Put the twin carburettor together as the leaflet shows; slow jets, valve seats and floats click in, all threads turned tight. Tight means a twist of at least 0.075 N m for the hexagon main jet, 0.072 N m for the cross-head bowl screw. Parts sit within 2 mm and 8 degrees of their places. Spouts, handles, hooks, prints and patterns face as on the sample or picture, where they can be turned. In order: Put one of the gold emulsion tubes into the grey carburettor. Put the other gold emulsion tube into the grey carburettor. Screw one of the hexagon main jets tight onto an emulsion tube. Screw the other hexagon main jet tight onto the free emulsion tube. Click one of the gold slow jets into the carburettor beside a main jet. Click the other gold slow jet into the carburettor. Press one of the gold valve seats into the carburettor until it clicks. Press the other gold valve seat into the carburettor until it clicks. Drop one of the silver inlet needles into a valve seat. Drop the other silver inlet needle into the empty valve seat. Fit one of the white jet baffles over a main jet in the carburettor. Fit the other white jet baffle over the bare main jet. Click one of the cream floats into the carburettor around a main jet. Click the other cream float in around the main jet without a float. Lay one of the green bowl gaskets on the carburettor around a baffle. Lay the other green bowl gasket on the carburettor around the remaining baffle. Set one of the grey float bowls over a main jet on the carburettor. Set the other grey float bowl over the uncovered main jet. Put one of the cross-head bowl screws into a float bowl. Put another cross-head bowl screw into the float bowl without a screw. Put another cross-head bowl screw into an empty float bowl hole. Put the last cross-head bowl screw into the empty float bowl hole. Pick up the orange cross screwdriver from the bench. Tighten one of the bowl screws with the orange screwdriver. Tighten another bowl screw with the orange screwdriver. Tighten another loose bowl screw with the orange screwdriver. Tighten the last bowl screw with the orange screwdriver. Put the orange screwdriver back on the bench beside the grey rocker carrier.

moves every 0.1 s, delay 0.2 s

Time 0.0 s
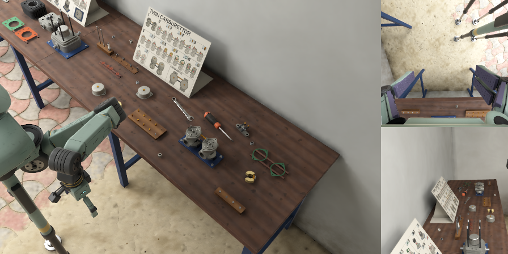C551 R410786396500600500430500571120e425765475

hold
R500497500
R500490500e500490500
R500482500e500481500
R500477500e500476500
R500478500e500478500
R500482500e501481500
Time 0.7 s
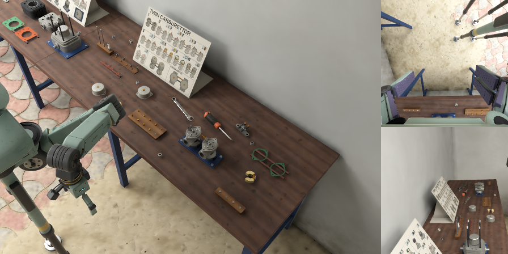C551 R410781396500600500430500571120e425761475

R500490500e501489500
hold
hold
hold
hold
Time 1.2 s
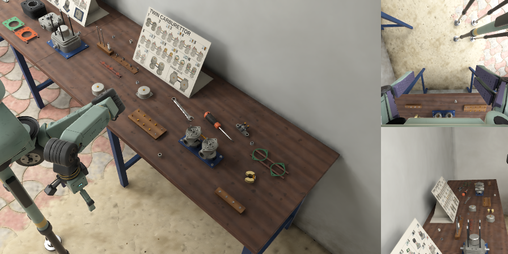C551 R410775396500600500430500571120e426754475

hold
B501498500
B502495500
B504491500
B506487501
B508482501
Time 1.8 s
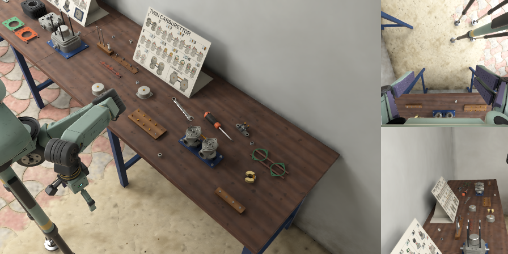C551 R411775396500600500430500571120e426754475

B509478501
B511474500
B512471501
B514468501
B515465501
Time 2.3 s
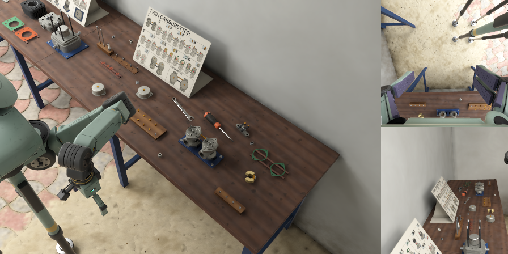C551 R422774391500600500430500571120e436754471

B516462501
B517460502
B518458502
B519456501
B520454501
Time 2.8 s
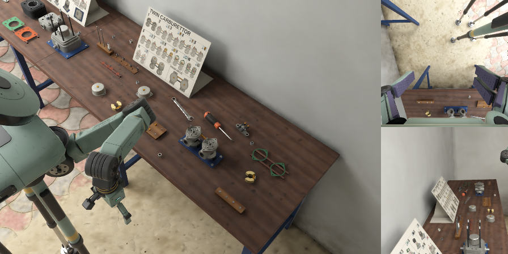C551 R441775384500600500429500571120e454754464

B520453502
B520453502
B520453502
B519454501
B519454501
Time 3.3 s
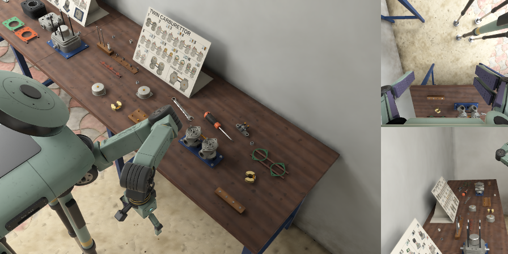C551 R465775375500600500429500570120e477754456

B519455501
B519456502
B518458502
B517460502
B516464501
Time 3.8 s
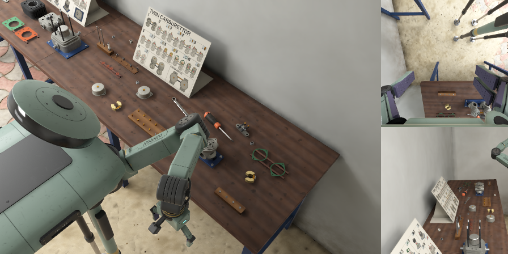C551 R488775367500600500429500570120e500754447

B514467501
B513470501
B512472501
B510476501
B508480501
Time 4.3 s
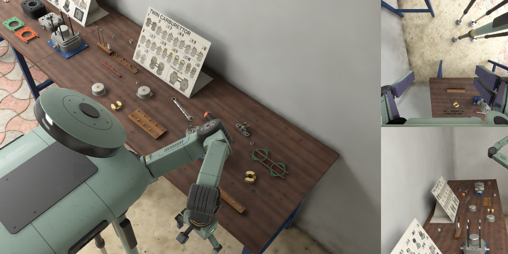C551 R506775360500600500428500570120e519754440

B506485500
B505488500
B503492500
hold
hold
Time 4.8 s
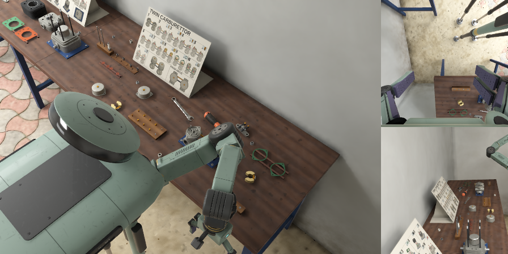C551 R515775357500600500428500570120e528754436

hold
hold
hold
hold
hold
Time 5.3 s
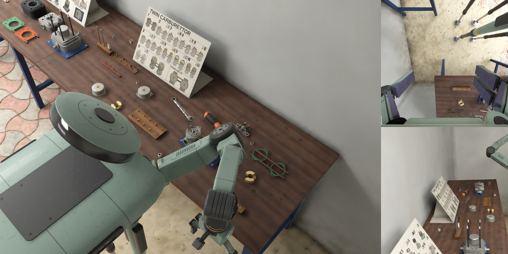C551 R515775357500600500428500570120e529754436

R501501505500499500460
R503503513500497500460
R506505525500495500460
R508507536500493500460e487503540
R511509549500490500460e478503554
R513511558500488500460e468502563
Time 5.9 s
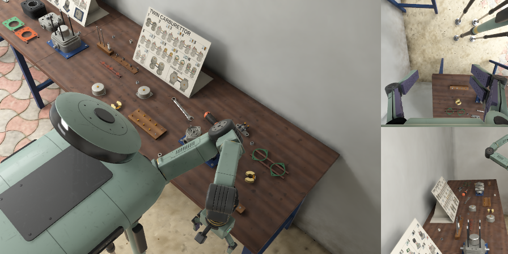C551 R517776363500600500425500566103e528755441

R514512562500487500460e462505564
R514512563500487500460e452502561
R514512563501487500460e452507555
R513512563501487501460e447504549
R507513562501487501464e444504543
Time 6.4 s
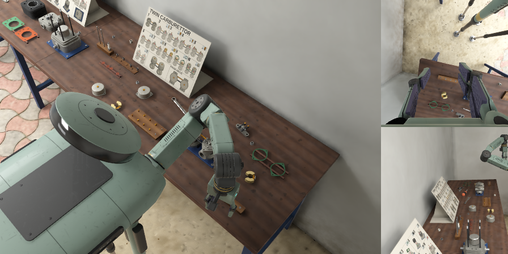C551 R524782393500600499413501549058e512757471

R500514563501487500500e438504539
R491515562501487499500e429503535
R483516560501487500500e429506529
R474517557501487500500e423506522
R469517555500487500500e420509516
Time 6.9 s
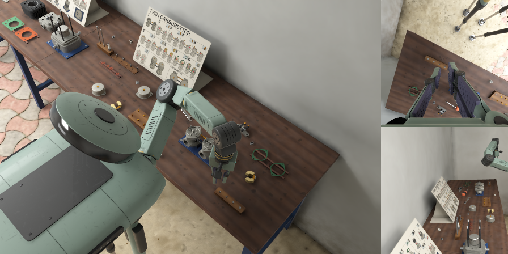C551 R524789424500600500404500528017e482760494

R467517552500487500500e417505506
R466517552501487501500e415501496
R466517553501487501500e417502489
R466516553501487500500e425506483
R466517553500487500500e429503476
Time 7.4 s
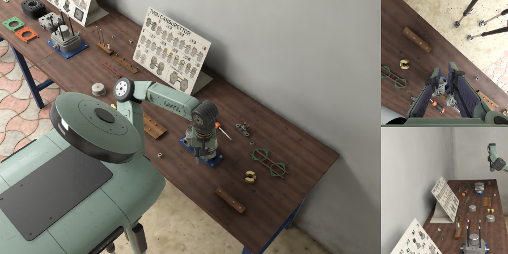C551 R509798452500600500400500505017e441764501

R465517552501487500500e438506474
R463516551501487501500e444502470
R461516550501487501500e450506470
R460515548501487500500e458510472
R458515547501487500500e461504468
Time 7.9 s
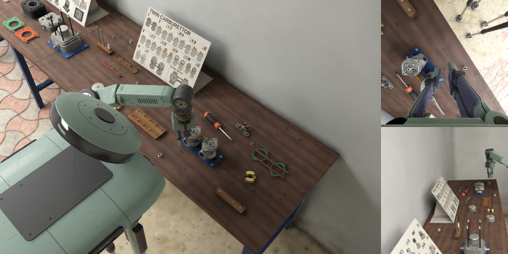C551 R491807479500600499402500482017e406767489

R457515547501487500500e466501468
R456514545501487501500
R455515546500487501500
R455515547500487501500
R456515547501487500500e486506484
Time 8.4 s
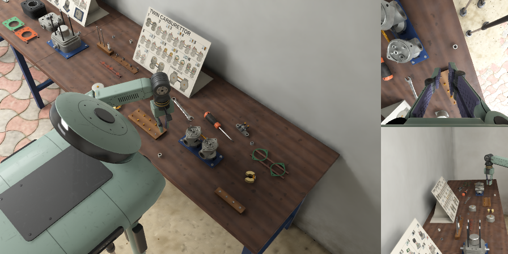C551 R469814502500600499408500460017e386770474

R456515546501486500500e490493483
R456514546501486501500e493494488
R458514545501487501500e496503496
R461516541501489501500
R466518536501490500500
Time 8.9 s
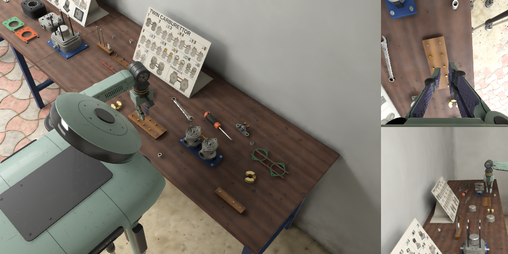C551 R446822525500600499420500440017e380773467

R477520526501491500500
R487521517501493501500
R495518508501496501500
R499512503
R501505501
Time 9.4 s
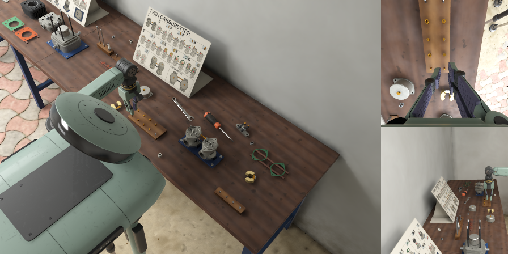C551 R433832539500600499430500429017e379778468

hold
hold
hold
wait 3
R500503499
R500506499
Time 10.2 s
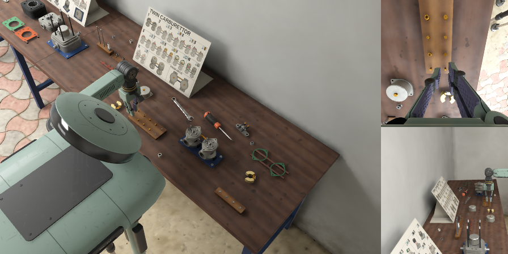C551 R433834540500600500430500428017e379779468

R499510499
R499512499
R499513499
R500513500
R500510500
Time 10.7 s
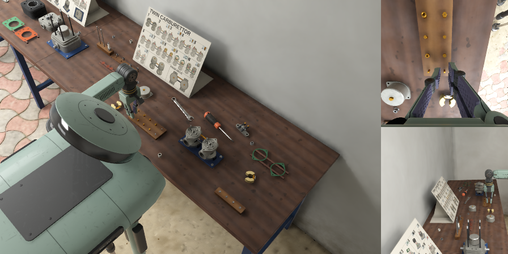C551 R433838539500600500430500428017e378781468

R500506500
hold
R500501500
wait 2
R500500500500499500483
hold
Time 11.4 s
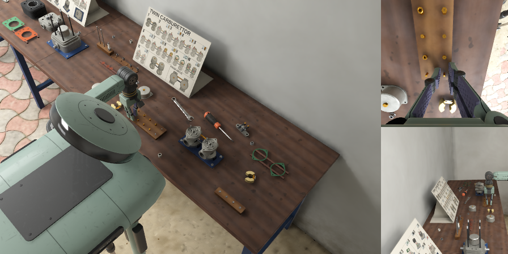C551 R433842539500600500430500428017e378783468

R500500500500500500500
hold
hold
hold
hold
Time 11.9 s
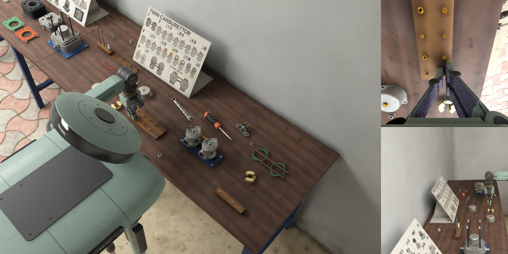C551 R433842539500600500431500428004e378783468

hold
R500499500
R500498500
R500497500
hold
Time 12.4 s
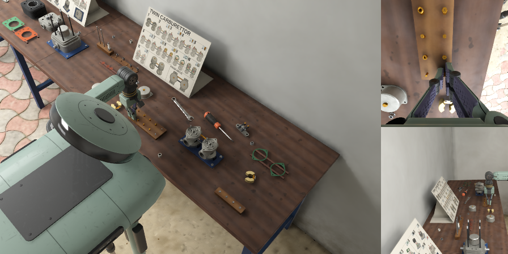C551 R433842539500600500431500428003e378783468

R500499500
hold
hold
R500495500
R500490500
R501482499
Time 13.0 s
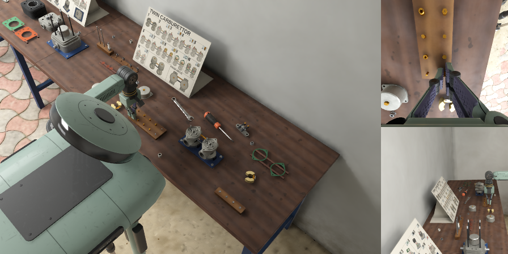C551 R433841539500600500431500428003e378783468

R505476497
R519470490
R535470482
R548473475
R554479472
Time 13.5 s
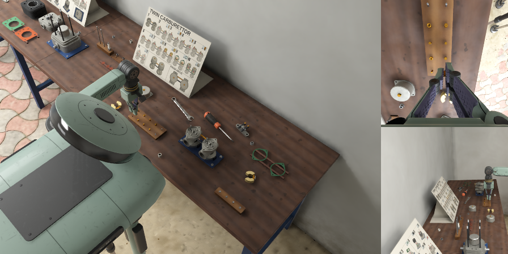C551 R438830537500600500431500428003e379778468

R558482471
R559483470
R558483470
R558483470
R558484470
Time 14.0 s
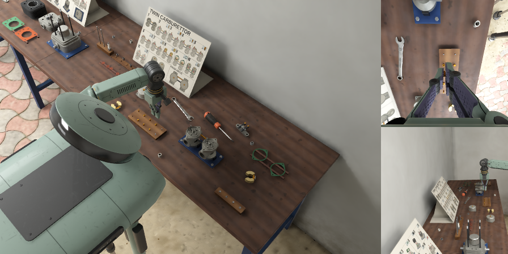C551 R466819522499600500431500428003e388769475

R557485471
R555487472e537495526
R548491475e535501524
R540498480499499499500
R529504485
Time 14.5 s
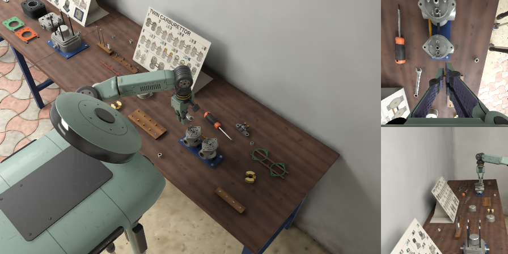C551 R494811507499600500431500428003e405761486

R517508492
R506509497
R500506500
R499503500
hold
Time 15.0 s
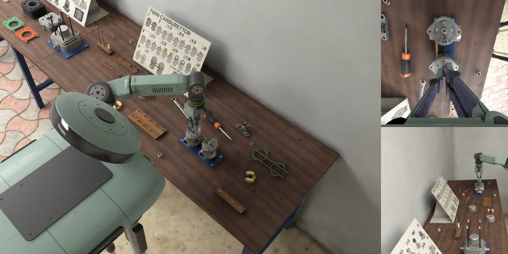C551 R505814501500600500431500427003e415761492

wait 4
R500501501
R500503501
R501505501
R501506501
R500506501
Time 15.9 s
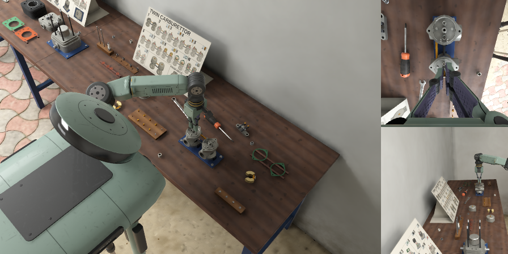C551 R504815501500600500431500427003e415762492

R500506500
R500505500
R500505500
R500505500
R500504500
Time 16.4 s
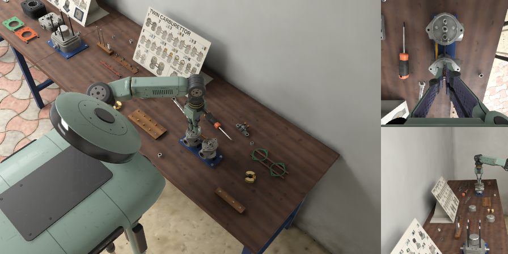C551 R505818502500600500431500427003e415763493

R500504501
R500505500
R500504500
hold
hold
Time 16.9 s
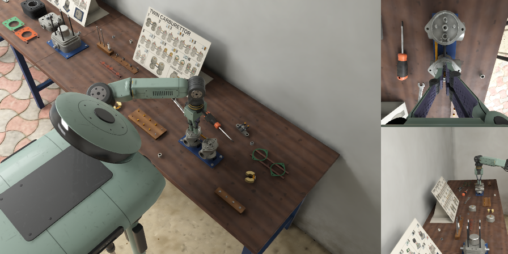C551 R505820502500600500431500427003e415764493

R500500500501500500510
R500500500501500500509
hold
hold
hold
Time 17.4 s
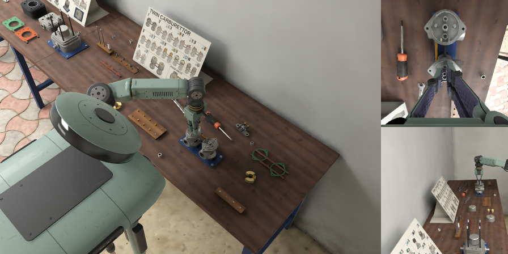C551 R505821502500600500431500427012e415764493

hold
hold
R500496500
R499491500
R495483503
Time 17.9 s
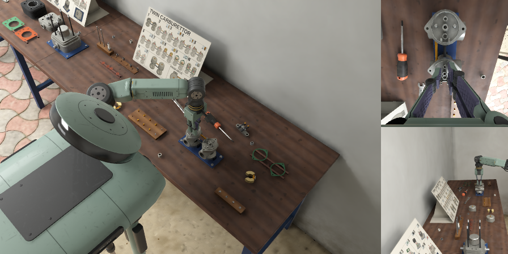C551 R505821502500600501431500427015e415764493

R488480508
R474486518
R461497527
R452507533
R450512534
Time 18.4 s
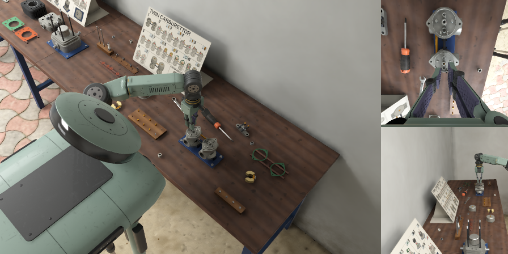C551 R500813505500600501431501427015e411762490

R448516534
R449517535
R449518535500501501500
R449519534
R450518533
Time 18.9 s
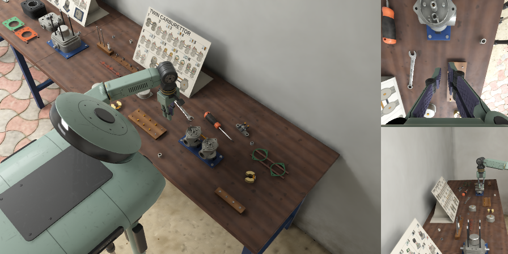C551 R474819523501600500431500427015e394771483

R450519534
R455517531
R460517527
R471516520
R479516515
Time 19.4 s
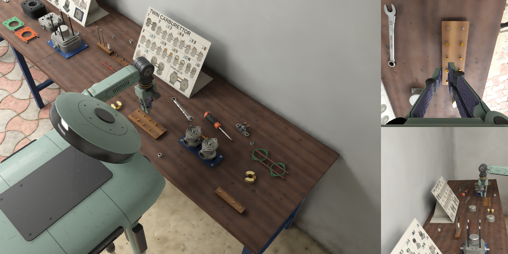C551 R449829540500600499431500428015e386779477

R489514509
R496511503
hold
hold
hold
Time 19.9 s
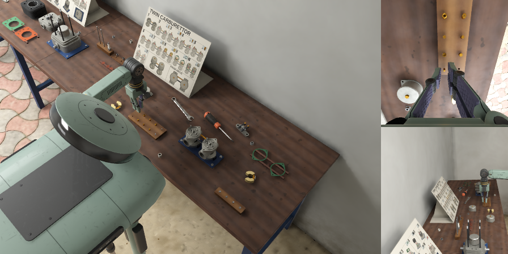C551 R439836547500600500431500428015e384784476

hold
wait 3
R500503500
R500506500
R500510501
R500512501
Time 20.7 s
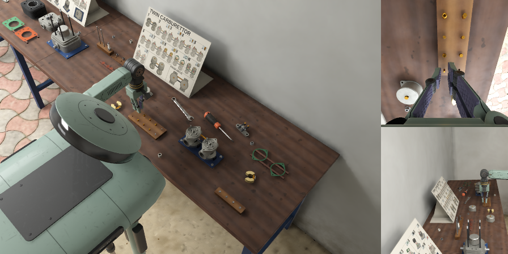C551 R440837546500600500431500428015e384784476

R500510500
R500507500
R500503500
hold
hold
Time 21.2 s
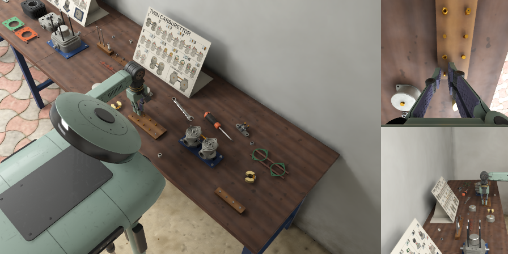C551 R440842547500600500431500428015e384786476

hold
R500500500500500499485
hold
R500500500500500500500
hold
hold
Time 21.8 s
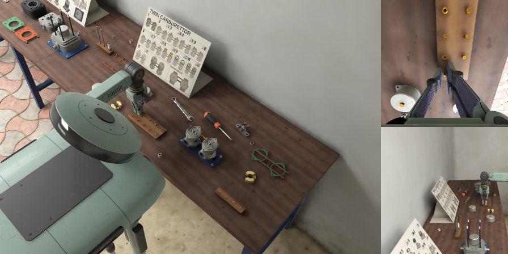C551 R440842547501600500431500428008e384787476

hold
hold
hold
R500499500
R500497500
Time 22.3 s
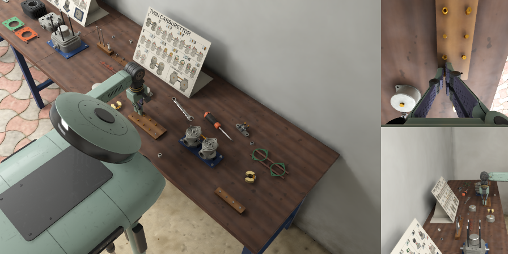C551 R440842547500600500431500428003e384786476

R500497500
R500498500
hold
hold
R500496500
R500490500
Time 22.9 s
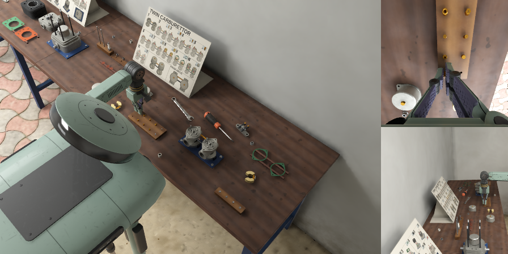C551 R440841547500600500431500428003e384786476

R501483499
R504477497
R515472489
R528471479
R540473471
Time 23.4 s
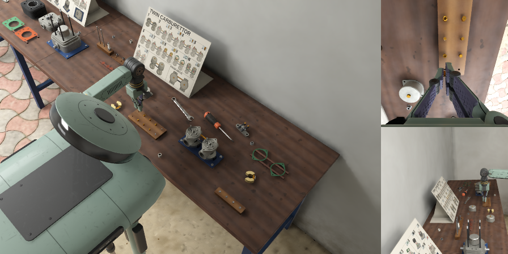C551 R441833546500600500431500428003e384783476

R547478466
R550481463
R550483463
R550483463
R552484463
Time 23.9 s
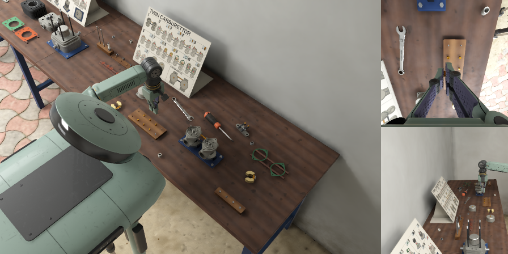C551 R462821530499600501431500428003e388774478

R552484462
R552485462
R551488463e532480515
R552491463
R553494462
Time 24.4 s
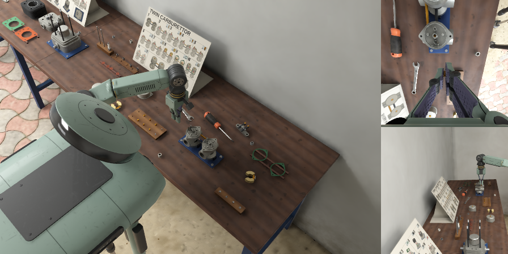C551 R488813510499600501431500428003e401766485

R551497462e543501523
R547500465e543506522
R543503470
R534506476
R525509482
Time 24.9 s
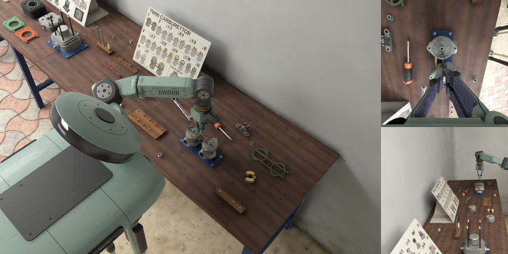C551 R513811491499600500431500428003e422761495

R512511491
R504510497
R500506500
hold
hold
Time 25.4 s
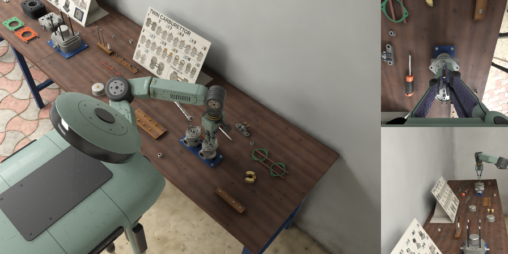C551 R522816485500600500431500428003e433760498

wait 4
R500501500
R500503500
R500504500
R500504500
R500504500
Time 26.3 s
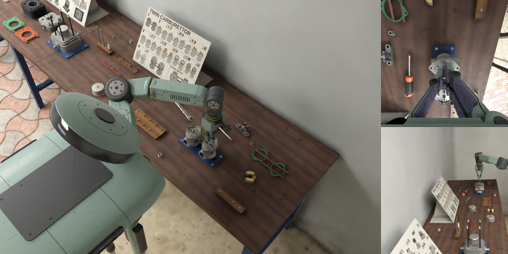C551 R522817485500600500431500428003e433761498

R500505500
R500505500
R500505500
R500505500
R500505500
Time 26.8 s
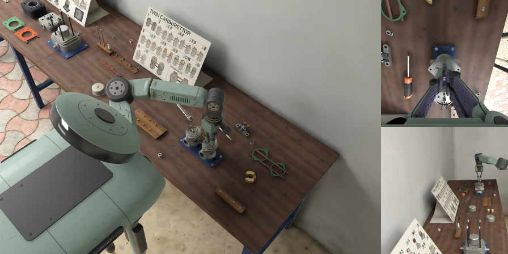C551 R522819485500600500431500428003e433762498

hold
R500501500
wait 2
R500500500500500500510
R500500500500500500509
hold
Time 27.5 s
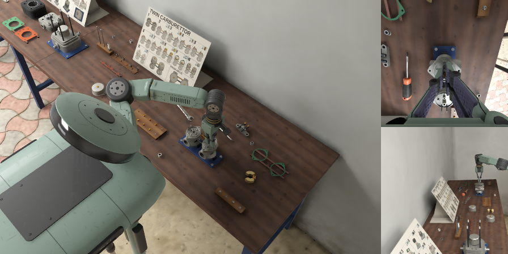C551 R522820485500600500431500428003e433763499

hold
hold
hold
hold
hold
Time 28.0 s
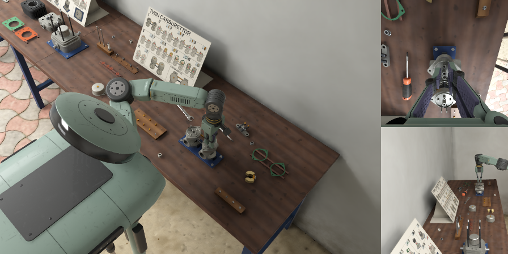C551 R522820485500600500431500428015e433763499

R500496500
R499491501
R497485502500496500500e497501500
R493483504500490500500e495506501
R485486507500479501500e487501497
R479491510501470501500e480492491
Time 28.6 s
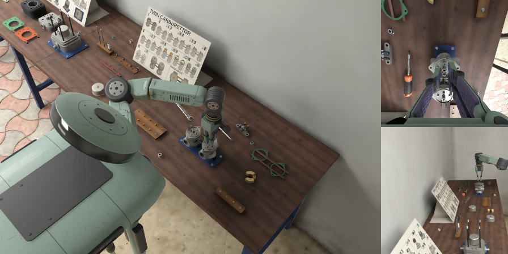C551 R521816486500600500433500425015e432762498

R475495512501465502500
R473497513501462502500e476495490
R472500513500461502500e477504493
R473501513500462502500e478501491
R473502514499462503500
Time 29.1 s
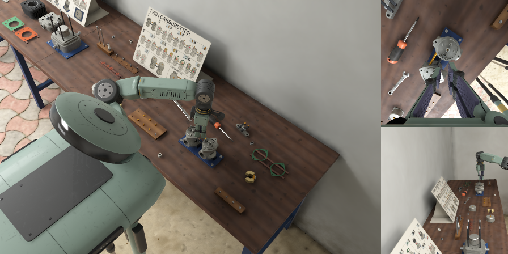C551 R510812491498600501483500401015e423760495

R473501513499462502500
R472502514499461502500e478504490
R472502513499462502500e479509492
R473503513499462502500
R473504513499461502500
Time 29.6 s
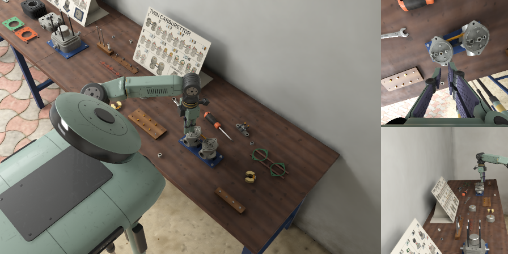C551 R496813498495600496549499413015e411760489

R474505513499461502500
R474507513498462501500e480505487
R474508513498462501500e478514490
R474510512498463500500e479511488
R475511512498462501500e481502484
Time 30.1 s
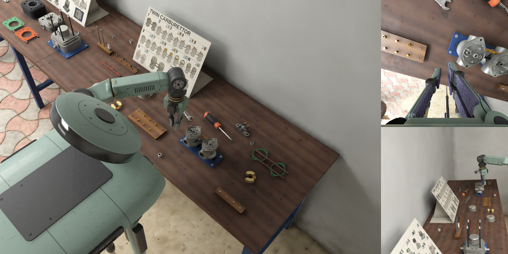C551 R482816505497599490593499464015e400760482

R475512512498461500500
R477512512498462500500
R476514512498462499500e480514486
R477515511498462499500e480518487
R477516511498462499500e482512484
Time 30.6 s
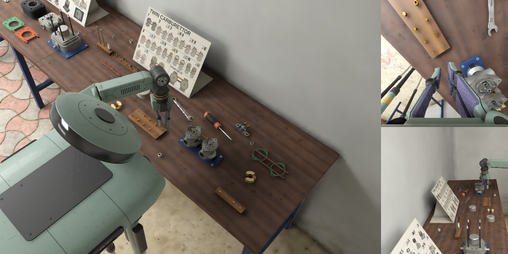C551 R469822511504599487595500530015e390763474

R478516512499462499500e485502481
R479516511499463499500e486501481
R481516510499466499500
R484516508499470499500
R489514506500475499500
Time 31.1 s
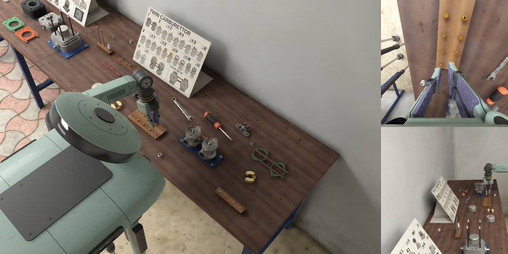C551 R458830517515598490556500583015e381768466

R493512504500480499500
R497511501500488499500
R499509500500495500500
R500505500
hold
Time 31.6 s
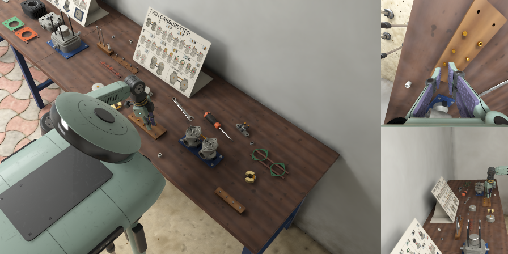C551 R454837519519598495524500597015e377768461

hold
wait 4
R500502500
R500505500
R500508500
R500509500
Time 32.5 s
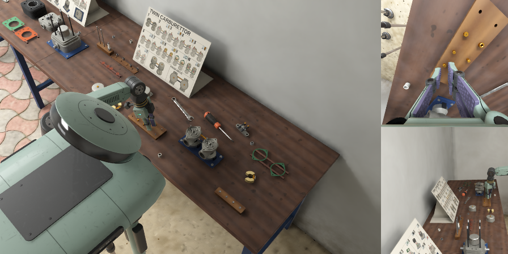C551 R454838520519598496524500597015e377768461

R500508500
R500506501
hold
hold
hold
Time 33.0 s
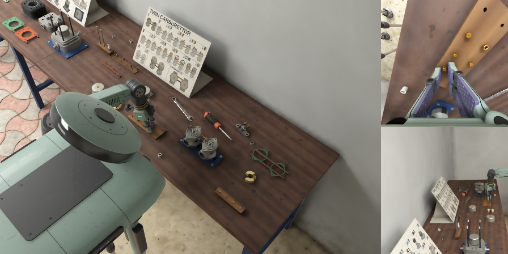C551 R454842520519598495524500597015e377770462

R500500500500500500485
hold
hold
hold
hold
hold
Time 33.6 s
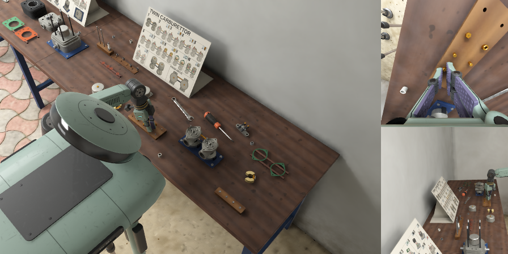C551 R454842520518598495524500597007e377770462

hold
R500498500
R500497500
hold
hold
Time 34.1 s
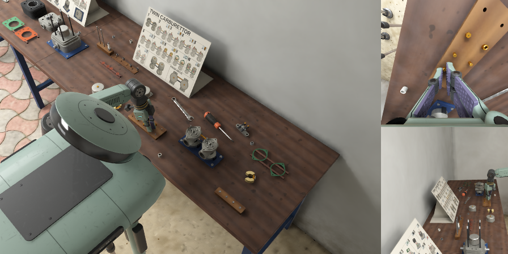C551 R454842520519598495524500597007e377770462

hold
R500496500
R500491500
R500485500
R503480499500501500500
R513473495500505500500
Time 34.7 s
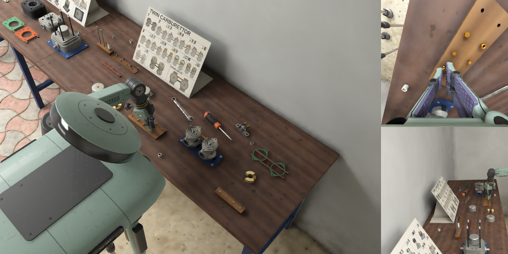C551 R454839520519598496524500597007e377769461

R524470492500508500500
R538468487500511500500e514497520
R546471485499513500500e516506528
R551473483499514500500e524501532
R552475483500513500500e529494531
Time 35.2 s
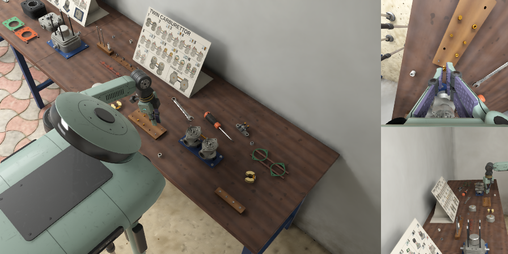C551 R463826517518598494533499594007e381764464

R554476482500513499500e532502535
R553481482500513499500e534504535
R548489484499512499500e535500530
R542495486500510500500e532495523
R532504489500508500500
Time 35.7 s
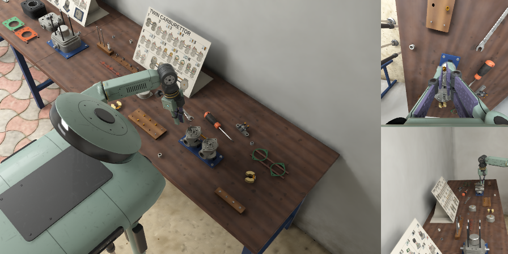C551 R489813508516598490554500584007e396765481

R521510493500506499500
R511512496500504499500
R504510498
hold
R500502501
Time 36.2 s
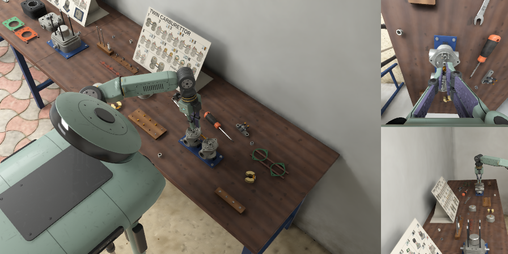C551 R504815502515598487565500576007e407764489

R500500501
hold
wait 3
R500501500
R499503500
R499504500
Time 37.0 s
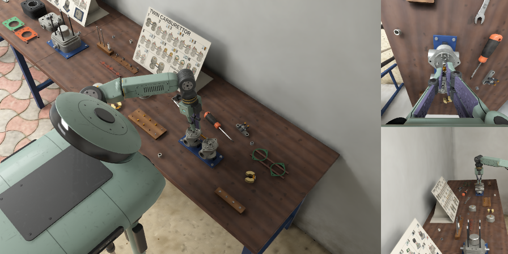C551 R504817502515598488565500576007e407765490

R500504500
R500503500
R500503500
R500503500
hold
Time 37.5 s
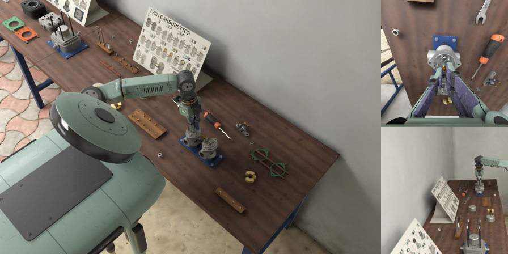C551 R504818502515598488565500576007e407765490

hold
hold
R499500500500513500500
R499501499500528501500
R499501499500542501500
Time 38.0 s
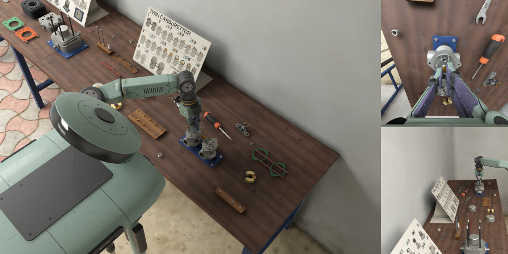C551 R504819502515598488566499575007e407766490

R498501499500551501500
R498501499499555500500e520520516
R498501500500557500500e520509512
R498501500500556500500e518494506
R498501500500557500500e516483502
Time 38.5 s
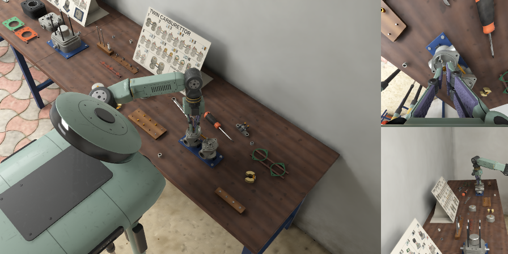C551 R503819502501598481600500505007e414773496

R498501500500555500500
R498500501500556500500e512489501
R498500501500556500500
R498500501500557501500e507495501
R499500501500556500500e504491498
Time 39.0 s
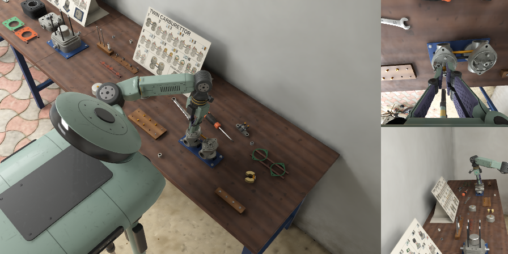C551 R503819503485598489558499419007e422769498

R499500501500556500500
R499500502500556500500
R499500502500556501500e493498497
R500500502500556500500e489494494
R500500501501556500500
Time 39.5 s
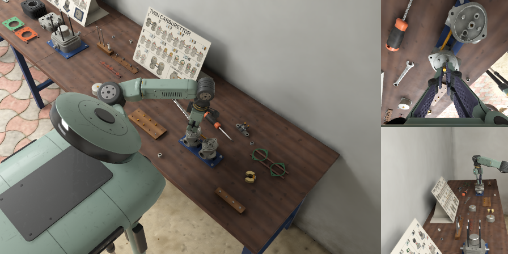C551 R503819503483598507464500407007e424768498

R500500501500557500500
R501500501500555501500e484511497
R501500501500557501500e480505493
R501500501500556500500
R501500500500556500500
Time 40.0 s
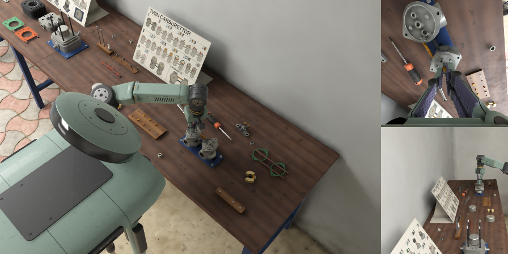C551 R503819504496598518402500478007e417770496

R501500500500555500500
R501500500501548500500
R500500500501536500500
R500500500501522500500
R500500500500509500500
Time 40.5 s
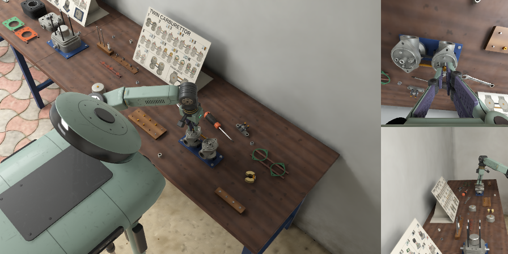C551 R504819503512598515423500563007e409780495

hold
hold
R500500500500499500510
R500500500500499500506
R500500500500500500500
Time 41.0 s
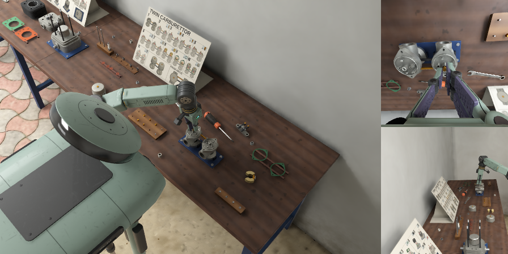C551 R504819503514598513432500573007e408782495

hold
R500500501500498500500
R499500501500486500500
R499500501500472500500
R499500500500458500500
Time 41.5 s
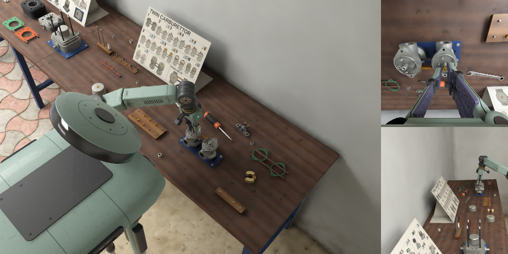C551 R504819504514598513430500571013e408782495

R499500500500448500500
R499500500500443500500
R498500500500441500500
R498499500500442500500
R498499500500442500500
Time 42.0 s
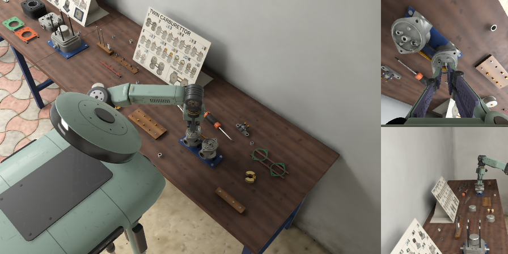C551 R503819504499598519400500496013e413771495

R499500499500442500500
R499500499500441499500
R499500499500441499500
R500500498500442499500e508498502
R500500498500442500500e505503503
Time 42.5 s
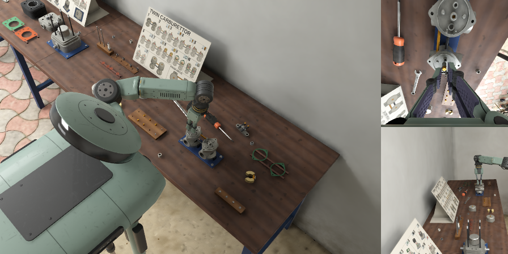C551 R502819503484598509451500413013e422760494

R500501498500442500500
R500500499500442500500e498504501
R501499499500442500500
R501500499499441500500e489508500
R501500499500441500500e486508498
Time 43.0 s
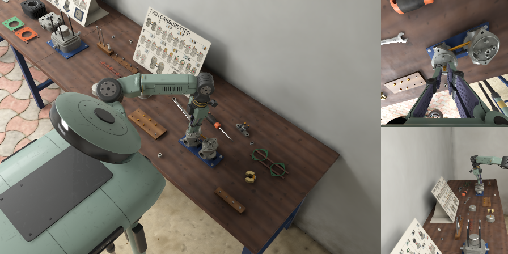C551 R502819502484598491549500413013e424759494

R501501499500442500500e482515499
R501500499500443500500e482507495
R501500500500451500500e483507495
R501500500500461500500e486507496
R501500500500477500500
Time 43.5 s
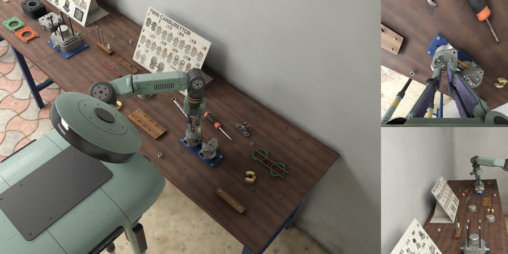C551 R503819502499598481600500495013e417763494

hold
hold
hold
R500500501500500500487
hold
R500500500
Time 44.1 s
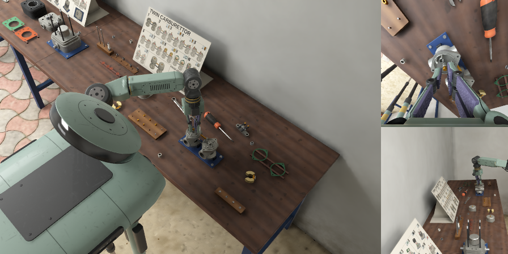C551 R503819502504598481597500523013e413764492

hold
hold
hold
R500500499500502500500
R499500499500513500500
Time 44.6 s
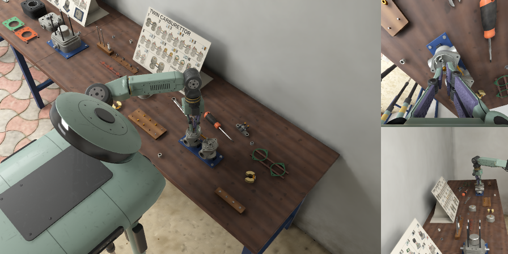C551 R503819502505598482597500523007e413764492

R499500499500526500500
R498500499500539500500
R498500500500548500500
R498500500500552501500
R498500500500554501500e515499506
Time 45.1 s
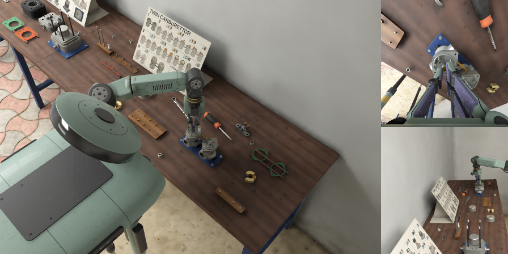C551 R503819502499598482600500491007e416767495

R498500500500554500500
R498500501499554500500e509493501
R498500501499554501500e507492500
R498501501500554501500
R499500501500553500500e500496499
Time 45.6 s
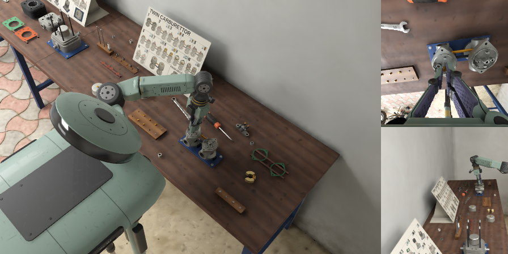C551 R503819503485598490553500415007e423768498

R499500502500554500500e497495497
R499500502500553501500
R499500502500552501500
R500500502500552501500e489503497
R500500502500554500500e485497493
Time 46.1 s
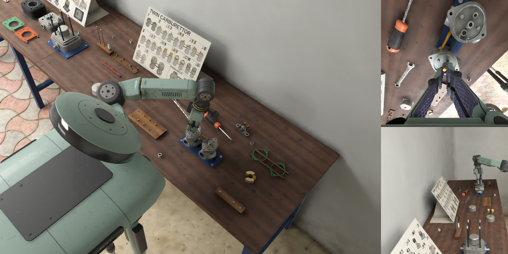C551 R503819503483598508463501407007e423766497

R500500501500553500500
R500500501500553500500
R501500501500553501500
R501500501501553501500
R501500501501553500500
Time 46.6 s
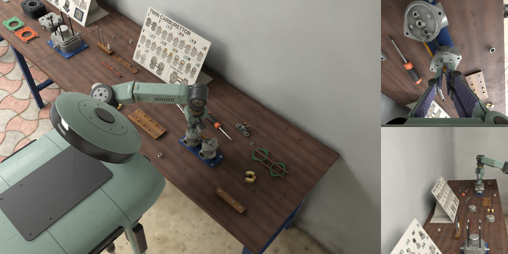C551 R503819504496598518403501474007e416770496

R501500501500552500500
R501500500500546500500
R501500500501536500500
R500500500501520500500
hold
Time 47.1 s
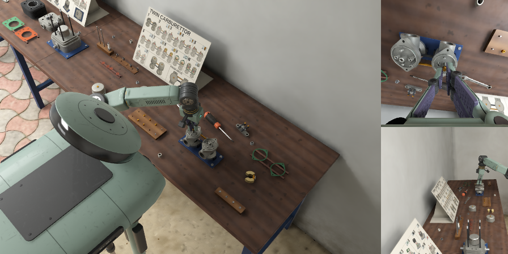C551 R504819503511598515420500560007e409782496

R500500501500501500500
hold
hold
R500500501500500500510
R500500501500500500506
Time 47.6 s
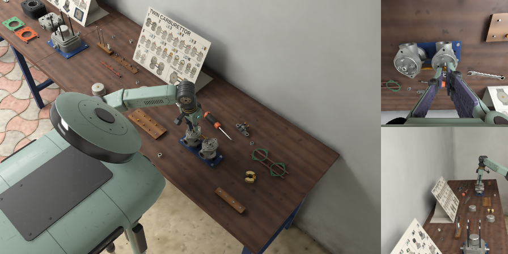C551 R504819503514598513432500573007e409784496

hold
hold
R500500500501497500500
R500500500500486500500
R499500500500472500500
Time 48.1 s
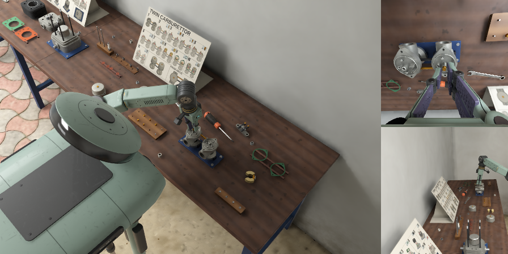C551 R504819504514598513432500573013e409785496

R499500500500458500500
R499500500500448500500
R498500500500443500500
R498500500500441500500
R498500500500441500500
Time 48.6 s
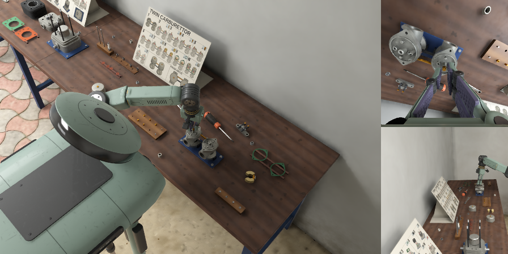C551 R503819504505598518404500527013e412777496

R499500500500442500500
R499500499500442499500
R499500499500441499500
R499500499500443499500
R499500498500442500500
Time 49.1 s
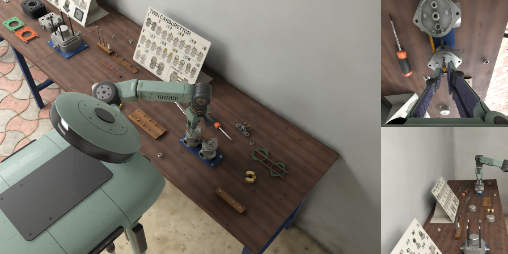C551 R503819504487598514428500431013e421764496

R500500498500441500500
R500500498500441500500e500500500
R501500499500442499500e496505501
R501500499500442499500e492509501
R501500499500441500500e490506499
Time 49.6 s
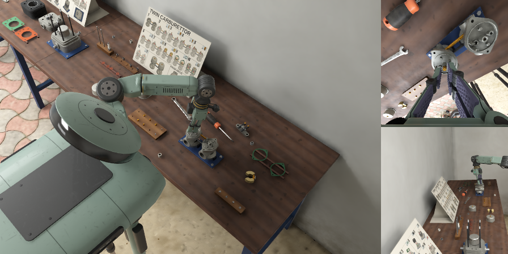C551 R502819503481598496522500402013e424758495

R501500499499442500500e487510499
R501500499499441500500e484507496
R501500499500444500500e482508495
R501500500500451500500e484506495
R501500500500462500500
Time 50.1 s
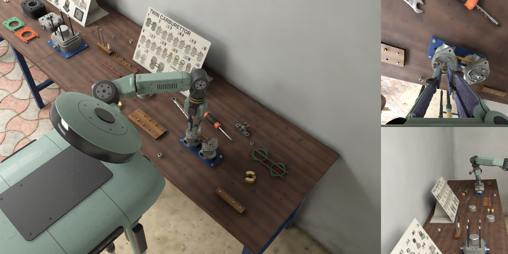C551 R503819502494598482595500468013e418762494

R501500500500479500500
R500500500500492500500e497499498
hold
R500500500500500500500
hold
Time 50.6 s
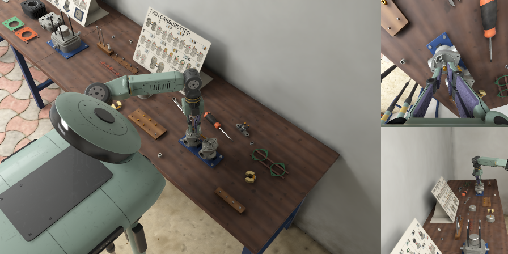C551 R503819502505598482597500523013e413763492

hold
R500500500500500500487
hold
hold
hold
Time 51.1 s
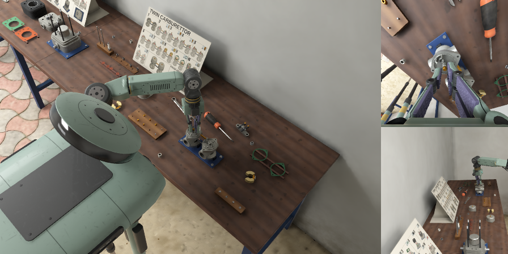C551 R503819502505598482597500523013e413763492

hold
hold
R499500500500502500500
R499500500500512500500
R499500500500525500500
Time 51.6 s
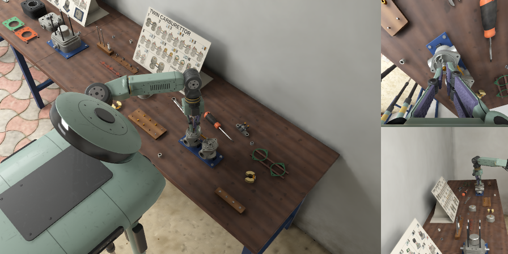C551 R504819502505598482597500523007e413763492

R498500500500539501500
R498500500500548500500
R498500501500552500500
R498500501500553500500
R498500501500553500500e513498504
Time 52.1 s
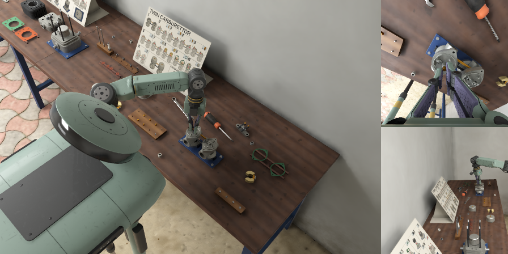C551 R503819502495598482596500473007e418767496

R499500501500552500500
R499500502500552500500e507492500
R499500502500554500500e505492499
R499500502500554500500
R500500502500553500500e498502500
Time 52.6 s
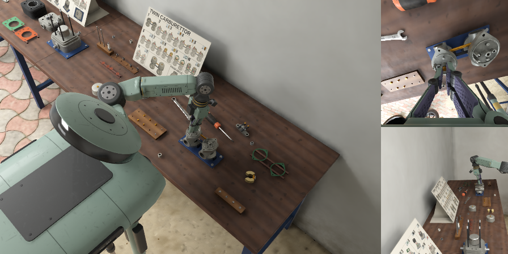C551 R502819503482598493536500407007e424768498

R500500502500553500500e494494496
R500500502500552500500
R501500501500553500500
R501500501500554500500
R501500501500553500500e484500493
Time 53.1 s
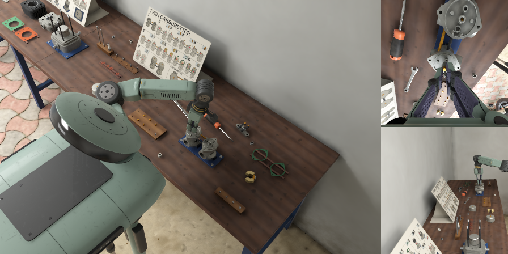C551 R503819503484598510447500415007e422766497

R501500501500553500500
R501500500500553501500
R501500500500553501500
R501500500500553501500
R501500500500551500500
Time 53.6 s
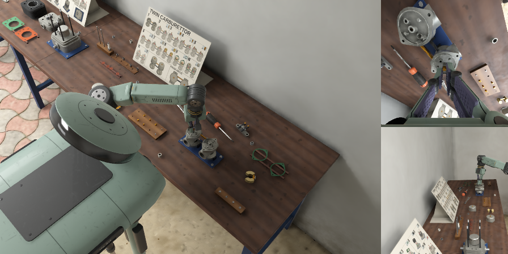C551 R503819504499598519400501493007e414771496

R501500499500545500500
R500500499500535500500
R500500500501520501500
hold
R500500500500501500500
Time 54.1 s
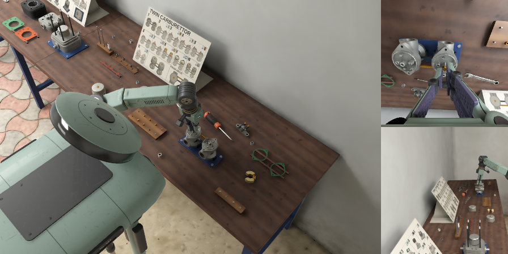C551 R504819504514598514427501568007e408783495

hold
R499500500500500500510
R499500500500500500506
hold
hold
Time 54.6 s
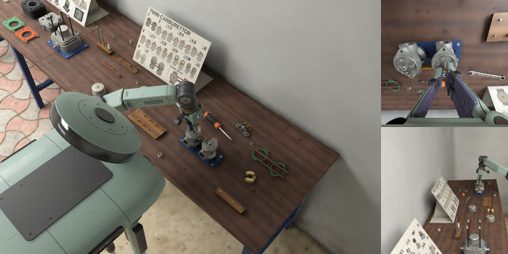C551 R504819504514598513432500573007e408784495

R500500500500498501500
R500500500500486501500
R500500501500472500500
R499500501500458500500
R498500500500448500500
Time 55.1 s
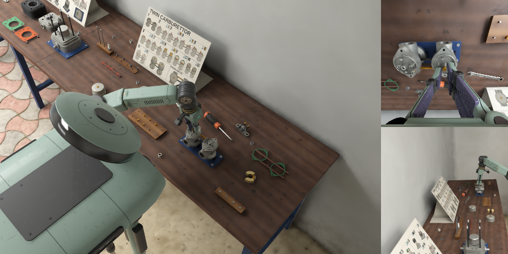C551 R504819504513598514427500568013e409782495

R498500500500443500500
R499500500500442500500
R499500500500442500500
R499500499500442500500
R498500499500442500500
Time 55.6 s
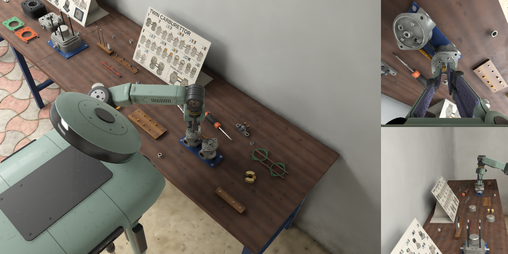C551 R503819504497598519401500486013e415770496

R499499499500441500500
R499499499500441499500
R499500498500441499500
R499501498500442500500e504500501
R500500498500441500500
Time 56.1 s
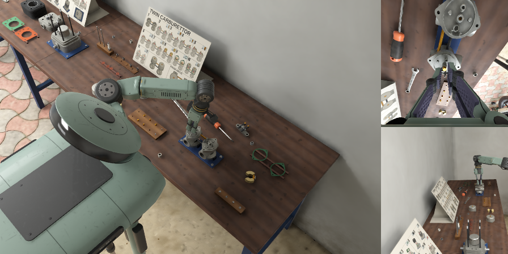C551 R503819503482598507461500408013e423760495

R501500499500441500500e497502500
R501499499500442500500e493505500
R501500498500442500500e489508500
R501501499500442500500e486510499
R501500499500442500500e484506496
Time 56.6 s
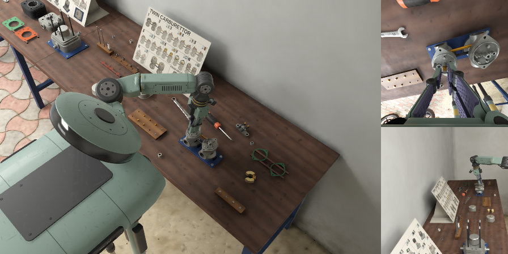C551 R503819502485598489558500419013e423759495

R502500500500443500500e482509496
R501500500500450500500e483507495
R501500500500462500500e486512498
R501500500500477500500
hold
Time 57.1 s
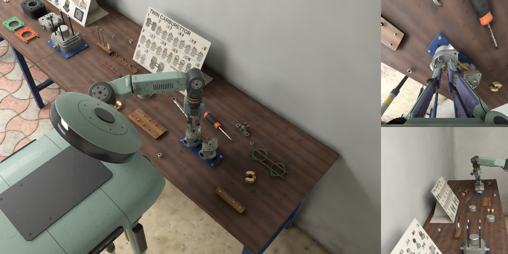C551 R503819502500598481600500503013e415763493

hold
hold
R500500500500500500487
hold
hold
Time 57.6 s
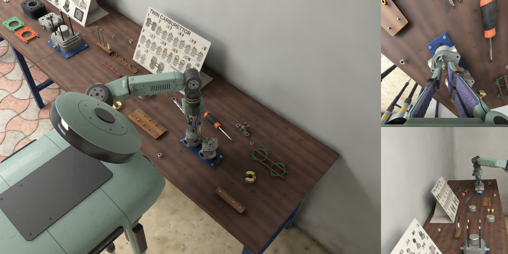C551 R503819502504598482597500523013e413765493

hold
hold
hold
R499500500500507500500
R499500500500519500500
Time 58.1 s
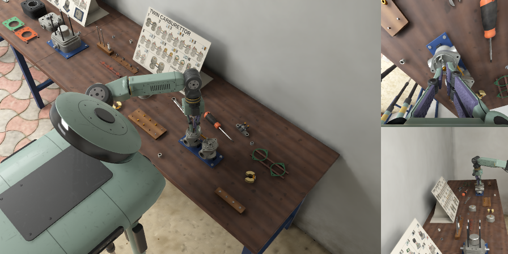C551 R503819502504598482597500523007e413765493

R499500500500533500500
R498500500500544500500e515515512
R498500500500551500500
R498500501500552500500e515499506
R498500501500553500500
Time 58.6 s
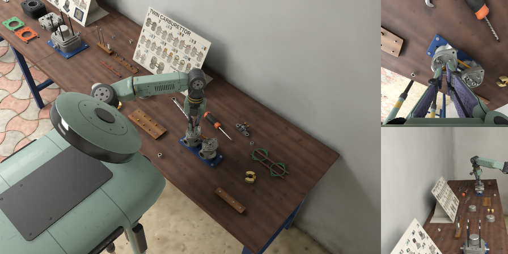C551 R503819502495598482596500473007e417769496

R498500501500553500500e510488500
R499500501500553500500e508490499
R499500501500554500500
R499500502500553500500e503495499
R499500502500553500500e499492497
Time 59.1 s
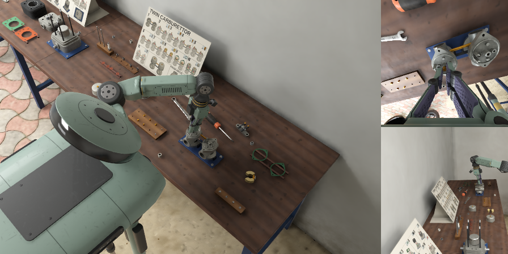C551 R503819503483598494536500407007e423767498

R499500502500553500500
R500500502500553501500
R500500502500553501500e491501497
R500500501500554500500e487498494
R501500501500552500500
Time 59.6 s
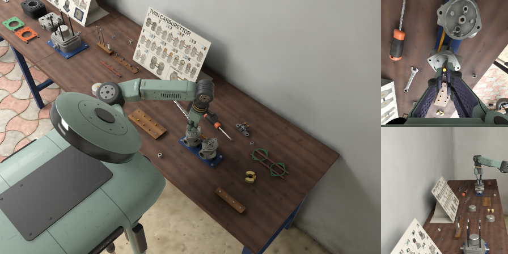C551 R503819503484598510446500416007e423767498

R501500501500553501500
R501500501500553501500
R501500501500553500500
R501500500500553500500
R501500500500554500500
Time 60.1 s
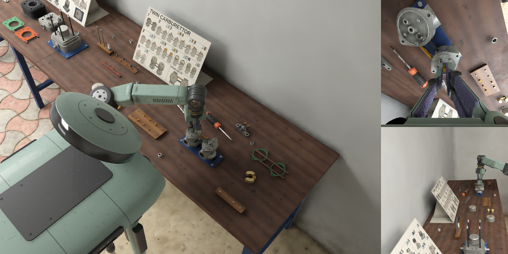C551 R503819504499598519400500493007e416772496

R501500500500548500500
R501500500500541500500
R500500500501527500500
R500500500501514500500
hold
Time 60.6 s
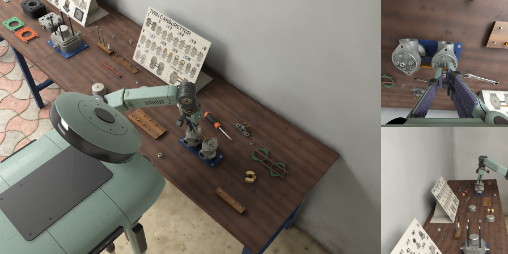C551 R504819504513598513427501568007e409784496

hold
R500500500500499500510
R500500500500499500506
hold
hold
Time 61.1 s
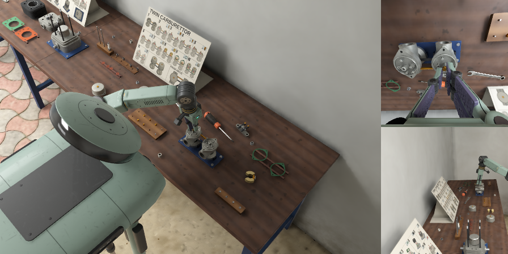C551 R504819504514598513431500573010e409785496

R500500500500498500500
R499500501500487500500
R499500501500473500500
R499500500500459501500
R499500500500449500500
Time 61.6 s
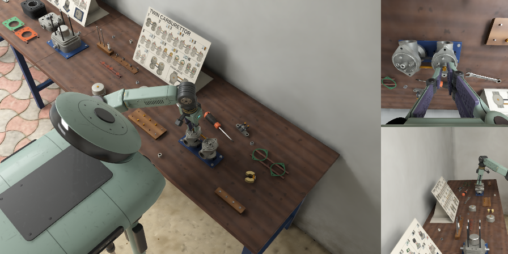C551 R504819504513598515423501564013e409784496

R499500500500444500500
R498500500500442500500
R498500500500444500500
R498500500500444500500
R499500499500442499500
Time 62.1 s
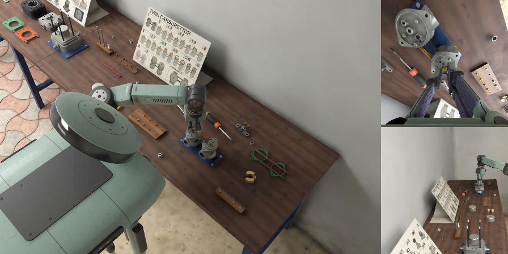C551 R503819504496598519402500479013e415772496

R499500499500444499500
R499500499500452500500
R500500499500462500500
R500500500500478500500
R500500500
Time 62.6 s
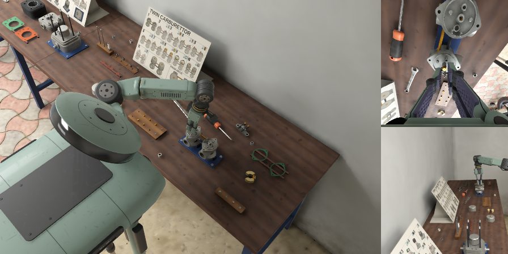C551 R502819503482598508459500409013e423762496

hold
hold
R500500500500500500487
hold
hold
hold
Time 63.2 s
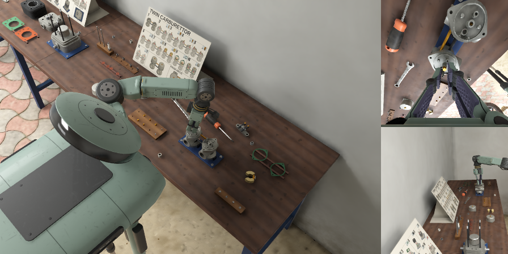C551 R502819503482598505471500404012e424761496

hold
hold
hold
hold
R500500500500505500500
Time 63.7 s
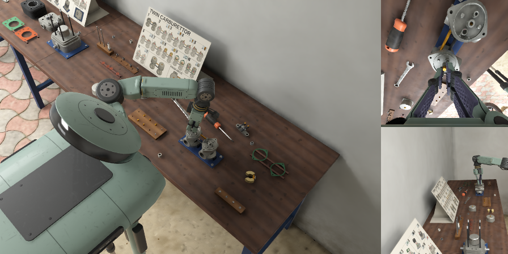C551 R502820503481598505471500404007e424761496

R500500500500513500500
R500500501500522500500
R500500501500529500500
R501500501500533500500
R501500501500535500500
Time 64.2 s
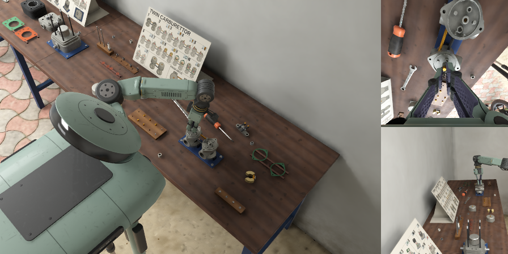C551 R502820503483598509456500410007e423762496

R501500501500535500500
R501500500500535500500
R501500500500536500500
R501500500499536500500
R501500500499536500500
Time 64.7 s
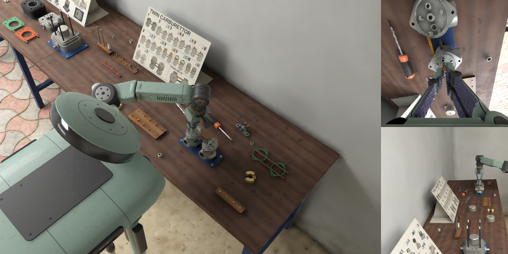C551 R503820504491598517413500452007e419768496

R501500500500535500500
R501500500500532501500
R501500499500528501500
R500500500500519500500
R500500500500510500500
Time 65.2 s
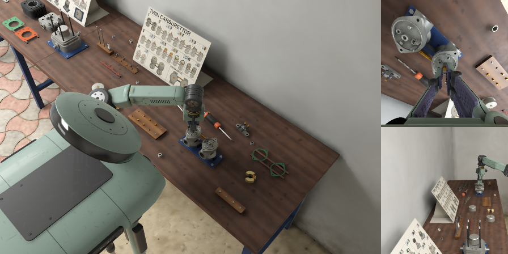C551 R503820504502598519401500510007e413775496

hold
R500500500500499500500
hold
hold
hold
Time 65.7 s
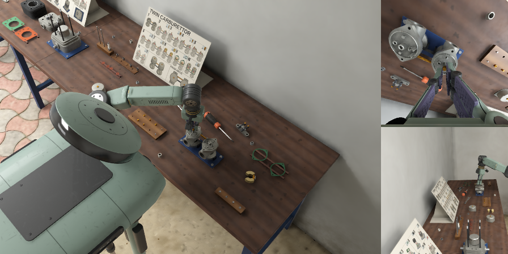C551 R504820504505598518404500526007e412777496

hold
R500500500500505500500
R500500499500510501500
R500500499500512501500
R499499499500511500500
R499500499500507500500
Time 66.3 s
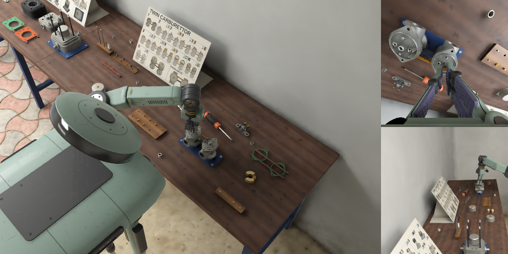C551 R504820504506598518405500531007e411778496

hold
hold
R500500500500500500500
hold
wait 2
R500500500500500500510
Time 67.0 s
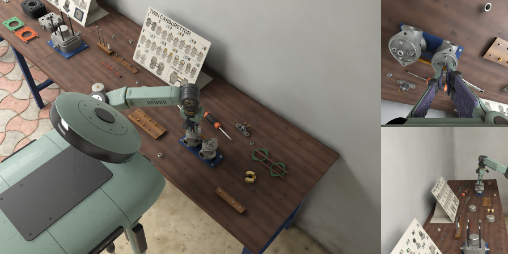C551 R504820504508598518408500540007e411779496

R500500500500500500507
hold
hold
hold
hold
hold
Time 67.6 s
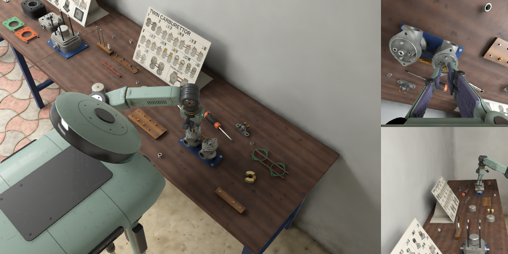C551 R504819504508598518408501540017e411779496

hold
hold
R499496500500501500500
R498490499500500501500
R497484500500496501500e499480495
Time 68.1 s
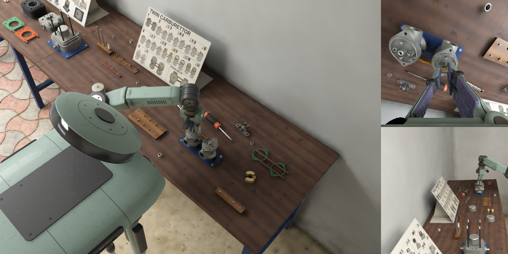C551 R504819504508598518408500540014e411779496

R496483502500490500500e497469490
R490487505500479500500e495470488
R485492507499469500500e495478490
R482498508499463500500
R481501509500462500500
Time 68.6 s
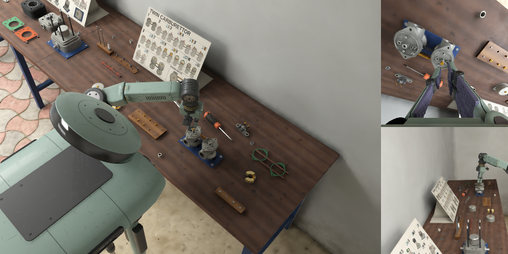C551 R501813505505598519404500526014e410769493

R480503509501461500500e495493494
R480504509500460500500e496496496
R481505509500461500500
R481505509500462500500
R480506508500461500500
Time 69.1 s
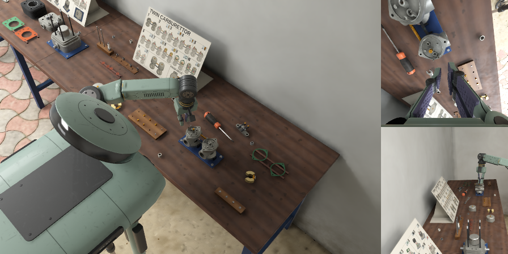C551 R492813509492598517408500460014e407764489

R480506508500460500500
R481506508500461500500
R481506508500460500500
R481506508500460500500
R482506508500461500500e494503497
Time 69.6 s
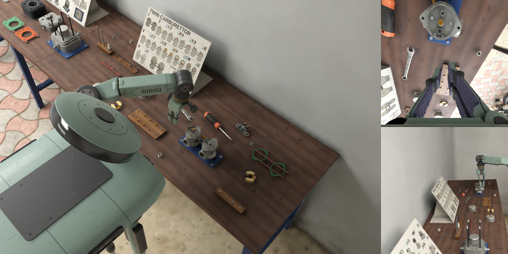C551 R482816513483598508455500411014e405760486

R482507508500462500500e493505497
R482507508500461500500
R481506508500460501500
R482506508500461500500e489512498
R482507509500461500500e487516498
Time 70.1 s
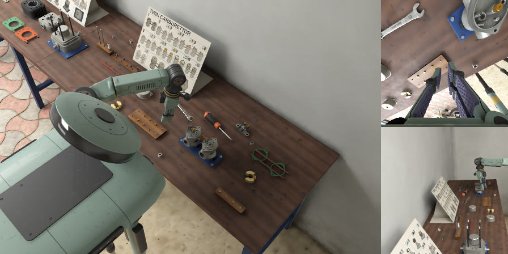C551 R472820518482598495523500403014e401760483

R482508509500461500500e487510494
R482507508500461501500
R482507508500460500500
R482507508501461500500
R482507508501461500500
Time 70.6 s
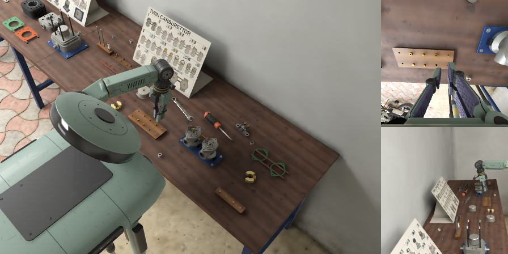C551 R463823522489598484580500440014e396763480

R482506509500461500500
R482506509500461500500e485513491
R482507508500461500500e484515491
R482508509500461500500e485508488
R483507509500461500500
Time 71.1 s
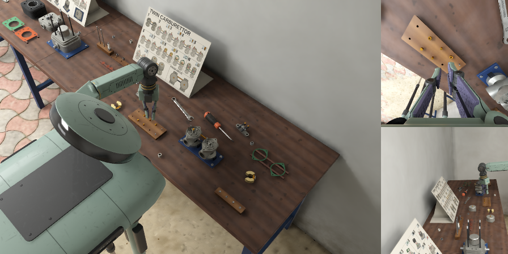C551 R454826526501598481600500505014e389764475

R482508509500460500500
R483509508500461500500
R483509508500461500500e488505486
R485510507500464500500e487513488
R488510506500469500500e490510490
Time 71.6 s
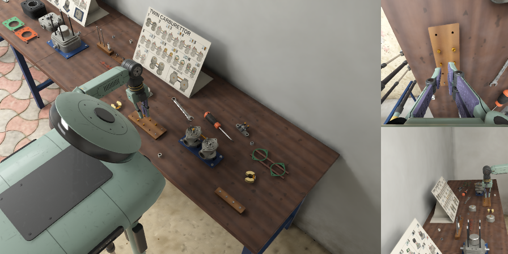C551 R445831531513598486573500568014e383765468

R492509505500474500500
R495509503500480500500
R498508501500488500500
R499508500
R500505500500498501500
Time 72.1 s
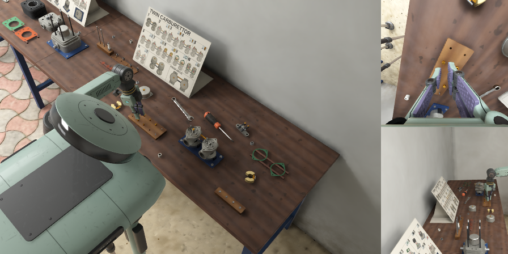C551 R440835534519598494530500596014e378768463

hold
hold
hold
hold
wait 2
R500502500500500500503
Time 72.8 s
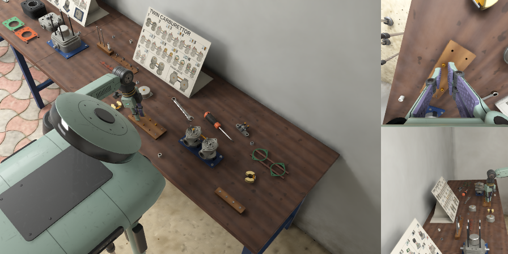C551 R440838534518598495525500597014e378768463

R499505499
R499508499
R499510499
R500509499
R500506499
hold
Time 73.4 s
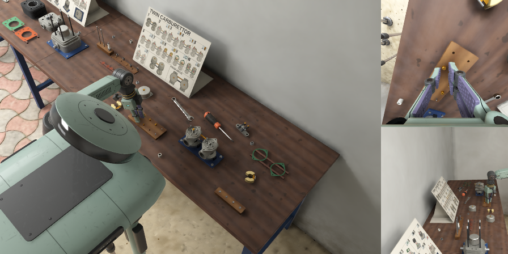C551 R439841534518598495525500597017e378769463

hold
R499501500500500499482
hold
hold
hold
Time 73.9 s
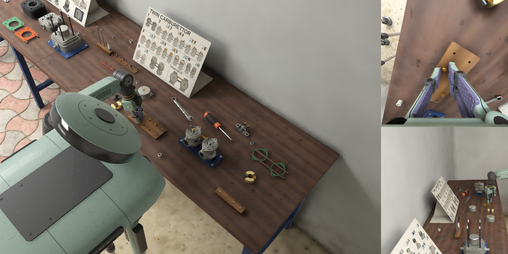C551 R439842533519598495525500597017e378770462

hold
hold
hold
hold
R501499500
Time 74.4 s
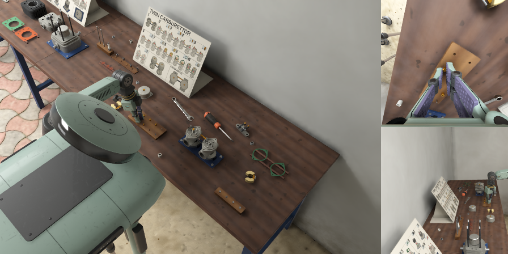C551 R439842533519598495525500597007e377770462

R501497500
hold
R500498500
hold
hold
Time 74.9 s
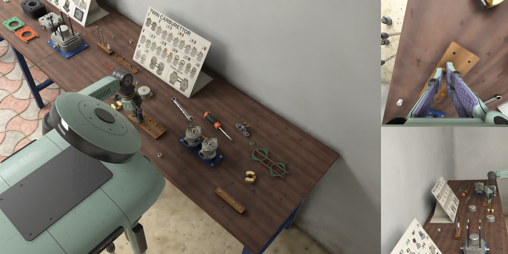C551 R439841533519598495525500597007e378770462

hold
R500495500
R500490500
R502482499
R506477496500501500500
R520471489500504500500e504488500
R534470480500507500500e504498505
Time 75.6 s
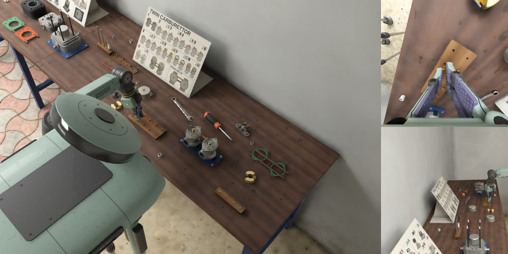C551 R440836533519598495525500597007e378768462

R546473474500508501500e507499510
R553476470500509500500e511497514
R555478468499509500500e513501520
R555480468499509499500e516501523
R556482468499509499500e521495524
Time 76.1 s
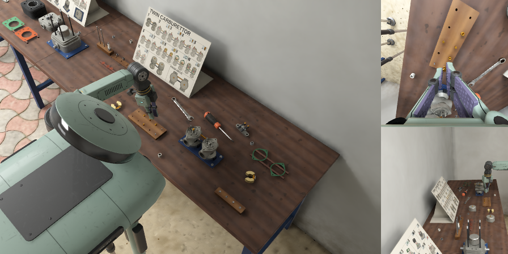C551 R460822521517598494537499593007e381764465

R558482467500509499500e526500530
R557485467500509500500e529502532
R558489467499509499500e535496531
R558493467499509500500e540490529
R557496468500509499500e542502532
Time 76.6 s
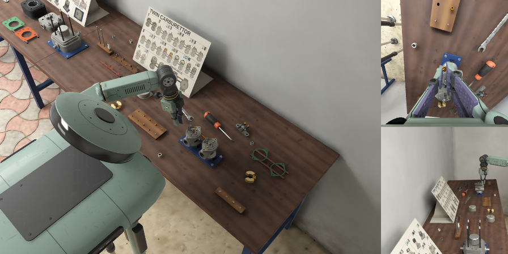C551 R489813504516598491551500586007e393764478

R554499469500508499500e545507532
R549503472500507499500e543503525
R539506478500506500500
R529509484500505499500
R515510492
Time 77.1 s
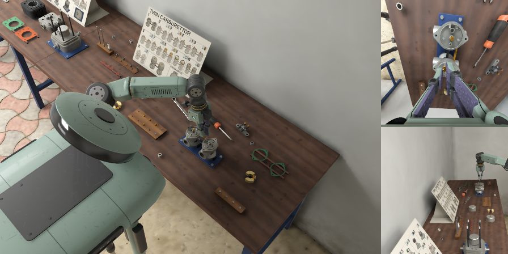C551 R515812489514598488563500578007e415763493

R505510497
R500506500500500500500
hold
hold
hold
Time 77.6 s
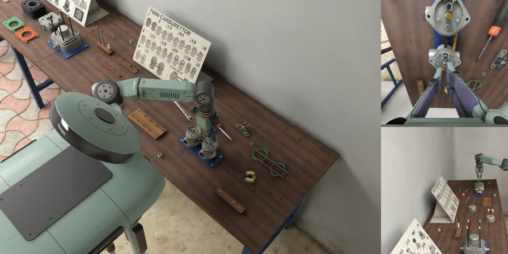C551 R521816485515598488565500576007e422763496

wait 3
R500502500
R500503501
R501504501
R501504501
R500504500
R500504500
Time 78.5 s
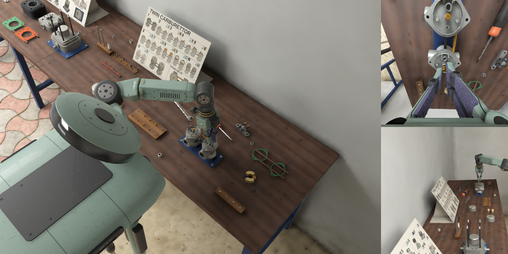C551 R521818486515598488565500576007e422763496

hold
R500501500
hold
hold
R500500499500513500500
R500500499500528500500
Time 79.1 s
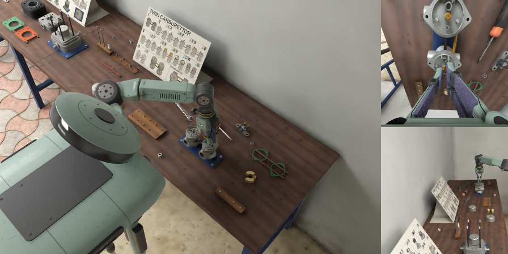C551 R521819486515598488565500576007e422764496

R499500499500543500500
R499500499500551500500e520524514
R498500499500554500500
R498500499500555500500
R498500499500556500500e521500505
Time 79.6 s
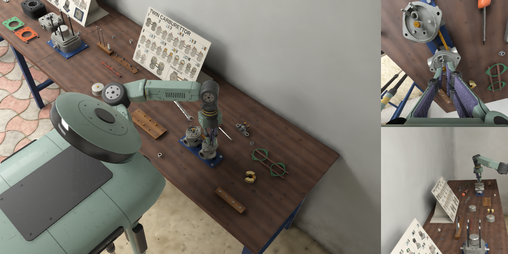C551 R521819486504598481597500523007e428771500

R498500500500556500500e518486500
R498500500500557500500e516485499
R498500500500557500500e515487499
R498500501500556500500e512490499
R498500501500556500500e510493499
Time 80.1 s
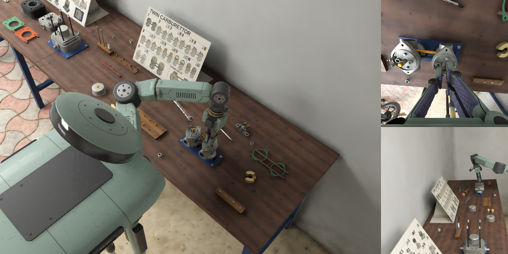C551 R520819486487598486573500432007e438771503

R498500501500557500500e507491498
R498500502500556500500
R499500502501557500500e500493498
R499500502501556501500e497493497
R499500502501557501500
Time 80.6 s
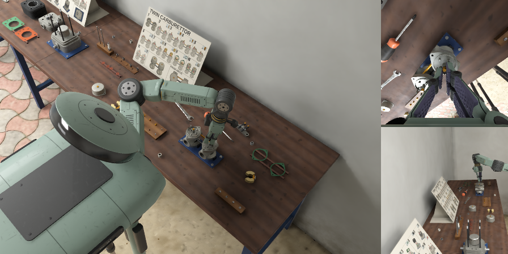C551 R520819486482598503484500401007e443767502

R500500502500556501500
R500500502500557500500e485503499
R500500502500557500500e482500497
R501500502500556500500
R501500502500557501500
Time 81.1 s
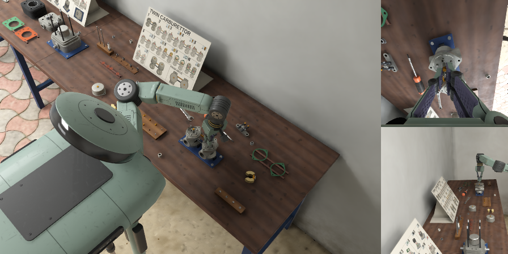C551 R520819487493598517409501459007e440768502

R501500501501556500500
R501500501501554500500
R501500501501546500500
R501500501500537500500
R501500501500522500500
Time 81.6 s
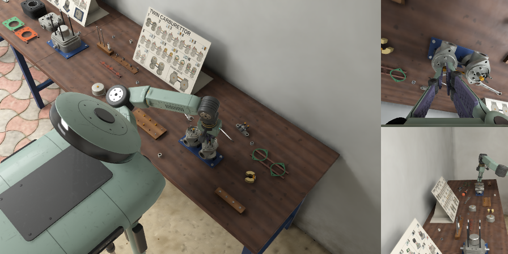C551 R521819487510598516415500552007e431777503

hold
hold
hold
R500500501501500499510
R500500501501500499506
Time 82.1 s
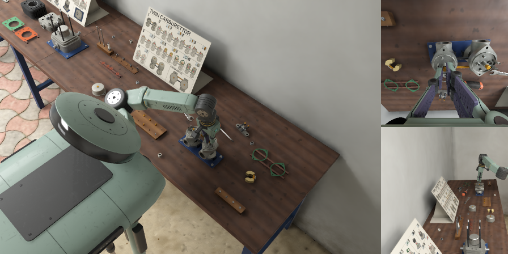C551 R521819487514598512432500573007e429782503

hold
R500500501500499500500
R500500501500492500500
R499500501500479500500
R499500500500464500500
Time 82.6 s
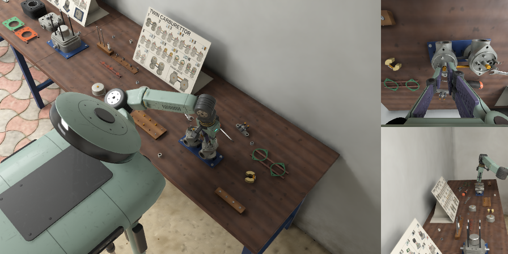C551 R521819487514598513431500573013e428782503

R499500500500452500500
R499499500500445500500
R498499500499442500500
R498500500499442500500
R498500500500442500500
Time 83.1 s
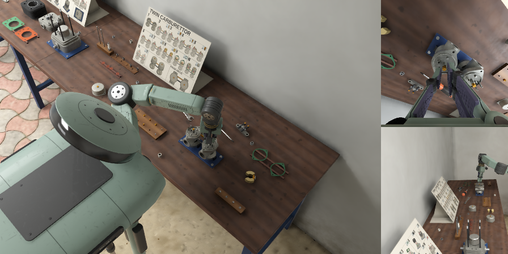C551 R521819487501598519400500506013e433772502

R499500499500442500500
R499500499500442500500
R499500499500441500500
R499500498500442500500
R499500498500442499500e501502501
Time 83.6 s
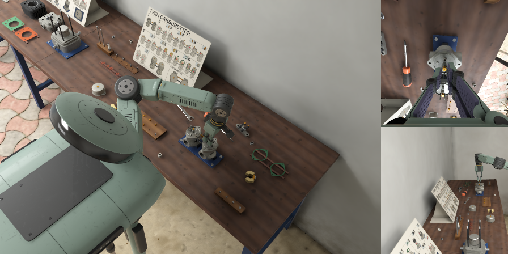C551 R520819487484598511443500418013e441761500

R500500498500442499500
R500501499500442500500e494505501
R500500499500442500500e491506501
R501500498500441500500e487510502
R501499499500442500500e484508501
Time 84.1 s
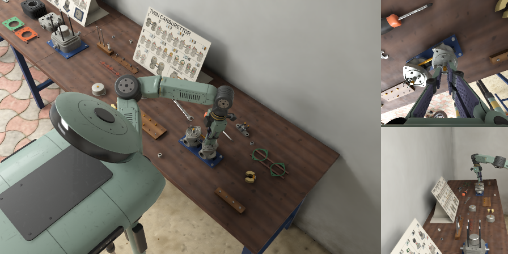C551 R520819486483598492540500409013e441759499

R502500499500442500500e482512501
R501500500500442500500e480507498
R501500500500447500500e481507498
R501500500500455500500e483505498
R502500499499469500500
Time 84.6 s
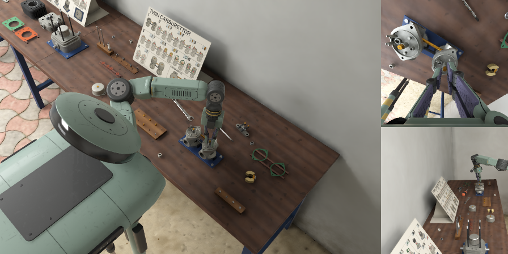C551 R520819486497598481599500486013e433764499

R501500500500485500500
hold
R500500500500500500500
hold
R500500500500500500487
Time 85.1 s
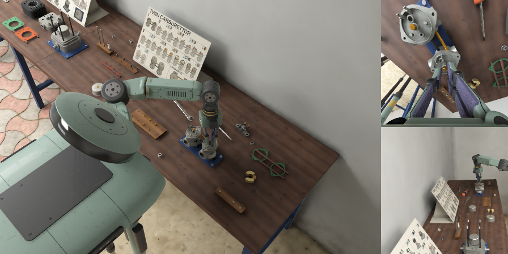C551 R521819485504598482597500523013e428764498

hold
hold
hold
hold
hold
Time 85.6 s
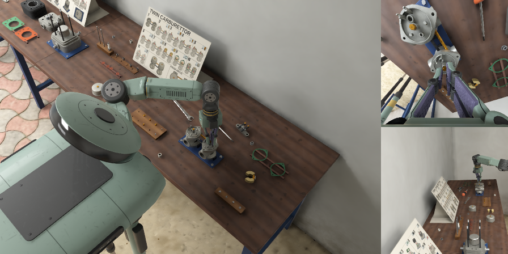C551 R521819486504598482597500523007e428764498

R499500500500507500500
R499500500500519500500
R498500500500533500500
R498500500500544500500
R498500501500551500500e521518510
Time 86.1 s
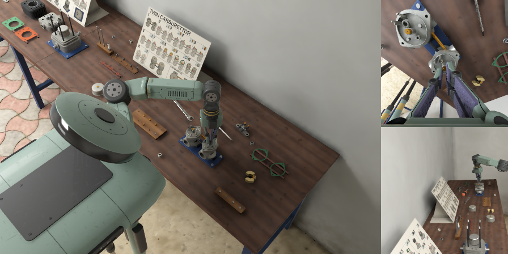C551 R521819486501598481600500507007e429765499

R498500501500553500500
R498500501500552500500e517500503
R498500501500553500500e514492500
R498500501500553500500e511484497
R498500502500554500500
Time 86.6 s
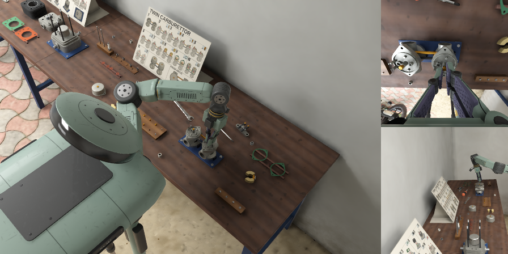C551 R520819486486598487568500427007e439771503

R499500502500554500500e507492498
R499500502500552500500e503492497
R499500502500553500500
R500500502501553500500e499504501
R500500502500554501500e494496498
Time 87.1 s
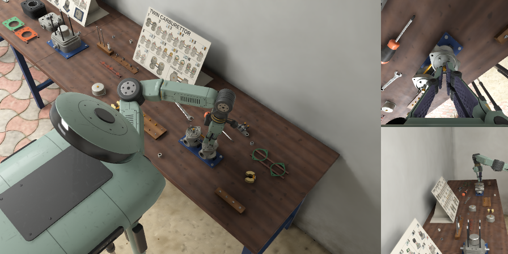C551 R520819487482598503481500402007e443766502

R500500502500554501500
R500500502500552500500
R501500501500552500500e487512502
R501500501500553500500e482500497
R501500501501554500500
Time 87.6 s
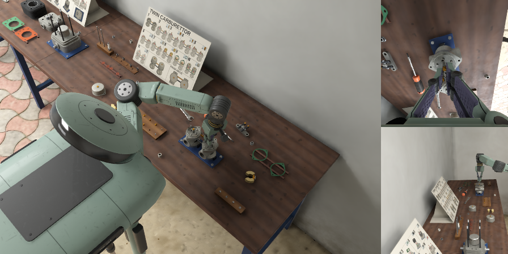C551 R520819487492598517410500457007e440768502

R501500501501554500500
R501500500500554501500
R501500500500549501500
R501500500500541500500
R500500500500527500500
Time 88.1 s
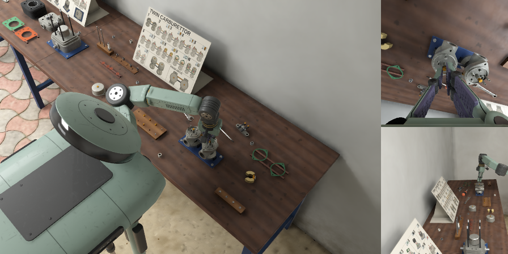C551 R521819487509598517412500547007e431774502

R500500500501513500500
hold
R500500501500500500500
hold
hold
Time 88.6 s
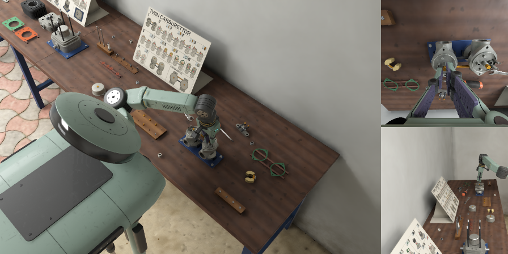C551 R521819487514598513432500573007e428780503

R500500501500500500510
R500500501500500500506
hold
hold
R499500500501492500500
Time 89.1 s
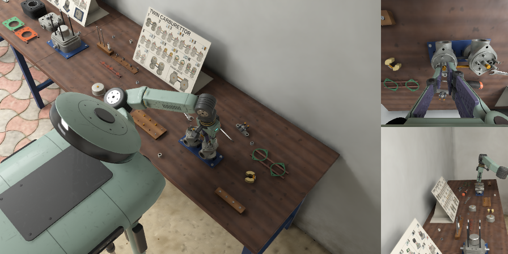C551 R521819487514598513432500573013e428780503

R499500500500479500500
R499500500500465500500
R499500500500452500500
R499500500500445500500
R498500500500443500500
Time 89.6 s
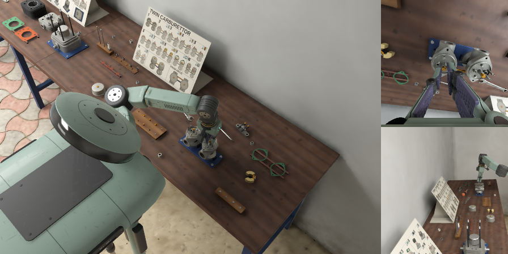C551 R521819487509598517411500545013e430776502

R498500500500442500500
R498500500500442500500
R499500499500442499500
R499500499500442499500
R499499498500442500500e508489497
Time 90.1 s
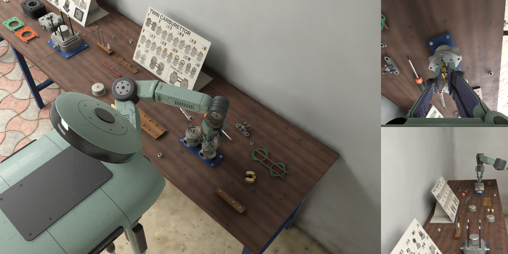C551 R520819487490598516415500448013e438763500

R499500499500441500500e506500501
R500500499500442500500
R500500498500442500500e498505502
R500499498500441500500e494505501
R500501498500442500500e489506501
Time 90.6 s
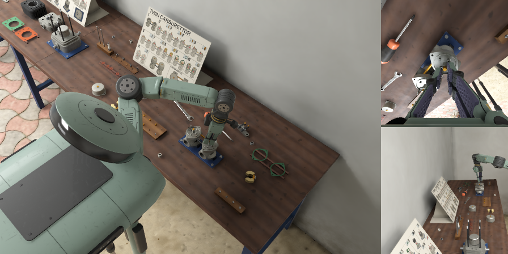C551 R520819487481598500501500400013e442759499

R501501499500442500500e486505500
R501500499500442500500e484506500
R502500499500443500500e481508500
R501500500500442500500e480512500
R501500500500447500500e480508498
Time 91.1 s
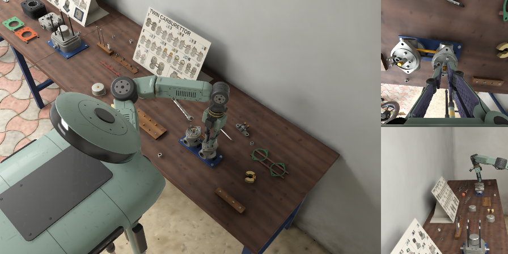C551 R520819486490598484586500449013e437762499

R502500500500454500500e482501496
R501499500500469500500e488502498
R501500500500485500500
hold
hold
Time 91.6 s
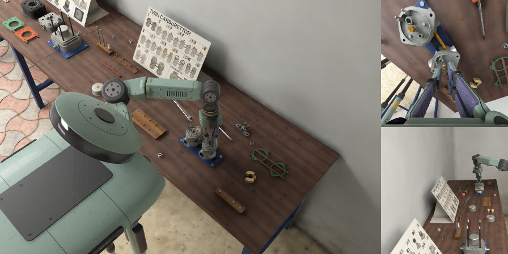C551 R521819486504598481598500522013e428764498

hold
R499499500500501500487
hold
R500500500500500500500
hold
hold
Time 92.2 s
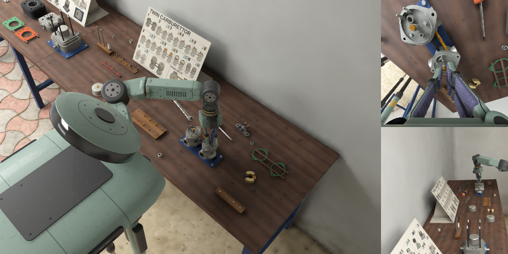C551 R521819486504598482597500523008e428765499

hold
R499500500500507500500
R499500500500519500500
R499500500500532500500
R498500500500544500500
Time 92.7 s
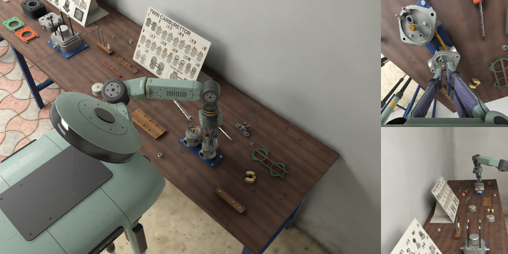C551 R521819486504598481598500520007e428765499

R498500500500551500500
R498500500500552500500e519508506
R498500501500553500500e516497502
R498500501500553500500
R498500501500554500500e512491499
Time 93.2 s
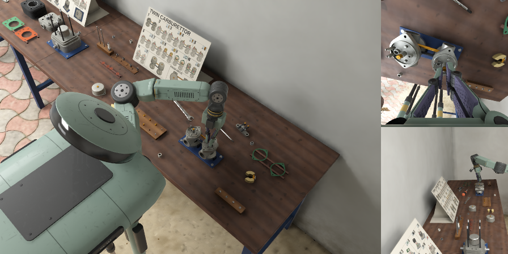C551 R520819486490598484585500448007e437770502

R498500501500554500500
R498500502500553500500e506492498
R499500502500553501500e503490497
R499500502500552501500
R499500502500553500500
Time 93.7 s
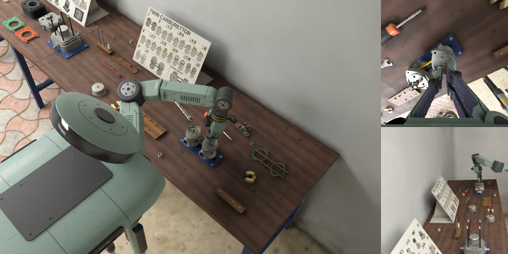C551 R520819486482598498508500400007e442768502

R499500502500554500500e492497498
R500500502500553500500
R500500502501553501500
R500500502500553501500e487512502
R500500502500553500500e481501497
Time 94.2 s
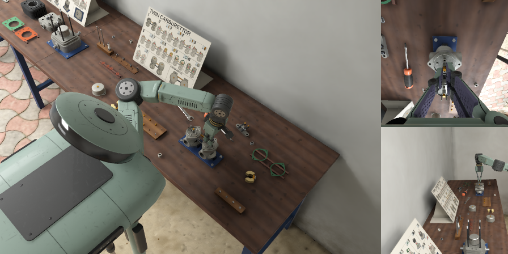C551 R520819487488598514425500434007e441766502

R501500501500553500500
R501500501501554500500
R501500501501553500500
R501500501501548500500
R501500501500541500500
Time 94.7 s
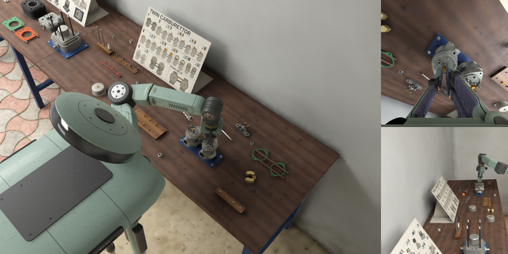C551 R521819487504598518402500521007e433772502

R501500501500528500500
R500500501501513500500
R500500501501503500500
hold
hold
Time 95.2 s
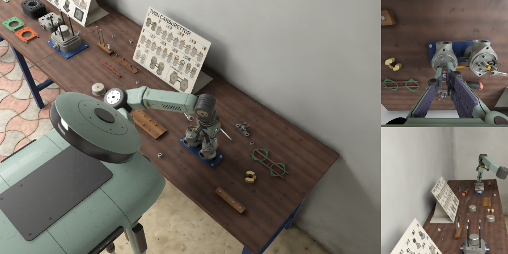C551 R521819487514598513432500573007e428781503

R500500501500499500510
R500500501500499500506
hold
hold
R500500500501492500500
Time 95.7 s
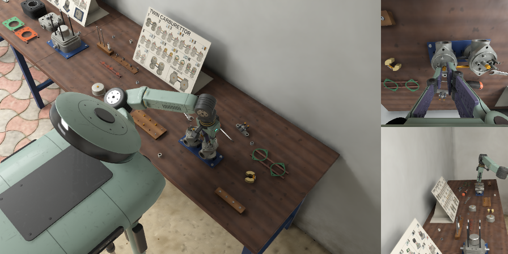C551 R521819487514598513432500573013e428781503

R499500501500480500500
R499500501500465500500
R499500501500451500500
R499500500500445500500
R498500500500442500500
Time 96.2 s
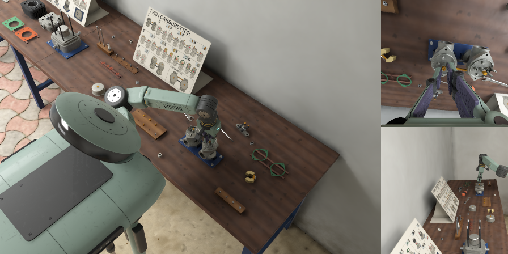C551 R521819487510598516415500552013e430777502

R498500500500441500500
R498500499500442499500
R499500499500443499500
R499500499500441500500
R499500499500441500500e509488496
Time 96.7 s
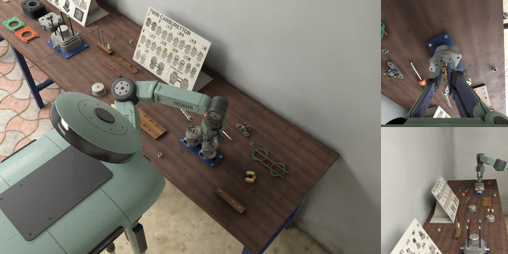C551 R520819487492598517410500457013e438764500

R499500498500442500500e505499500
R499500498500442500500
R500500498500442500500e498500500
R500499499500441500500e493504501
R501500499500441499500e490510503
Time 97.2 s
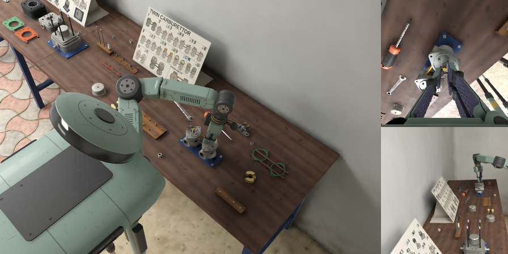C551 R520819486481598502489500401013e442759499

R501500499500442500500e487509502
R501500498500441500500e484508501
R501500499500441500500e481507499
R501500499500443500500e480511500
R502500500500446500500e481508498
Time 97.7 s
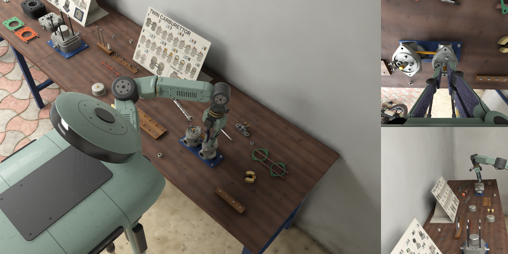C551 R520819486489598485581500441013e437762499

R502500500500455500500e484503497
R501500500500469500500e489501497
R500500500500485500500
hold
R500500500
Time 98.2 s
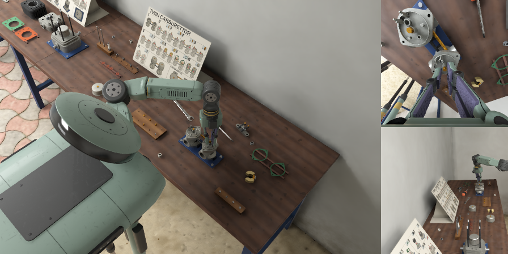C551 R521819486504598482598500520013e428765498

hold
R500500500500500500487
hold
R500500500
hold
hold
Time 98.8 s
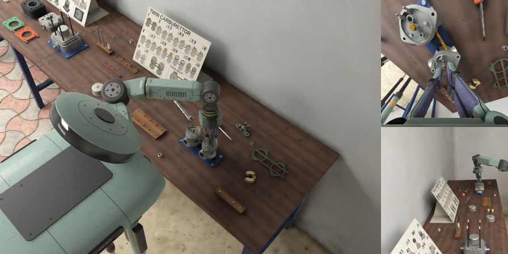C551 R521819486505598482597500523008e428765498

hold
R499500500500507500500
R499500500500519500500
R499500500500533500500
R498500500500543500500
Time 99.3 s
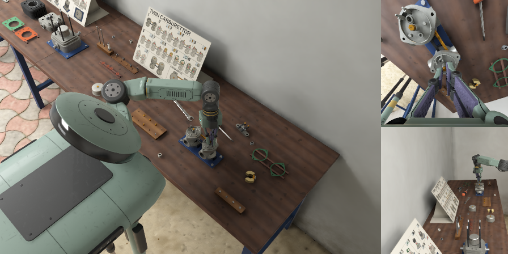C551 R521819486504598482598500520007e428765499

R498500500500551500500
R498500501500553500500e520509507
R498500501500554500500e518499503
R498500501500552500500
R498500501500552500500e511489498
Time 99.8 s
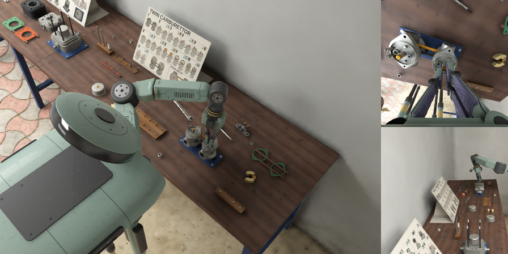C551 R520819486490598484585500447007e437771502

R498500502500554500500
R499500502500553500500e506487496
R499500502500553501500e503490497
R499500502501553501500
R499500502501553500500e496503501
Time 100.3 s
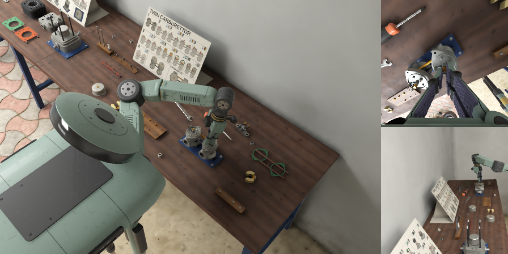C551 R520819486482598498509500400007e442767502

R500500502500553500500e493497498
R500500502500553501500
R500500502500553501500
R500500502500552500500e487508500
R501500501500553500500e481500497
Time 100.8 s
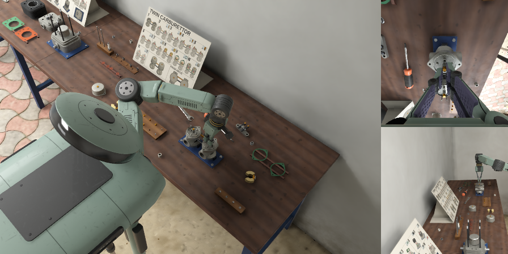C551 R520819487488598515425500434007e441766502

R501500501501552500500
R501500501501553500500
R501500501500554500500
R501500500500549500500
R501500500500541500500
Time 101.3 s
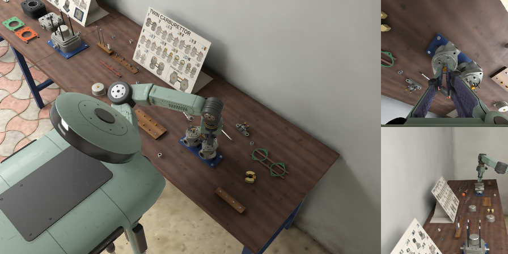C551 R521820487504598519402500520007e433772502

R500500500501527500500
R500500501501514500500
hold
hold
R500500501500499500510
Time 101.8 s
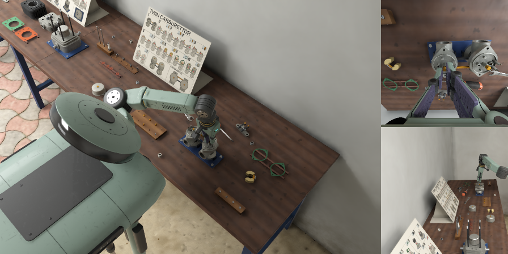C551 R521820487514598513431500573007e428780503

R500500501500499500506
hold
hold
hold
hold
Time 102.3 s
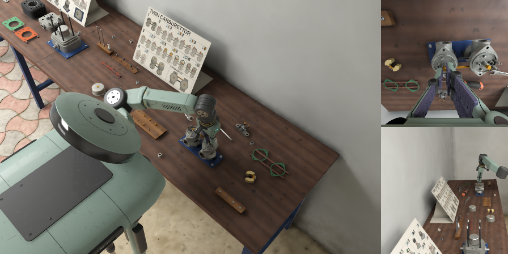C551 R521820487514598513432500573007e428780503

R500500500500498500500
R499500500500487500500
R499500501500473500500
R499500501500458500500
R499500500500449500500
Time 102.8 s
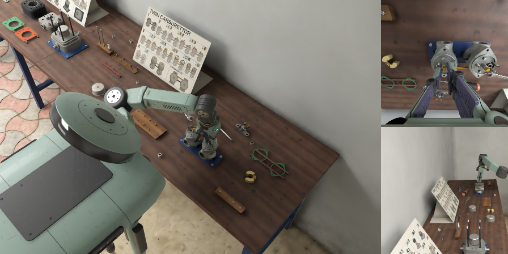C551 R521820487512598514423500564013e428779503

R498500500500443500500
R498500500500442500500
R498500500500443500500
R499500499500443500500
R499500499500443499500
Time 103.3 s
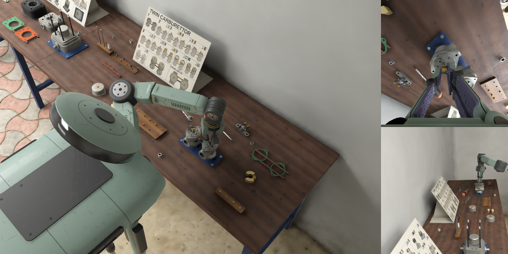C551 R520819488496598519403500478013e435767501

R499499499500444499500
R499500499500451500500
R499500499500462500500e504496499
R500500499500479500500
hold
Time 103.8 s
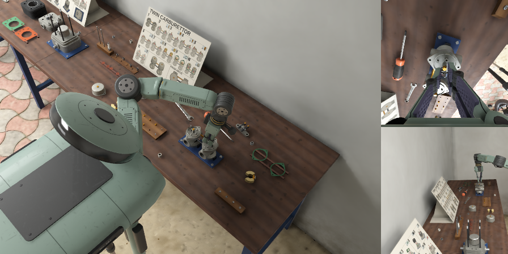C551 R520819487482598508459500409013e441758498

R500500500500499500500
hold
R500500500500500500487
hold
hold
hold
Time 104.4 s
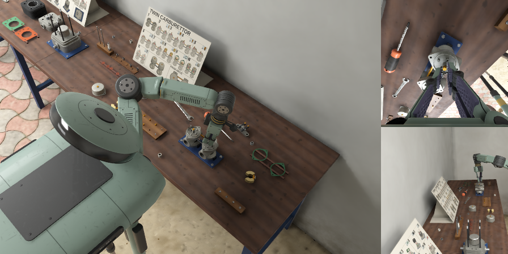C551 R520819487482598505471500404013e442758498

hold
hold
R500500500500501500500
R500500501500508500500
R500500501500517500500
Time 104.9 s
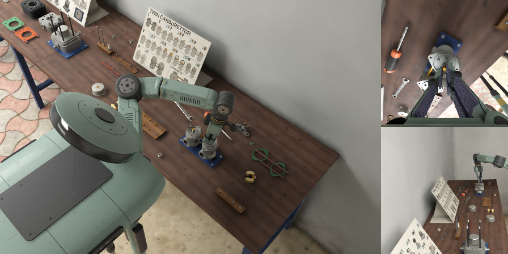C551 R520819487482598505471500404007e442758498

R500500501500526500500
R501500501500532500500
R501500501500535500500
R501500501500536500500
R501500501500536500500
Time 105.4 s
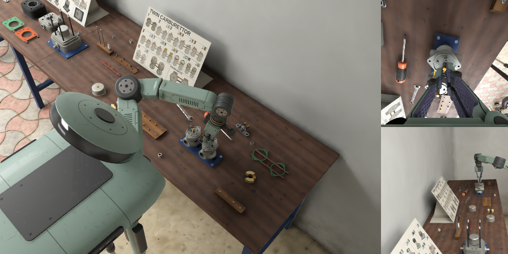C551 R520819487484598511442500419007e441760499

R501500501500535500500
R501500500500535500500
R501500500500535500500
R501500500500535500500
R501500500500534501500
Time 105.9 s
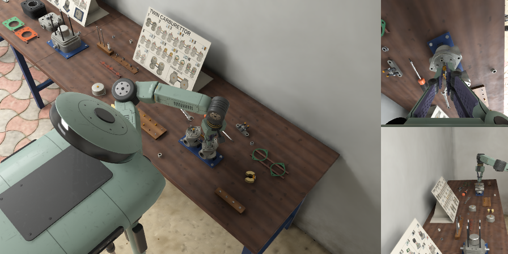C551 R520819487495598519405501469007e437767501

R500500500500530501500
R500500500500523500500
R500500500500514500500
hold
hold
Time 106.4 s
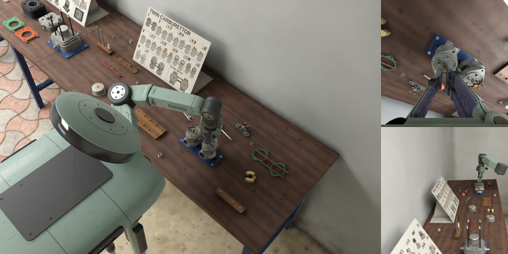C551 R521819487505598519403501522007e433773502

R500500500500500500500
hold
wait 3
R500500500500500500510
R500500500500500500507
hold
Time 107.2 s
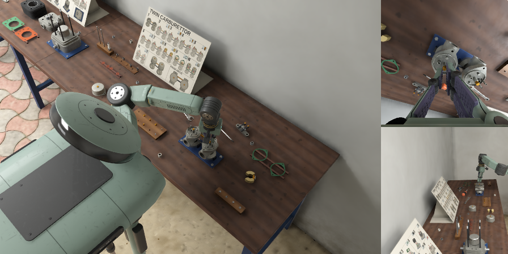C551 R521819487506598519404501527007e432774502

hold
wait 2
R500496500
R499491500
R496485503500497500500
R490482507499493500500
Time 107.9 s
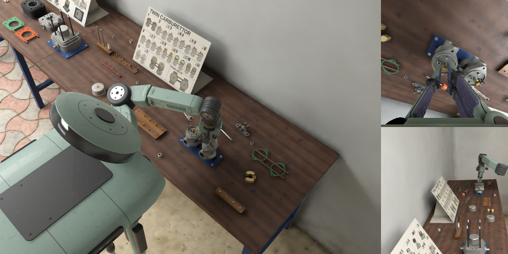C551 R521819487506598519404501527014e432774502

R479485515498485500500e478479487
R468491522497477501500e467478483
R461498526497471501500e464487483
R459502528497469500500e464498485
R458505530497469500500e464501484
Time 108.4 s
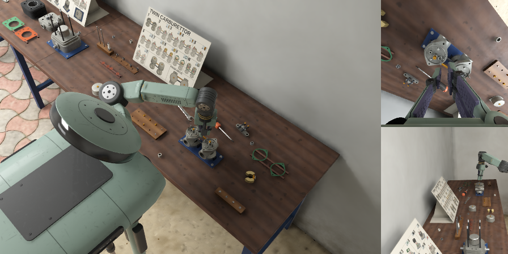C551 R513812493502598517400501507014e424766498

R458506529497469499500
R458509528497468499500
R459510528497469499500
R460513528497469499500
R460516528498469498500
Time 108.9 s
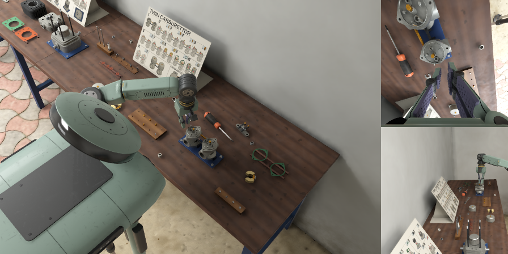C551 R492815508496599510411501454014e406767490

R461518526498469498500
R462519526499469498500
R462520527499469498500
R463520526499470497500
R467520524499472497500
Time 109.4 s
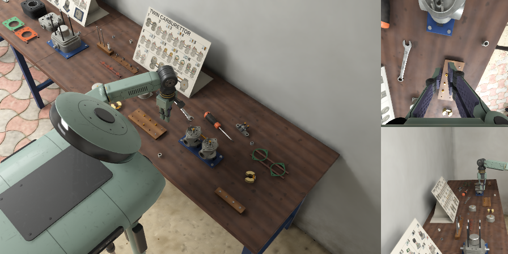C551 R472823522495600503449500414014e393772482

R472520520500475498500
R480518514500481499500
R486516509501485499500
R493513504501491499500
R498510502
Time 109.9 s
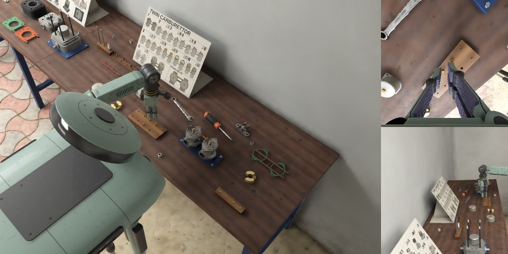C551 R456833533499600499493499400014e386777477

R500505500
R501502500
hold
hold
hold
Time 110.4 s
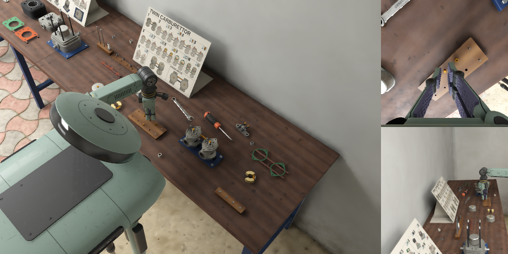C551 R454837534500600500502500400014e385779476

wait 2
R500502500
R500505500
R500509499
R500511499
R500509499
R499506500
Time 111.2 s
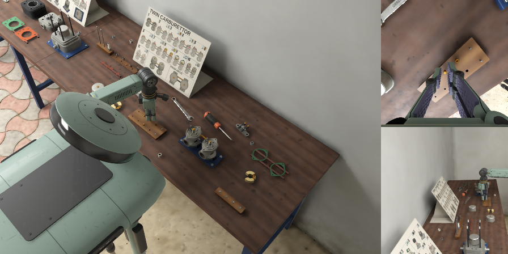C551 R455839534500600500501500400014e385780476

R499503500
hold
hold
R500500500499500500486
hold
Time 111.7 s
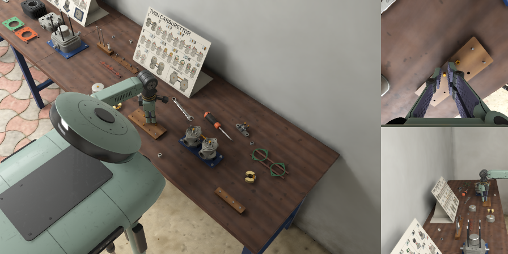C551 R454842534500600500501500400014e385782476

hold
hold
hold
hold
hold
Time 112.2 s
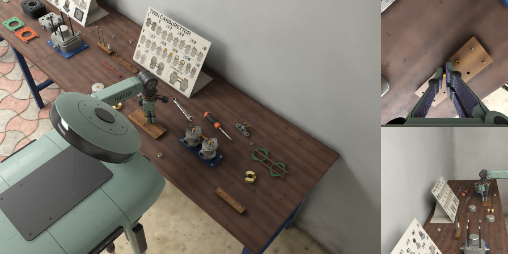C551 R454842534500600499501499400005e385782477

R500498500
R500497500
R500497500
hold
hold
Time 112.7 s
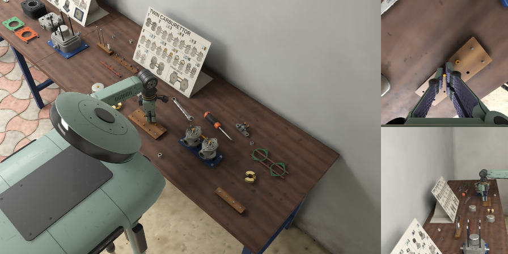C551 R454841534500600499501499400005e385781477

hold
R500496500
R501490500
R502482499
R505476497500501500500
R516469490500504500500
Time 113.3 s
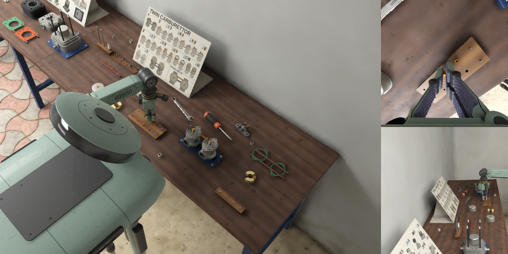C551 R455839534500600499501499400005e385780476

R529467482500506500500
R542468474500508500500
R549471469500509500500
R551475468500509500500
R552477468499509500500
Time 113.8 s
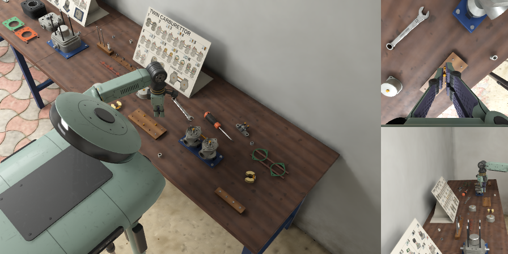C551 R468823525500600500492500400005e390772479

R554479466499509500500
R554481466499509500500
R550488468500508499500
R544496472500508499500
R534507479500506499500
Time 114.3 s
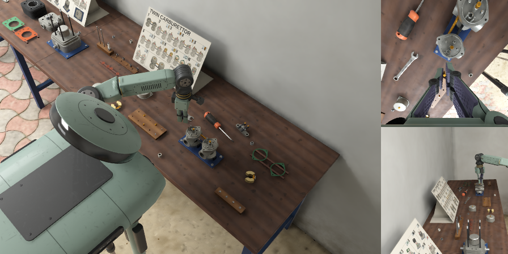C551 R495812508499600500476500403005e406763488

R523514486499505499500
R511516493
R503512498
R500507500500500500500
hold
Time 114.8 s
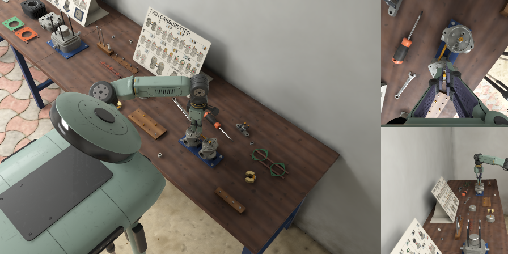C551 R507816500500600499468499405005e418762494

hold
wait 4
R500501500
R501502499
R501504499
R500505500
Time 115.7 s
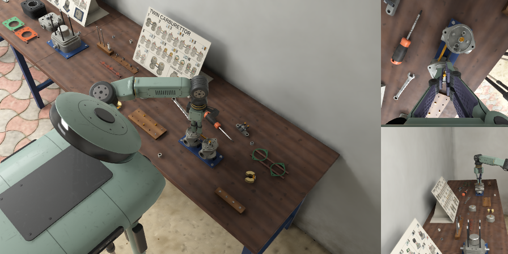C551 R507818500500600499468499405005e418763494

R500505500
R500505500
R500505500
hold
hold
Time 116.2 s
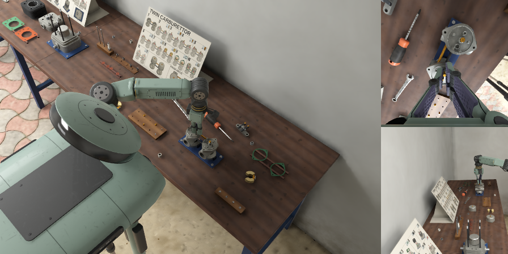C551 R507820500500600500468499405005e418764494

hold
R500501500
R500503500
R500504500
R500505500
R500507500
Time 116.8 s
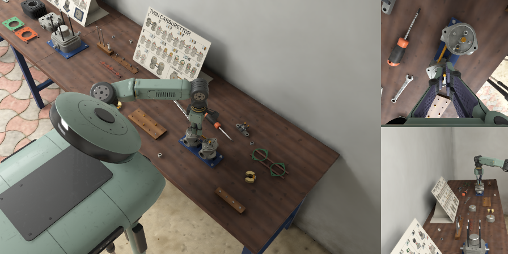C551 R507821500500600500468500405005e418764495

R500508500
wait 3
R500504500
R500502500
R500500500
R500499500
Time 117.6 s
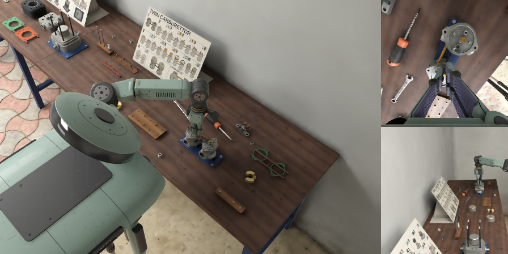C551 R508821500500600500468500405005e418764495

R500498500
hold
hold
R500500500
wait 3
R500500500500500500510
R500500500500500500507
hold
hold
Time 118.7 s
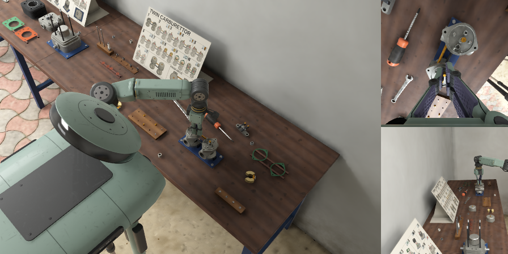C551 R508821500500600499468499405006e418764495

hold
hold
R500495500
R499489500
R494482502
R486480506500498500500
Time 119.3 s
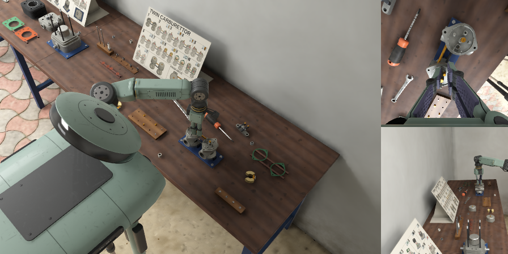C551 R508820500500600499468499405013e418764495

R470485514500495500500
R455494520500493500500
R446505524500492500500
R443512525500491500500
R444518524500491501500
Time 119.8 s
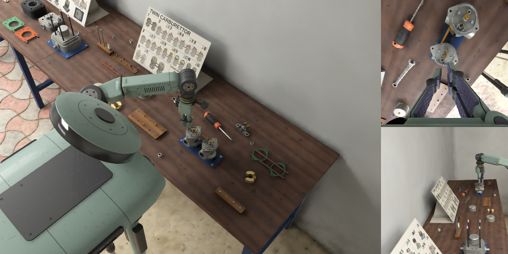C551 R493814506500600500475500403013e408763489

R444521525500491501500
R445524524500491501500
R447525523500492500500
R452525521501492500500
R458524519501493501500
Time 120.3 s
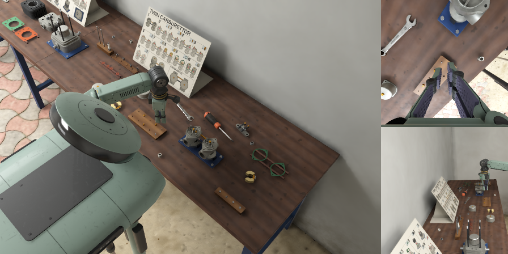C551 R465824519500600499491499400013e388772477

R469521514501494501500
R478520509500496501500
R489516505
R496512502500499500500
hold
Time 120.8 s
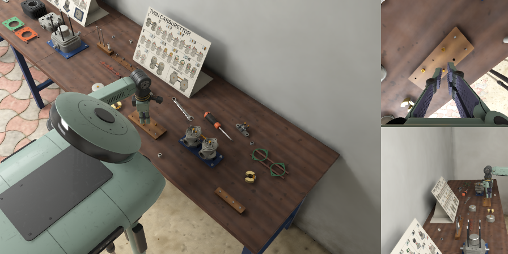C551 R448835526500600500501500400013e379779469

hold
hold
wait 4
R500503500500500500504
R500506500
R500510500
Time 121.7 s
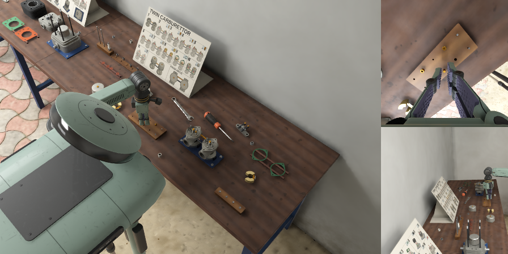C551 R448837527500600500501500400013e379781469

R500511500
R500509500
R500506500
hold
hold
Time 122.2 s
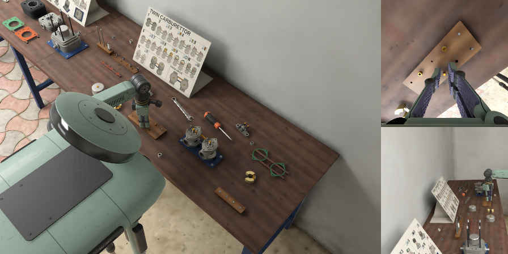C551 R448841527500600500502500400017e378783469

hold
R500500500500500500483
hold
hold
hold
hold
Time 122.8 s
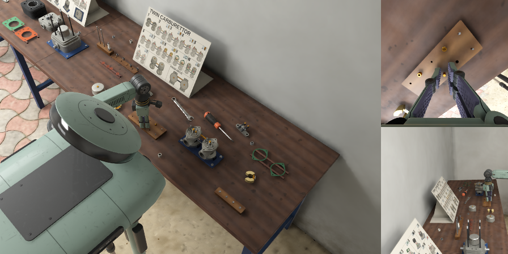C551 R448842527500600500502500400013e378783469

hold
hold
hold
R500499500
R500498500
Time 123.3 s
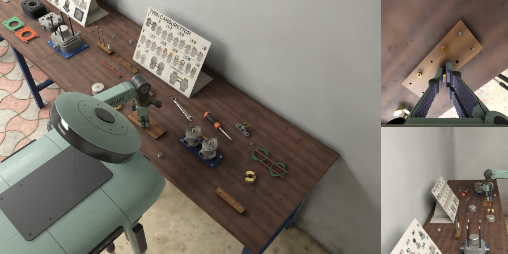C551 R448842527500600500502500400005e378783469

R500497500
hold
hold
hold
R500496500
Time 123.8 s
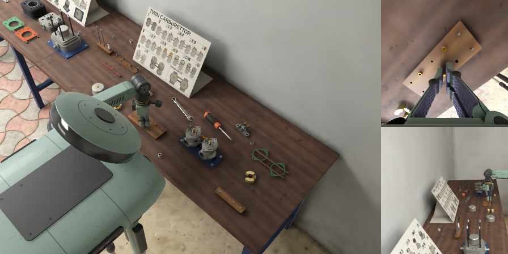C551 R448841527500600500502500400005e378783469

R500490500
R501483499
R505477498500501500500
R516470492500503500500
R530467484500504500500
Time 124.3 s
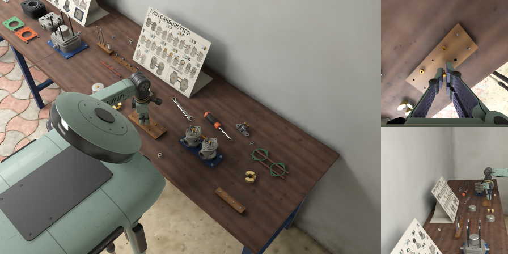C551 R448836526500600500501500400005e379781469

R542468476500506501500
R549473473500507500500
R554475471500507500500
R553477471499506499500
R554480470499506499500
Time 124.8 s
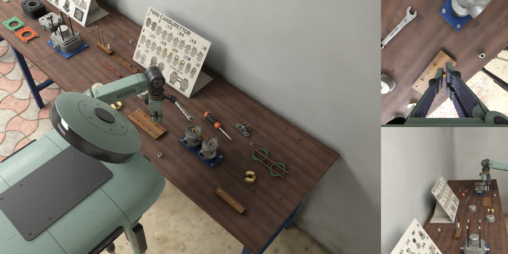C551 R466821516500600501492501400005e386771474

R555483469499507499500
R557487469500507500500
R558491468500507500500
R557496469500507499500e550501529
R557499469499507499500e552505528
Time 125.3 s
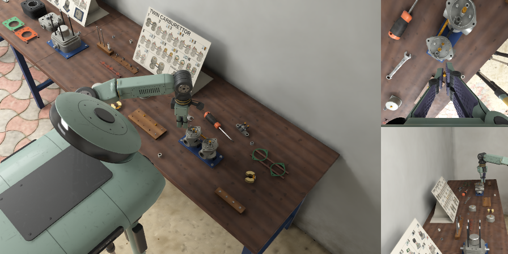C551 R494812500499600500481500402005e404762486

R553503472499506499500e551502522
R545504476500505500500e545495513
R535509481500504499500
R524513487500503499500
R511514494
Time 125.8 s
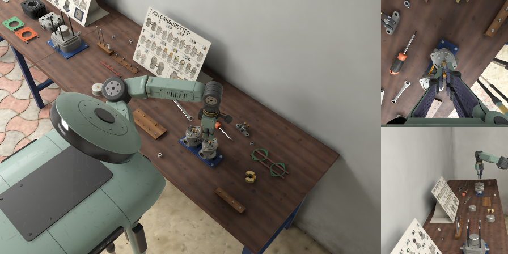C551 R521812486499600500470500405005e430760497

R504511498
R500507500
hold
hold
hold
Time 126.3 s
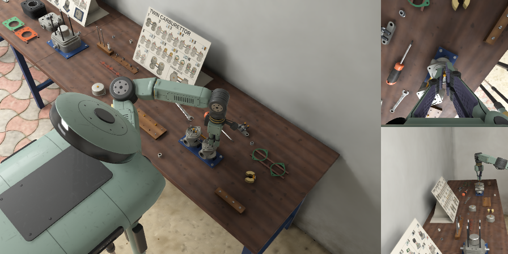C551 R525818483500600500468500405005e436761499

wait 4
R500502501
R500504501
R500505500500501500500
R500505500
R500506500
R500505500
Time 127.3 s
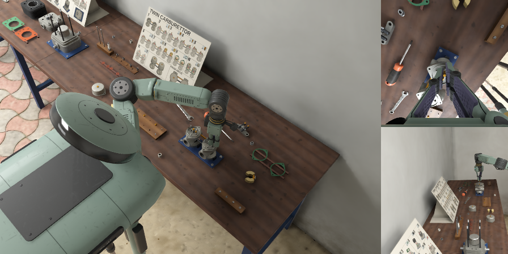C551 R525819483500600500467500405005e436762499

hold
hold
hold
R500502500
R500504500
R500504500
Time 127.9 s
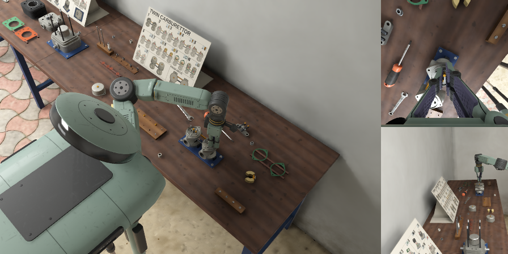C551 R525821483500600500467500405005e436763500

R500506500
R500507500
R500508500
hold
hold
hold
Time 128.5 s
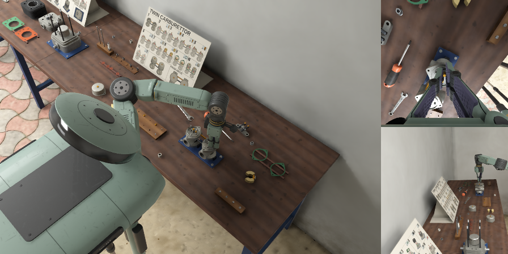C551 R525821483500600500467500405005e437763500

R500505500
R500502500
R500500500
R500499500
R500498500
hold
hold
R500500500
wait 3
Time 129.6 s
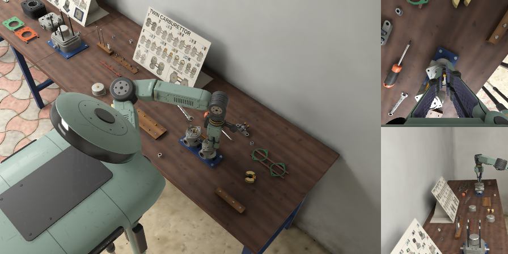C551 R525821483500600500467500405005e436763500

R500500500500500500510
R500500500500500500507
hold
hold
hold
hold
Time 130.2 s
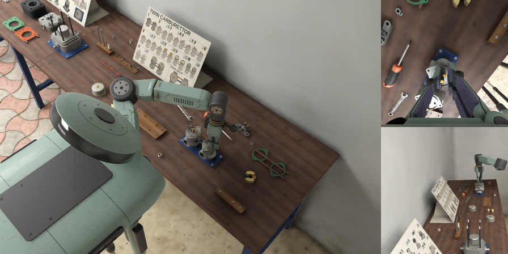C551 R525821483500600500467500405013e436763500

R500495500
R499488501
R493482505500503500500
R485480510500507501500
R471485520501514502500
R458491529502521502500
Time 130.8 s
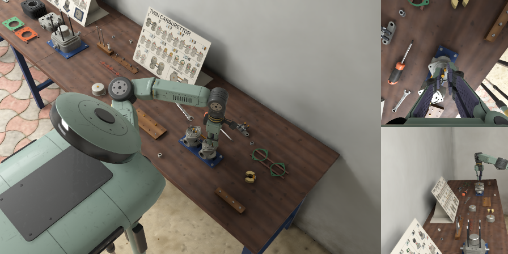C551 R523816484500600500465500406013e435762499

R450499534502525503500
R448502535502526503500
R448505535502526503500e455509482
R447508535502526503500e455505477
R446513535503527503500e456505474
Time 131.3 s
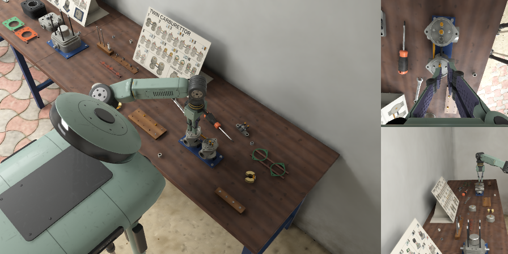C551 R501813500497600504432501426013e417768495

R448518535504527503500e459506473
R451524534504527502500e463513475
R453528532504526502500
R458529529503524501500
R464528524503522501500
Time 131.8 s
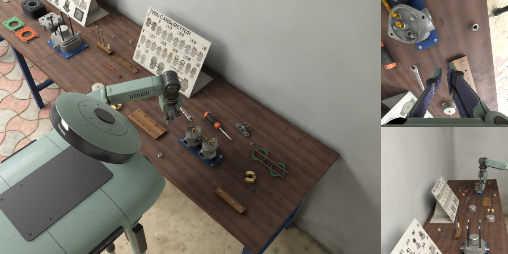C551 R475822518497599510406501465013e395772483

R473526518503518501500
R482523512503514501500
R491519507502509501500
R497513502
R501506500500501500500
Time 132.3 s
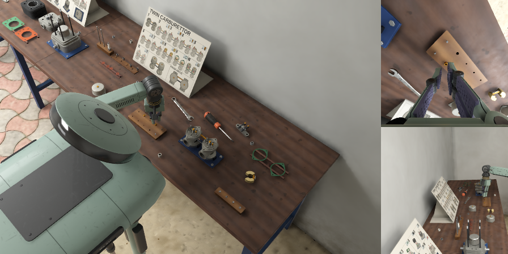C551 R460835528500599515400500496013e383785475

hold
R500500500
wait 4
R500502500500500500506
R500504500
R500508500
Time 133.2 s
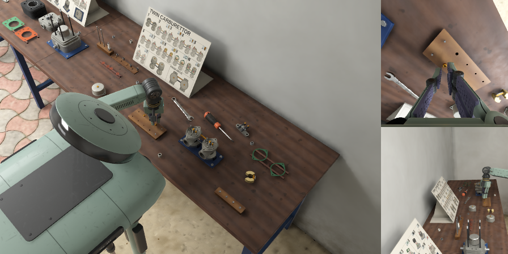C551 R460838528500599516400500498013e382787474

R499509500
R499508500
R500505500
hold
hold
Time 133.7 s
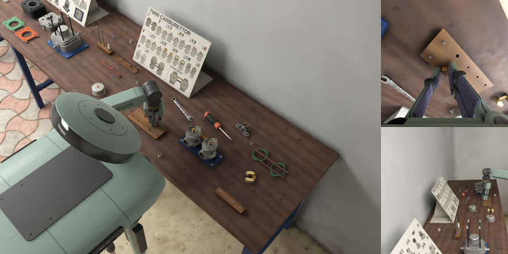C551 R460841528500599516400500498019e382788474

R500500500
hold
R500500500500500500481
hold
hold
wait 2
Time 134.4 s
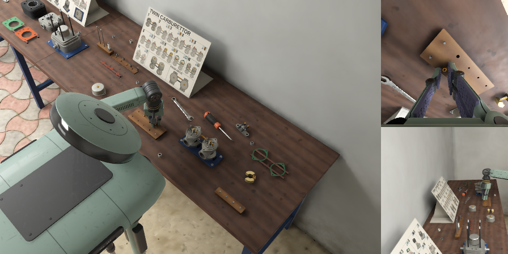C551 R460842528500599516400500498011e382788474

hold
hold
hold
hold
R500498500
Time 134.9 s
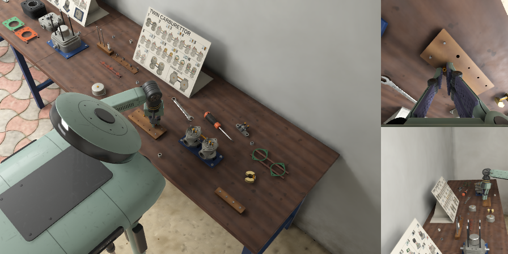C551 R460842528500599516400500498008e382788474

R500497500
hold
R500499500
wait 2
R500496500
R500490500
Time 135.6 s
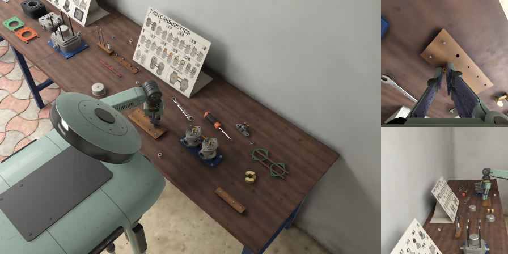C551 R460841528500599516400500498008e382788474

R501482499500499501500
R505476497501498501500
R517470492502494503500
R529466486503490505500
R542466479504488506500
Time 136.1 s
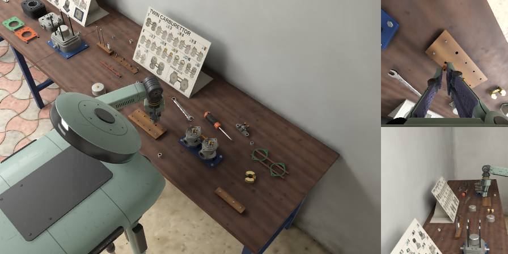C551 R461833527499599517400499496008e383784474

R549469475504487506500
R551472473503486507500
R551474474503486507500
R549480475503487506500
R544487477502489505500
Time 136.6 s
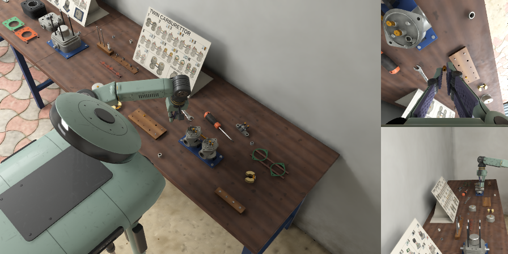C551 R484816515483596521404489473008e402766486

R535498482502491505500
R525508487501493504500
R513513494501496502500
R504511498500498500500
R500506500
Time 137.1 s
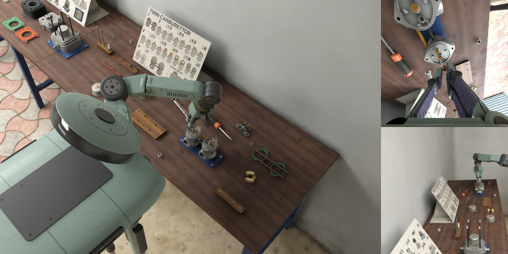C551 R502814506470593521411481457008e429755494

hold
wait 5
R500502500
R500504499
R500505499
R500505500
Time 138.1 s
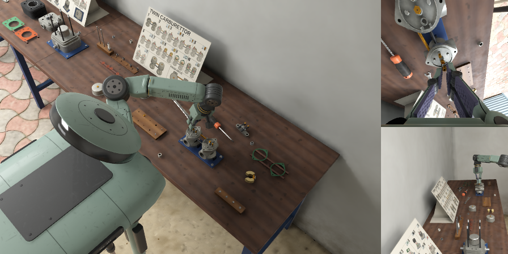C551 R502817506471593520412482457008e430756495

R500505500
R500504500
R499504500
R499503501
R499503501
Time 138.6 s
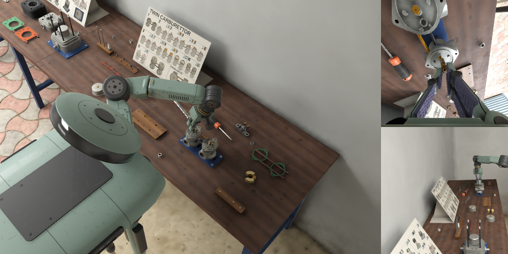C551 R502819505471593521412482457008e430757495

R499503501
hold
R499502500
R499502500
hold
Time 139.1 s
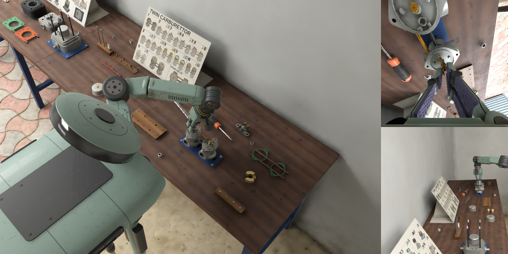C551 R502821506471593521412482457008e430757496

hold
hold
R500500500
hold
hold
hold
R500500500500500500510
R500500500500500500504
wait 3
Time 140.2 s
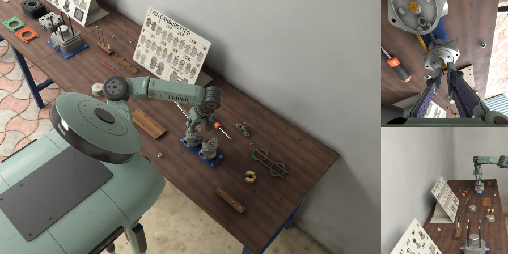C551 R502821506471593520412482457012e430757496

hold
R500497500
R499494500500502499500
R498492500496512496500
R497493500492524492500
R495496501489531490500
R493499500487533490500
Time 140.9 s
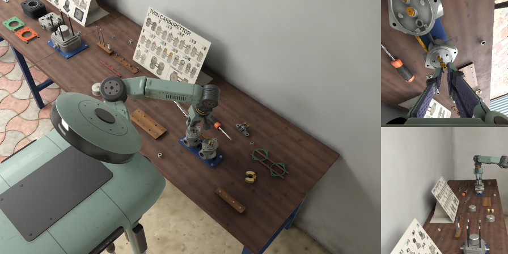C551 R502818506476595520407484467012e427758495

R492501500486532491500
R493501499487529493500e479523497
R495500499490523496500e486504494
R497500500493515498500e494498496
R498501500497508499500
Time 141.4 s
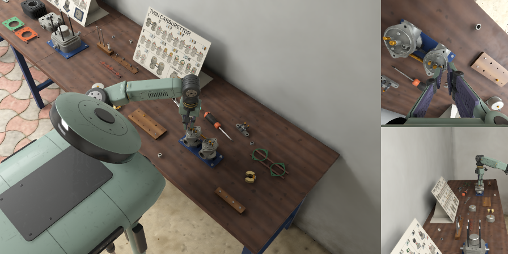C551 R498818506499600504403498523012e411772494

R499502500499503500500
R500503500
R500504500
R500506500
R500506500
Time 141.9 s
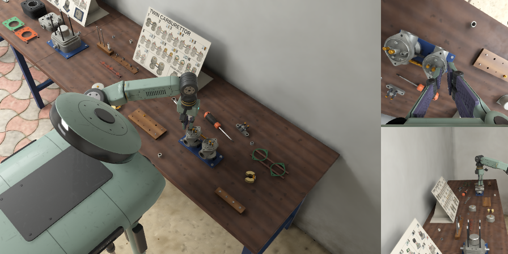C551 R498819506500600500405500532012e409772493

R500505500
R500504500
R500504500
R500505500
R500507500
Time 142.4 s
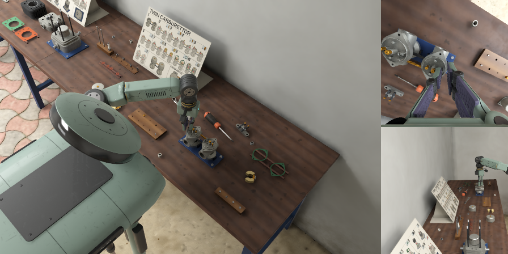C551 R498820506500600500405500532012e409773493

R500508500
hold
hold
R499507500
hold
hold
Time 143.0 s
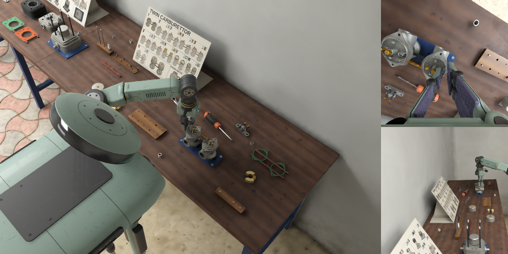C551 R498821506501600501405500532012e409773493

R499503500
R499497500
R496487502500499501500
R491479506501498500500
R476484516502495500500
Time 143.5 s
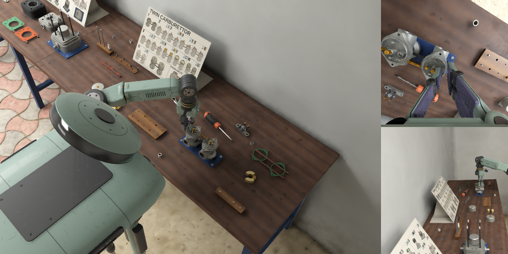C551 R497821506500600500405500532012e409773493

R462497526503493499500
R453509533503491499500
R451516534504491499500
R451519533504491500500
R450520533504491500500
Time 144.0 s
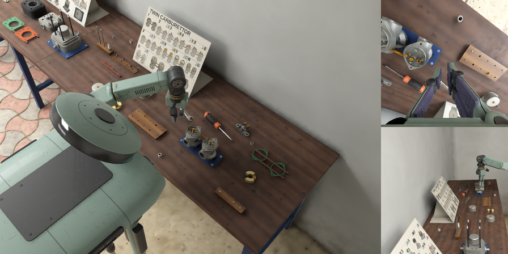C551 R484816515501600504403500523012e398773487

R451520533504491500500
R451521533505491500500
R457520530504492500500
R462520526504493500500
R472519519503494501500
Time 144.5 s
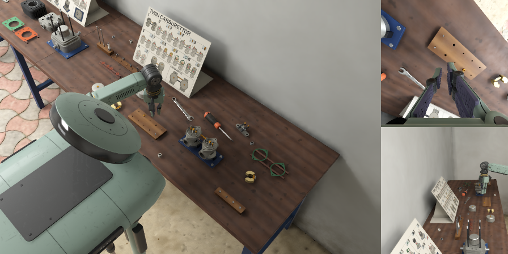C551 R459827532501599511400500508012e385782476

R481518513503496501500
R491515507
R497511502501499500500
R500505500
hold
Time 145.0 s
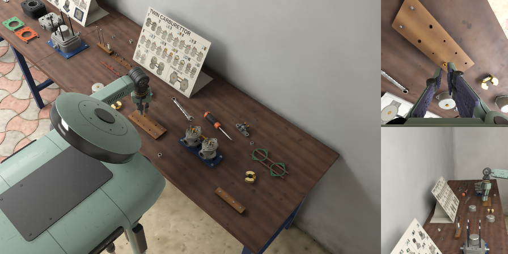C551 R446836542500599515400500499012e380787472

hold
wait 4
R500503500500500500506
R500505500
R500508500
R500509500
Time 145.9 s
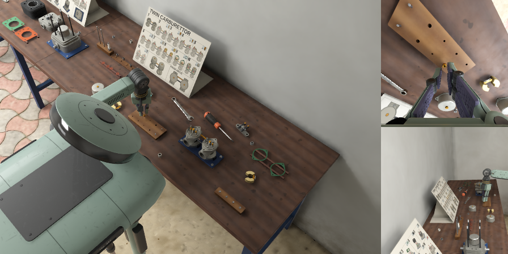C551 R445838542500599516400500498012e380788471

R500508500
R500504500
hold
R500501500
hold
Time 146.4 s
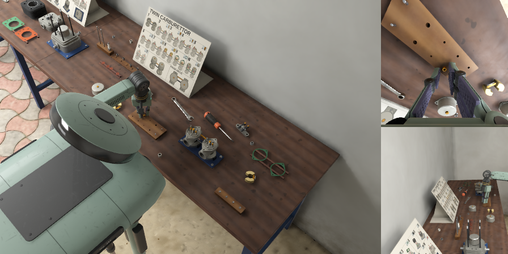C551 R446841542500599516400500498018e380790471

hold
R500500500500500500481
hold
hold
hold
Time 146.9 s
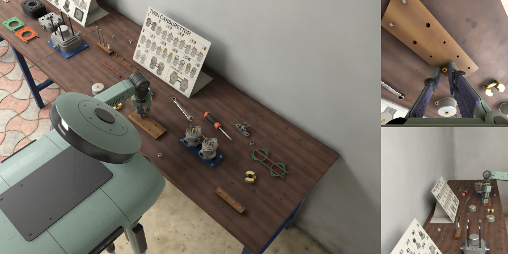C551 R446841542500599516400500498017e380790471

hold
hold
hold
hold
hold
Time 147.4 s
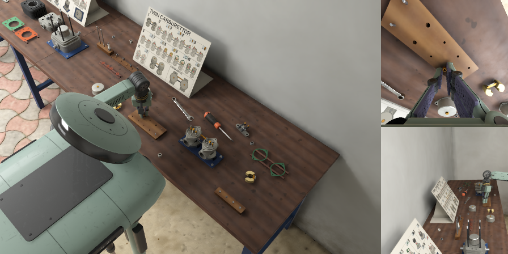C551 R446841542500599516400500498008e380790471

R500498500
R500497500
R500496500
hold
hold
hold
R500495500
hold
hold
hold
hold
hold
hold
hold
hold
hold
hold
hold
hold
hold
hold
hold
hold
hold
hold
hold
hold
hold
hold
R500494500
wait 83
R500494499
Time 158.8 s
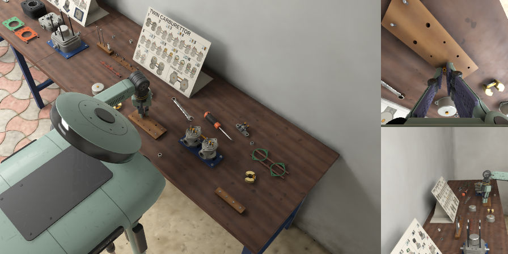C551 R446841542500599515400500498008e380790471

hold
hold
hold
R500494500
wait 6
R500502499
hold
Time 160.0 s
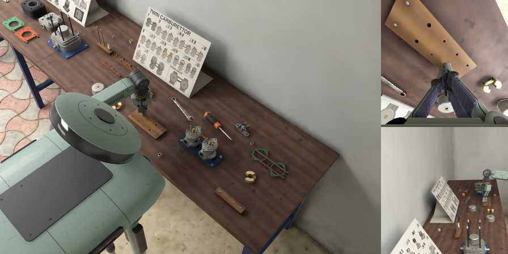C551 R446839542500599516400500498000e380789471

hold
hold
R500499501495500500519
R500498502490500500500
R501498502488500499500
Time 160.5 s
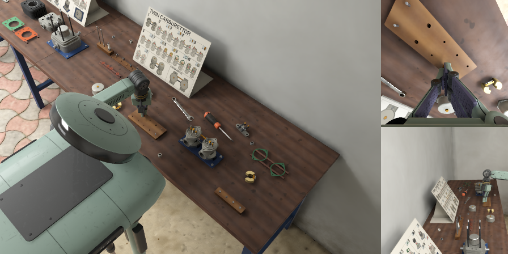C551 R446839541500599515400500498000e380789471

R500499502490500499500
R500499501494500500500
hold
hold
hold
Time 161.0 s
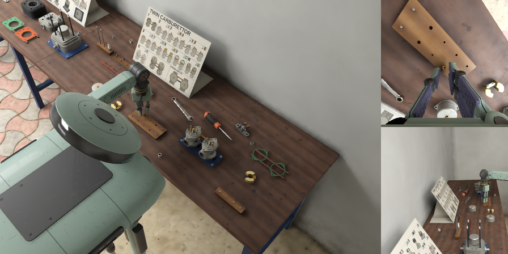C551 R446839542500600500400500498019e384788477

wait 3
R500502500
R500504500
R500507500
R500508500
R500507500
R500504500
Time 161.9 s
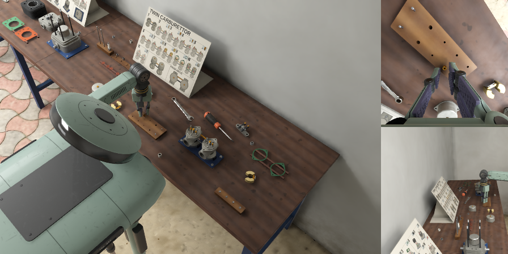C551 R446840542500600500400500498019e384788477

R500502500
hold
hold
hold
R500500500500500500481
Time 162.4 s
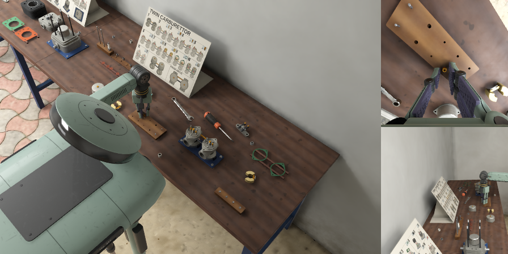C551 R446842542500600500400500498019e384789477

hold
hold
hold
hold
hold
hold
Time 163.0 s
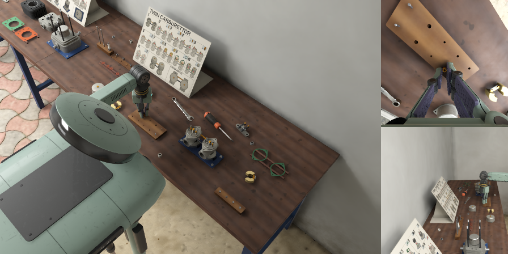C551 R446842542500600500400500498009e384789477

hold
hold
hold
R500499500
R500498500
R500497500
R500496500
hold
R500495500
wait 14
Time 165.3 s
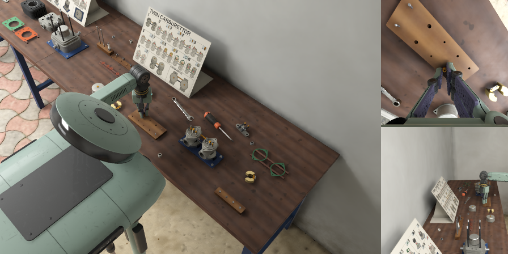C551 R446842542500600500400500498008e384789477

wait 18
R500496500
hold
hold
hold
hold
hold
hold
hold
hold
hold
hold
hold
hold
hold
R500496500
hold
hold
hold
hold
hold
hold
hold
hold
R500496500
hold
hold
hold
hold
hold
hold
hold
hold
hold
hold
hold
R500497500500498500500
R499498500500495500500
R499498500500494500500
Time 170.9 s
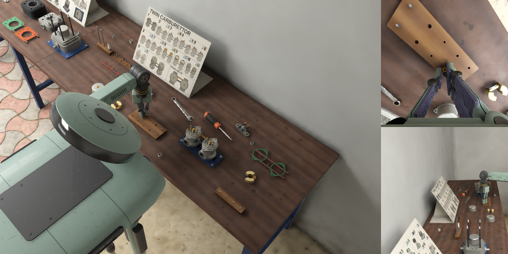C551 R446842542500600500400500498008e384789477

R499499500500494500500
R500499500500494500500
R500499500500494500500
R500499500500496500500
hold
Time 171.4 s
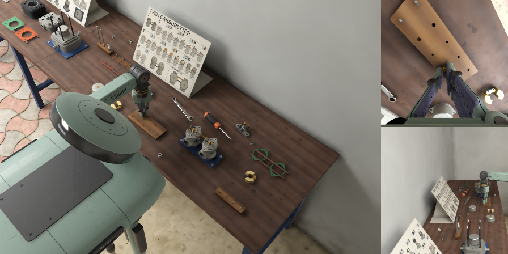C551 R445842542500600500401500488008e384789477

hold
R500499500500497500500
R500499500500495500500
R499499500500494500500
R499499500500494500500
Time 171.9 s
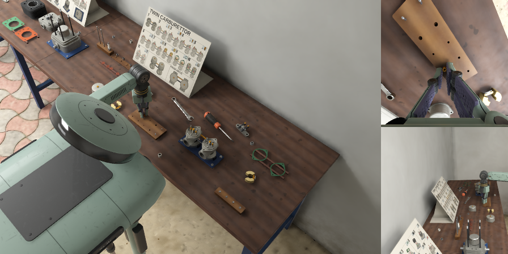C551 R445842542500600500401500483008e384789477

R500499500500494500500
R500499500500494500500
hold
hold
hold
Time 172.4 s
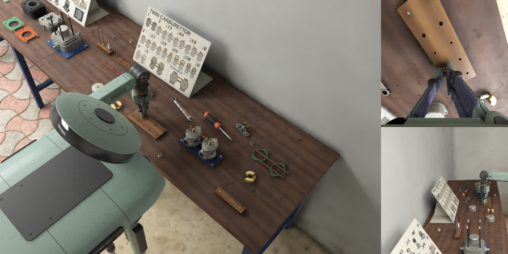C551 R445842542500600500404500473008e384788477

R500499500500497500500
R500499500500495500500
R500499500500494500500
R500499500500494500500
R500499500500494500500
R500499500500494500500
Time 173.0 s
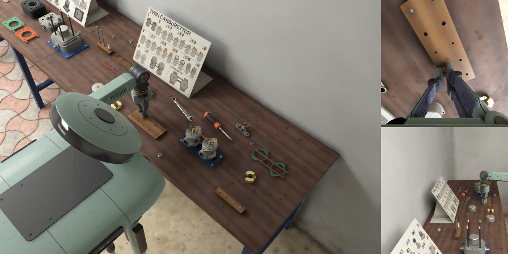C551 R445842542500600500405500467008e384788477

hold
R500499500
hold
hold
R500499500500500500510
R500499500500500500506
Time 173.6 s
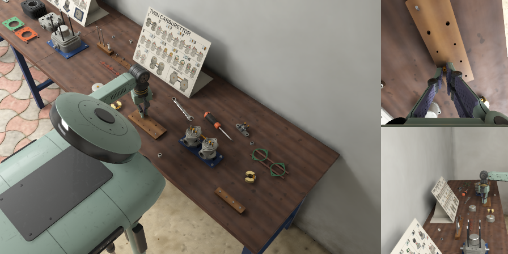C551 R445842542500600500408500461008e384788477

hold
hold
hold
hold
R500501500500503499500
R500501500501508498500
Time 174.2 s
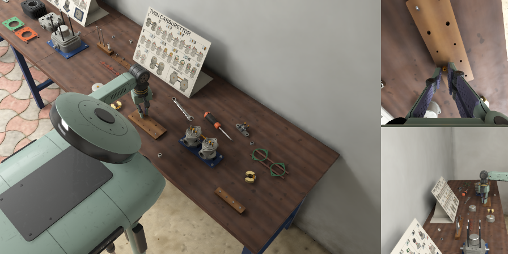C551 R445841542500600500408500461014e384788477

R500502500501516497500
R501502500501524495500
R501502500501525495500
R500502500501518496500
R500501500500510498500
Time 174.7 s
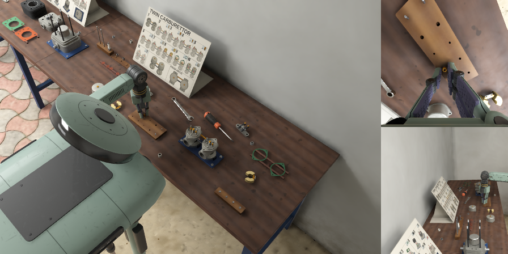C551 R445842542505600500401505485014e383790475

R500501500500504499500
hold
hold
R500500500500500500486
hold
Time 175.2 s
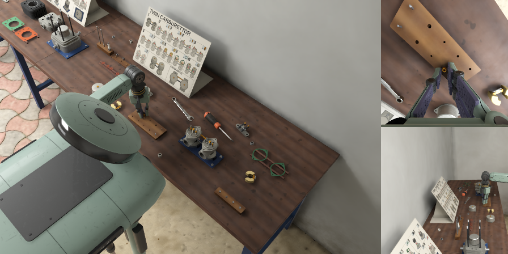C551 R445842542508600500400508498014e382792474

hold
R500500500
hold
hold
hold
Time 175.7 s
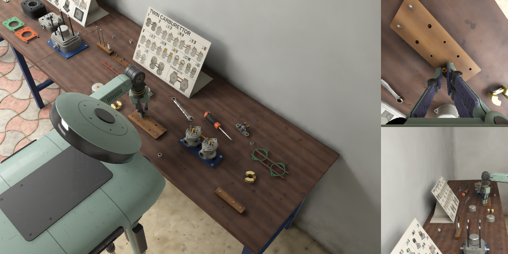C551 R445842542508600500400508499009e382792474

hold
hold
R500498500
R500497500
R500496500
hold
R500495500
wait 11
R500495500
hold
hold
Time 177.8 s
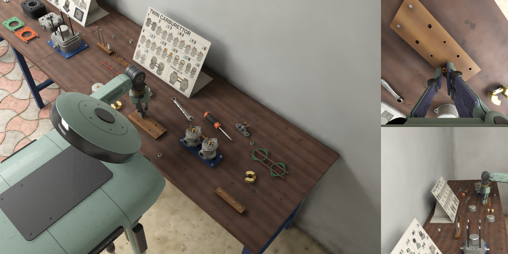C551 R445842543508600500400508499008e382792474

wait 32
R499496500
R498495499
hold
hold
hold
hold
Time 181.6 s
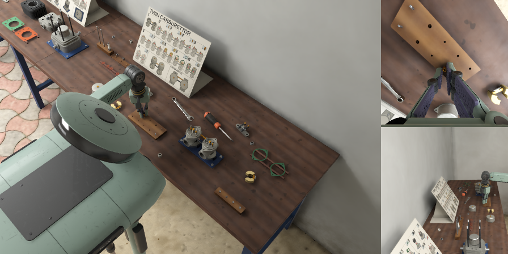C551 R445842543508600501400508499008e382792474

hold
hold
hold
hold
hold
hold
hold
hold
hold
hold
hold
hold
hold
hold
hold
R498495500
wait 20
R500495499
R501495499
hold
R501495500
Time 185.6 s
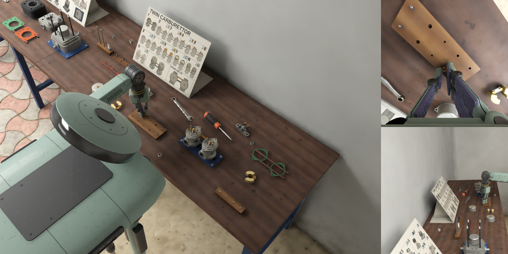C551 R445842543508600500400508499008e382792474

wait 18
R501495499
hold
hold
hold
hold
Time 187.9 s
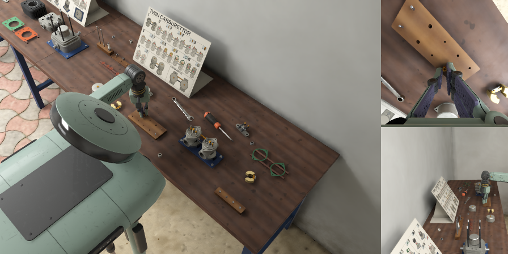C551 R445841543508600501400508498008e382791474

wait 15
R501495499
hold
hold
hold
hold
hold
hold
hold
hold
hold
R501495499
hold
hold
hold
hold
hold
hold
hold
hold
hold
R501495499
hold
hold
hold
hold
hold
hold
hold
hold
hold
R501495499
hold
hold
hold
hold
hold
hold
hold
R502494499
hold
hold
hold
hold
hold
R501495499
hold
hold
hold
hold
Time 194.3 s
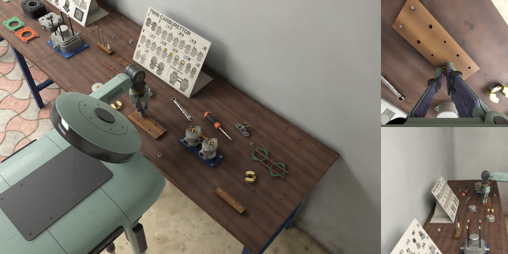C551 R445841543508600500400508498008e382791474

R501494499
hold
hold
hold
hold
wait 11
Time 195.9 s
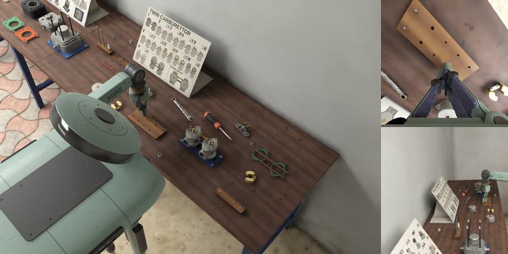C551 R446839542508600500400508499000e382790474

R500498500500500505518
R500497500500500509500
R500497500500500507500
hold
hold
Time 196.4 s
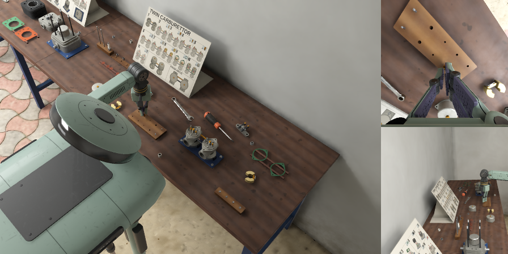C551 R446838542501600500400501499007e384788476

hold
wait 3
R500502500500500500497
R500504500
R500508500500500499500
R500509500500500498500
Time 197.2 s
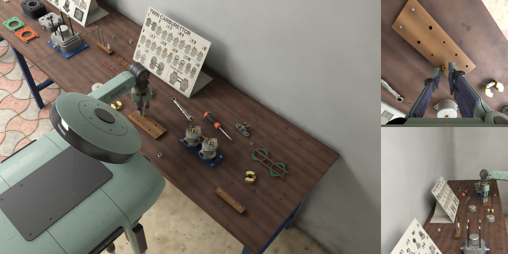C551 R445839542500600500400500498016e384787477

R500508500
R500505500500500499500
R500503500
hold
hold
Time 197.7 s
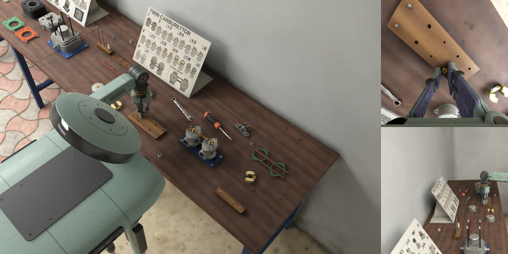C551 R445842542502600500400502498015e383790476

R500500500500500500485
hold
hold
hold
hold
hold
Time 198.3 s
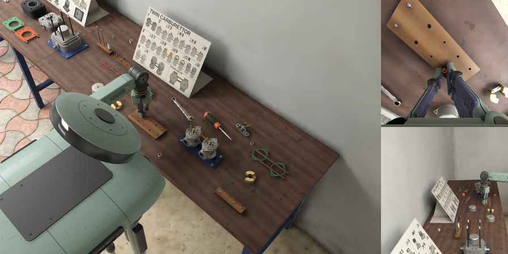C551 R446843542502600500400502498009e383790476

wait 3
R500498500
R500497500
R500496500
R499495500
hold
hold
R500494500
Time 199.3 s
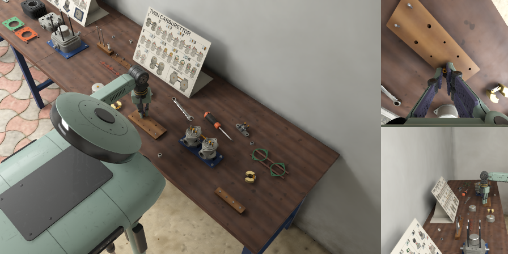C551 R446843542502600500400502498008e383790476

hold
hold
hold
hold
hold
hold
hold
hold
hold
hold
hold
hold
hold
hold
hold
hold
hold
hold
hold
hold
hold
hold
hold
hold
hold
hold
hold
hold
hold
hold
hold
hold
hold
hold
hold
hold
hold
R500494500
hold
hold
hold
hold
hold
hold
hold
hold
hold
hold
hold
hold
hold
hold
hold
hold
hold
hold
hold
hold
hold
hold
hold
hold
hold
hold
hold
hold
hold
hold
hold
hold
hold
hold
hold
hold
hold
hold
hold
hold
hold
hold
hold
hold
hold
hold
hold
hold
hold
hold
hold
hold
hold
hold
hold
hold
hold
hold
hold
hold
hold
hold
hold
hold
R500494500
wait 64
R500494500
hold
hold
hold
hold
hold
hold
hold
hold
hold
hold
hold
hold
hold
hold
hold
hold
hold
hold
hold
hold
hold
hold
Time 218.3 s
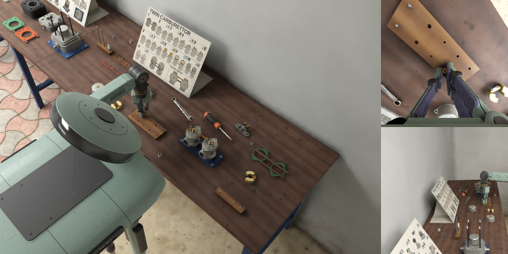C551 R446842542502600500400502498008e383790476

hold
hold
hold
hold
hold
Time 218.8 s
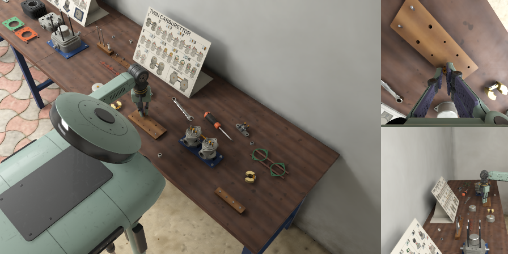C551 R446841543502600500400502498008e383789476

R500501499
hold
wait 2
R501496500
R501493499
R504495496500500501500
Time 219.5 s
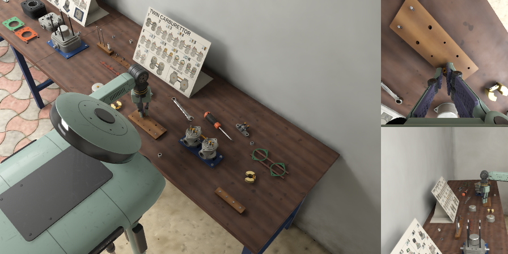C551 R446841542502600500400502498008e383789476

R506500493500500502500
R505504495
R502505498
hold
hold
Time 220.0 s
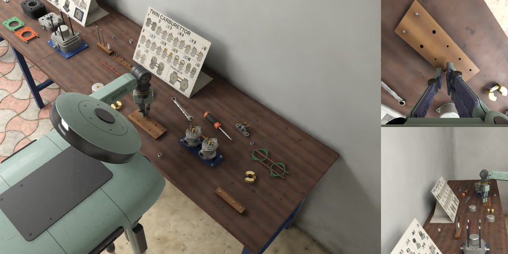C551 R447840540500600500400500498008e384788476

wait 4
R500499501
hold
hold
R500500500500500501500
hold
R500501500
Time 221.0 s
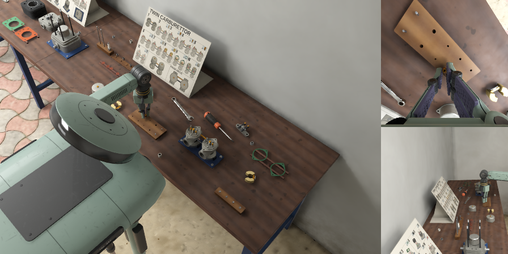C551 R447841540501600500400501498008e384788476

R500502500
R500503500
R500503500
R500502500
hold
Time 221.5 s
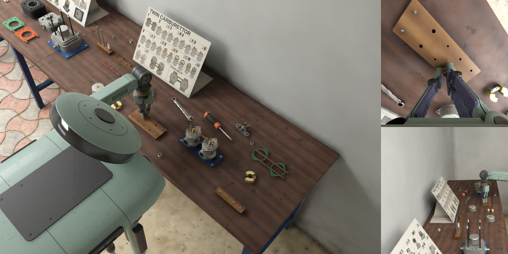C551 R447841540500600500400500498008e384788477

hold
hold
R500500500499500500511
hold
hold
hold
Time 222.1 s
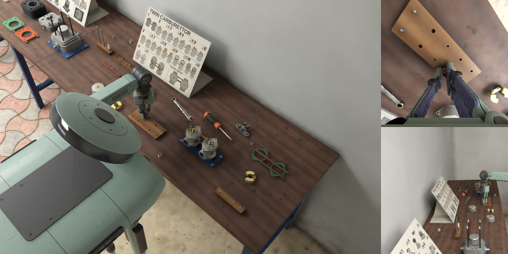C551 R447842540500600500400500498009e384789477

hold
hold
hold
hold
hold
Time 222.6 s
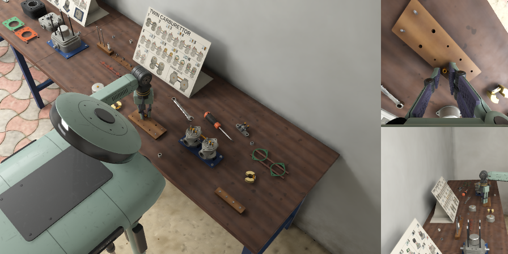C551 R447842540500600499400500498019e384789477

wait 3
R500497499505500500500
R500495499510500500500
R500495498512499500500
R499496498510499500500
R500498499506500500500
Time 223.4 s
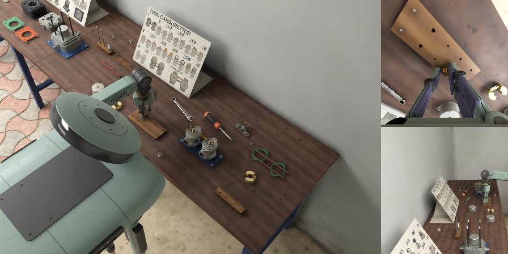C551 R447841540500600508400500498019e382788475

hold
hold
hold
R500500500500500500481
hold
hold
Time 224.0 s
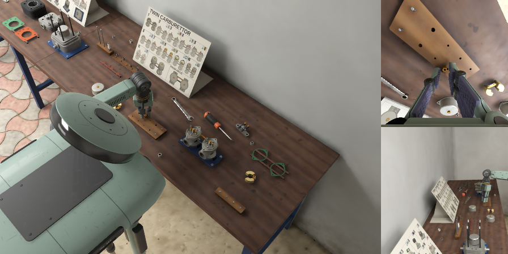C551 R447840540500599516400500498019e380788471

hold
hold
hold
hold
hold
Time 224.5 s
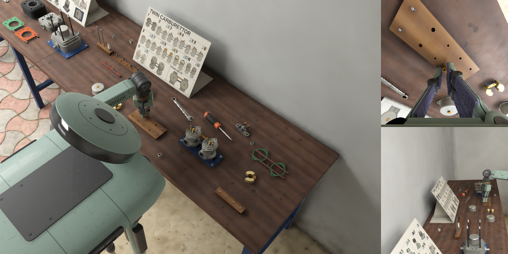C551 R447840540500599516400500498009e380788471

R499499500
R499497500
R500497500
hold
hold
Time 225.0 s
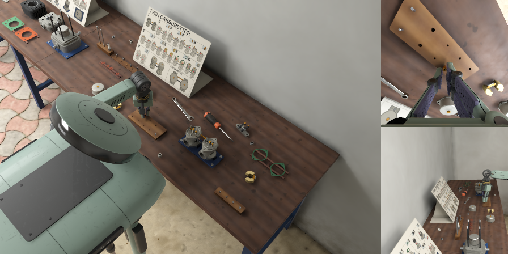C551 R447839540500599516400500498008e380788471

hold
R500495500
R500490500
R502484499
R506479496500499501500
R517475488501496502500
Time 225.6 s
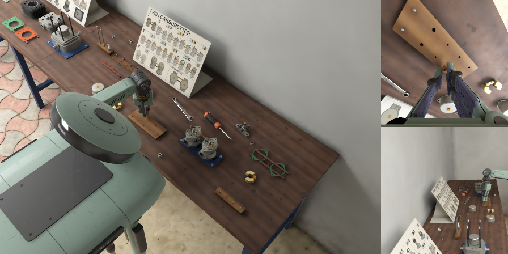C551 R447837540500599516400500498008e380786471

R530472480502494503500
R542475472502493503500
R547478468502493504500
R550480465502492504500
R549481466502492504500
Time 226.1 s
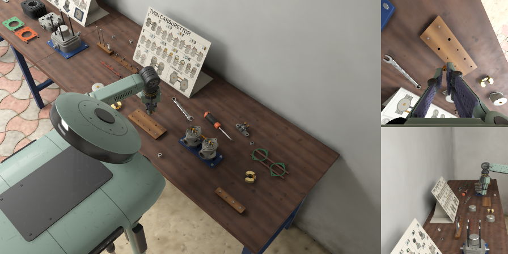C551 R458825532495598518401496491008e385777475

R551482465502492503500
R552482465502492503500
R551485466502491504500
R551489465501491504500
R552493464501492504500
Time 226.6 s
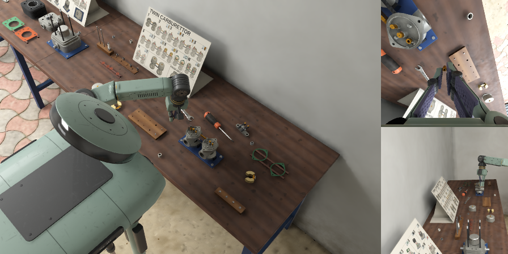C551 R484815514485597521403490476008e404762486

R551496465501492504500e563490518
R548499467501493503500e562502519
R542503471501493503500e556504514
R531507478501495503500
R523510484501496502500
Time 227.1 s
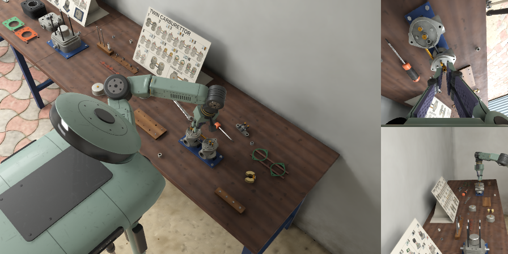C551 R510812496475594521409484462008e436754495

R513511491
R504510497
R500506500
hold
hold
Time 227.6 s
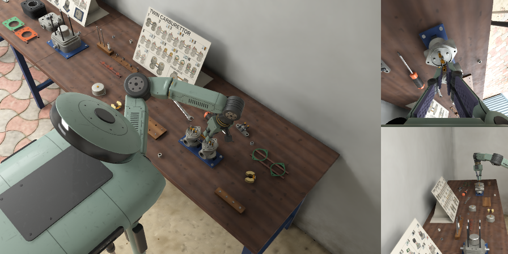C551 R520816489470593521412481457008e450755497

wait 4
R500501500
R499502499
R499504499
R500504500
R500505500
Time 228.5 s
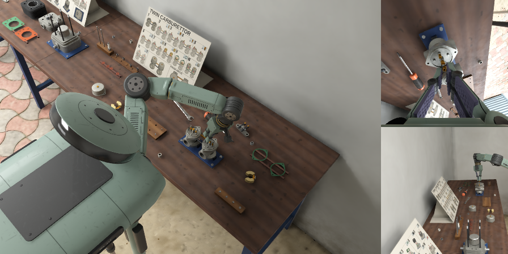C551 R520817489470593520412482457008e450755497

R500504500
R500504500
R500503501
R499503501
R499503501
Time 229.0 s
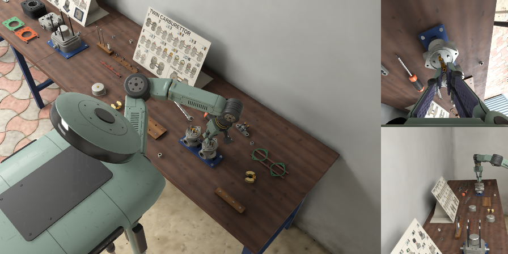C551 R519819489470593520412481457008e450756498

R499503500
R500503500
R500502500
R499502500
hold
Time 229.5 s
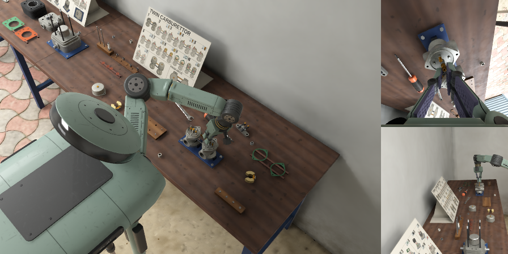C551 R519820489471593521412482457008e450756498

hold
R500500500
hold
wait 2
R500500500500500500510
R500500500500500500504
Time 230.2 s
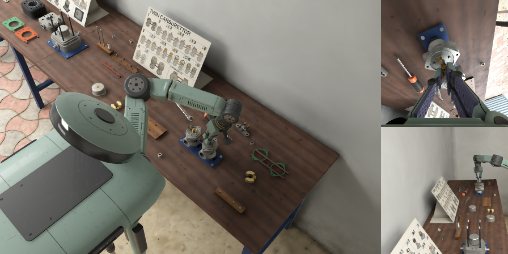C551 R519821489471593520412482457008e450757498

hold
hold
hold
hold
R500497500
R499493500500502499500
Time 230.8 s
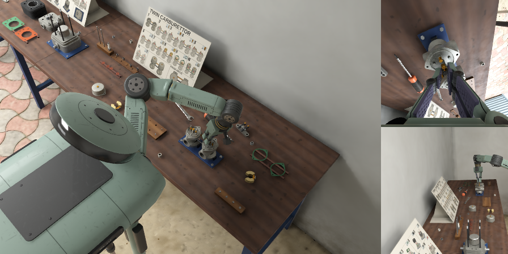C551 R519821489471593520412482457012e450757498

R499491500496512495500
R498492500492523491500
R495496500489530490500
R492499500488533490500
R492500500486533492500
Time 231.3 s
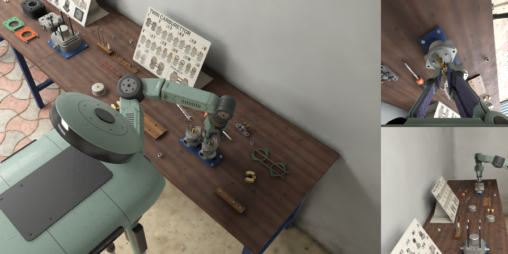C551 R519818489482597519403487477012e444758499

R492500500487530494500
R494500500489523496500e482516500
R496501500493515498500e488499496
R498501500497508499500e494493496
R500502500499503500500
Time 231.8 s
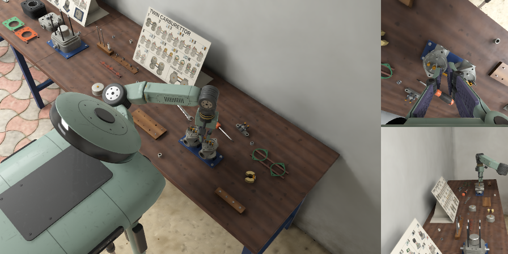C551 R515817489500600502404499528012e428773501

R500503500
R500505500
R500506500
R500506500
R500504500
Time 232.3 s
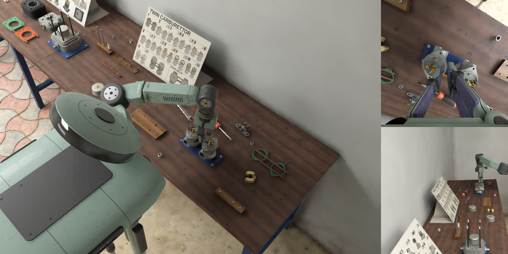C551 R515819489500600500405500532012e426771500

R500504500
R500503500
R500505500
R500505500
R500506500
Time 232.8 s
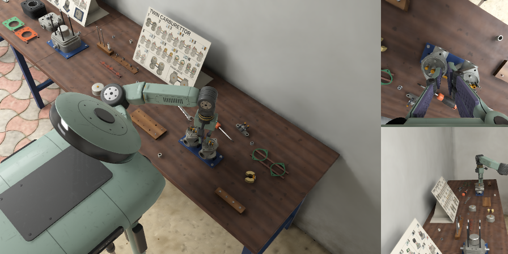C551 R515821489500600500405500532012e426772500

hold
hold
hold
R499502500
R498497501500499501500
R494488504500496500500
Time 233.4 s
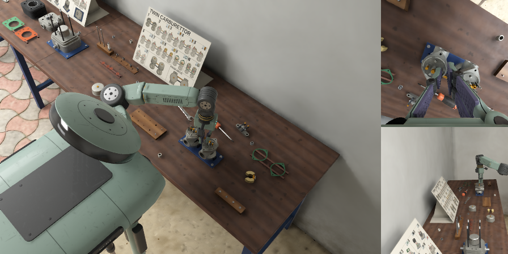C551 R515821489501600500405501532012e426773500

R487481509501492500500
R472480518503484500500
R461488525505478500500
R454497530505473500500
R452502531505472500500
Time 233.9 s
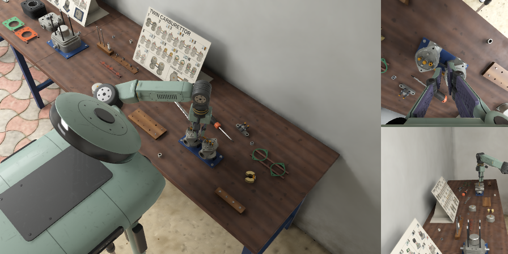C551 R507815494501600503401500517012e421770498

R451508531505471501500
R452514530506471502500
R456522529505471502500
R459528527505472502500
R463532523504474503500
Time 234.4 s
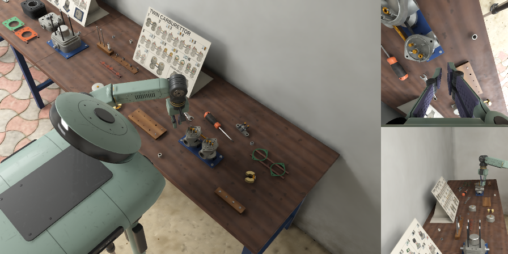C551 R483818510496599511406500467012e399769486

R470531519504477503500
R479528513503481503500
R486525509503485502500
R493518504502491502500
R498512501501496501500
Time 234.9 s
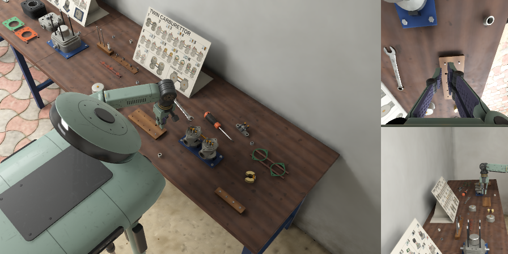C551 R468833520487598514427499432012e391773480

R500506500
hold
hold
hold
hold
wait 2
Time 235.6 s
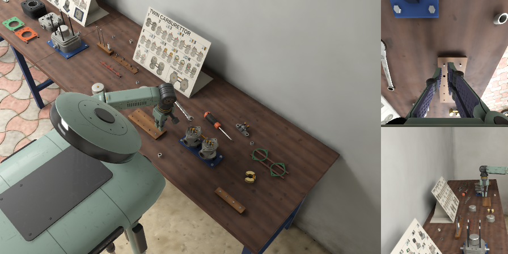C551 R467838521485598514431500428012e391774481

R500502500
R501505500
R501508500
R501509500
R500508500
R500505500
R500502500
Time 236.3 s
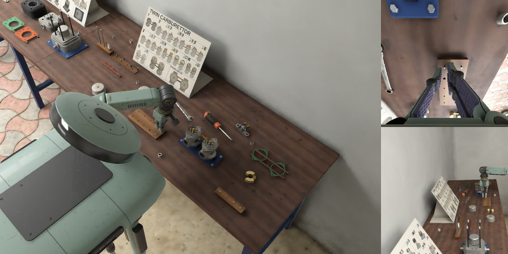C551 R467840521485598514431500428012e391776481

R500501500
hold
hold
R500501500500500500487
hold
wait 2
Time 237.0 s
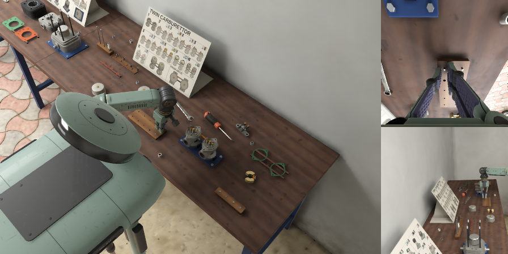C551 R467842520485598514431500428011e391776482

hold
hold
hold
hold
R500499500
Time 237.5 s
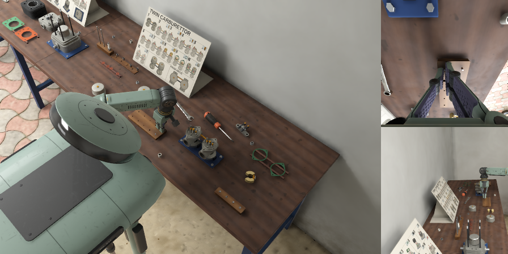C551 R467842521485598514431500428003e391776482

R500497500
R500497500
hold
hold
hold
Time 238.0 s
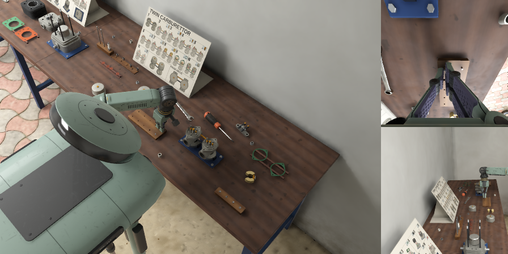C551 R467841521485598514431500428003e391776481

R500495500
R500489500
R502481500
R506475498500502500500
R517467493500506500500
R530461487500510500500
R543459482500513500500
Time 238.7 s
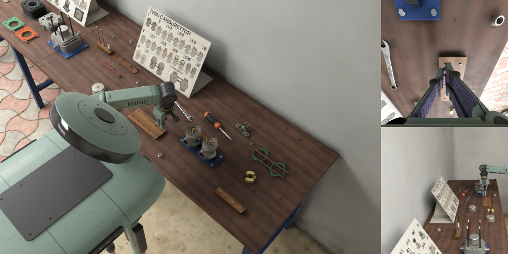C551 R468834520485598515430500429003e392773481

R548463480500513500500
R549470479500513500500
R546478480499511500500
R539491484499509500500
R528504488500507500500
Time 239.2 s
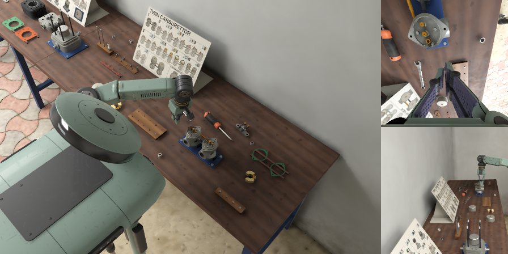C551 R488815511488598518417500444003e406762488

R515511494500505499500
R506511498
R501507500
hold
hold
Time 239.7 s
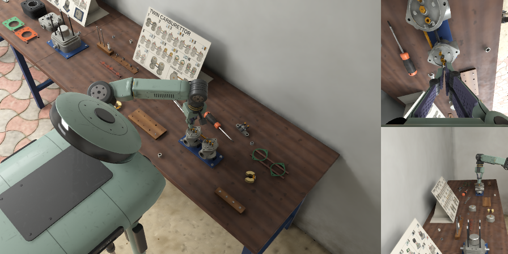C551 R500816506490598518411500454003e416761493

hold
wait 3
R500501500
R500503500
R500505500
R500505500
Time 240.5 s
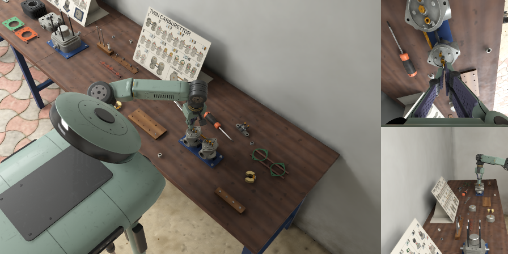C551 R500817506491598518411500454003e416762493

R500504500
R500503499
R500503499
hold
hold
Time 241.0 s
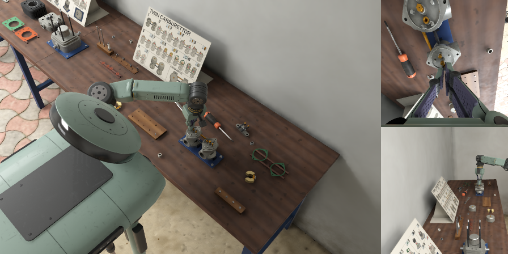C551 R500819506490598518411500454003e416762493

hold
R500500500500500500510
R500500500500500500507
hold
hold
hold
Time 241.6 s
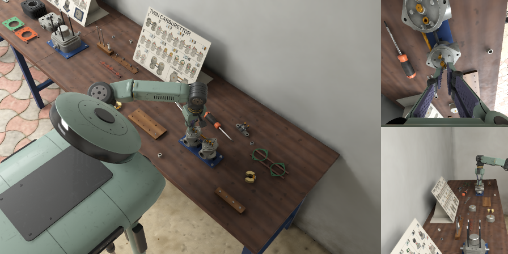C551 R500819506491598518411500454013e416763493

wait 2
R499495500
R498490501
R492483502500499500500
R482482503500496500500
R464493506500492500500
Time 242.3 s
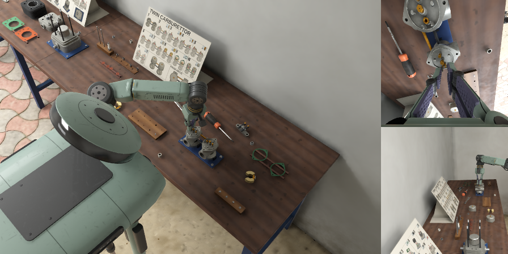C551 R500817506491598518411500454013e416762493

R449510509500490500500
R442526511500488500500
R442533510500487501500
R448535509500488501500
R457533508500490501500
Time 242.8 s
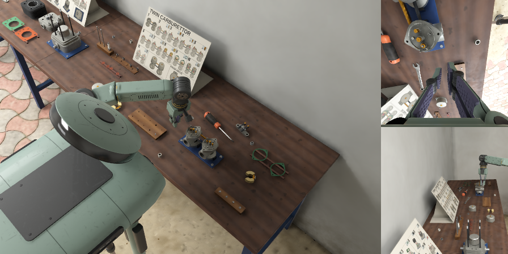C551 R481818509489598517418500443013e399765484

R467531506500491500500
R477527504500493500500
R488521502500495500500
R497513500
R500506499
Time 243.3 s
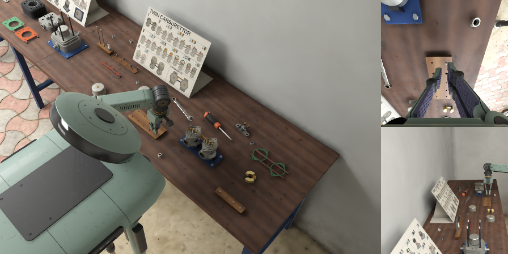C551 R461834513486598514430500429013e385774474

R500502500
hold
hold
hold
hold
hold
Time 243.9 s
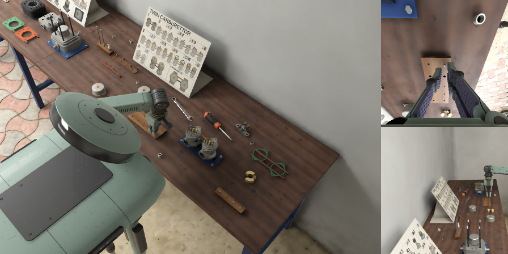C551 R460838513485598514431500428013e384775474

R500502500
R500505500
R500508500
R500509500
R500507500
R500505500
hold
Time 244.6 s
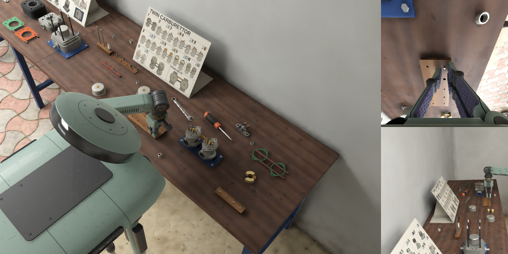C551 R460841513485598514431500428013e384777474

hold
R500501500500500500487
hold
hold
hold
hold
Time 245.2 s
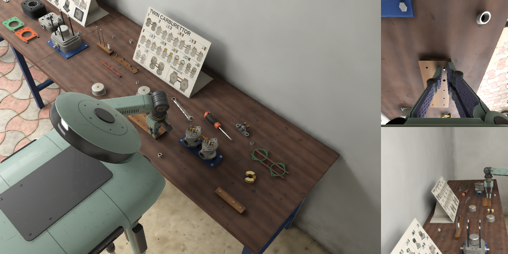C551 R460842513485598514431500428008e384777474

hold
hold
hold
hold
R500498500
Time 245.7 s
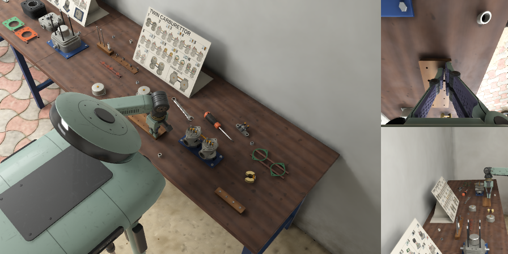C551 R460842513485598514431500428003e384777474

R500497500
R500497500
hold
hold
hold
R500496500
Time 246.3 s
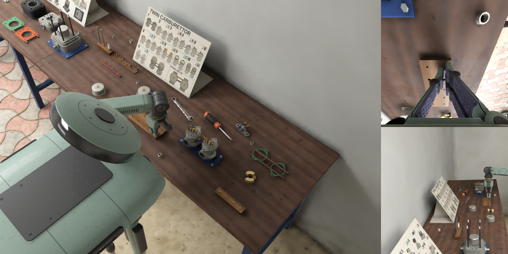C551 R460841513485598514431500428003e384777474

R500490500
R501482500
R505476498500501500500
R516468494500504501500
R529462488500507501500
R541461484500508500500
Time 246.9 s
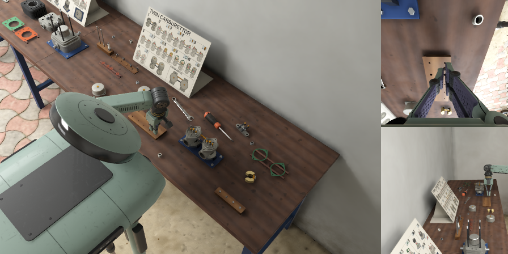C551 R460834513485598514431500428003e385774474

R548464480500508500500
R554471478500509500500
R558477477500509500500
R561485476499509499500
R560492476499509499500
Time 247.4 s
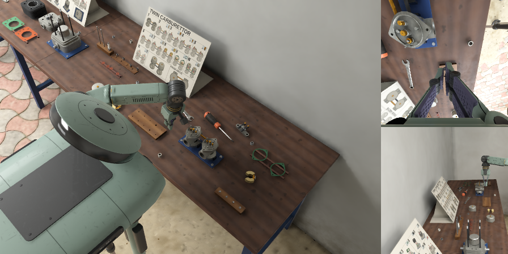C551 R481816505487598517422500438003e400762483

R556498477500508499500e554498524
R551502480500507499500e551508523
R539506484500506499500e541509517
R530508488500505500500
R516509493
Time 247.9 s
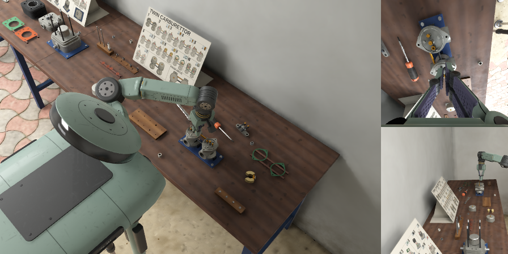C551 R510812493489598518413500450003e427758495

R506510498
R500507500500501499500
hold
R500500500
hold
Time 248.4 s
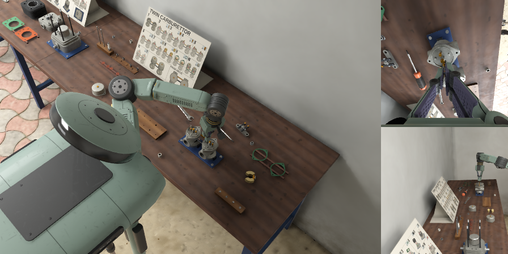C551 R518817489490598519411500454003e436759498

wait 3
R500501500
R500504500
R500505500
R500505500
R500504500
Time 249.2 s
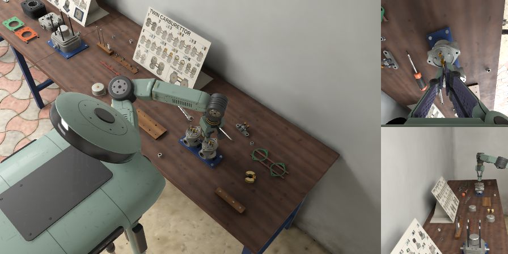C551 R518817489491598519411500455003e436760498

R500503500
R500502500
hold
hold
hold
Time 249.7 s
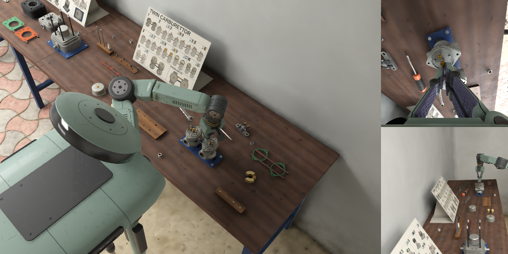C551 R518819489491598519411500455003e436761499

R500500500500499500510
R500500500500499500507
hold
hold
R500499500
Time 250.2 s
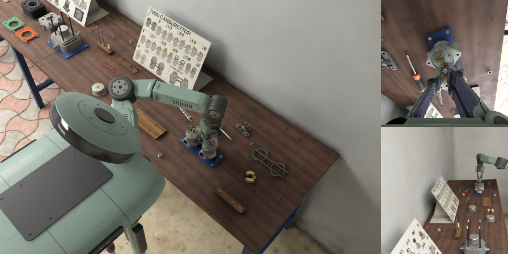C551 R518819489491598519411500454013e436761499

R500496500
R500491500
R500486500
R500485500
R500488500
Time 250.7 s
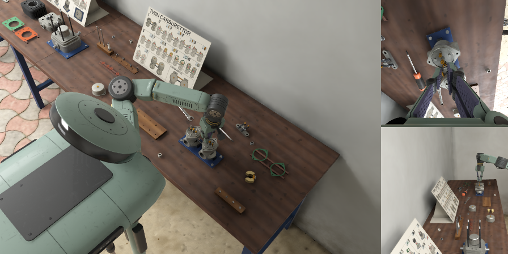C551 R518817489490598519411500454013e436760498

R500492501
hold
hold
hold
B498498500
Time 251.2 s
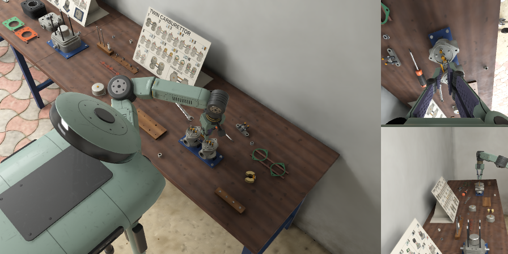C551 R518812490490598519411500454013e436758497

B492493500
B485487501
B483484501
B488489501
hold
hold
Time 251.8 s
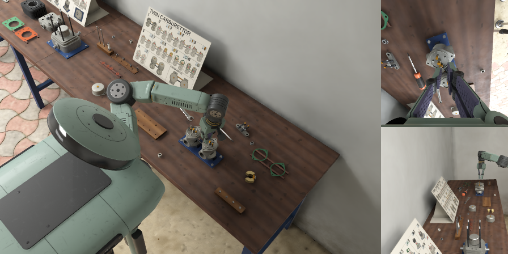C551 R517812483490598519411500454013e435758491

hold
hold
hold
R500500500
hold
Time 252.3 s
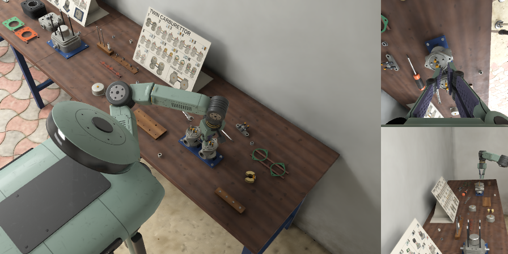C551 R517812482490598519411500454013e435758490

hold
R494500500499499500517
R486501501499498499500
R472502502498496498500
R460503502496494498500
R448507503495491498500
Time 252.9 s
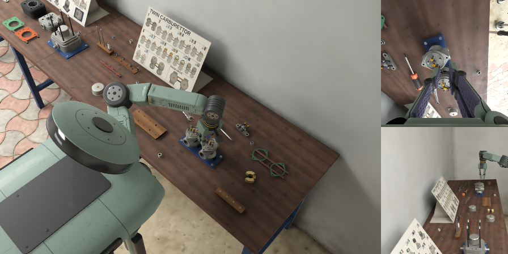C551 R514813482491598518412500452024e432758489

R440513504494490497500
R437521504494489496500
R441527503494490496500
R448531502495490497500
R455532502496491497500
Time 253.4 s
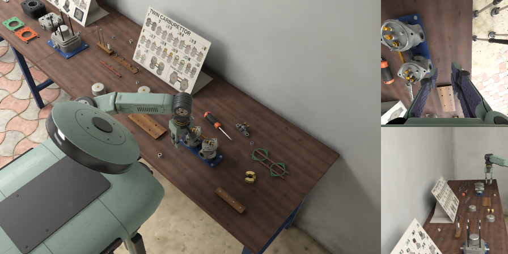C551 R486819484495600507421501438030e403769481

R466529502496493498500
R476525502497495498500
R487519501498497499500
R495513500
R499506500
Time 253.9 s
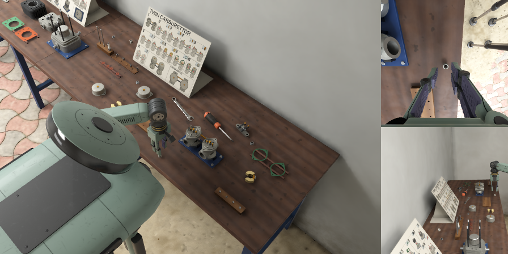C551 R467834485500600500430500429030e381785465

R501502500
hold
R500500500
hold
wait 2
R500504500
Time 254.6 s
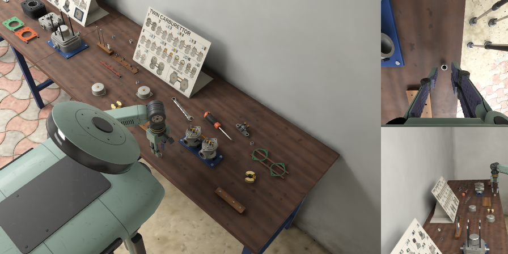C551 R466836485500600500430500429030e380787464

R500509501
R500514501
R500516501501499500500
R499514500
R499510500
hold
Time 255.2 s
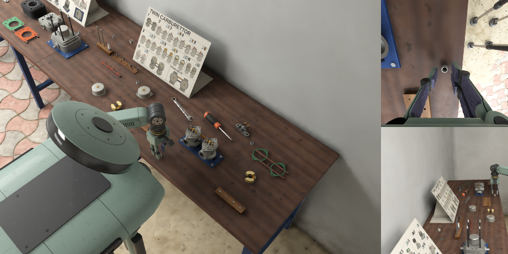C551 R466841485500600500430500428030e379789464

hold
hold
R500500500500500500479
hold
hold
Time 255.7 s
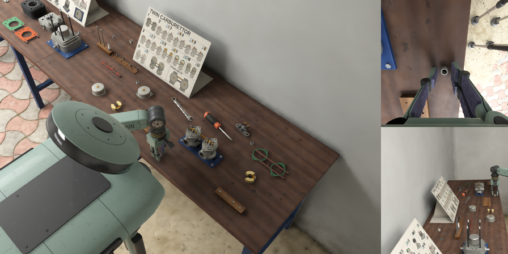C551 R466844485500600501431500428030e379790464

hold
hold
hold
hold
hold
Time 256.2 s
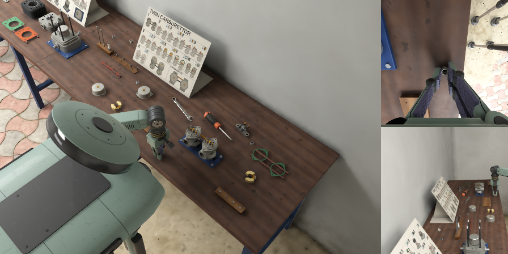C551 R466844485500600500431500428014e379790464

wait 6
R500496500
R500490500
R501480500
R503471501500499500500
R511461506500497500500
R522456511500496500500
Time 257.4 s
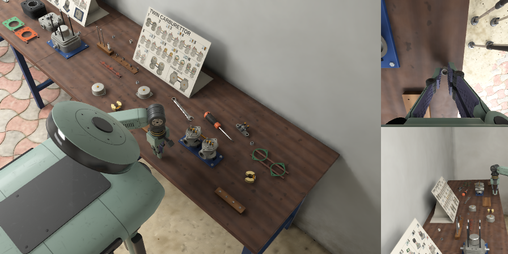C551 R466840485500600501431500428013e379788464

R532455516499495500500
R539459518500494500500
R545466521500494500500
R547475523501494500500
R546486523500495499500
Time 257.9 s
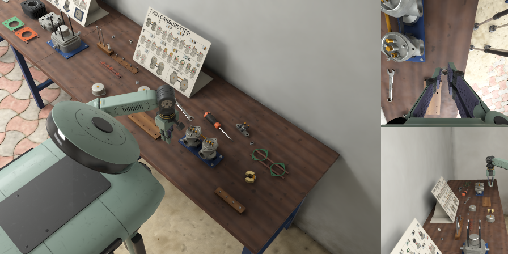C551 R478818491500600500436500423013e392774474

R541495520501496499500
R534502516501496499500
R525507512501497500500
R514509507
R506509504
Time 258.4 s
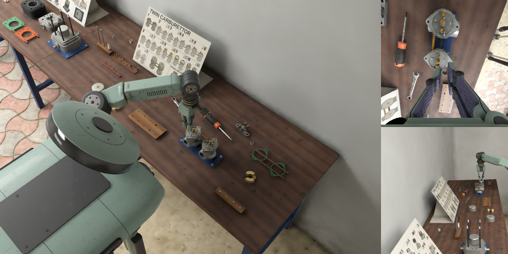C551 R500812501500600500443500418013e413767486

R500506501
hold
hold
hold
hold
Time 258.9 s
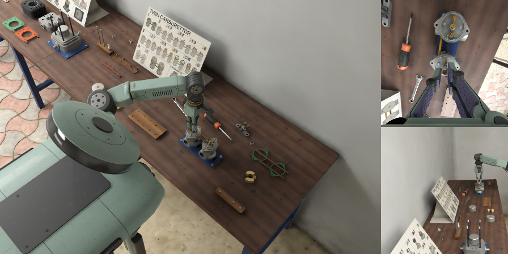C551 R503815503500600501444500417013e416768488

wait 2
R500501500
R500502500
R500504500
R500505500
R500506500
R500506500
R500506500
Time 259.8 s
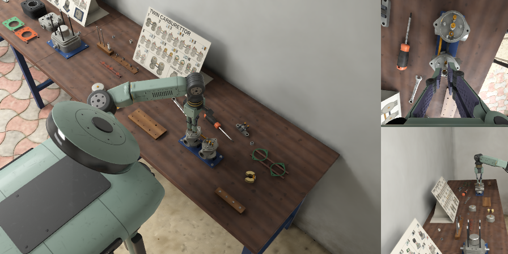C551 R503816503500600501444500417013e416768488

R500506500
R500506500
R500506500
R500506500
R500507500
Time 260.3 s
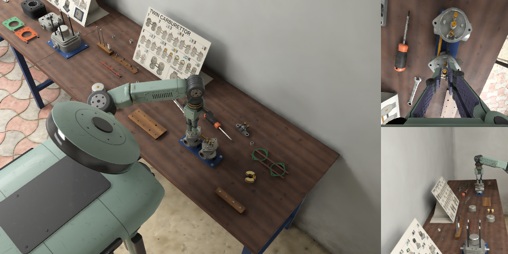C551 R503819503500600501444500417013e415770488

R500508500
R500508500
R500506500
hold
hold
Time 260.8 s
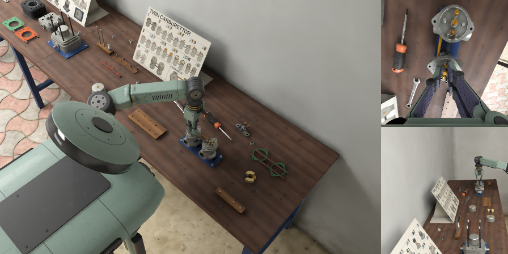C551 R503822503500600501444500417013e415771488

hold
R500500500
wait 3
R500500500500500500510
R500500500500500500506
hold
hold
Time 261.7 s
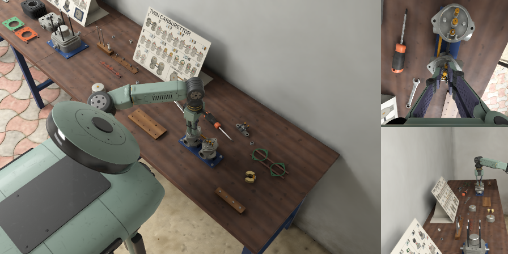C551 R503822503500600501444500417015e415771488

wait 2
R500496500
R500491501500499500500
R497485505500494500500
R492482512500487500500
R485484522500477500500
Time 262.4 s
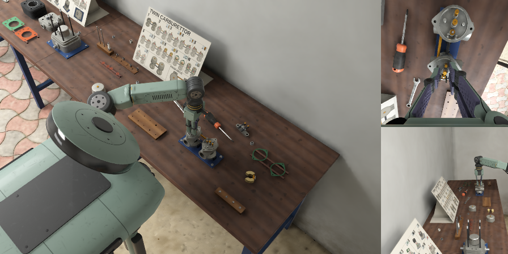C551 R503821503500600501444500417020e415770488

R480490531500469500500
R476496536500464500500
R475498537500462500500
R475499537500462500500
R475500538500462500500
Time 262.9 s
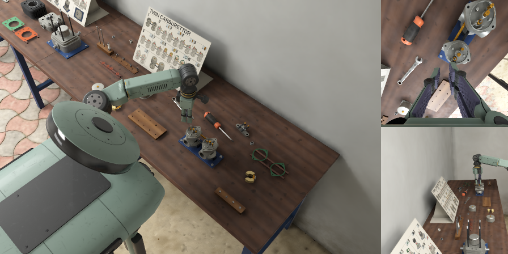C551 R496814515500600500484500401020e412766485

R476500536501463500500
R476500536501463500500
R477500533501467500500
R479501531500470500500
R483500525500475500500
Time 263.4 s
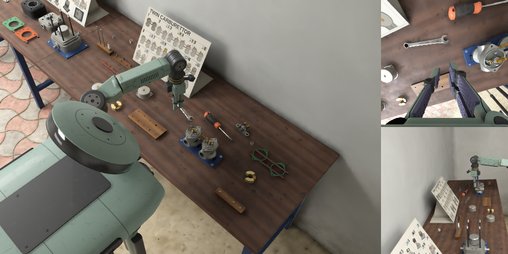C551 R483814534500600500548500412020e410763483

R487500519501480501500
R492500513501486501500
R495500508501492500500
R498500504
R499500501500499500500
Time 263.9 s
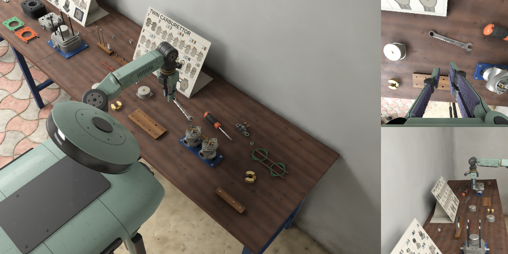C551 R475814546500600499580500440020e411763484

hold
hold
hold
B501502500
B502505500
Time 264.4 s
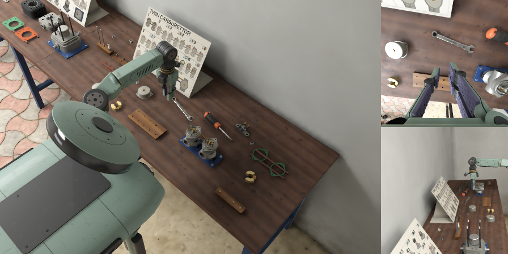C551 R475814547500600499582500442020e411763484

B503509500
B504513500
B505517500
B506520500
B507524500
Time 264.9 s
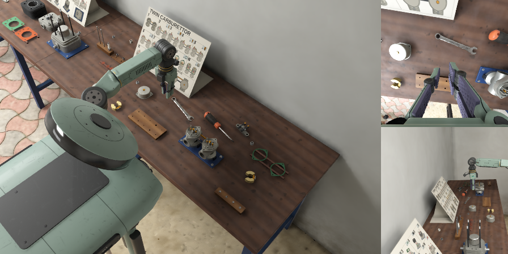C551 R473814551500600500582500442020e410763487

B508527500
B509531500
B510534500
B511536500
B512538500
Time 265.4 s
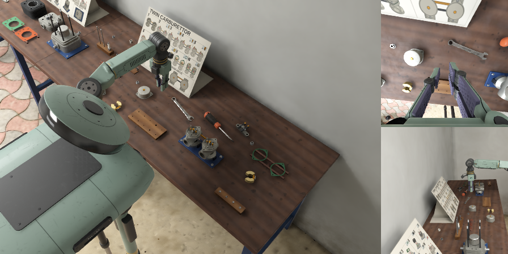C551 R466814563500600500582500442020e403763498

B513541500
B514543500
B514544500
B514545500
B514546500
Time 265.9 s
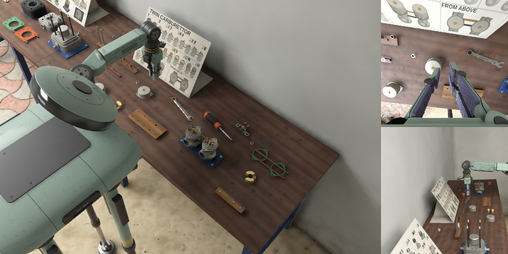C551 R455814582500600499582500442020e393763516

B514547500
B515548500
B515549500
B515548500
B515548500
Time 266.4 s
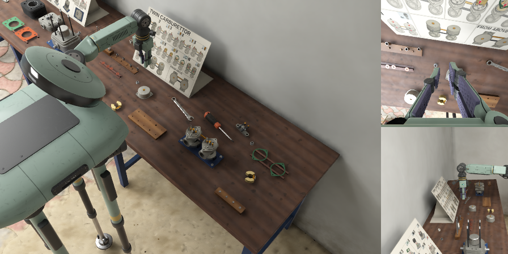C551 R444814603500600500582500442020e382763538

B514546500
B514544500
B513542500
B513541500
B512540500
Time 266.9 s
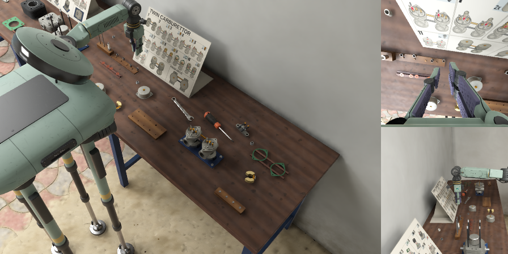C551 R431814625500600499582500442020e369763560

B511537500
B510534500
B510531500
B509529500
B508526500
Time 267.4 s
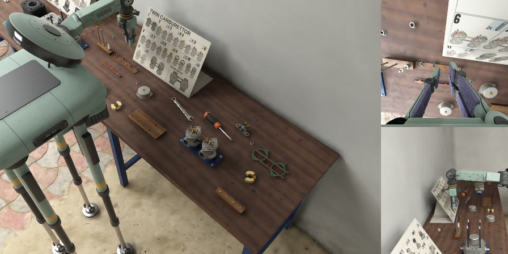C551 R422814643500600499582500442020e359763578

B507523500
B506519500
B505515500
B504511500
B502507500
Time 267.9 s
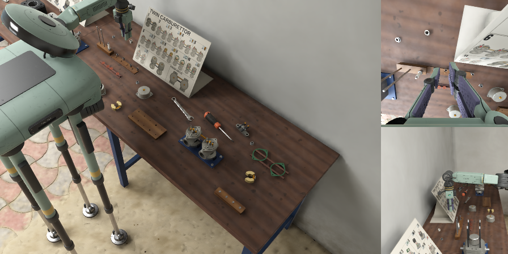C551 R416814654500600499582500442020e353763590

B501503500
hold
hold
hold
hold
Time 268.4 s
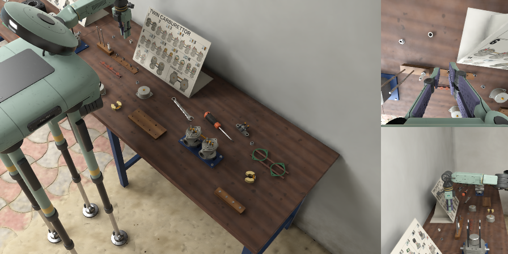C551 R415814656500600499582500442020e351763593

R500502504500497500510
R501506509500493500500
R502512516500487500500
R502518524500482500500
R503524532500475500500
R503527537501471500500
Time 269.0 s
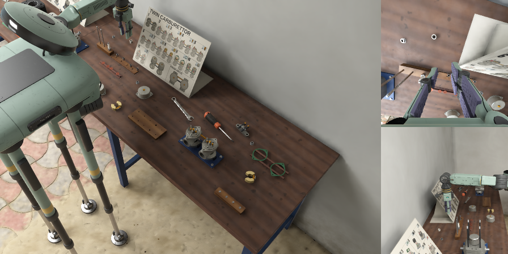C551 R415817661500600499588500453030e353764594

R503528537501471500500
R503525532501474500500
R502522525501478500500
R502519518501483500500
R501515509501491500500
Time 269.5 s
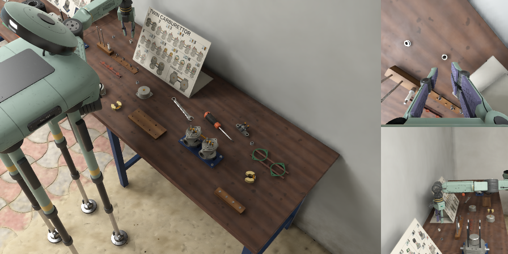C551 R417830678500600499600500498030e366772602

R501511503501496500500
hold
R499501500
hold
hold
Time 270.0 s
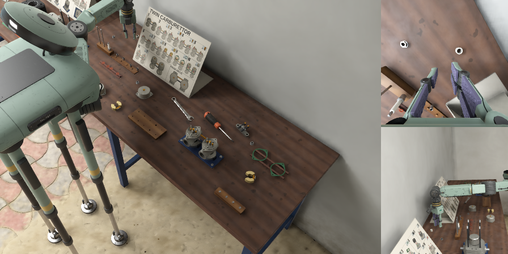C551 R417836681500600500599500510030e370776604

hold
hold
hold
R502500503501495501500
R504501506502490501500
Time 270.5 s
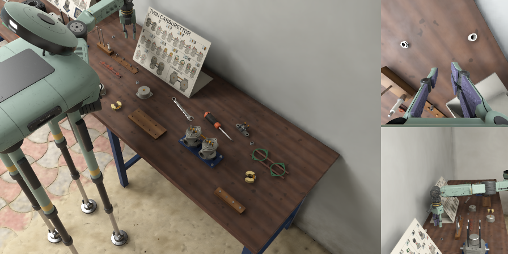C551 R417836681500600500599500510030e370776604

R508501510503482501500
R510501514504474501500
R513500516505468502500
R512501517505468503500
R513501518504475502500
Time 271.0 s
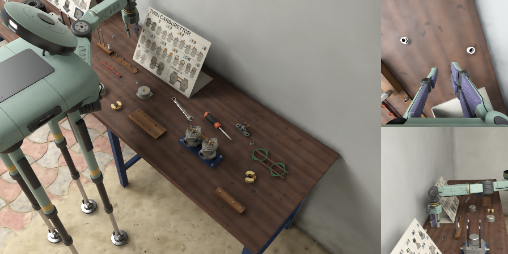C551 R420836686498600504592500539030e375776605

R512501517503485502500
R510501513502493501500
R507500509
R503500505
R501500502
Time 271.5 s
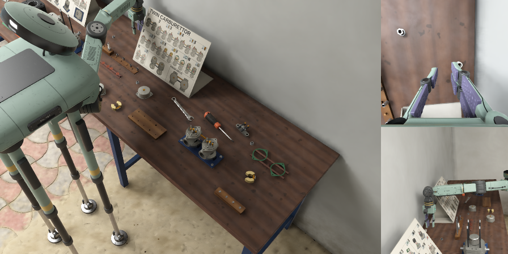C551 R426837693493599508575500566030e391779607

hold
hold
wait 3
R502501503501499499497
R505501507502498497500
R509503510504497495500
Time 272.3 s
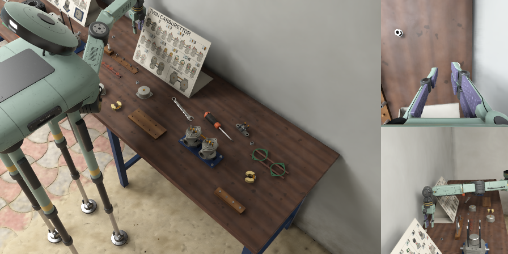C551 R427837694493599508575500566030e393780607

R511504513506497494500
R508503511505497495500
R506502508503498497500
R504501504502499498500
hold
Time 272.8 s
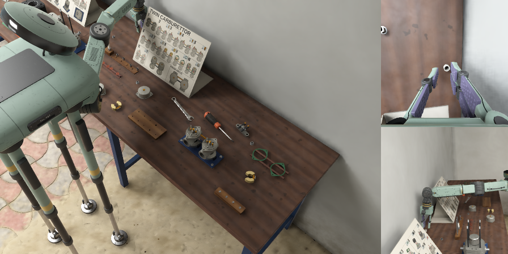C551 R431838699500599515572489569027e394781607

R499499500
hold
hold
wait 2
R500503500
R500506501
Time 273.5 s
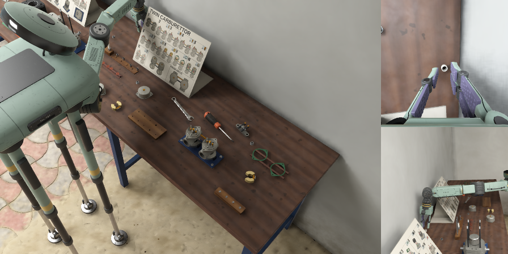C551 R431838700501599516571488569027e394781607

R500511502
R501513502
R501511502
R500507501
hold
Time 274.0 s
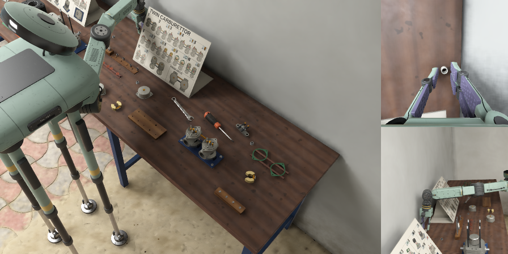C551 R432843701501599516571488569027e395784608

hold
hold
R500500500500500500483
hold
hold
hold
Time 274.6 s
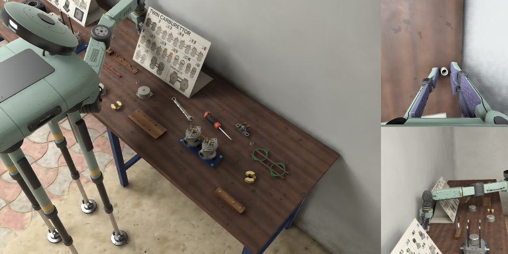C551 R432844701501599516571488569025e395784608

hold
hold
R500500500500500500495
hold
hold
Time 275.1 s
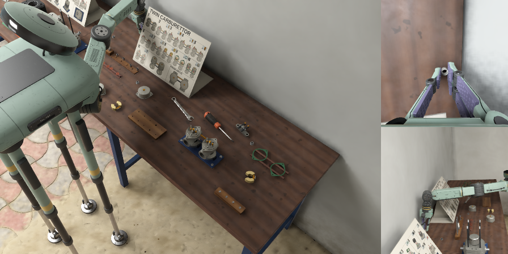C551 R432844701501599516571488569014e395785608

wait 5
R499496499
R497490496
R494481490
R491473483500502500500
R487469472499507500500
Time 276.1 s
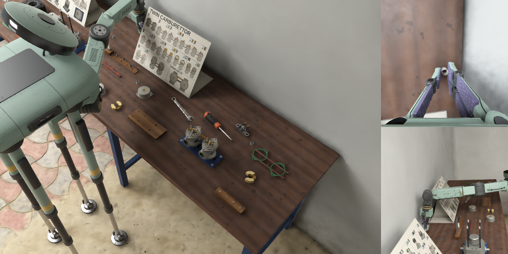C551 R431841700501599517571488569014e393783608

R483469459499514500500
R480472450499518500500
R479473445499521500500
R482477443498522500500e446483473
R485480442498522500500e450494474
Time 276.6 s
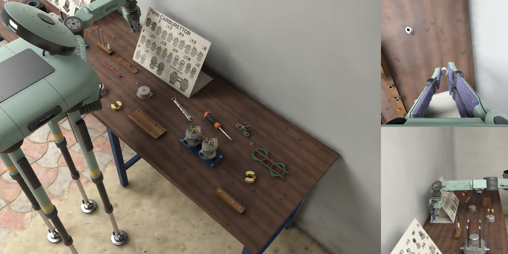C551 R423826681504598517583487554014e368769602

R489484440498522500500e456498475
R494486437498523500500e461496474
R501490437498522500500e468507480
R505493438499522500500e473512484
R508495438499522500500e478511486
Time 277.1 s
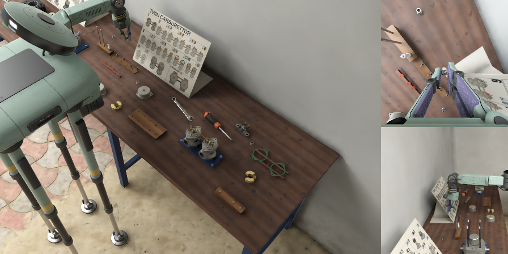C551 R417817651509599514598488518014e342763588

R510494437499522500500
R515495437498523500500
R521495439498523500500
R527496444498522500500
R533496445499522500500
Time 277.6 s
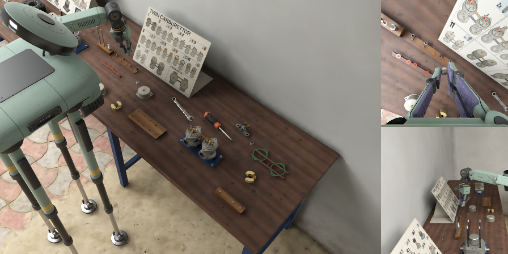C551 R422815619513599509597489480014e331766580

R538497448499522500500
R542497449499523500500
R543497450499523499500
R543496451499522499500
R542496451499522500500e545494525
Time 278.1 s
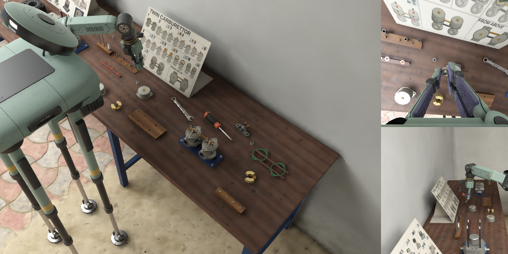C551 R439813592514599503583490445014e339764585

R542496451499522500500e555507531
R542497452499522499500e558510529
R542497451499522499500e562503522
R542497450500522500500
R541497451500521499500e569501510
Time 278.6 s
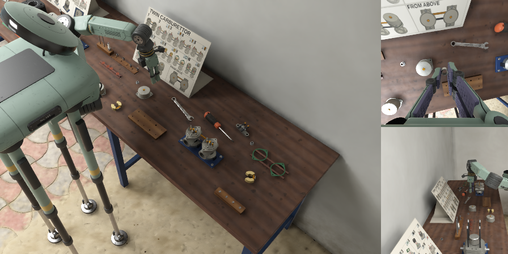C551 R460811567515599497556489418014e364763598

R542497450499522499500e573510509
R540498451499522499500e570508502
R539499450500522500500e568499493
R538499449500522499500
R538499450500521499500
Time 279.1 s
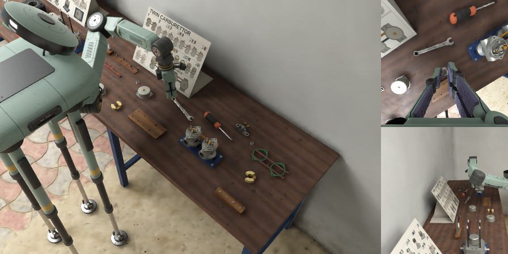C551 R480810542512599492521489403014e399764602

R538500449500521499500
R537500449500521499500
R537500449499522499500
R537500449499522499500
R538501449500521499500
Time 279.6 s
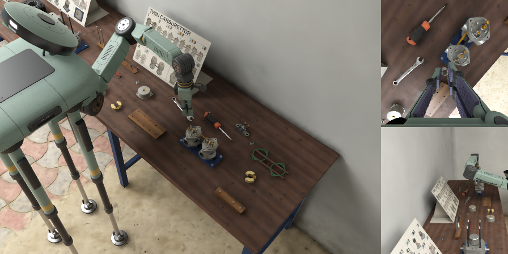C551 R499810516508599488484490402014e432762591

R535503454500519499500
R531504460500517499500
R524507470499514499500
R519510478500511499500
R512511488500506499500
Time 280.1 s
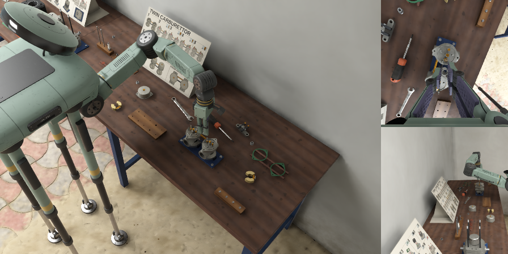C551 R516811492503599486451489413014e457764572

R507509494
R503505498
hold
hold
hold
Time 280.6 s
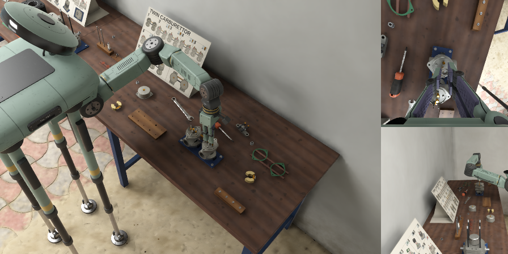C551 R520815487503599485444490417014e463767565

hold
R500500500500501500500
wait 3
R501501501501499499500
R502503501503499498500
R502505501
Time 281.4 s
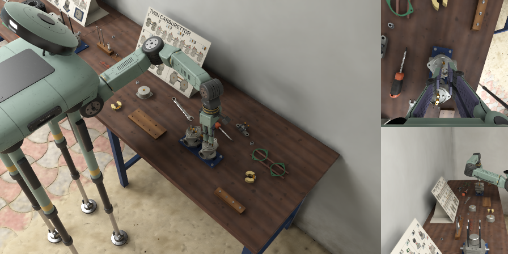C551 R520815487503599485444490418014e463767565

R501505500
R500506501
R500506501
R500506500
R500506500
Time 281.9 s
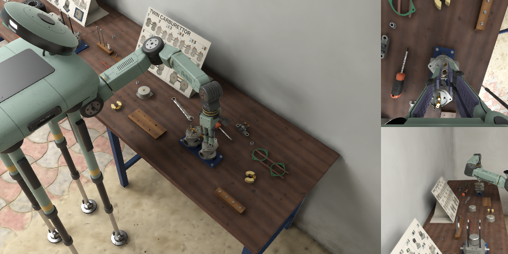C551 R521817487505599488444493417014e463767565

R500506500
R500507500
R500507500e502507501
R500508500
R500508500
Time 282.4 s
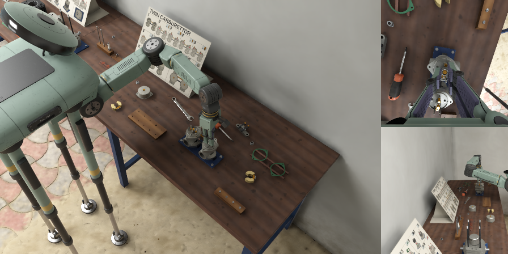C551 R521820487505599488444493417014e463768565

R500508500
hold
hold
hold
R500500500
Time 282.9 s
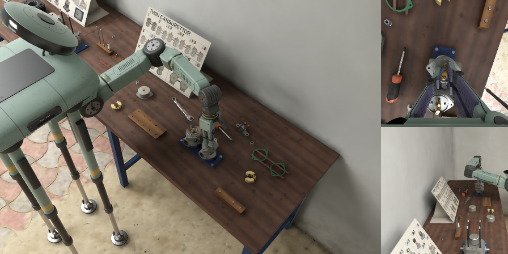C551 R521822487505599488444493417014e463770566

hold
hold
hold
R500500500500500500510
R500500500500500500506
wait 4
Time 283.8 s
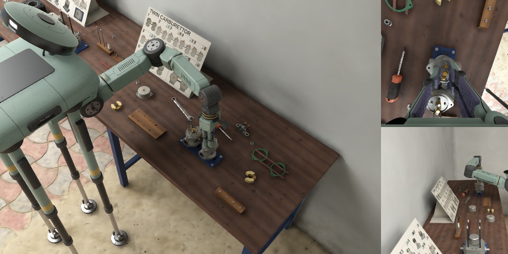C551 R521822487505599488444493417020e463770566

R500497500
R501492501500499500500
R501484504500496500500
R501478509500491500500
R502478520500484500500
R502482528500479500500
R502489528500479500500
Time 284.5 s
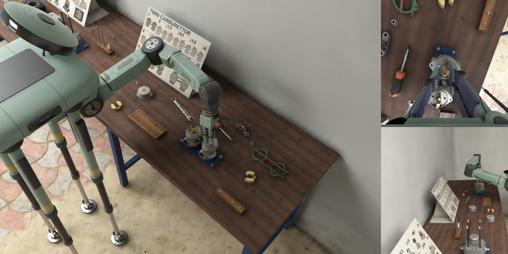C551 R521817489506599488449493414020e462767566

R502492524500483500500
R501496516500489501500
R501498510500493501500
hold
R500500502
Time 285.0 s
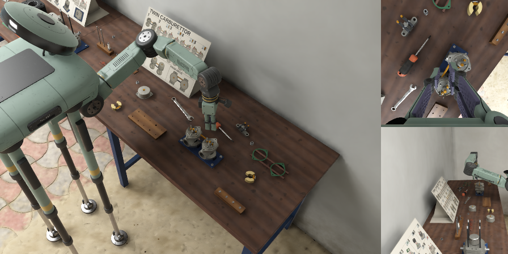C551 R522810501509599490478492403020e456762572

hold
hold
hold
B499498500
B497494500
B495488500
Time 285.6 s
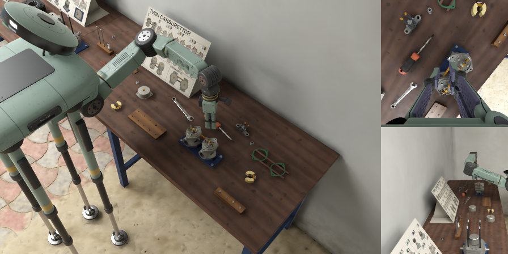C551 R522810502509599491481492402020e455762572

R501500499 B493483500
B491479500
B490475500
B488471500
B486467501
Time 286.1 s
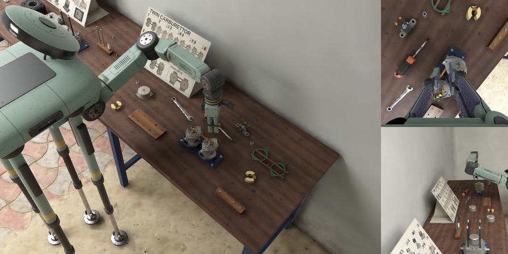C551 R525810496509599490480492402020e458762566

B485464501
B483460501
B482458500
B481456500
B481455500
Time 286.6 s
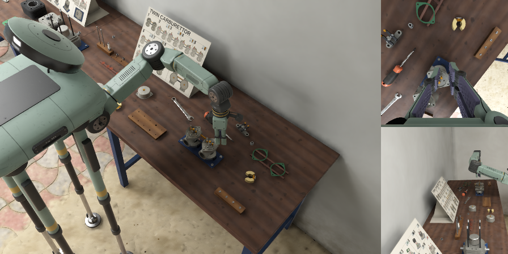C551 R532810479509599490481492402020e465762549

B481454500
B481454500
B480453501
B480454501
B481456500
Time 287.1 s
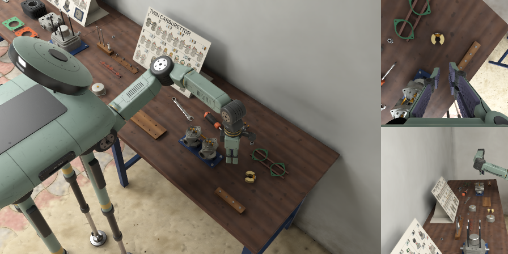C551 R542810456509599491481492402020e475762526

B482457500
B483459500
B484461501
B485464501
B486468500
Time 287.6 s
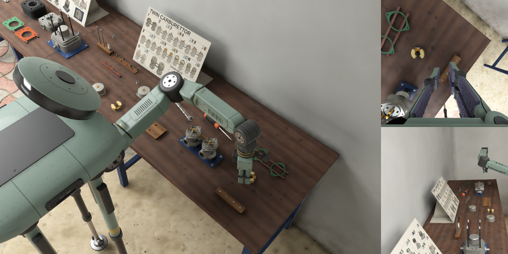C551 R552810434509599491481492402020e484762504

B488473500
B490477500
B492480500
B494485500
B496490500
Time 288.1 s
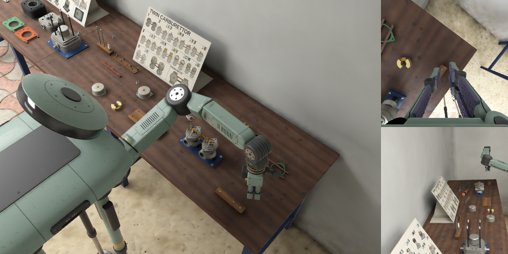C551 R558810418509599491481492402020e491762488

B498495500
hold
hold
R500500501500500500540
R500502504500500500540
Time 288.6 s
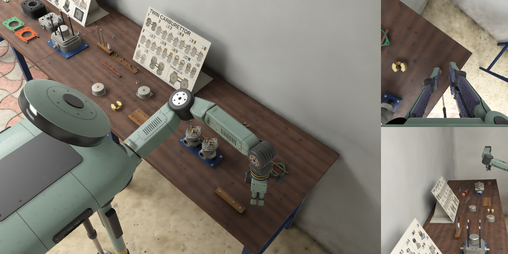C551 R561810414509599491481492402020e493762483

R501505510501500501540
R501510521501500501540
R502515531502500502536
R503521542502500502500
R504524550503500503500
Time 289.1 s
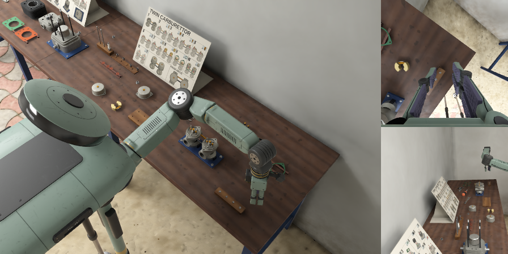C551 R561812418508599492481493402040e492763485

R504526555503500503500
R503526553503500503500
R503525549504500503500
R502522542503500502500
R502519531502500501500
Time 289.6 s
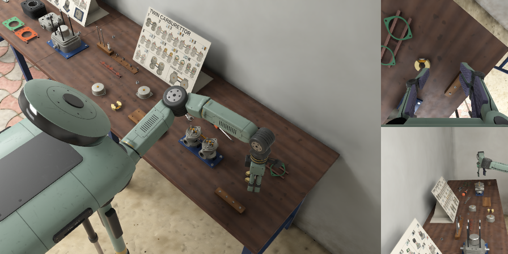C551 R563824442503600496481496402067e486769494

R501518524502500501500
R501514513
R501510505
R500505500
hold
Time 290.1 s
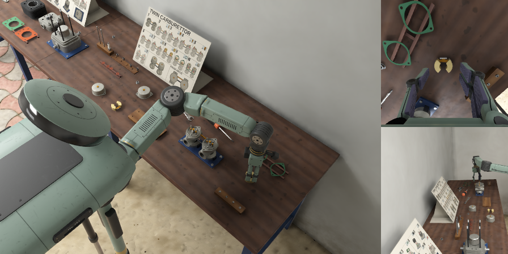C551 R564834457500600499481499402067e483774498

hold
hold
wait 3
R500503500
R500507501
R500513501
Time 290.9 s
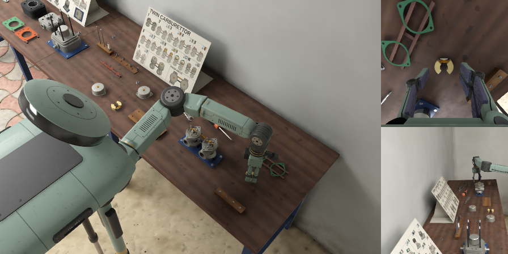C551 R564835458500600500481500402068e483774499

R500516501
R500518500
R500516500
R500511500
R500506500
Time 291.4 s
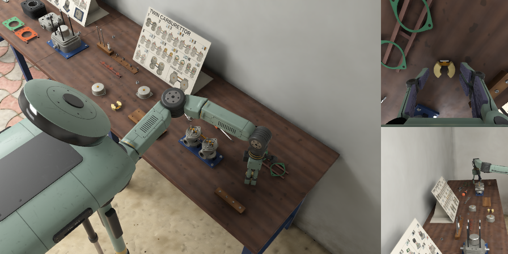C551 R564841458500600500481500402067e483777499

R500503500
hold
hold
hold
R500500500500500501474
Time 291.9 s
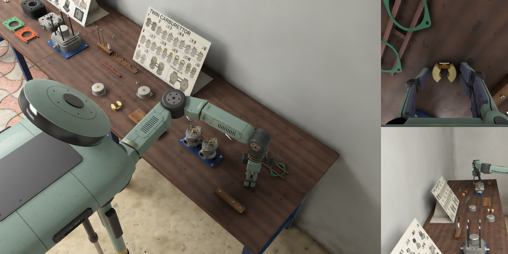C551 R564845458500600500481500402068e484779499

hold
hold
hold
hold
hold
hold
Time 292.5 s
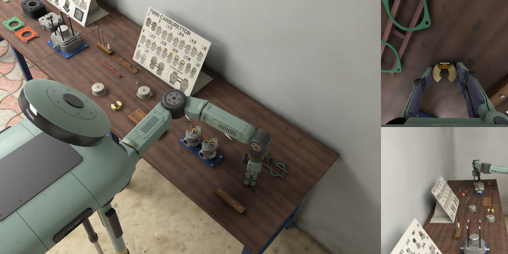C551 R564845458499600500481500402050e484779499

hold
hold
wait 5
R500495500
R500490500500499500500
R499481501500495500500
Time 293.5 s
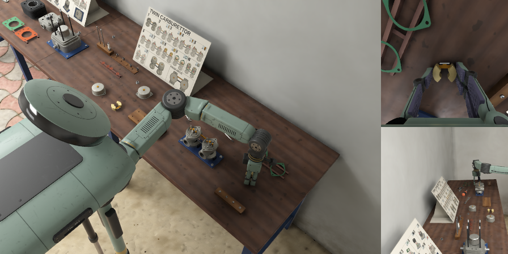C551 R564845458499600500481500402049e484779499

R498476501500489500500
R495472504500479500500
R490474507500470500500
R485476510500464500500
R481478512500462500500
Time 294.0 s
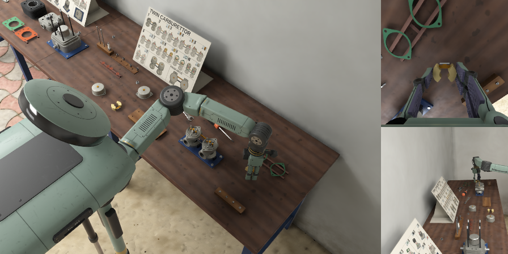C551 R562834459500600500502500400049e482774499

R479480514500462501500
R478481515500462501500e476485508
R478483514500463501500e478497511
R477484515500462500500e476498512
R477486515500462500500e475495510
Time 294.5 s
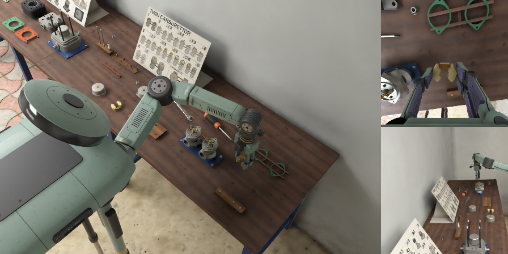C551 R552823466500600500564500423049e472764503

R476486516500462500500e475498510
R476487516500462501500e475498509
R475488517500462501500e473492506
R475489516500462501500e473496507
R474491516500462500500e472501508
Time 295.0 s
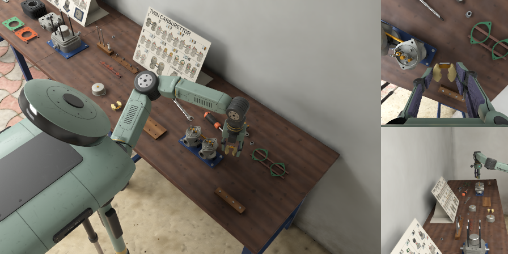C551 R540816474500600500598500479049e459763508

R475494517499463500500e471499507
R475497517499463500500e470492503
R476498516500466500500e471489500
R479501514500470501500e474491499
R483503511500475501500e480493499
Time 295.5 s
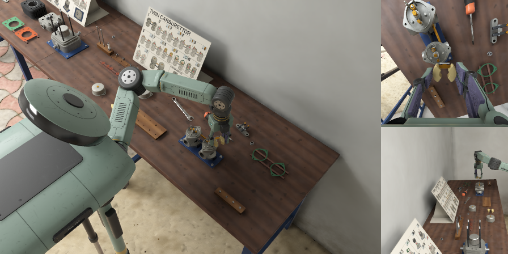C551 R527813482501600500590499543049e444761512

R488505508500480500500
R493507504500488500500
R498508502500495500500
R500506501
hold
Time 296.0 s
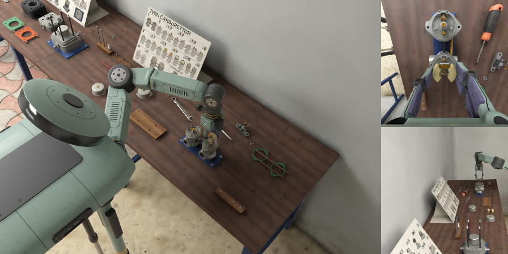C551 R521815486500600500570500572049e434758511

hold
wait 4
R500501499
R499503499
R498504499
R499505500
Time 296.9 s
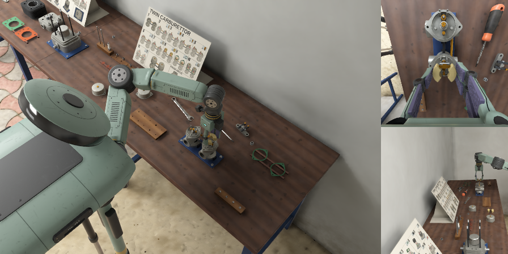C551 R521816487500600500570500572049e434758512

R500505500
R500505500
R500505500
R500505500
R500505500
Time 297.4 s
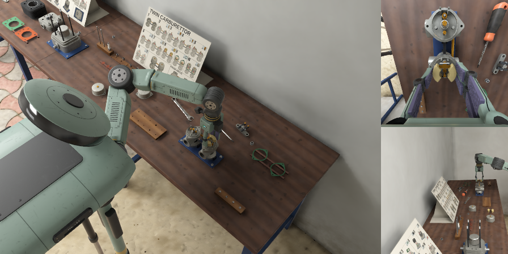C551 R521818486500600500570500572049e434759512

R500505500
R500504500
hold
R500500500
hold
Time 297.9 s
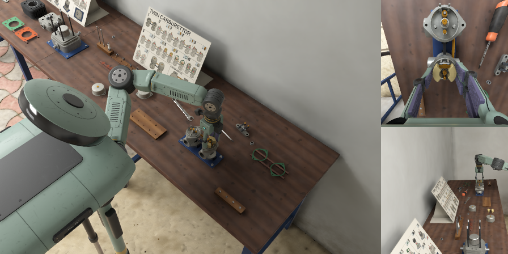C551 R521821486500600500570500572049e434760512

hold
R500501500
R500503500
R500504500
R500506500
R500508500
R500509500
R500511500
R500511500
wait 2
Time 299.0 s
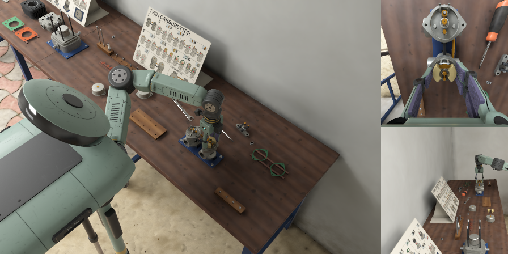C551 R520821486501600500570499572049e434760512

hold
R500506500
R500502500
R500500500
R500499500
R500498500
hold
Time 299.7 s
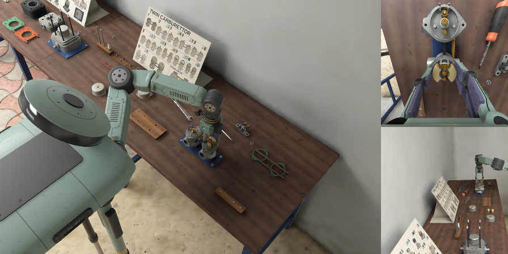C551 R520821486501600500570499572049e434760512

hold
R500500500
hold
hold
hold
R500500500500500500514
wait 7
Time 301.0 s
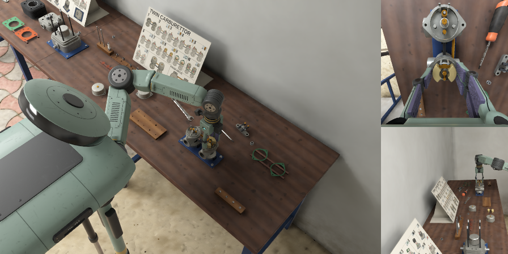C551 R521821487501600500570499572055e434760512

hold
hold
R500494500500500500504
R498488500
R491481505
R481480512
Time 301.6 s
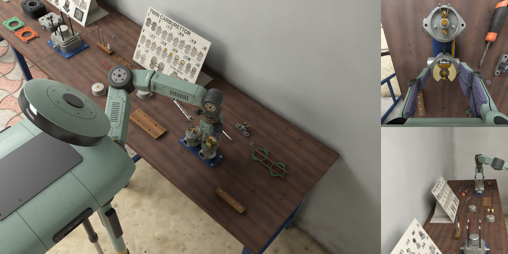C551 R521820486501600500570499572065e434759512

R465485523500501500500
R452493531500502501500e447508499
R444499535499502501500
R443502536499502501500
R442503537500502500500
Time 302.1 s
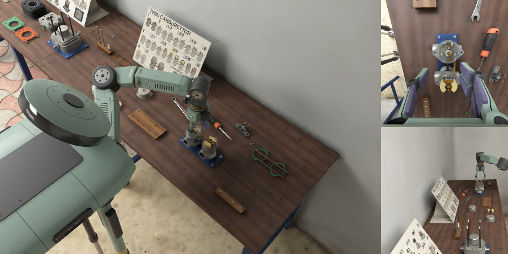C551 R505813496501600500571499571068e419758511

R443505535500502501500
R442507536500502501500e449520484
R443509536500502501500e453522483
R445511536501502501500
R444513536501502501500
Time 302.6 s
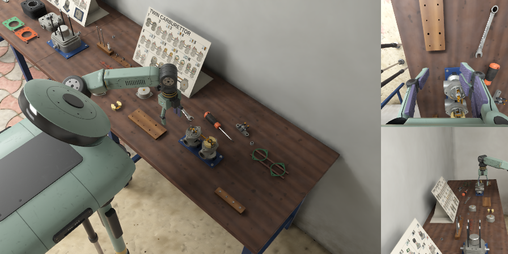C551 R476815515501600500573500568068e389766505

R444515535500502501500
R444515536500502501500e470508476
R444514536500502501500e473499474
R444513536501502501500
R443514536501502501500
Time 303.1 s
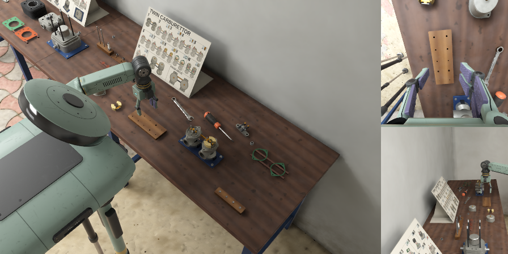C551 R447822533500600499576500565068e369775494

R444515536501502500500
R450514532500502500500
R456513528500502501500
R465512523
R473512518501501501500
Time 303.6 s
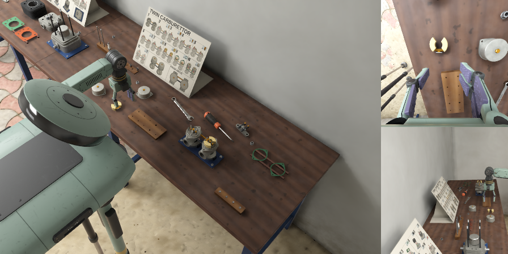C551 R420829551501600499578500563068e360779485

R485512510
R494510504
R500506501
hold
hold
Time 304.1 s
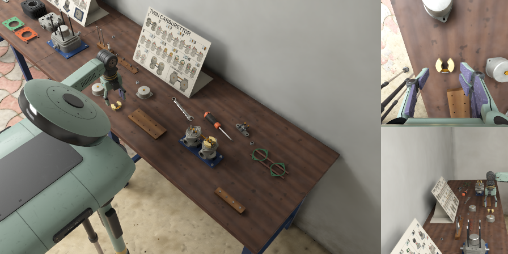C551 R410835557500600500579500561068e358783484

R500500500
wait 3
R500503500
R500507501
R499513501500499500500
R499517501500498499500
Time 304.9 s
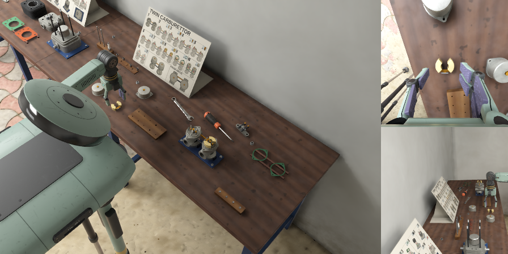C551 R410835557500600500579500562068e358783484

R499518501
R500516501
R501511500
R501507500
R500503500
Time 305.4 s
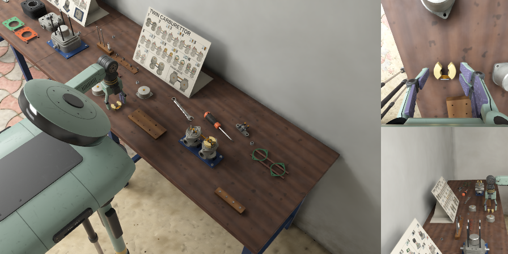C551 R410843558500600500578500563068e358787484

hold
hold
R500500500500500500474
hold
hold
hold
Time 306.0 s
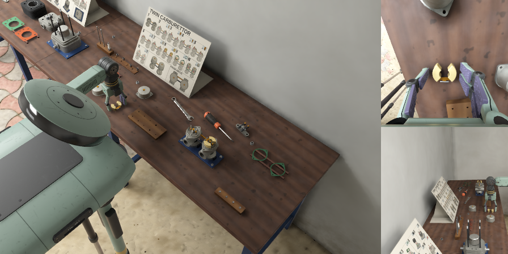C551 R410845558500600500578500563067e358788484

hold
hold
hold
hold
hold
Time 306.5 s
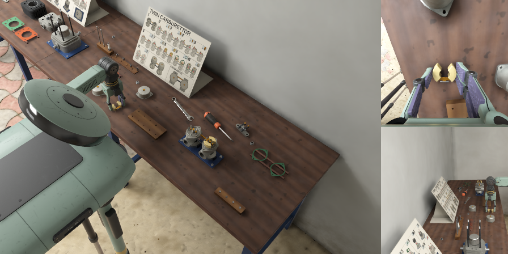C551 R410845558500600500578500563050e358788484

hold
R500500500500500500490
hold
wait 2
R500495500
R500489500500501500500
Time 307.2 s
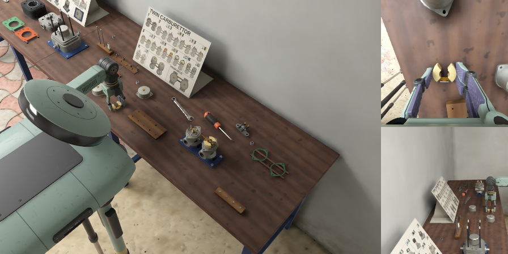C551 R410845558500600500578500563049e358788484

R501479499500505500500
R505472497500511500500e502490501
R516470491500521500500e504489503
R526473485500530501500e505489504
R535479480500535501500e507492507
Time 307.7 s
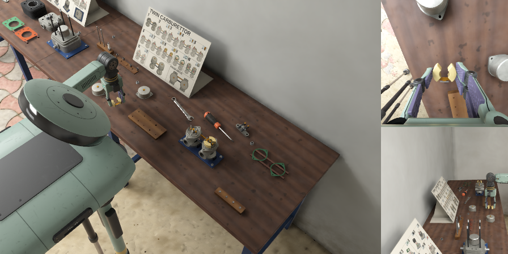C551 R412836557501600500584499554049e358785484

R539484478500536500500
R540489477499535500500
R541490476499536500500
R541490476499537500500e513484510
R540491477499536499500e514482510
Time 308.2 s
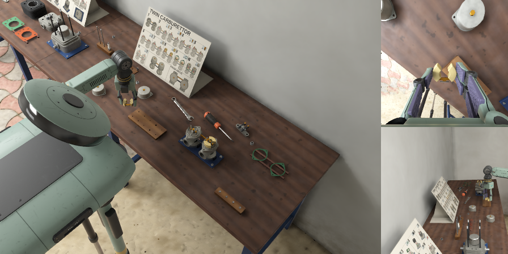C551 R430827546500600500600500495049e362781488

R541491476500536499500e516489513
R542491476500536499500
R542491476500537500500
R541490477499536500500
R541490477499536500500e525490517
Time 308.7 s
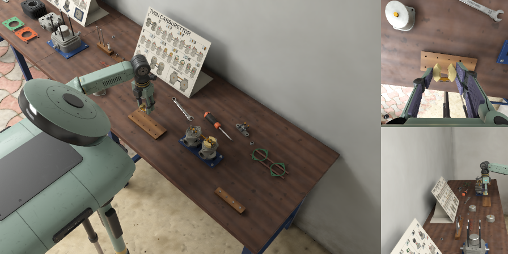C551 R451822534500600500577500436049e369775494

R541490476499536500500e528483515
R541491476500536500500e529486515
R542491476500536499500
R542492476500537499500
R541492476500536500500
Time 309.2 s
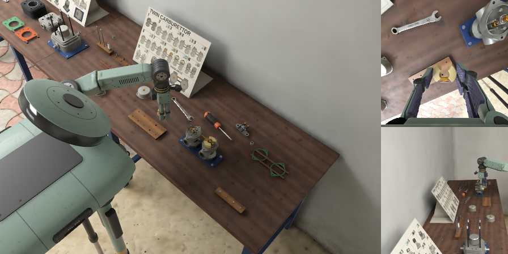C551 R472817521499600500523500403049e383770503

R541493476500536500500
R540494477499535500500
R539496478499534500500
R534499481500529500500
R527503485500524499500
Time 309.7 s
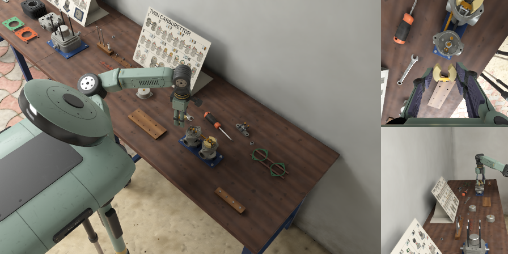C551 R493813509499600500460499408049e403770512

R519505489500518499500
R511508493500511499500
R505508497500505500500
R501506500
hold
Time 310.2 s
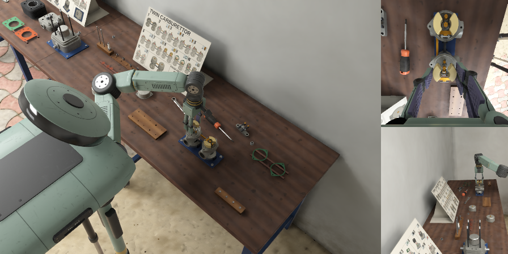C551 R503815503500600500432500426049e416772516

hold
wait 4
R500501500
R500502500
R500503499
R500504500
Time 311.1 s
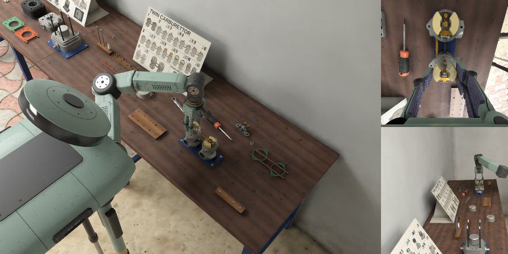C551 R503816503499600500432500427049e416773516

R500505500
R500505500
R500505500
R500505500
R500505500
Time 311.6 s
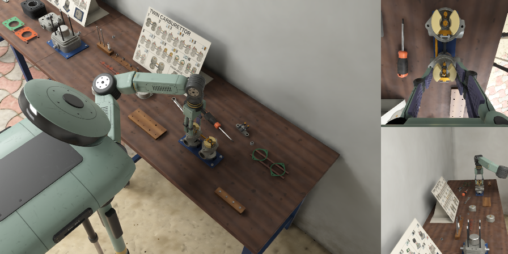C551 R503819503499600500432499427049e416774516

R500505500
R500504500
hold
hold
hold
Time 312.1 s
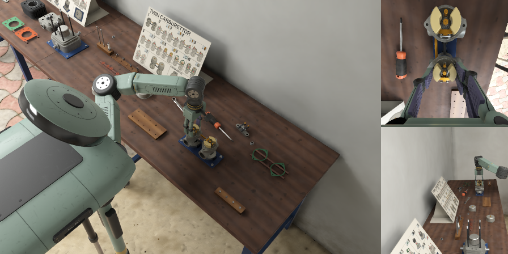C551 R503821503499600500432500427049e416775516

R500501500
R500503500
R499504500
R499506500
R500508500
R500509500
R500511500
R499511500
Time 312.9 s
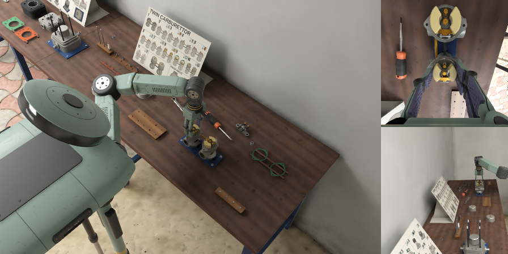C551 R503821503500600500432500427049e416776517

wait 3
R499507500
R499503500
R499500500
R499499500
hold
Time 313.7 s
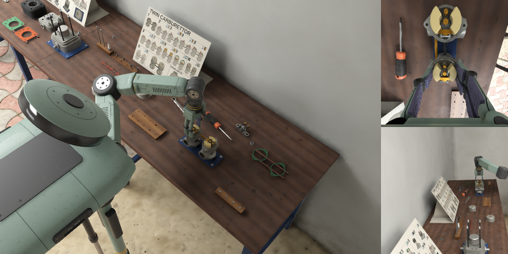C551 R504821503500600500432500427049e416776517

hold
hold
R500500500
hold
hold
hold
R500500500500500500514
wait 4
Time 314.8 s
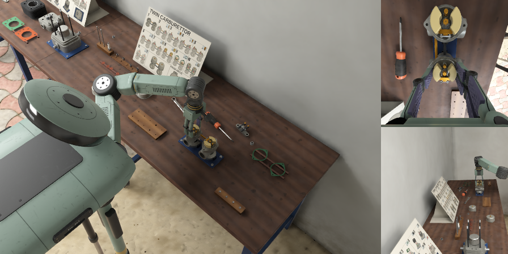C551 R504821503499600500432500427053e416775517

hold
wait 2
R499495500500500500536
R500489500
R508482499500501500500
R519480496500502500500
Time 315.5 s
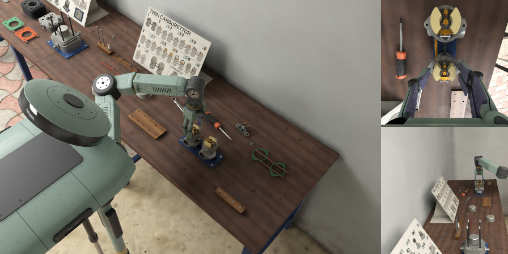C551 R503820503499600500432500427067e416775516

R536485492500503500500
R550492489500504500500
R558498488501505500500
R562501487501505499500
R563503486500506499500
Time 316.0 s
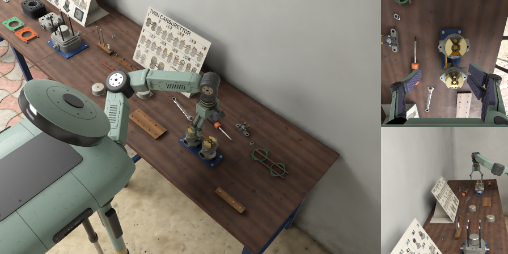C551 R519813499499600500428499430099e430770516

R563506487500506499500
R562511487500505499500
R560517488501505499500
R558525488501505499500
R553530489501505499500
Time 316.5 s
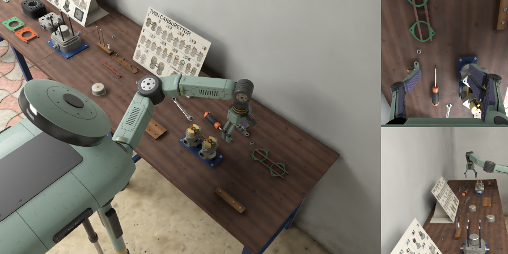C551 R551816492499600499422499437099e461770510

R546533491500505499500
R539533493500505498500
R527531496501504498500
R517526497
R508520499501501499500
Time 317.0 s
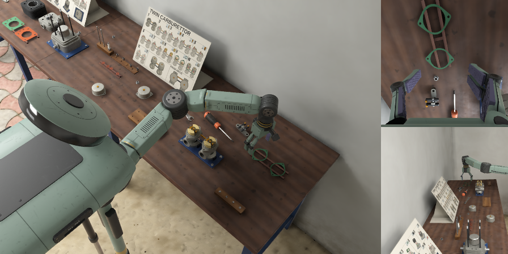C551 R575831487499600499417499444099e485778498

R503514500
hold
hold
R500500500
hold
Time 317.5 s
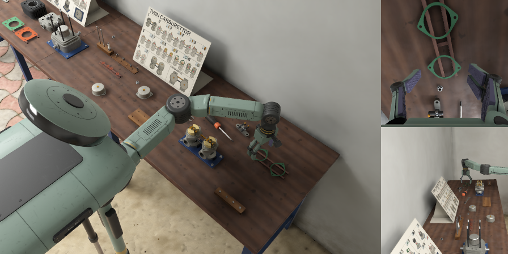C551 R578838487500600500416500445099e488783496

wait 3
R500504500
R500508500500501500500
R501514500
R501517500
R500516499
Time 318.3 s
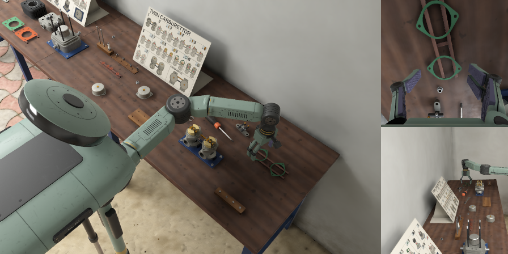C551 R578840487500600500416501446099e488783497

R500510499
R500504500
hold
hold
hold
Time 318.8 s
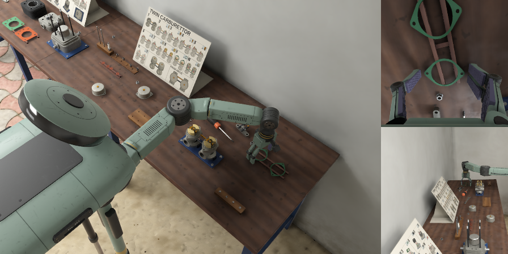C551 R578846487500600500416500446099e488786497

R500500500500500500489
hold
hold
hold
hold
hold
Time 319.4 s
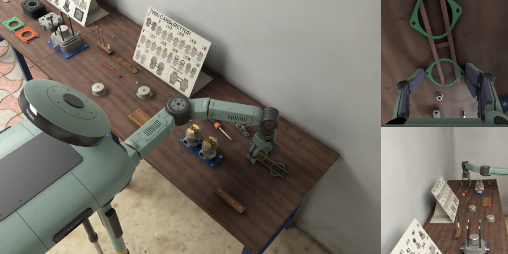C551 R578846487500600500416500446088e488786497

hold
hold
R500499500500500500496
hold
R500500500
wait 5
R500495500
R500489500
R498477500500499500500
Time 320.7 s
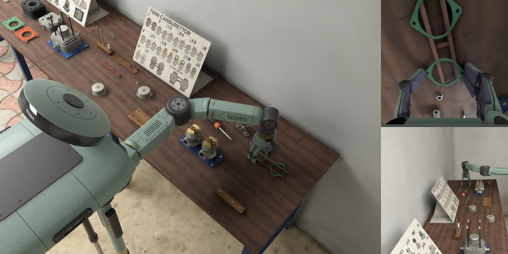C551 R578846487500600500416500446085e488786497

R494467501
R481459504500497500500
R467455508500496500500
R454458511499495500500
R448464511499495501500
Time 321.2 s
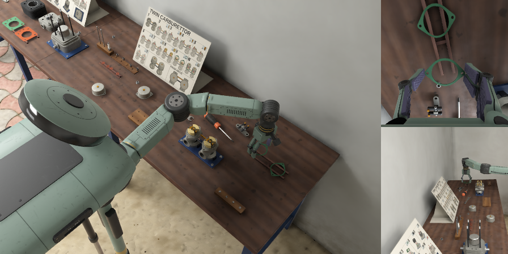C551 R575833487500600501417501444085e485780498

R443472512500495501500
R438477513500495501500
R436486514499495501500e441496520
R437493514499495501500
R436499514499495501500
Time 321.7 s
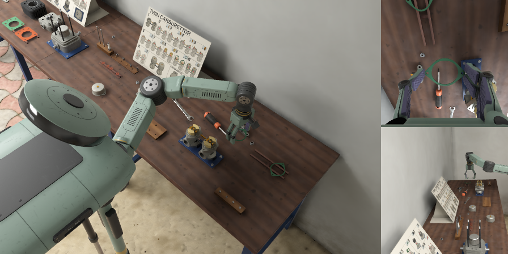C551 R548816493501600501422501438085e460770510

R437500514500495501500
R441501512500495501500
R446504511499495501500
R459508509499497501500
R470512507499498501500
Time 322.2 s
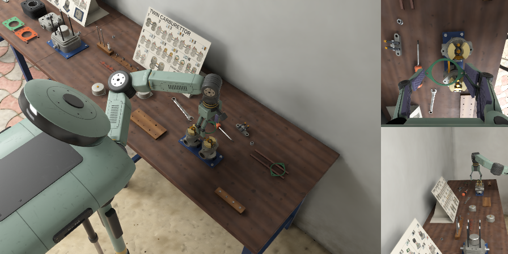C551 R516814500501600501428502431085e429770516

R484512503500499501500
R494511501500499501500
hold
R500503500
hold
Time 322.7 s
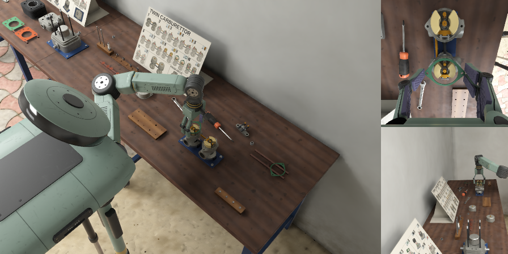C551 R503819503501600501430501428085e415774516

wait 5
R500501500
R500502500
R500504500
R500505500
R500506500
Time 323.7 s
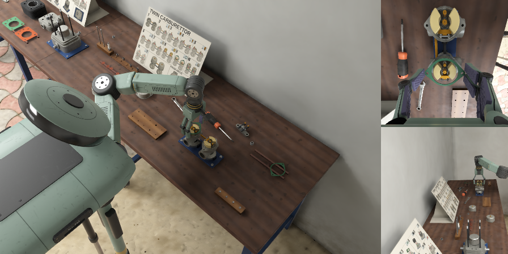C551 R503820503500600500430500428085e415774516

R501507500
R501507500
R500507500
R500507500
R500506500
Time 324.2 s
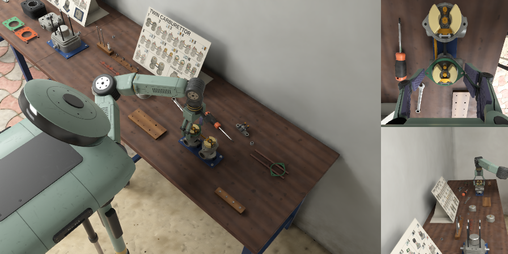C551 R504823503500600500430500428085e416776516

R500504500
R500503500
hold
hold
hold
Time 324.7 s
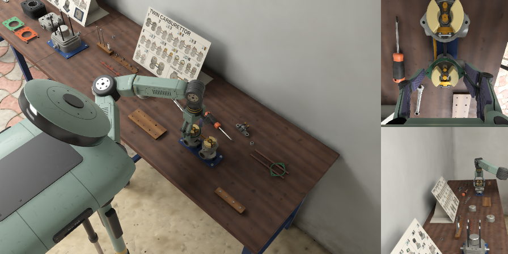C551 R504826503500600500430500428085e415777517

R500500500500500500508
hold
hold
hold
hold
hold
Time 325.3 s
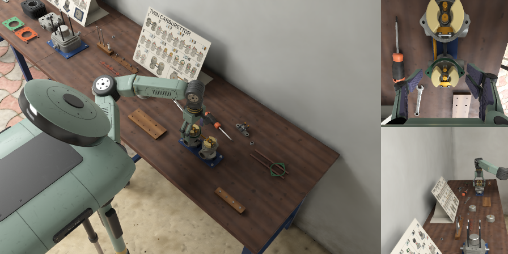C551 R504826503500600500430500428093e415777517

R500495500500500500507
R500490500
R503480499
R510475496
R526475490
R542482484
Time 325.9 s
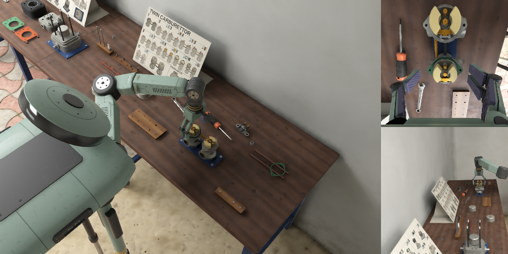C551 R504820503500600500430500428100e416775516

R554491479
R557497478
R559499477
R558501478
R559503478
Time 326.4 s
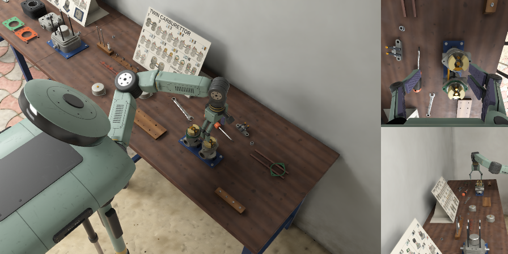C551 R528814494499600500430500428100e439768515

R558506478500499499500
R557510478
R557514478
R557518479
R556522480
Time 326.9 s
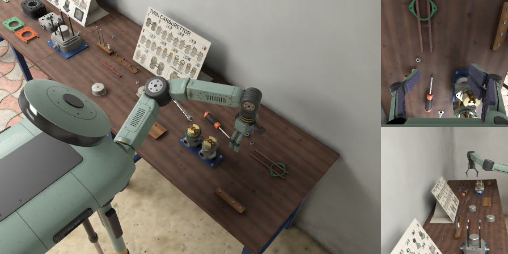C551 R557816482499600500431499428100e468768506

R555524480
R552524481
R547524482
R540523486
R528523491
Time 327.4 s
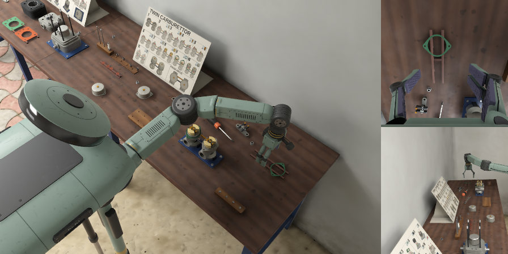C551 R584827471499600500431499428100e494775488

R518522495
R509519498
R504512500
R501506500
hold
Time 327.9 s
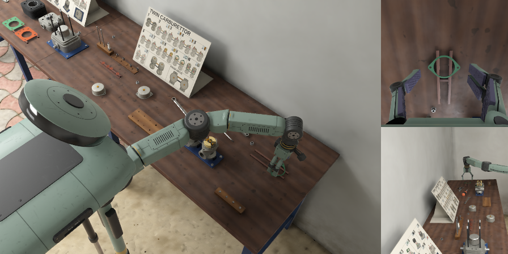C551 R595837467500600500431500428100e506782475

hold
R500500501
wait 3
R499504501
R499508501
R499514501
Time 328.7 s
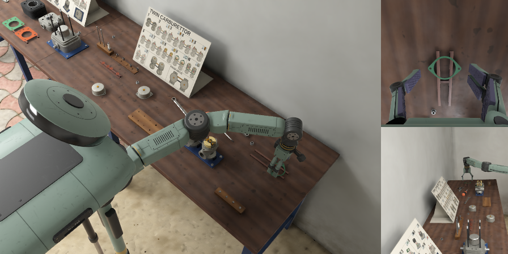C551 R595838467500600500431500428100e506783475

R499517501
R499515501
R500510500
hold
hold
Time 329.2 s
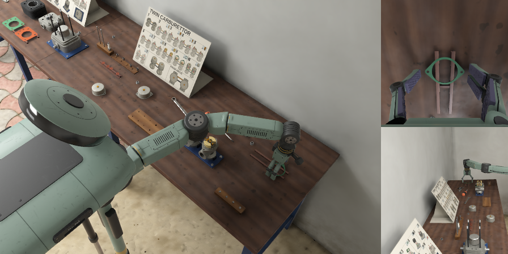C551 R595845468500600500431500428100e505786477

R500500500
hold
R500500500500500500488
hold
hold
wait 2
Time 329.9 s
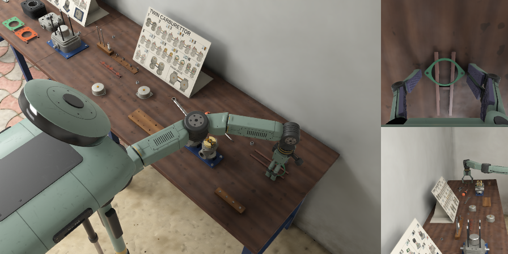C551 R595846467500600500431500428094e505786477

hold
R500500500500500500496
hold
hold
hold
hold
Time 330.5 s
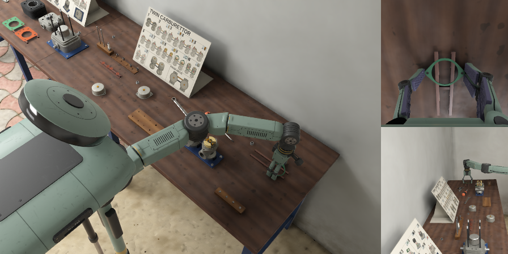C551 R595846467500600500431500428085e505786477

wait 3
R500495500
R500489500
R498478501
R492469502
R477463506
R462464509
R449468514
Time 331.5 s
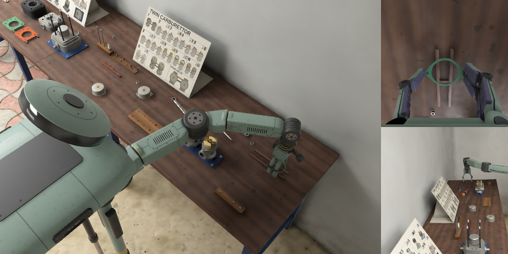C551 R594838468500600500431500428085e504782478

R444473514
R441476515
R440478515
R438480515e447491531
R439483515
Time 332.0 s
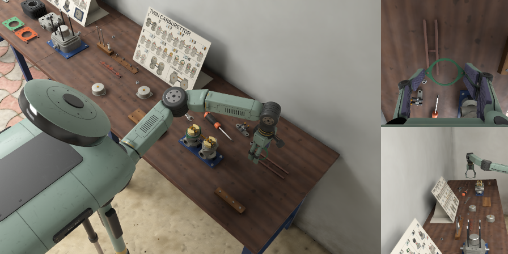C551 R570822474501600501431501428085e483772498

R439488515
R438492516
R443497514
R450502513
R460508510
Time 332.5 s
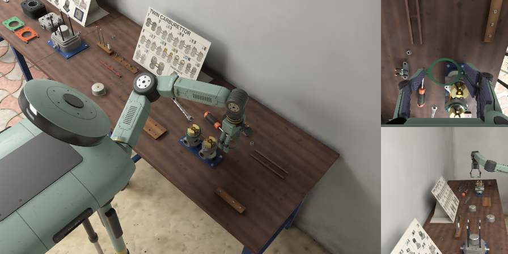C551 R539814482501600501431501428085e454768512

R472512506
R485513503
R495511502
R500506500
hold
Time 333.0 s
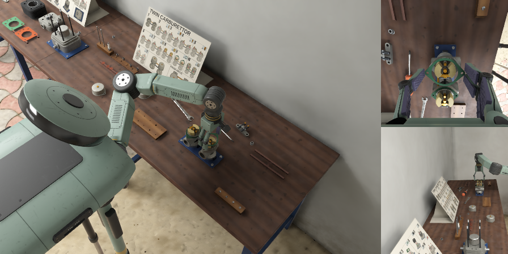C551 R521818486501600500431501428085e436770516

R500500500
hold
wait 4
R500501500
R500503500
R500504500
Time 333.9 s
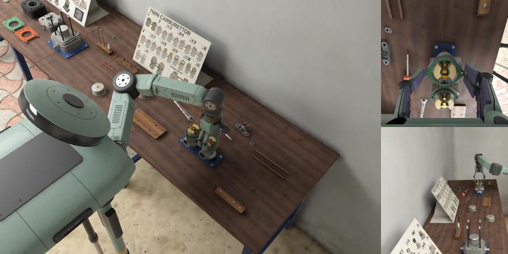C551 R521820487500600500431500428085e436771516

R501505500
R500506500
R500507500
R500507500
R500507500
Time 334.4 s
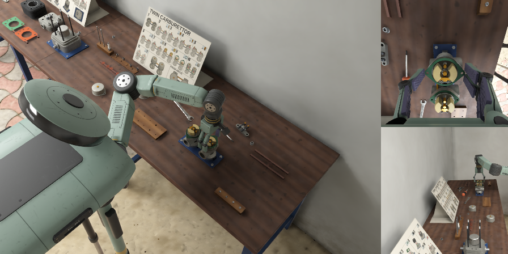C551 R521822487500600500431500428085e437772516

R500507500
R500506500
R500504500
R500502500
R500501500
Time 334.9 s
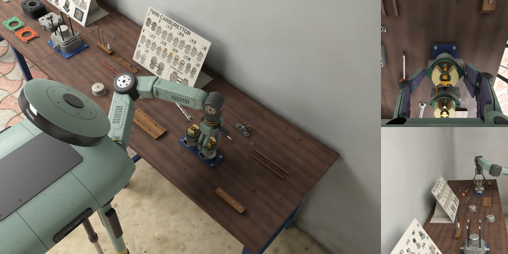C551 R521825487500600500431500428085e436774517

hold
hold
R500500500500500500508
hold
hold
hold
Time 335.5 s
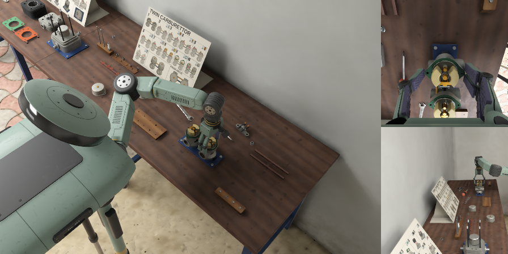C551 R521826487500600500431500428085e436774517

hold
hold
R500496500
R499490500
R497480503
R492473509
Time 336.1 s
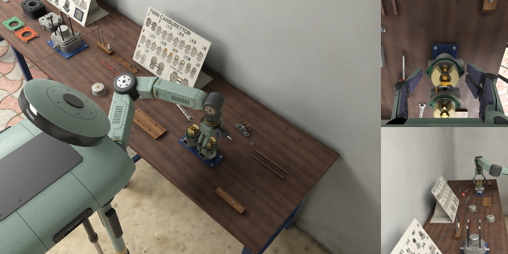C551 R521825487500600500431500428093e436774517

R480475523
R469483537
R461491547
R458497549e451500495
R459501548e453495491
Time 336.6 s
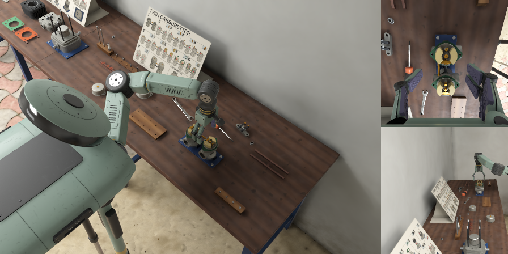C551 R514815495500600500431500428093e427770516

R457501550e456498490
R457502550500501500500
R457504549
R459507548e470499489
R458509549501500501500e473493487
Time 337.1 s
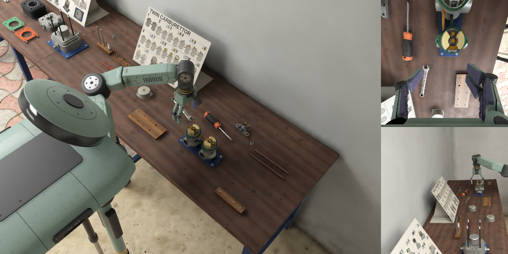C551 R492814520501600500431500428093e404771513

R458510549e477500490
R458512548e481507493
R459513548e484510495
R460512547
R460512547501501500500
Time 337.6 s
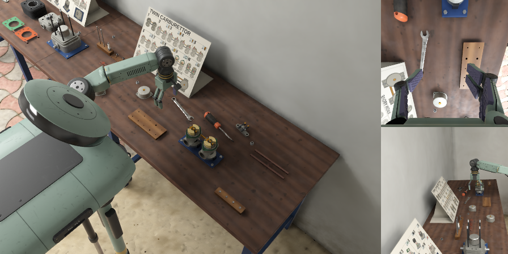C551 R471819545500600499430500428093e391773508

R460512547
R464511542
R469511537
R475512530
R482512523501500501500
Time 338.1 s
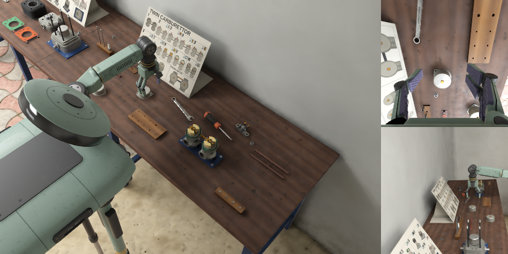C551 R451825569501600499429500429093e387778507

R491511513
R498509505
R500505501
R500502500
hold
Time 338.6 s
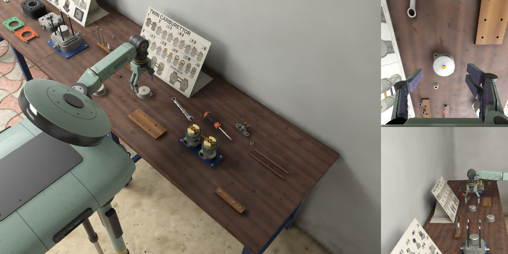C551 R443831579500600500429500429093e388781509

hold
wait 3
R500503500500500500483
R500508501
R500515501
R501520501
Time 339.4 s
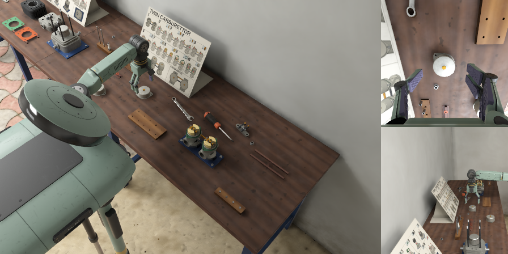C551 R443831579500600500429500429093e388782508

R501521501
R500518501
R500513500
R500508499
R500504500
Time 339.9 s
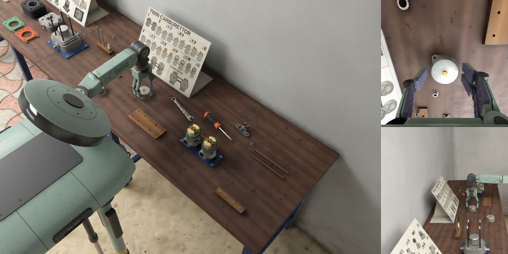C551 R443840580500600500429500429076e387786509

hold
R500500500
hold
R500500500500500500479
R500500500
hold
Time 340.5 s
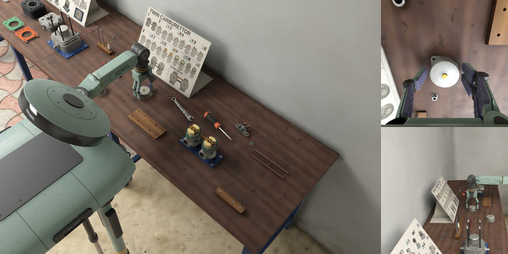C551 R443843579500600500430500429076e387787509

hold
hold
hold
hold
R500500500500500500494
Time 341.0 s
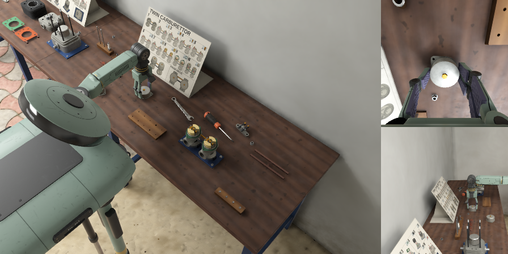C551 R443843579500600500429500429060e387787509

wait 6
R500495500
R500488499
R502476497500498500500
R506467492500495500500
R518464479500491500500
R529468464499488500500
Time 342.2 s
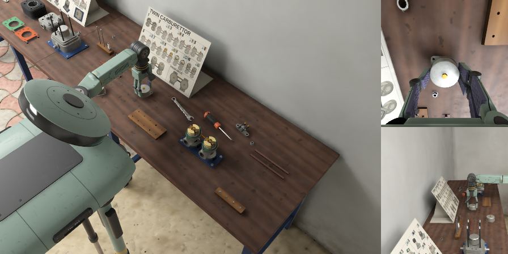C551 R443838579500600500430500428060e387785509

R537475455499486500500
R540481451499485500500
R542484448499484500500
R542485448499484500500
R542485449499485499500
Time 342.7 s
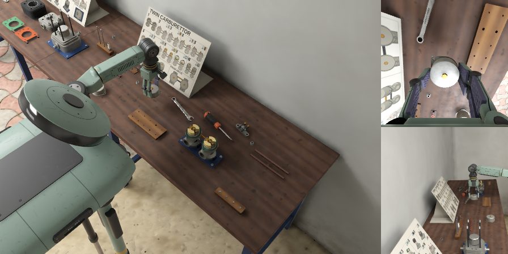C551 R457823561500600500447500415060e387776507

R543485449500485499500
R543485448500484499500
R542485448499484500500
R543486447499485500500
R542488449499485500500
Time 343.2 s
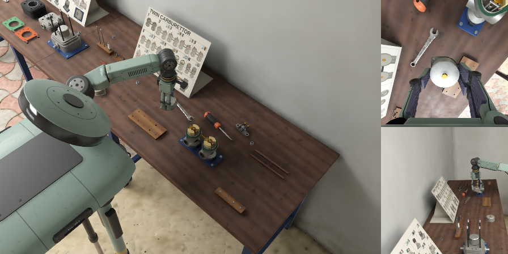C551 R478816535500600501471501404060e393767507

R538492453499486499500e531493507
R535495457499487499500e531503510
R528500465499490499500e527504509
R522504473500492500500
R513508485
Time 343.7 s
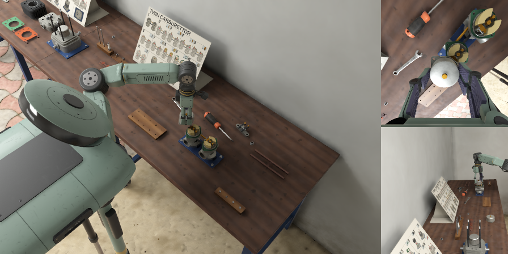C551 R497811510500600500497500400060e408761510

R505509494500498499500
R501506500499499499500
hold
R500500500
hold
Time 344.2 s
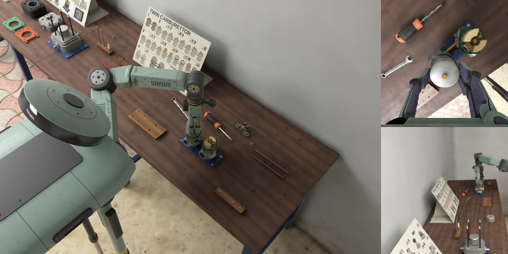C551 R503814503500600500505500400060e414761512

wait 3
R500500500
R500502500
R500504500
R500505500
R500505500
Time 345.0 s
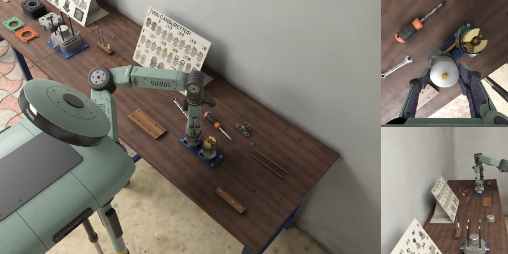C551 R503814503500600500505500400060e414761512

R500505500
R500505500
R500505500
R500505500
R500505500
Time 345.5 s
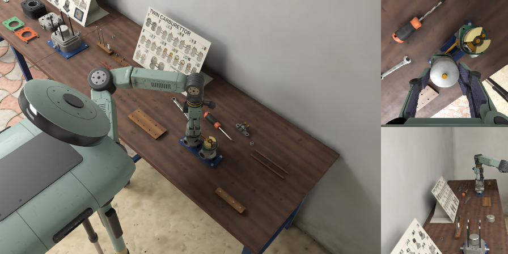C551 R504817503500600500505500400060e414762512

R500505500
R500504500
R500504500
R500505500
R500504500
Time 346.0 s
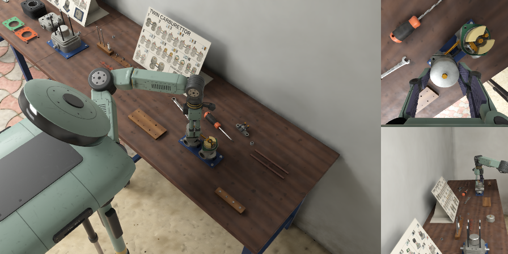C551 R504819503500600500505500400060e414763512

hold
hold
R500500500500500500510
hold
hold
hold
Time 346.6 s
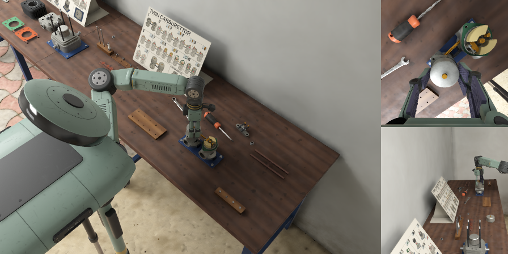C551 R504821503500600500505500400060e414764513

hold
hold
R500496500500500500506
R499490501
R495481503
R488476508
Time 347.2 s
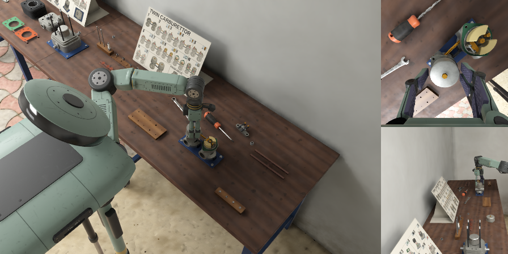C551 R504820503500600500505500400070e414764513

R474480518
R460488528
R451497533500501500500
R449501535
R449505535
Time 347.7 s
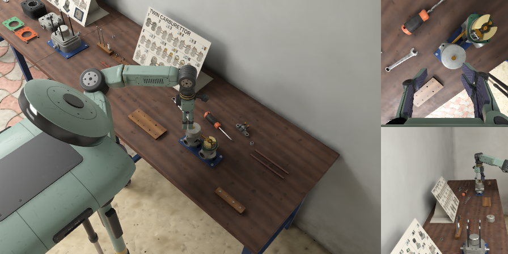C551 R494811510500600500505500400076e404762510

R448506536
R448508536
R450508535
R448509536501501501500
R449509535
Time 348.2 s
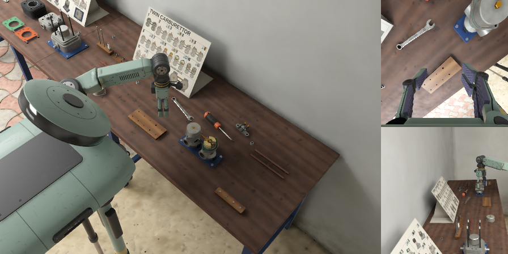C551 R468813528501600499503499400076e383769503

R448509535e478497480
R448509535e482495482
R449507535e486500487
R449508535500501500500
R448509536
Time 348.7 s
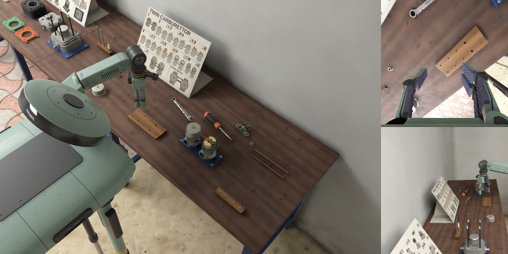C551 R441818546500600500502500400076e370772494

R449509535
R448509536501500501500
R448509536
R450508535
R451508534
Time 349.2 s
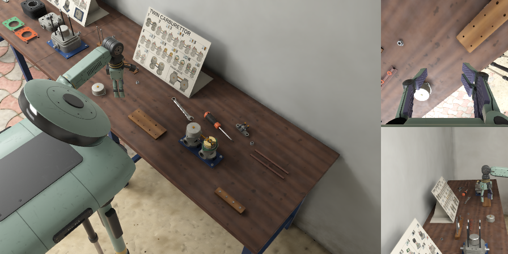C551 R415822564501600499501499400076e366777491

R455508532501501501500
R462508528
R470509522
R478510517
R488510510
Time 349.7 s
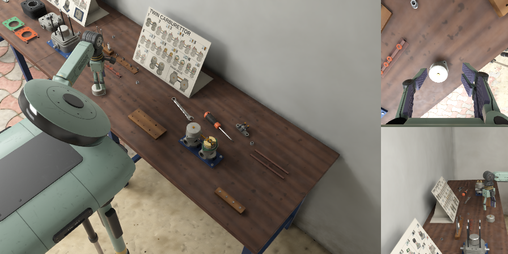C551 R391827581500600499501499400076e369780495

R497509504
R500505501
R500502500500500500500
hold
hold
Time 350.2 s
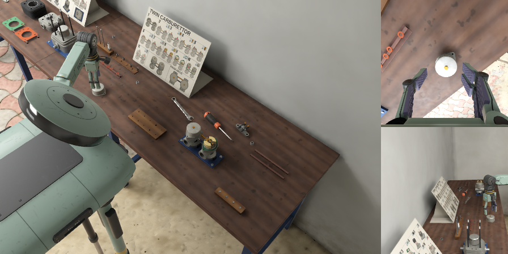C551 R385831585500600500500500400076e371782497

hold
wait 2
R500503500
R500507499
R499515497
R499520496
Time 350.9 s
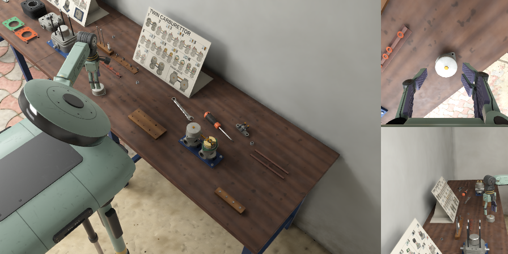C551 R385832585500600500500500400076e371782497

R500522498
R500518500
R500513500
R500509500
hold
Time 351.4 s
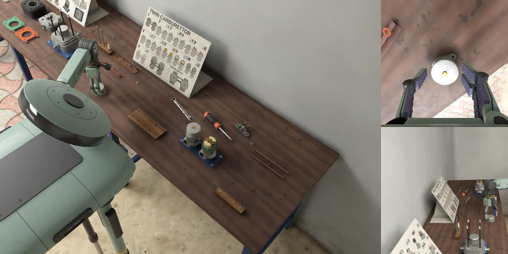C551 R385841584500600500501500400076e369786496

hold
hold
R500500500500500500479
R500500500
hold
hold
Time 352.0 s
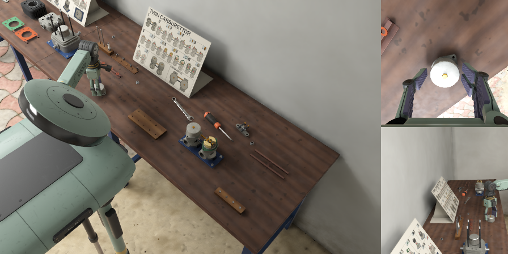C551 R385842585500600500500500400074e369787496

hold
hold
hold
R500500500500500500494
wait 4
R500495500
R500489499
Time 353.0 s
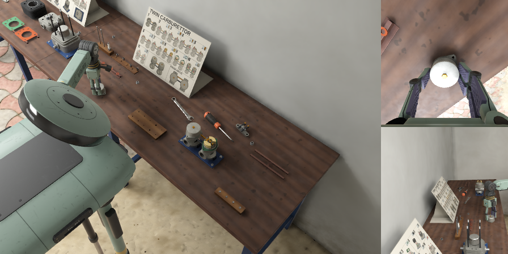C551 R385842585500600500501500400060e369787496

R502478498500499500500
R506470495500496500500
R520466486500492500500
R534470476500489500500
R545478469500487500500
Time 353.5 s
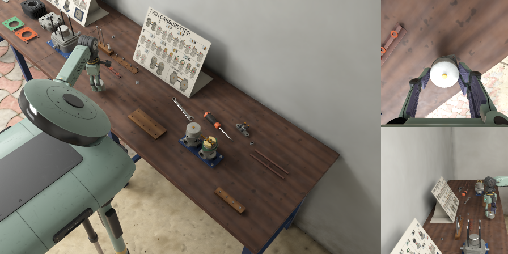C551 R387833583500600500504500400060e369784496

R549485466499486500500
R551489464499486499500
R551490464499486499500
R553490462499486499500
R553489463499486499500
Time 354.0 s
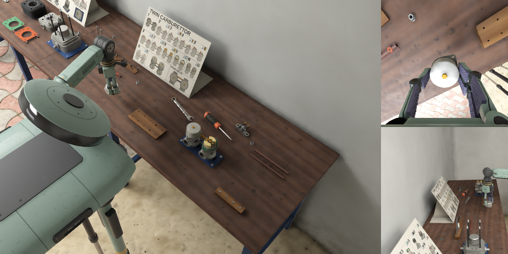C551 R410823566499600500527501404060e365776490

R553490463499485499500
R553489463500485499500
R553489463500486499500
R553489463499486499500
R554490463499486499500
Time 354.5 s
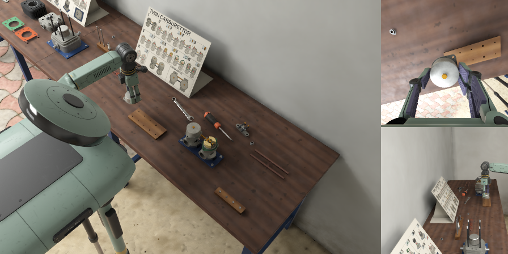C551 R435818548499600501550501414060e367770490

R554490463499485500500
R553490463499485500500e526484514
R553489463500486499500e528496520
R552489463500486499500e531497520
R551490464499486499500e535499522
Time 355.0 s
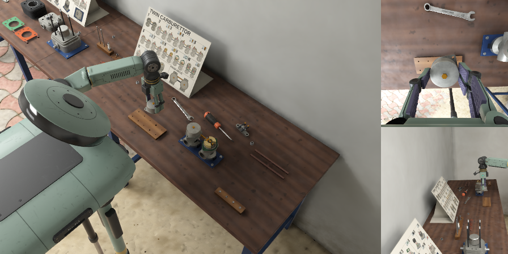C551 R462813529499600500571501429060e377761495

R552491464499486499500e539497521
R552493464500486499500e544501522
R551495464500486500500e548500520
R552497463500486500500e551497517
R552499463500486499500e554501515
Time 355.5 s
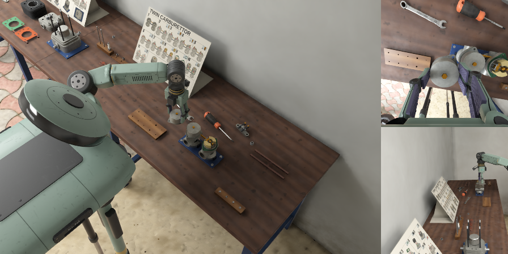C551 R488808510500600500586500449060e396759506

R551500464500486499500e553499510
R546501468499487499500e551504508
R541503471499488499500e547507506
R530509478500491499500e535508504
R521513485500493499500
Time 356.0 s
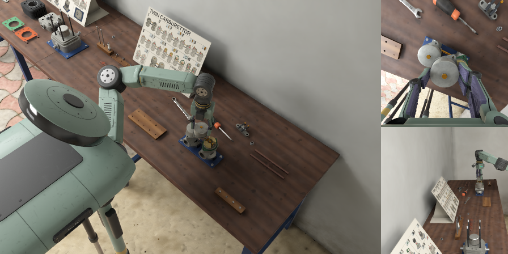C551 R513808492500600500595500470060e424759512

R511512493500496499500
R503510498
R500506500
R499502500500500500500
R500499500
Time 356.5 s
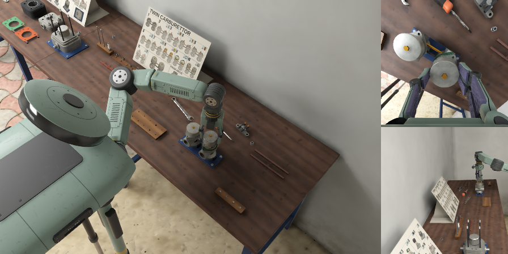C551 R521814486500600500598500479060e435762513

hold
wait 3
R500501501
R500502501
R500504501
R500505500
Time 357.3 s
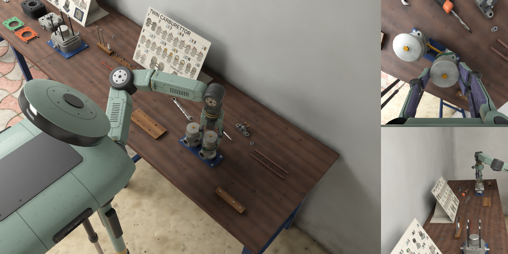C551 R521814486500600500598500479060e435762513

R499505500
R499505500
R500505500
R500505500
R500505500
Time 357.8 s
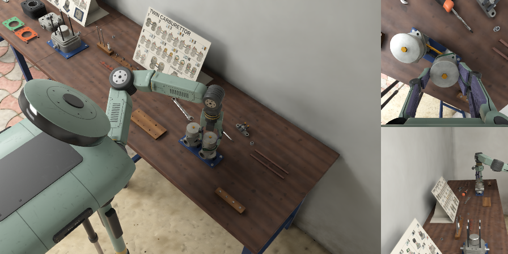C551 R520816487500600500598500479060e434763513

R500505500
R500505500
R500505500
R500504500
R500504500
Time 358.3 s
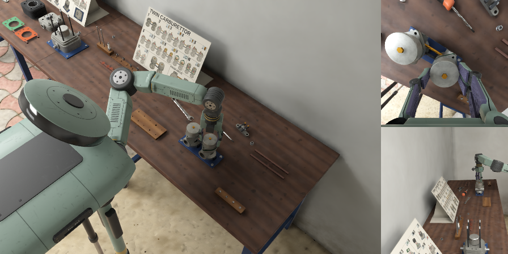C551 R521819487500600500598500478060e434764514

R500504500
hold
hold
R500501500500500500510
hold
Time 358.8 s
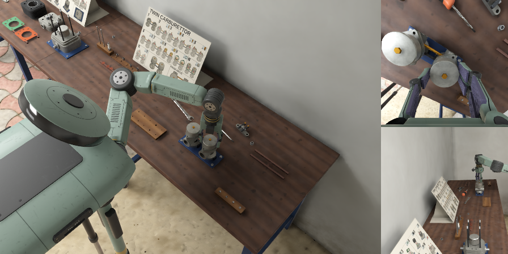C551 R521821487500600500598500479060e435765514

hold
hold
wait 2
R500496500
R500492500
R500487500
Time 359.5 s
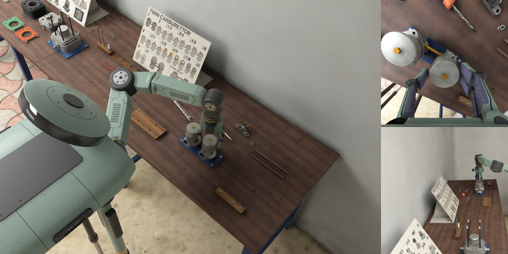C551 R521821487500600500598500479070e434765514

R500484500
R500486500
R500491500
hold
hold
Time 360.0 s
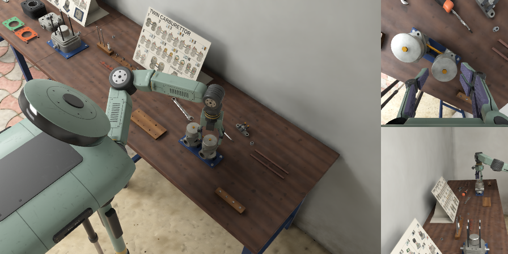C551 R521815487501600500598499479070e434762513

hold
R501496497500500500460
R502492491500500500460
R506492477500499500460
R509496462500499500460e524502498
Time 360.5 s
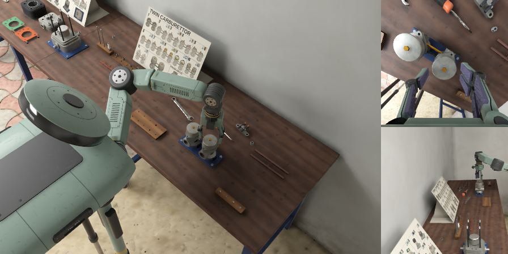C551 R521813486501600500598500479068e435761513

R512501448500500501460e536509499
R514507441e541506495
R515518439500500500500e543500490
R513529443500499500500e541502489
R510537453
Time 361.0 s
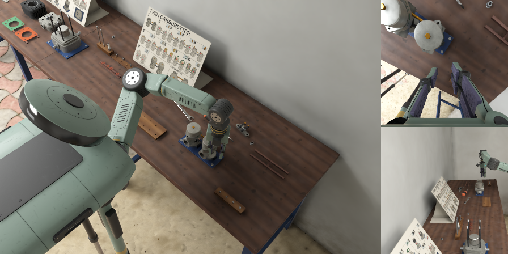C551 R526813463500600500598500479027e448762511

R509538462
R506535472
R505530480
R502521490
R501513496
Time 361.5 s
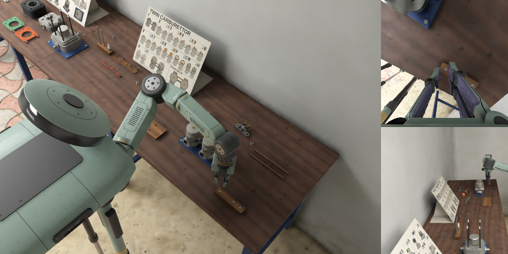C551 R530831442499600501598501480017e466764506

R500506499
hold
hold
hold
hold
hold
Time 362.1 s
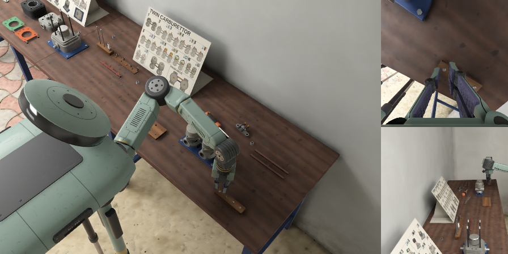C551 R531836440500600500598500480017e469767505

hold
R500502501
R500505501
R500508501
R500511500
R500512500
R500511501
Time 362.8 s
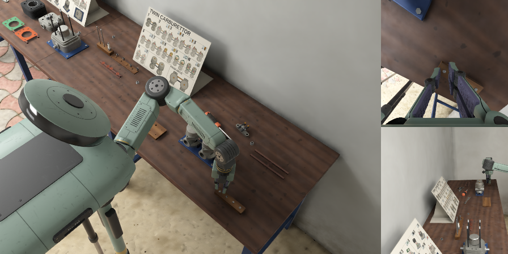C551 R531838441500600500598500480017e469767505

R499507501
R500505501
R500503500500499500500
hold
hold
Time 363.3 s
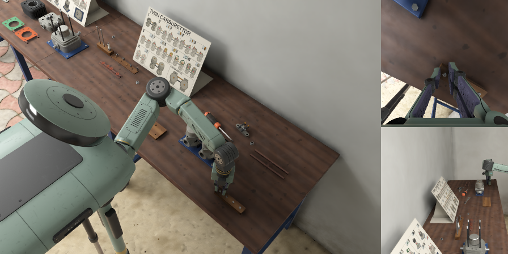C551 R531842441500600500598500480018e469769506

R500503500500500500491
R500503500500500500491
R500503500500500500491
R500503500500500500485
hold
hold
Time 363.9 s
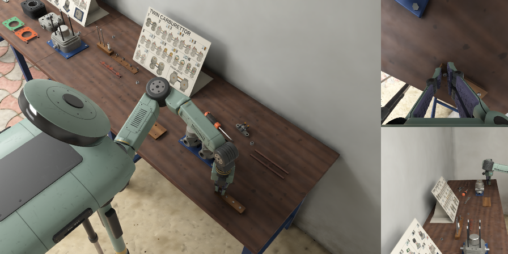C551 R531842441500600500598500481008e469769506

hold
hold
hold
R500500500
R500498500
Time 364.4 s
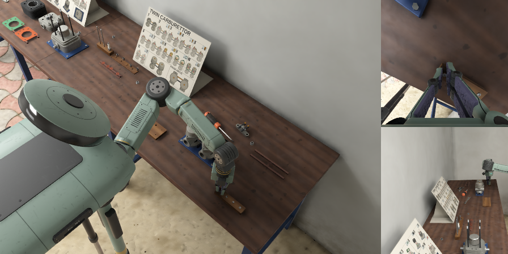C551 R531842441500600500598500481007e469769506

hold
hold
R501499500
hold
hold
hold
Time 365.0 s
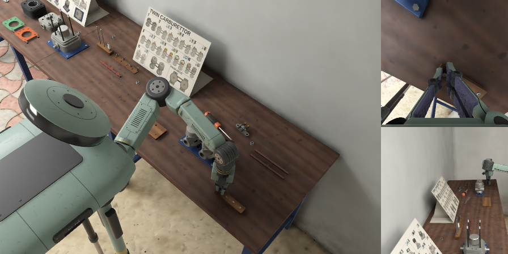C551 R531841441500600500598500481007e469769506

R500496500
R499491501
R499484501
R499479503
R498470511
R495463521499500501500e478491507
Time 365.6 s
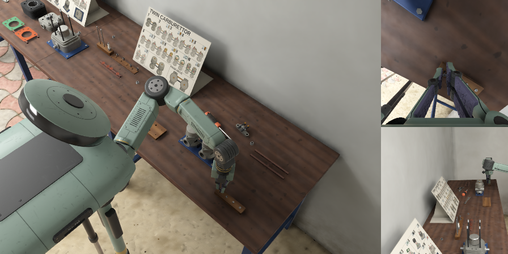C551 R531837441500600500598500481007e468767506

R491460533498500501500e469493510
R488461542498500501500e464496511
R487463549498500501500
R487466551
R486476554499500501500
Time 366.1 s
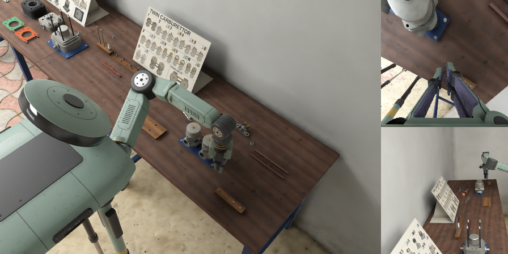C551 R527818456500600497598500480007e456763509

R485485557499500501500
R484494559498500502500
R484498561
R484501559499500501500
R484502559499500501500e478515506
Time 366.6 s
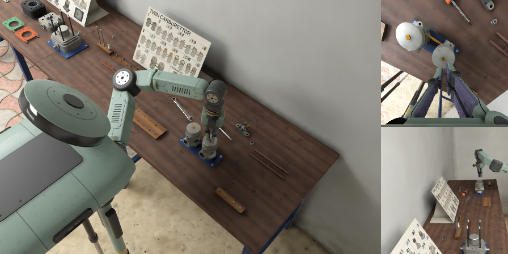C551 R520808484498600493598501480007e438764514

R486505552499500501500e484512504
R489509545e486504501
R492515531500500500500e488495498
R495519518500500500500e492498499
R498517507
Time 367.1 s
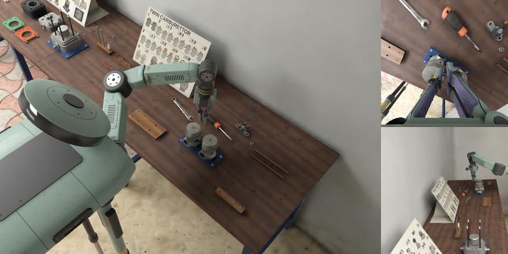C551 R513811511497600491598502480007e427770516

R500512502
R501506500
hold
hold
hold
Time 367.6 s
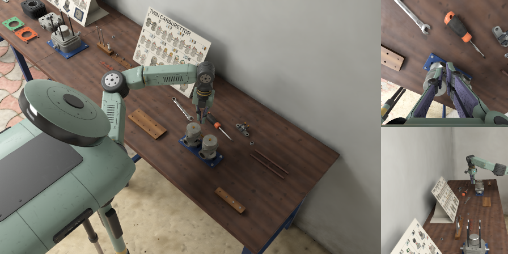C551 R512817514497600491598501480007e425770516

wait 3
R499501499
R498502499
R497504498
R497504497
R497505497
R497505498
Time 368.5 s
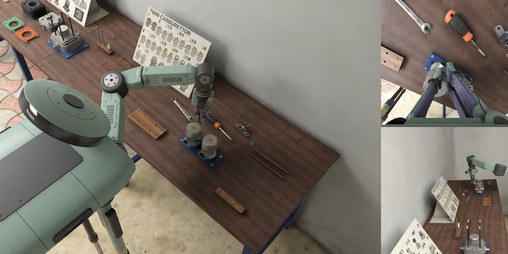C551 R511818513497600491598502480007e424771516

R498506498
R499505498
R500505499
R500506500
R500506500
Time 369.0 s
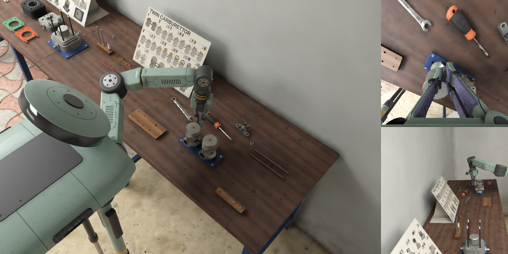C551 R510821512497600491598501480007e423772516

R500505500
hold
hold
R500500500
hold
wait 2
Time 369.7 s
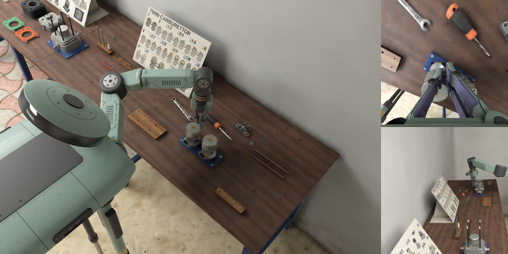C551 R510822512497600491598501480007e423772516

R500500500500500500510
R500500500500500500505
hold
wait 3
R501497501
R501492502
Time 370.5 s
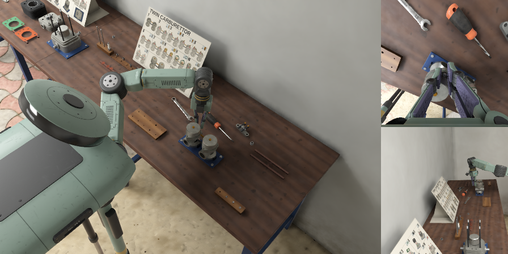C551 R510822512497600491598501481013e423772516

R503483502
R507477498
R513476481501500500500
R517481463
R519488448502500499500
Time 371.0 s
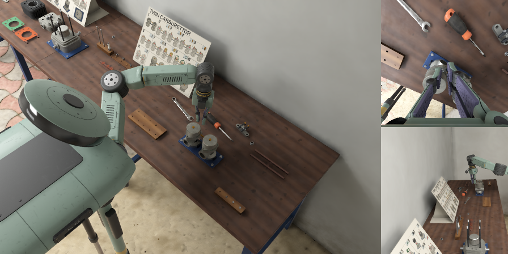C551 R512815512497600491598501481013e424770516

R519495443502500499500
R520500440
R520502440501500499500
R519507440501500499500e536501496
R518511441501500499500e541512498
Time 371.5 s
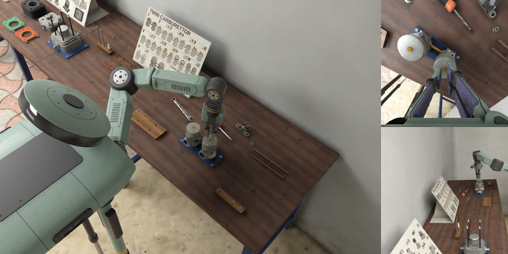C551 R522811485498600494598501481013e435762513

R518518444501500499500e542513496
R518524444501500499500
R517528448502500499500
R516530449
R515529456501500499500
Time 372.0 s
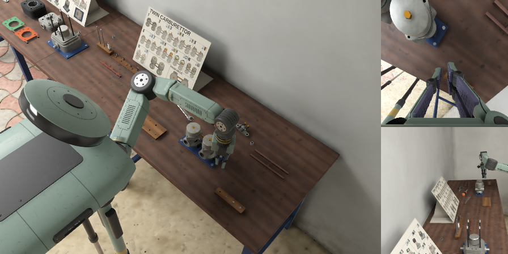C551 R531820455499600497598501481013e456764510

R512528463
R508526473501500499500
R505523483
R503517492
R501511498
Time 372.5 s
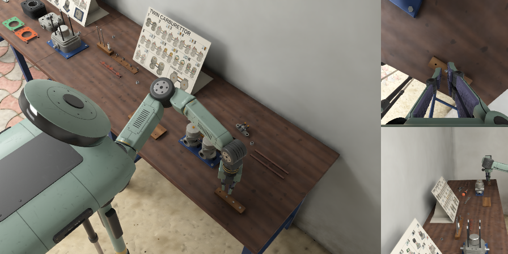C551 R537834436500600500598501481013e474765502

R500506500
hold
hold
hold
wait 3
R500502501500500500505
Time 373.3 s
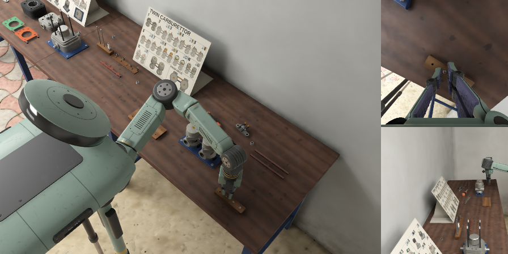C551 R537838435500600500598500481013e476767501

R500505501
R500508500
R500509500
R500508500
R500506500
hold
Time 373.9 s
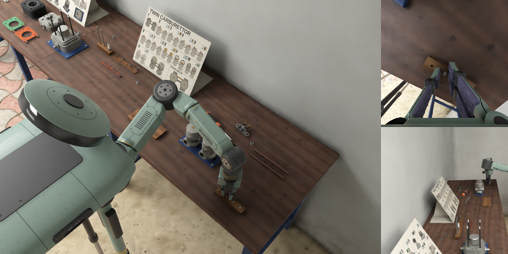C551 R537841435500600500598500481018e477769501

hold
R500503500500500500491
R500503500500500500491
R500503500500500500491
R501502500500500500486
hold
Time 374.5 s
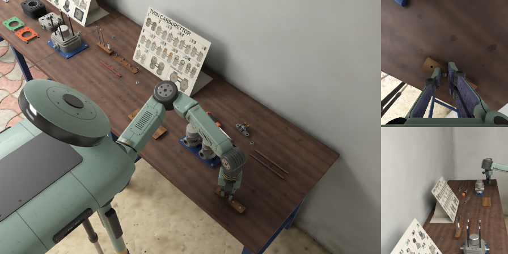C551 R537842435500600500598500481014e477769501

hold
R500502500
hold
R500501500
R500498500
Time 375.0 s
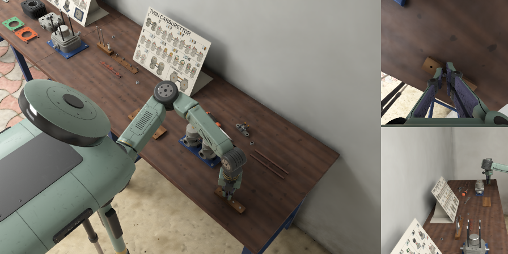C551 R537842435500600500598500481008e477769501

R500497500
hold
hold
hold
R500496500e500502501
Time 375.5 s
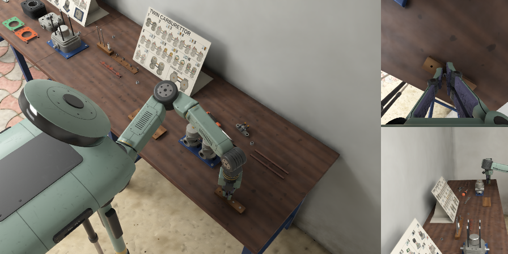C551 R537841435500600500598500481007e477769501

R500491500
R500485501
R500479503
R498472513499500500500
R496468525
R494468539498500501500
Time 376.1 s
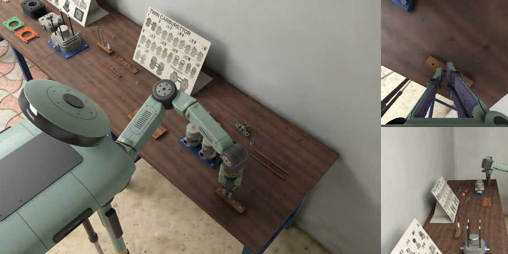C551 R537835436500600500598500481007e476767501

R494469549498500501500
R493471554498500502500
R493473554498500501500e469501512
R492474556498500501500e470503511
R492477556498500501500
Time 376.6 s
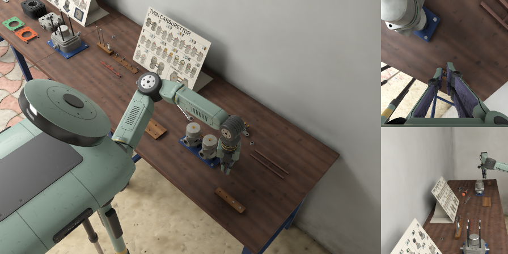C551 R535820455499600496598500481007e461763508

R492483557499500501500
R493489557499500501500
R493498552499500501500
R494506545499500501500
R496515529
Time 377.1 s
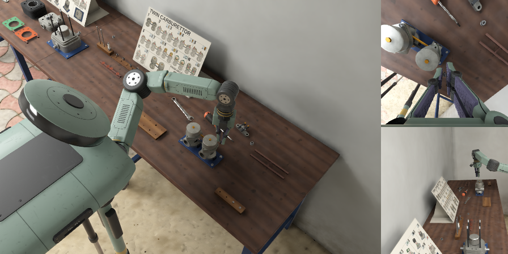C551 R531809484498600492598501481007e447765512

R498521515500500501500
R499519506
R500512501500500500500
R500506500
hold
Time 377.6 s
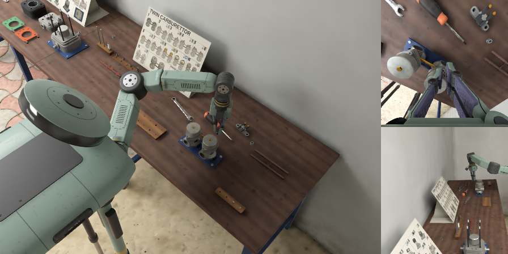C551 R529816498496600491598502481007e443770515

hold
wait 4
R500501499
R499502498
R498504497
R497505496
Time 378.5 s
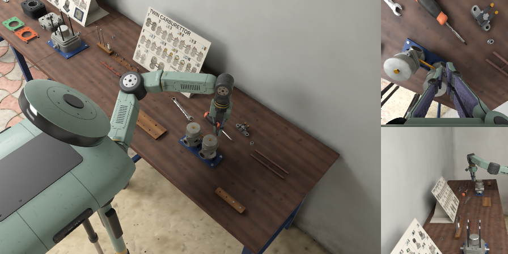C551 R529817498496600491598502481007e443771515

R498505497
R498505498
R498505498
R499505498
R499506499
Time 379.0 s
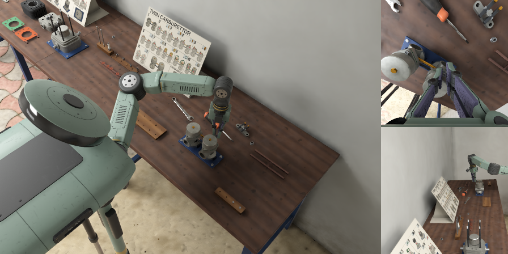C551 R528820496496600491598502481007e442771515

R500506500
R500506500
R500504500
hold
hold
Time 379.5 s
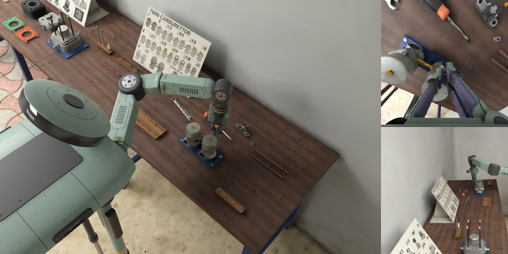C551 R528822496496600491598502480008e442773516

R500501500500500500510
R500501500500500500505
hold
hold
R500500500
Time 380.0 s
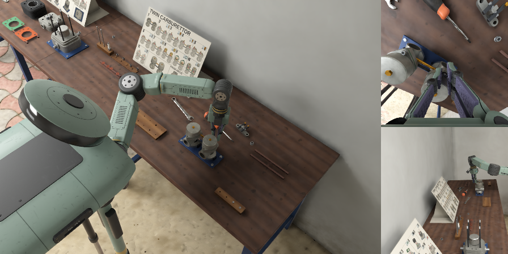C551 R528823496496600491598502481013e442773516

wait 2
R501496501
R502490502500501500500
R504481501500503500500
R506474497500506500500e509494497
R509475480501513499500e516492495
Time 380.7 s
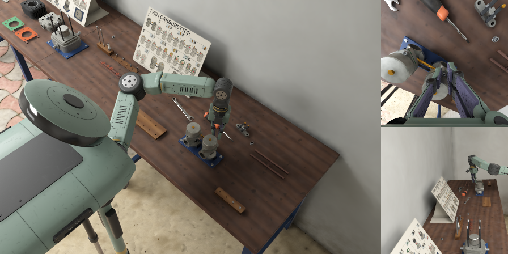C551 R528820496496600491598502480013e442772516

R511483461502519499500
R511494447502523499500
R511503441502525499500
R510513440501525499500
R510518440501525498500
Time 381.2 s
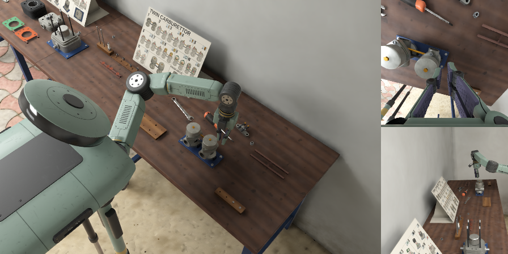C551 R533812480496600494588501453013e450768513

R510522442501524498500
R510523444501524498500
R510525443500525498500e539514485
R509524445500524498500e538514483
R507523450500522498500e534513483
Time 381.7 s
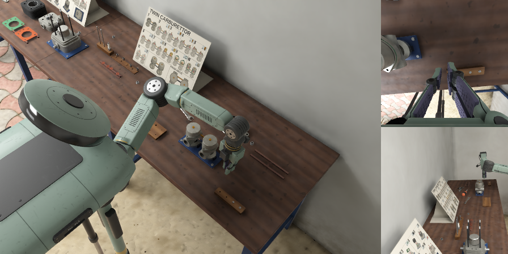C551 R538822450497600499559501420013e467770507

R507523457500519498500
R506523467500516498500
R504521480500512499500
R502517489500508499500
R500512497
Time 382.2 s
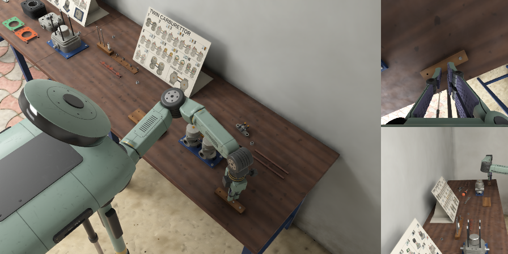C551 R541834428499600500529501404013e484777498

hold
R500502501499500500500
hold
hold
hold
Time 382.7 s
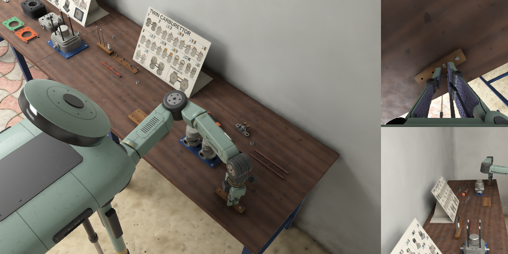C551 R541838426500600500524500403013e486779498

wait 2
R500502500500500500505
R500504500
R500507500
R500509500
R500508500
R500506500
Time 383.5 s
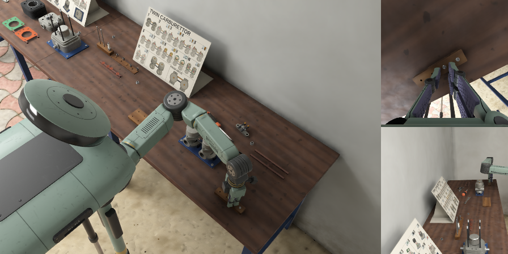C551 R541840427500600500524500403018e486780498

hold
hold
R500502500500500500482
hold
hold
hold
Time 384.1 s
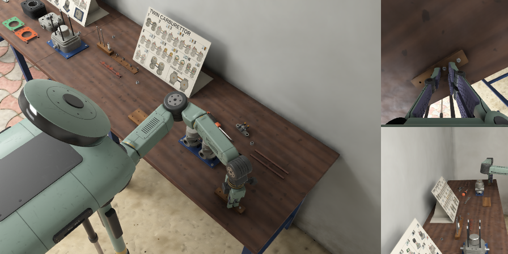C551 R541842427500600500524500403016e486781498

hold
hold
hold
hold
R500500500
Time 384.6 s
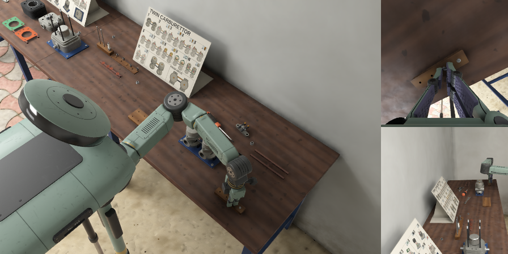C551 R541842427500600500524500403008e486781498

R500498500
R500497500
hold
R500499500
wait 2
R500496500
R500491500
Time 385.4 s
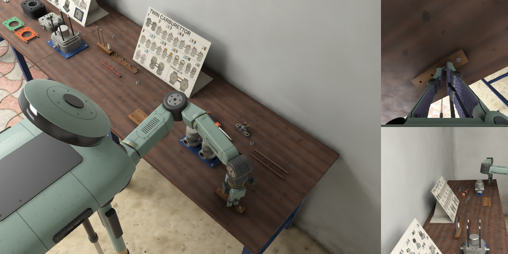C551 R541841427500600500524500403007e486781498

R499483501
R497477504
R490471514501500499500
R482468525
R473468537501500499500e459491525
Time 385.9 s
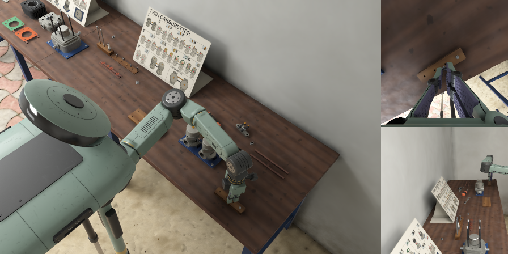C551 R541834428500600500524500403007e485778498

R468472544500500499500
R465475548501500499500
R464476549501500499500
R465477548501500499500e441494517
R464478549501500499500e435488512
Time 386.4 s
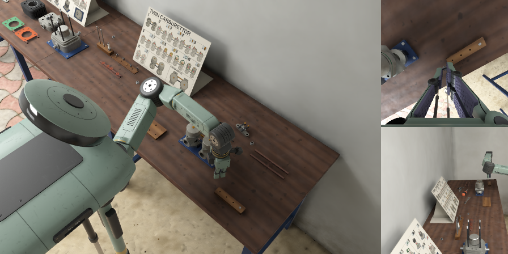C551 R526819448504600501524500403007e464773509

R464482550501500499500e435492508
R463486550501500499500e433493503
R462492552501500499500e431497499
R462496551501500499500
R465501547501500499500e442504492
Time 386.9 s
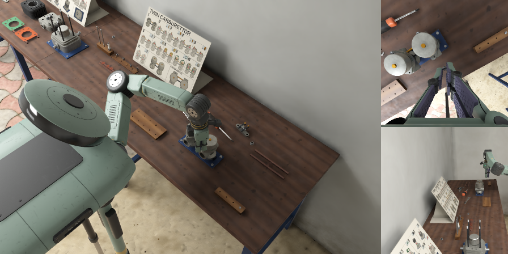C551 R508809473507600502524500403007e431770516

R471507540e451500489
R481514527501500500500
R489519515501500499500
R495519507
R498513502
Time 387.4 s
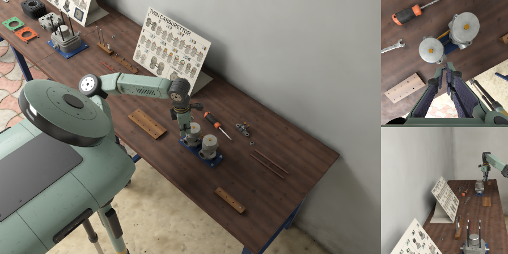C551 R493812493509600503523501403007e404771513

R500506500
hold
hold
hold
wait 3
R501501500
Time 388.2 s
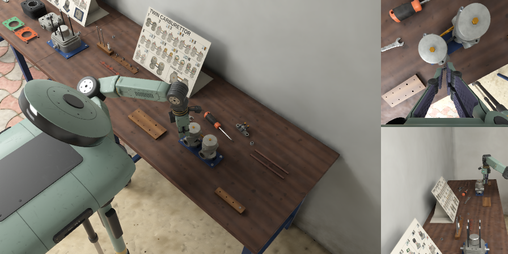C551 R493817494509600503524501403007e401775513

R502503501
R503504502
R503505503
R503505503
R502505503
R502505502
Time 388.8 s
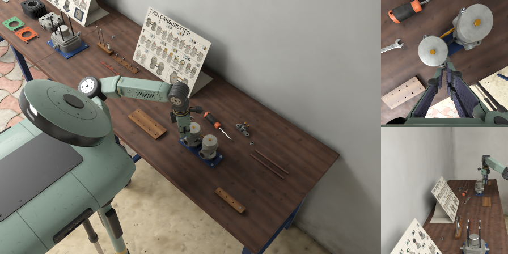C551 R494819495509600503523501403007e402775513

R501505501
R501505500
R500506500
R500506500
R500505500
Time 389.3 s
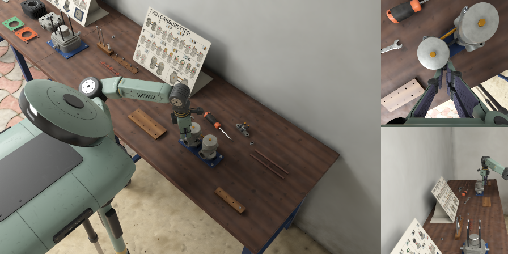C551 R494821495509600503523501403007e402777514

hold
R500501499
hold
R500500500
hold
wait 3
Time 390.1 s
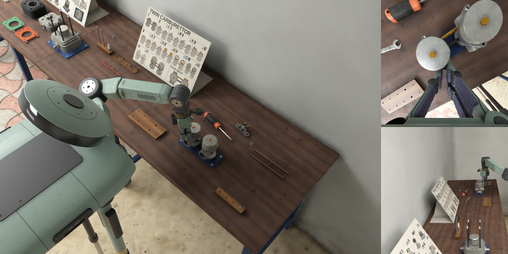C551 R494823496509600503523501403007e402777514

R500500500500500500510
R500500500500500500505
hold
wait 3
R499496499
R498491497
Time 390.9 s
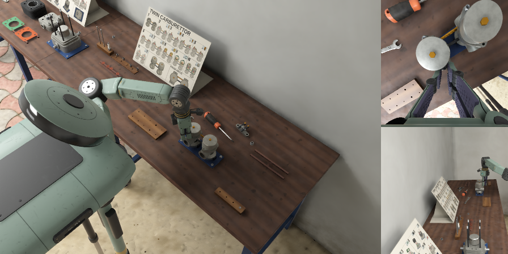C551 R494823496509600503523501403013e402777514

R499482493
R501475487
R513476473500499501500
R525482460500500502500
R535491451499500502500
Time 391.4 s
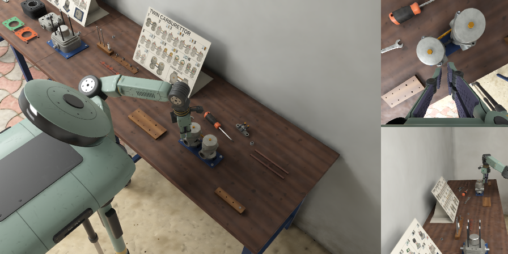C551 R494815492509599504524501403013e403774513

R539498448499500502500
R540504448e565484498
R541509448499500501500e571501499
R539514450498500501500e570509496
R540518449498500501500e568505489
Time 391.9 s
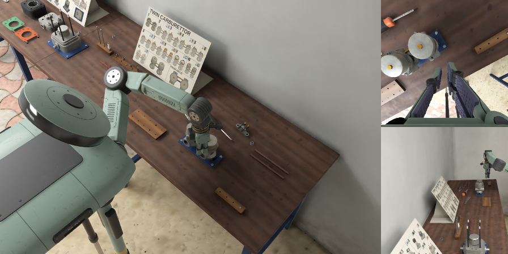C551 R512812467506600504524502403013e430761513

R539521451499500501500e563500482
R538523451499500501500
R538524451499500501500
R537524454499500501500
R534523456
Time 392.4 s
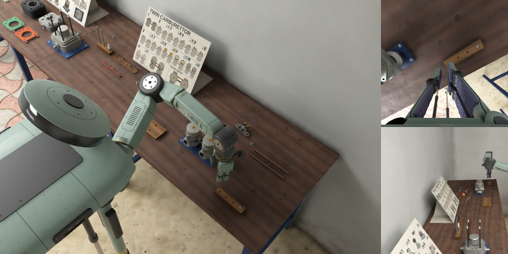C551 R532822441502600502524501403013e464763506

R530523462499500500500
R522523472499500500500
R515522482499500500500
R508518492
R503513498
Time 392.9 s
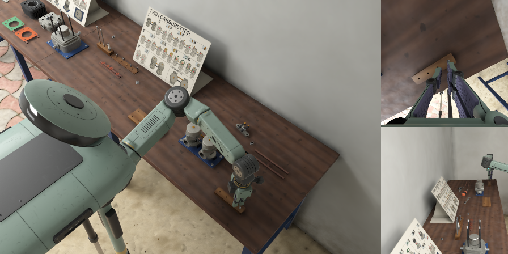C551 R546834422500600501524501403013e488767491

hold
R500502501
hold
hold
hold
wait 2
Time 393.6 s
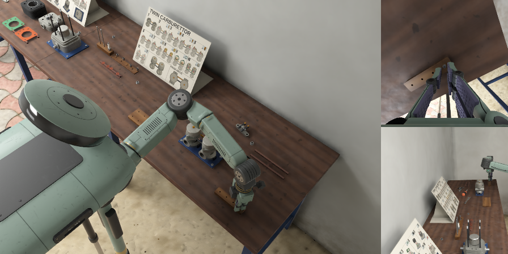C551 R548838421500600500524500403013e491770490

R500502500500500500505
R500505500
R500508500
R500509500
R500508500
R500505500
R500502500
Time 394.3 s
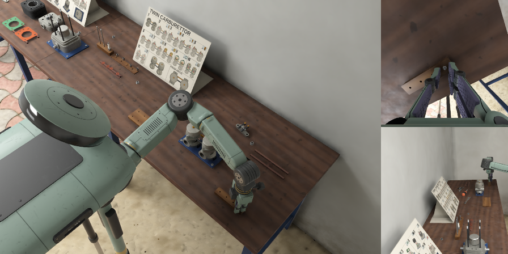C551 R548841421500600500524500403018e491771490

R500502500
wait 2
R500502500499500501491
R500502500499500501491
R500502500500500500491
R500502499500500500488
hold
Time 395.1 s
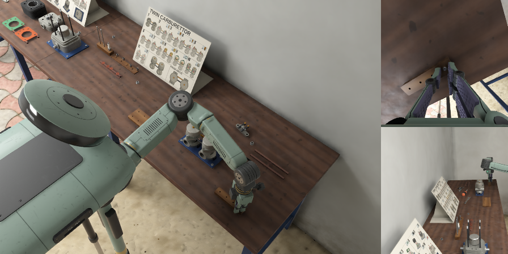C551 R548842421500600500524500403011e491772490

hold
hold
hold
R500500500
R500498500
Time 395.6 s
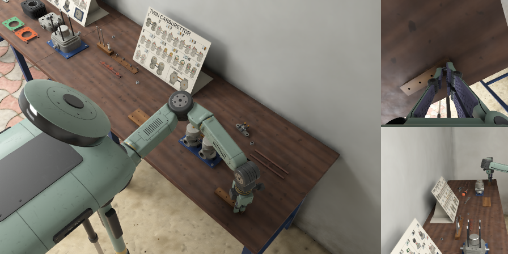C551 R548842420500600500524500403008e491772490

R500497500
hold
hold
hold
R500496500
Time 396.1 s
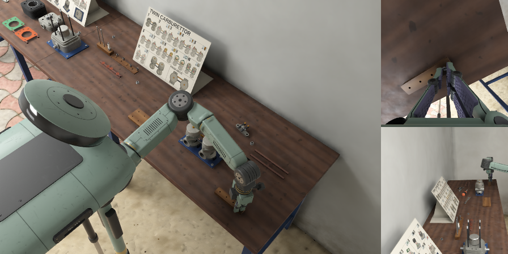C551 R548841420500600500524500403007e491771490

R500491500
R500484501
R498478504
R491472514501500499500
R483468526501500498500e472487519
R474469538501500498500
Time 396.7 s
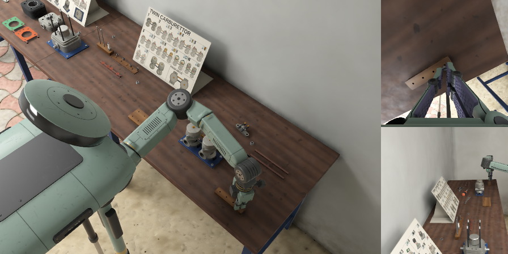C551 R547835421500600500524500403007e490768490

R470474545501500499500
R467476549501500499500
R466477550501500499500
R466478550501500499500
R466479550501500499500
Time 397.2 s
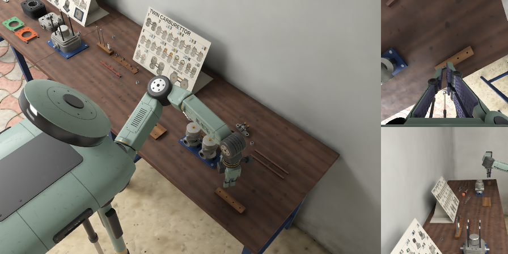C551 R535821440504600501524500403007e469762503

R466481550501500499500e443506517
R467483550501500499500e445510514
R470491545501500499500
R474500540501500499500
R482512527501500499500
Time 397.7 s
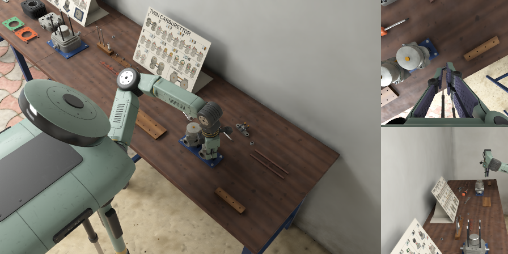C551 R518810465507600502524500403007e440764513

R491520513
R497520505501500500500
R499513501
R500506500
hold
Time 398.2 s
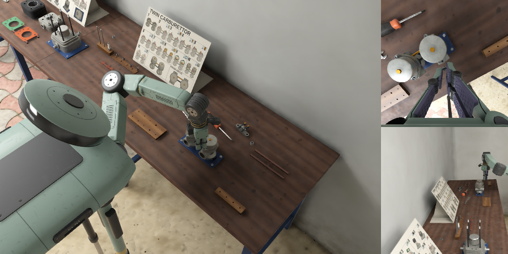C551 R510816477509600503524501403007e426770516

hold
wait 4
R501501501
R502503502
R502504503
R502505503
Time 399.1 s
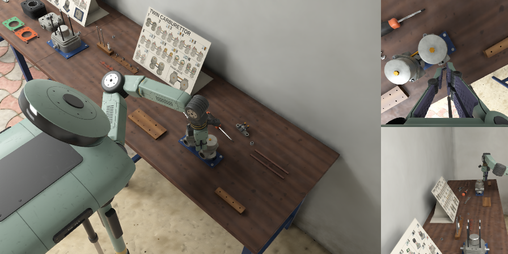C551 R510817477509600504524501403007e426771516

R503505503
R503505503
R502505502
R501505501
R501505500
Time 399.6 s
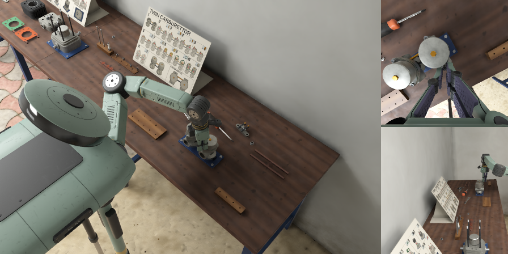C551 R512820479509600504524501403007e426772516

R501506500
R500506501
R500506501
hold
hold
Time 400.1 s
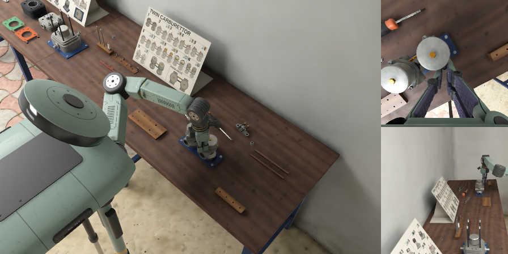C551 R512822479509600504524501403008e426773517

R500500500
hold
R500500500500500500500
hold
R500500500500500500510
R500500500500500500505
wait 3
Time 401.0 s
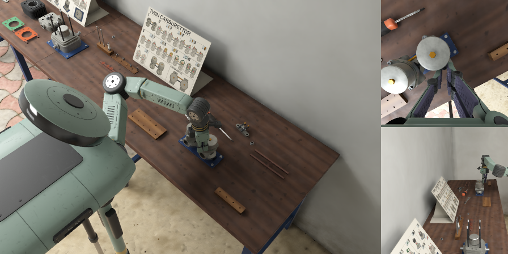C551 R512822479509600504523501403012e426773517

hold
R499497499
R498493497
R496487495
R495484495
R495486496
R497491497
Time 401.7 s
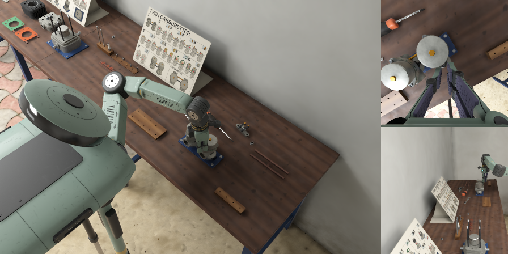C551 R511820478509600504524501403013e426772516

R499496498
hold
hold
R500495501500502499540
R501491504500505499540
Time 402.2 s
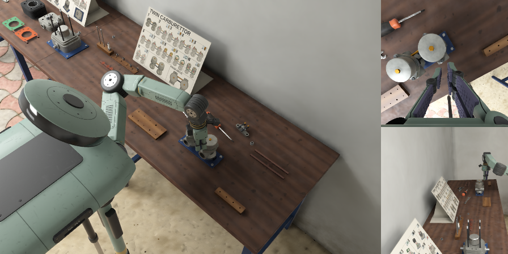C551 R510815477509600504523501403013e425770516

R503489515500510499540
R507492528500515498538
R511495541500520497500
R513497550500524496500
R514500554500526496500
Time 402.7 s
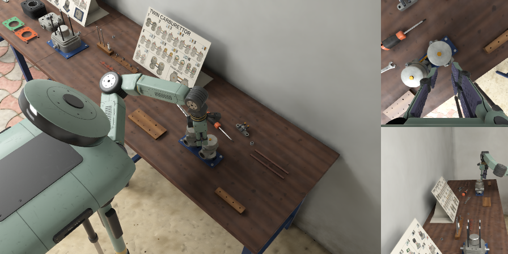C551 R512811484512599502507501400035e424772516

R514501555500526496500
R514505555500526497500
R514509554499527497500
R514516551499527496500
R513523548499526496500
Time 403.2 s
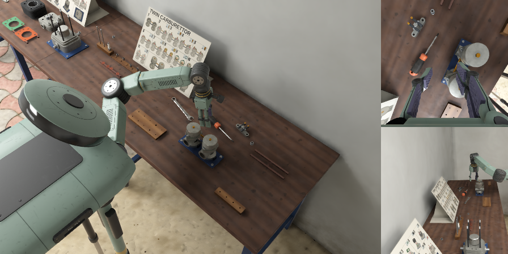C551 R519812512517598493462500407054e423783519

R510528540499524497500
R508529532499521498500
R507526523499517498500
R505521517500513498500
R503516509500508499500
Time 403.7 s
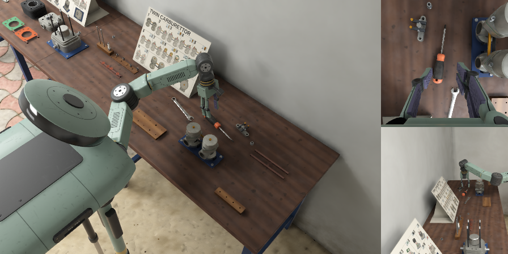C551 R524825533516597481428499431054e431792520

R501511504
R501505500501501500500
hold
R500500500
hold
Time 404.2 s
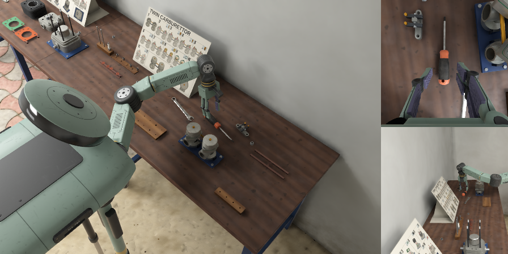C551 R525831536516597480421500439054e434796520

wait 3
R501504500
R501510499
R502517498
R502522498
R502524499
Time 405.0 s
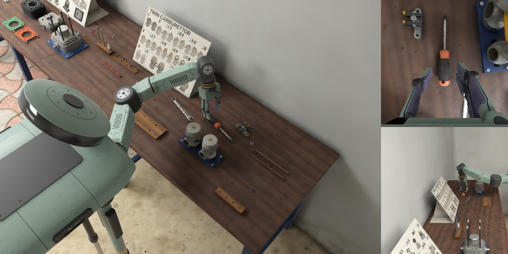C551 R526833536516597480421500439054e434796520

R501523500500501500500
R500516500
R500510500
R500505500
hold
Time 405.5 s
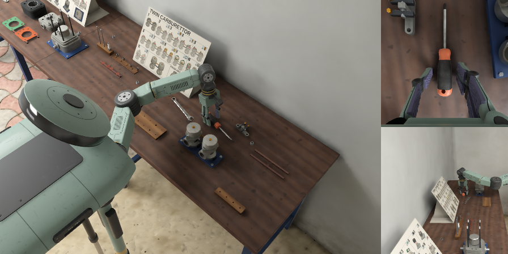C551 R526843536515597480420500440054e433802519

hold
hold
R500499500500500500471
hold
hold
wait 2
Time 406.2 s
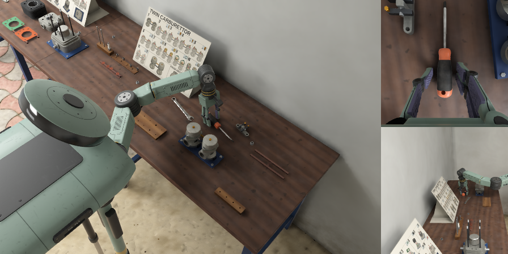C551 R526844536515597480420500440049e433802519

hold
hold
hold
R500498500500500500490
R500494500
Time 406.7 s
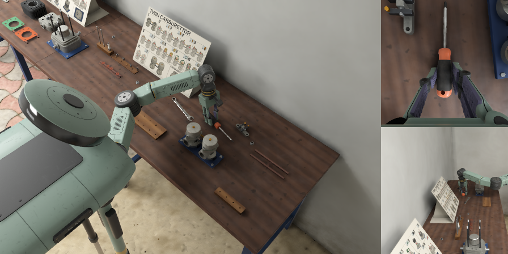C551 R526844536515597480420500440032e433802519

R500489500
R500484500
R500483500
R499487500e502498500
R499493500e501500500
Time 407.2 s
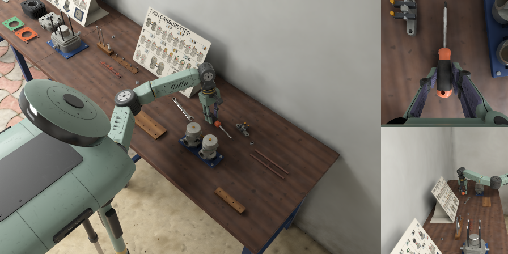C551 R526840536515597480420500440032e433800519

R500497500
hold
hold
hold
R500495500
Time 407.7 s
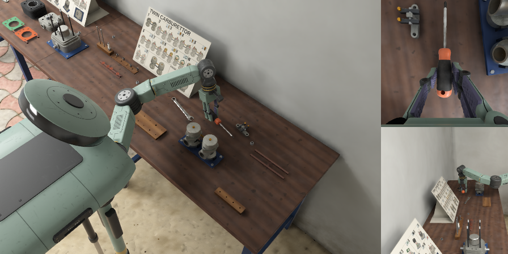C551 R526836536515597480420500440032e434799519

R500487499500499500500
R498475496501495501500
R494467491502491502500
R488461481504485503500e485470500
R482460470505479505500e476458497
R477462463505476507500e475455494
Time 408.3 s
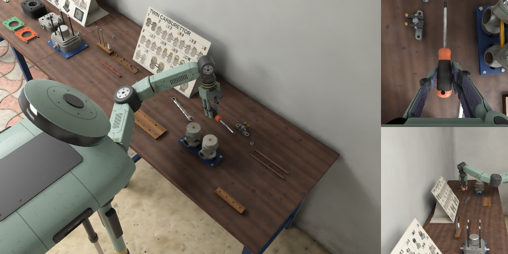C551 R525828534515597482425500434032e433794520

R475465459504475508500e478450490
R474467457503475508500e481450487
R472470455502474509500
R471473453502474509500
R472474452501475510500e494472489
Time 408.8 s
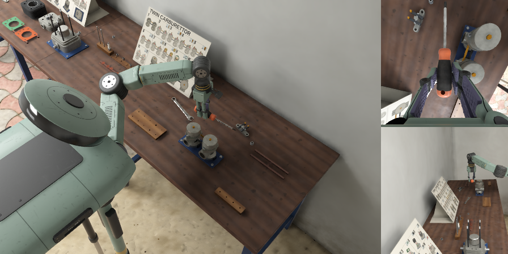C551 R514809516509600497456501410032e422771516

R472477452500475509500
R471479451499475510500
R470482450499474510500
R470484449498475510500e497483491
R470493450497475509500e498497498
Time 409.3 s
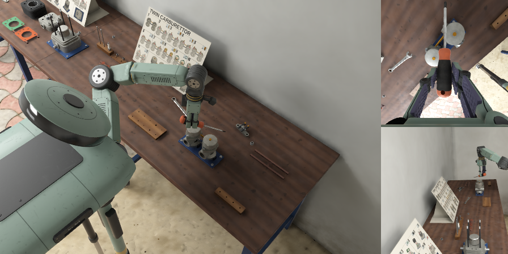C551 R499797492493600500500500400032e417755509

R471504451496474509500e498507504
R478523462495475509500e498513507
R486540474494476508500e498518509
R492549486494477507500e499531515
R497547494495479506500e499531514
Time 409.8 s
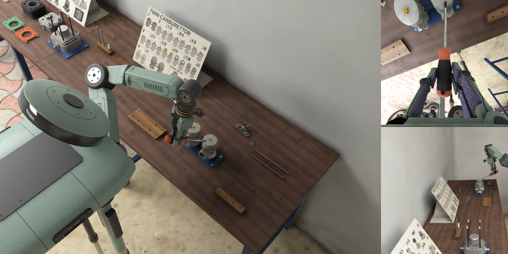C551 R485797468480597491543501409032e415752507

R500537499496483504500e498522509
R500530500497487503500
R500520500498492501500
R500513500
R501506500
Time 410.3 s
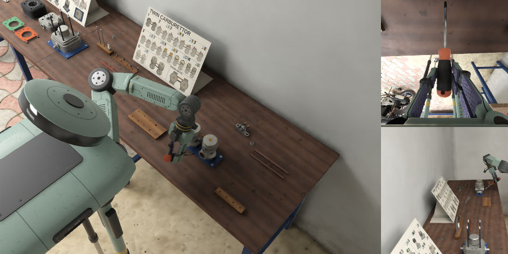C551 R483818464475594475570500429032e414764513

hold
hold
hold
R502502502
R504504504
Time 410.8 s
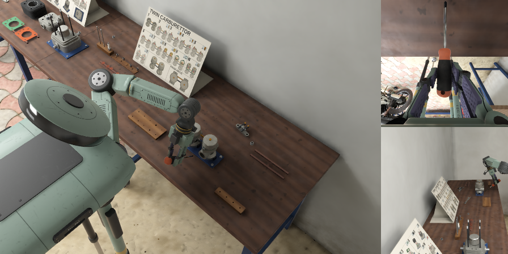C551 R483822464475593474572500431032e414765513

R505504505
R505501506
R504498505501500499500
R503496504502500499500
R505493505503500498500
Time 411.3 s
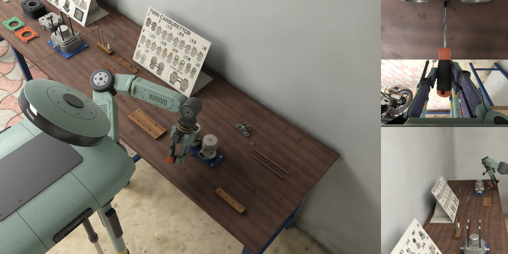C551 R485823467475593474572500431032e415766514

R506490507504499496500
R508488509506499495500
R510487511507499495500
R512486513507500495500
R513486515507500494500
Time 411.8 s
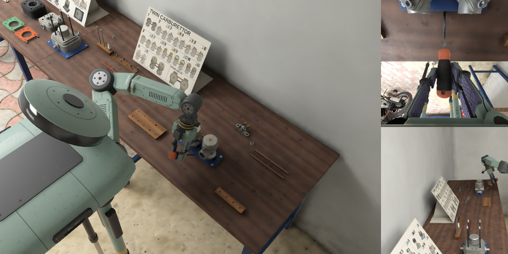C551 R487819469479595477572499431032e415764513

R514487516507500493500
R514489515507500494500
R515491515506500494500
R514494515506500494500
R514497514505500495500
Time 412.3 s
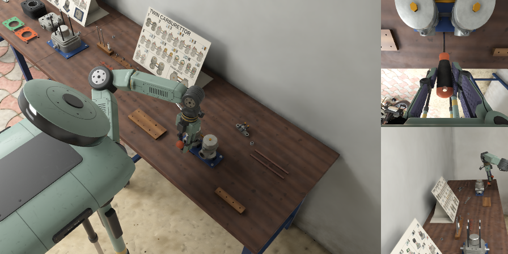C551 R494812476487598487572500431031e416760511

R513499514505500495500
R513501514505500495500
R512503513505500495500
R511504511505500496500e502507503
R509506510504500496500e503512505
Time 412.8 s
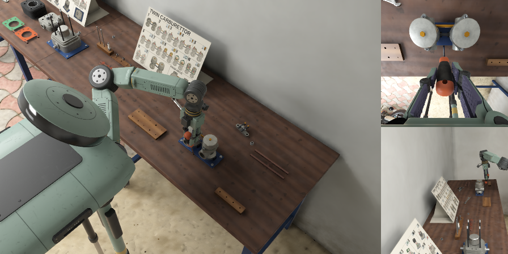C551 R500809482494600493572500431031e417757511

R508507509503500496500e502514506
R507508508503500497500e502513506
R506508507503500497500e502510504
R505509506
R503509504502500498500
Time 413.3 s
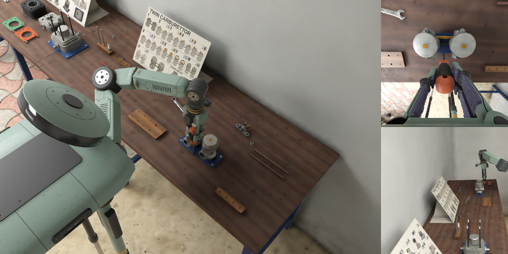C551 R503808486498600498572500431031e419761512

R502509503
hold
hold
R501509501
hold
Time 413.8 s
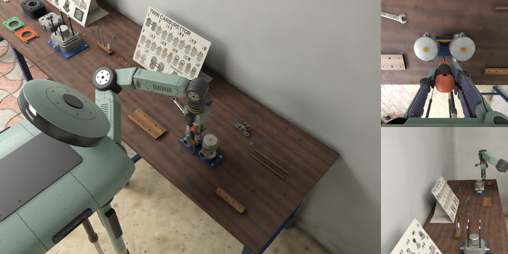C551 R504808487499600499572500431031e420762513

R501508501
R500505501
R500502501
R500501500
hold
hold
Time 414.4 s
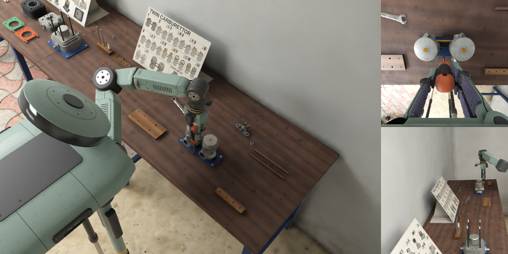C551 R505808487499600499572500431031e420762513

hold
hold
R500495500
R499488499501498499500
R498477498501491499500
R498468498500481500500
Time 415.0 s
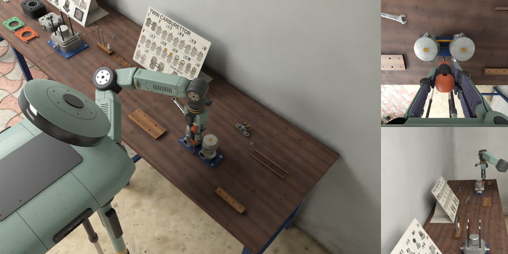C551 R505807487499600500572500431031e420761512

R499460498499471500500e502481491
R500456499500463500500e504481490
R500453500500459500500e507483491
R502455500500459500500e509481490
R513465499500461500500e519485493
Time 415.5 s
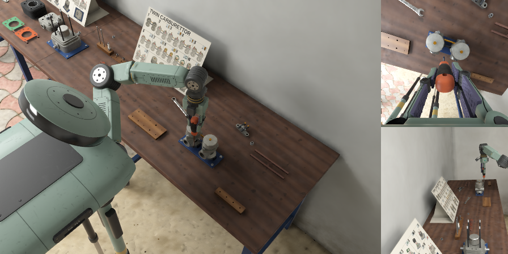C551 R504790486501600500593499463031e419752508

R524478498500463500500e529490496
R529491498500468501500e532497499
R526499499500475500500e528503502
R518501500500483500500e520506503
R512501500500489499500e513506503
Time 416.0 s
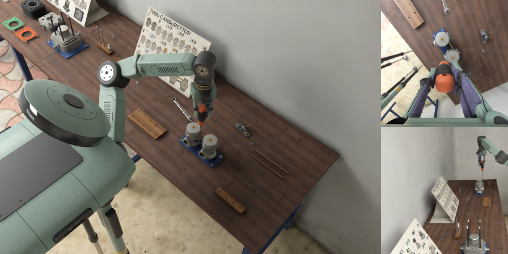C551 R512775485500600500596500528031e430746505

R506501499
hold
R500500500500500500500
hold
hold
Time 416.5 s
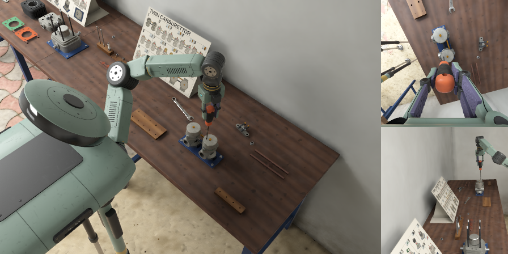C551 R517776485500600500589500545031e436748506

R498500494500502500500
R495501488500504500500
R494508485500506500500
R495515487500507500500
R498517493500506500500
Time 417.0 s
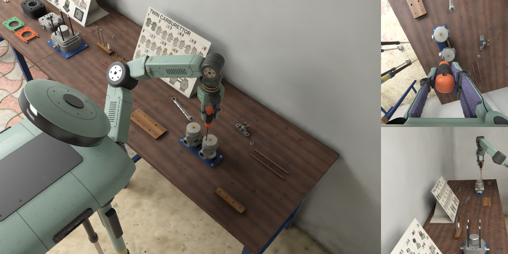C551 R516776483500600500590500543031e436748506

R500513498
R500509500
R500506500
R500505500
R500505500
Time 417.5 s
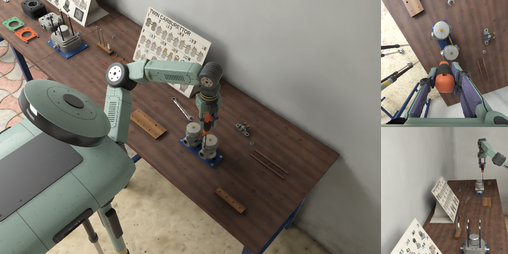C551 R515782480500600500593500536031e435751508

R500504500
hold
hold
R501503500500524500500e508516508
R500503499500548500500
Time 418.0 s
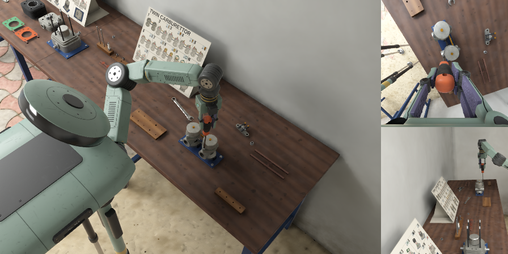C551 R515784479500600500593500536031e434751508

R500503499499560500500e510520509
R499503499499561500500e503511505
R498503498500562500500e500506503
R498503499500562500500e498502501
R498503500499561500500e497501501
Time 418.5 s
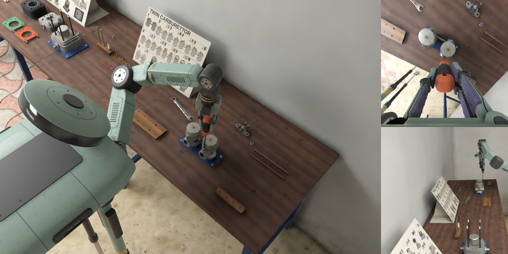C551 R515784479500600500593500464031e438758511

R498503500499561500500e499504502
R498503500500560500500e499502501
R499503501500562501500e496498499
R499503502500561501500e496499500
R499503502500562500500e499504502
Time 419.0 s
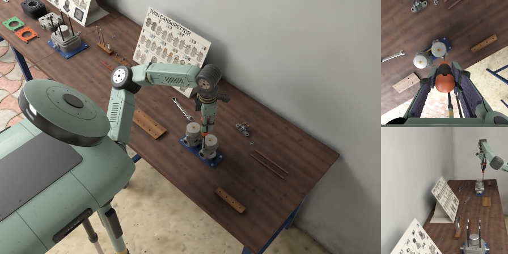C551 R514784479501600501513500401031e438759511

R499504502500563500500e498503502
R499503502500561500500e498500500
R500503502500561500500e500503501
R501502502500561501500e501503501
R501503502500562501500e501500500
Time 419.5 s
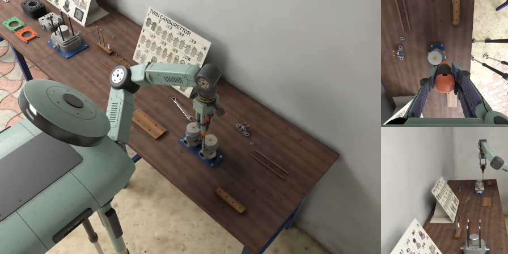C551 R513784479501600500419500442031e436758511

R501503502500558500500e498497499
R501503502500546500500e496495498
R501502501500531500500
R501502501500522500500
R501502501500521500500e502504502
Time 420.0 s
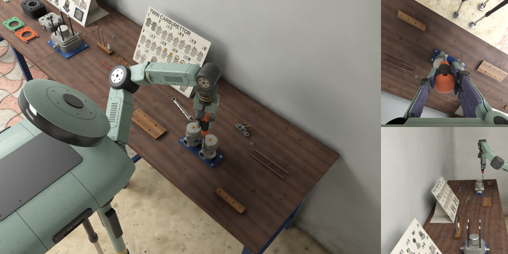C551 R513784480500600500407500536031e436758511

R501502501500521500500e497496498
R501502500501523500500
R501502500501536500500e500500500
R502503501500547500500e503504502
R501503501500536500500
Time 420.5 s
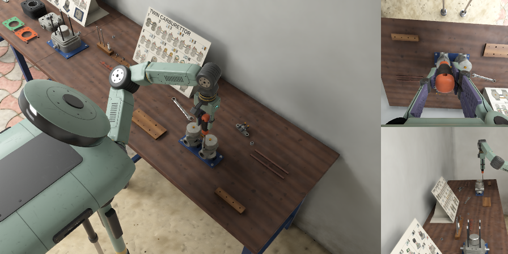C551 R514784481500600500427500568031e437758511

hold
hold
R501502500500500500500
hold
hold
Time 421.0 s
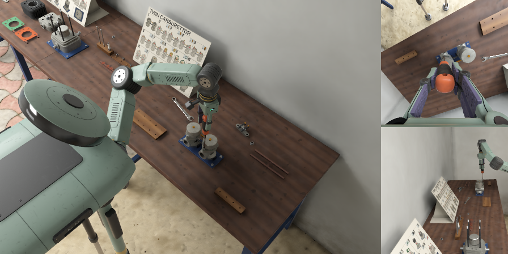C551 R514784481500600500464500593031e438759512

R500500501
R500498501
R500496500
R500495500501496499500
R499496500500476500500
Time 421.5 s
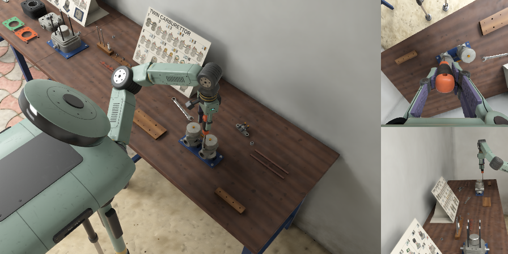C551 R514784481500600499465500594031e438759512

R498499500500454500500
R498500499500443500500e482472486
R498500499500440500500e487480490
R498499499500439500500e493491495
R499500499500440499500e498499500
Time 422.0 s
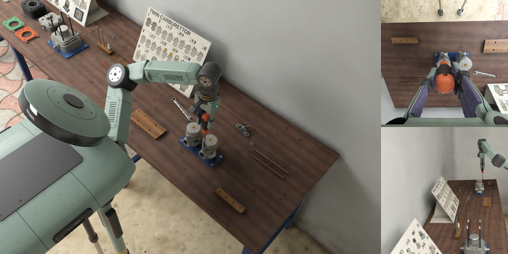C551 R514783481500600500423500563031e434752508

R499500498500439500500e499499499
R500499497499439500500e500500500
R500500498499439500500e502502501
R501500498500439500500e501500500
R501500498500439500500e501499499
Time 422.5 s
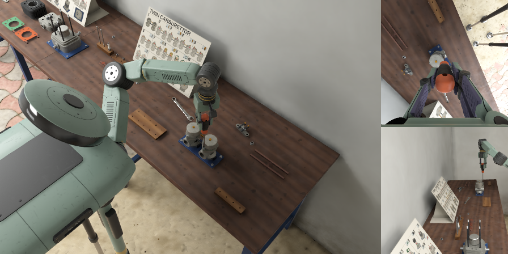C551 R513783480500600500407500462031e432749507

R501499498500439500500e502500500
R501500499500440500500e503503502
R502500499500438500500e503502501
R502500499500438500500e503501501
R502499500500438500500e501498499
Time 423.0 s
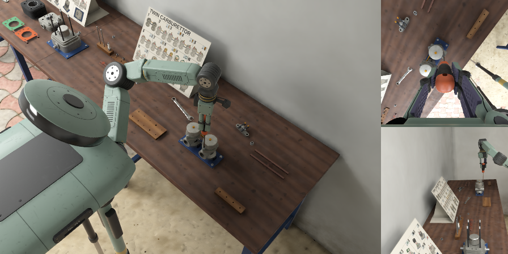C551 R514783479500600500488500401031e433750507

R502500501500440500500e501498499
R502500501500439500500e501499499
R502500501500439500500e502501501
R501500501500439500500e501499499
R501500501500438500500e500500500
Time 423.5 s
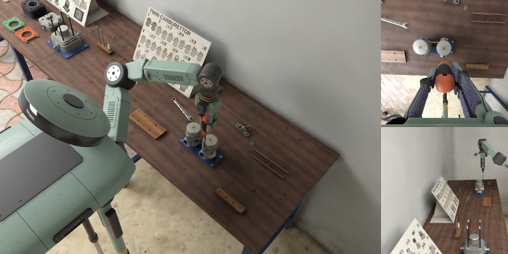C551 R515783479500600500581500442031e434749507

R501500501500443500500e500499499
R500500501500462500500e502503502
R500502501e503507504
R500504500500498500500e503508504
R500506500
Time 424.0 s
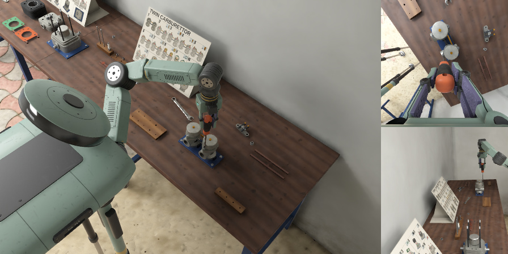C551 R515783480500600500594500533031e434749507

R500504500
hold
hold
R500502499500523500500
R500502499500547500500
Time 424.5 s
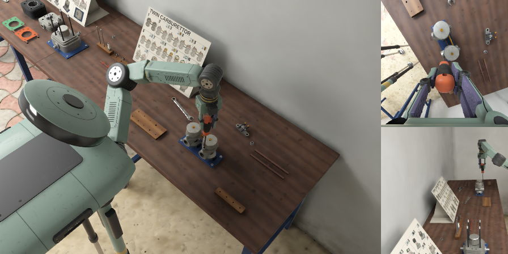C551 R515784480500600500594500535031e435752508

R499502499499560500500e511524511
R499502499499561500500e507517508
R498502499499563500500e500506503
R498502499500562500500e496497499
R498502499500562500500e495498499
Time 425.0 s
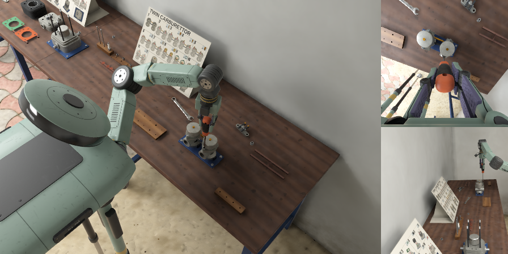C551 R515784479500600500589500454031e439759511

R498502500500562500500e499502501
R498502501499562501500e498502501
R498502501499562501500e497501501
R498502501500562500500e499504502
R499502501500560500500e499502501
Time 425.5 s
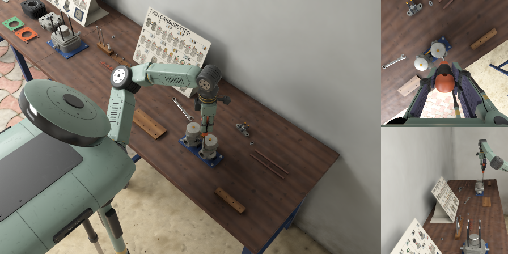C551 R514784479500600500502500400031e438758511

R500502502500546501500
R500502501500531501500e501503501
R500502501500523500500e497498500
R499502501500522500500e495496499
R499502501500521500500
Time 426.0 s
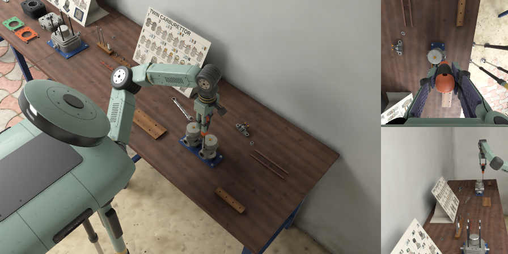C551 R513784479500600500430500428031e438759512

R500502501500523500500e498499499
R500502502500537501500e499500500
R500502502500551501500e499500500
R501502502500560500500e500500500
R501502502500559500500e502503501
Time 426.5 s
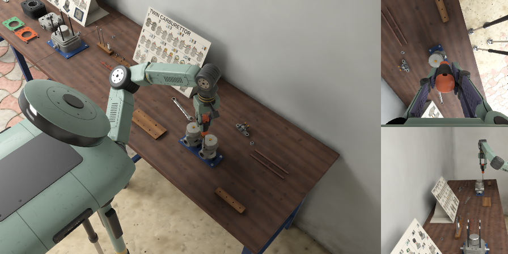C551 R513784480500600500404500470031e436758511

R501502502500547500500e501500500
R501502501500531500500e499497499
R501502501500522500500
R501502500500521500500
R501502501500521500500e502503501
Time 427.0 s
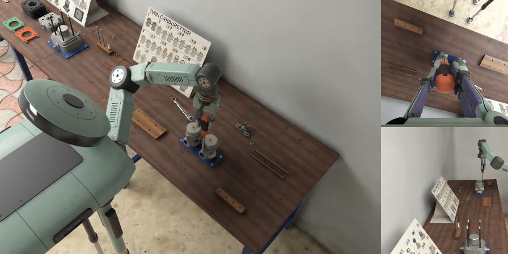C551 R514784480500600500412500547031e436758511

R501502501500523500500e498496498
R501502501500536500500e498498499
R502502501500547500500e502501500
R502502500500536500500
R501502500500517500500
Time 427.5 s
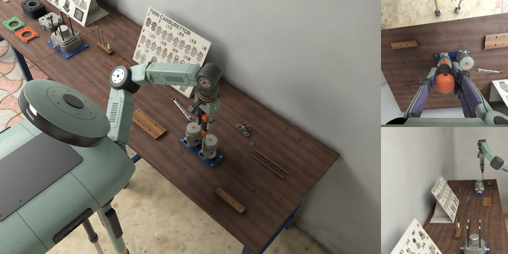C551 R514784481500600500444500583031e437758511

hold
hold
R500500500
R500497500
R500496500
R500495500500496500500
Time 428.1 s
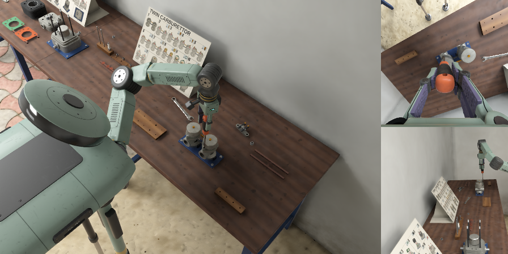C551 R514784481500600500465500594031e438759512

R499497500500476500500
R498499500500454500500e484476490
R498500500500442500500
R498499499500439500500e487481490
R499500499500440499500e496496497
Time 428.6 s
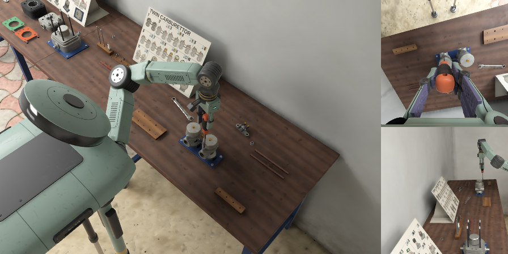C551 R514783481500600500438500578031e435754509

R499500499500439500500e498499499
R499500498500440500500e499499500
R499499497500440500500e500499500
R500500498500439500500e501501501
R501500498500439500500e502502501
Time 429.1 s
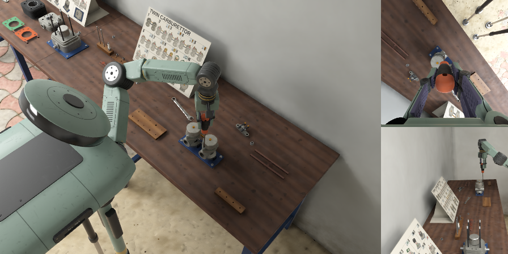C551 R513783480500600500401500483031e432749507

R501500498500438500500e503503501
R501499498500440500500e501499499
R501499499500440500500e501499500
R502500499500438500500e503501501
R502501500500439500500e502501501
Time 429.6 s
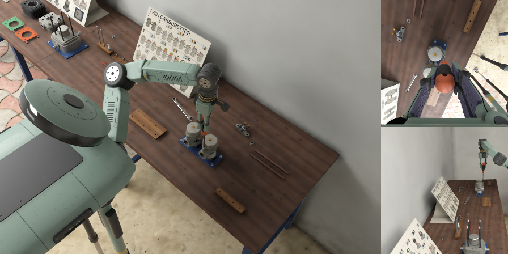C551 R514783479500600500467500406031e433750507

R502500500500439500500e502500500
R502499500500440500500e501499499
R502500500500440500500e502501500
R502500501500439500500e500499499
R501500502500438500500e500500500
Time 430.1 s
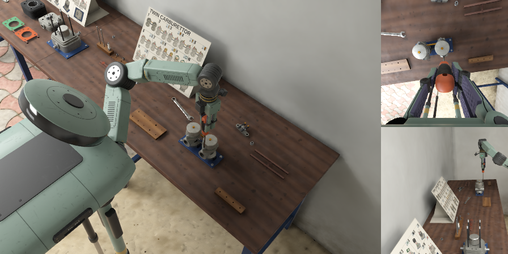C551 R515783479500600500568500426031e434750507

R501499502500439500500e500499500
R501500502500443500500e502503502
R501501501500463500500e502505503
R500503500500486500500
R500504500
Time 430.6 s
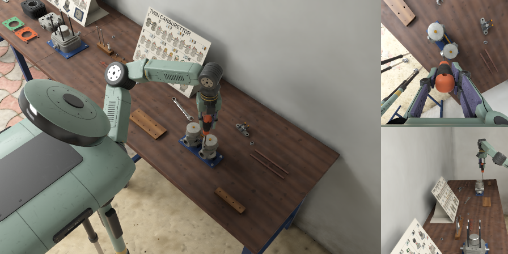C551 R515783480500600500597500523031e434750507

R500505500
R500504500
hold
hold
hold
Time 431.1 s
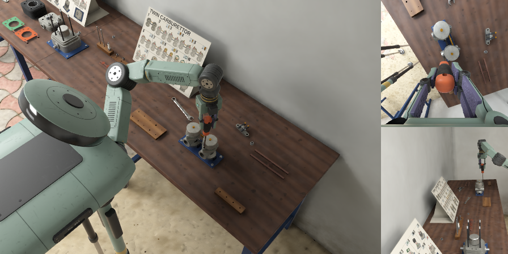C551 R515784480500600500594500535031e434751508

R500502499500523500500
R500502498500547500500e512525512
R499502498500561500500e514525511
R499502499499563500500e507517507
R498502499499562500500e499506503
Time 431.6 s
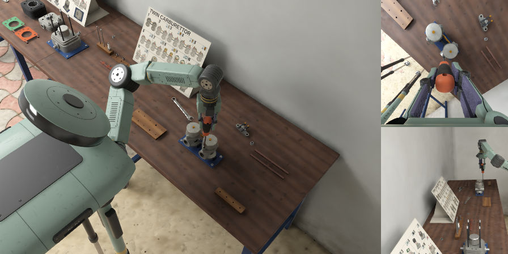C551 R515784479500600501600500495031e437755510

R498502499499561500500e497501501
R498502500499562500500e498503502
R498502500499562500500e499503501
R498502500499562500500e498501500
R498502500500559500500e496498499
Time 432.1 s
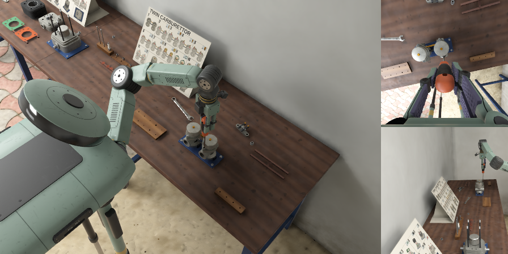C551 R514784479500600500543500410031e438758511

R499502501500545500500e496496499
R499502501499531501500
R500502501499523501500
R500502500500522500500e501503501
R499502501500521500500e496496498
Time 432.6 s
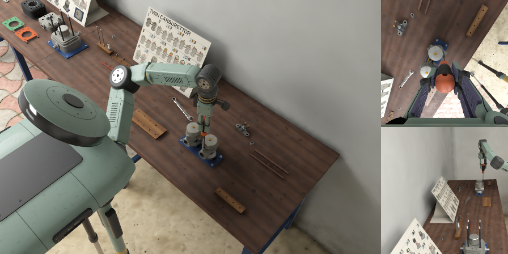C551 R514784479500600500467500406031e437758511

R499502501500523500500
R499502501500537500500e499502501
R500502502500552501500e501502501
R500502502500560501500e500502501
R500502502500559500500e499500500
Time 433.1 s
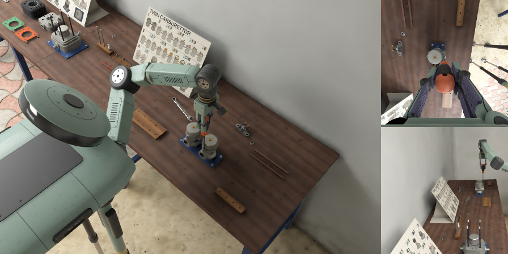C551 R513784479500600500425500434031e437759511

R500502502500546500500e499500500
R500502501500532500500
R501502501500523500500e502503501
R501502501500522500500e498497499
R501502501500521500500
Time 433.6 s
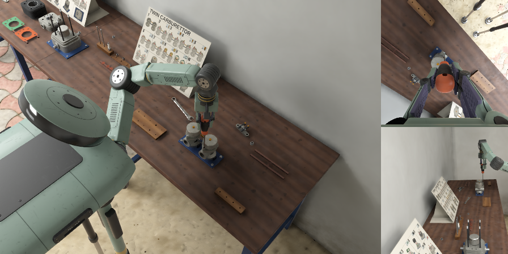C551 R513784480500600500400500506031e437759512

R501502501500523500500e499499500
R501502501500536500500e499500500
R501502501500551500500e498497499
R502502501500560500500e500499499
R502502501500558500500e502501500
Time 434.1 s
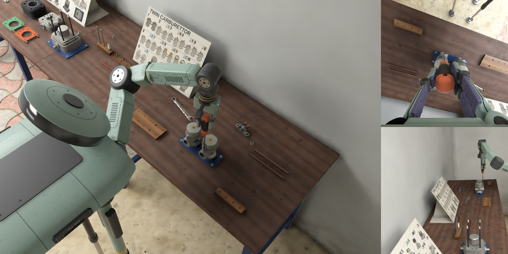C551 R514784480500600500415500552031e437758511

R502502500500538500500
R501502500
R500502500500504500500
hold
hold
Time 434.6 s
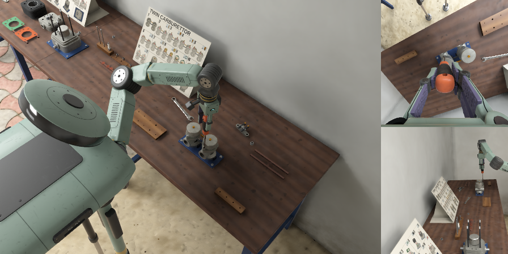C551 R514784481500600500464500593031e438759511

R500500501
R500497501
R500496500
R500495500501496499500
R499497500500476500500
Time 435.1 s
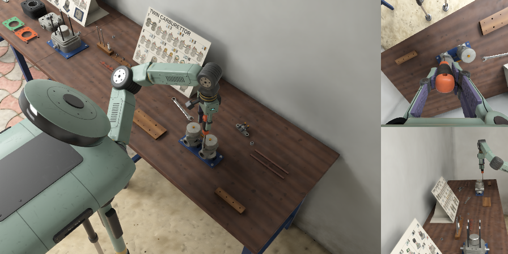C551 R514784481500600500465500594031e438759511

R498499500500454500500e484476489
R498500499500441500500
R498499499500440500500e489483491
R499499499500439500500e496495498
R499500499500440500500e500503502
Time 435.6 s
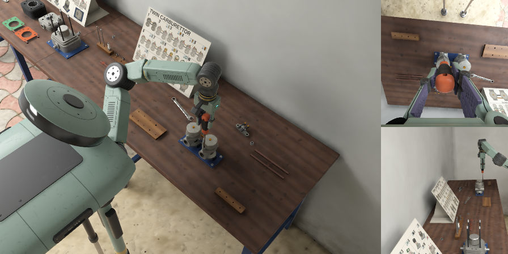C551 R514783480500600500416500554031e433751508

R499500498500439500500e499499500
R499500497500440500500e499499499
R500500498500440500500e500500500
R501500498500439500500e501502501
R501500498500439500500e502501501
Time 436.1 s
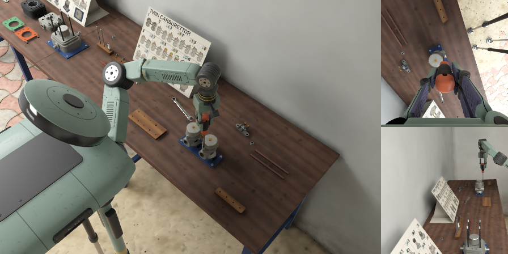C551 R513783480500600500412500453031e432749507

R501500498500439500500e502501501
R502500499500438500500e501500500
R502499500500439500500e502500500
R502499500500440500500e503503501
R502500500500439500500e501500500
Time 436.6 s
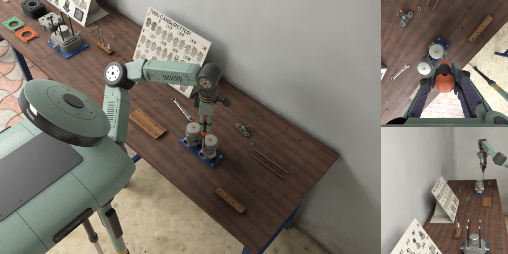C551 R514783479500600500499500400031e433750507

R502500500500440500500e500497498
R502499500500438500500e500498499
R501500501500440500500e502503502
R501500502500438500500e501500500
R501500502500439500500e500497498
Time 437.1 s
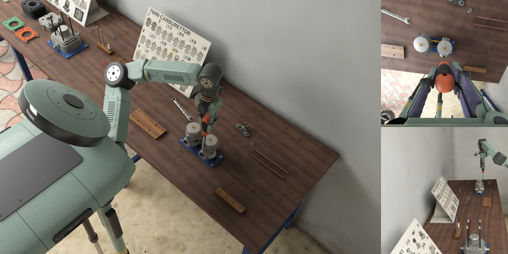C551 R515783479500600500587500451031e433749507

R501500501500442500500e501501500
R500501501500462500500e503505503
R500503500500485500500
R500504500
R500505500
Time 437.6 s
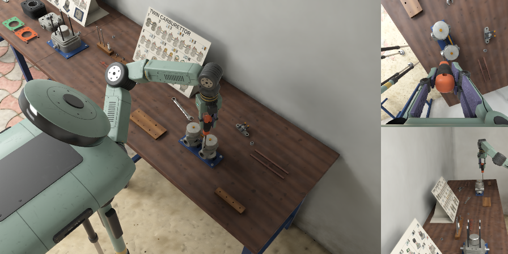C551 R515783480500600500594500535031e434750507

hold
R501502500
hold
hold
R500502499500524500500
R500502498500548500500
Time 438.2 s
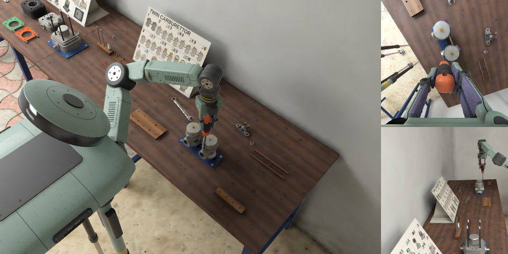C551 R515784480500600500594500535031e434751508

R499502498499560500500
R499502499499562500500e507518508
R498502499499561500500e499506503
R498502499499561500500e496500500
R498502500499562500500e498503501
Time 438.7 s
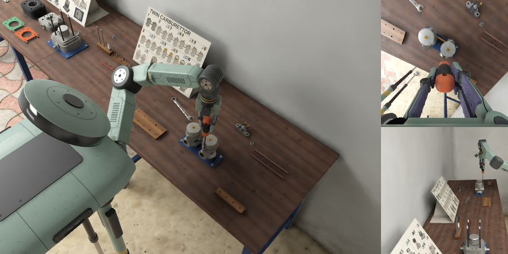C551 R515784479500600501593501463031e438758511

R498502500499562500500e498504502
R498502500499563500500e498501501
R498502501500562500500e498502501
R498502501500561500500e500504502
R499502502500562501500e499502501
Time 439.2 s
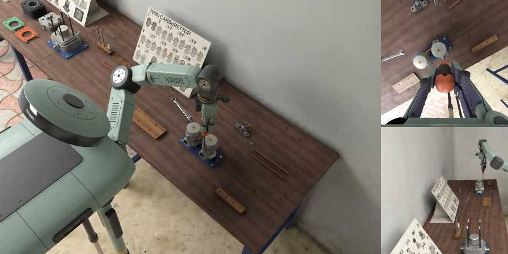C551 R514784479500600500512500401031e437758511

R499502502500562501500e499500500
R499502502500562500500e498500500
R500502502500561500500e497501501
R500502503500563500500e498498499
R501502502500563501500e500500500
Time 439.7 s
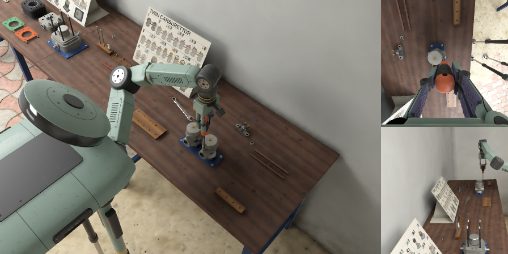C551 R513784479500600500420500440031e437759512

R501502502500563500500e502503501
R502502502500561500500e501500500
R502502502500562500500e500500500
R502502501501563500500e501502501
R502502500501558500500e501500500
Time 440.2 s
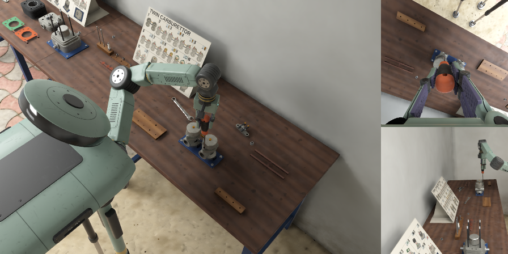C551 R514784480500600500409500542031e437759512

R502502501500538500500
R501502501
hold
hold
R500500500e497497499
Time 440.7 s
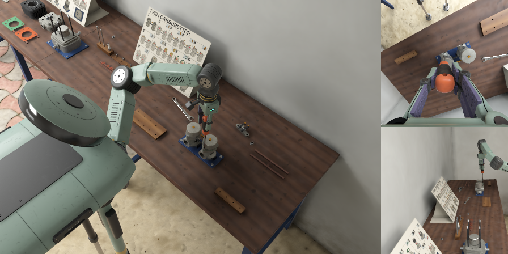C551 R514785481500600500464500593031e438759512

R500498500
R500496500
R500495500500497500500
R499497500500477500500
R498499500500454500500
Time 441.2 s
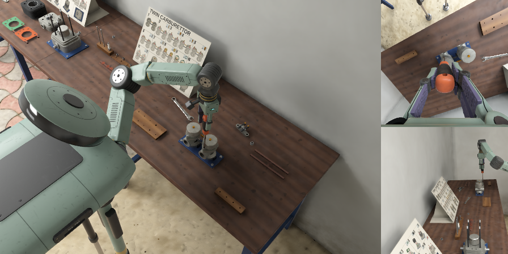C551 R514784481500600500464500593031e437758511

R498499499500441500500
R498499499500440500500e489483491
R499500499500439500500e496495497
R499500499500440500500e499501501
R499500498500440500500e501502501
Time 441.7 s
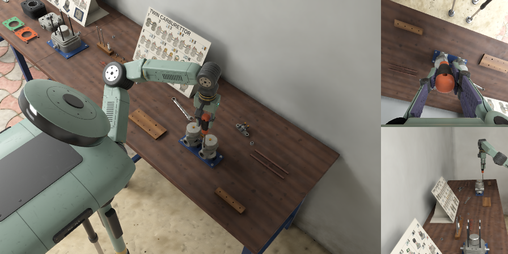C551 R514783480500600500406500535031e432749507

R499499498500440500500e499498499
R500500498500440500500e500499499
R501500498500440500500e502501501
R501500498500439500500e502501501
R501500498500439500500e501500500
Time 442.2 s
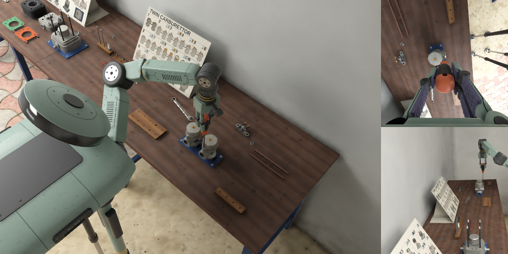C551 R513783479500600500424500435031e432749507

R501500499500438500500e501501500
R502500499500438500500e503502501
R502499500500440500500e503501501
R502499500500439500500e501498499
R502500500500439500500e500498499
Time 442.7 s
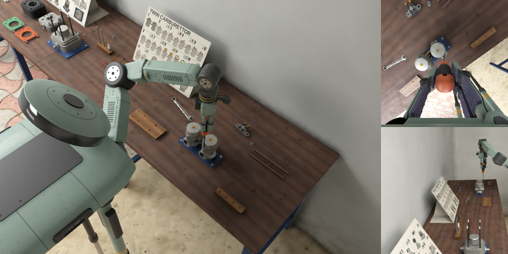C551 R514783479500600500520500402031e433750507

R502500500500439500500e501499499
R502500501500439500500e502502501
R501500502500439500500e502504502
R501500502500439500500e500500500
R501500501500443500500e500500500
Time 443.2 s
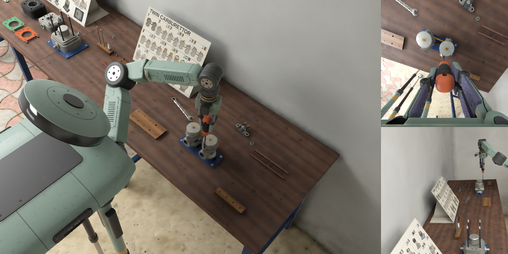C551 R515783479500600500596500471031e434749507

R500500501500463500500
R500502500500486500500
R500504500e500503502
R500505500500500500500e501505503
R500504500
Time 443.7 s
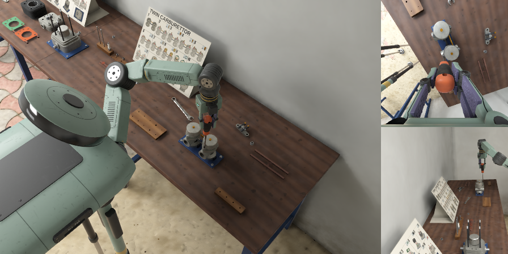C551 R515784480500600500594500535031e434749507

hold
hold
hold
R500502499499524500500
R500502499499547500500
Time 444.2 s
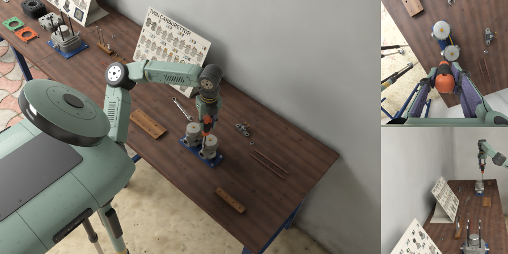C551 R515785480500600500594500535031e434750508

R500502498499561500500
R499502499499560500500e508518508
R498502499499562499500e500507503
R498502499499560500500e499505502
R499502499500546500500e498502501
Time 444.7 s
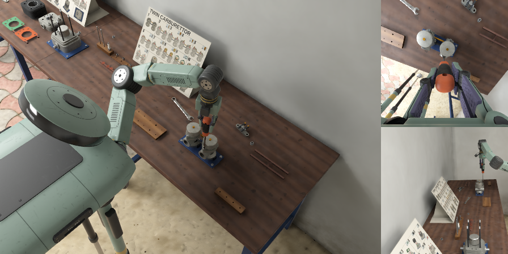C551 R515785479500600500589500454031e439758511

R500502500499532500500e497499500
R499502500499523500500
R499502500499521500500
R499502500499521500500e500504502
R500502500499524500500e497498499
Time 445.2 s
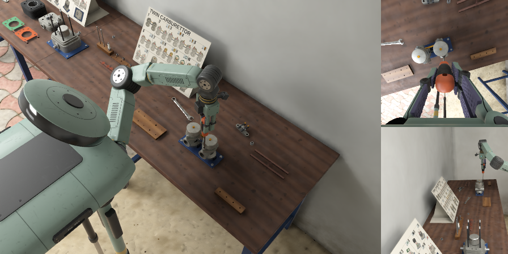C551 R514785479500600501543500410031e438758511

R499502500500537500500e497499500
R499502500500551500500e498501500
R499502502499559500500e498502501
R499502502499560500500e496498499
R499502501500545500500
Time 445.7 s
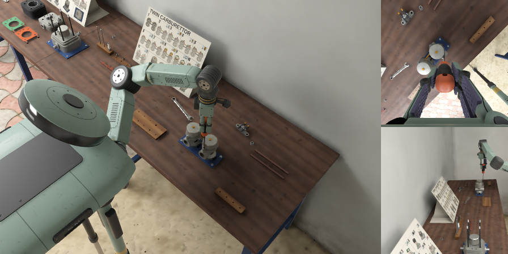C551 R514785479500600501480501402031e437758511

R499502501500531500500e501505502
R500502501500523500500e501504502
R500502501499521500500e497496499
R500502501500520500500
R500502501500523500500e501503501
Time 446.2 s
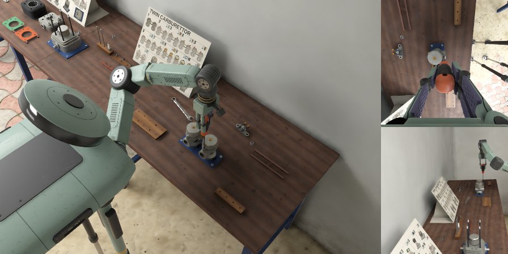C551 R513785479500600500425500434031e437759512

R500502501500537501500e501503501
R501502502500552500500e499500500
R501502502500560500500e500502501
R501502502500559500500e500501500
R501502502500546500500
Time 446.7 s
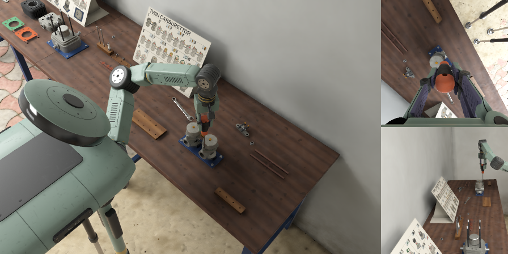C551 R513785480500600500400500491031e436759512

R501502501500531500500e502503501
R501502501500522500500e498496499
R501502501500521500500e497495498
R501502501500521500500
R501502501500523500500e503504501
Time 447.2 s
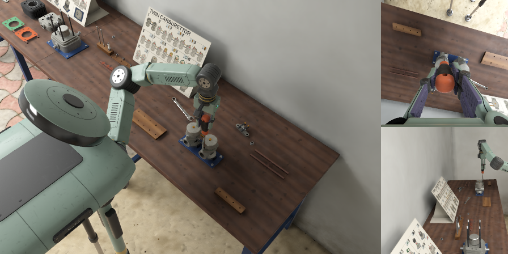C551 R514785481500600500415500553031e437759512

R501502501500536500500e502502501
R502502500500547500500e498496499
R501502500500537500500e497494498
R501502500
hold
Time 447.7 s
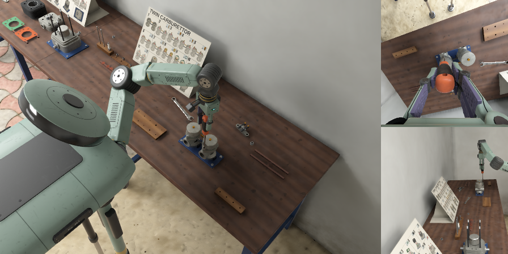C551 R514785481500600500459500591031e437759512

hold
R500500500
R500497500
R500496500
R500495500500497500500
R499497500500479500500
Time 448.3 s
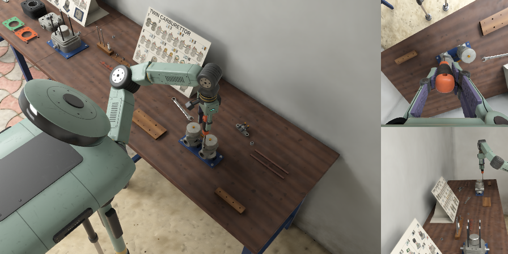C551 R514784481500600500464500593031e437758511

R499499500500458500500
R498500500500447500500
R498500500500445500500e490486492
R498499499500445500500e497498499
R499500498500444500500e498499499
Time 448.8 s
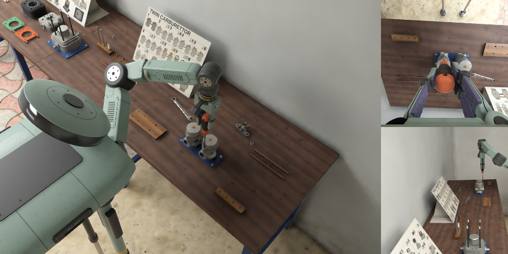C551 R514783481500600500419500559031e433751508

R499500498500445500500e498497498
R499500498500445500500e500500500
R500499499500445500500e502503502
R500500499500444500500e502501501
R501500498500444500500e501500500
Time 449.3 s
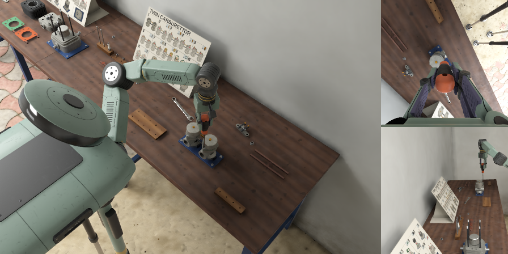C551 R513783480500600500406500466031e432750507

R501500498500444500500e500498499
R501500498500444500500e500497498
R501500499500445500500e500498499
R501499499500444500500e503502501
R502500500500448500500e503503502
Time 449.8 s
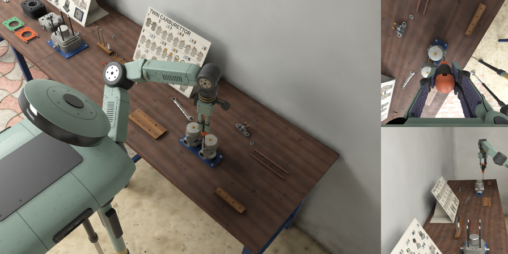C551 R514783479500600500476500403031e432749507

R501501500500466500500e504506503
R500502500500486500500e504508504
R500504499
R500505500
R500504500500500500500
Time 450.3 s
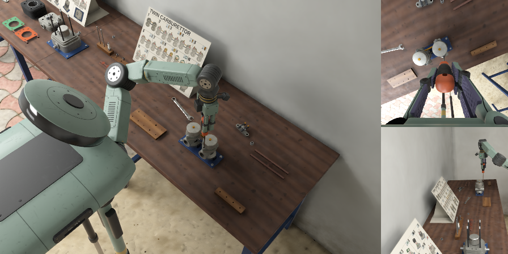C551 R514784479500600500535500406031e434751508

hold
hold
R500502500500515500500
R499502500500529500500
R499502500500537500500
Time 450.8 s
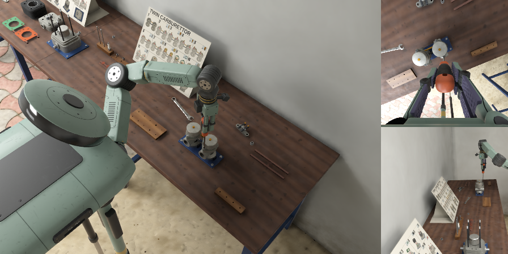C551 R514785479500600500535500406031e434752508

R499502501500538500500
R499502501500539500500e503509504
R499502501500539501500e501504502
R499502501500538500500e497497499
R499502501500538501500
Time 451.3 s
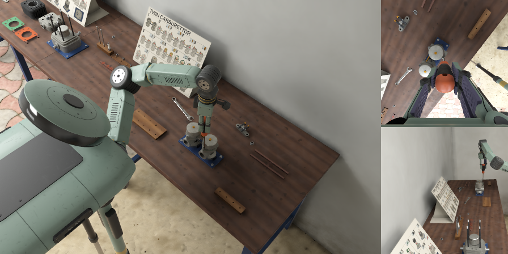C551 R514785479500600500472500404031e437759511

R500502501500538501500e499501501
R500502502500538501500e499500500
R500502502500537500500e496497499
R500502502500538500500e498500500
R500502501500538500500e501504502
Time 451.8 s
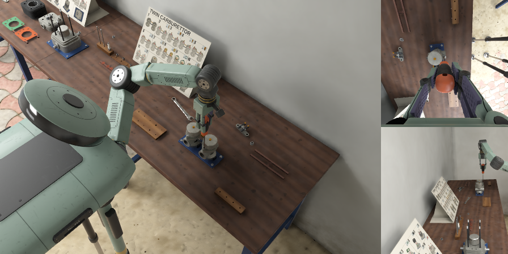C551 R513785479500600500420500441031e437758511

R500502501500537500500e500501500
R500502501500538500500e500501500
R501502502500538500500e498497499
R501502501500539500500
R501502501500538500500e501501500
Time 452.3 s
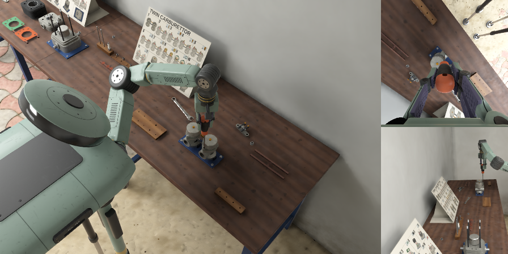C551 R513785480500600500400500502031e436759511

R501502501500537500500e500499499
R501502501500537500500e501502501
R501502501500537500500e501500500
R502502501500538500500e501500500
R502502500500539500500e498496498
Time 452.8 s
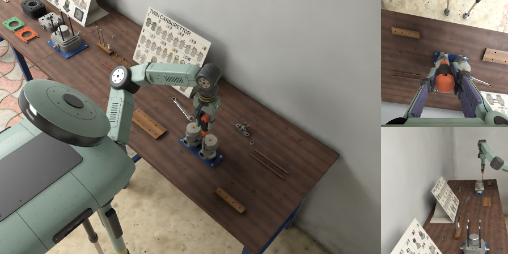C551 R514785481500600500422500562031e437759512

R502502500501536500500
R501502500500524500500
R500500500500489500500
hold
hold
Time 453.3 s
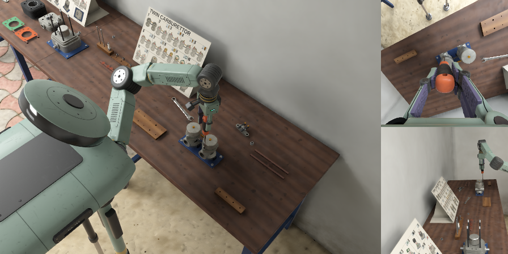C551 R514785481500600500462500593031e438759512

hold
hold
R500501501500505500500
R500502501500509499500
R501502501500511500500
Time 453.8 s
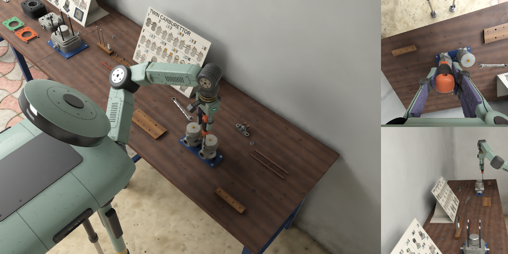C551 R514785481500600500448500585031e436757511

R501502500500511500500
R501502500500510500500
R500502500500507499500e498500500
hold
R501502500500502500500
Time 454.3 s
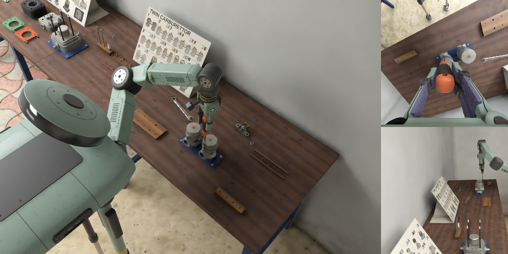C551 R514785481500600500464500593031e438760512

hold
hold
hold
R500502500500502499500
R500502501500504499500
R500502501500505499500
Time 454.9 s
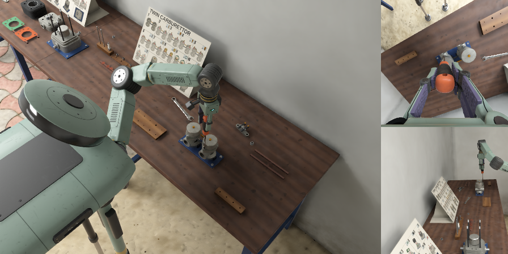C551 R514785481499600500466500594031e438759511

R501502500500506500500
R501502500500505500500
R501502500500504499500
R500502500500502499500
hold
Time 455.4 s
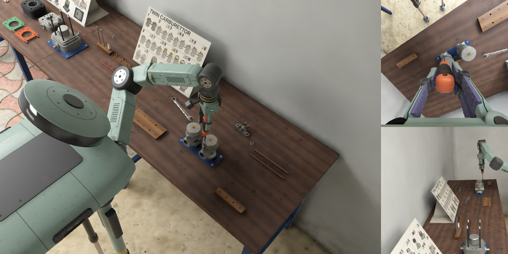C551 R515785481499600500472500596031e438760512

hold
R501502500500503500500
R501502500500505500500
R500502500500505499500
R500502500500505499500
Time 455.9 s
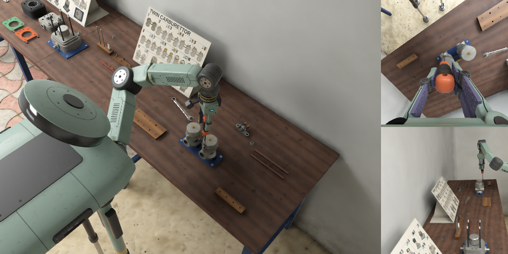C551 R514785481500600500475500597031e439760512

R500502501500505499500
R501502501500504500500
hold
hold
hold
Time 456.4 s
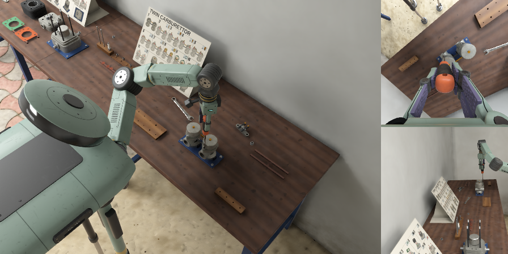C551 R514785481500600499482501598031e439762512

R500500500500498499500
R500497500500496500500
R500495500500496500500
R500493500500496500500
R500492500500488499500
R499492499500475500500e491482493
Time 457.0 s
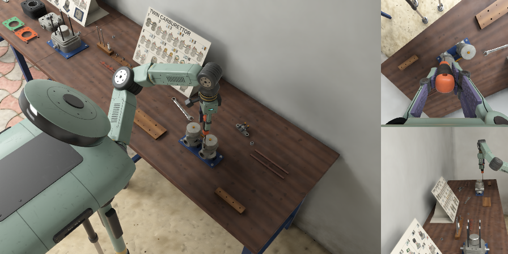C551 R515784481500600499478501598031e439761512

R498490499500459500500e486472488
R497488499500446500500e483467484
R498486499500440500500e489476487
R499487500500439500500e497488493
R502490503500439500500e501493495
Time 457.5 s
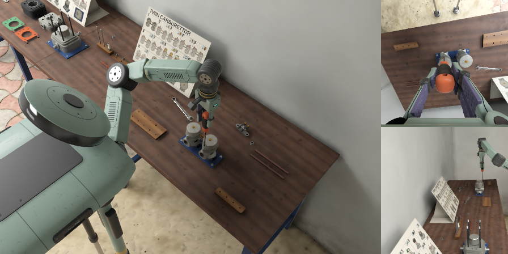C551 R514779480500600500431500573031e434750508

R505493505500440500500e504496497
R507496507500439500500e507500499
R509499508499439500500e508502501
R510500508499439500500e509502501
R510500508500438500500e508499499
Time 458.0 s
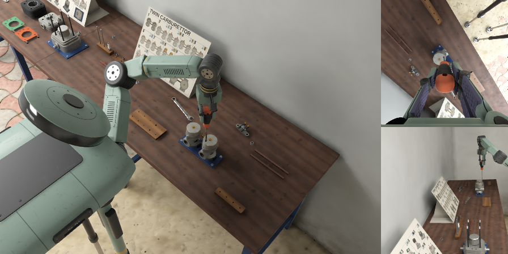C551 R515774482500600500403500474031e434746505

R510500508500439500500e509501500
R510500508500440500500e509502500
R511500509500438500500e508498498
R511500509500439500500e509497497
R511499509500439500500e509499498
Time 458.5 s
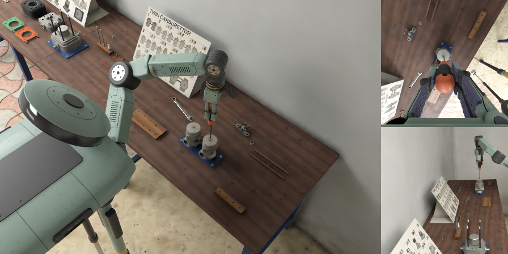C551 R520775486500600499476499403031e439747505

R511500509500440500500e509500498
R511502510500438500500e510501499
R510504509500439500500e507499499
R507508508500438500500e505503502
R504510505500439500500e501503502
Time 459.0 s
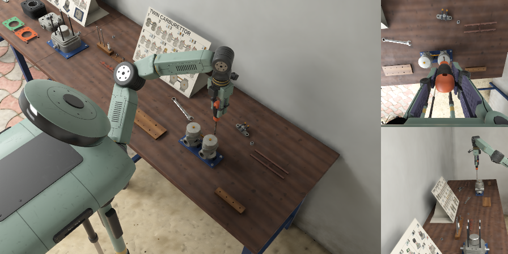C551 R526775491500600499573499432031e443747504

R501513502500441500500e499505503
R500512501500444500500e499505504
R500511500500459500500e501509506
R500508500500475500500e501507504
R499506500500489500500
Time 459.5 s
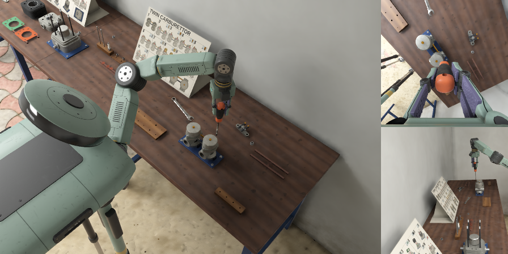C551 R528780493500600500596500530031e444749505

R499505500
R500505500
R500506500
hold
hold
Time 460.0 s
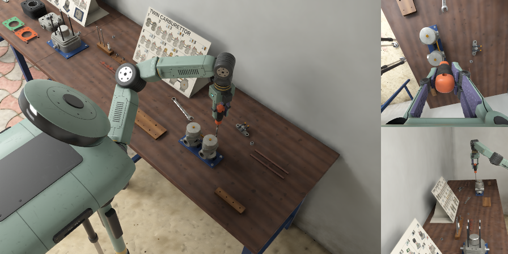C551 R528784493500600500586500551031e443751506

hold
R501504500499524500500
R501504499499548500500
R500504498499560500500
R499504498499562499500
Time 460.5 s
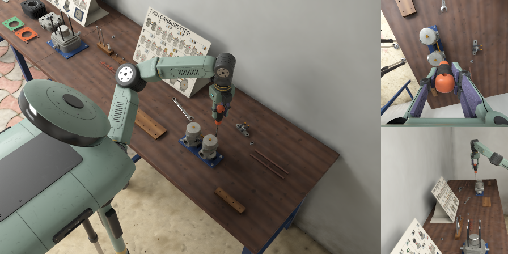C551 R528784493500600500591500541031e444752507

R499504499499562499500e502513506
R499504499499562500500e501510504
R499504499499562500500e498501501
R499504499500563500500e499506503
R498504500499562500500e497502502
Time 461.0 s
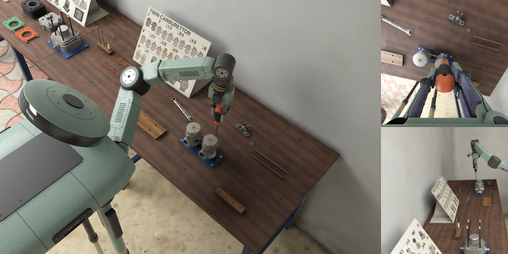C551 R527784492500600500581500442031e447758510

R498504501499562500500e497503502
R498504501499563500500e495500501
R499504501500562500500e498504502
R499504502500562500500e499504502
R500504502499562500500e498501501
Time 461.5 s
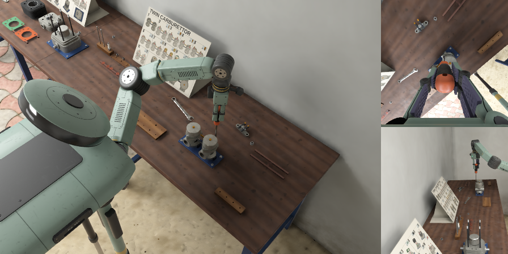C551 R526784492500600500487500401031e446758510

R500504503499562500500e498501501
R500504502500562500500e498501501
R501504502500562500500e500503501
R501504502500559500500e498500500
R501504502500547500500e499499500
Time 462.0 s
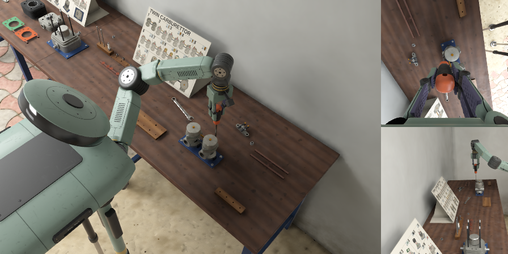C551 R526784493500600500407500464031e445759510

R501504501500532500500e499502501
R501503501500523500500
R501503501500521500500
R501503501500521500500e500501501
R501503501500523500500e497494498
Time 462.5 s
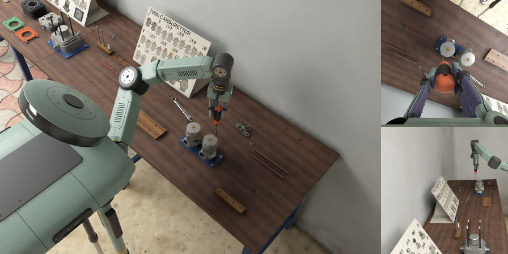C551 R526784494500600500406500535031e445759510

R502503501500536500500
R502503501500547500500e500501500
R502503501500536500500e498497499
R500503500500515499500
R500503500
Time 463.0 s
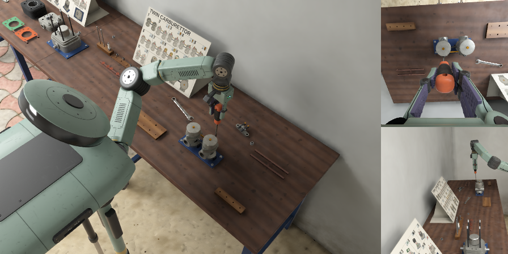C551 R527784494499600500439500579031e446759510

hold
R501502501
R501500501
R501498500
R500496500
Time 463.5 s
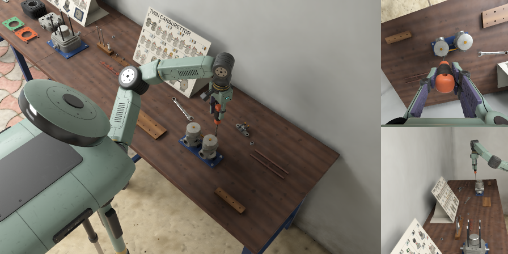C551 R527784494500600500449500586031e445758510

R500495500500496499500
R499497500500476500500
R499499500500455500500
R498500499500442500500
R498499498500440500500e492485493
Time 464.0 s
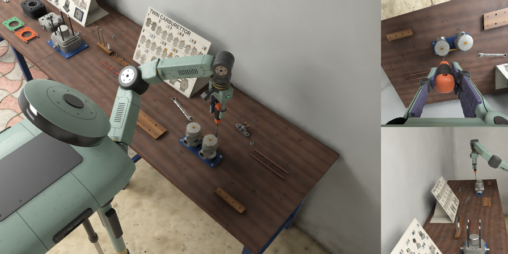C551 R527783494500600500439501579031e445756509

R498500499499438500500e495489495
R499500498499440500500e499498499
R500500498500440500500e499498499
R500500498500441500500e501500500
R500500498500440500500e501499499
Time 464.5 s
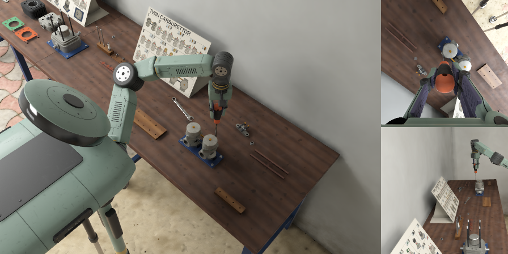C551 R526783493500600499401500486031e441750506

R501500498499440500500e501499499
R501500498500438500500e503502501
R501499498500439500500e502500500
R502500499500439500500e502500500
R502500500500440500500e503499499
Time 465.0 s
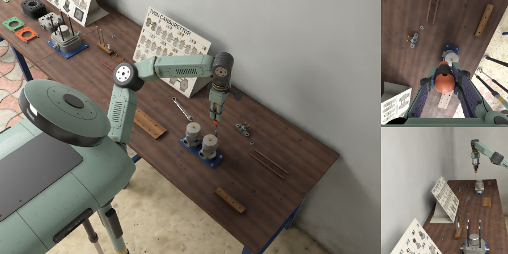C551 R526783492500600500464500407031e442750506

R502500500500439500500e503500500
R502500500499438500500e503502501
R502499501499439500500e503501500
R502500501500439500500e502499499
R501500501500438501500e502500500
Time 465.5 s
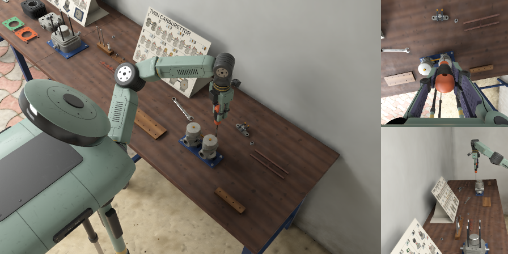C551 R527783492500600500564500423031e443750506

R501499501500439500500e500498499
R501500502500439500500e501501500
R500500502500443500500e499497498
R500501501500462500500
R500502501500485500500
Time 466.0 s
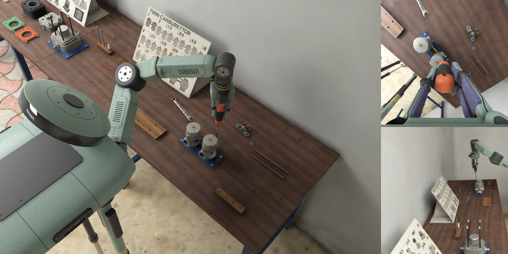C551 R528783493500600500598500519031e443750506

R500504500
R500505500
R500506500
hold
hold
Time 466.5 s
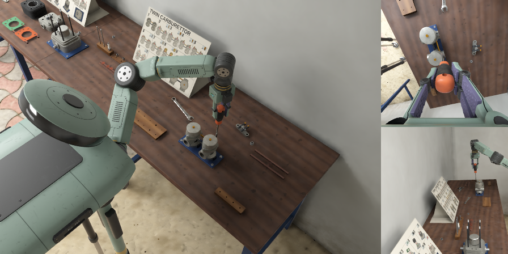C551 R528783493500600500586500550031e443749505

R500502501
R500499501
R501498500
R501498498
R500500498500500500500
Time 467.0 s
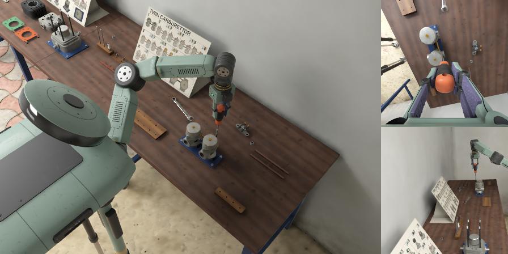C551 R528783493500600500586500550031e443749505

R500502499
R500504500
R500505500
hold
hold
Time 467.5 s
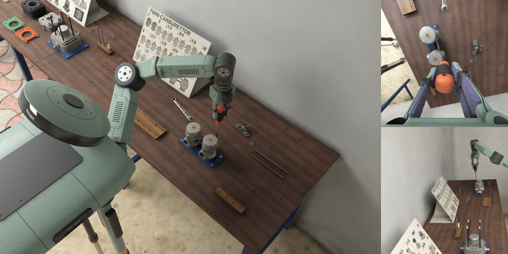C551 R528783493500600500586500550031e443749505

hold
R500502501
R500499501
R499498502
R498498503
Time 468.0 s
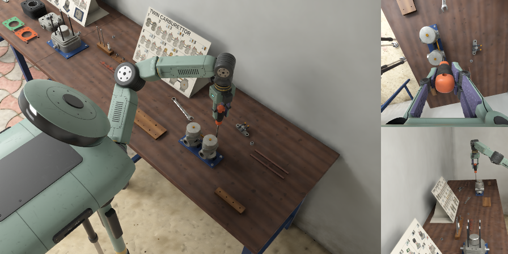C551 R528783493500600500586500550031e443749505

R499500502
R500502501
R500504500
R500505500
hold
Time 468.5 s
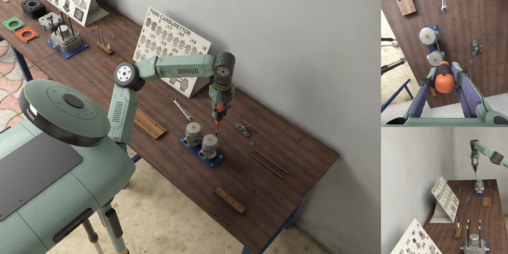C551 R528784494500600499586500550031e442749505

hold
R501503500500523500500
R501503499500547500500
R501503499500560499500
R500503499500561499500e509524511
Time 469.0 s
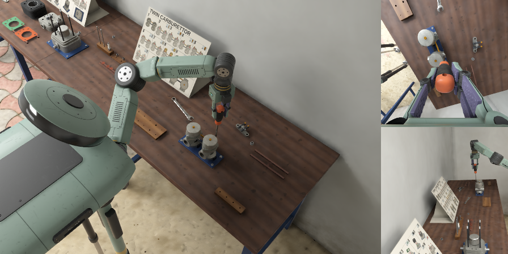C551 R528784493500600499595501532031e443750506

R500503499500563499500
R500503499500560499500e502509504
R500503499500546499500
R500503499500530499500
R501503500500523499500
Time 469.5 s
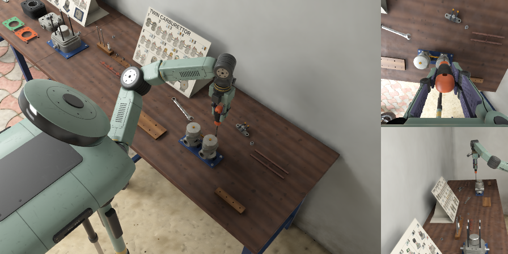C551 R528784493499600500576500435031e447758510

R501503500500521499500e499502501
R501503500500520499500e495495499
R501503500500523499500
R500503500500537499500e499505502
R500503500500552499500e498503501
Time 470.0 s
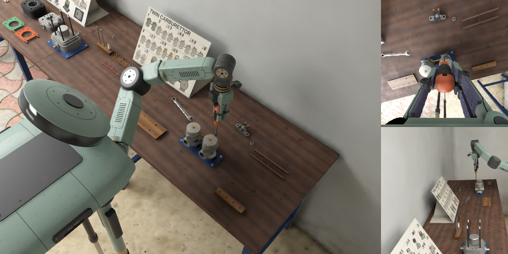C551 R527784492499600500545500411031e447758510

R499503500499561499500e496500501
R499503500499559499500e496499501
R499503500499546499500
R500503500499531499500
R501503500499523500500e500504502
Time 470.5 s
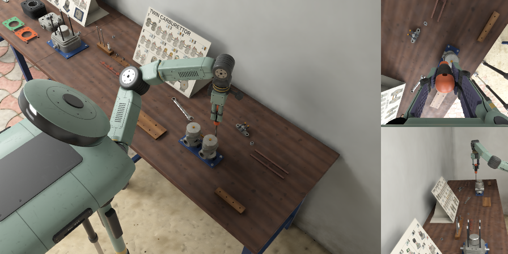C551 R527784492500600500459500409031e446758510

R501503500499521500500e496496499
R500503500499521500500
R500503500499524499500
R500503500499537500500e498502501
R500503501499551500500e498502501
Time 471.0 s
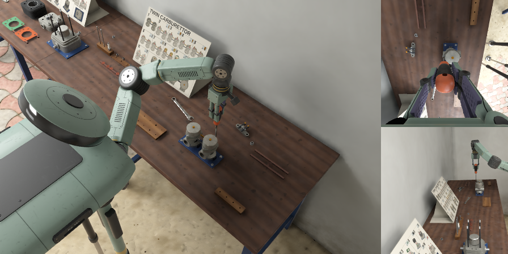C551 R526784493500600500427500432031e446758510

R500503501499559500500e497501501
R500503502499561500500e500504502
R500503502499561500500e498500500
R501503502499561500500e500503501
R501503501500563500500e500500500
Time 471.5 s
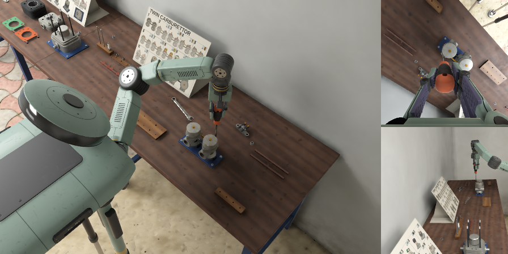C551 R526784493500600500401500516031e445759510

R502503501500558500500
R501503500500537500500e502505502
R501503500499517500500
R500503500
hold
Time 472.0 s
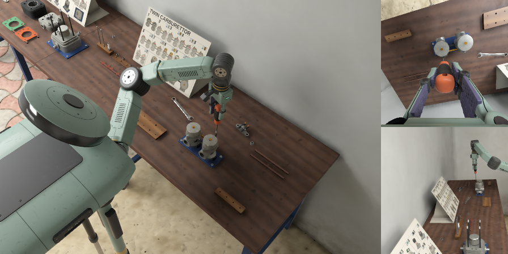C551 R527784494500600500448500586031e446760511

R500502500
R500500500
R500498500
R500496500
R500495499500496500500
R500497499500476500500
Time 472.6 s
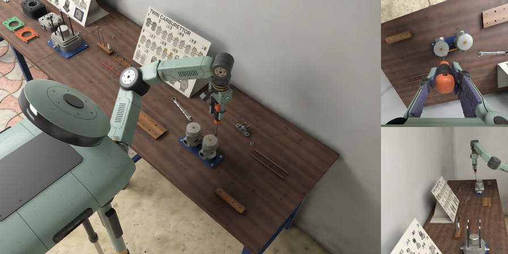C551 R527784494500600500449501586031e446760511

R499499499500454500500
R498500499500441500500
R499500498500439500500
R500500498500439500500
R500499498499439500500e496489494
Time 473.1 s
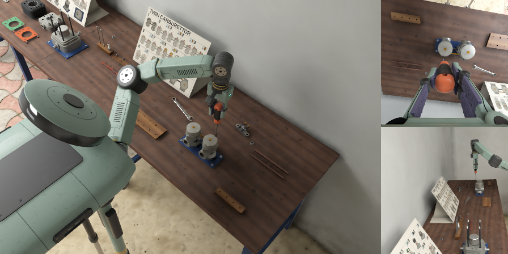C551 R526783493500600500413500550031e443755509

R500499498499439500500e500499499
R501500499500440500500e502502501
R502500499500439501500e503502501
R502500499500438500500e503501500
R502500499500439500500e500498499
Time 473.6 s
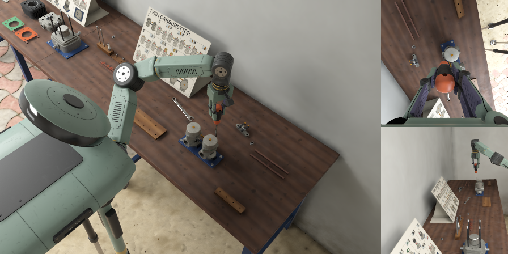C551 R526783493500600499415500448031e442750506

R501500500500439500500e501500500
R501499500500439500500e501498499
R502500500500440500500e502501500
R502500501500439500500e503502501
R502500501500439500500e502500500
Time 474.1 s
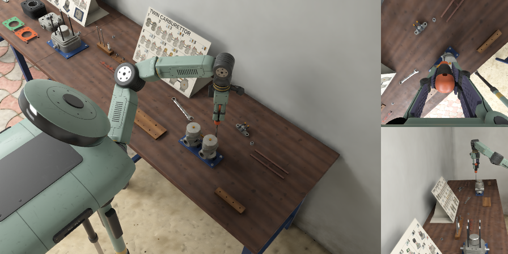C551 R527783492500600500505500400031e442750506

R501500502500438500500e501501500
R501499501500440500500e500499499
R500500501499438500500e500501500
R500499502499440500500e500501501
R500500502500440500500e499499500
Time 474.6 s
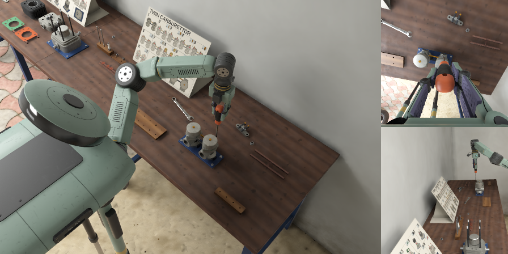C551 R528783493500600500590500457031e443750506

R500500502500443501500e501502501
R499501501500464501500e502505502
R500503500500485500500
R500504500
R500505500
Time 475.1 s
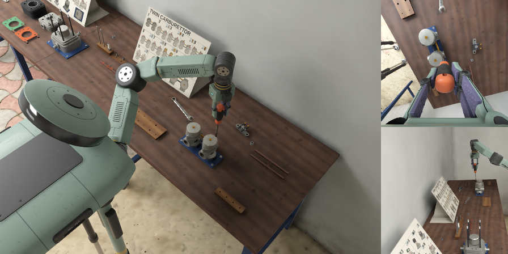C551 R528783494500600499588500548031e444751507

R500504500
hold
hold
R501503500500524500500
R501503500500548500500
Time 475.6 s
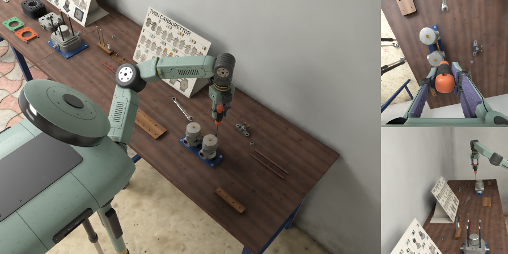C551 R528784493500600500586500550031e443752507

R501503499500560500500
R500503499500560499500
R500503499500562499500e502511505
R500503499500559499500
R500503499500547499500e498501501
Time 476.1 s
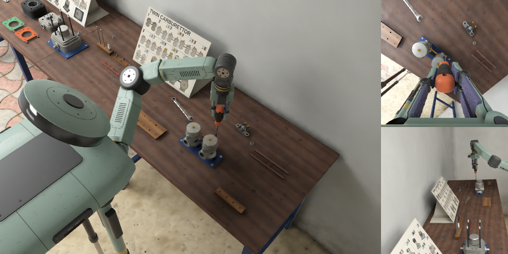C551 R528784493499600500598501479031e447758509

R500503499500531499500e496496499
R500503500500523499500
R501503500500521500500
R501503500499521500500
R500503500500524499500e500504502
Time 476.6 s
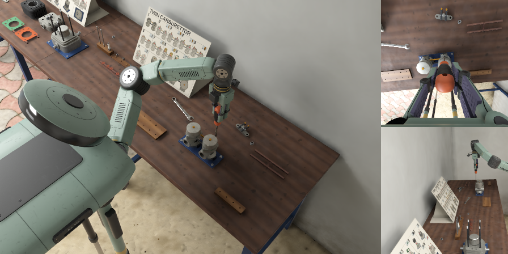C551 R527784492500600500560500420031e446758510

R499503499500537499500e496500501
R499503500499552499500e497501501
R499503500499560500500e497501501
R499503500499562500500e496499500
R499503500500561499500e497501501
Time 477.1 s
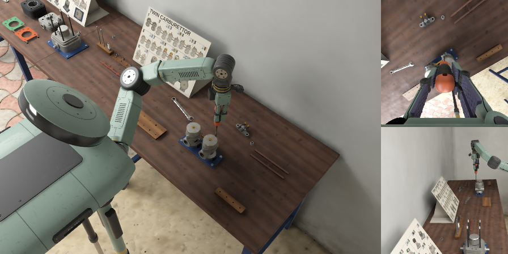C551 R527784492500600500509500400031e446759510

R499503500500562499500e497503502
R500503501499562500500e499504502
R500503502499562500500e497499500
R500503502499562500500
R500503502499561500500e498502501
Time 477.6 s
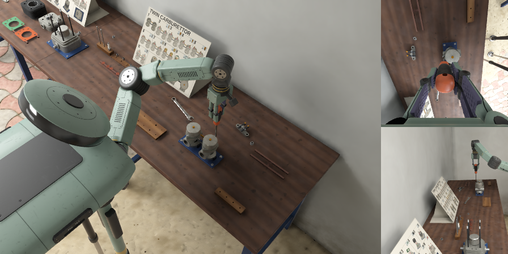C551 R526784493500600500417500445031e446759510

R501503501499562500500e500501501
R501503501499561500500e497498500
R501503501500563500500e501503501
R501503501500559500500e499500500
R501503501500539500500
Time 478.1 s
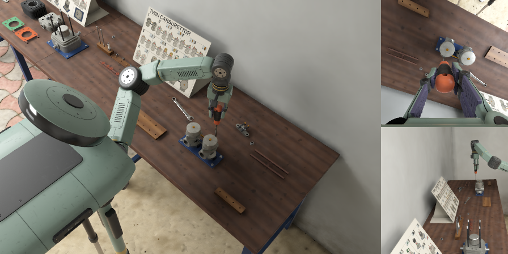C551 R526784493500600500411500546031e445759510

hold
R500503500500504500500
hold
hold
R501500500
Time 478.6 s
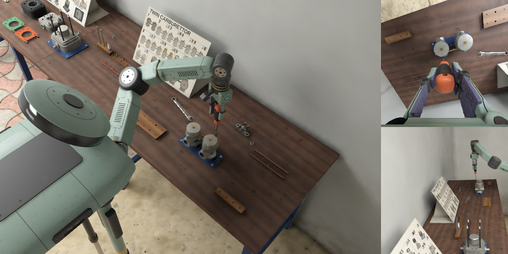C551 R527784494500600500449500586031e445759510

R501498500
R500496500
R499495500500496500500
R499497500500476500500e494488495
R499499499500454500500
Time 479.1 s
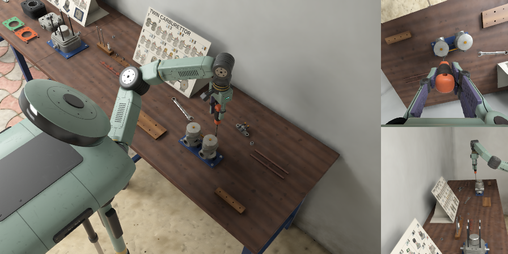C551 R527784494500600500450500586031e446758510

R499499499500442500500
R499499498500439500500
R500500498499439500500e495490496
R500500498500439500500e499499500
R501500498500439500500e501502501
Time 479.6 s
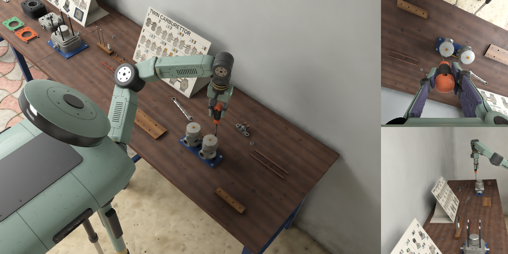C551 R526783493500600500405500530031e442750506

R501500498500440500500e502502501
R501500498500440500500e501501500
R501500499500438500500e501499499
R502500500500439500500e502501500
R502499500500440500500e501498499
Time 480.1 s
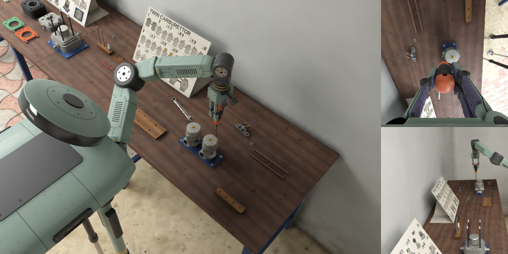C551 R527783492500600500428500431031e442750506

R502500500500440500500e501500500
R502500500500439500500e502502501
R502500501500438500500e502501500
R501500501500438500500e502501500
R501499501500439500500e500498499
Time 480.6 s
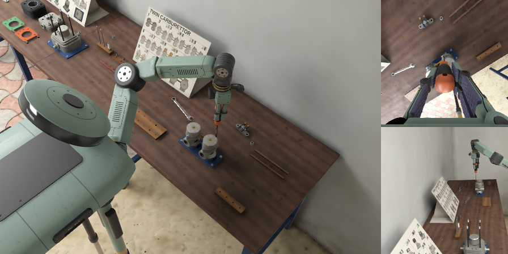C551 R528783492500600500526500403031e443750506

R501499501500440500500e501500500
R500500502500438500500e500500500
R500500502500439500500e499500500
R500500502499440500500e500501501
R500500502499443500500e499499500
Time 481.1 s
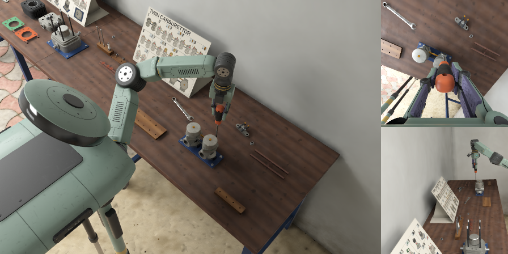C551 R528783493500600500597500478031e443750506

R500501501500463500500
R499502500500484500500
R499504500
R500506501
hold
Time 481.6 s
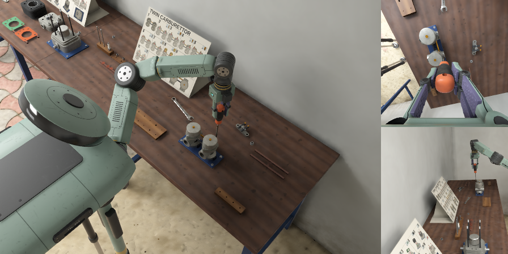C551 R528783493500600500587500550031e443749506

hold
R501503499501524500500
R501503499500548499500
R501503499500560499500e509525511
R500503499500561499500
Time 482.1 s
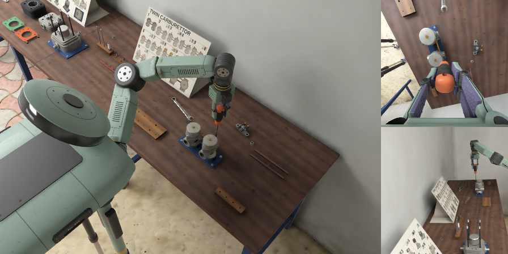C551 R528784493500600500591501541031e443751507

R500503498500561499500e506516506
R500503498500561499500e501507503
R500503499500562499500e499503502
R500503499500561499500e499502502
R499503499500563499500e498503502
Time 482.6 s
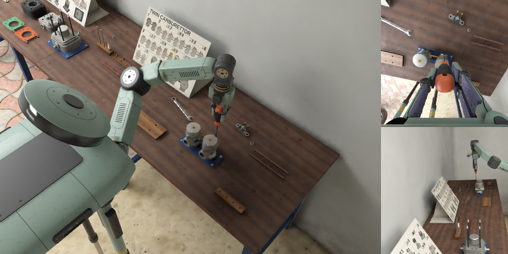C551 R528784493500600500581500441031e447759510

R499503499500562499500e498502501
R499503500499562499500e498504502
R499503500499562500500e498503502
R499503501499562500500e496498500
R499503501499563499500
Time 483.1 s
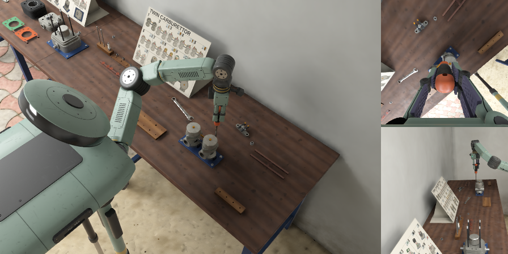C551 R527784492500600500487500401031e446759510

R499503501499561499500e497502501
R500503501500561500500e499502501
R500503501500561500500e497498500
R500503501500560500500
R500503502499547500500e501506502
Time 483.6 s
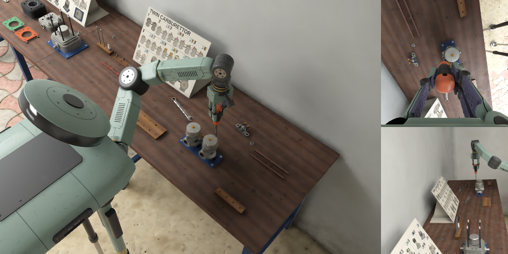C551 R526785493500600500407500463031e445759510

R501503501499531500500e498499500
R501503501499522500500e496494498
R500503500500521500500
R500503500500521500500
R501503500500524500500e502504502
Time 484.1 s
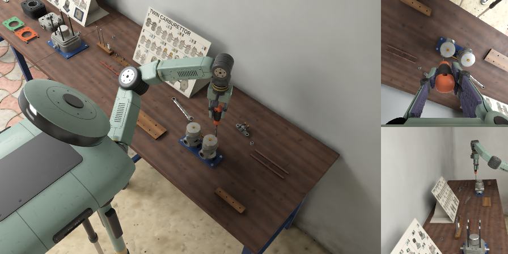C551 R526785493500600500406500535031e445758510

R501503501500537500500e500499500
R501503501500547500500
R501503501499536500500
hold
R500503500500503500500
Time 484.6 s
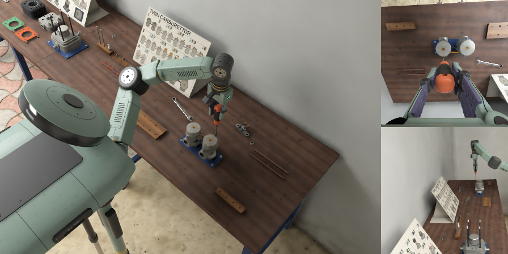C551 R526785494500600500438500578031e445759511

R500503500500501500500
hold
R501502500
R500500500
R500498500
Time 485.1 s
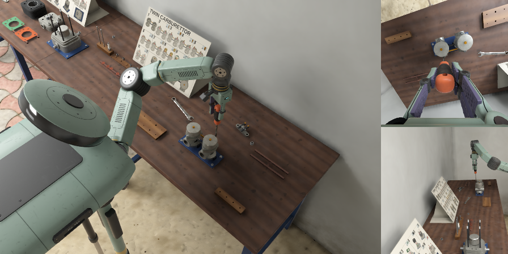C551 R527785494500600500449500586031e446761511

R500496500
R500495500500497500500
R500497499500477500500
R499499499500454500500e491482493
R499500498500441500500
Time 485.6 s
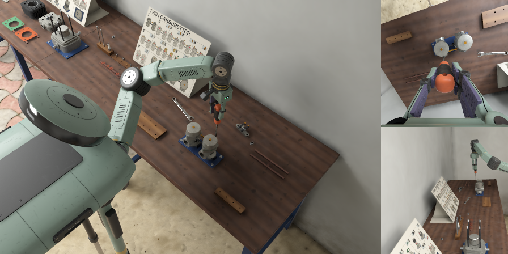C551 R527783494500600499448500586031e446760511

R499499498500439500500
R500499498500439500500
R500500499500440500500e495490495
R500500498500439500500e500501501
R501500498500440500500e501501501
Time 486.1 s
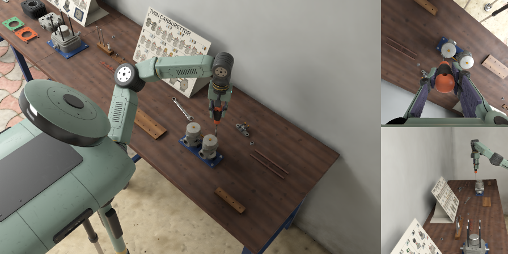C551 R526783493500600500400500509031e442750506

R501500499500440500500e502500500
R501500499500439500500e501498499
R502500499499439500500e501500500
R502499499499440500500e503503501
R502499500500439500500e502501500
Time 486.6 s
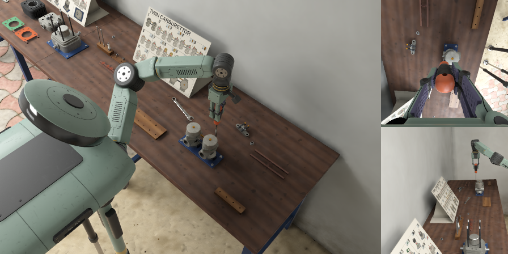C551 R527783492500600500445500416031e442750506

R502500501500440500500e502501500
R501500501500439500500e501499499
R501500501500438500500e501499499
R501499501500439501500e502500500
R501499501500439500500e501498499
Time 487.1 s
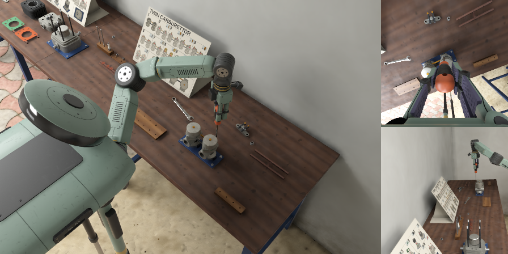C551 R528783492500600499546499411031e443750506

R501500502500440500500e501501501
R500500502500439500500e499499500
R500500502500439500500e500500500
R499500502500443500500e499499499
R499501501500463500500e501505502
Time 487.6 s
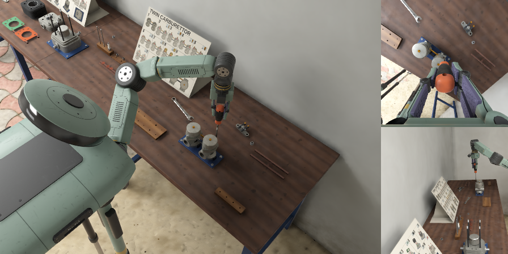C551 R528783493500600500600500498031e443750506

R500503500499485500500
R500505500e502507504
R500505500e501505503
Re500503502
hold
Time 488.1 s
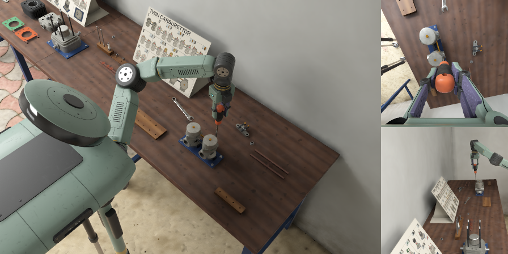C551 R528784494500600499586501550031e443752507

R501503500500500500500
hold
R500503500500504500500
R501503500500524499500
R501503499500546499500
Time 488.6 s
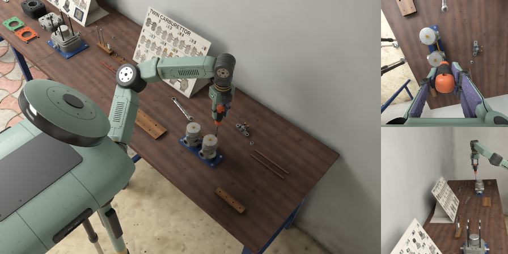C551 R528785493500600500586500550031e444752507

R501503499500558500500
R501503499500561500500
R500503499499562499500e503511505
R500503499499562499500e500506503
R499503499499562499500e497501501
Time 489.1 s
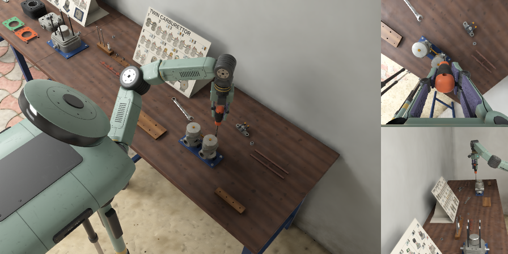C551 R528785493499600500598501480031e447758510

R499503499500562499500e497499500
R499503499500561499500e497501501
R499503499500560500500e498501501
R500503500499546500500e497499500
R500503500499532500500
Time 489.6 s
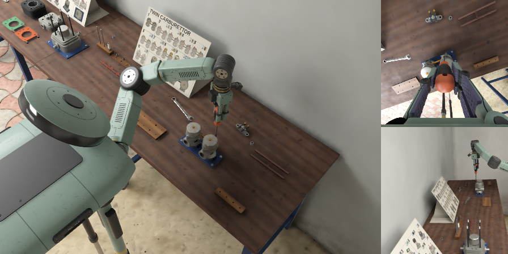C551 R527785492500600500529500404031e446759510

R500503500499524499500
R500503500500522499500
R500503500499521500500
R500502500499524500500e497499500
R499503500499537500500e496498500
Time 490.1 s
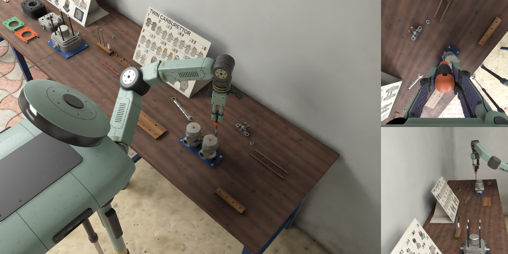C551 R527785492500600500472500404031e446759510

R499503500500552499500e494497500
R499503501500559500500e499504502
R500503502499562500500e498501501
R500503502499561500500e499502501
R500503502499562500500e497499500
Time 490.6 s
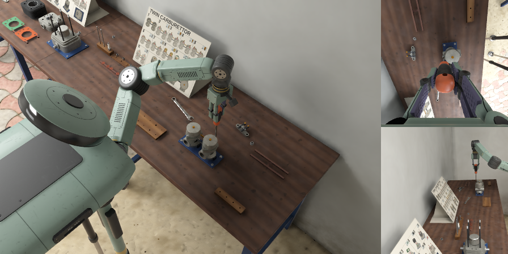C551 R526785492500600500416500445031e445759510

R500503502500562500500e500504502
R501503502500562500500e499501501
R501503501500563500500e502504501
R501503501500557500500e499499499
R501503501500539500500
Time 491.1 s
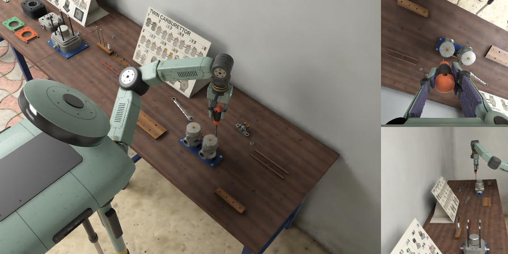C551 R526785493500600500412500547031e445759511

hold
hold
hold
R500500500
R500498500
R500496500
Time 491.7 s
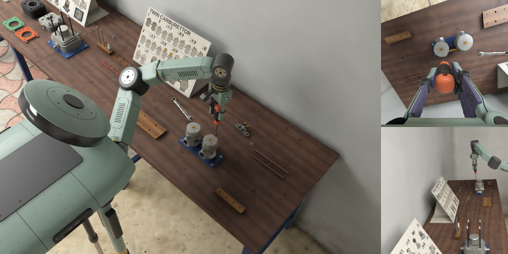C551 R527785494500600500449500586031e445759510

R500495500500497500500
R500497499500479500500
R499499499500458500500e492483494
R499500499500446500500
R499500499500444500500
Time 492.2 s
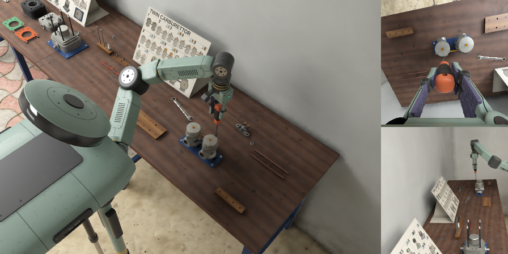C551 R527783494500600500434500575031e445758510

R499500499500444500500e495491495
R500499498500444500500
R500500498499445500500e500499499
R501499498500444500500e501500500
R501500499500445500500e502503502
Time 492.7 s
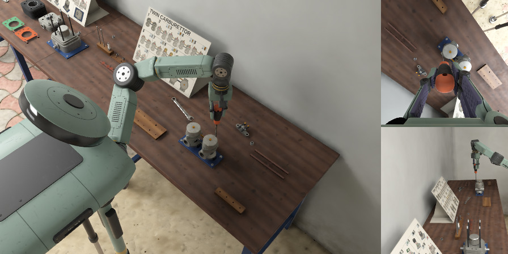C551 R526783493500600500401500487031e441750506

R501500499500444500500e500497499
R501500499500445500500e501499500
R502500499500444500500e502501500
R502500499500444500500e502501500
R502500500500443500500e503503501
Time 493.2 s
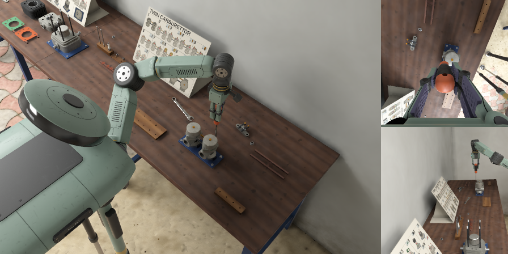C551 R527783492500600500455500411031e442750506

R502499500500445500500e501498499
R502500501500448500500e502502501
R500501501500465500500
R500503500e501506503
R500504500
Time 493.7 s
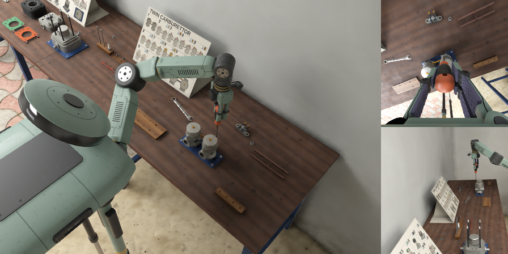C551 R528783492500600500545500411031e443750506

R500505499500500500500
R500504500
hold
hold
R500503500499515500500
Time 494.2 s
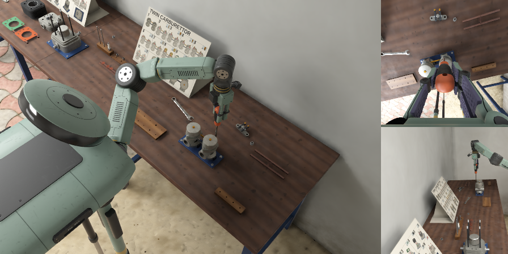C551 R527785492500600500551500414031e443751507

R500503500499529500500
R500503500499538500500
R499503500499538499500
R499503499500538499500
R499503500500538499500
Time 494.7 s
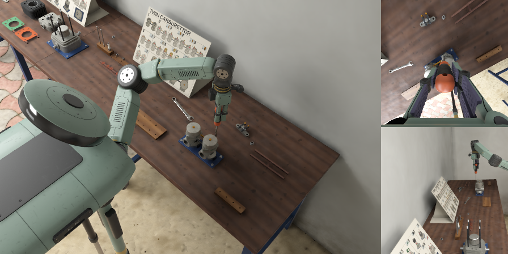C551 R527785492499600500515500401031e445755508

R500503500499538500500e501507503
R500503501499536500500e498501501
R500503500499528500500
R500503500499519500500
R500503500499514500500
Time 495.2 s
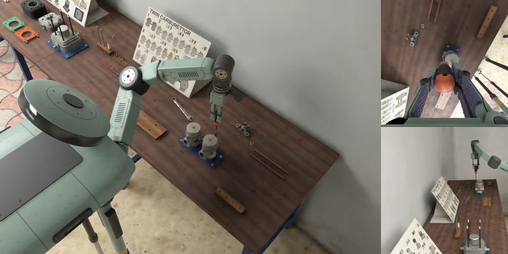C551 R527785492500600500453500412031e446758510

R500503500499513500500
R500503500499513499500
R500503500499515500500
R500503501499523500500e495496499
R500503501499531500500
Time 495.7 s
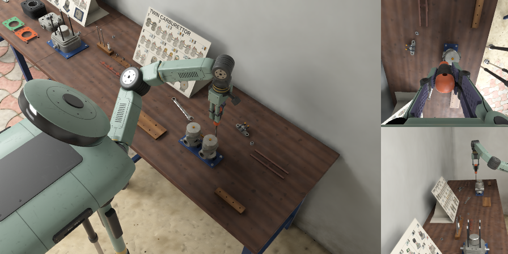C551 R527785492500600500433500425031e446760511

R499503501499536500500e498503501
R500503501500537500500e497499500
R500503501499528500500
R500503501499519500500
R500503500500514500500
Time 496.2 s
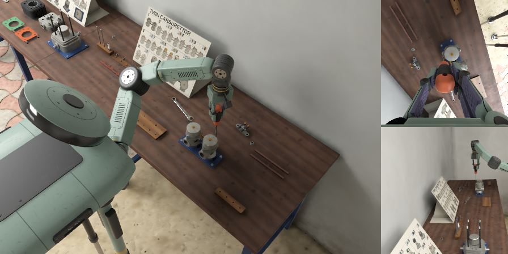C551 R526785493500600500404500471031e445759510

R500503500500513500500
R500503500500513500500
R500503501499515500500e499502501
R500503501499522500500e495494498
R500503502499531500500
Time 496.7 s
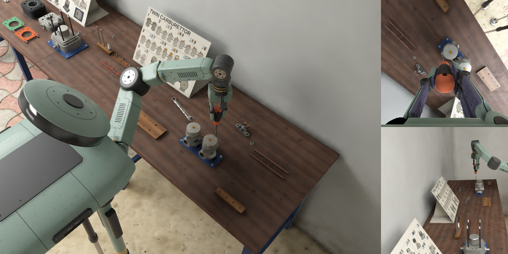C551 R526785493500600500400500495031e446760511

R501503501500537500500e500503501
R501503501500539500500e499499500
R501503501500538500500
R501503502499538500500e500504502
R501503501500538500500e499498499
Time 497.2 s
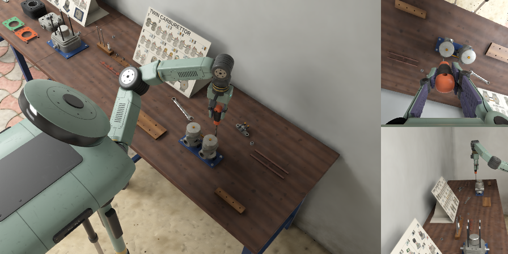C551 R526785493500600500413500549031e445759510

R501503501500536500500
R500503500500523500500
R500500500500495500500
hold
hold
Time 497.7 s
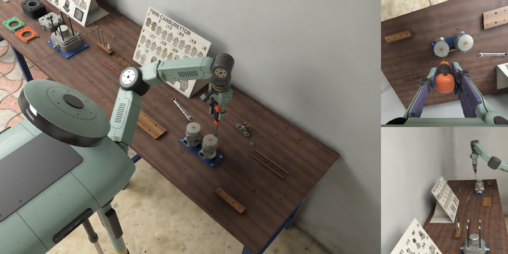C551 R527785494500600500447500585031e446759510

hold
hold
R501501500500505500500
R501502500500509500500
R501502500500511500500
R500503501500511500500
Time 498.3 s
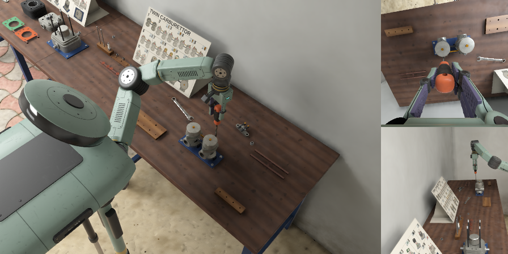C551 R527785494500600500440500580031e445759510

R500503501500510500500
R500503501500507500500
R500503500500504500500
hold
hold
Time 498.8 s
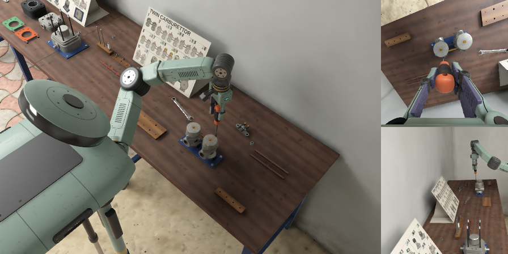C551 R527785494500600500454500589031e446760511

R500500501500498500500
R500498501500495500500
R500495501
R500493500500496500500
R499494501500488500500
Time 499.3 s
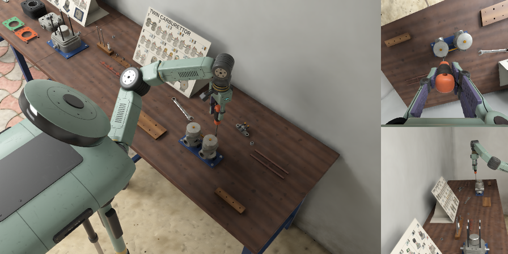C551 R527785494500600500452500588031e446760511

R498497503500476500500
R495498506500460500500
R494497507500448500500
R494497507500442500500
R495497507500440500500
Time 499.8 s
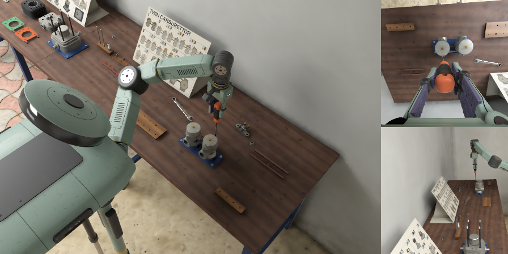C551 R526782495500600500426500567031e444756509

R495497507500440500500e490488494
R495497508500440500500e492494497
R496497508500441500500e495499500
R496497508500440500500e496501501
R496497507500440500500e495499500
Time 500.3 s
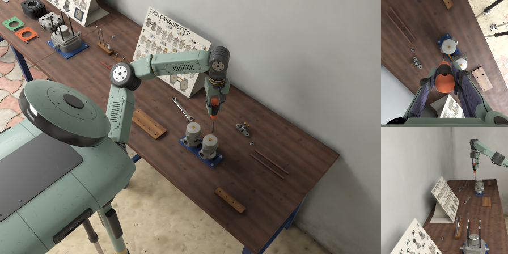C551 R523781499500600500404500470031e438749506

R495498508500440500500e495499500
R495498508500440500500e494496499
R494499507500440500500e495501501
R493499507500440500500e493499500
R493500506500439500500e493502501
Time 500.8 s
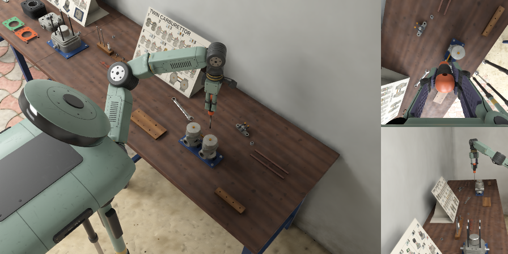C551 R521780503500600500478500402031e436749506

R492500506500440500500e492497499
R492501506500441501500e492500500
R491500507500439501500e492500500
R492501507500441500500e492501500
R491501507500441500500e491502501
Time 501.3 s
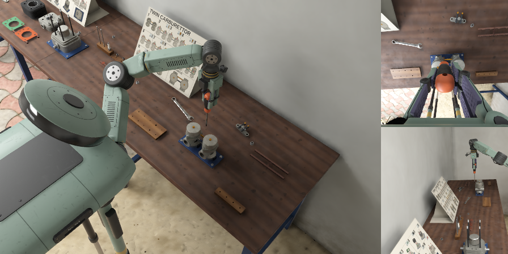C551 R517780506500600500575500434031e432748506

R490501507500440500500e490499500
R490501506500441500500e491502502
R491503505500445500500e491500500
R494505503500460500500
R496505501500477501500
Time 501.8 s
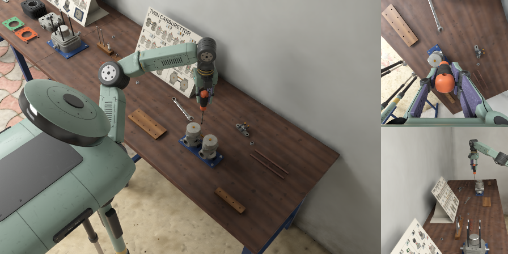C551 R512780510500600500595500531031e427749507

R498505500500491500500
R500505499500497500500
R500505500
R500505500
hold
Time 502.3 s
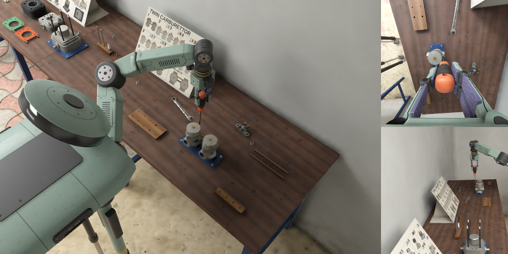C551 R511783510500600500575500566031e424748506

hold
hold
R501502500500524499500
R501502499500548499500
R501502499500561500500
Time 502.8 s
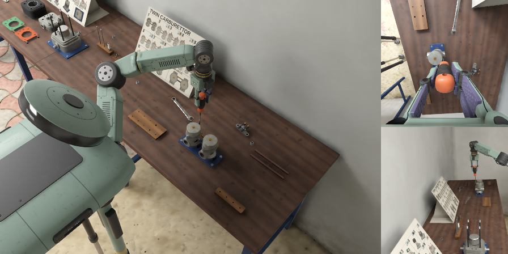C551 R510784510499600500575501566031e424749506

R501502498500562500500
R500502499500561499500
R500502499500561499500e502513506
R500502499499562499500e499505502
R500502499500562500500e498502501
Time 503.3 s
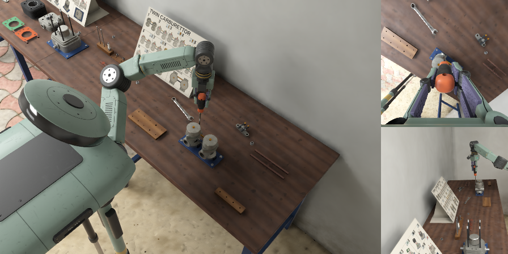C551 R511784509499600500597501477031e428757511

R499502499500562500500e496498499
R499502499500559500500
R499502500499546499500e499507503
R499502500499531500500
R499502500499523500500e496497498
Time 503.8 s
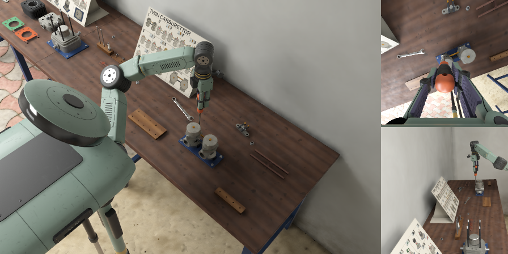C551 R510784509500600500527501404031e428759512

R500502500500522500500e495495497
R500502500500521500500
R500502500499523500500
R499502501499536500500e498502501
R499502501499551500500e497500500
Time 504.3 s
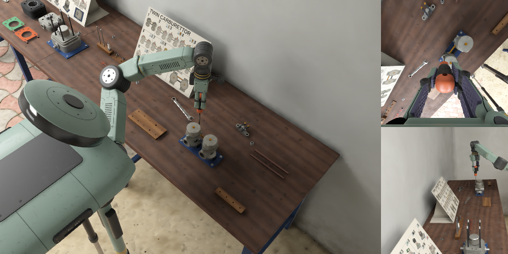C551 R510784509500600500482500402031e427758512

R498502501500560500500e496500500
R499502501500562500500e497500500
R499502502499563500500e498502501
R500502502500562500500e498499499
R500502502500562500500e501504502
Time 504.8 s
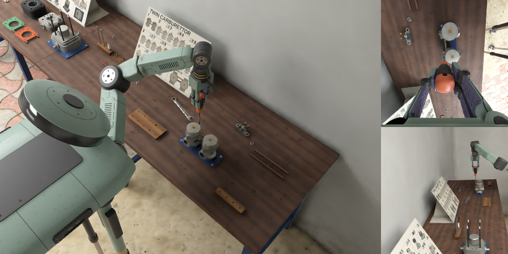C551 R509784509500600500415500447031e426759512

R501502502500561500500e500502501
R501502502500561500500e501503501
R501502502500558500500e499498499
R501502501500537500500
R501502501500515500500
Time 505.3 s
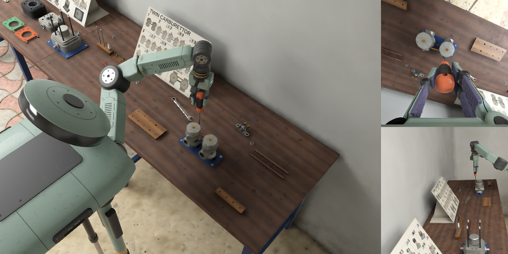C551 R509784510500600500413500550031e426759512

hold
hold
R500500500
R500498500
R500496500
R500495500500496500500
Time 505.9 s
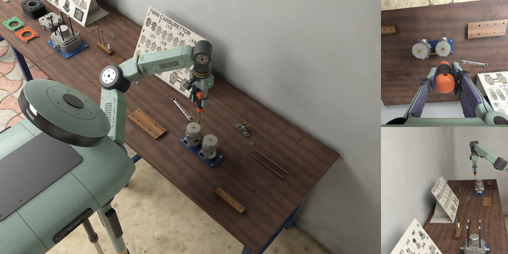C551 R509784510500600500434500575031e427759512

R499497499500477500500e495488494
R499499499500455500500
R499499499500442500500
R500499498500440500500e494485491
R500500498500440500500e497490494
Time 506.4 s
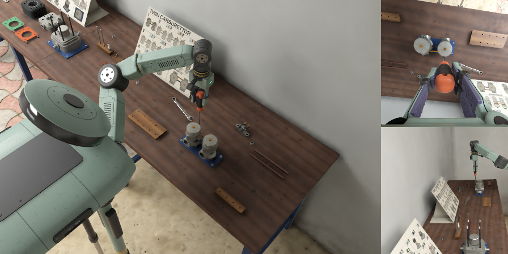C551 R509783510500600500414500552031e425754510

R500500498500438500500e499497498
R500500499500439500500e500500500
R501500499500440500500e500500500
R502500499500439500500e501500500
R502499498500440500500e501500500
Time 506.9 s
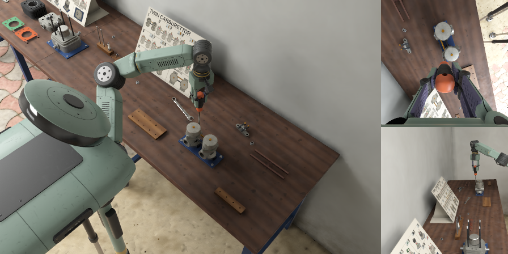C551 R509783509500600500413500450031e424750507

R502500499500440500500e502500500
R502500500500438500500e502500500
R502500501500438500500e501499500
R502499501500439500500e502501501
R501499501500440500500e502501501
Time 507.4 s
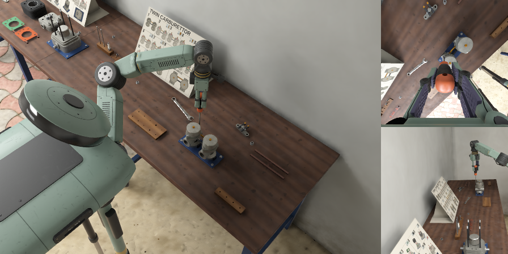C551 R510783509500600500502500400031e424750507

R501500501500440500500e501500500
R501500501500439500500e502502501
R501500501500440500500e501500500
R500500502500438500500e501500500
R499499502500439500500e500499500
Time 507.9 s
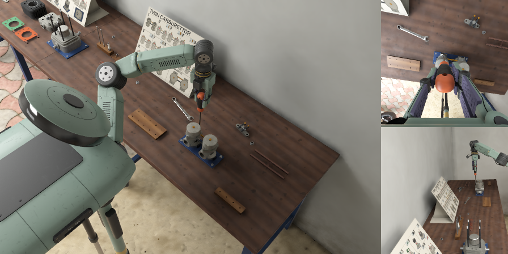C551 R511783509500600500589500453031e425750507

R499500502500439500500e499497498
R500500502500443500500e500501501
R500501501500463500500e501505503
R500502500500485500500
R500505500
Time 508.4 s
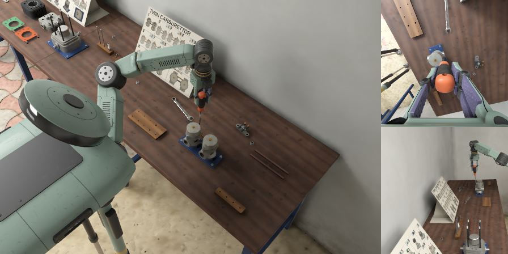C551 R511783510500600500584500555031e425750507

R500505500
hold
hold
R500502500
R500499500
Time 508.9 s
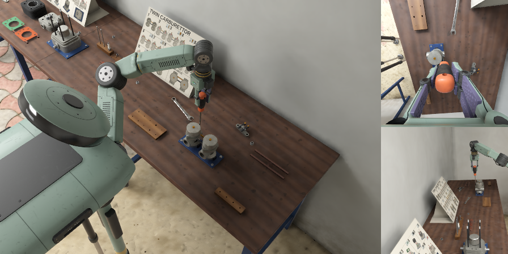C551 R511783510500600500575499566031e425751508

R500498499
R501498499
R501500499
R501502500
R500504500
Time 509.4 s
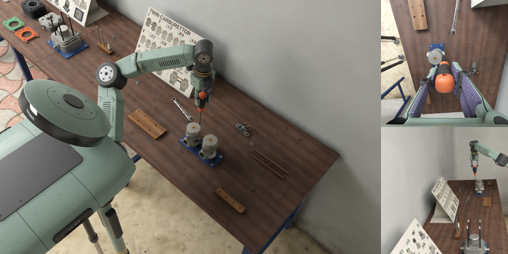C551 R511783510500600500576500565031e425751508

R500505500
hold
hold
R500502500
R500499500
R499498502
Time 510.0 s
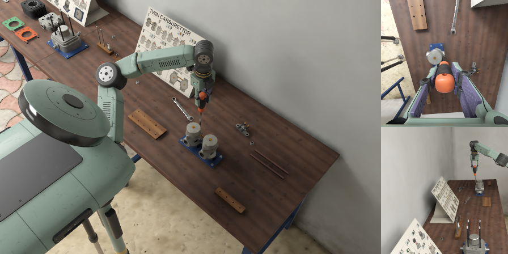C551 R511783510500600500576500565031e425751508

R498498503
R498500502
R499502501
R500504500
R500505500
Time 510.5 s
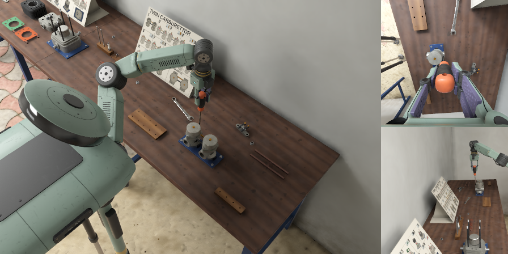C551 R510783511500600500576500565031e425751508

hold
hold
R500502500
R500499500
R500498499
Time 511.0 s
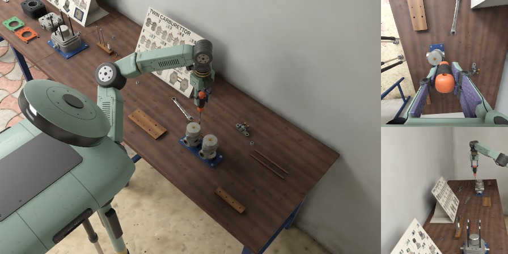C551 R510783511500600500576500565031e425751508

R500498498
R500500498
R500502499
R500504500
R500505500
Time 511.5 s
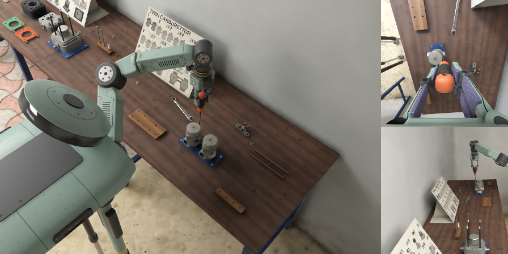C551 R510783510500600500576500565031e425750507

hold
hold
hold
R500503500500523500500
R501503499500547500500e507521511
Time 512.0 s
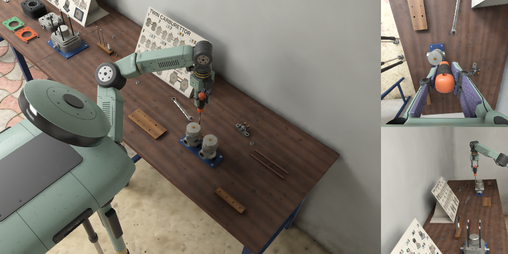C551 R510784510500600500576500565031e424751508

R501503499500561500500
R500503500499561501500
R500503500499561500500e503509505
R500503500500561500500e498500500
R499503500500562500500e498500500
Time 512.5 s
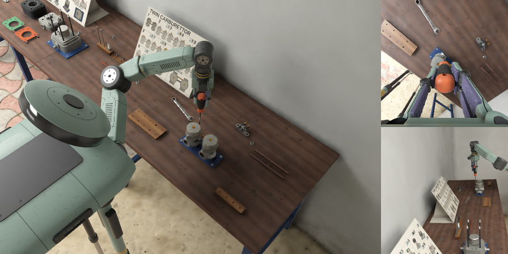C551 R510784510500600500599500488031e428759512

R499503500500561500500e499502501
R499503500500562500500e500504502
R499503500500561500500e499500500
R500503500500562500500e499501500
R500503501500562500500e498498499
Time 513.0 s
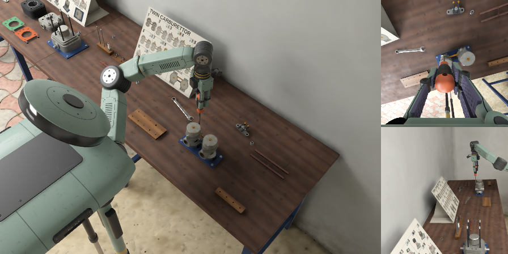C551 R510784509500600500537500407031e427759512

R500503501500561500500e500504502
R499503501500561500500e498502501
R500503501500561499500e498501500
R500503501500563499500e497501500
R500503502500562499500e497500500
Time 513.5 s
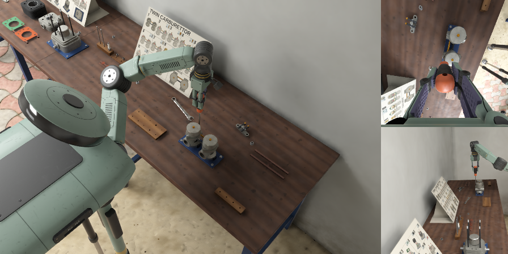C551 R510784509499600500436499423031e427759512

R500503501500562499500e498504502
R501503501500562499500e497500500
R501503501500562499500e500504502
R501503501500562499500e499502501
R501503501500558499500e501507503
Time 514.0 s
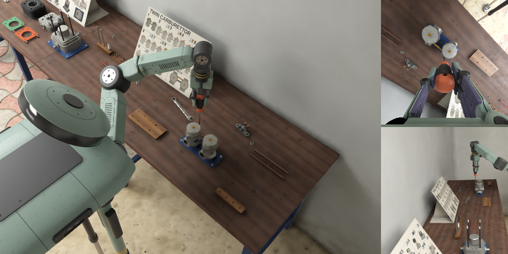C551 R509784510499600500402499519031e427759512

R501503501499537499500
R501503501499515499500
hold
hold
R501500500
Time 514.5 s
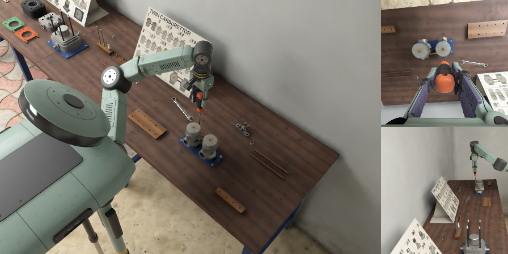C551 R509784510499600500434500575031e428760512

R501498500
R501496500
R501495499500497499500
R500497499500477500500
R499499500500454500500e492482491
R499500500500442500500
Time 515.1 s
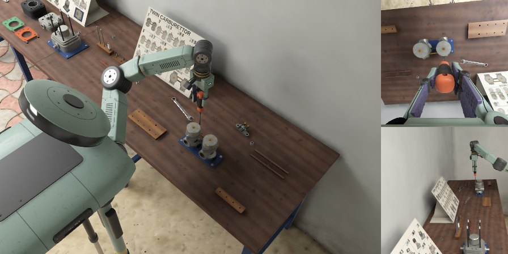C551 R510783510500600500433500574031e428760512

R499499499500439500500
R500499499500440500500e495486493
R501500499500440500500e497490495
R501500499500440500500e499498499
R500500499500439500500e499498498
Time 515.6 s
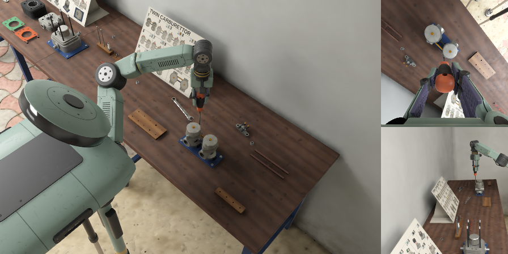C551 R509783510500600500401500490031e424751508

R501500500500440499500e500499499
R501500500500439500500e501502501
R501500500500439500500e501500500
R501500500500439500500e501500500
R500499500500438500500e501502501
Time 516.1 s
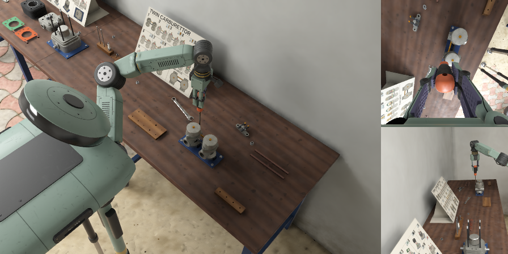C551 R510783509500600500461500408031e424750507

R500499500500440500500e500499500
R501500501500440500500e501500500
R501500501500438500500e502501501
R501500500500439500500e500500500
R500500501500439500500e501501501
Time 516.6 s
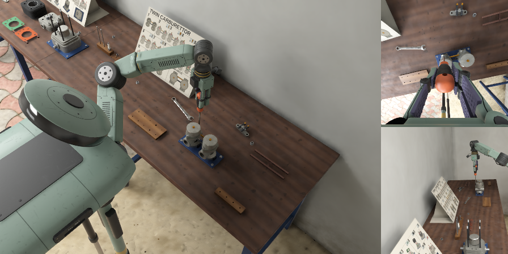C551 R510783509500600500562500421031e424750507

R500500501500439500500e499498499
R500500501500438500500e500500500
R499499501500439500500e501502501
R499500500500443500500e500501500
R500501500500463500500
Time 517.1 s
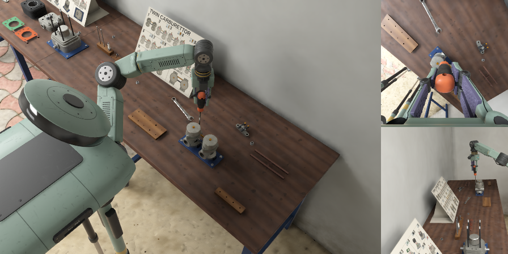C551 R510783510500600500599500517031e425750507

R500502500
R500504500
R500506500500500500500
R500504500
hold
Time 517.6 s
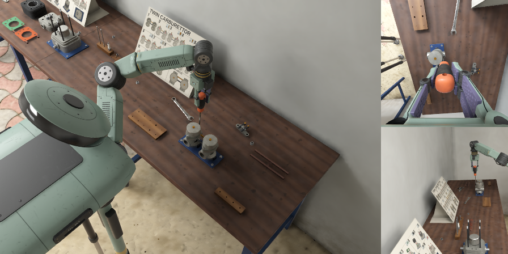C551 R510784510500600500576500565031e424750507

hold
R500503500499524500500
R500503500499548500500
R500503499500561500500
R500503499500560500500
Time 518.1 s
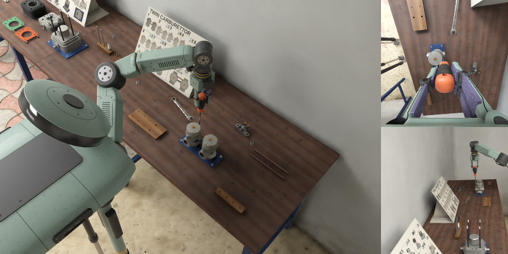C551 R510784510500600500582500558031e424751508

R500503499500561500500e505516508
R500503500499562501500e504510505
R500503500500563501500e500502501
R500503500500561500500e500504502
R499503500500561500500e498501500
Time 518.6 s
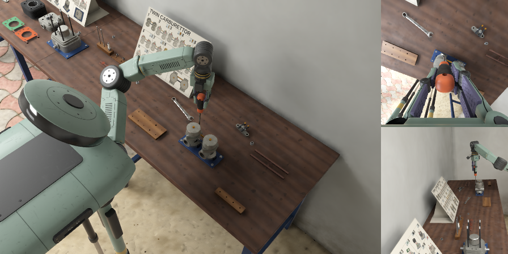C551 R510784509500600500590500457031e427759512

R499503501500563500500e499501500
R499503501500562500500e498500500
R500503501500563500500e498499500
R500503501500561500500e499502501
R500503501500561500500e498501500
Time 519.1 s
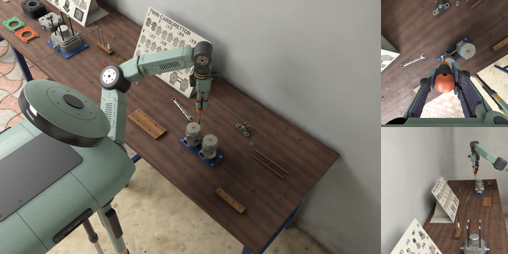C551 R510784509500600500505500400031e427759512

R500503501500561499500e498503501
R500503501500561499500e497500500
R500503501500562499500e498503501
R500503501500561499500e498501500
R501503501500562499500e500505502
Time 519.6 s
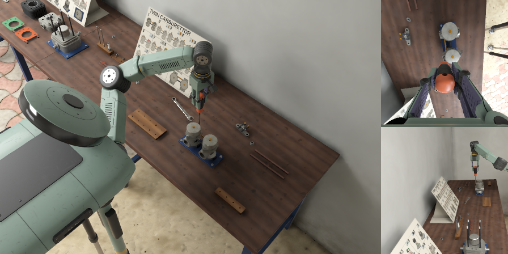C551 R509784509499600500415499448031e427759512

R501503501500561499500e499502501
R501503501500562499500e499501501
R501503501499558499500e498500500
R501503501499539499500
hold
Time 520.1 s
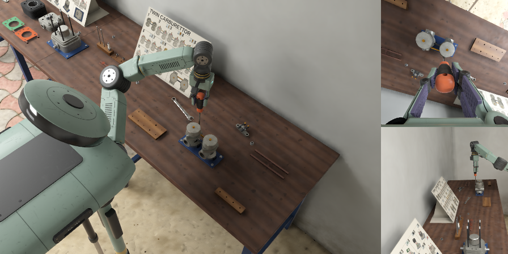C551 R509784510499600500413499549031e427759512

hold
hold
R501500500
R501498500
R501496500
R500495499500497499500
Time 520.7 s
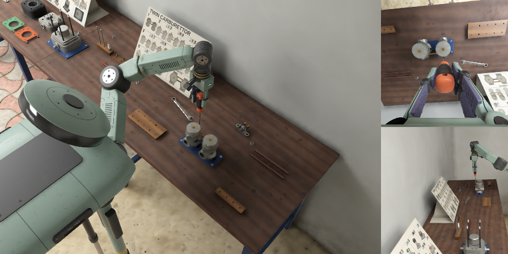C551 R509784510499600500434499575031e427759512

R500497499500477499500
R499499500500454500500
R500500499500442500500e492477488
R500499499500440500500
R500499499500439500500e496488493
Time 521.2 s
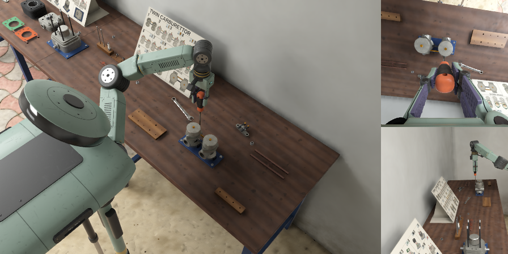C551 R510783510500600500414500552031e426756510

R500500500500439500500e499499500
R500501500500438500500e500501501
R500500499500438500500e501501501
R501499499500439500500e501501500
R501499500500439500500e500499499
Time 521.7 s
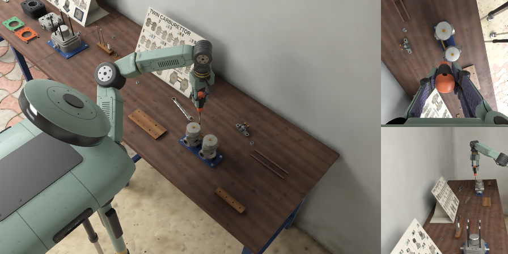C551 R510783510500600500413500450031e424750507

R501500500500439500500e499499499
R501500500500439500500e500500500
R501500500500439500500e501501501
R501500500500438500500e501501501
R500500500500439500500e500500500
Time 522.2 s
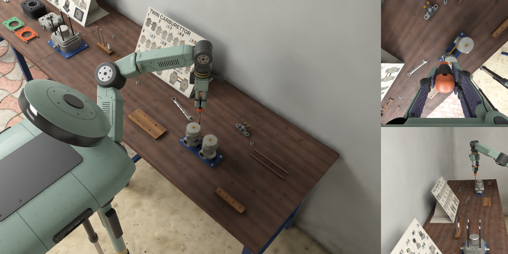C551 R510783509500600500502500400031e424750507

R500500501500440500500e500501500
R500499501500439500500e500500500
R501499501500440500500e500499499
R500500501500439500500e500500500
R500500501500438500500e500500500
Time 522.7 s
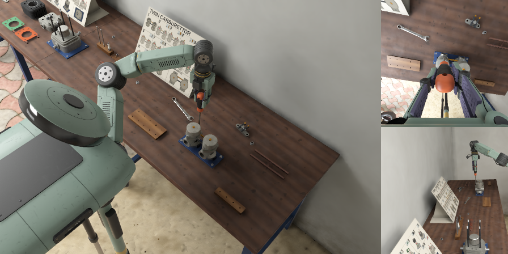C551 R510783510500600500589500454031e425750507

R500500501500439500500e500501501
R500500500500444500500e500500500
R500501500500464500500e501504502
R499502500500485500500e501507504
R500504500
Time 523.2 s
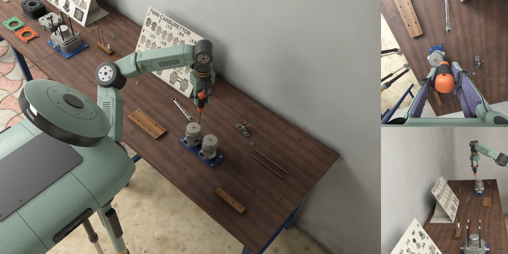C551 R510783510500600500584500555031e424750507

R500505500
R500504500
hold
hold
R500503500500524500500
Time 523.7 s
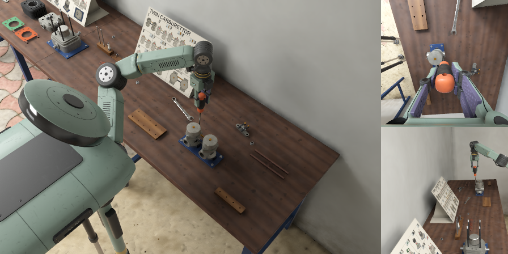C551 R510784510500600500576500566031e425752508

R501503499500548500500
R501503499500560500500
R500503500499561500500e505514507
R500503500499562500500
R500503500500562500500e500503501
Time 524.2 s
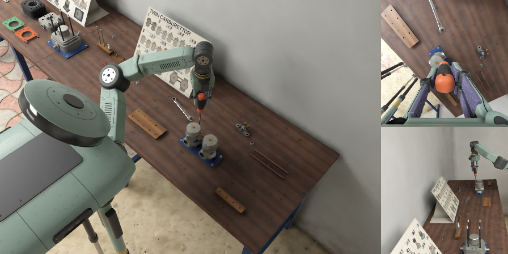C551 R510785510500600500600500509031e427757511

R500503500500563500500e500501500
R499503500500558500500e496497499
R499503500500545500500
R500503501500530500500
R500503501500523500500
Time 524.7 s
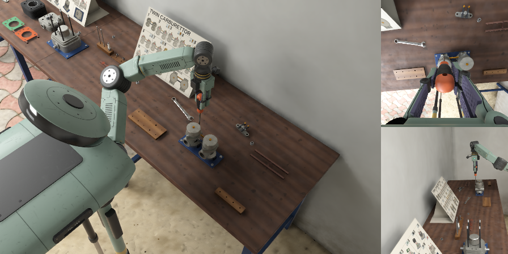C551 R510785509500600500558500418031e427759512

R500503501500521500500e499501500
R500503501500521500500e495494497
R500503501500523500500
R500503501500537500500e498501500
R499503501500551500500e499502501
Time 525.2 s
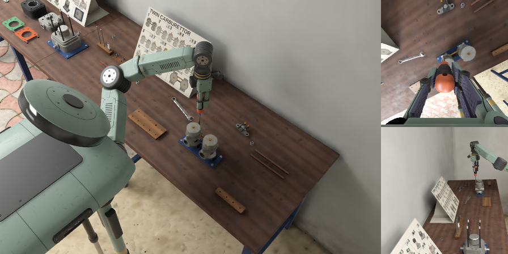C551 R510785509500600500522500402031e427759512

R499503501500559499500e496499499
R499503501500561499500e498502501
R500503501500562500500e498498499
R501503501500559500500
R500503501500547499500e500506503
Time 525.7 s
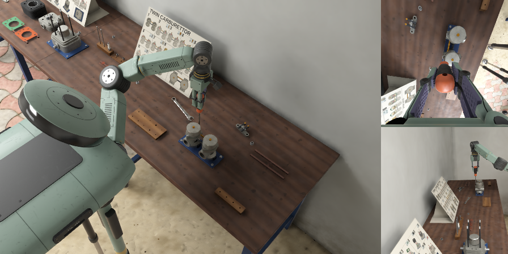C551 R509785509500600500437499423031e427759512

R500503501500532499500e497501500
R500503501500523499500e496496498
R501503501500520499500
R501503501500520499500
R501503501500523499500e500504502
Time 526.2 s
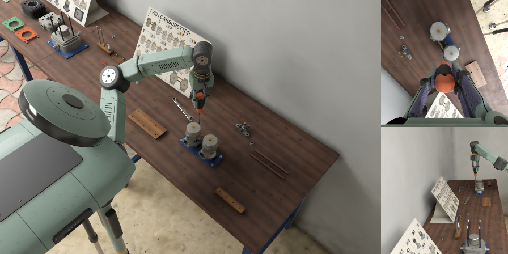C551 R509785509499600500402499478031e427759512

R501503501500537499500e498500500
R501503501500552499500e496496498
R501503501499561499500e498501500
R501503501499558499500e499505502
R501503501499538499500
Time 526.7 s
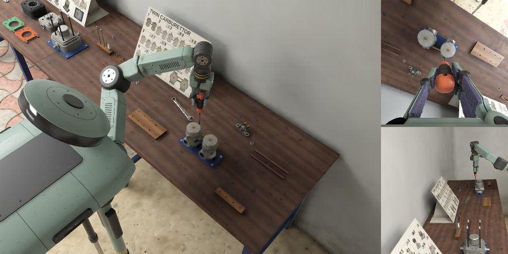C551 R509785510499600500408499540031e427759512

R501503500499516499500
hold
hold
R501500500
R501498500
R501496500
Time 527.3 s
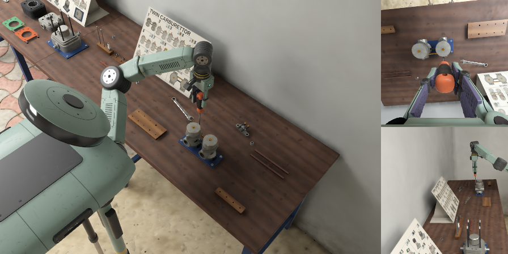C551 R509785510499600500434499575031e427760512

R500495500500496499500
R499497500500476500500e494488494
R499499500500455500500
R500499499500442500500
R500499499500440500500
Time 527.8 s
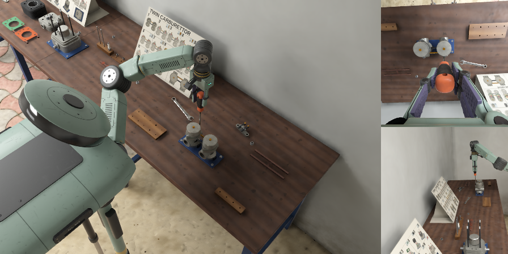C551 R510783510500600500426500567031e427758511

R500500499500438500500e495487493
R500500499500439500500e498498499
R500500499500440500500e499499499
R501500500500439500500e500501500
R501499500500440500500e501501501
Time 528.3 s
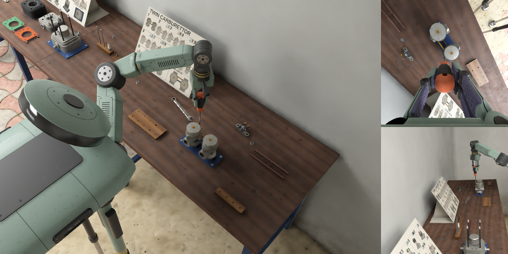C551 R510783509500600500405500470031e424750507

R501500500500439500500e500501501
R501500500500439500500e500500500
R501500499500438500500e500500500
R501500500500438500500e501500500
R500500500500439500500e501501501
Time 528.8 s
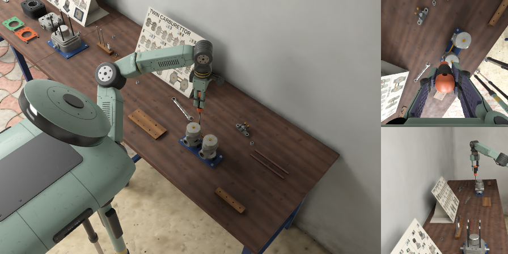C551 R510783509500600500480500402031e424750507

R500500501500438500500e500498499
R500500500500438500500e500500500
R501499501500439500500e501501500
R501500501500439500500e501500500
R500500501500440500500e501500500
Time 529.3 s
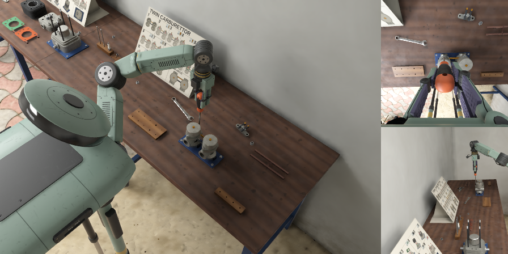C551 R510783510500600500577500436031e424750507

R499500500500438500500e499497498
R499500501500438500500e500500500
R500499501500443500500
R500501500500463500500e499495497
R500502500
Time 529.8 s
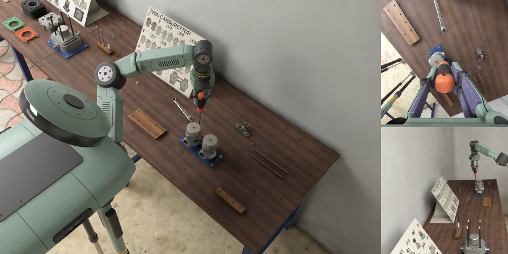C551 R510783510500600500593500538031e424750507

R500504500
R500505500500500500500
hold
R500503500
hold
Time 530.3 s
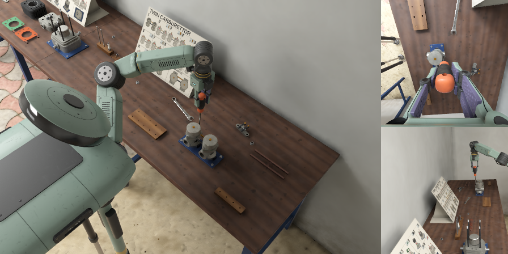C551 R510785510500600500576500565031e424749506

hold
R500503500499524500500
R500503500500548500500
R500503499500560500500
R500503499500561500500
R500503500500563500500
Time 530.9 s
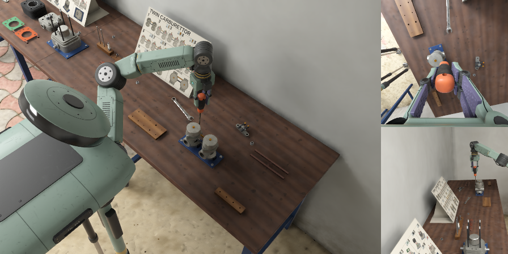C551 R510785510500600500592500539031e425752508

R500503500499559501500e504512506
R500503500500546501500
R500503500500531500500
R500503501500524500500e500503501
R500503501500521500500e497494497
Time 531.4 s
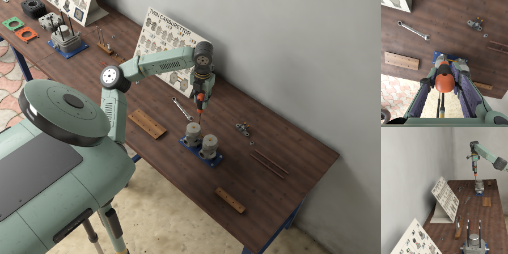C551 R510785509500600500584500446031e427759512

R500503500500520500500
R500503500500524500500
R500503501500537500500e501504502
R500503501500551500500e499502501
R499503501500560500500e497498499
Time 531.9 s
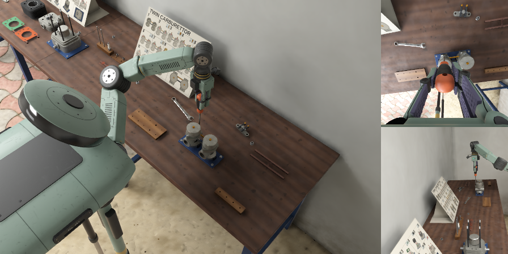C551 R510785509500600500557500418031e427759512

R499503501500562500500e499502501
R499503501500561500500e497500500
R500503501500562500500e498500500
R500503501500562500500e498499499
R500503501500561500500e500503501
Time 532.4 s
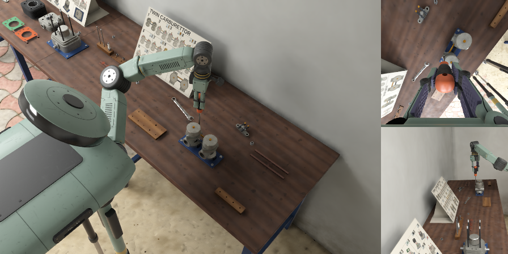C551 R510785509500600499464499407031e427759512

R500503501500561499500e499502501
R500503501500563499500e498501501
R501503501500562499500e499502501
R501503501500561500500e499500500
R501503501500561500500e501504502
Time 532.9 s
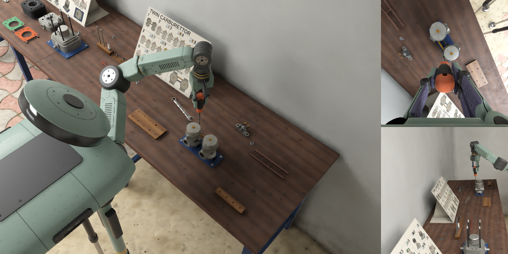C551 R509785509500600500401500488031e427759512

R501503501500559499500e498500500
R501503501499539499500e497498499
hold
hold
R501503500500501500500
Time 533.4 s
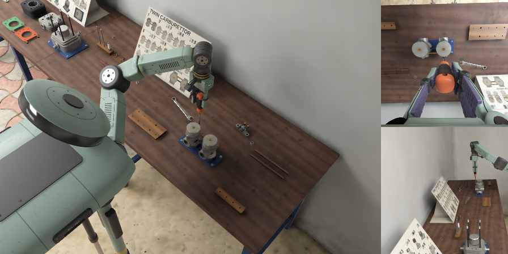C551 R509785510500600500432500574031e426758511

hold
R501502500
R501500500
R501498500
R500496500
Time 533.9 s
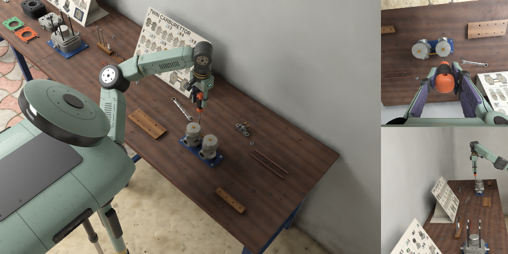C551 R509785510499600500434499575031e426758511

R500495500500497499500
R500497500500478499500
R500499499500458500500
R499500499500447500500
R499500499500444500500
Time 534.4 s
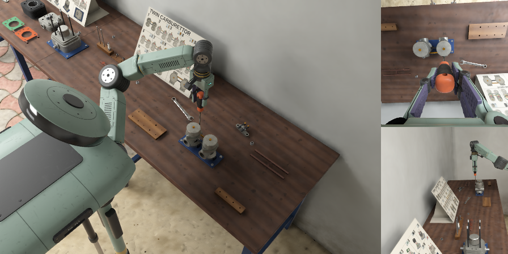C551 R510783510500600500426500567031e426756511

R500500500500444499500e496490494
R500499499500445500500e500499499
R501500500500443500500e500500500
R501500500500444500500e501501501
R500500499500444500500e500500500
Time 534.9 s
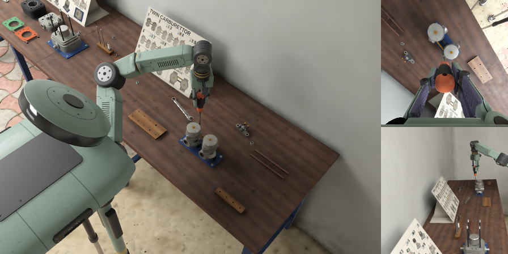C551 R509784509500600500402500479031e424750507

R500500499500444500500e500502501
R501499500500444500500e501502501
R501499500500445500500e500500500
R501500500500444500500e500499499
R501500500500445500500e499497498
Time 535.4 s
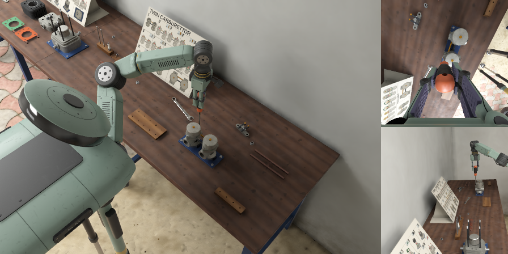C551 R510783509500600500463500407031e424750508

R501500500500444500500e501501501
R500500501500447500500e499498499
R500501500500465500500
R500502500
R500504500
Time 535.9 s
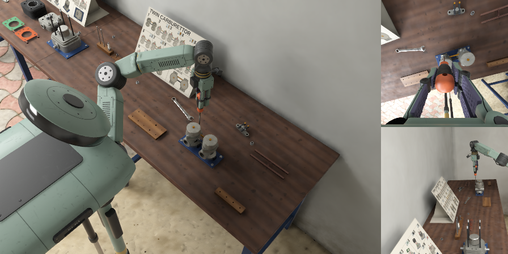C551 R510784509500600500556500417031e424750507

R500506500500500500500
hold
hold
hold
R500502501500514500500
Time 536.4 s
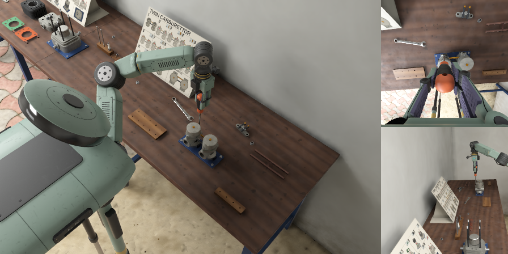C551 R510785509500600500565500424031e424749507

R500502500500529500500
R500503500500537500500
R500503500500538500500
R499503501500538500500
R499503501500538500500
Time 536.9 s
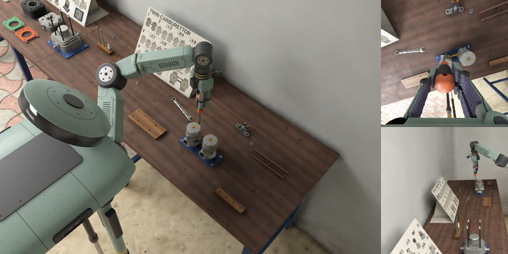C551 R510785509500600500539500408031e425753509

R500503501500537500500
R500503501500538500500e502507503
R500503501500538500500e499503501
R500503501500538500500
R500503501501538500500e499502501
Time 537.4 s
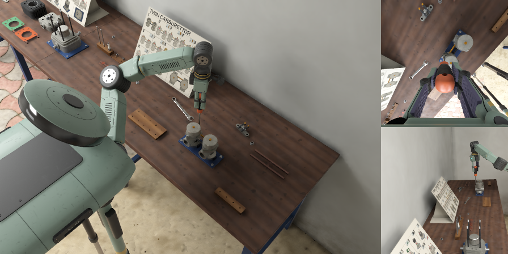C551 R510785509500600500475499403031e427759512

R500503501500538500500e497498499
R500503501500538499500
R500500500500497500500e500500500
R501500500
hold
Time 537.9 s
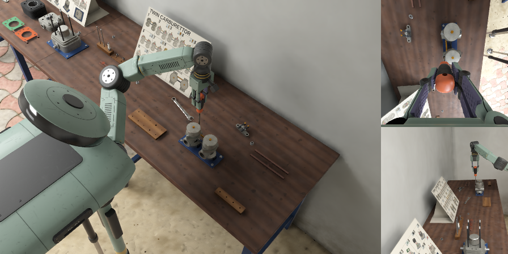C551 R509785509500600500421499438031e427759512

hold
hold
R500501500500505500500
R500502500501509499500
R500503500501512499500
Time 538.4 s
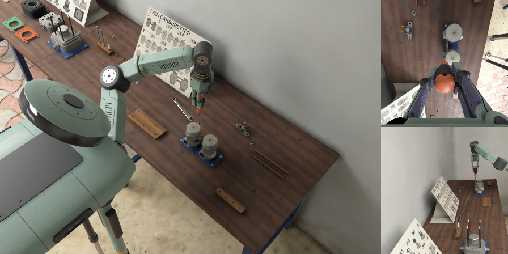C551 R510785509499600499431499427031e427759512

R500503501500511500500
R501503501500509500500e499501500
R500503501500507500500
Re496497499
hold
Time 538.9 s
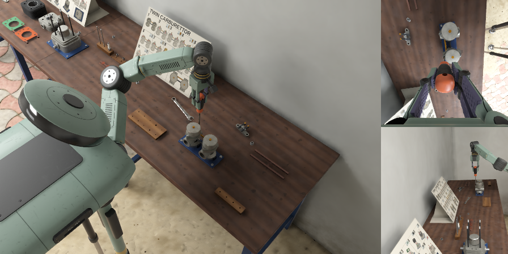C551 R509785509499600500420499440031e427760512

hold
hold
R501503500500503500500
R501503500500505500500
R501503500500505500500
R500503501500505500500
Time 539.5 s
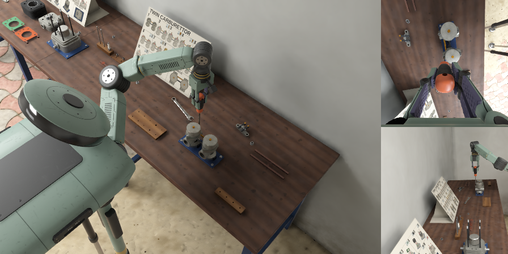C551 R509785509500600500418500443031e427759512

R500503501500505499500
hold
R501503500500502500500
hold
hold
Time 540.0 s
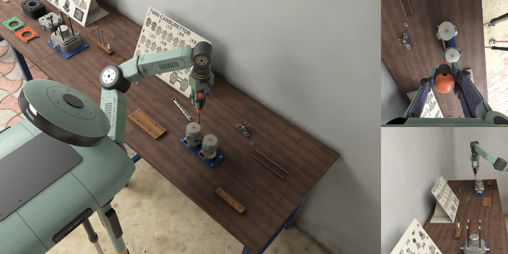C551 R509785509500600500414500449031e427760512

hold
R500500501500498499500
R500498501500495499500
R500495500
R500492500501496500500
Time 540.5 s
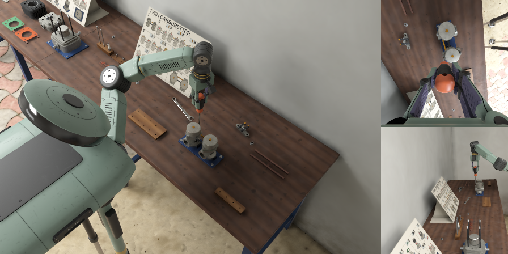C551 R509785509499600500415499448031e427759512

R501490500501488500500
R501489500500476500500
R501485500500461500500
R500483500500450500500
R497484495500444499500
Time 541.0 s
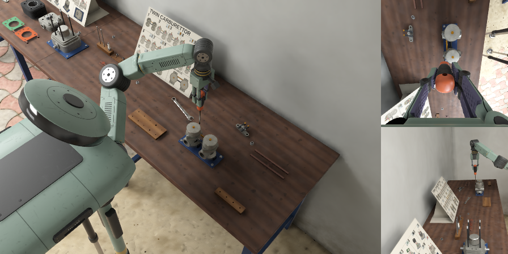C551 R510780509500600500431500428031e427755510

R493489490500442499500e490485490
R489494487500441500500e490498497
R487498486499441500500e489500498
R486500486499442500500e486498497
R487499486500442500500e487499498
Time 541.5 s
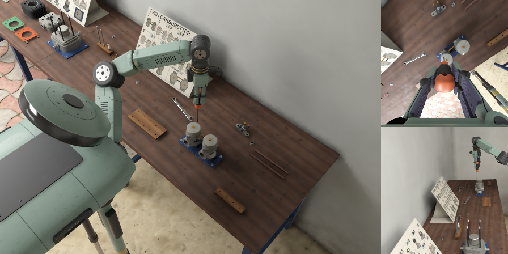C551 R507775505500600500523500403031e423747505

R486500485500441500500e488501500
R486501486499441500500e487500498
R487504488499442500500e487500497
R489507490499442501500e490503499
R494513494500443500500e493506503
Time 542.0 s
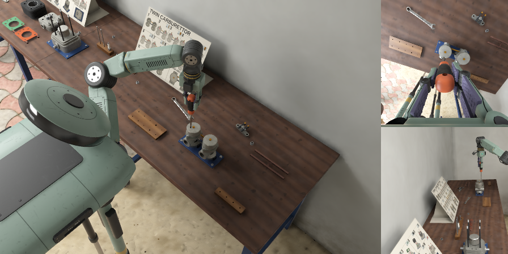C551 R500775498501600500595499469031e416746504

R498516499500447500500e494504502
R500515501500462500500e496501500
R500511501499478500500e499505502
R500507501500490500500e502510506
R500505501e503512508
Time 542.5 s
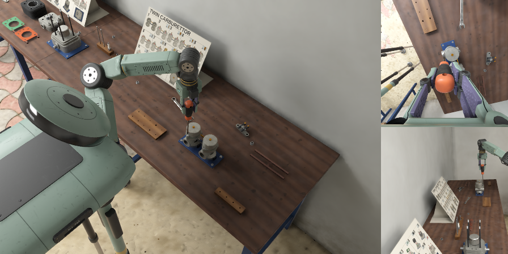C551 R497782497500600500587500550031e412748504

R501505500
R500505499
R500504500
hold
hold
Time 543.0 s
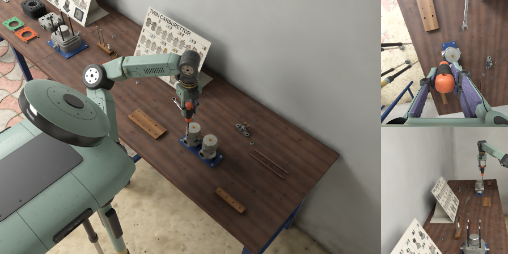C551 R497784497500600500584500555031e413752507

R500502500500524500500
R500502499500548500500
R500502499500561500500e509522513
R500502499500561500500e504509505
R500502499500562500500e501504502
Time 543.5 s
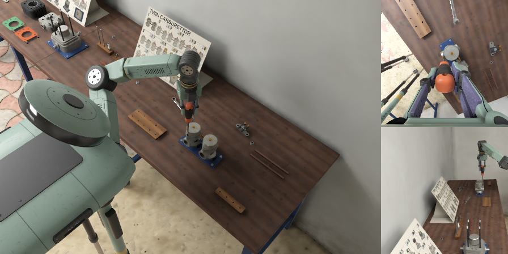C551 R497784496500600501599500517031e414756509

R500502499500562500500e500502501
R500502500500561501500e500500500
R499502500500562500500e500502501
R499502500500563500500e499503501
R499502500500558500500e498499499
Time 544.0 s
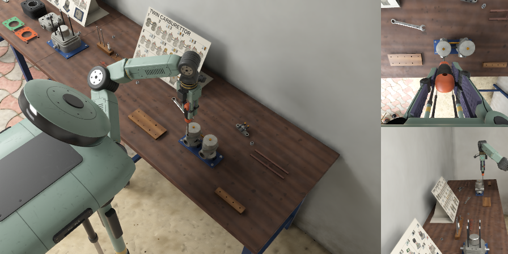C551 R497784496500600500562500421031e416758511

R500502500500546500500
R500502500500532500500e501502501
R500502500500523500500e498497498
R499502500500521500500e496495497
R499502500500521500500
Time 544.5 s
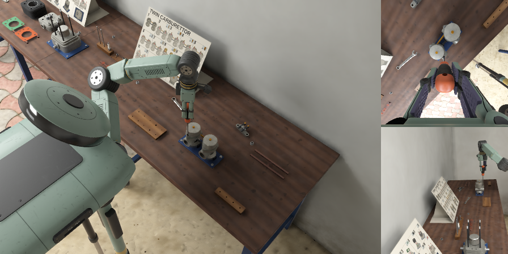C551 R497784496500600500488500401031e416759511

R500502500500524500500e502505503
R500502501500537500500e500502501
R499502501500551500500e498499499
R499502501500559500500e497499499
R500502501500561500500e497497498
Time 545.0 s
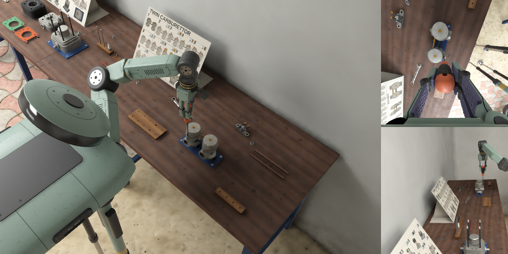C551 R497784496500600500441500419031e415759511

R500502501500562500500e500501500
R500502501500562500500e500503501
R500502502500562500500e499502501
R500502502500559500500e498498499
R500502501500546500500e497496498
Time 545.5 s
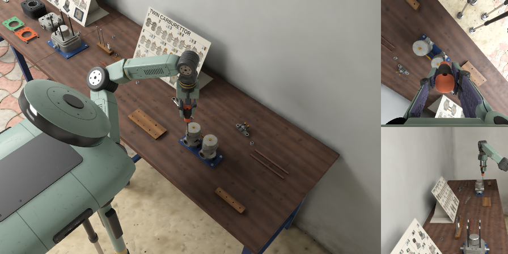C551 R496784496500600500401500511031e415759511

R501502501500531500500
R501502500500523500500
R501502501500521500500e501504502
R500502500500521500500e496496497
R500502500500519500500
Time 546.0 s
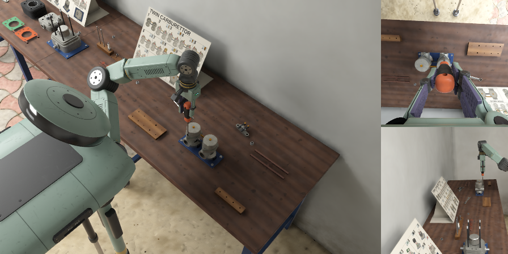C551 R496784497500600500428500569031e415759511

R500502500500513500500e499500500
R501502501500506500500
hold
R500502500
hold
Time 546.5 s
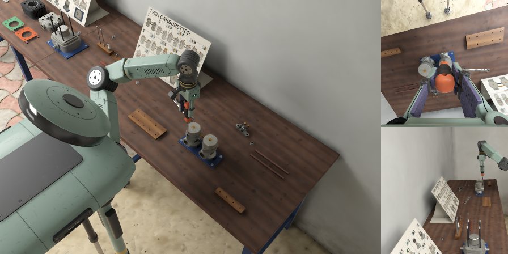C551 R497784497500600500445500583031e415758510

R500500500
R500498500
R500496500
R500495500500496500500
R500497500500476500500
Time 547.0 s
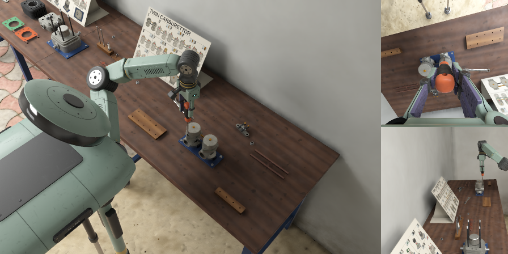C551 R497784497500600500445500584031e415758510

R500499500500455500500e488476485
R499499499500442500500e488476484
R499499499500439499500e493487491
R500500499500439499500e497495496
R501500499500440500500e500499499
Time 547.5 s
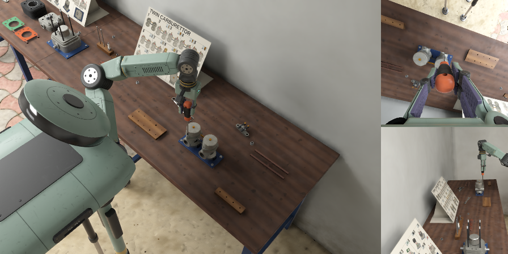C551 R496783496500600500406500534031e412750506

R500500499500439500500e502501501
R500500499500440500500e502503503
R501500499500440500500e500498499
R501500499500439500500e500497498
R501500499500438500500e501500500
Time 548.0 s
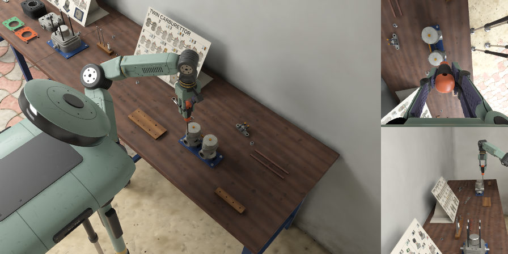C551 R496783496500600500424500435031e411750505

R501500500500438500500e502504503
R502500500500440500500e501501501
R502499500500440500500e501498499
R501499501500439500500e500500500
R501500501500440500500e500502501
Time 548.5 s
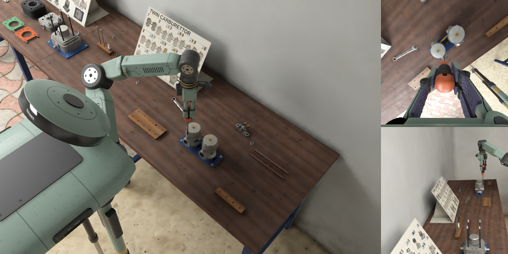C551 R497783496500600500521500402031e412750505

R501500501500438500500e500501501
R501500501500438500500e501501501
R500499501500440500500e499498499
R500500501500440500500e499499499
R499500501501438500500e499500500
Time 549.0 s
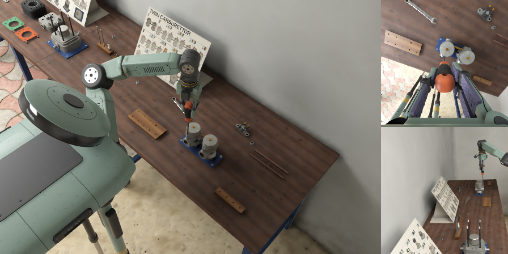C551 R498783496500600500596500471031e412750505

R499500501500444500500e499501500
R500501501500464500500e500503502
R500502501500484500500e502507505
R500504500
R500505499
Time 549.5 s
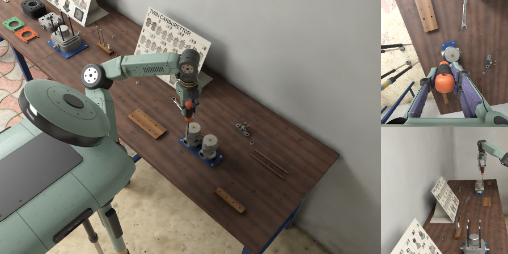C551 R497783497500600500584500554031e412750505

R500504500
hold
hold
R500503500500524500500
R500503499500548500500e511526515
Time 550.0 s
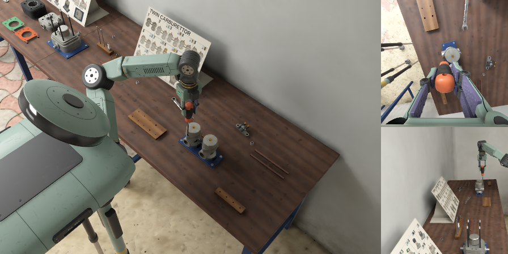C551 R497784497500600500584500555031e412751507

R501503499500560500500e509522512
R500503499500560500500e505512506
R500503499500562500500e500504502
R500503499500562500500e499502501
R500503499500561501500e498499499
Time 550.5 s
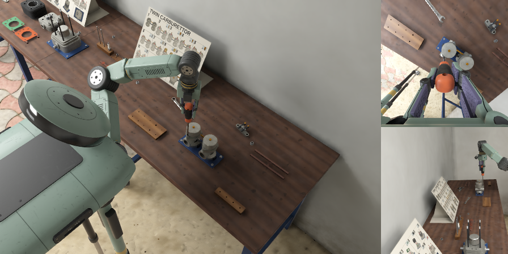C551 R497784496500600501597500474031e416758510

R499503499500562500500e499502501
R499503500500563500500e498502501
R499503500500562500500e498501500
R499503500500562501500e498499499
R499503500500559501500e500504502
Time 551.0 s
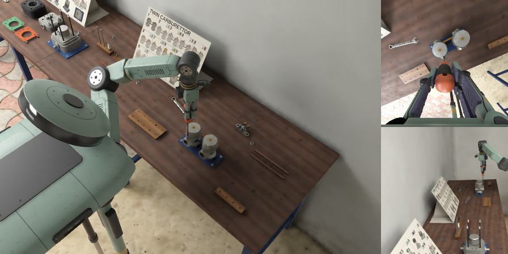C551 R497784496500600500523500403031e415759511

R499503501500546500500e499502501
R499503501500531500500e497499499
R500503501500523500500
R500503500500521500500e500501500
R500503501500521500500e497496497
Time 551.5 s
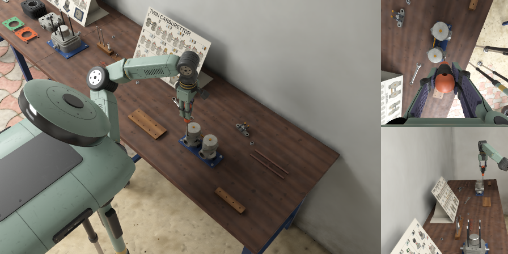C551 R497784496500600500448500415031e415758511

R499503500500524500500
R499503501500537500500e499502501
R500503501500551500500e501504502
R500503502500560500500e500502501
R500503502501562500500e499501500
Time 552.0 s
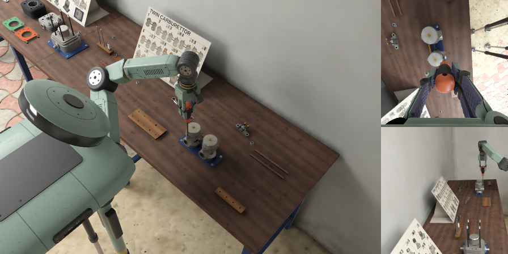C551 R496784496500600500413500450031e415759510

R500503502500561500500e498499499
R500503502500561500500e500502501
R501503501500561500500e500502501
R501503501501558500500e498498499
R501503501501538500500
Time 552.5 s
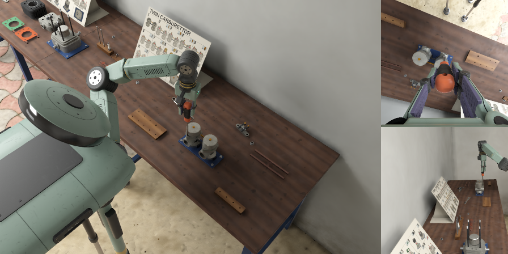C551 R496784497500600500415500552031e415759511

R500503501500517500500
Re498501500
hold
hold
R501500500
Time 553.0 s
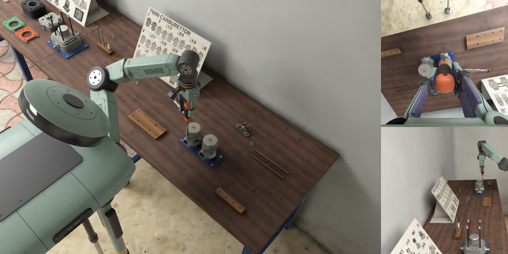C551 R496784497500600500445500583031e415759511

R501498500
R500496500
R500495500500497499500
R499497500500477499500
R499499500500454500500e488475484
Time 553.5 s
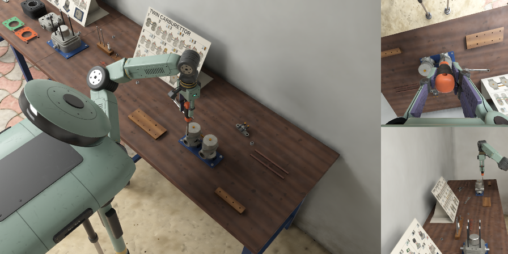C551 R497783497500600500445500583031e415758510

R499500499500441500500e488474483
R500499498500440500500e494486491
R500500499500438500500e499497498
R500500499500440500500e500501501
R500500499500438500500e500501501
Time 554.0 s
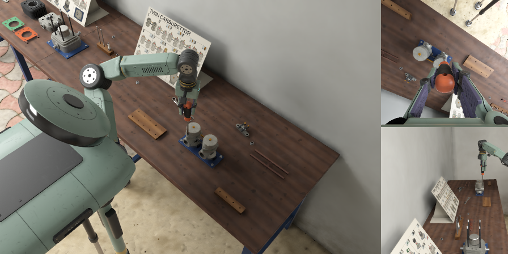C551 R496783496500600500401500515031e411749505

R501500499500439500500e501501501
R501500499500440500500e502502501
R501500499500439500500e500498499
R501499500500440500500e500498499
R501500500500439500500e501501501
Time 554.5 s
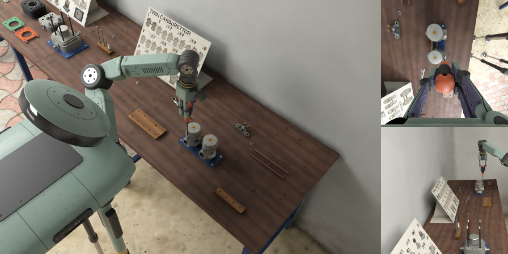C551 R497783496500600500440500420031e412750505

R501500500500439500500e502504503
R501500500500439500500e501499500
R501500500500438500500e500498499
R501500501500440500500e500499499
R501499501500439500500e501501500
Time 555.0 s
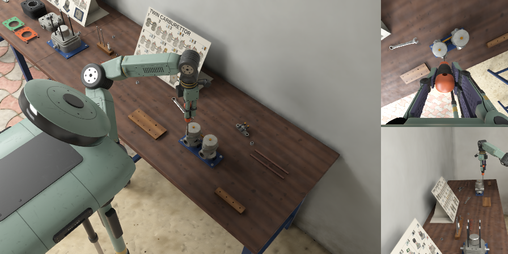C551 R497783496500600500541500409031e412750505

R501499501500439500500e501502501
R500500501500440500500e499498499
R500500502500440500500e499498499
R499500501500439500500e500500500
R500500501500444500500e502506504
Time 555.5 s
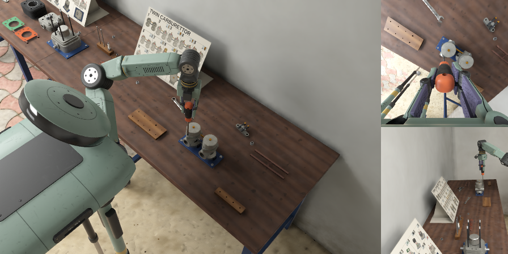C551 R498783496500600500600500493031e412749505

R500501501500463500500e503507505
R500502500
R500504499
R500505500500500500500
R500504500
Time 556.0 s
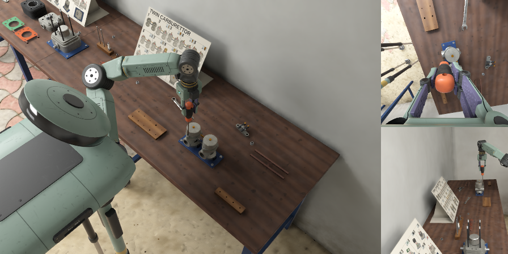C551 R497784497500600500584500555031e412751506

hold
hold
R501503500500524500500
R501503499500547500500
R501503499500561500500e510523513
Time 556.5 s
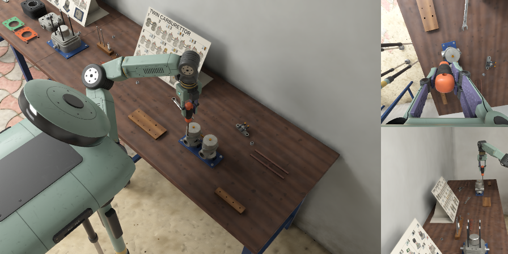C551 R497784497500600500584500554031e412751506

R500503499499561500500e505515508
R500503499499563500500e502508504
R499503499499561500500e499502501
R499503499500562500500e497499499
R499503499500562500500e498501500
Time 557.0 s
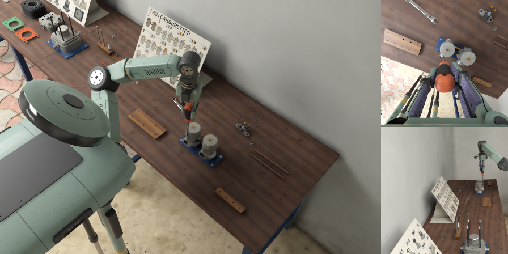C551 R498784496500600500589500454031e416759511

R499503500500561500500e500503501
R499503500500562501500e500502501
R499503500500563500500e498498499
R499503500500562500500e498500500
R499503501500562500500e500503501
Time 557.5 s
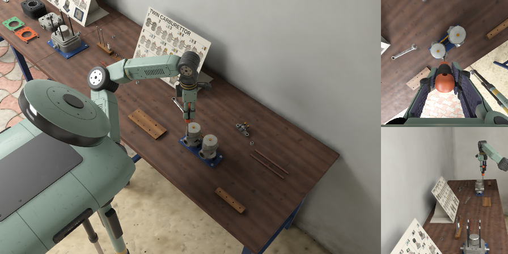C551 R497784496500600500503500400031e415759511

R499503501500561500500e500503501
R499503501500561500500e497499499
R499503501500562500500e499500500
R500503502500561500500e500503501
R500503502500563500500e500503501
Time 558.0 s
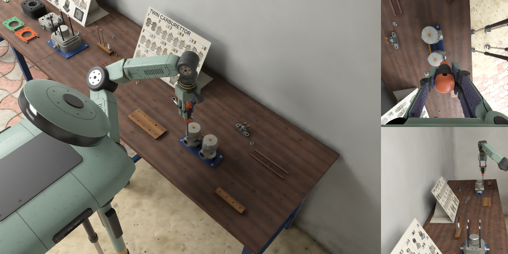C551 R496784496500600500414500449031e415758511

R500503502500561500500e498499499
R500503501501562500500e499501500
R501503501501562500500e501504502
R501503501500558500500e499500500
R501503501500537500500e497496498
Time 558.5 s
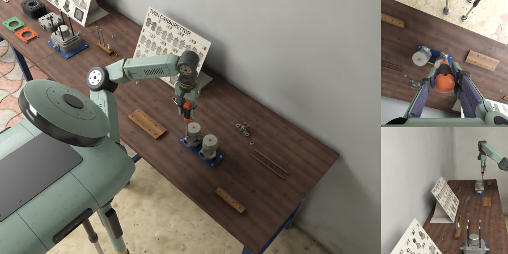C551 R496785496500600500415500552031e415759510

R500503501500515499500
hold
R500503501500501500500
hold
R501502500
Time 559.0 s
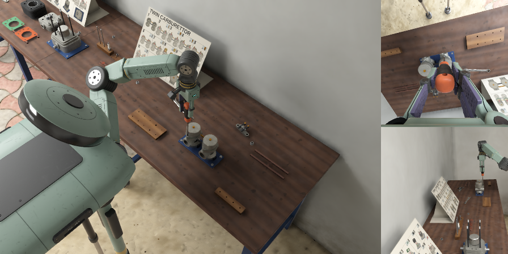C551 R496785497500600500445500583031e414758510

R500500500
R500498500
R500496500
R500495500500496499500
R500497500500476500500
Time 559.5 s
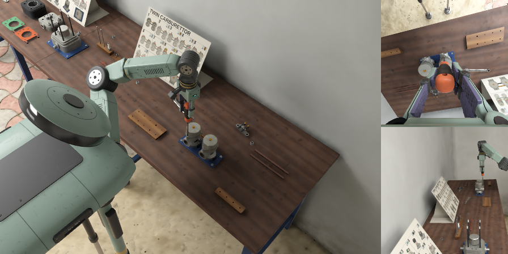C551 R497784497500600500445500583031e415758510

R499499500500455500500e488475484
R499499499500443500500e490478486
R499499499500440500500e494487491
R500500499500439500500e498496497
R501501499500439500500e500500500
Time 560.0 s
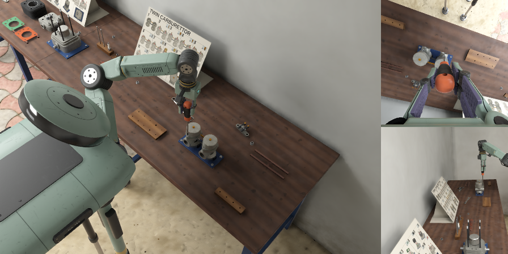C551 R496783496500600500406500535031e411751506

R501500498500439499500e501503502
R501500499500440500500e501501501
R500500499500439500500e501500500
R501500499500438500500e501500501
R501500500500440500500e500499500
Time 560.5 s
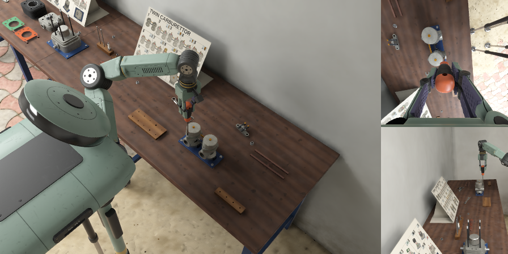C551 R497783496500600500424500435031e411750505

R501500500500439500500e501499500
R501500500500440500500e502502501
R501499500500439500500e501499499
R501499501500438500500e500498499
R501499501500438500500e501499500
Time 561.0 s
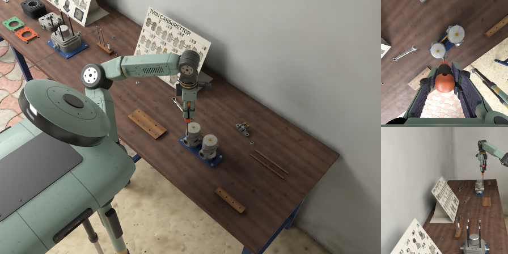C551 R497783496500600500520500402031e412750505

R501500501500438500500e502503502
R501500501500440500500e501502501
R500500501500439500500e500501501
R500499501500439500500e499497498
R500500501500439500500e499498499
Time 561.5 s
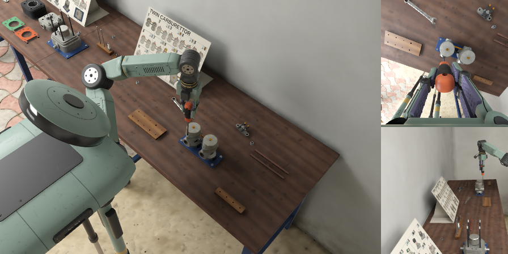C551 R498783496500600500596500471031e412750505

R500500501500443500500e501504502
R499501501500462500500e502507505
R500503501
R500504500
R500506499500500500500
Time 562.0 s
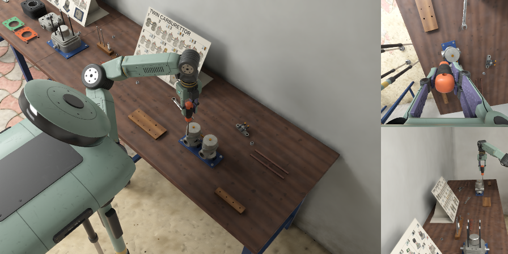C551 R497783497500600500584500554031e412751506

hold
hold
hold
R501503500500524500500
R501503499500547500500
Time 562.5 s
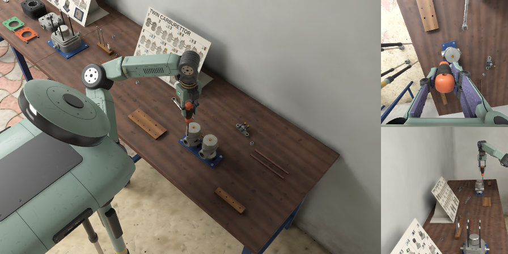C551 R497785497500600500584500555031e412751506

R501503499500560500500e509521512
R500503499499561500500e505514507
R500503499499562500500e502509504
R499503499500563500500e499504502
R499503499500561500500e499502501
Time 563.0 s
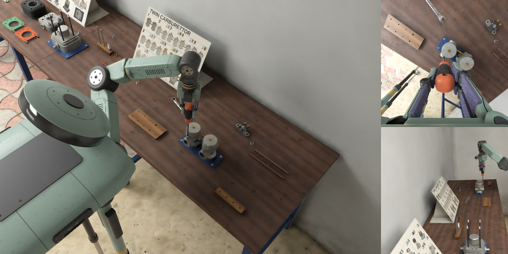C551 R498785496500600500597500474031e416758510

R499503499500561500500e498501500
R499503500500561501500e499501500
R499503500500561501500e498500500
R499503500500563500500e499502501
R499503500500563500500e498501500
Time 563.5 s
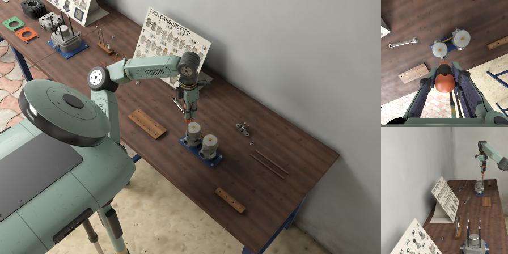C551 R497785496500600500525500403031e415758511

R499503501500562500500e499502500
R499503501500563500500e498501500
R499503501500563500500e499502501
R499503501500561500500e499500500
R500503502500562500500e499501500
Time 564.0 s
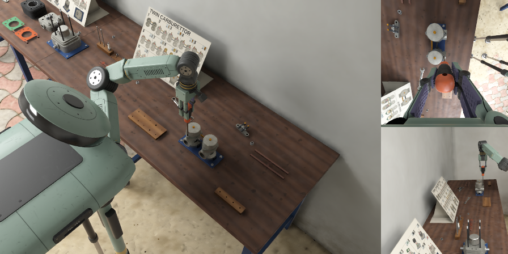C551 R497785496500600500426500433031e415759511

R500503502500562500500e499501500
R500503502500562500500e500502501
R500503501501561500500e499501500
R501503501500562500500e500501500
R501503501500558500500e498497498
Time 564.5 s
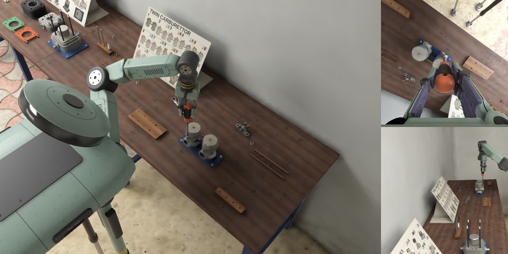C551 R496785496500600500405500533031e415759511

R501503501500538500500e497496498
hold
hold
hold
R500500501
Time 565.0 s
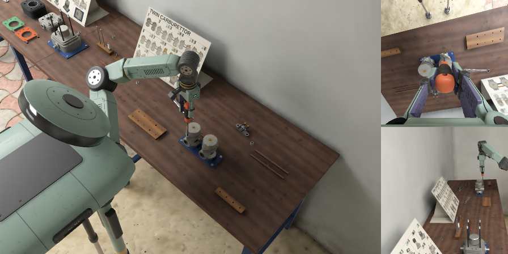C551 R497785497500600500445500583031e414757510

R500498501
R500496500
R500495500501497499500
R500497499501477500500
R499499499500455500500e489476485
R499500499499441500500e490479486
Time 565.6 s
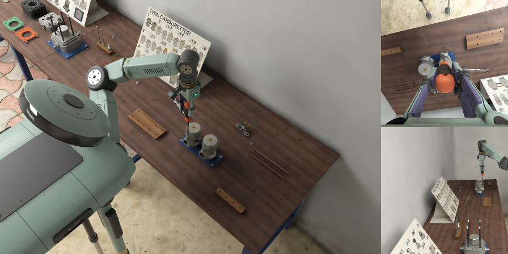C551 R497783497500600500442500581031e414757510

R499499499500439499500e495492494
R500500499500439499500e498497498
R501500499500440500500e499498499
R500500499500439500500e501500500
R501500499500440500500e502503502
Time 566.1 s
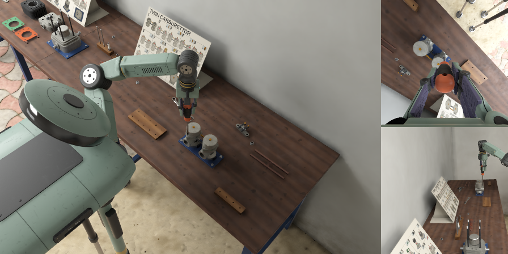C551 R496783496500600500400500493031e411750505

R501500499500438500500e501500501
R501500499500438500500e501499500
R501500500500440500500e500497498
R501500500500439500500e500499499
R501499500500439499500e501501501
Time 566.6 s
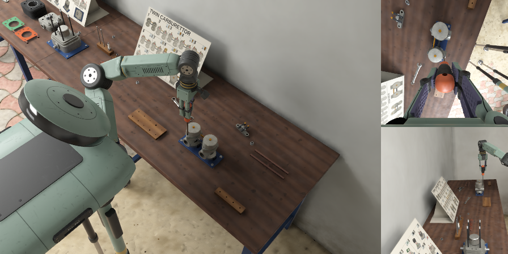C551 R497783496500600500458500409031e411750505

R501499500500440499500e502504503
R501500501500439500500e501499500
R501500501500440500500e501498499
R501500501500439500500e501500500
R501500501500438500500e501501500
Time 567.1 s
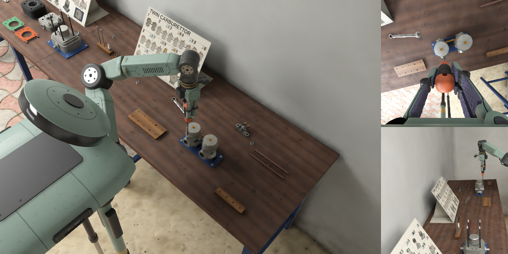C551 R497783496500600500559500419031e412750505

R500500501500439500500e501500500
R500499501500438500500e500501501
R500499501500440500500e499500500
R500500501500443500500e500503502
R500501501500463500500e501504503
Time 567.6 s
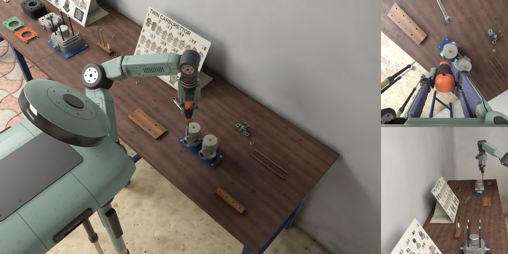C551 R497783496500600500599500514031e412750505

R500502500
R500505500
R500506500500500500500
hold
hold
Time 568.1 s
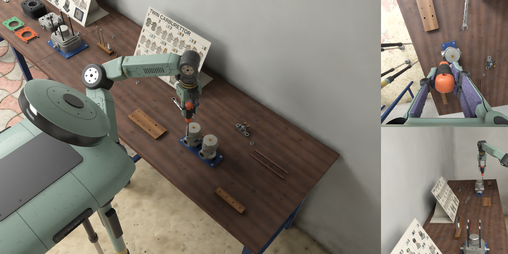C551 R497785497500600500584500555031e412751506

R500503499500524500500
R500503499500548500500
R500503499500561500500
R500503499499561500500e506515508
R500503499499561500500e501505502
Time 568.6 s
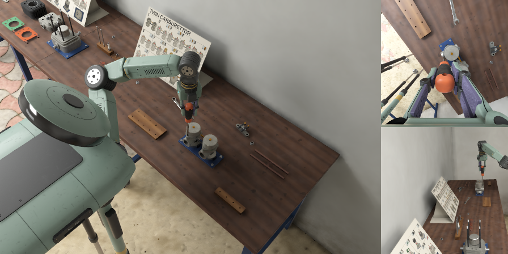C551 R498785496500600501599500517031e414755509

R500503499500558500500e497498498
R500503499500547500500e499500500
R500503500500532500500
R500503500500524500500e501506503
R500502500500522500500e498499499
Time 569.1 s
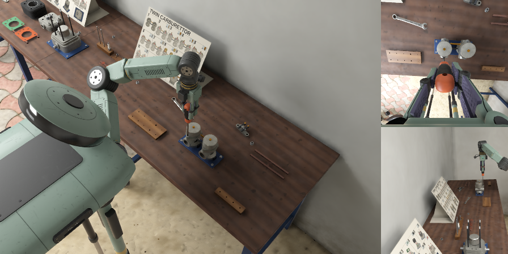C551 R497785496500600500573500431031e415758510

R500502500500521500500
R499502500500523500500e501504502
R499503500500536500500e499502501
R499503500500551500500e496497498
R499503500500560500500e497498498
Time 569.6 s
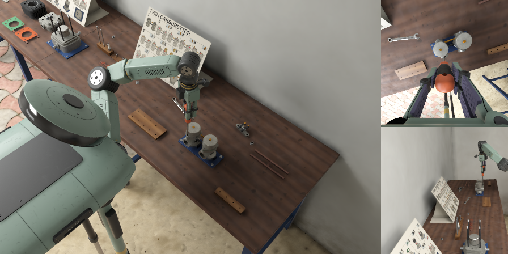C551 R497785496500600500541500409031e416759511

R499503500500561501500e500503501
R499503500500563501500e500503501
R499503501500563500500e497499499
R499503501500561500500e497499499
R499503501500562500500e500504502
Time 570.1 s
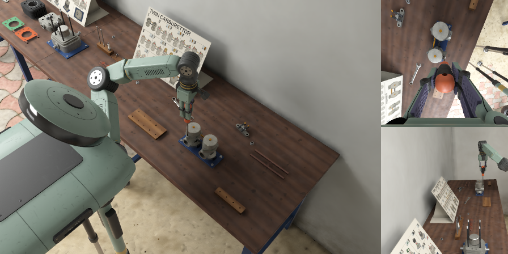C551 R497785496500600500442500419031e415759511

R499503502500562500500e500504502
R500503502500562500500e498499499
R500503502500561500500e498499499
R500503501501559500500e500503501
R500502501501545500500e502506503
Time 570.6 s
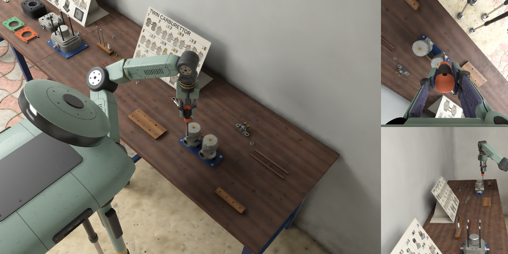C551 R496785496500600499401500512031e415759511

R501502501500532500500e499500500
R501502501500524500500e497496498
R501502501500522500500
R500502500501520500500e499500500
R500502501500519500500e495495497
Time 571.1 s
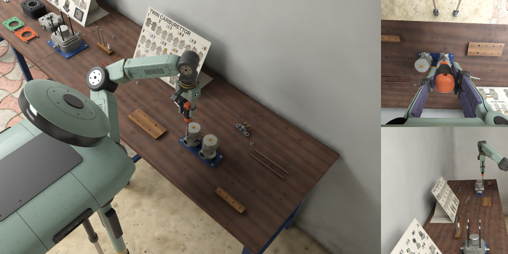C551 R496785497500600500428500570031e415759511

R500503500500513499500
hold
hold
R501502501500501500500
hold
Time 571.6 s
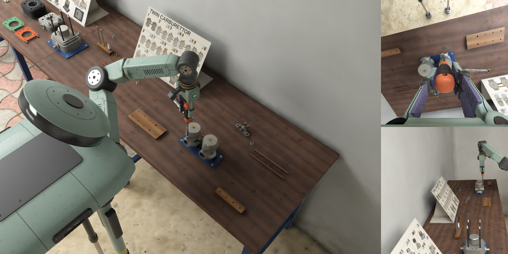C551 R496785497500600500445500583031e414758510

hold
R500500500
R500498500
R500496500
R500495500500496499500
R499497500500478500500
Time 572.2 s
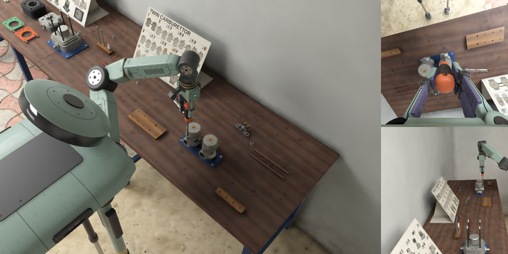C551 R497785497500600500445500584031e414758510

R499499500500458500500e489476485
R500500499500447500500e490478486
R500500499500444500500e495488492
R500500499500445500500e499498498
R500500499500445500500e500501501
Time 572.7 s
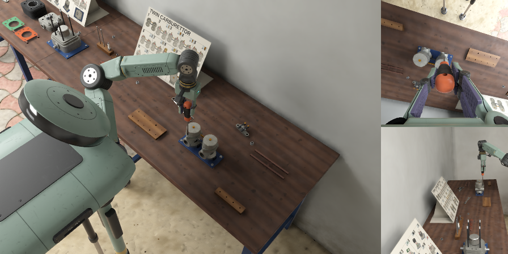C551 R496783496500600500408500540031e411750506

R500499498500445500500e501502502
R500500499500443500500e500501501
R501500499500444500500e500499499
R501500499500444500500e500498498
R501499499500445500500e500497498
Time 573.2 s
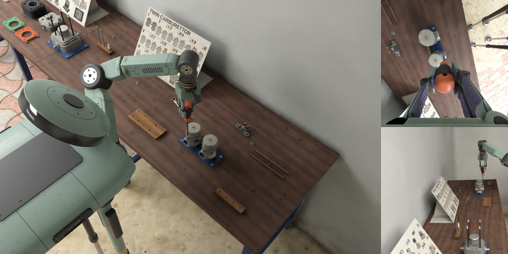C551 R496784496500600500416500446031e411750505

R501500500500445500500e500498499
R501500500500444500500e501501501
R501500500500444500500e502502502
R501500500500444500500e501500500
R501500501500447500500e501500501
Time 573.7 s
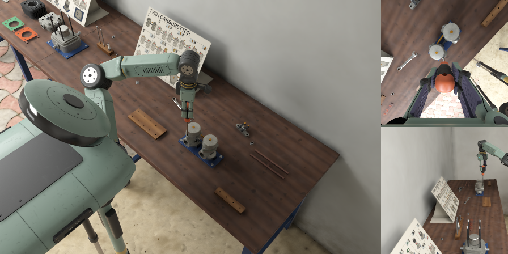C551 R497784496500600500498500400031e411749505

R501501501500466500500
R500502500500486500500
R500504499
R500505500
R500504500500500500500
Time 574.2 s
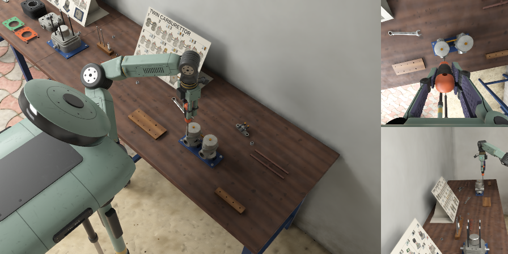C551 R497784496500600500555500416031e412749505

hold
hold
hold
R500503500500515500500
R499503500500529500500
R499503500500537500500
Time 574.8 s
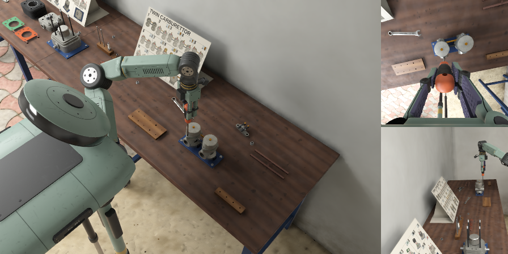C551 R497785496500600500554500416031e411749505

R499503500500538500500e510524514
R500503501500538501500
R500503501500537501500e503508504
R499503501500538500500e499502500
R499503500500538500500e496496497
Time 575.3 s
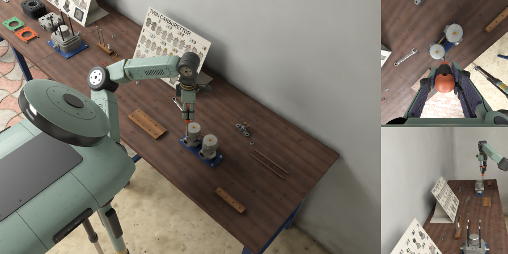C551 R497785496500600500494500400031e415759511

R499503501500538500500
R499503501500537500500e500503501
R499503501500539500500e500502501
R500503501500539500500e498498499
R500503501500538501500e499500500
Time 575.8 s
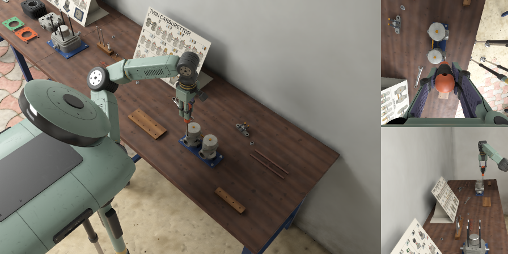C551 R496785496500600500435500424031e415759511

R500503501500536500500e499499499
R500500500500493500500e500500500
hold
hold
hold
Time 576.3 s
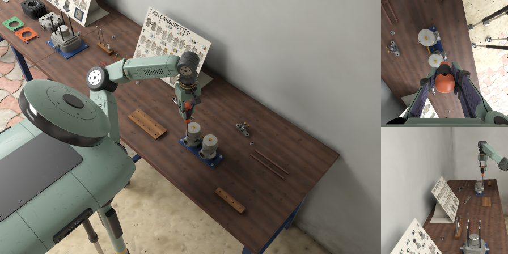C551 R496785496500600500416500446031e414758510

hold
R500501500500504500500
R500502501500509500500
R500503501500512500500e498499499
R500503501500511500500e495492495
R500503500501509500500
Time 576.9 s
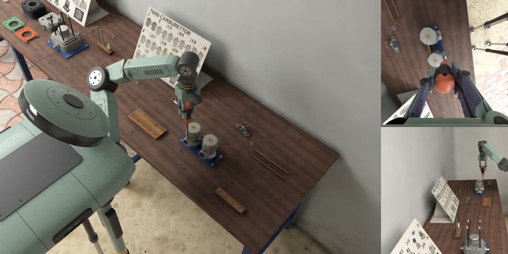C551 R496785496500600500414500449031e415760511

R500503500501507500500
hold
R501503501500502500500
hold
hold
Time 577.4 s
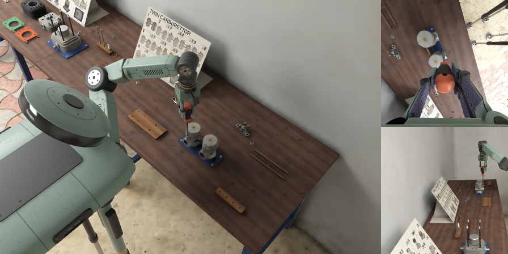C551 R496785496500600500408500461031e414758510

hold
R500497500500501500504
R501489500
R503474502499500499500
R508462505496498498500
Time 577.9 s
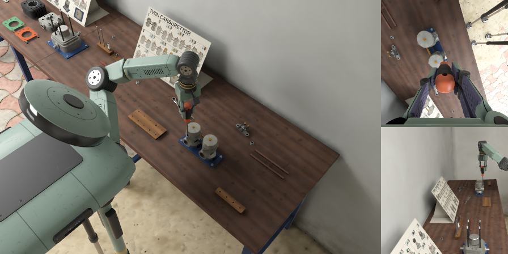C551 R496785496500600499408500462031e414758510

R525468515492496496500
R542482526490494495500
R551498532489494494500
R553511534488494493500
R549526532489493493500
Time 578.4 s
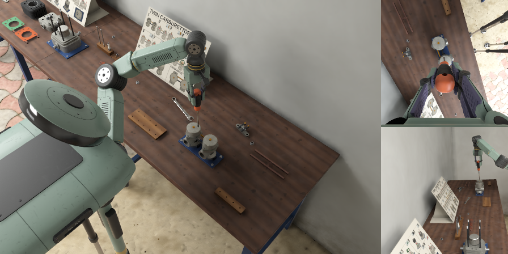C551 R508771503506599487410500456031e424754509

R546537529489493493500
R540547524489493492500e514534511
R533553520489493491500
R524554515490494492500
R516550510491495493500
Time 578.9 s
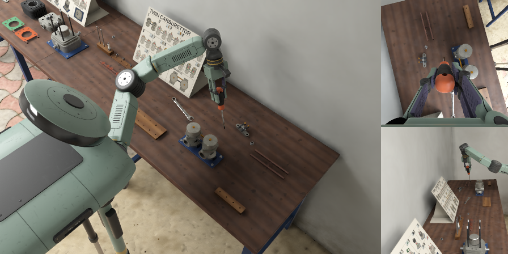C551 R531787517519593469415500447031e440766514

R509543505493495494500
R504534502494496495500
R501522500
R500514500498499499500
R500506500
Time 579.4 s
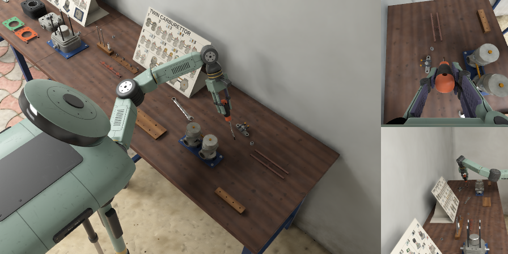C551 R537809521532585458420500440031e438785519

hold
R500500500
hold
R500501500
R500505500
R499509500
R496511504501500501500
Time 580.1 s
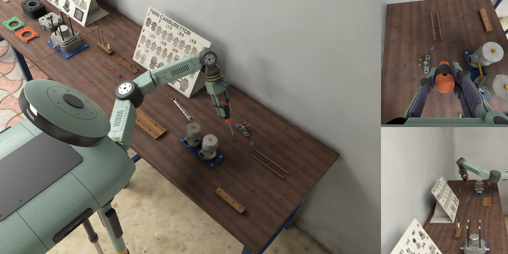C551 R538812521532585458420500439031e437787519

R493510508503500502500
R490513513504500503500
R489516515505500504500
R489519515506500505500
R489521514506500505500
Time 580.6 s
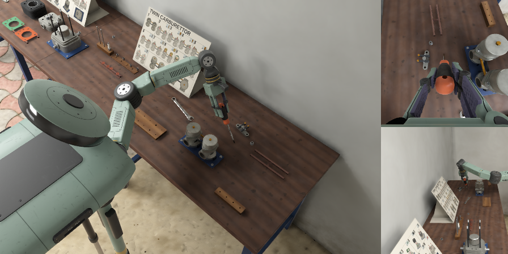C551 R535817524531586460420500439031e435789519

R489523513506500505500
R490525513507500505500
R491525511507500505500
R493524509506500505500
R494524507505500504500
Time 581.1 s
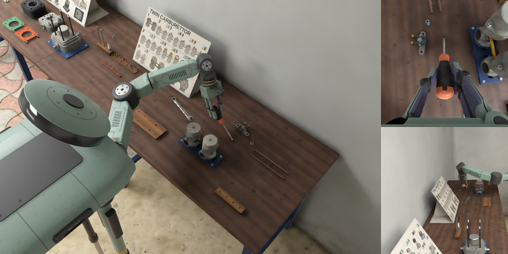C551 R530828531524592469420500439031e432790519

R496523506505500504500
R497519504504500503500
R498515502504500503500
R499510501
R500506501
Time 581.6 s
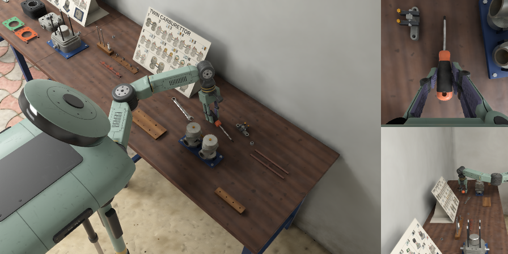C551 R527839535518596477421500439031e431793520

R500503501501500501500
R500501500
R500500500501500501500
hold
R500500500
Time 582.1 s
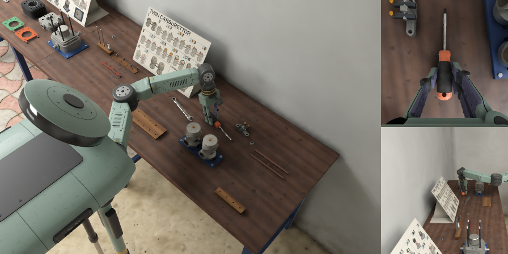C551 R527842535516596479421500439031e432793520

R500501500
R500503500
R500504500
R500504500
R500504499
R500504499
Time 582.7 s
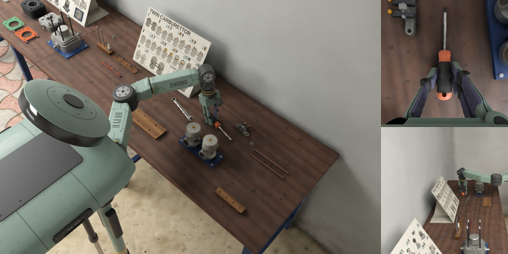C551 R527843535516596479421500439031e432794520

R500504500
R500500500
hold
hold
hold
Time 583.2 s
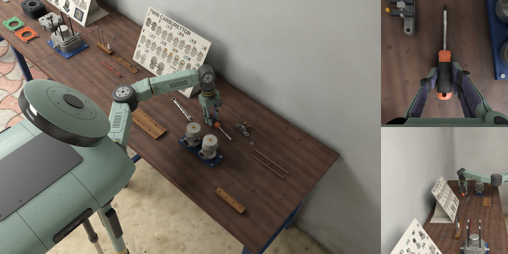C551 R527844535516596479421500439031e431794520

hold
hold
R500500500500500500525
hold
hold
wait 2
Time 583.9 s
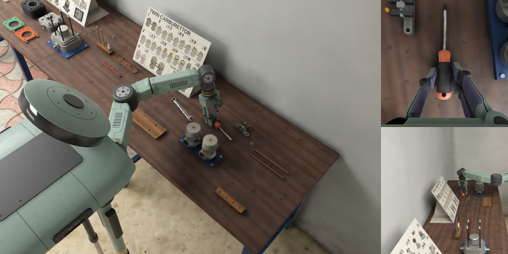C551 R527844535516597479421500439036e432794520

hold
R500498500
R500494500
R500487500
R500476500
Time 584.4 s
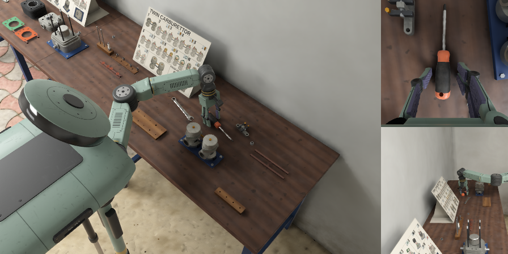C551 R527844535516597479421500439056e432794520

R500466500
R500456500
R500453500
R500454500
R500460500
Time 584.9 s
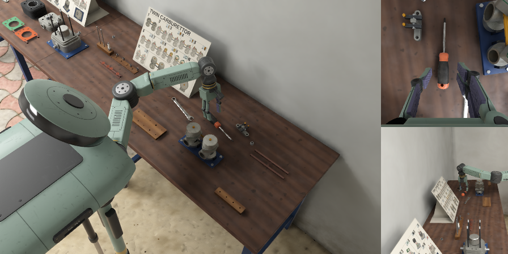C551 R527830535516597479421500439056e433787519

R500469500
R500477500
R501485500
R500491500
R500496500
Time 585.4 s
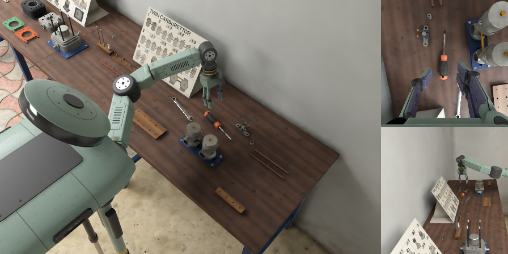C551 R527811535516597479421500439056e435777518

hold
hold
hold
hold
hold
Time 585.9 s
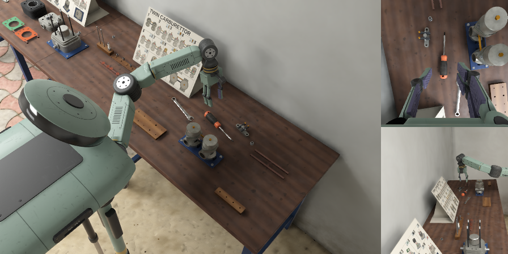C551 R527809535516597479421500439056e436776517

hold
hold
hold
hold
hold
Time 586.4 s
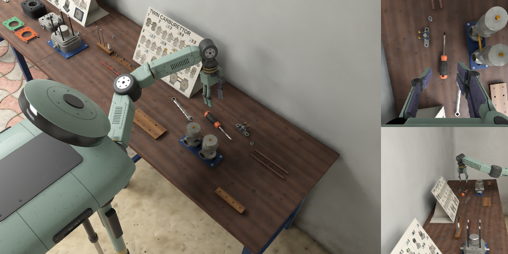C551 R527809535516597479421500439056e436776517

done
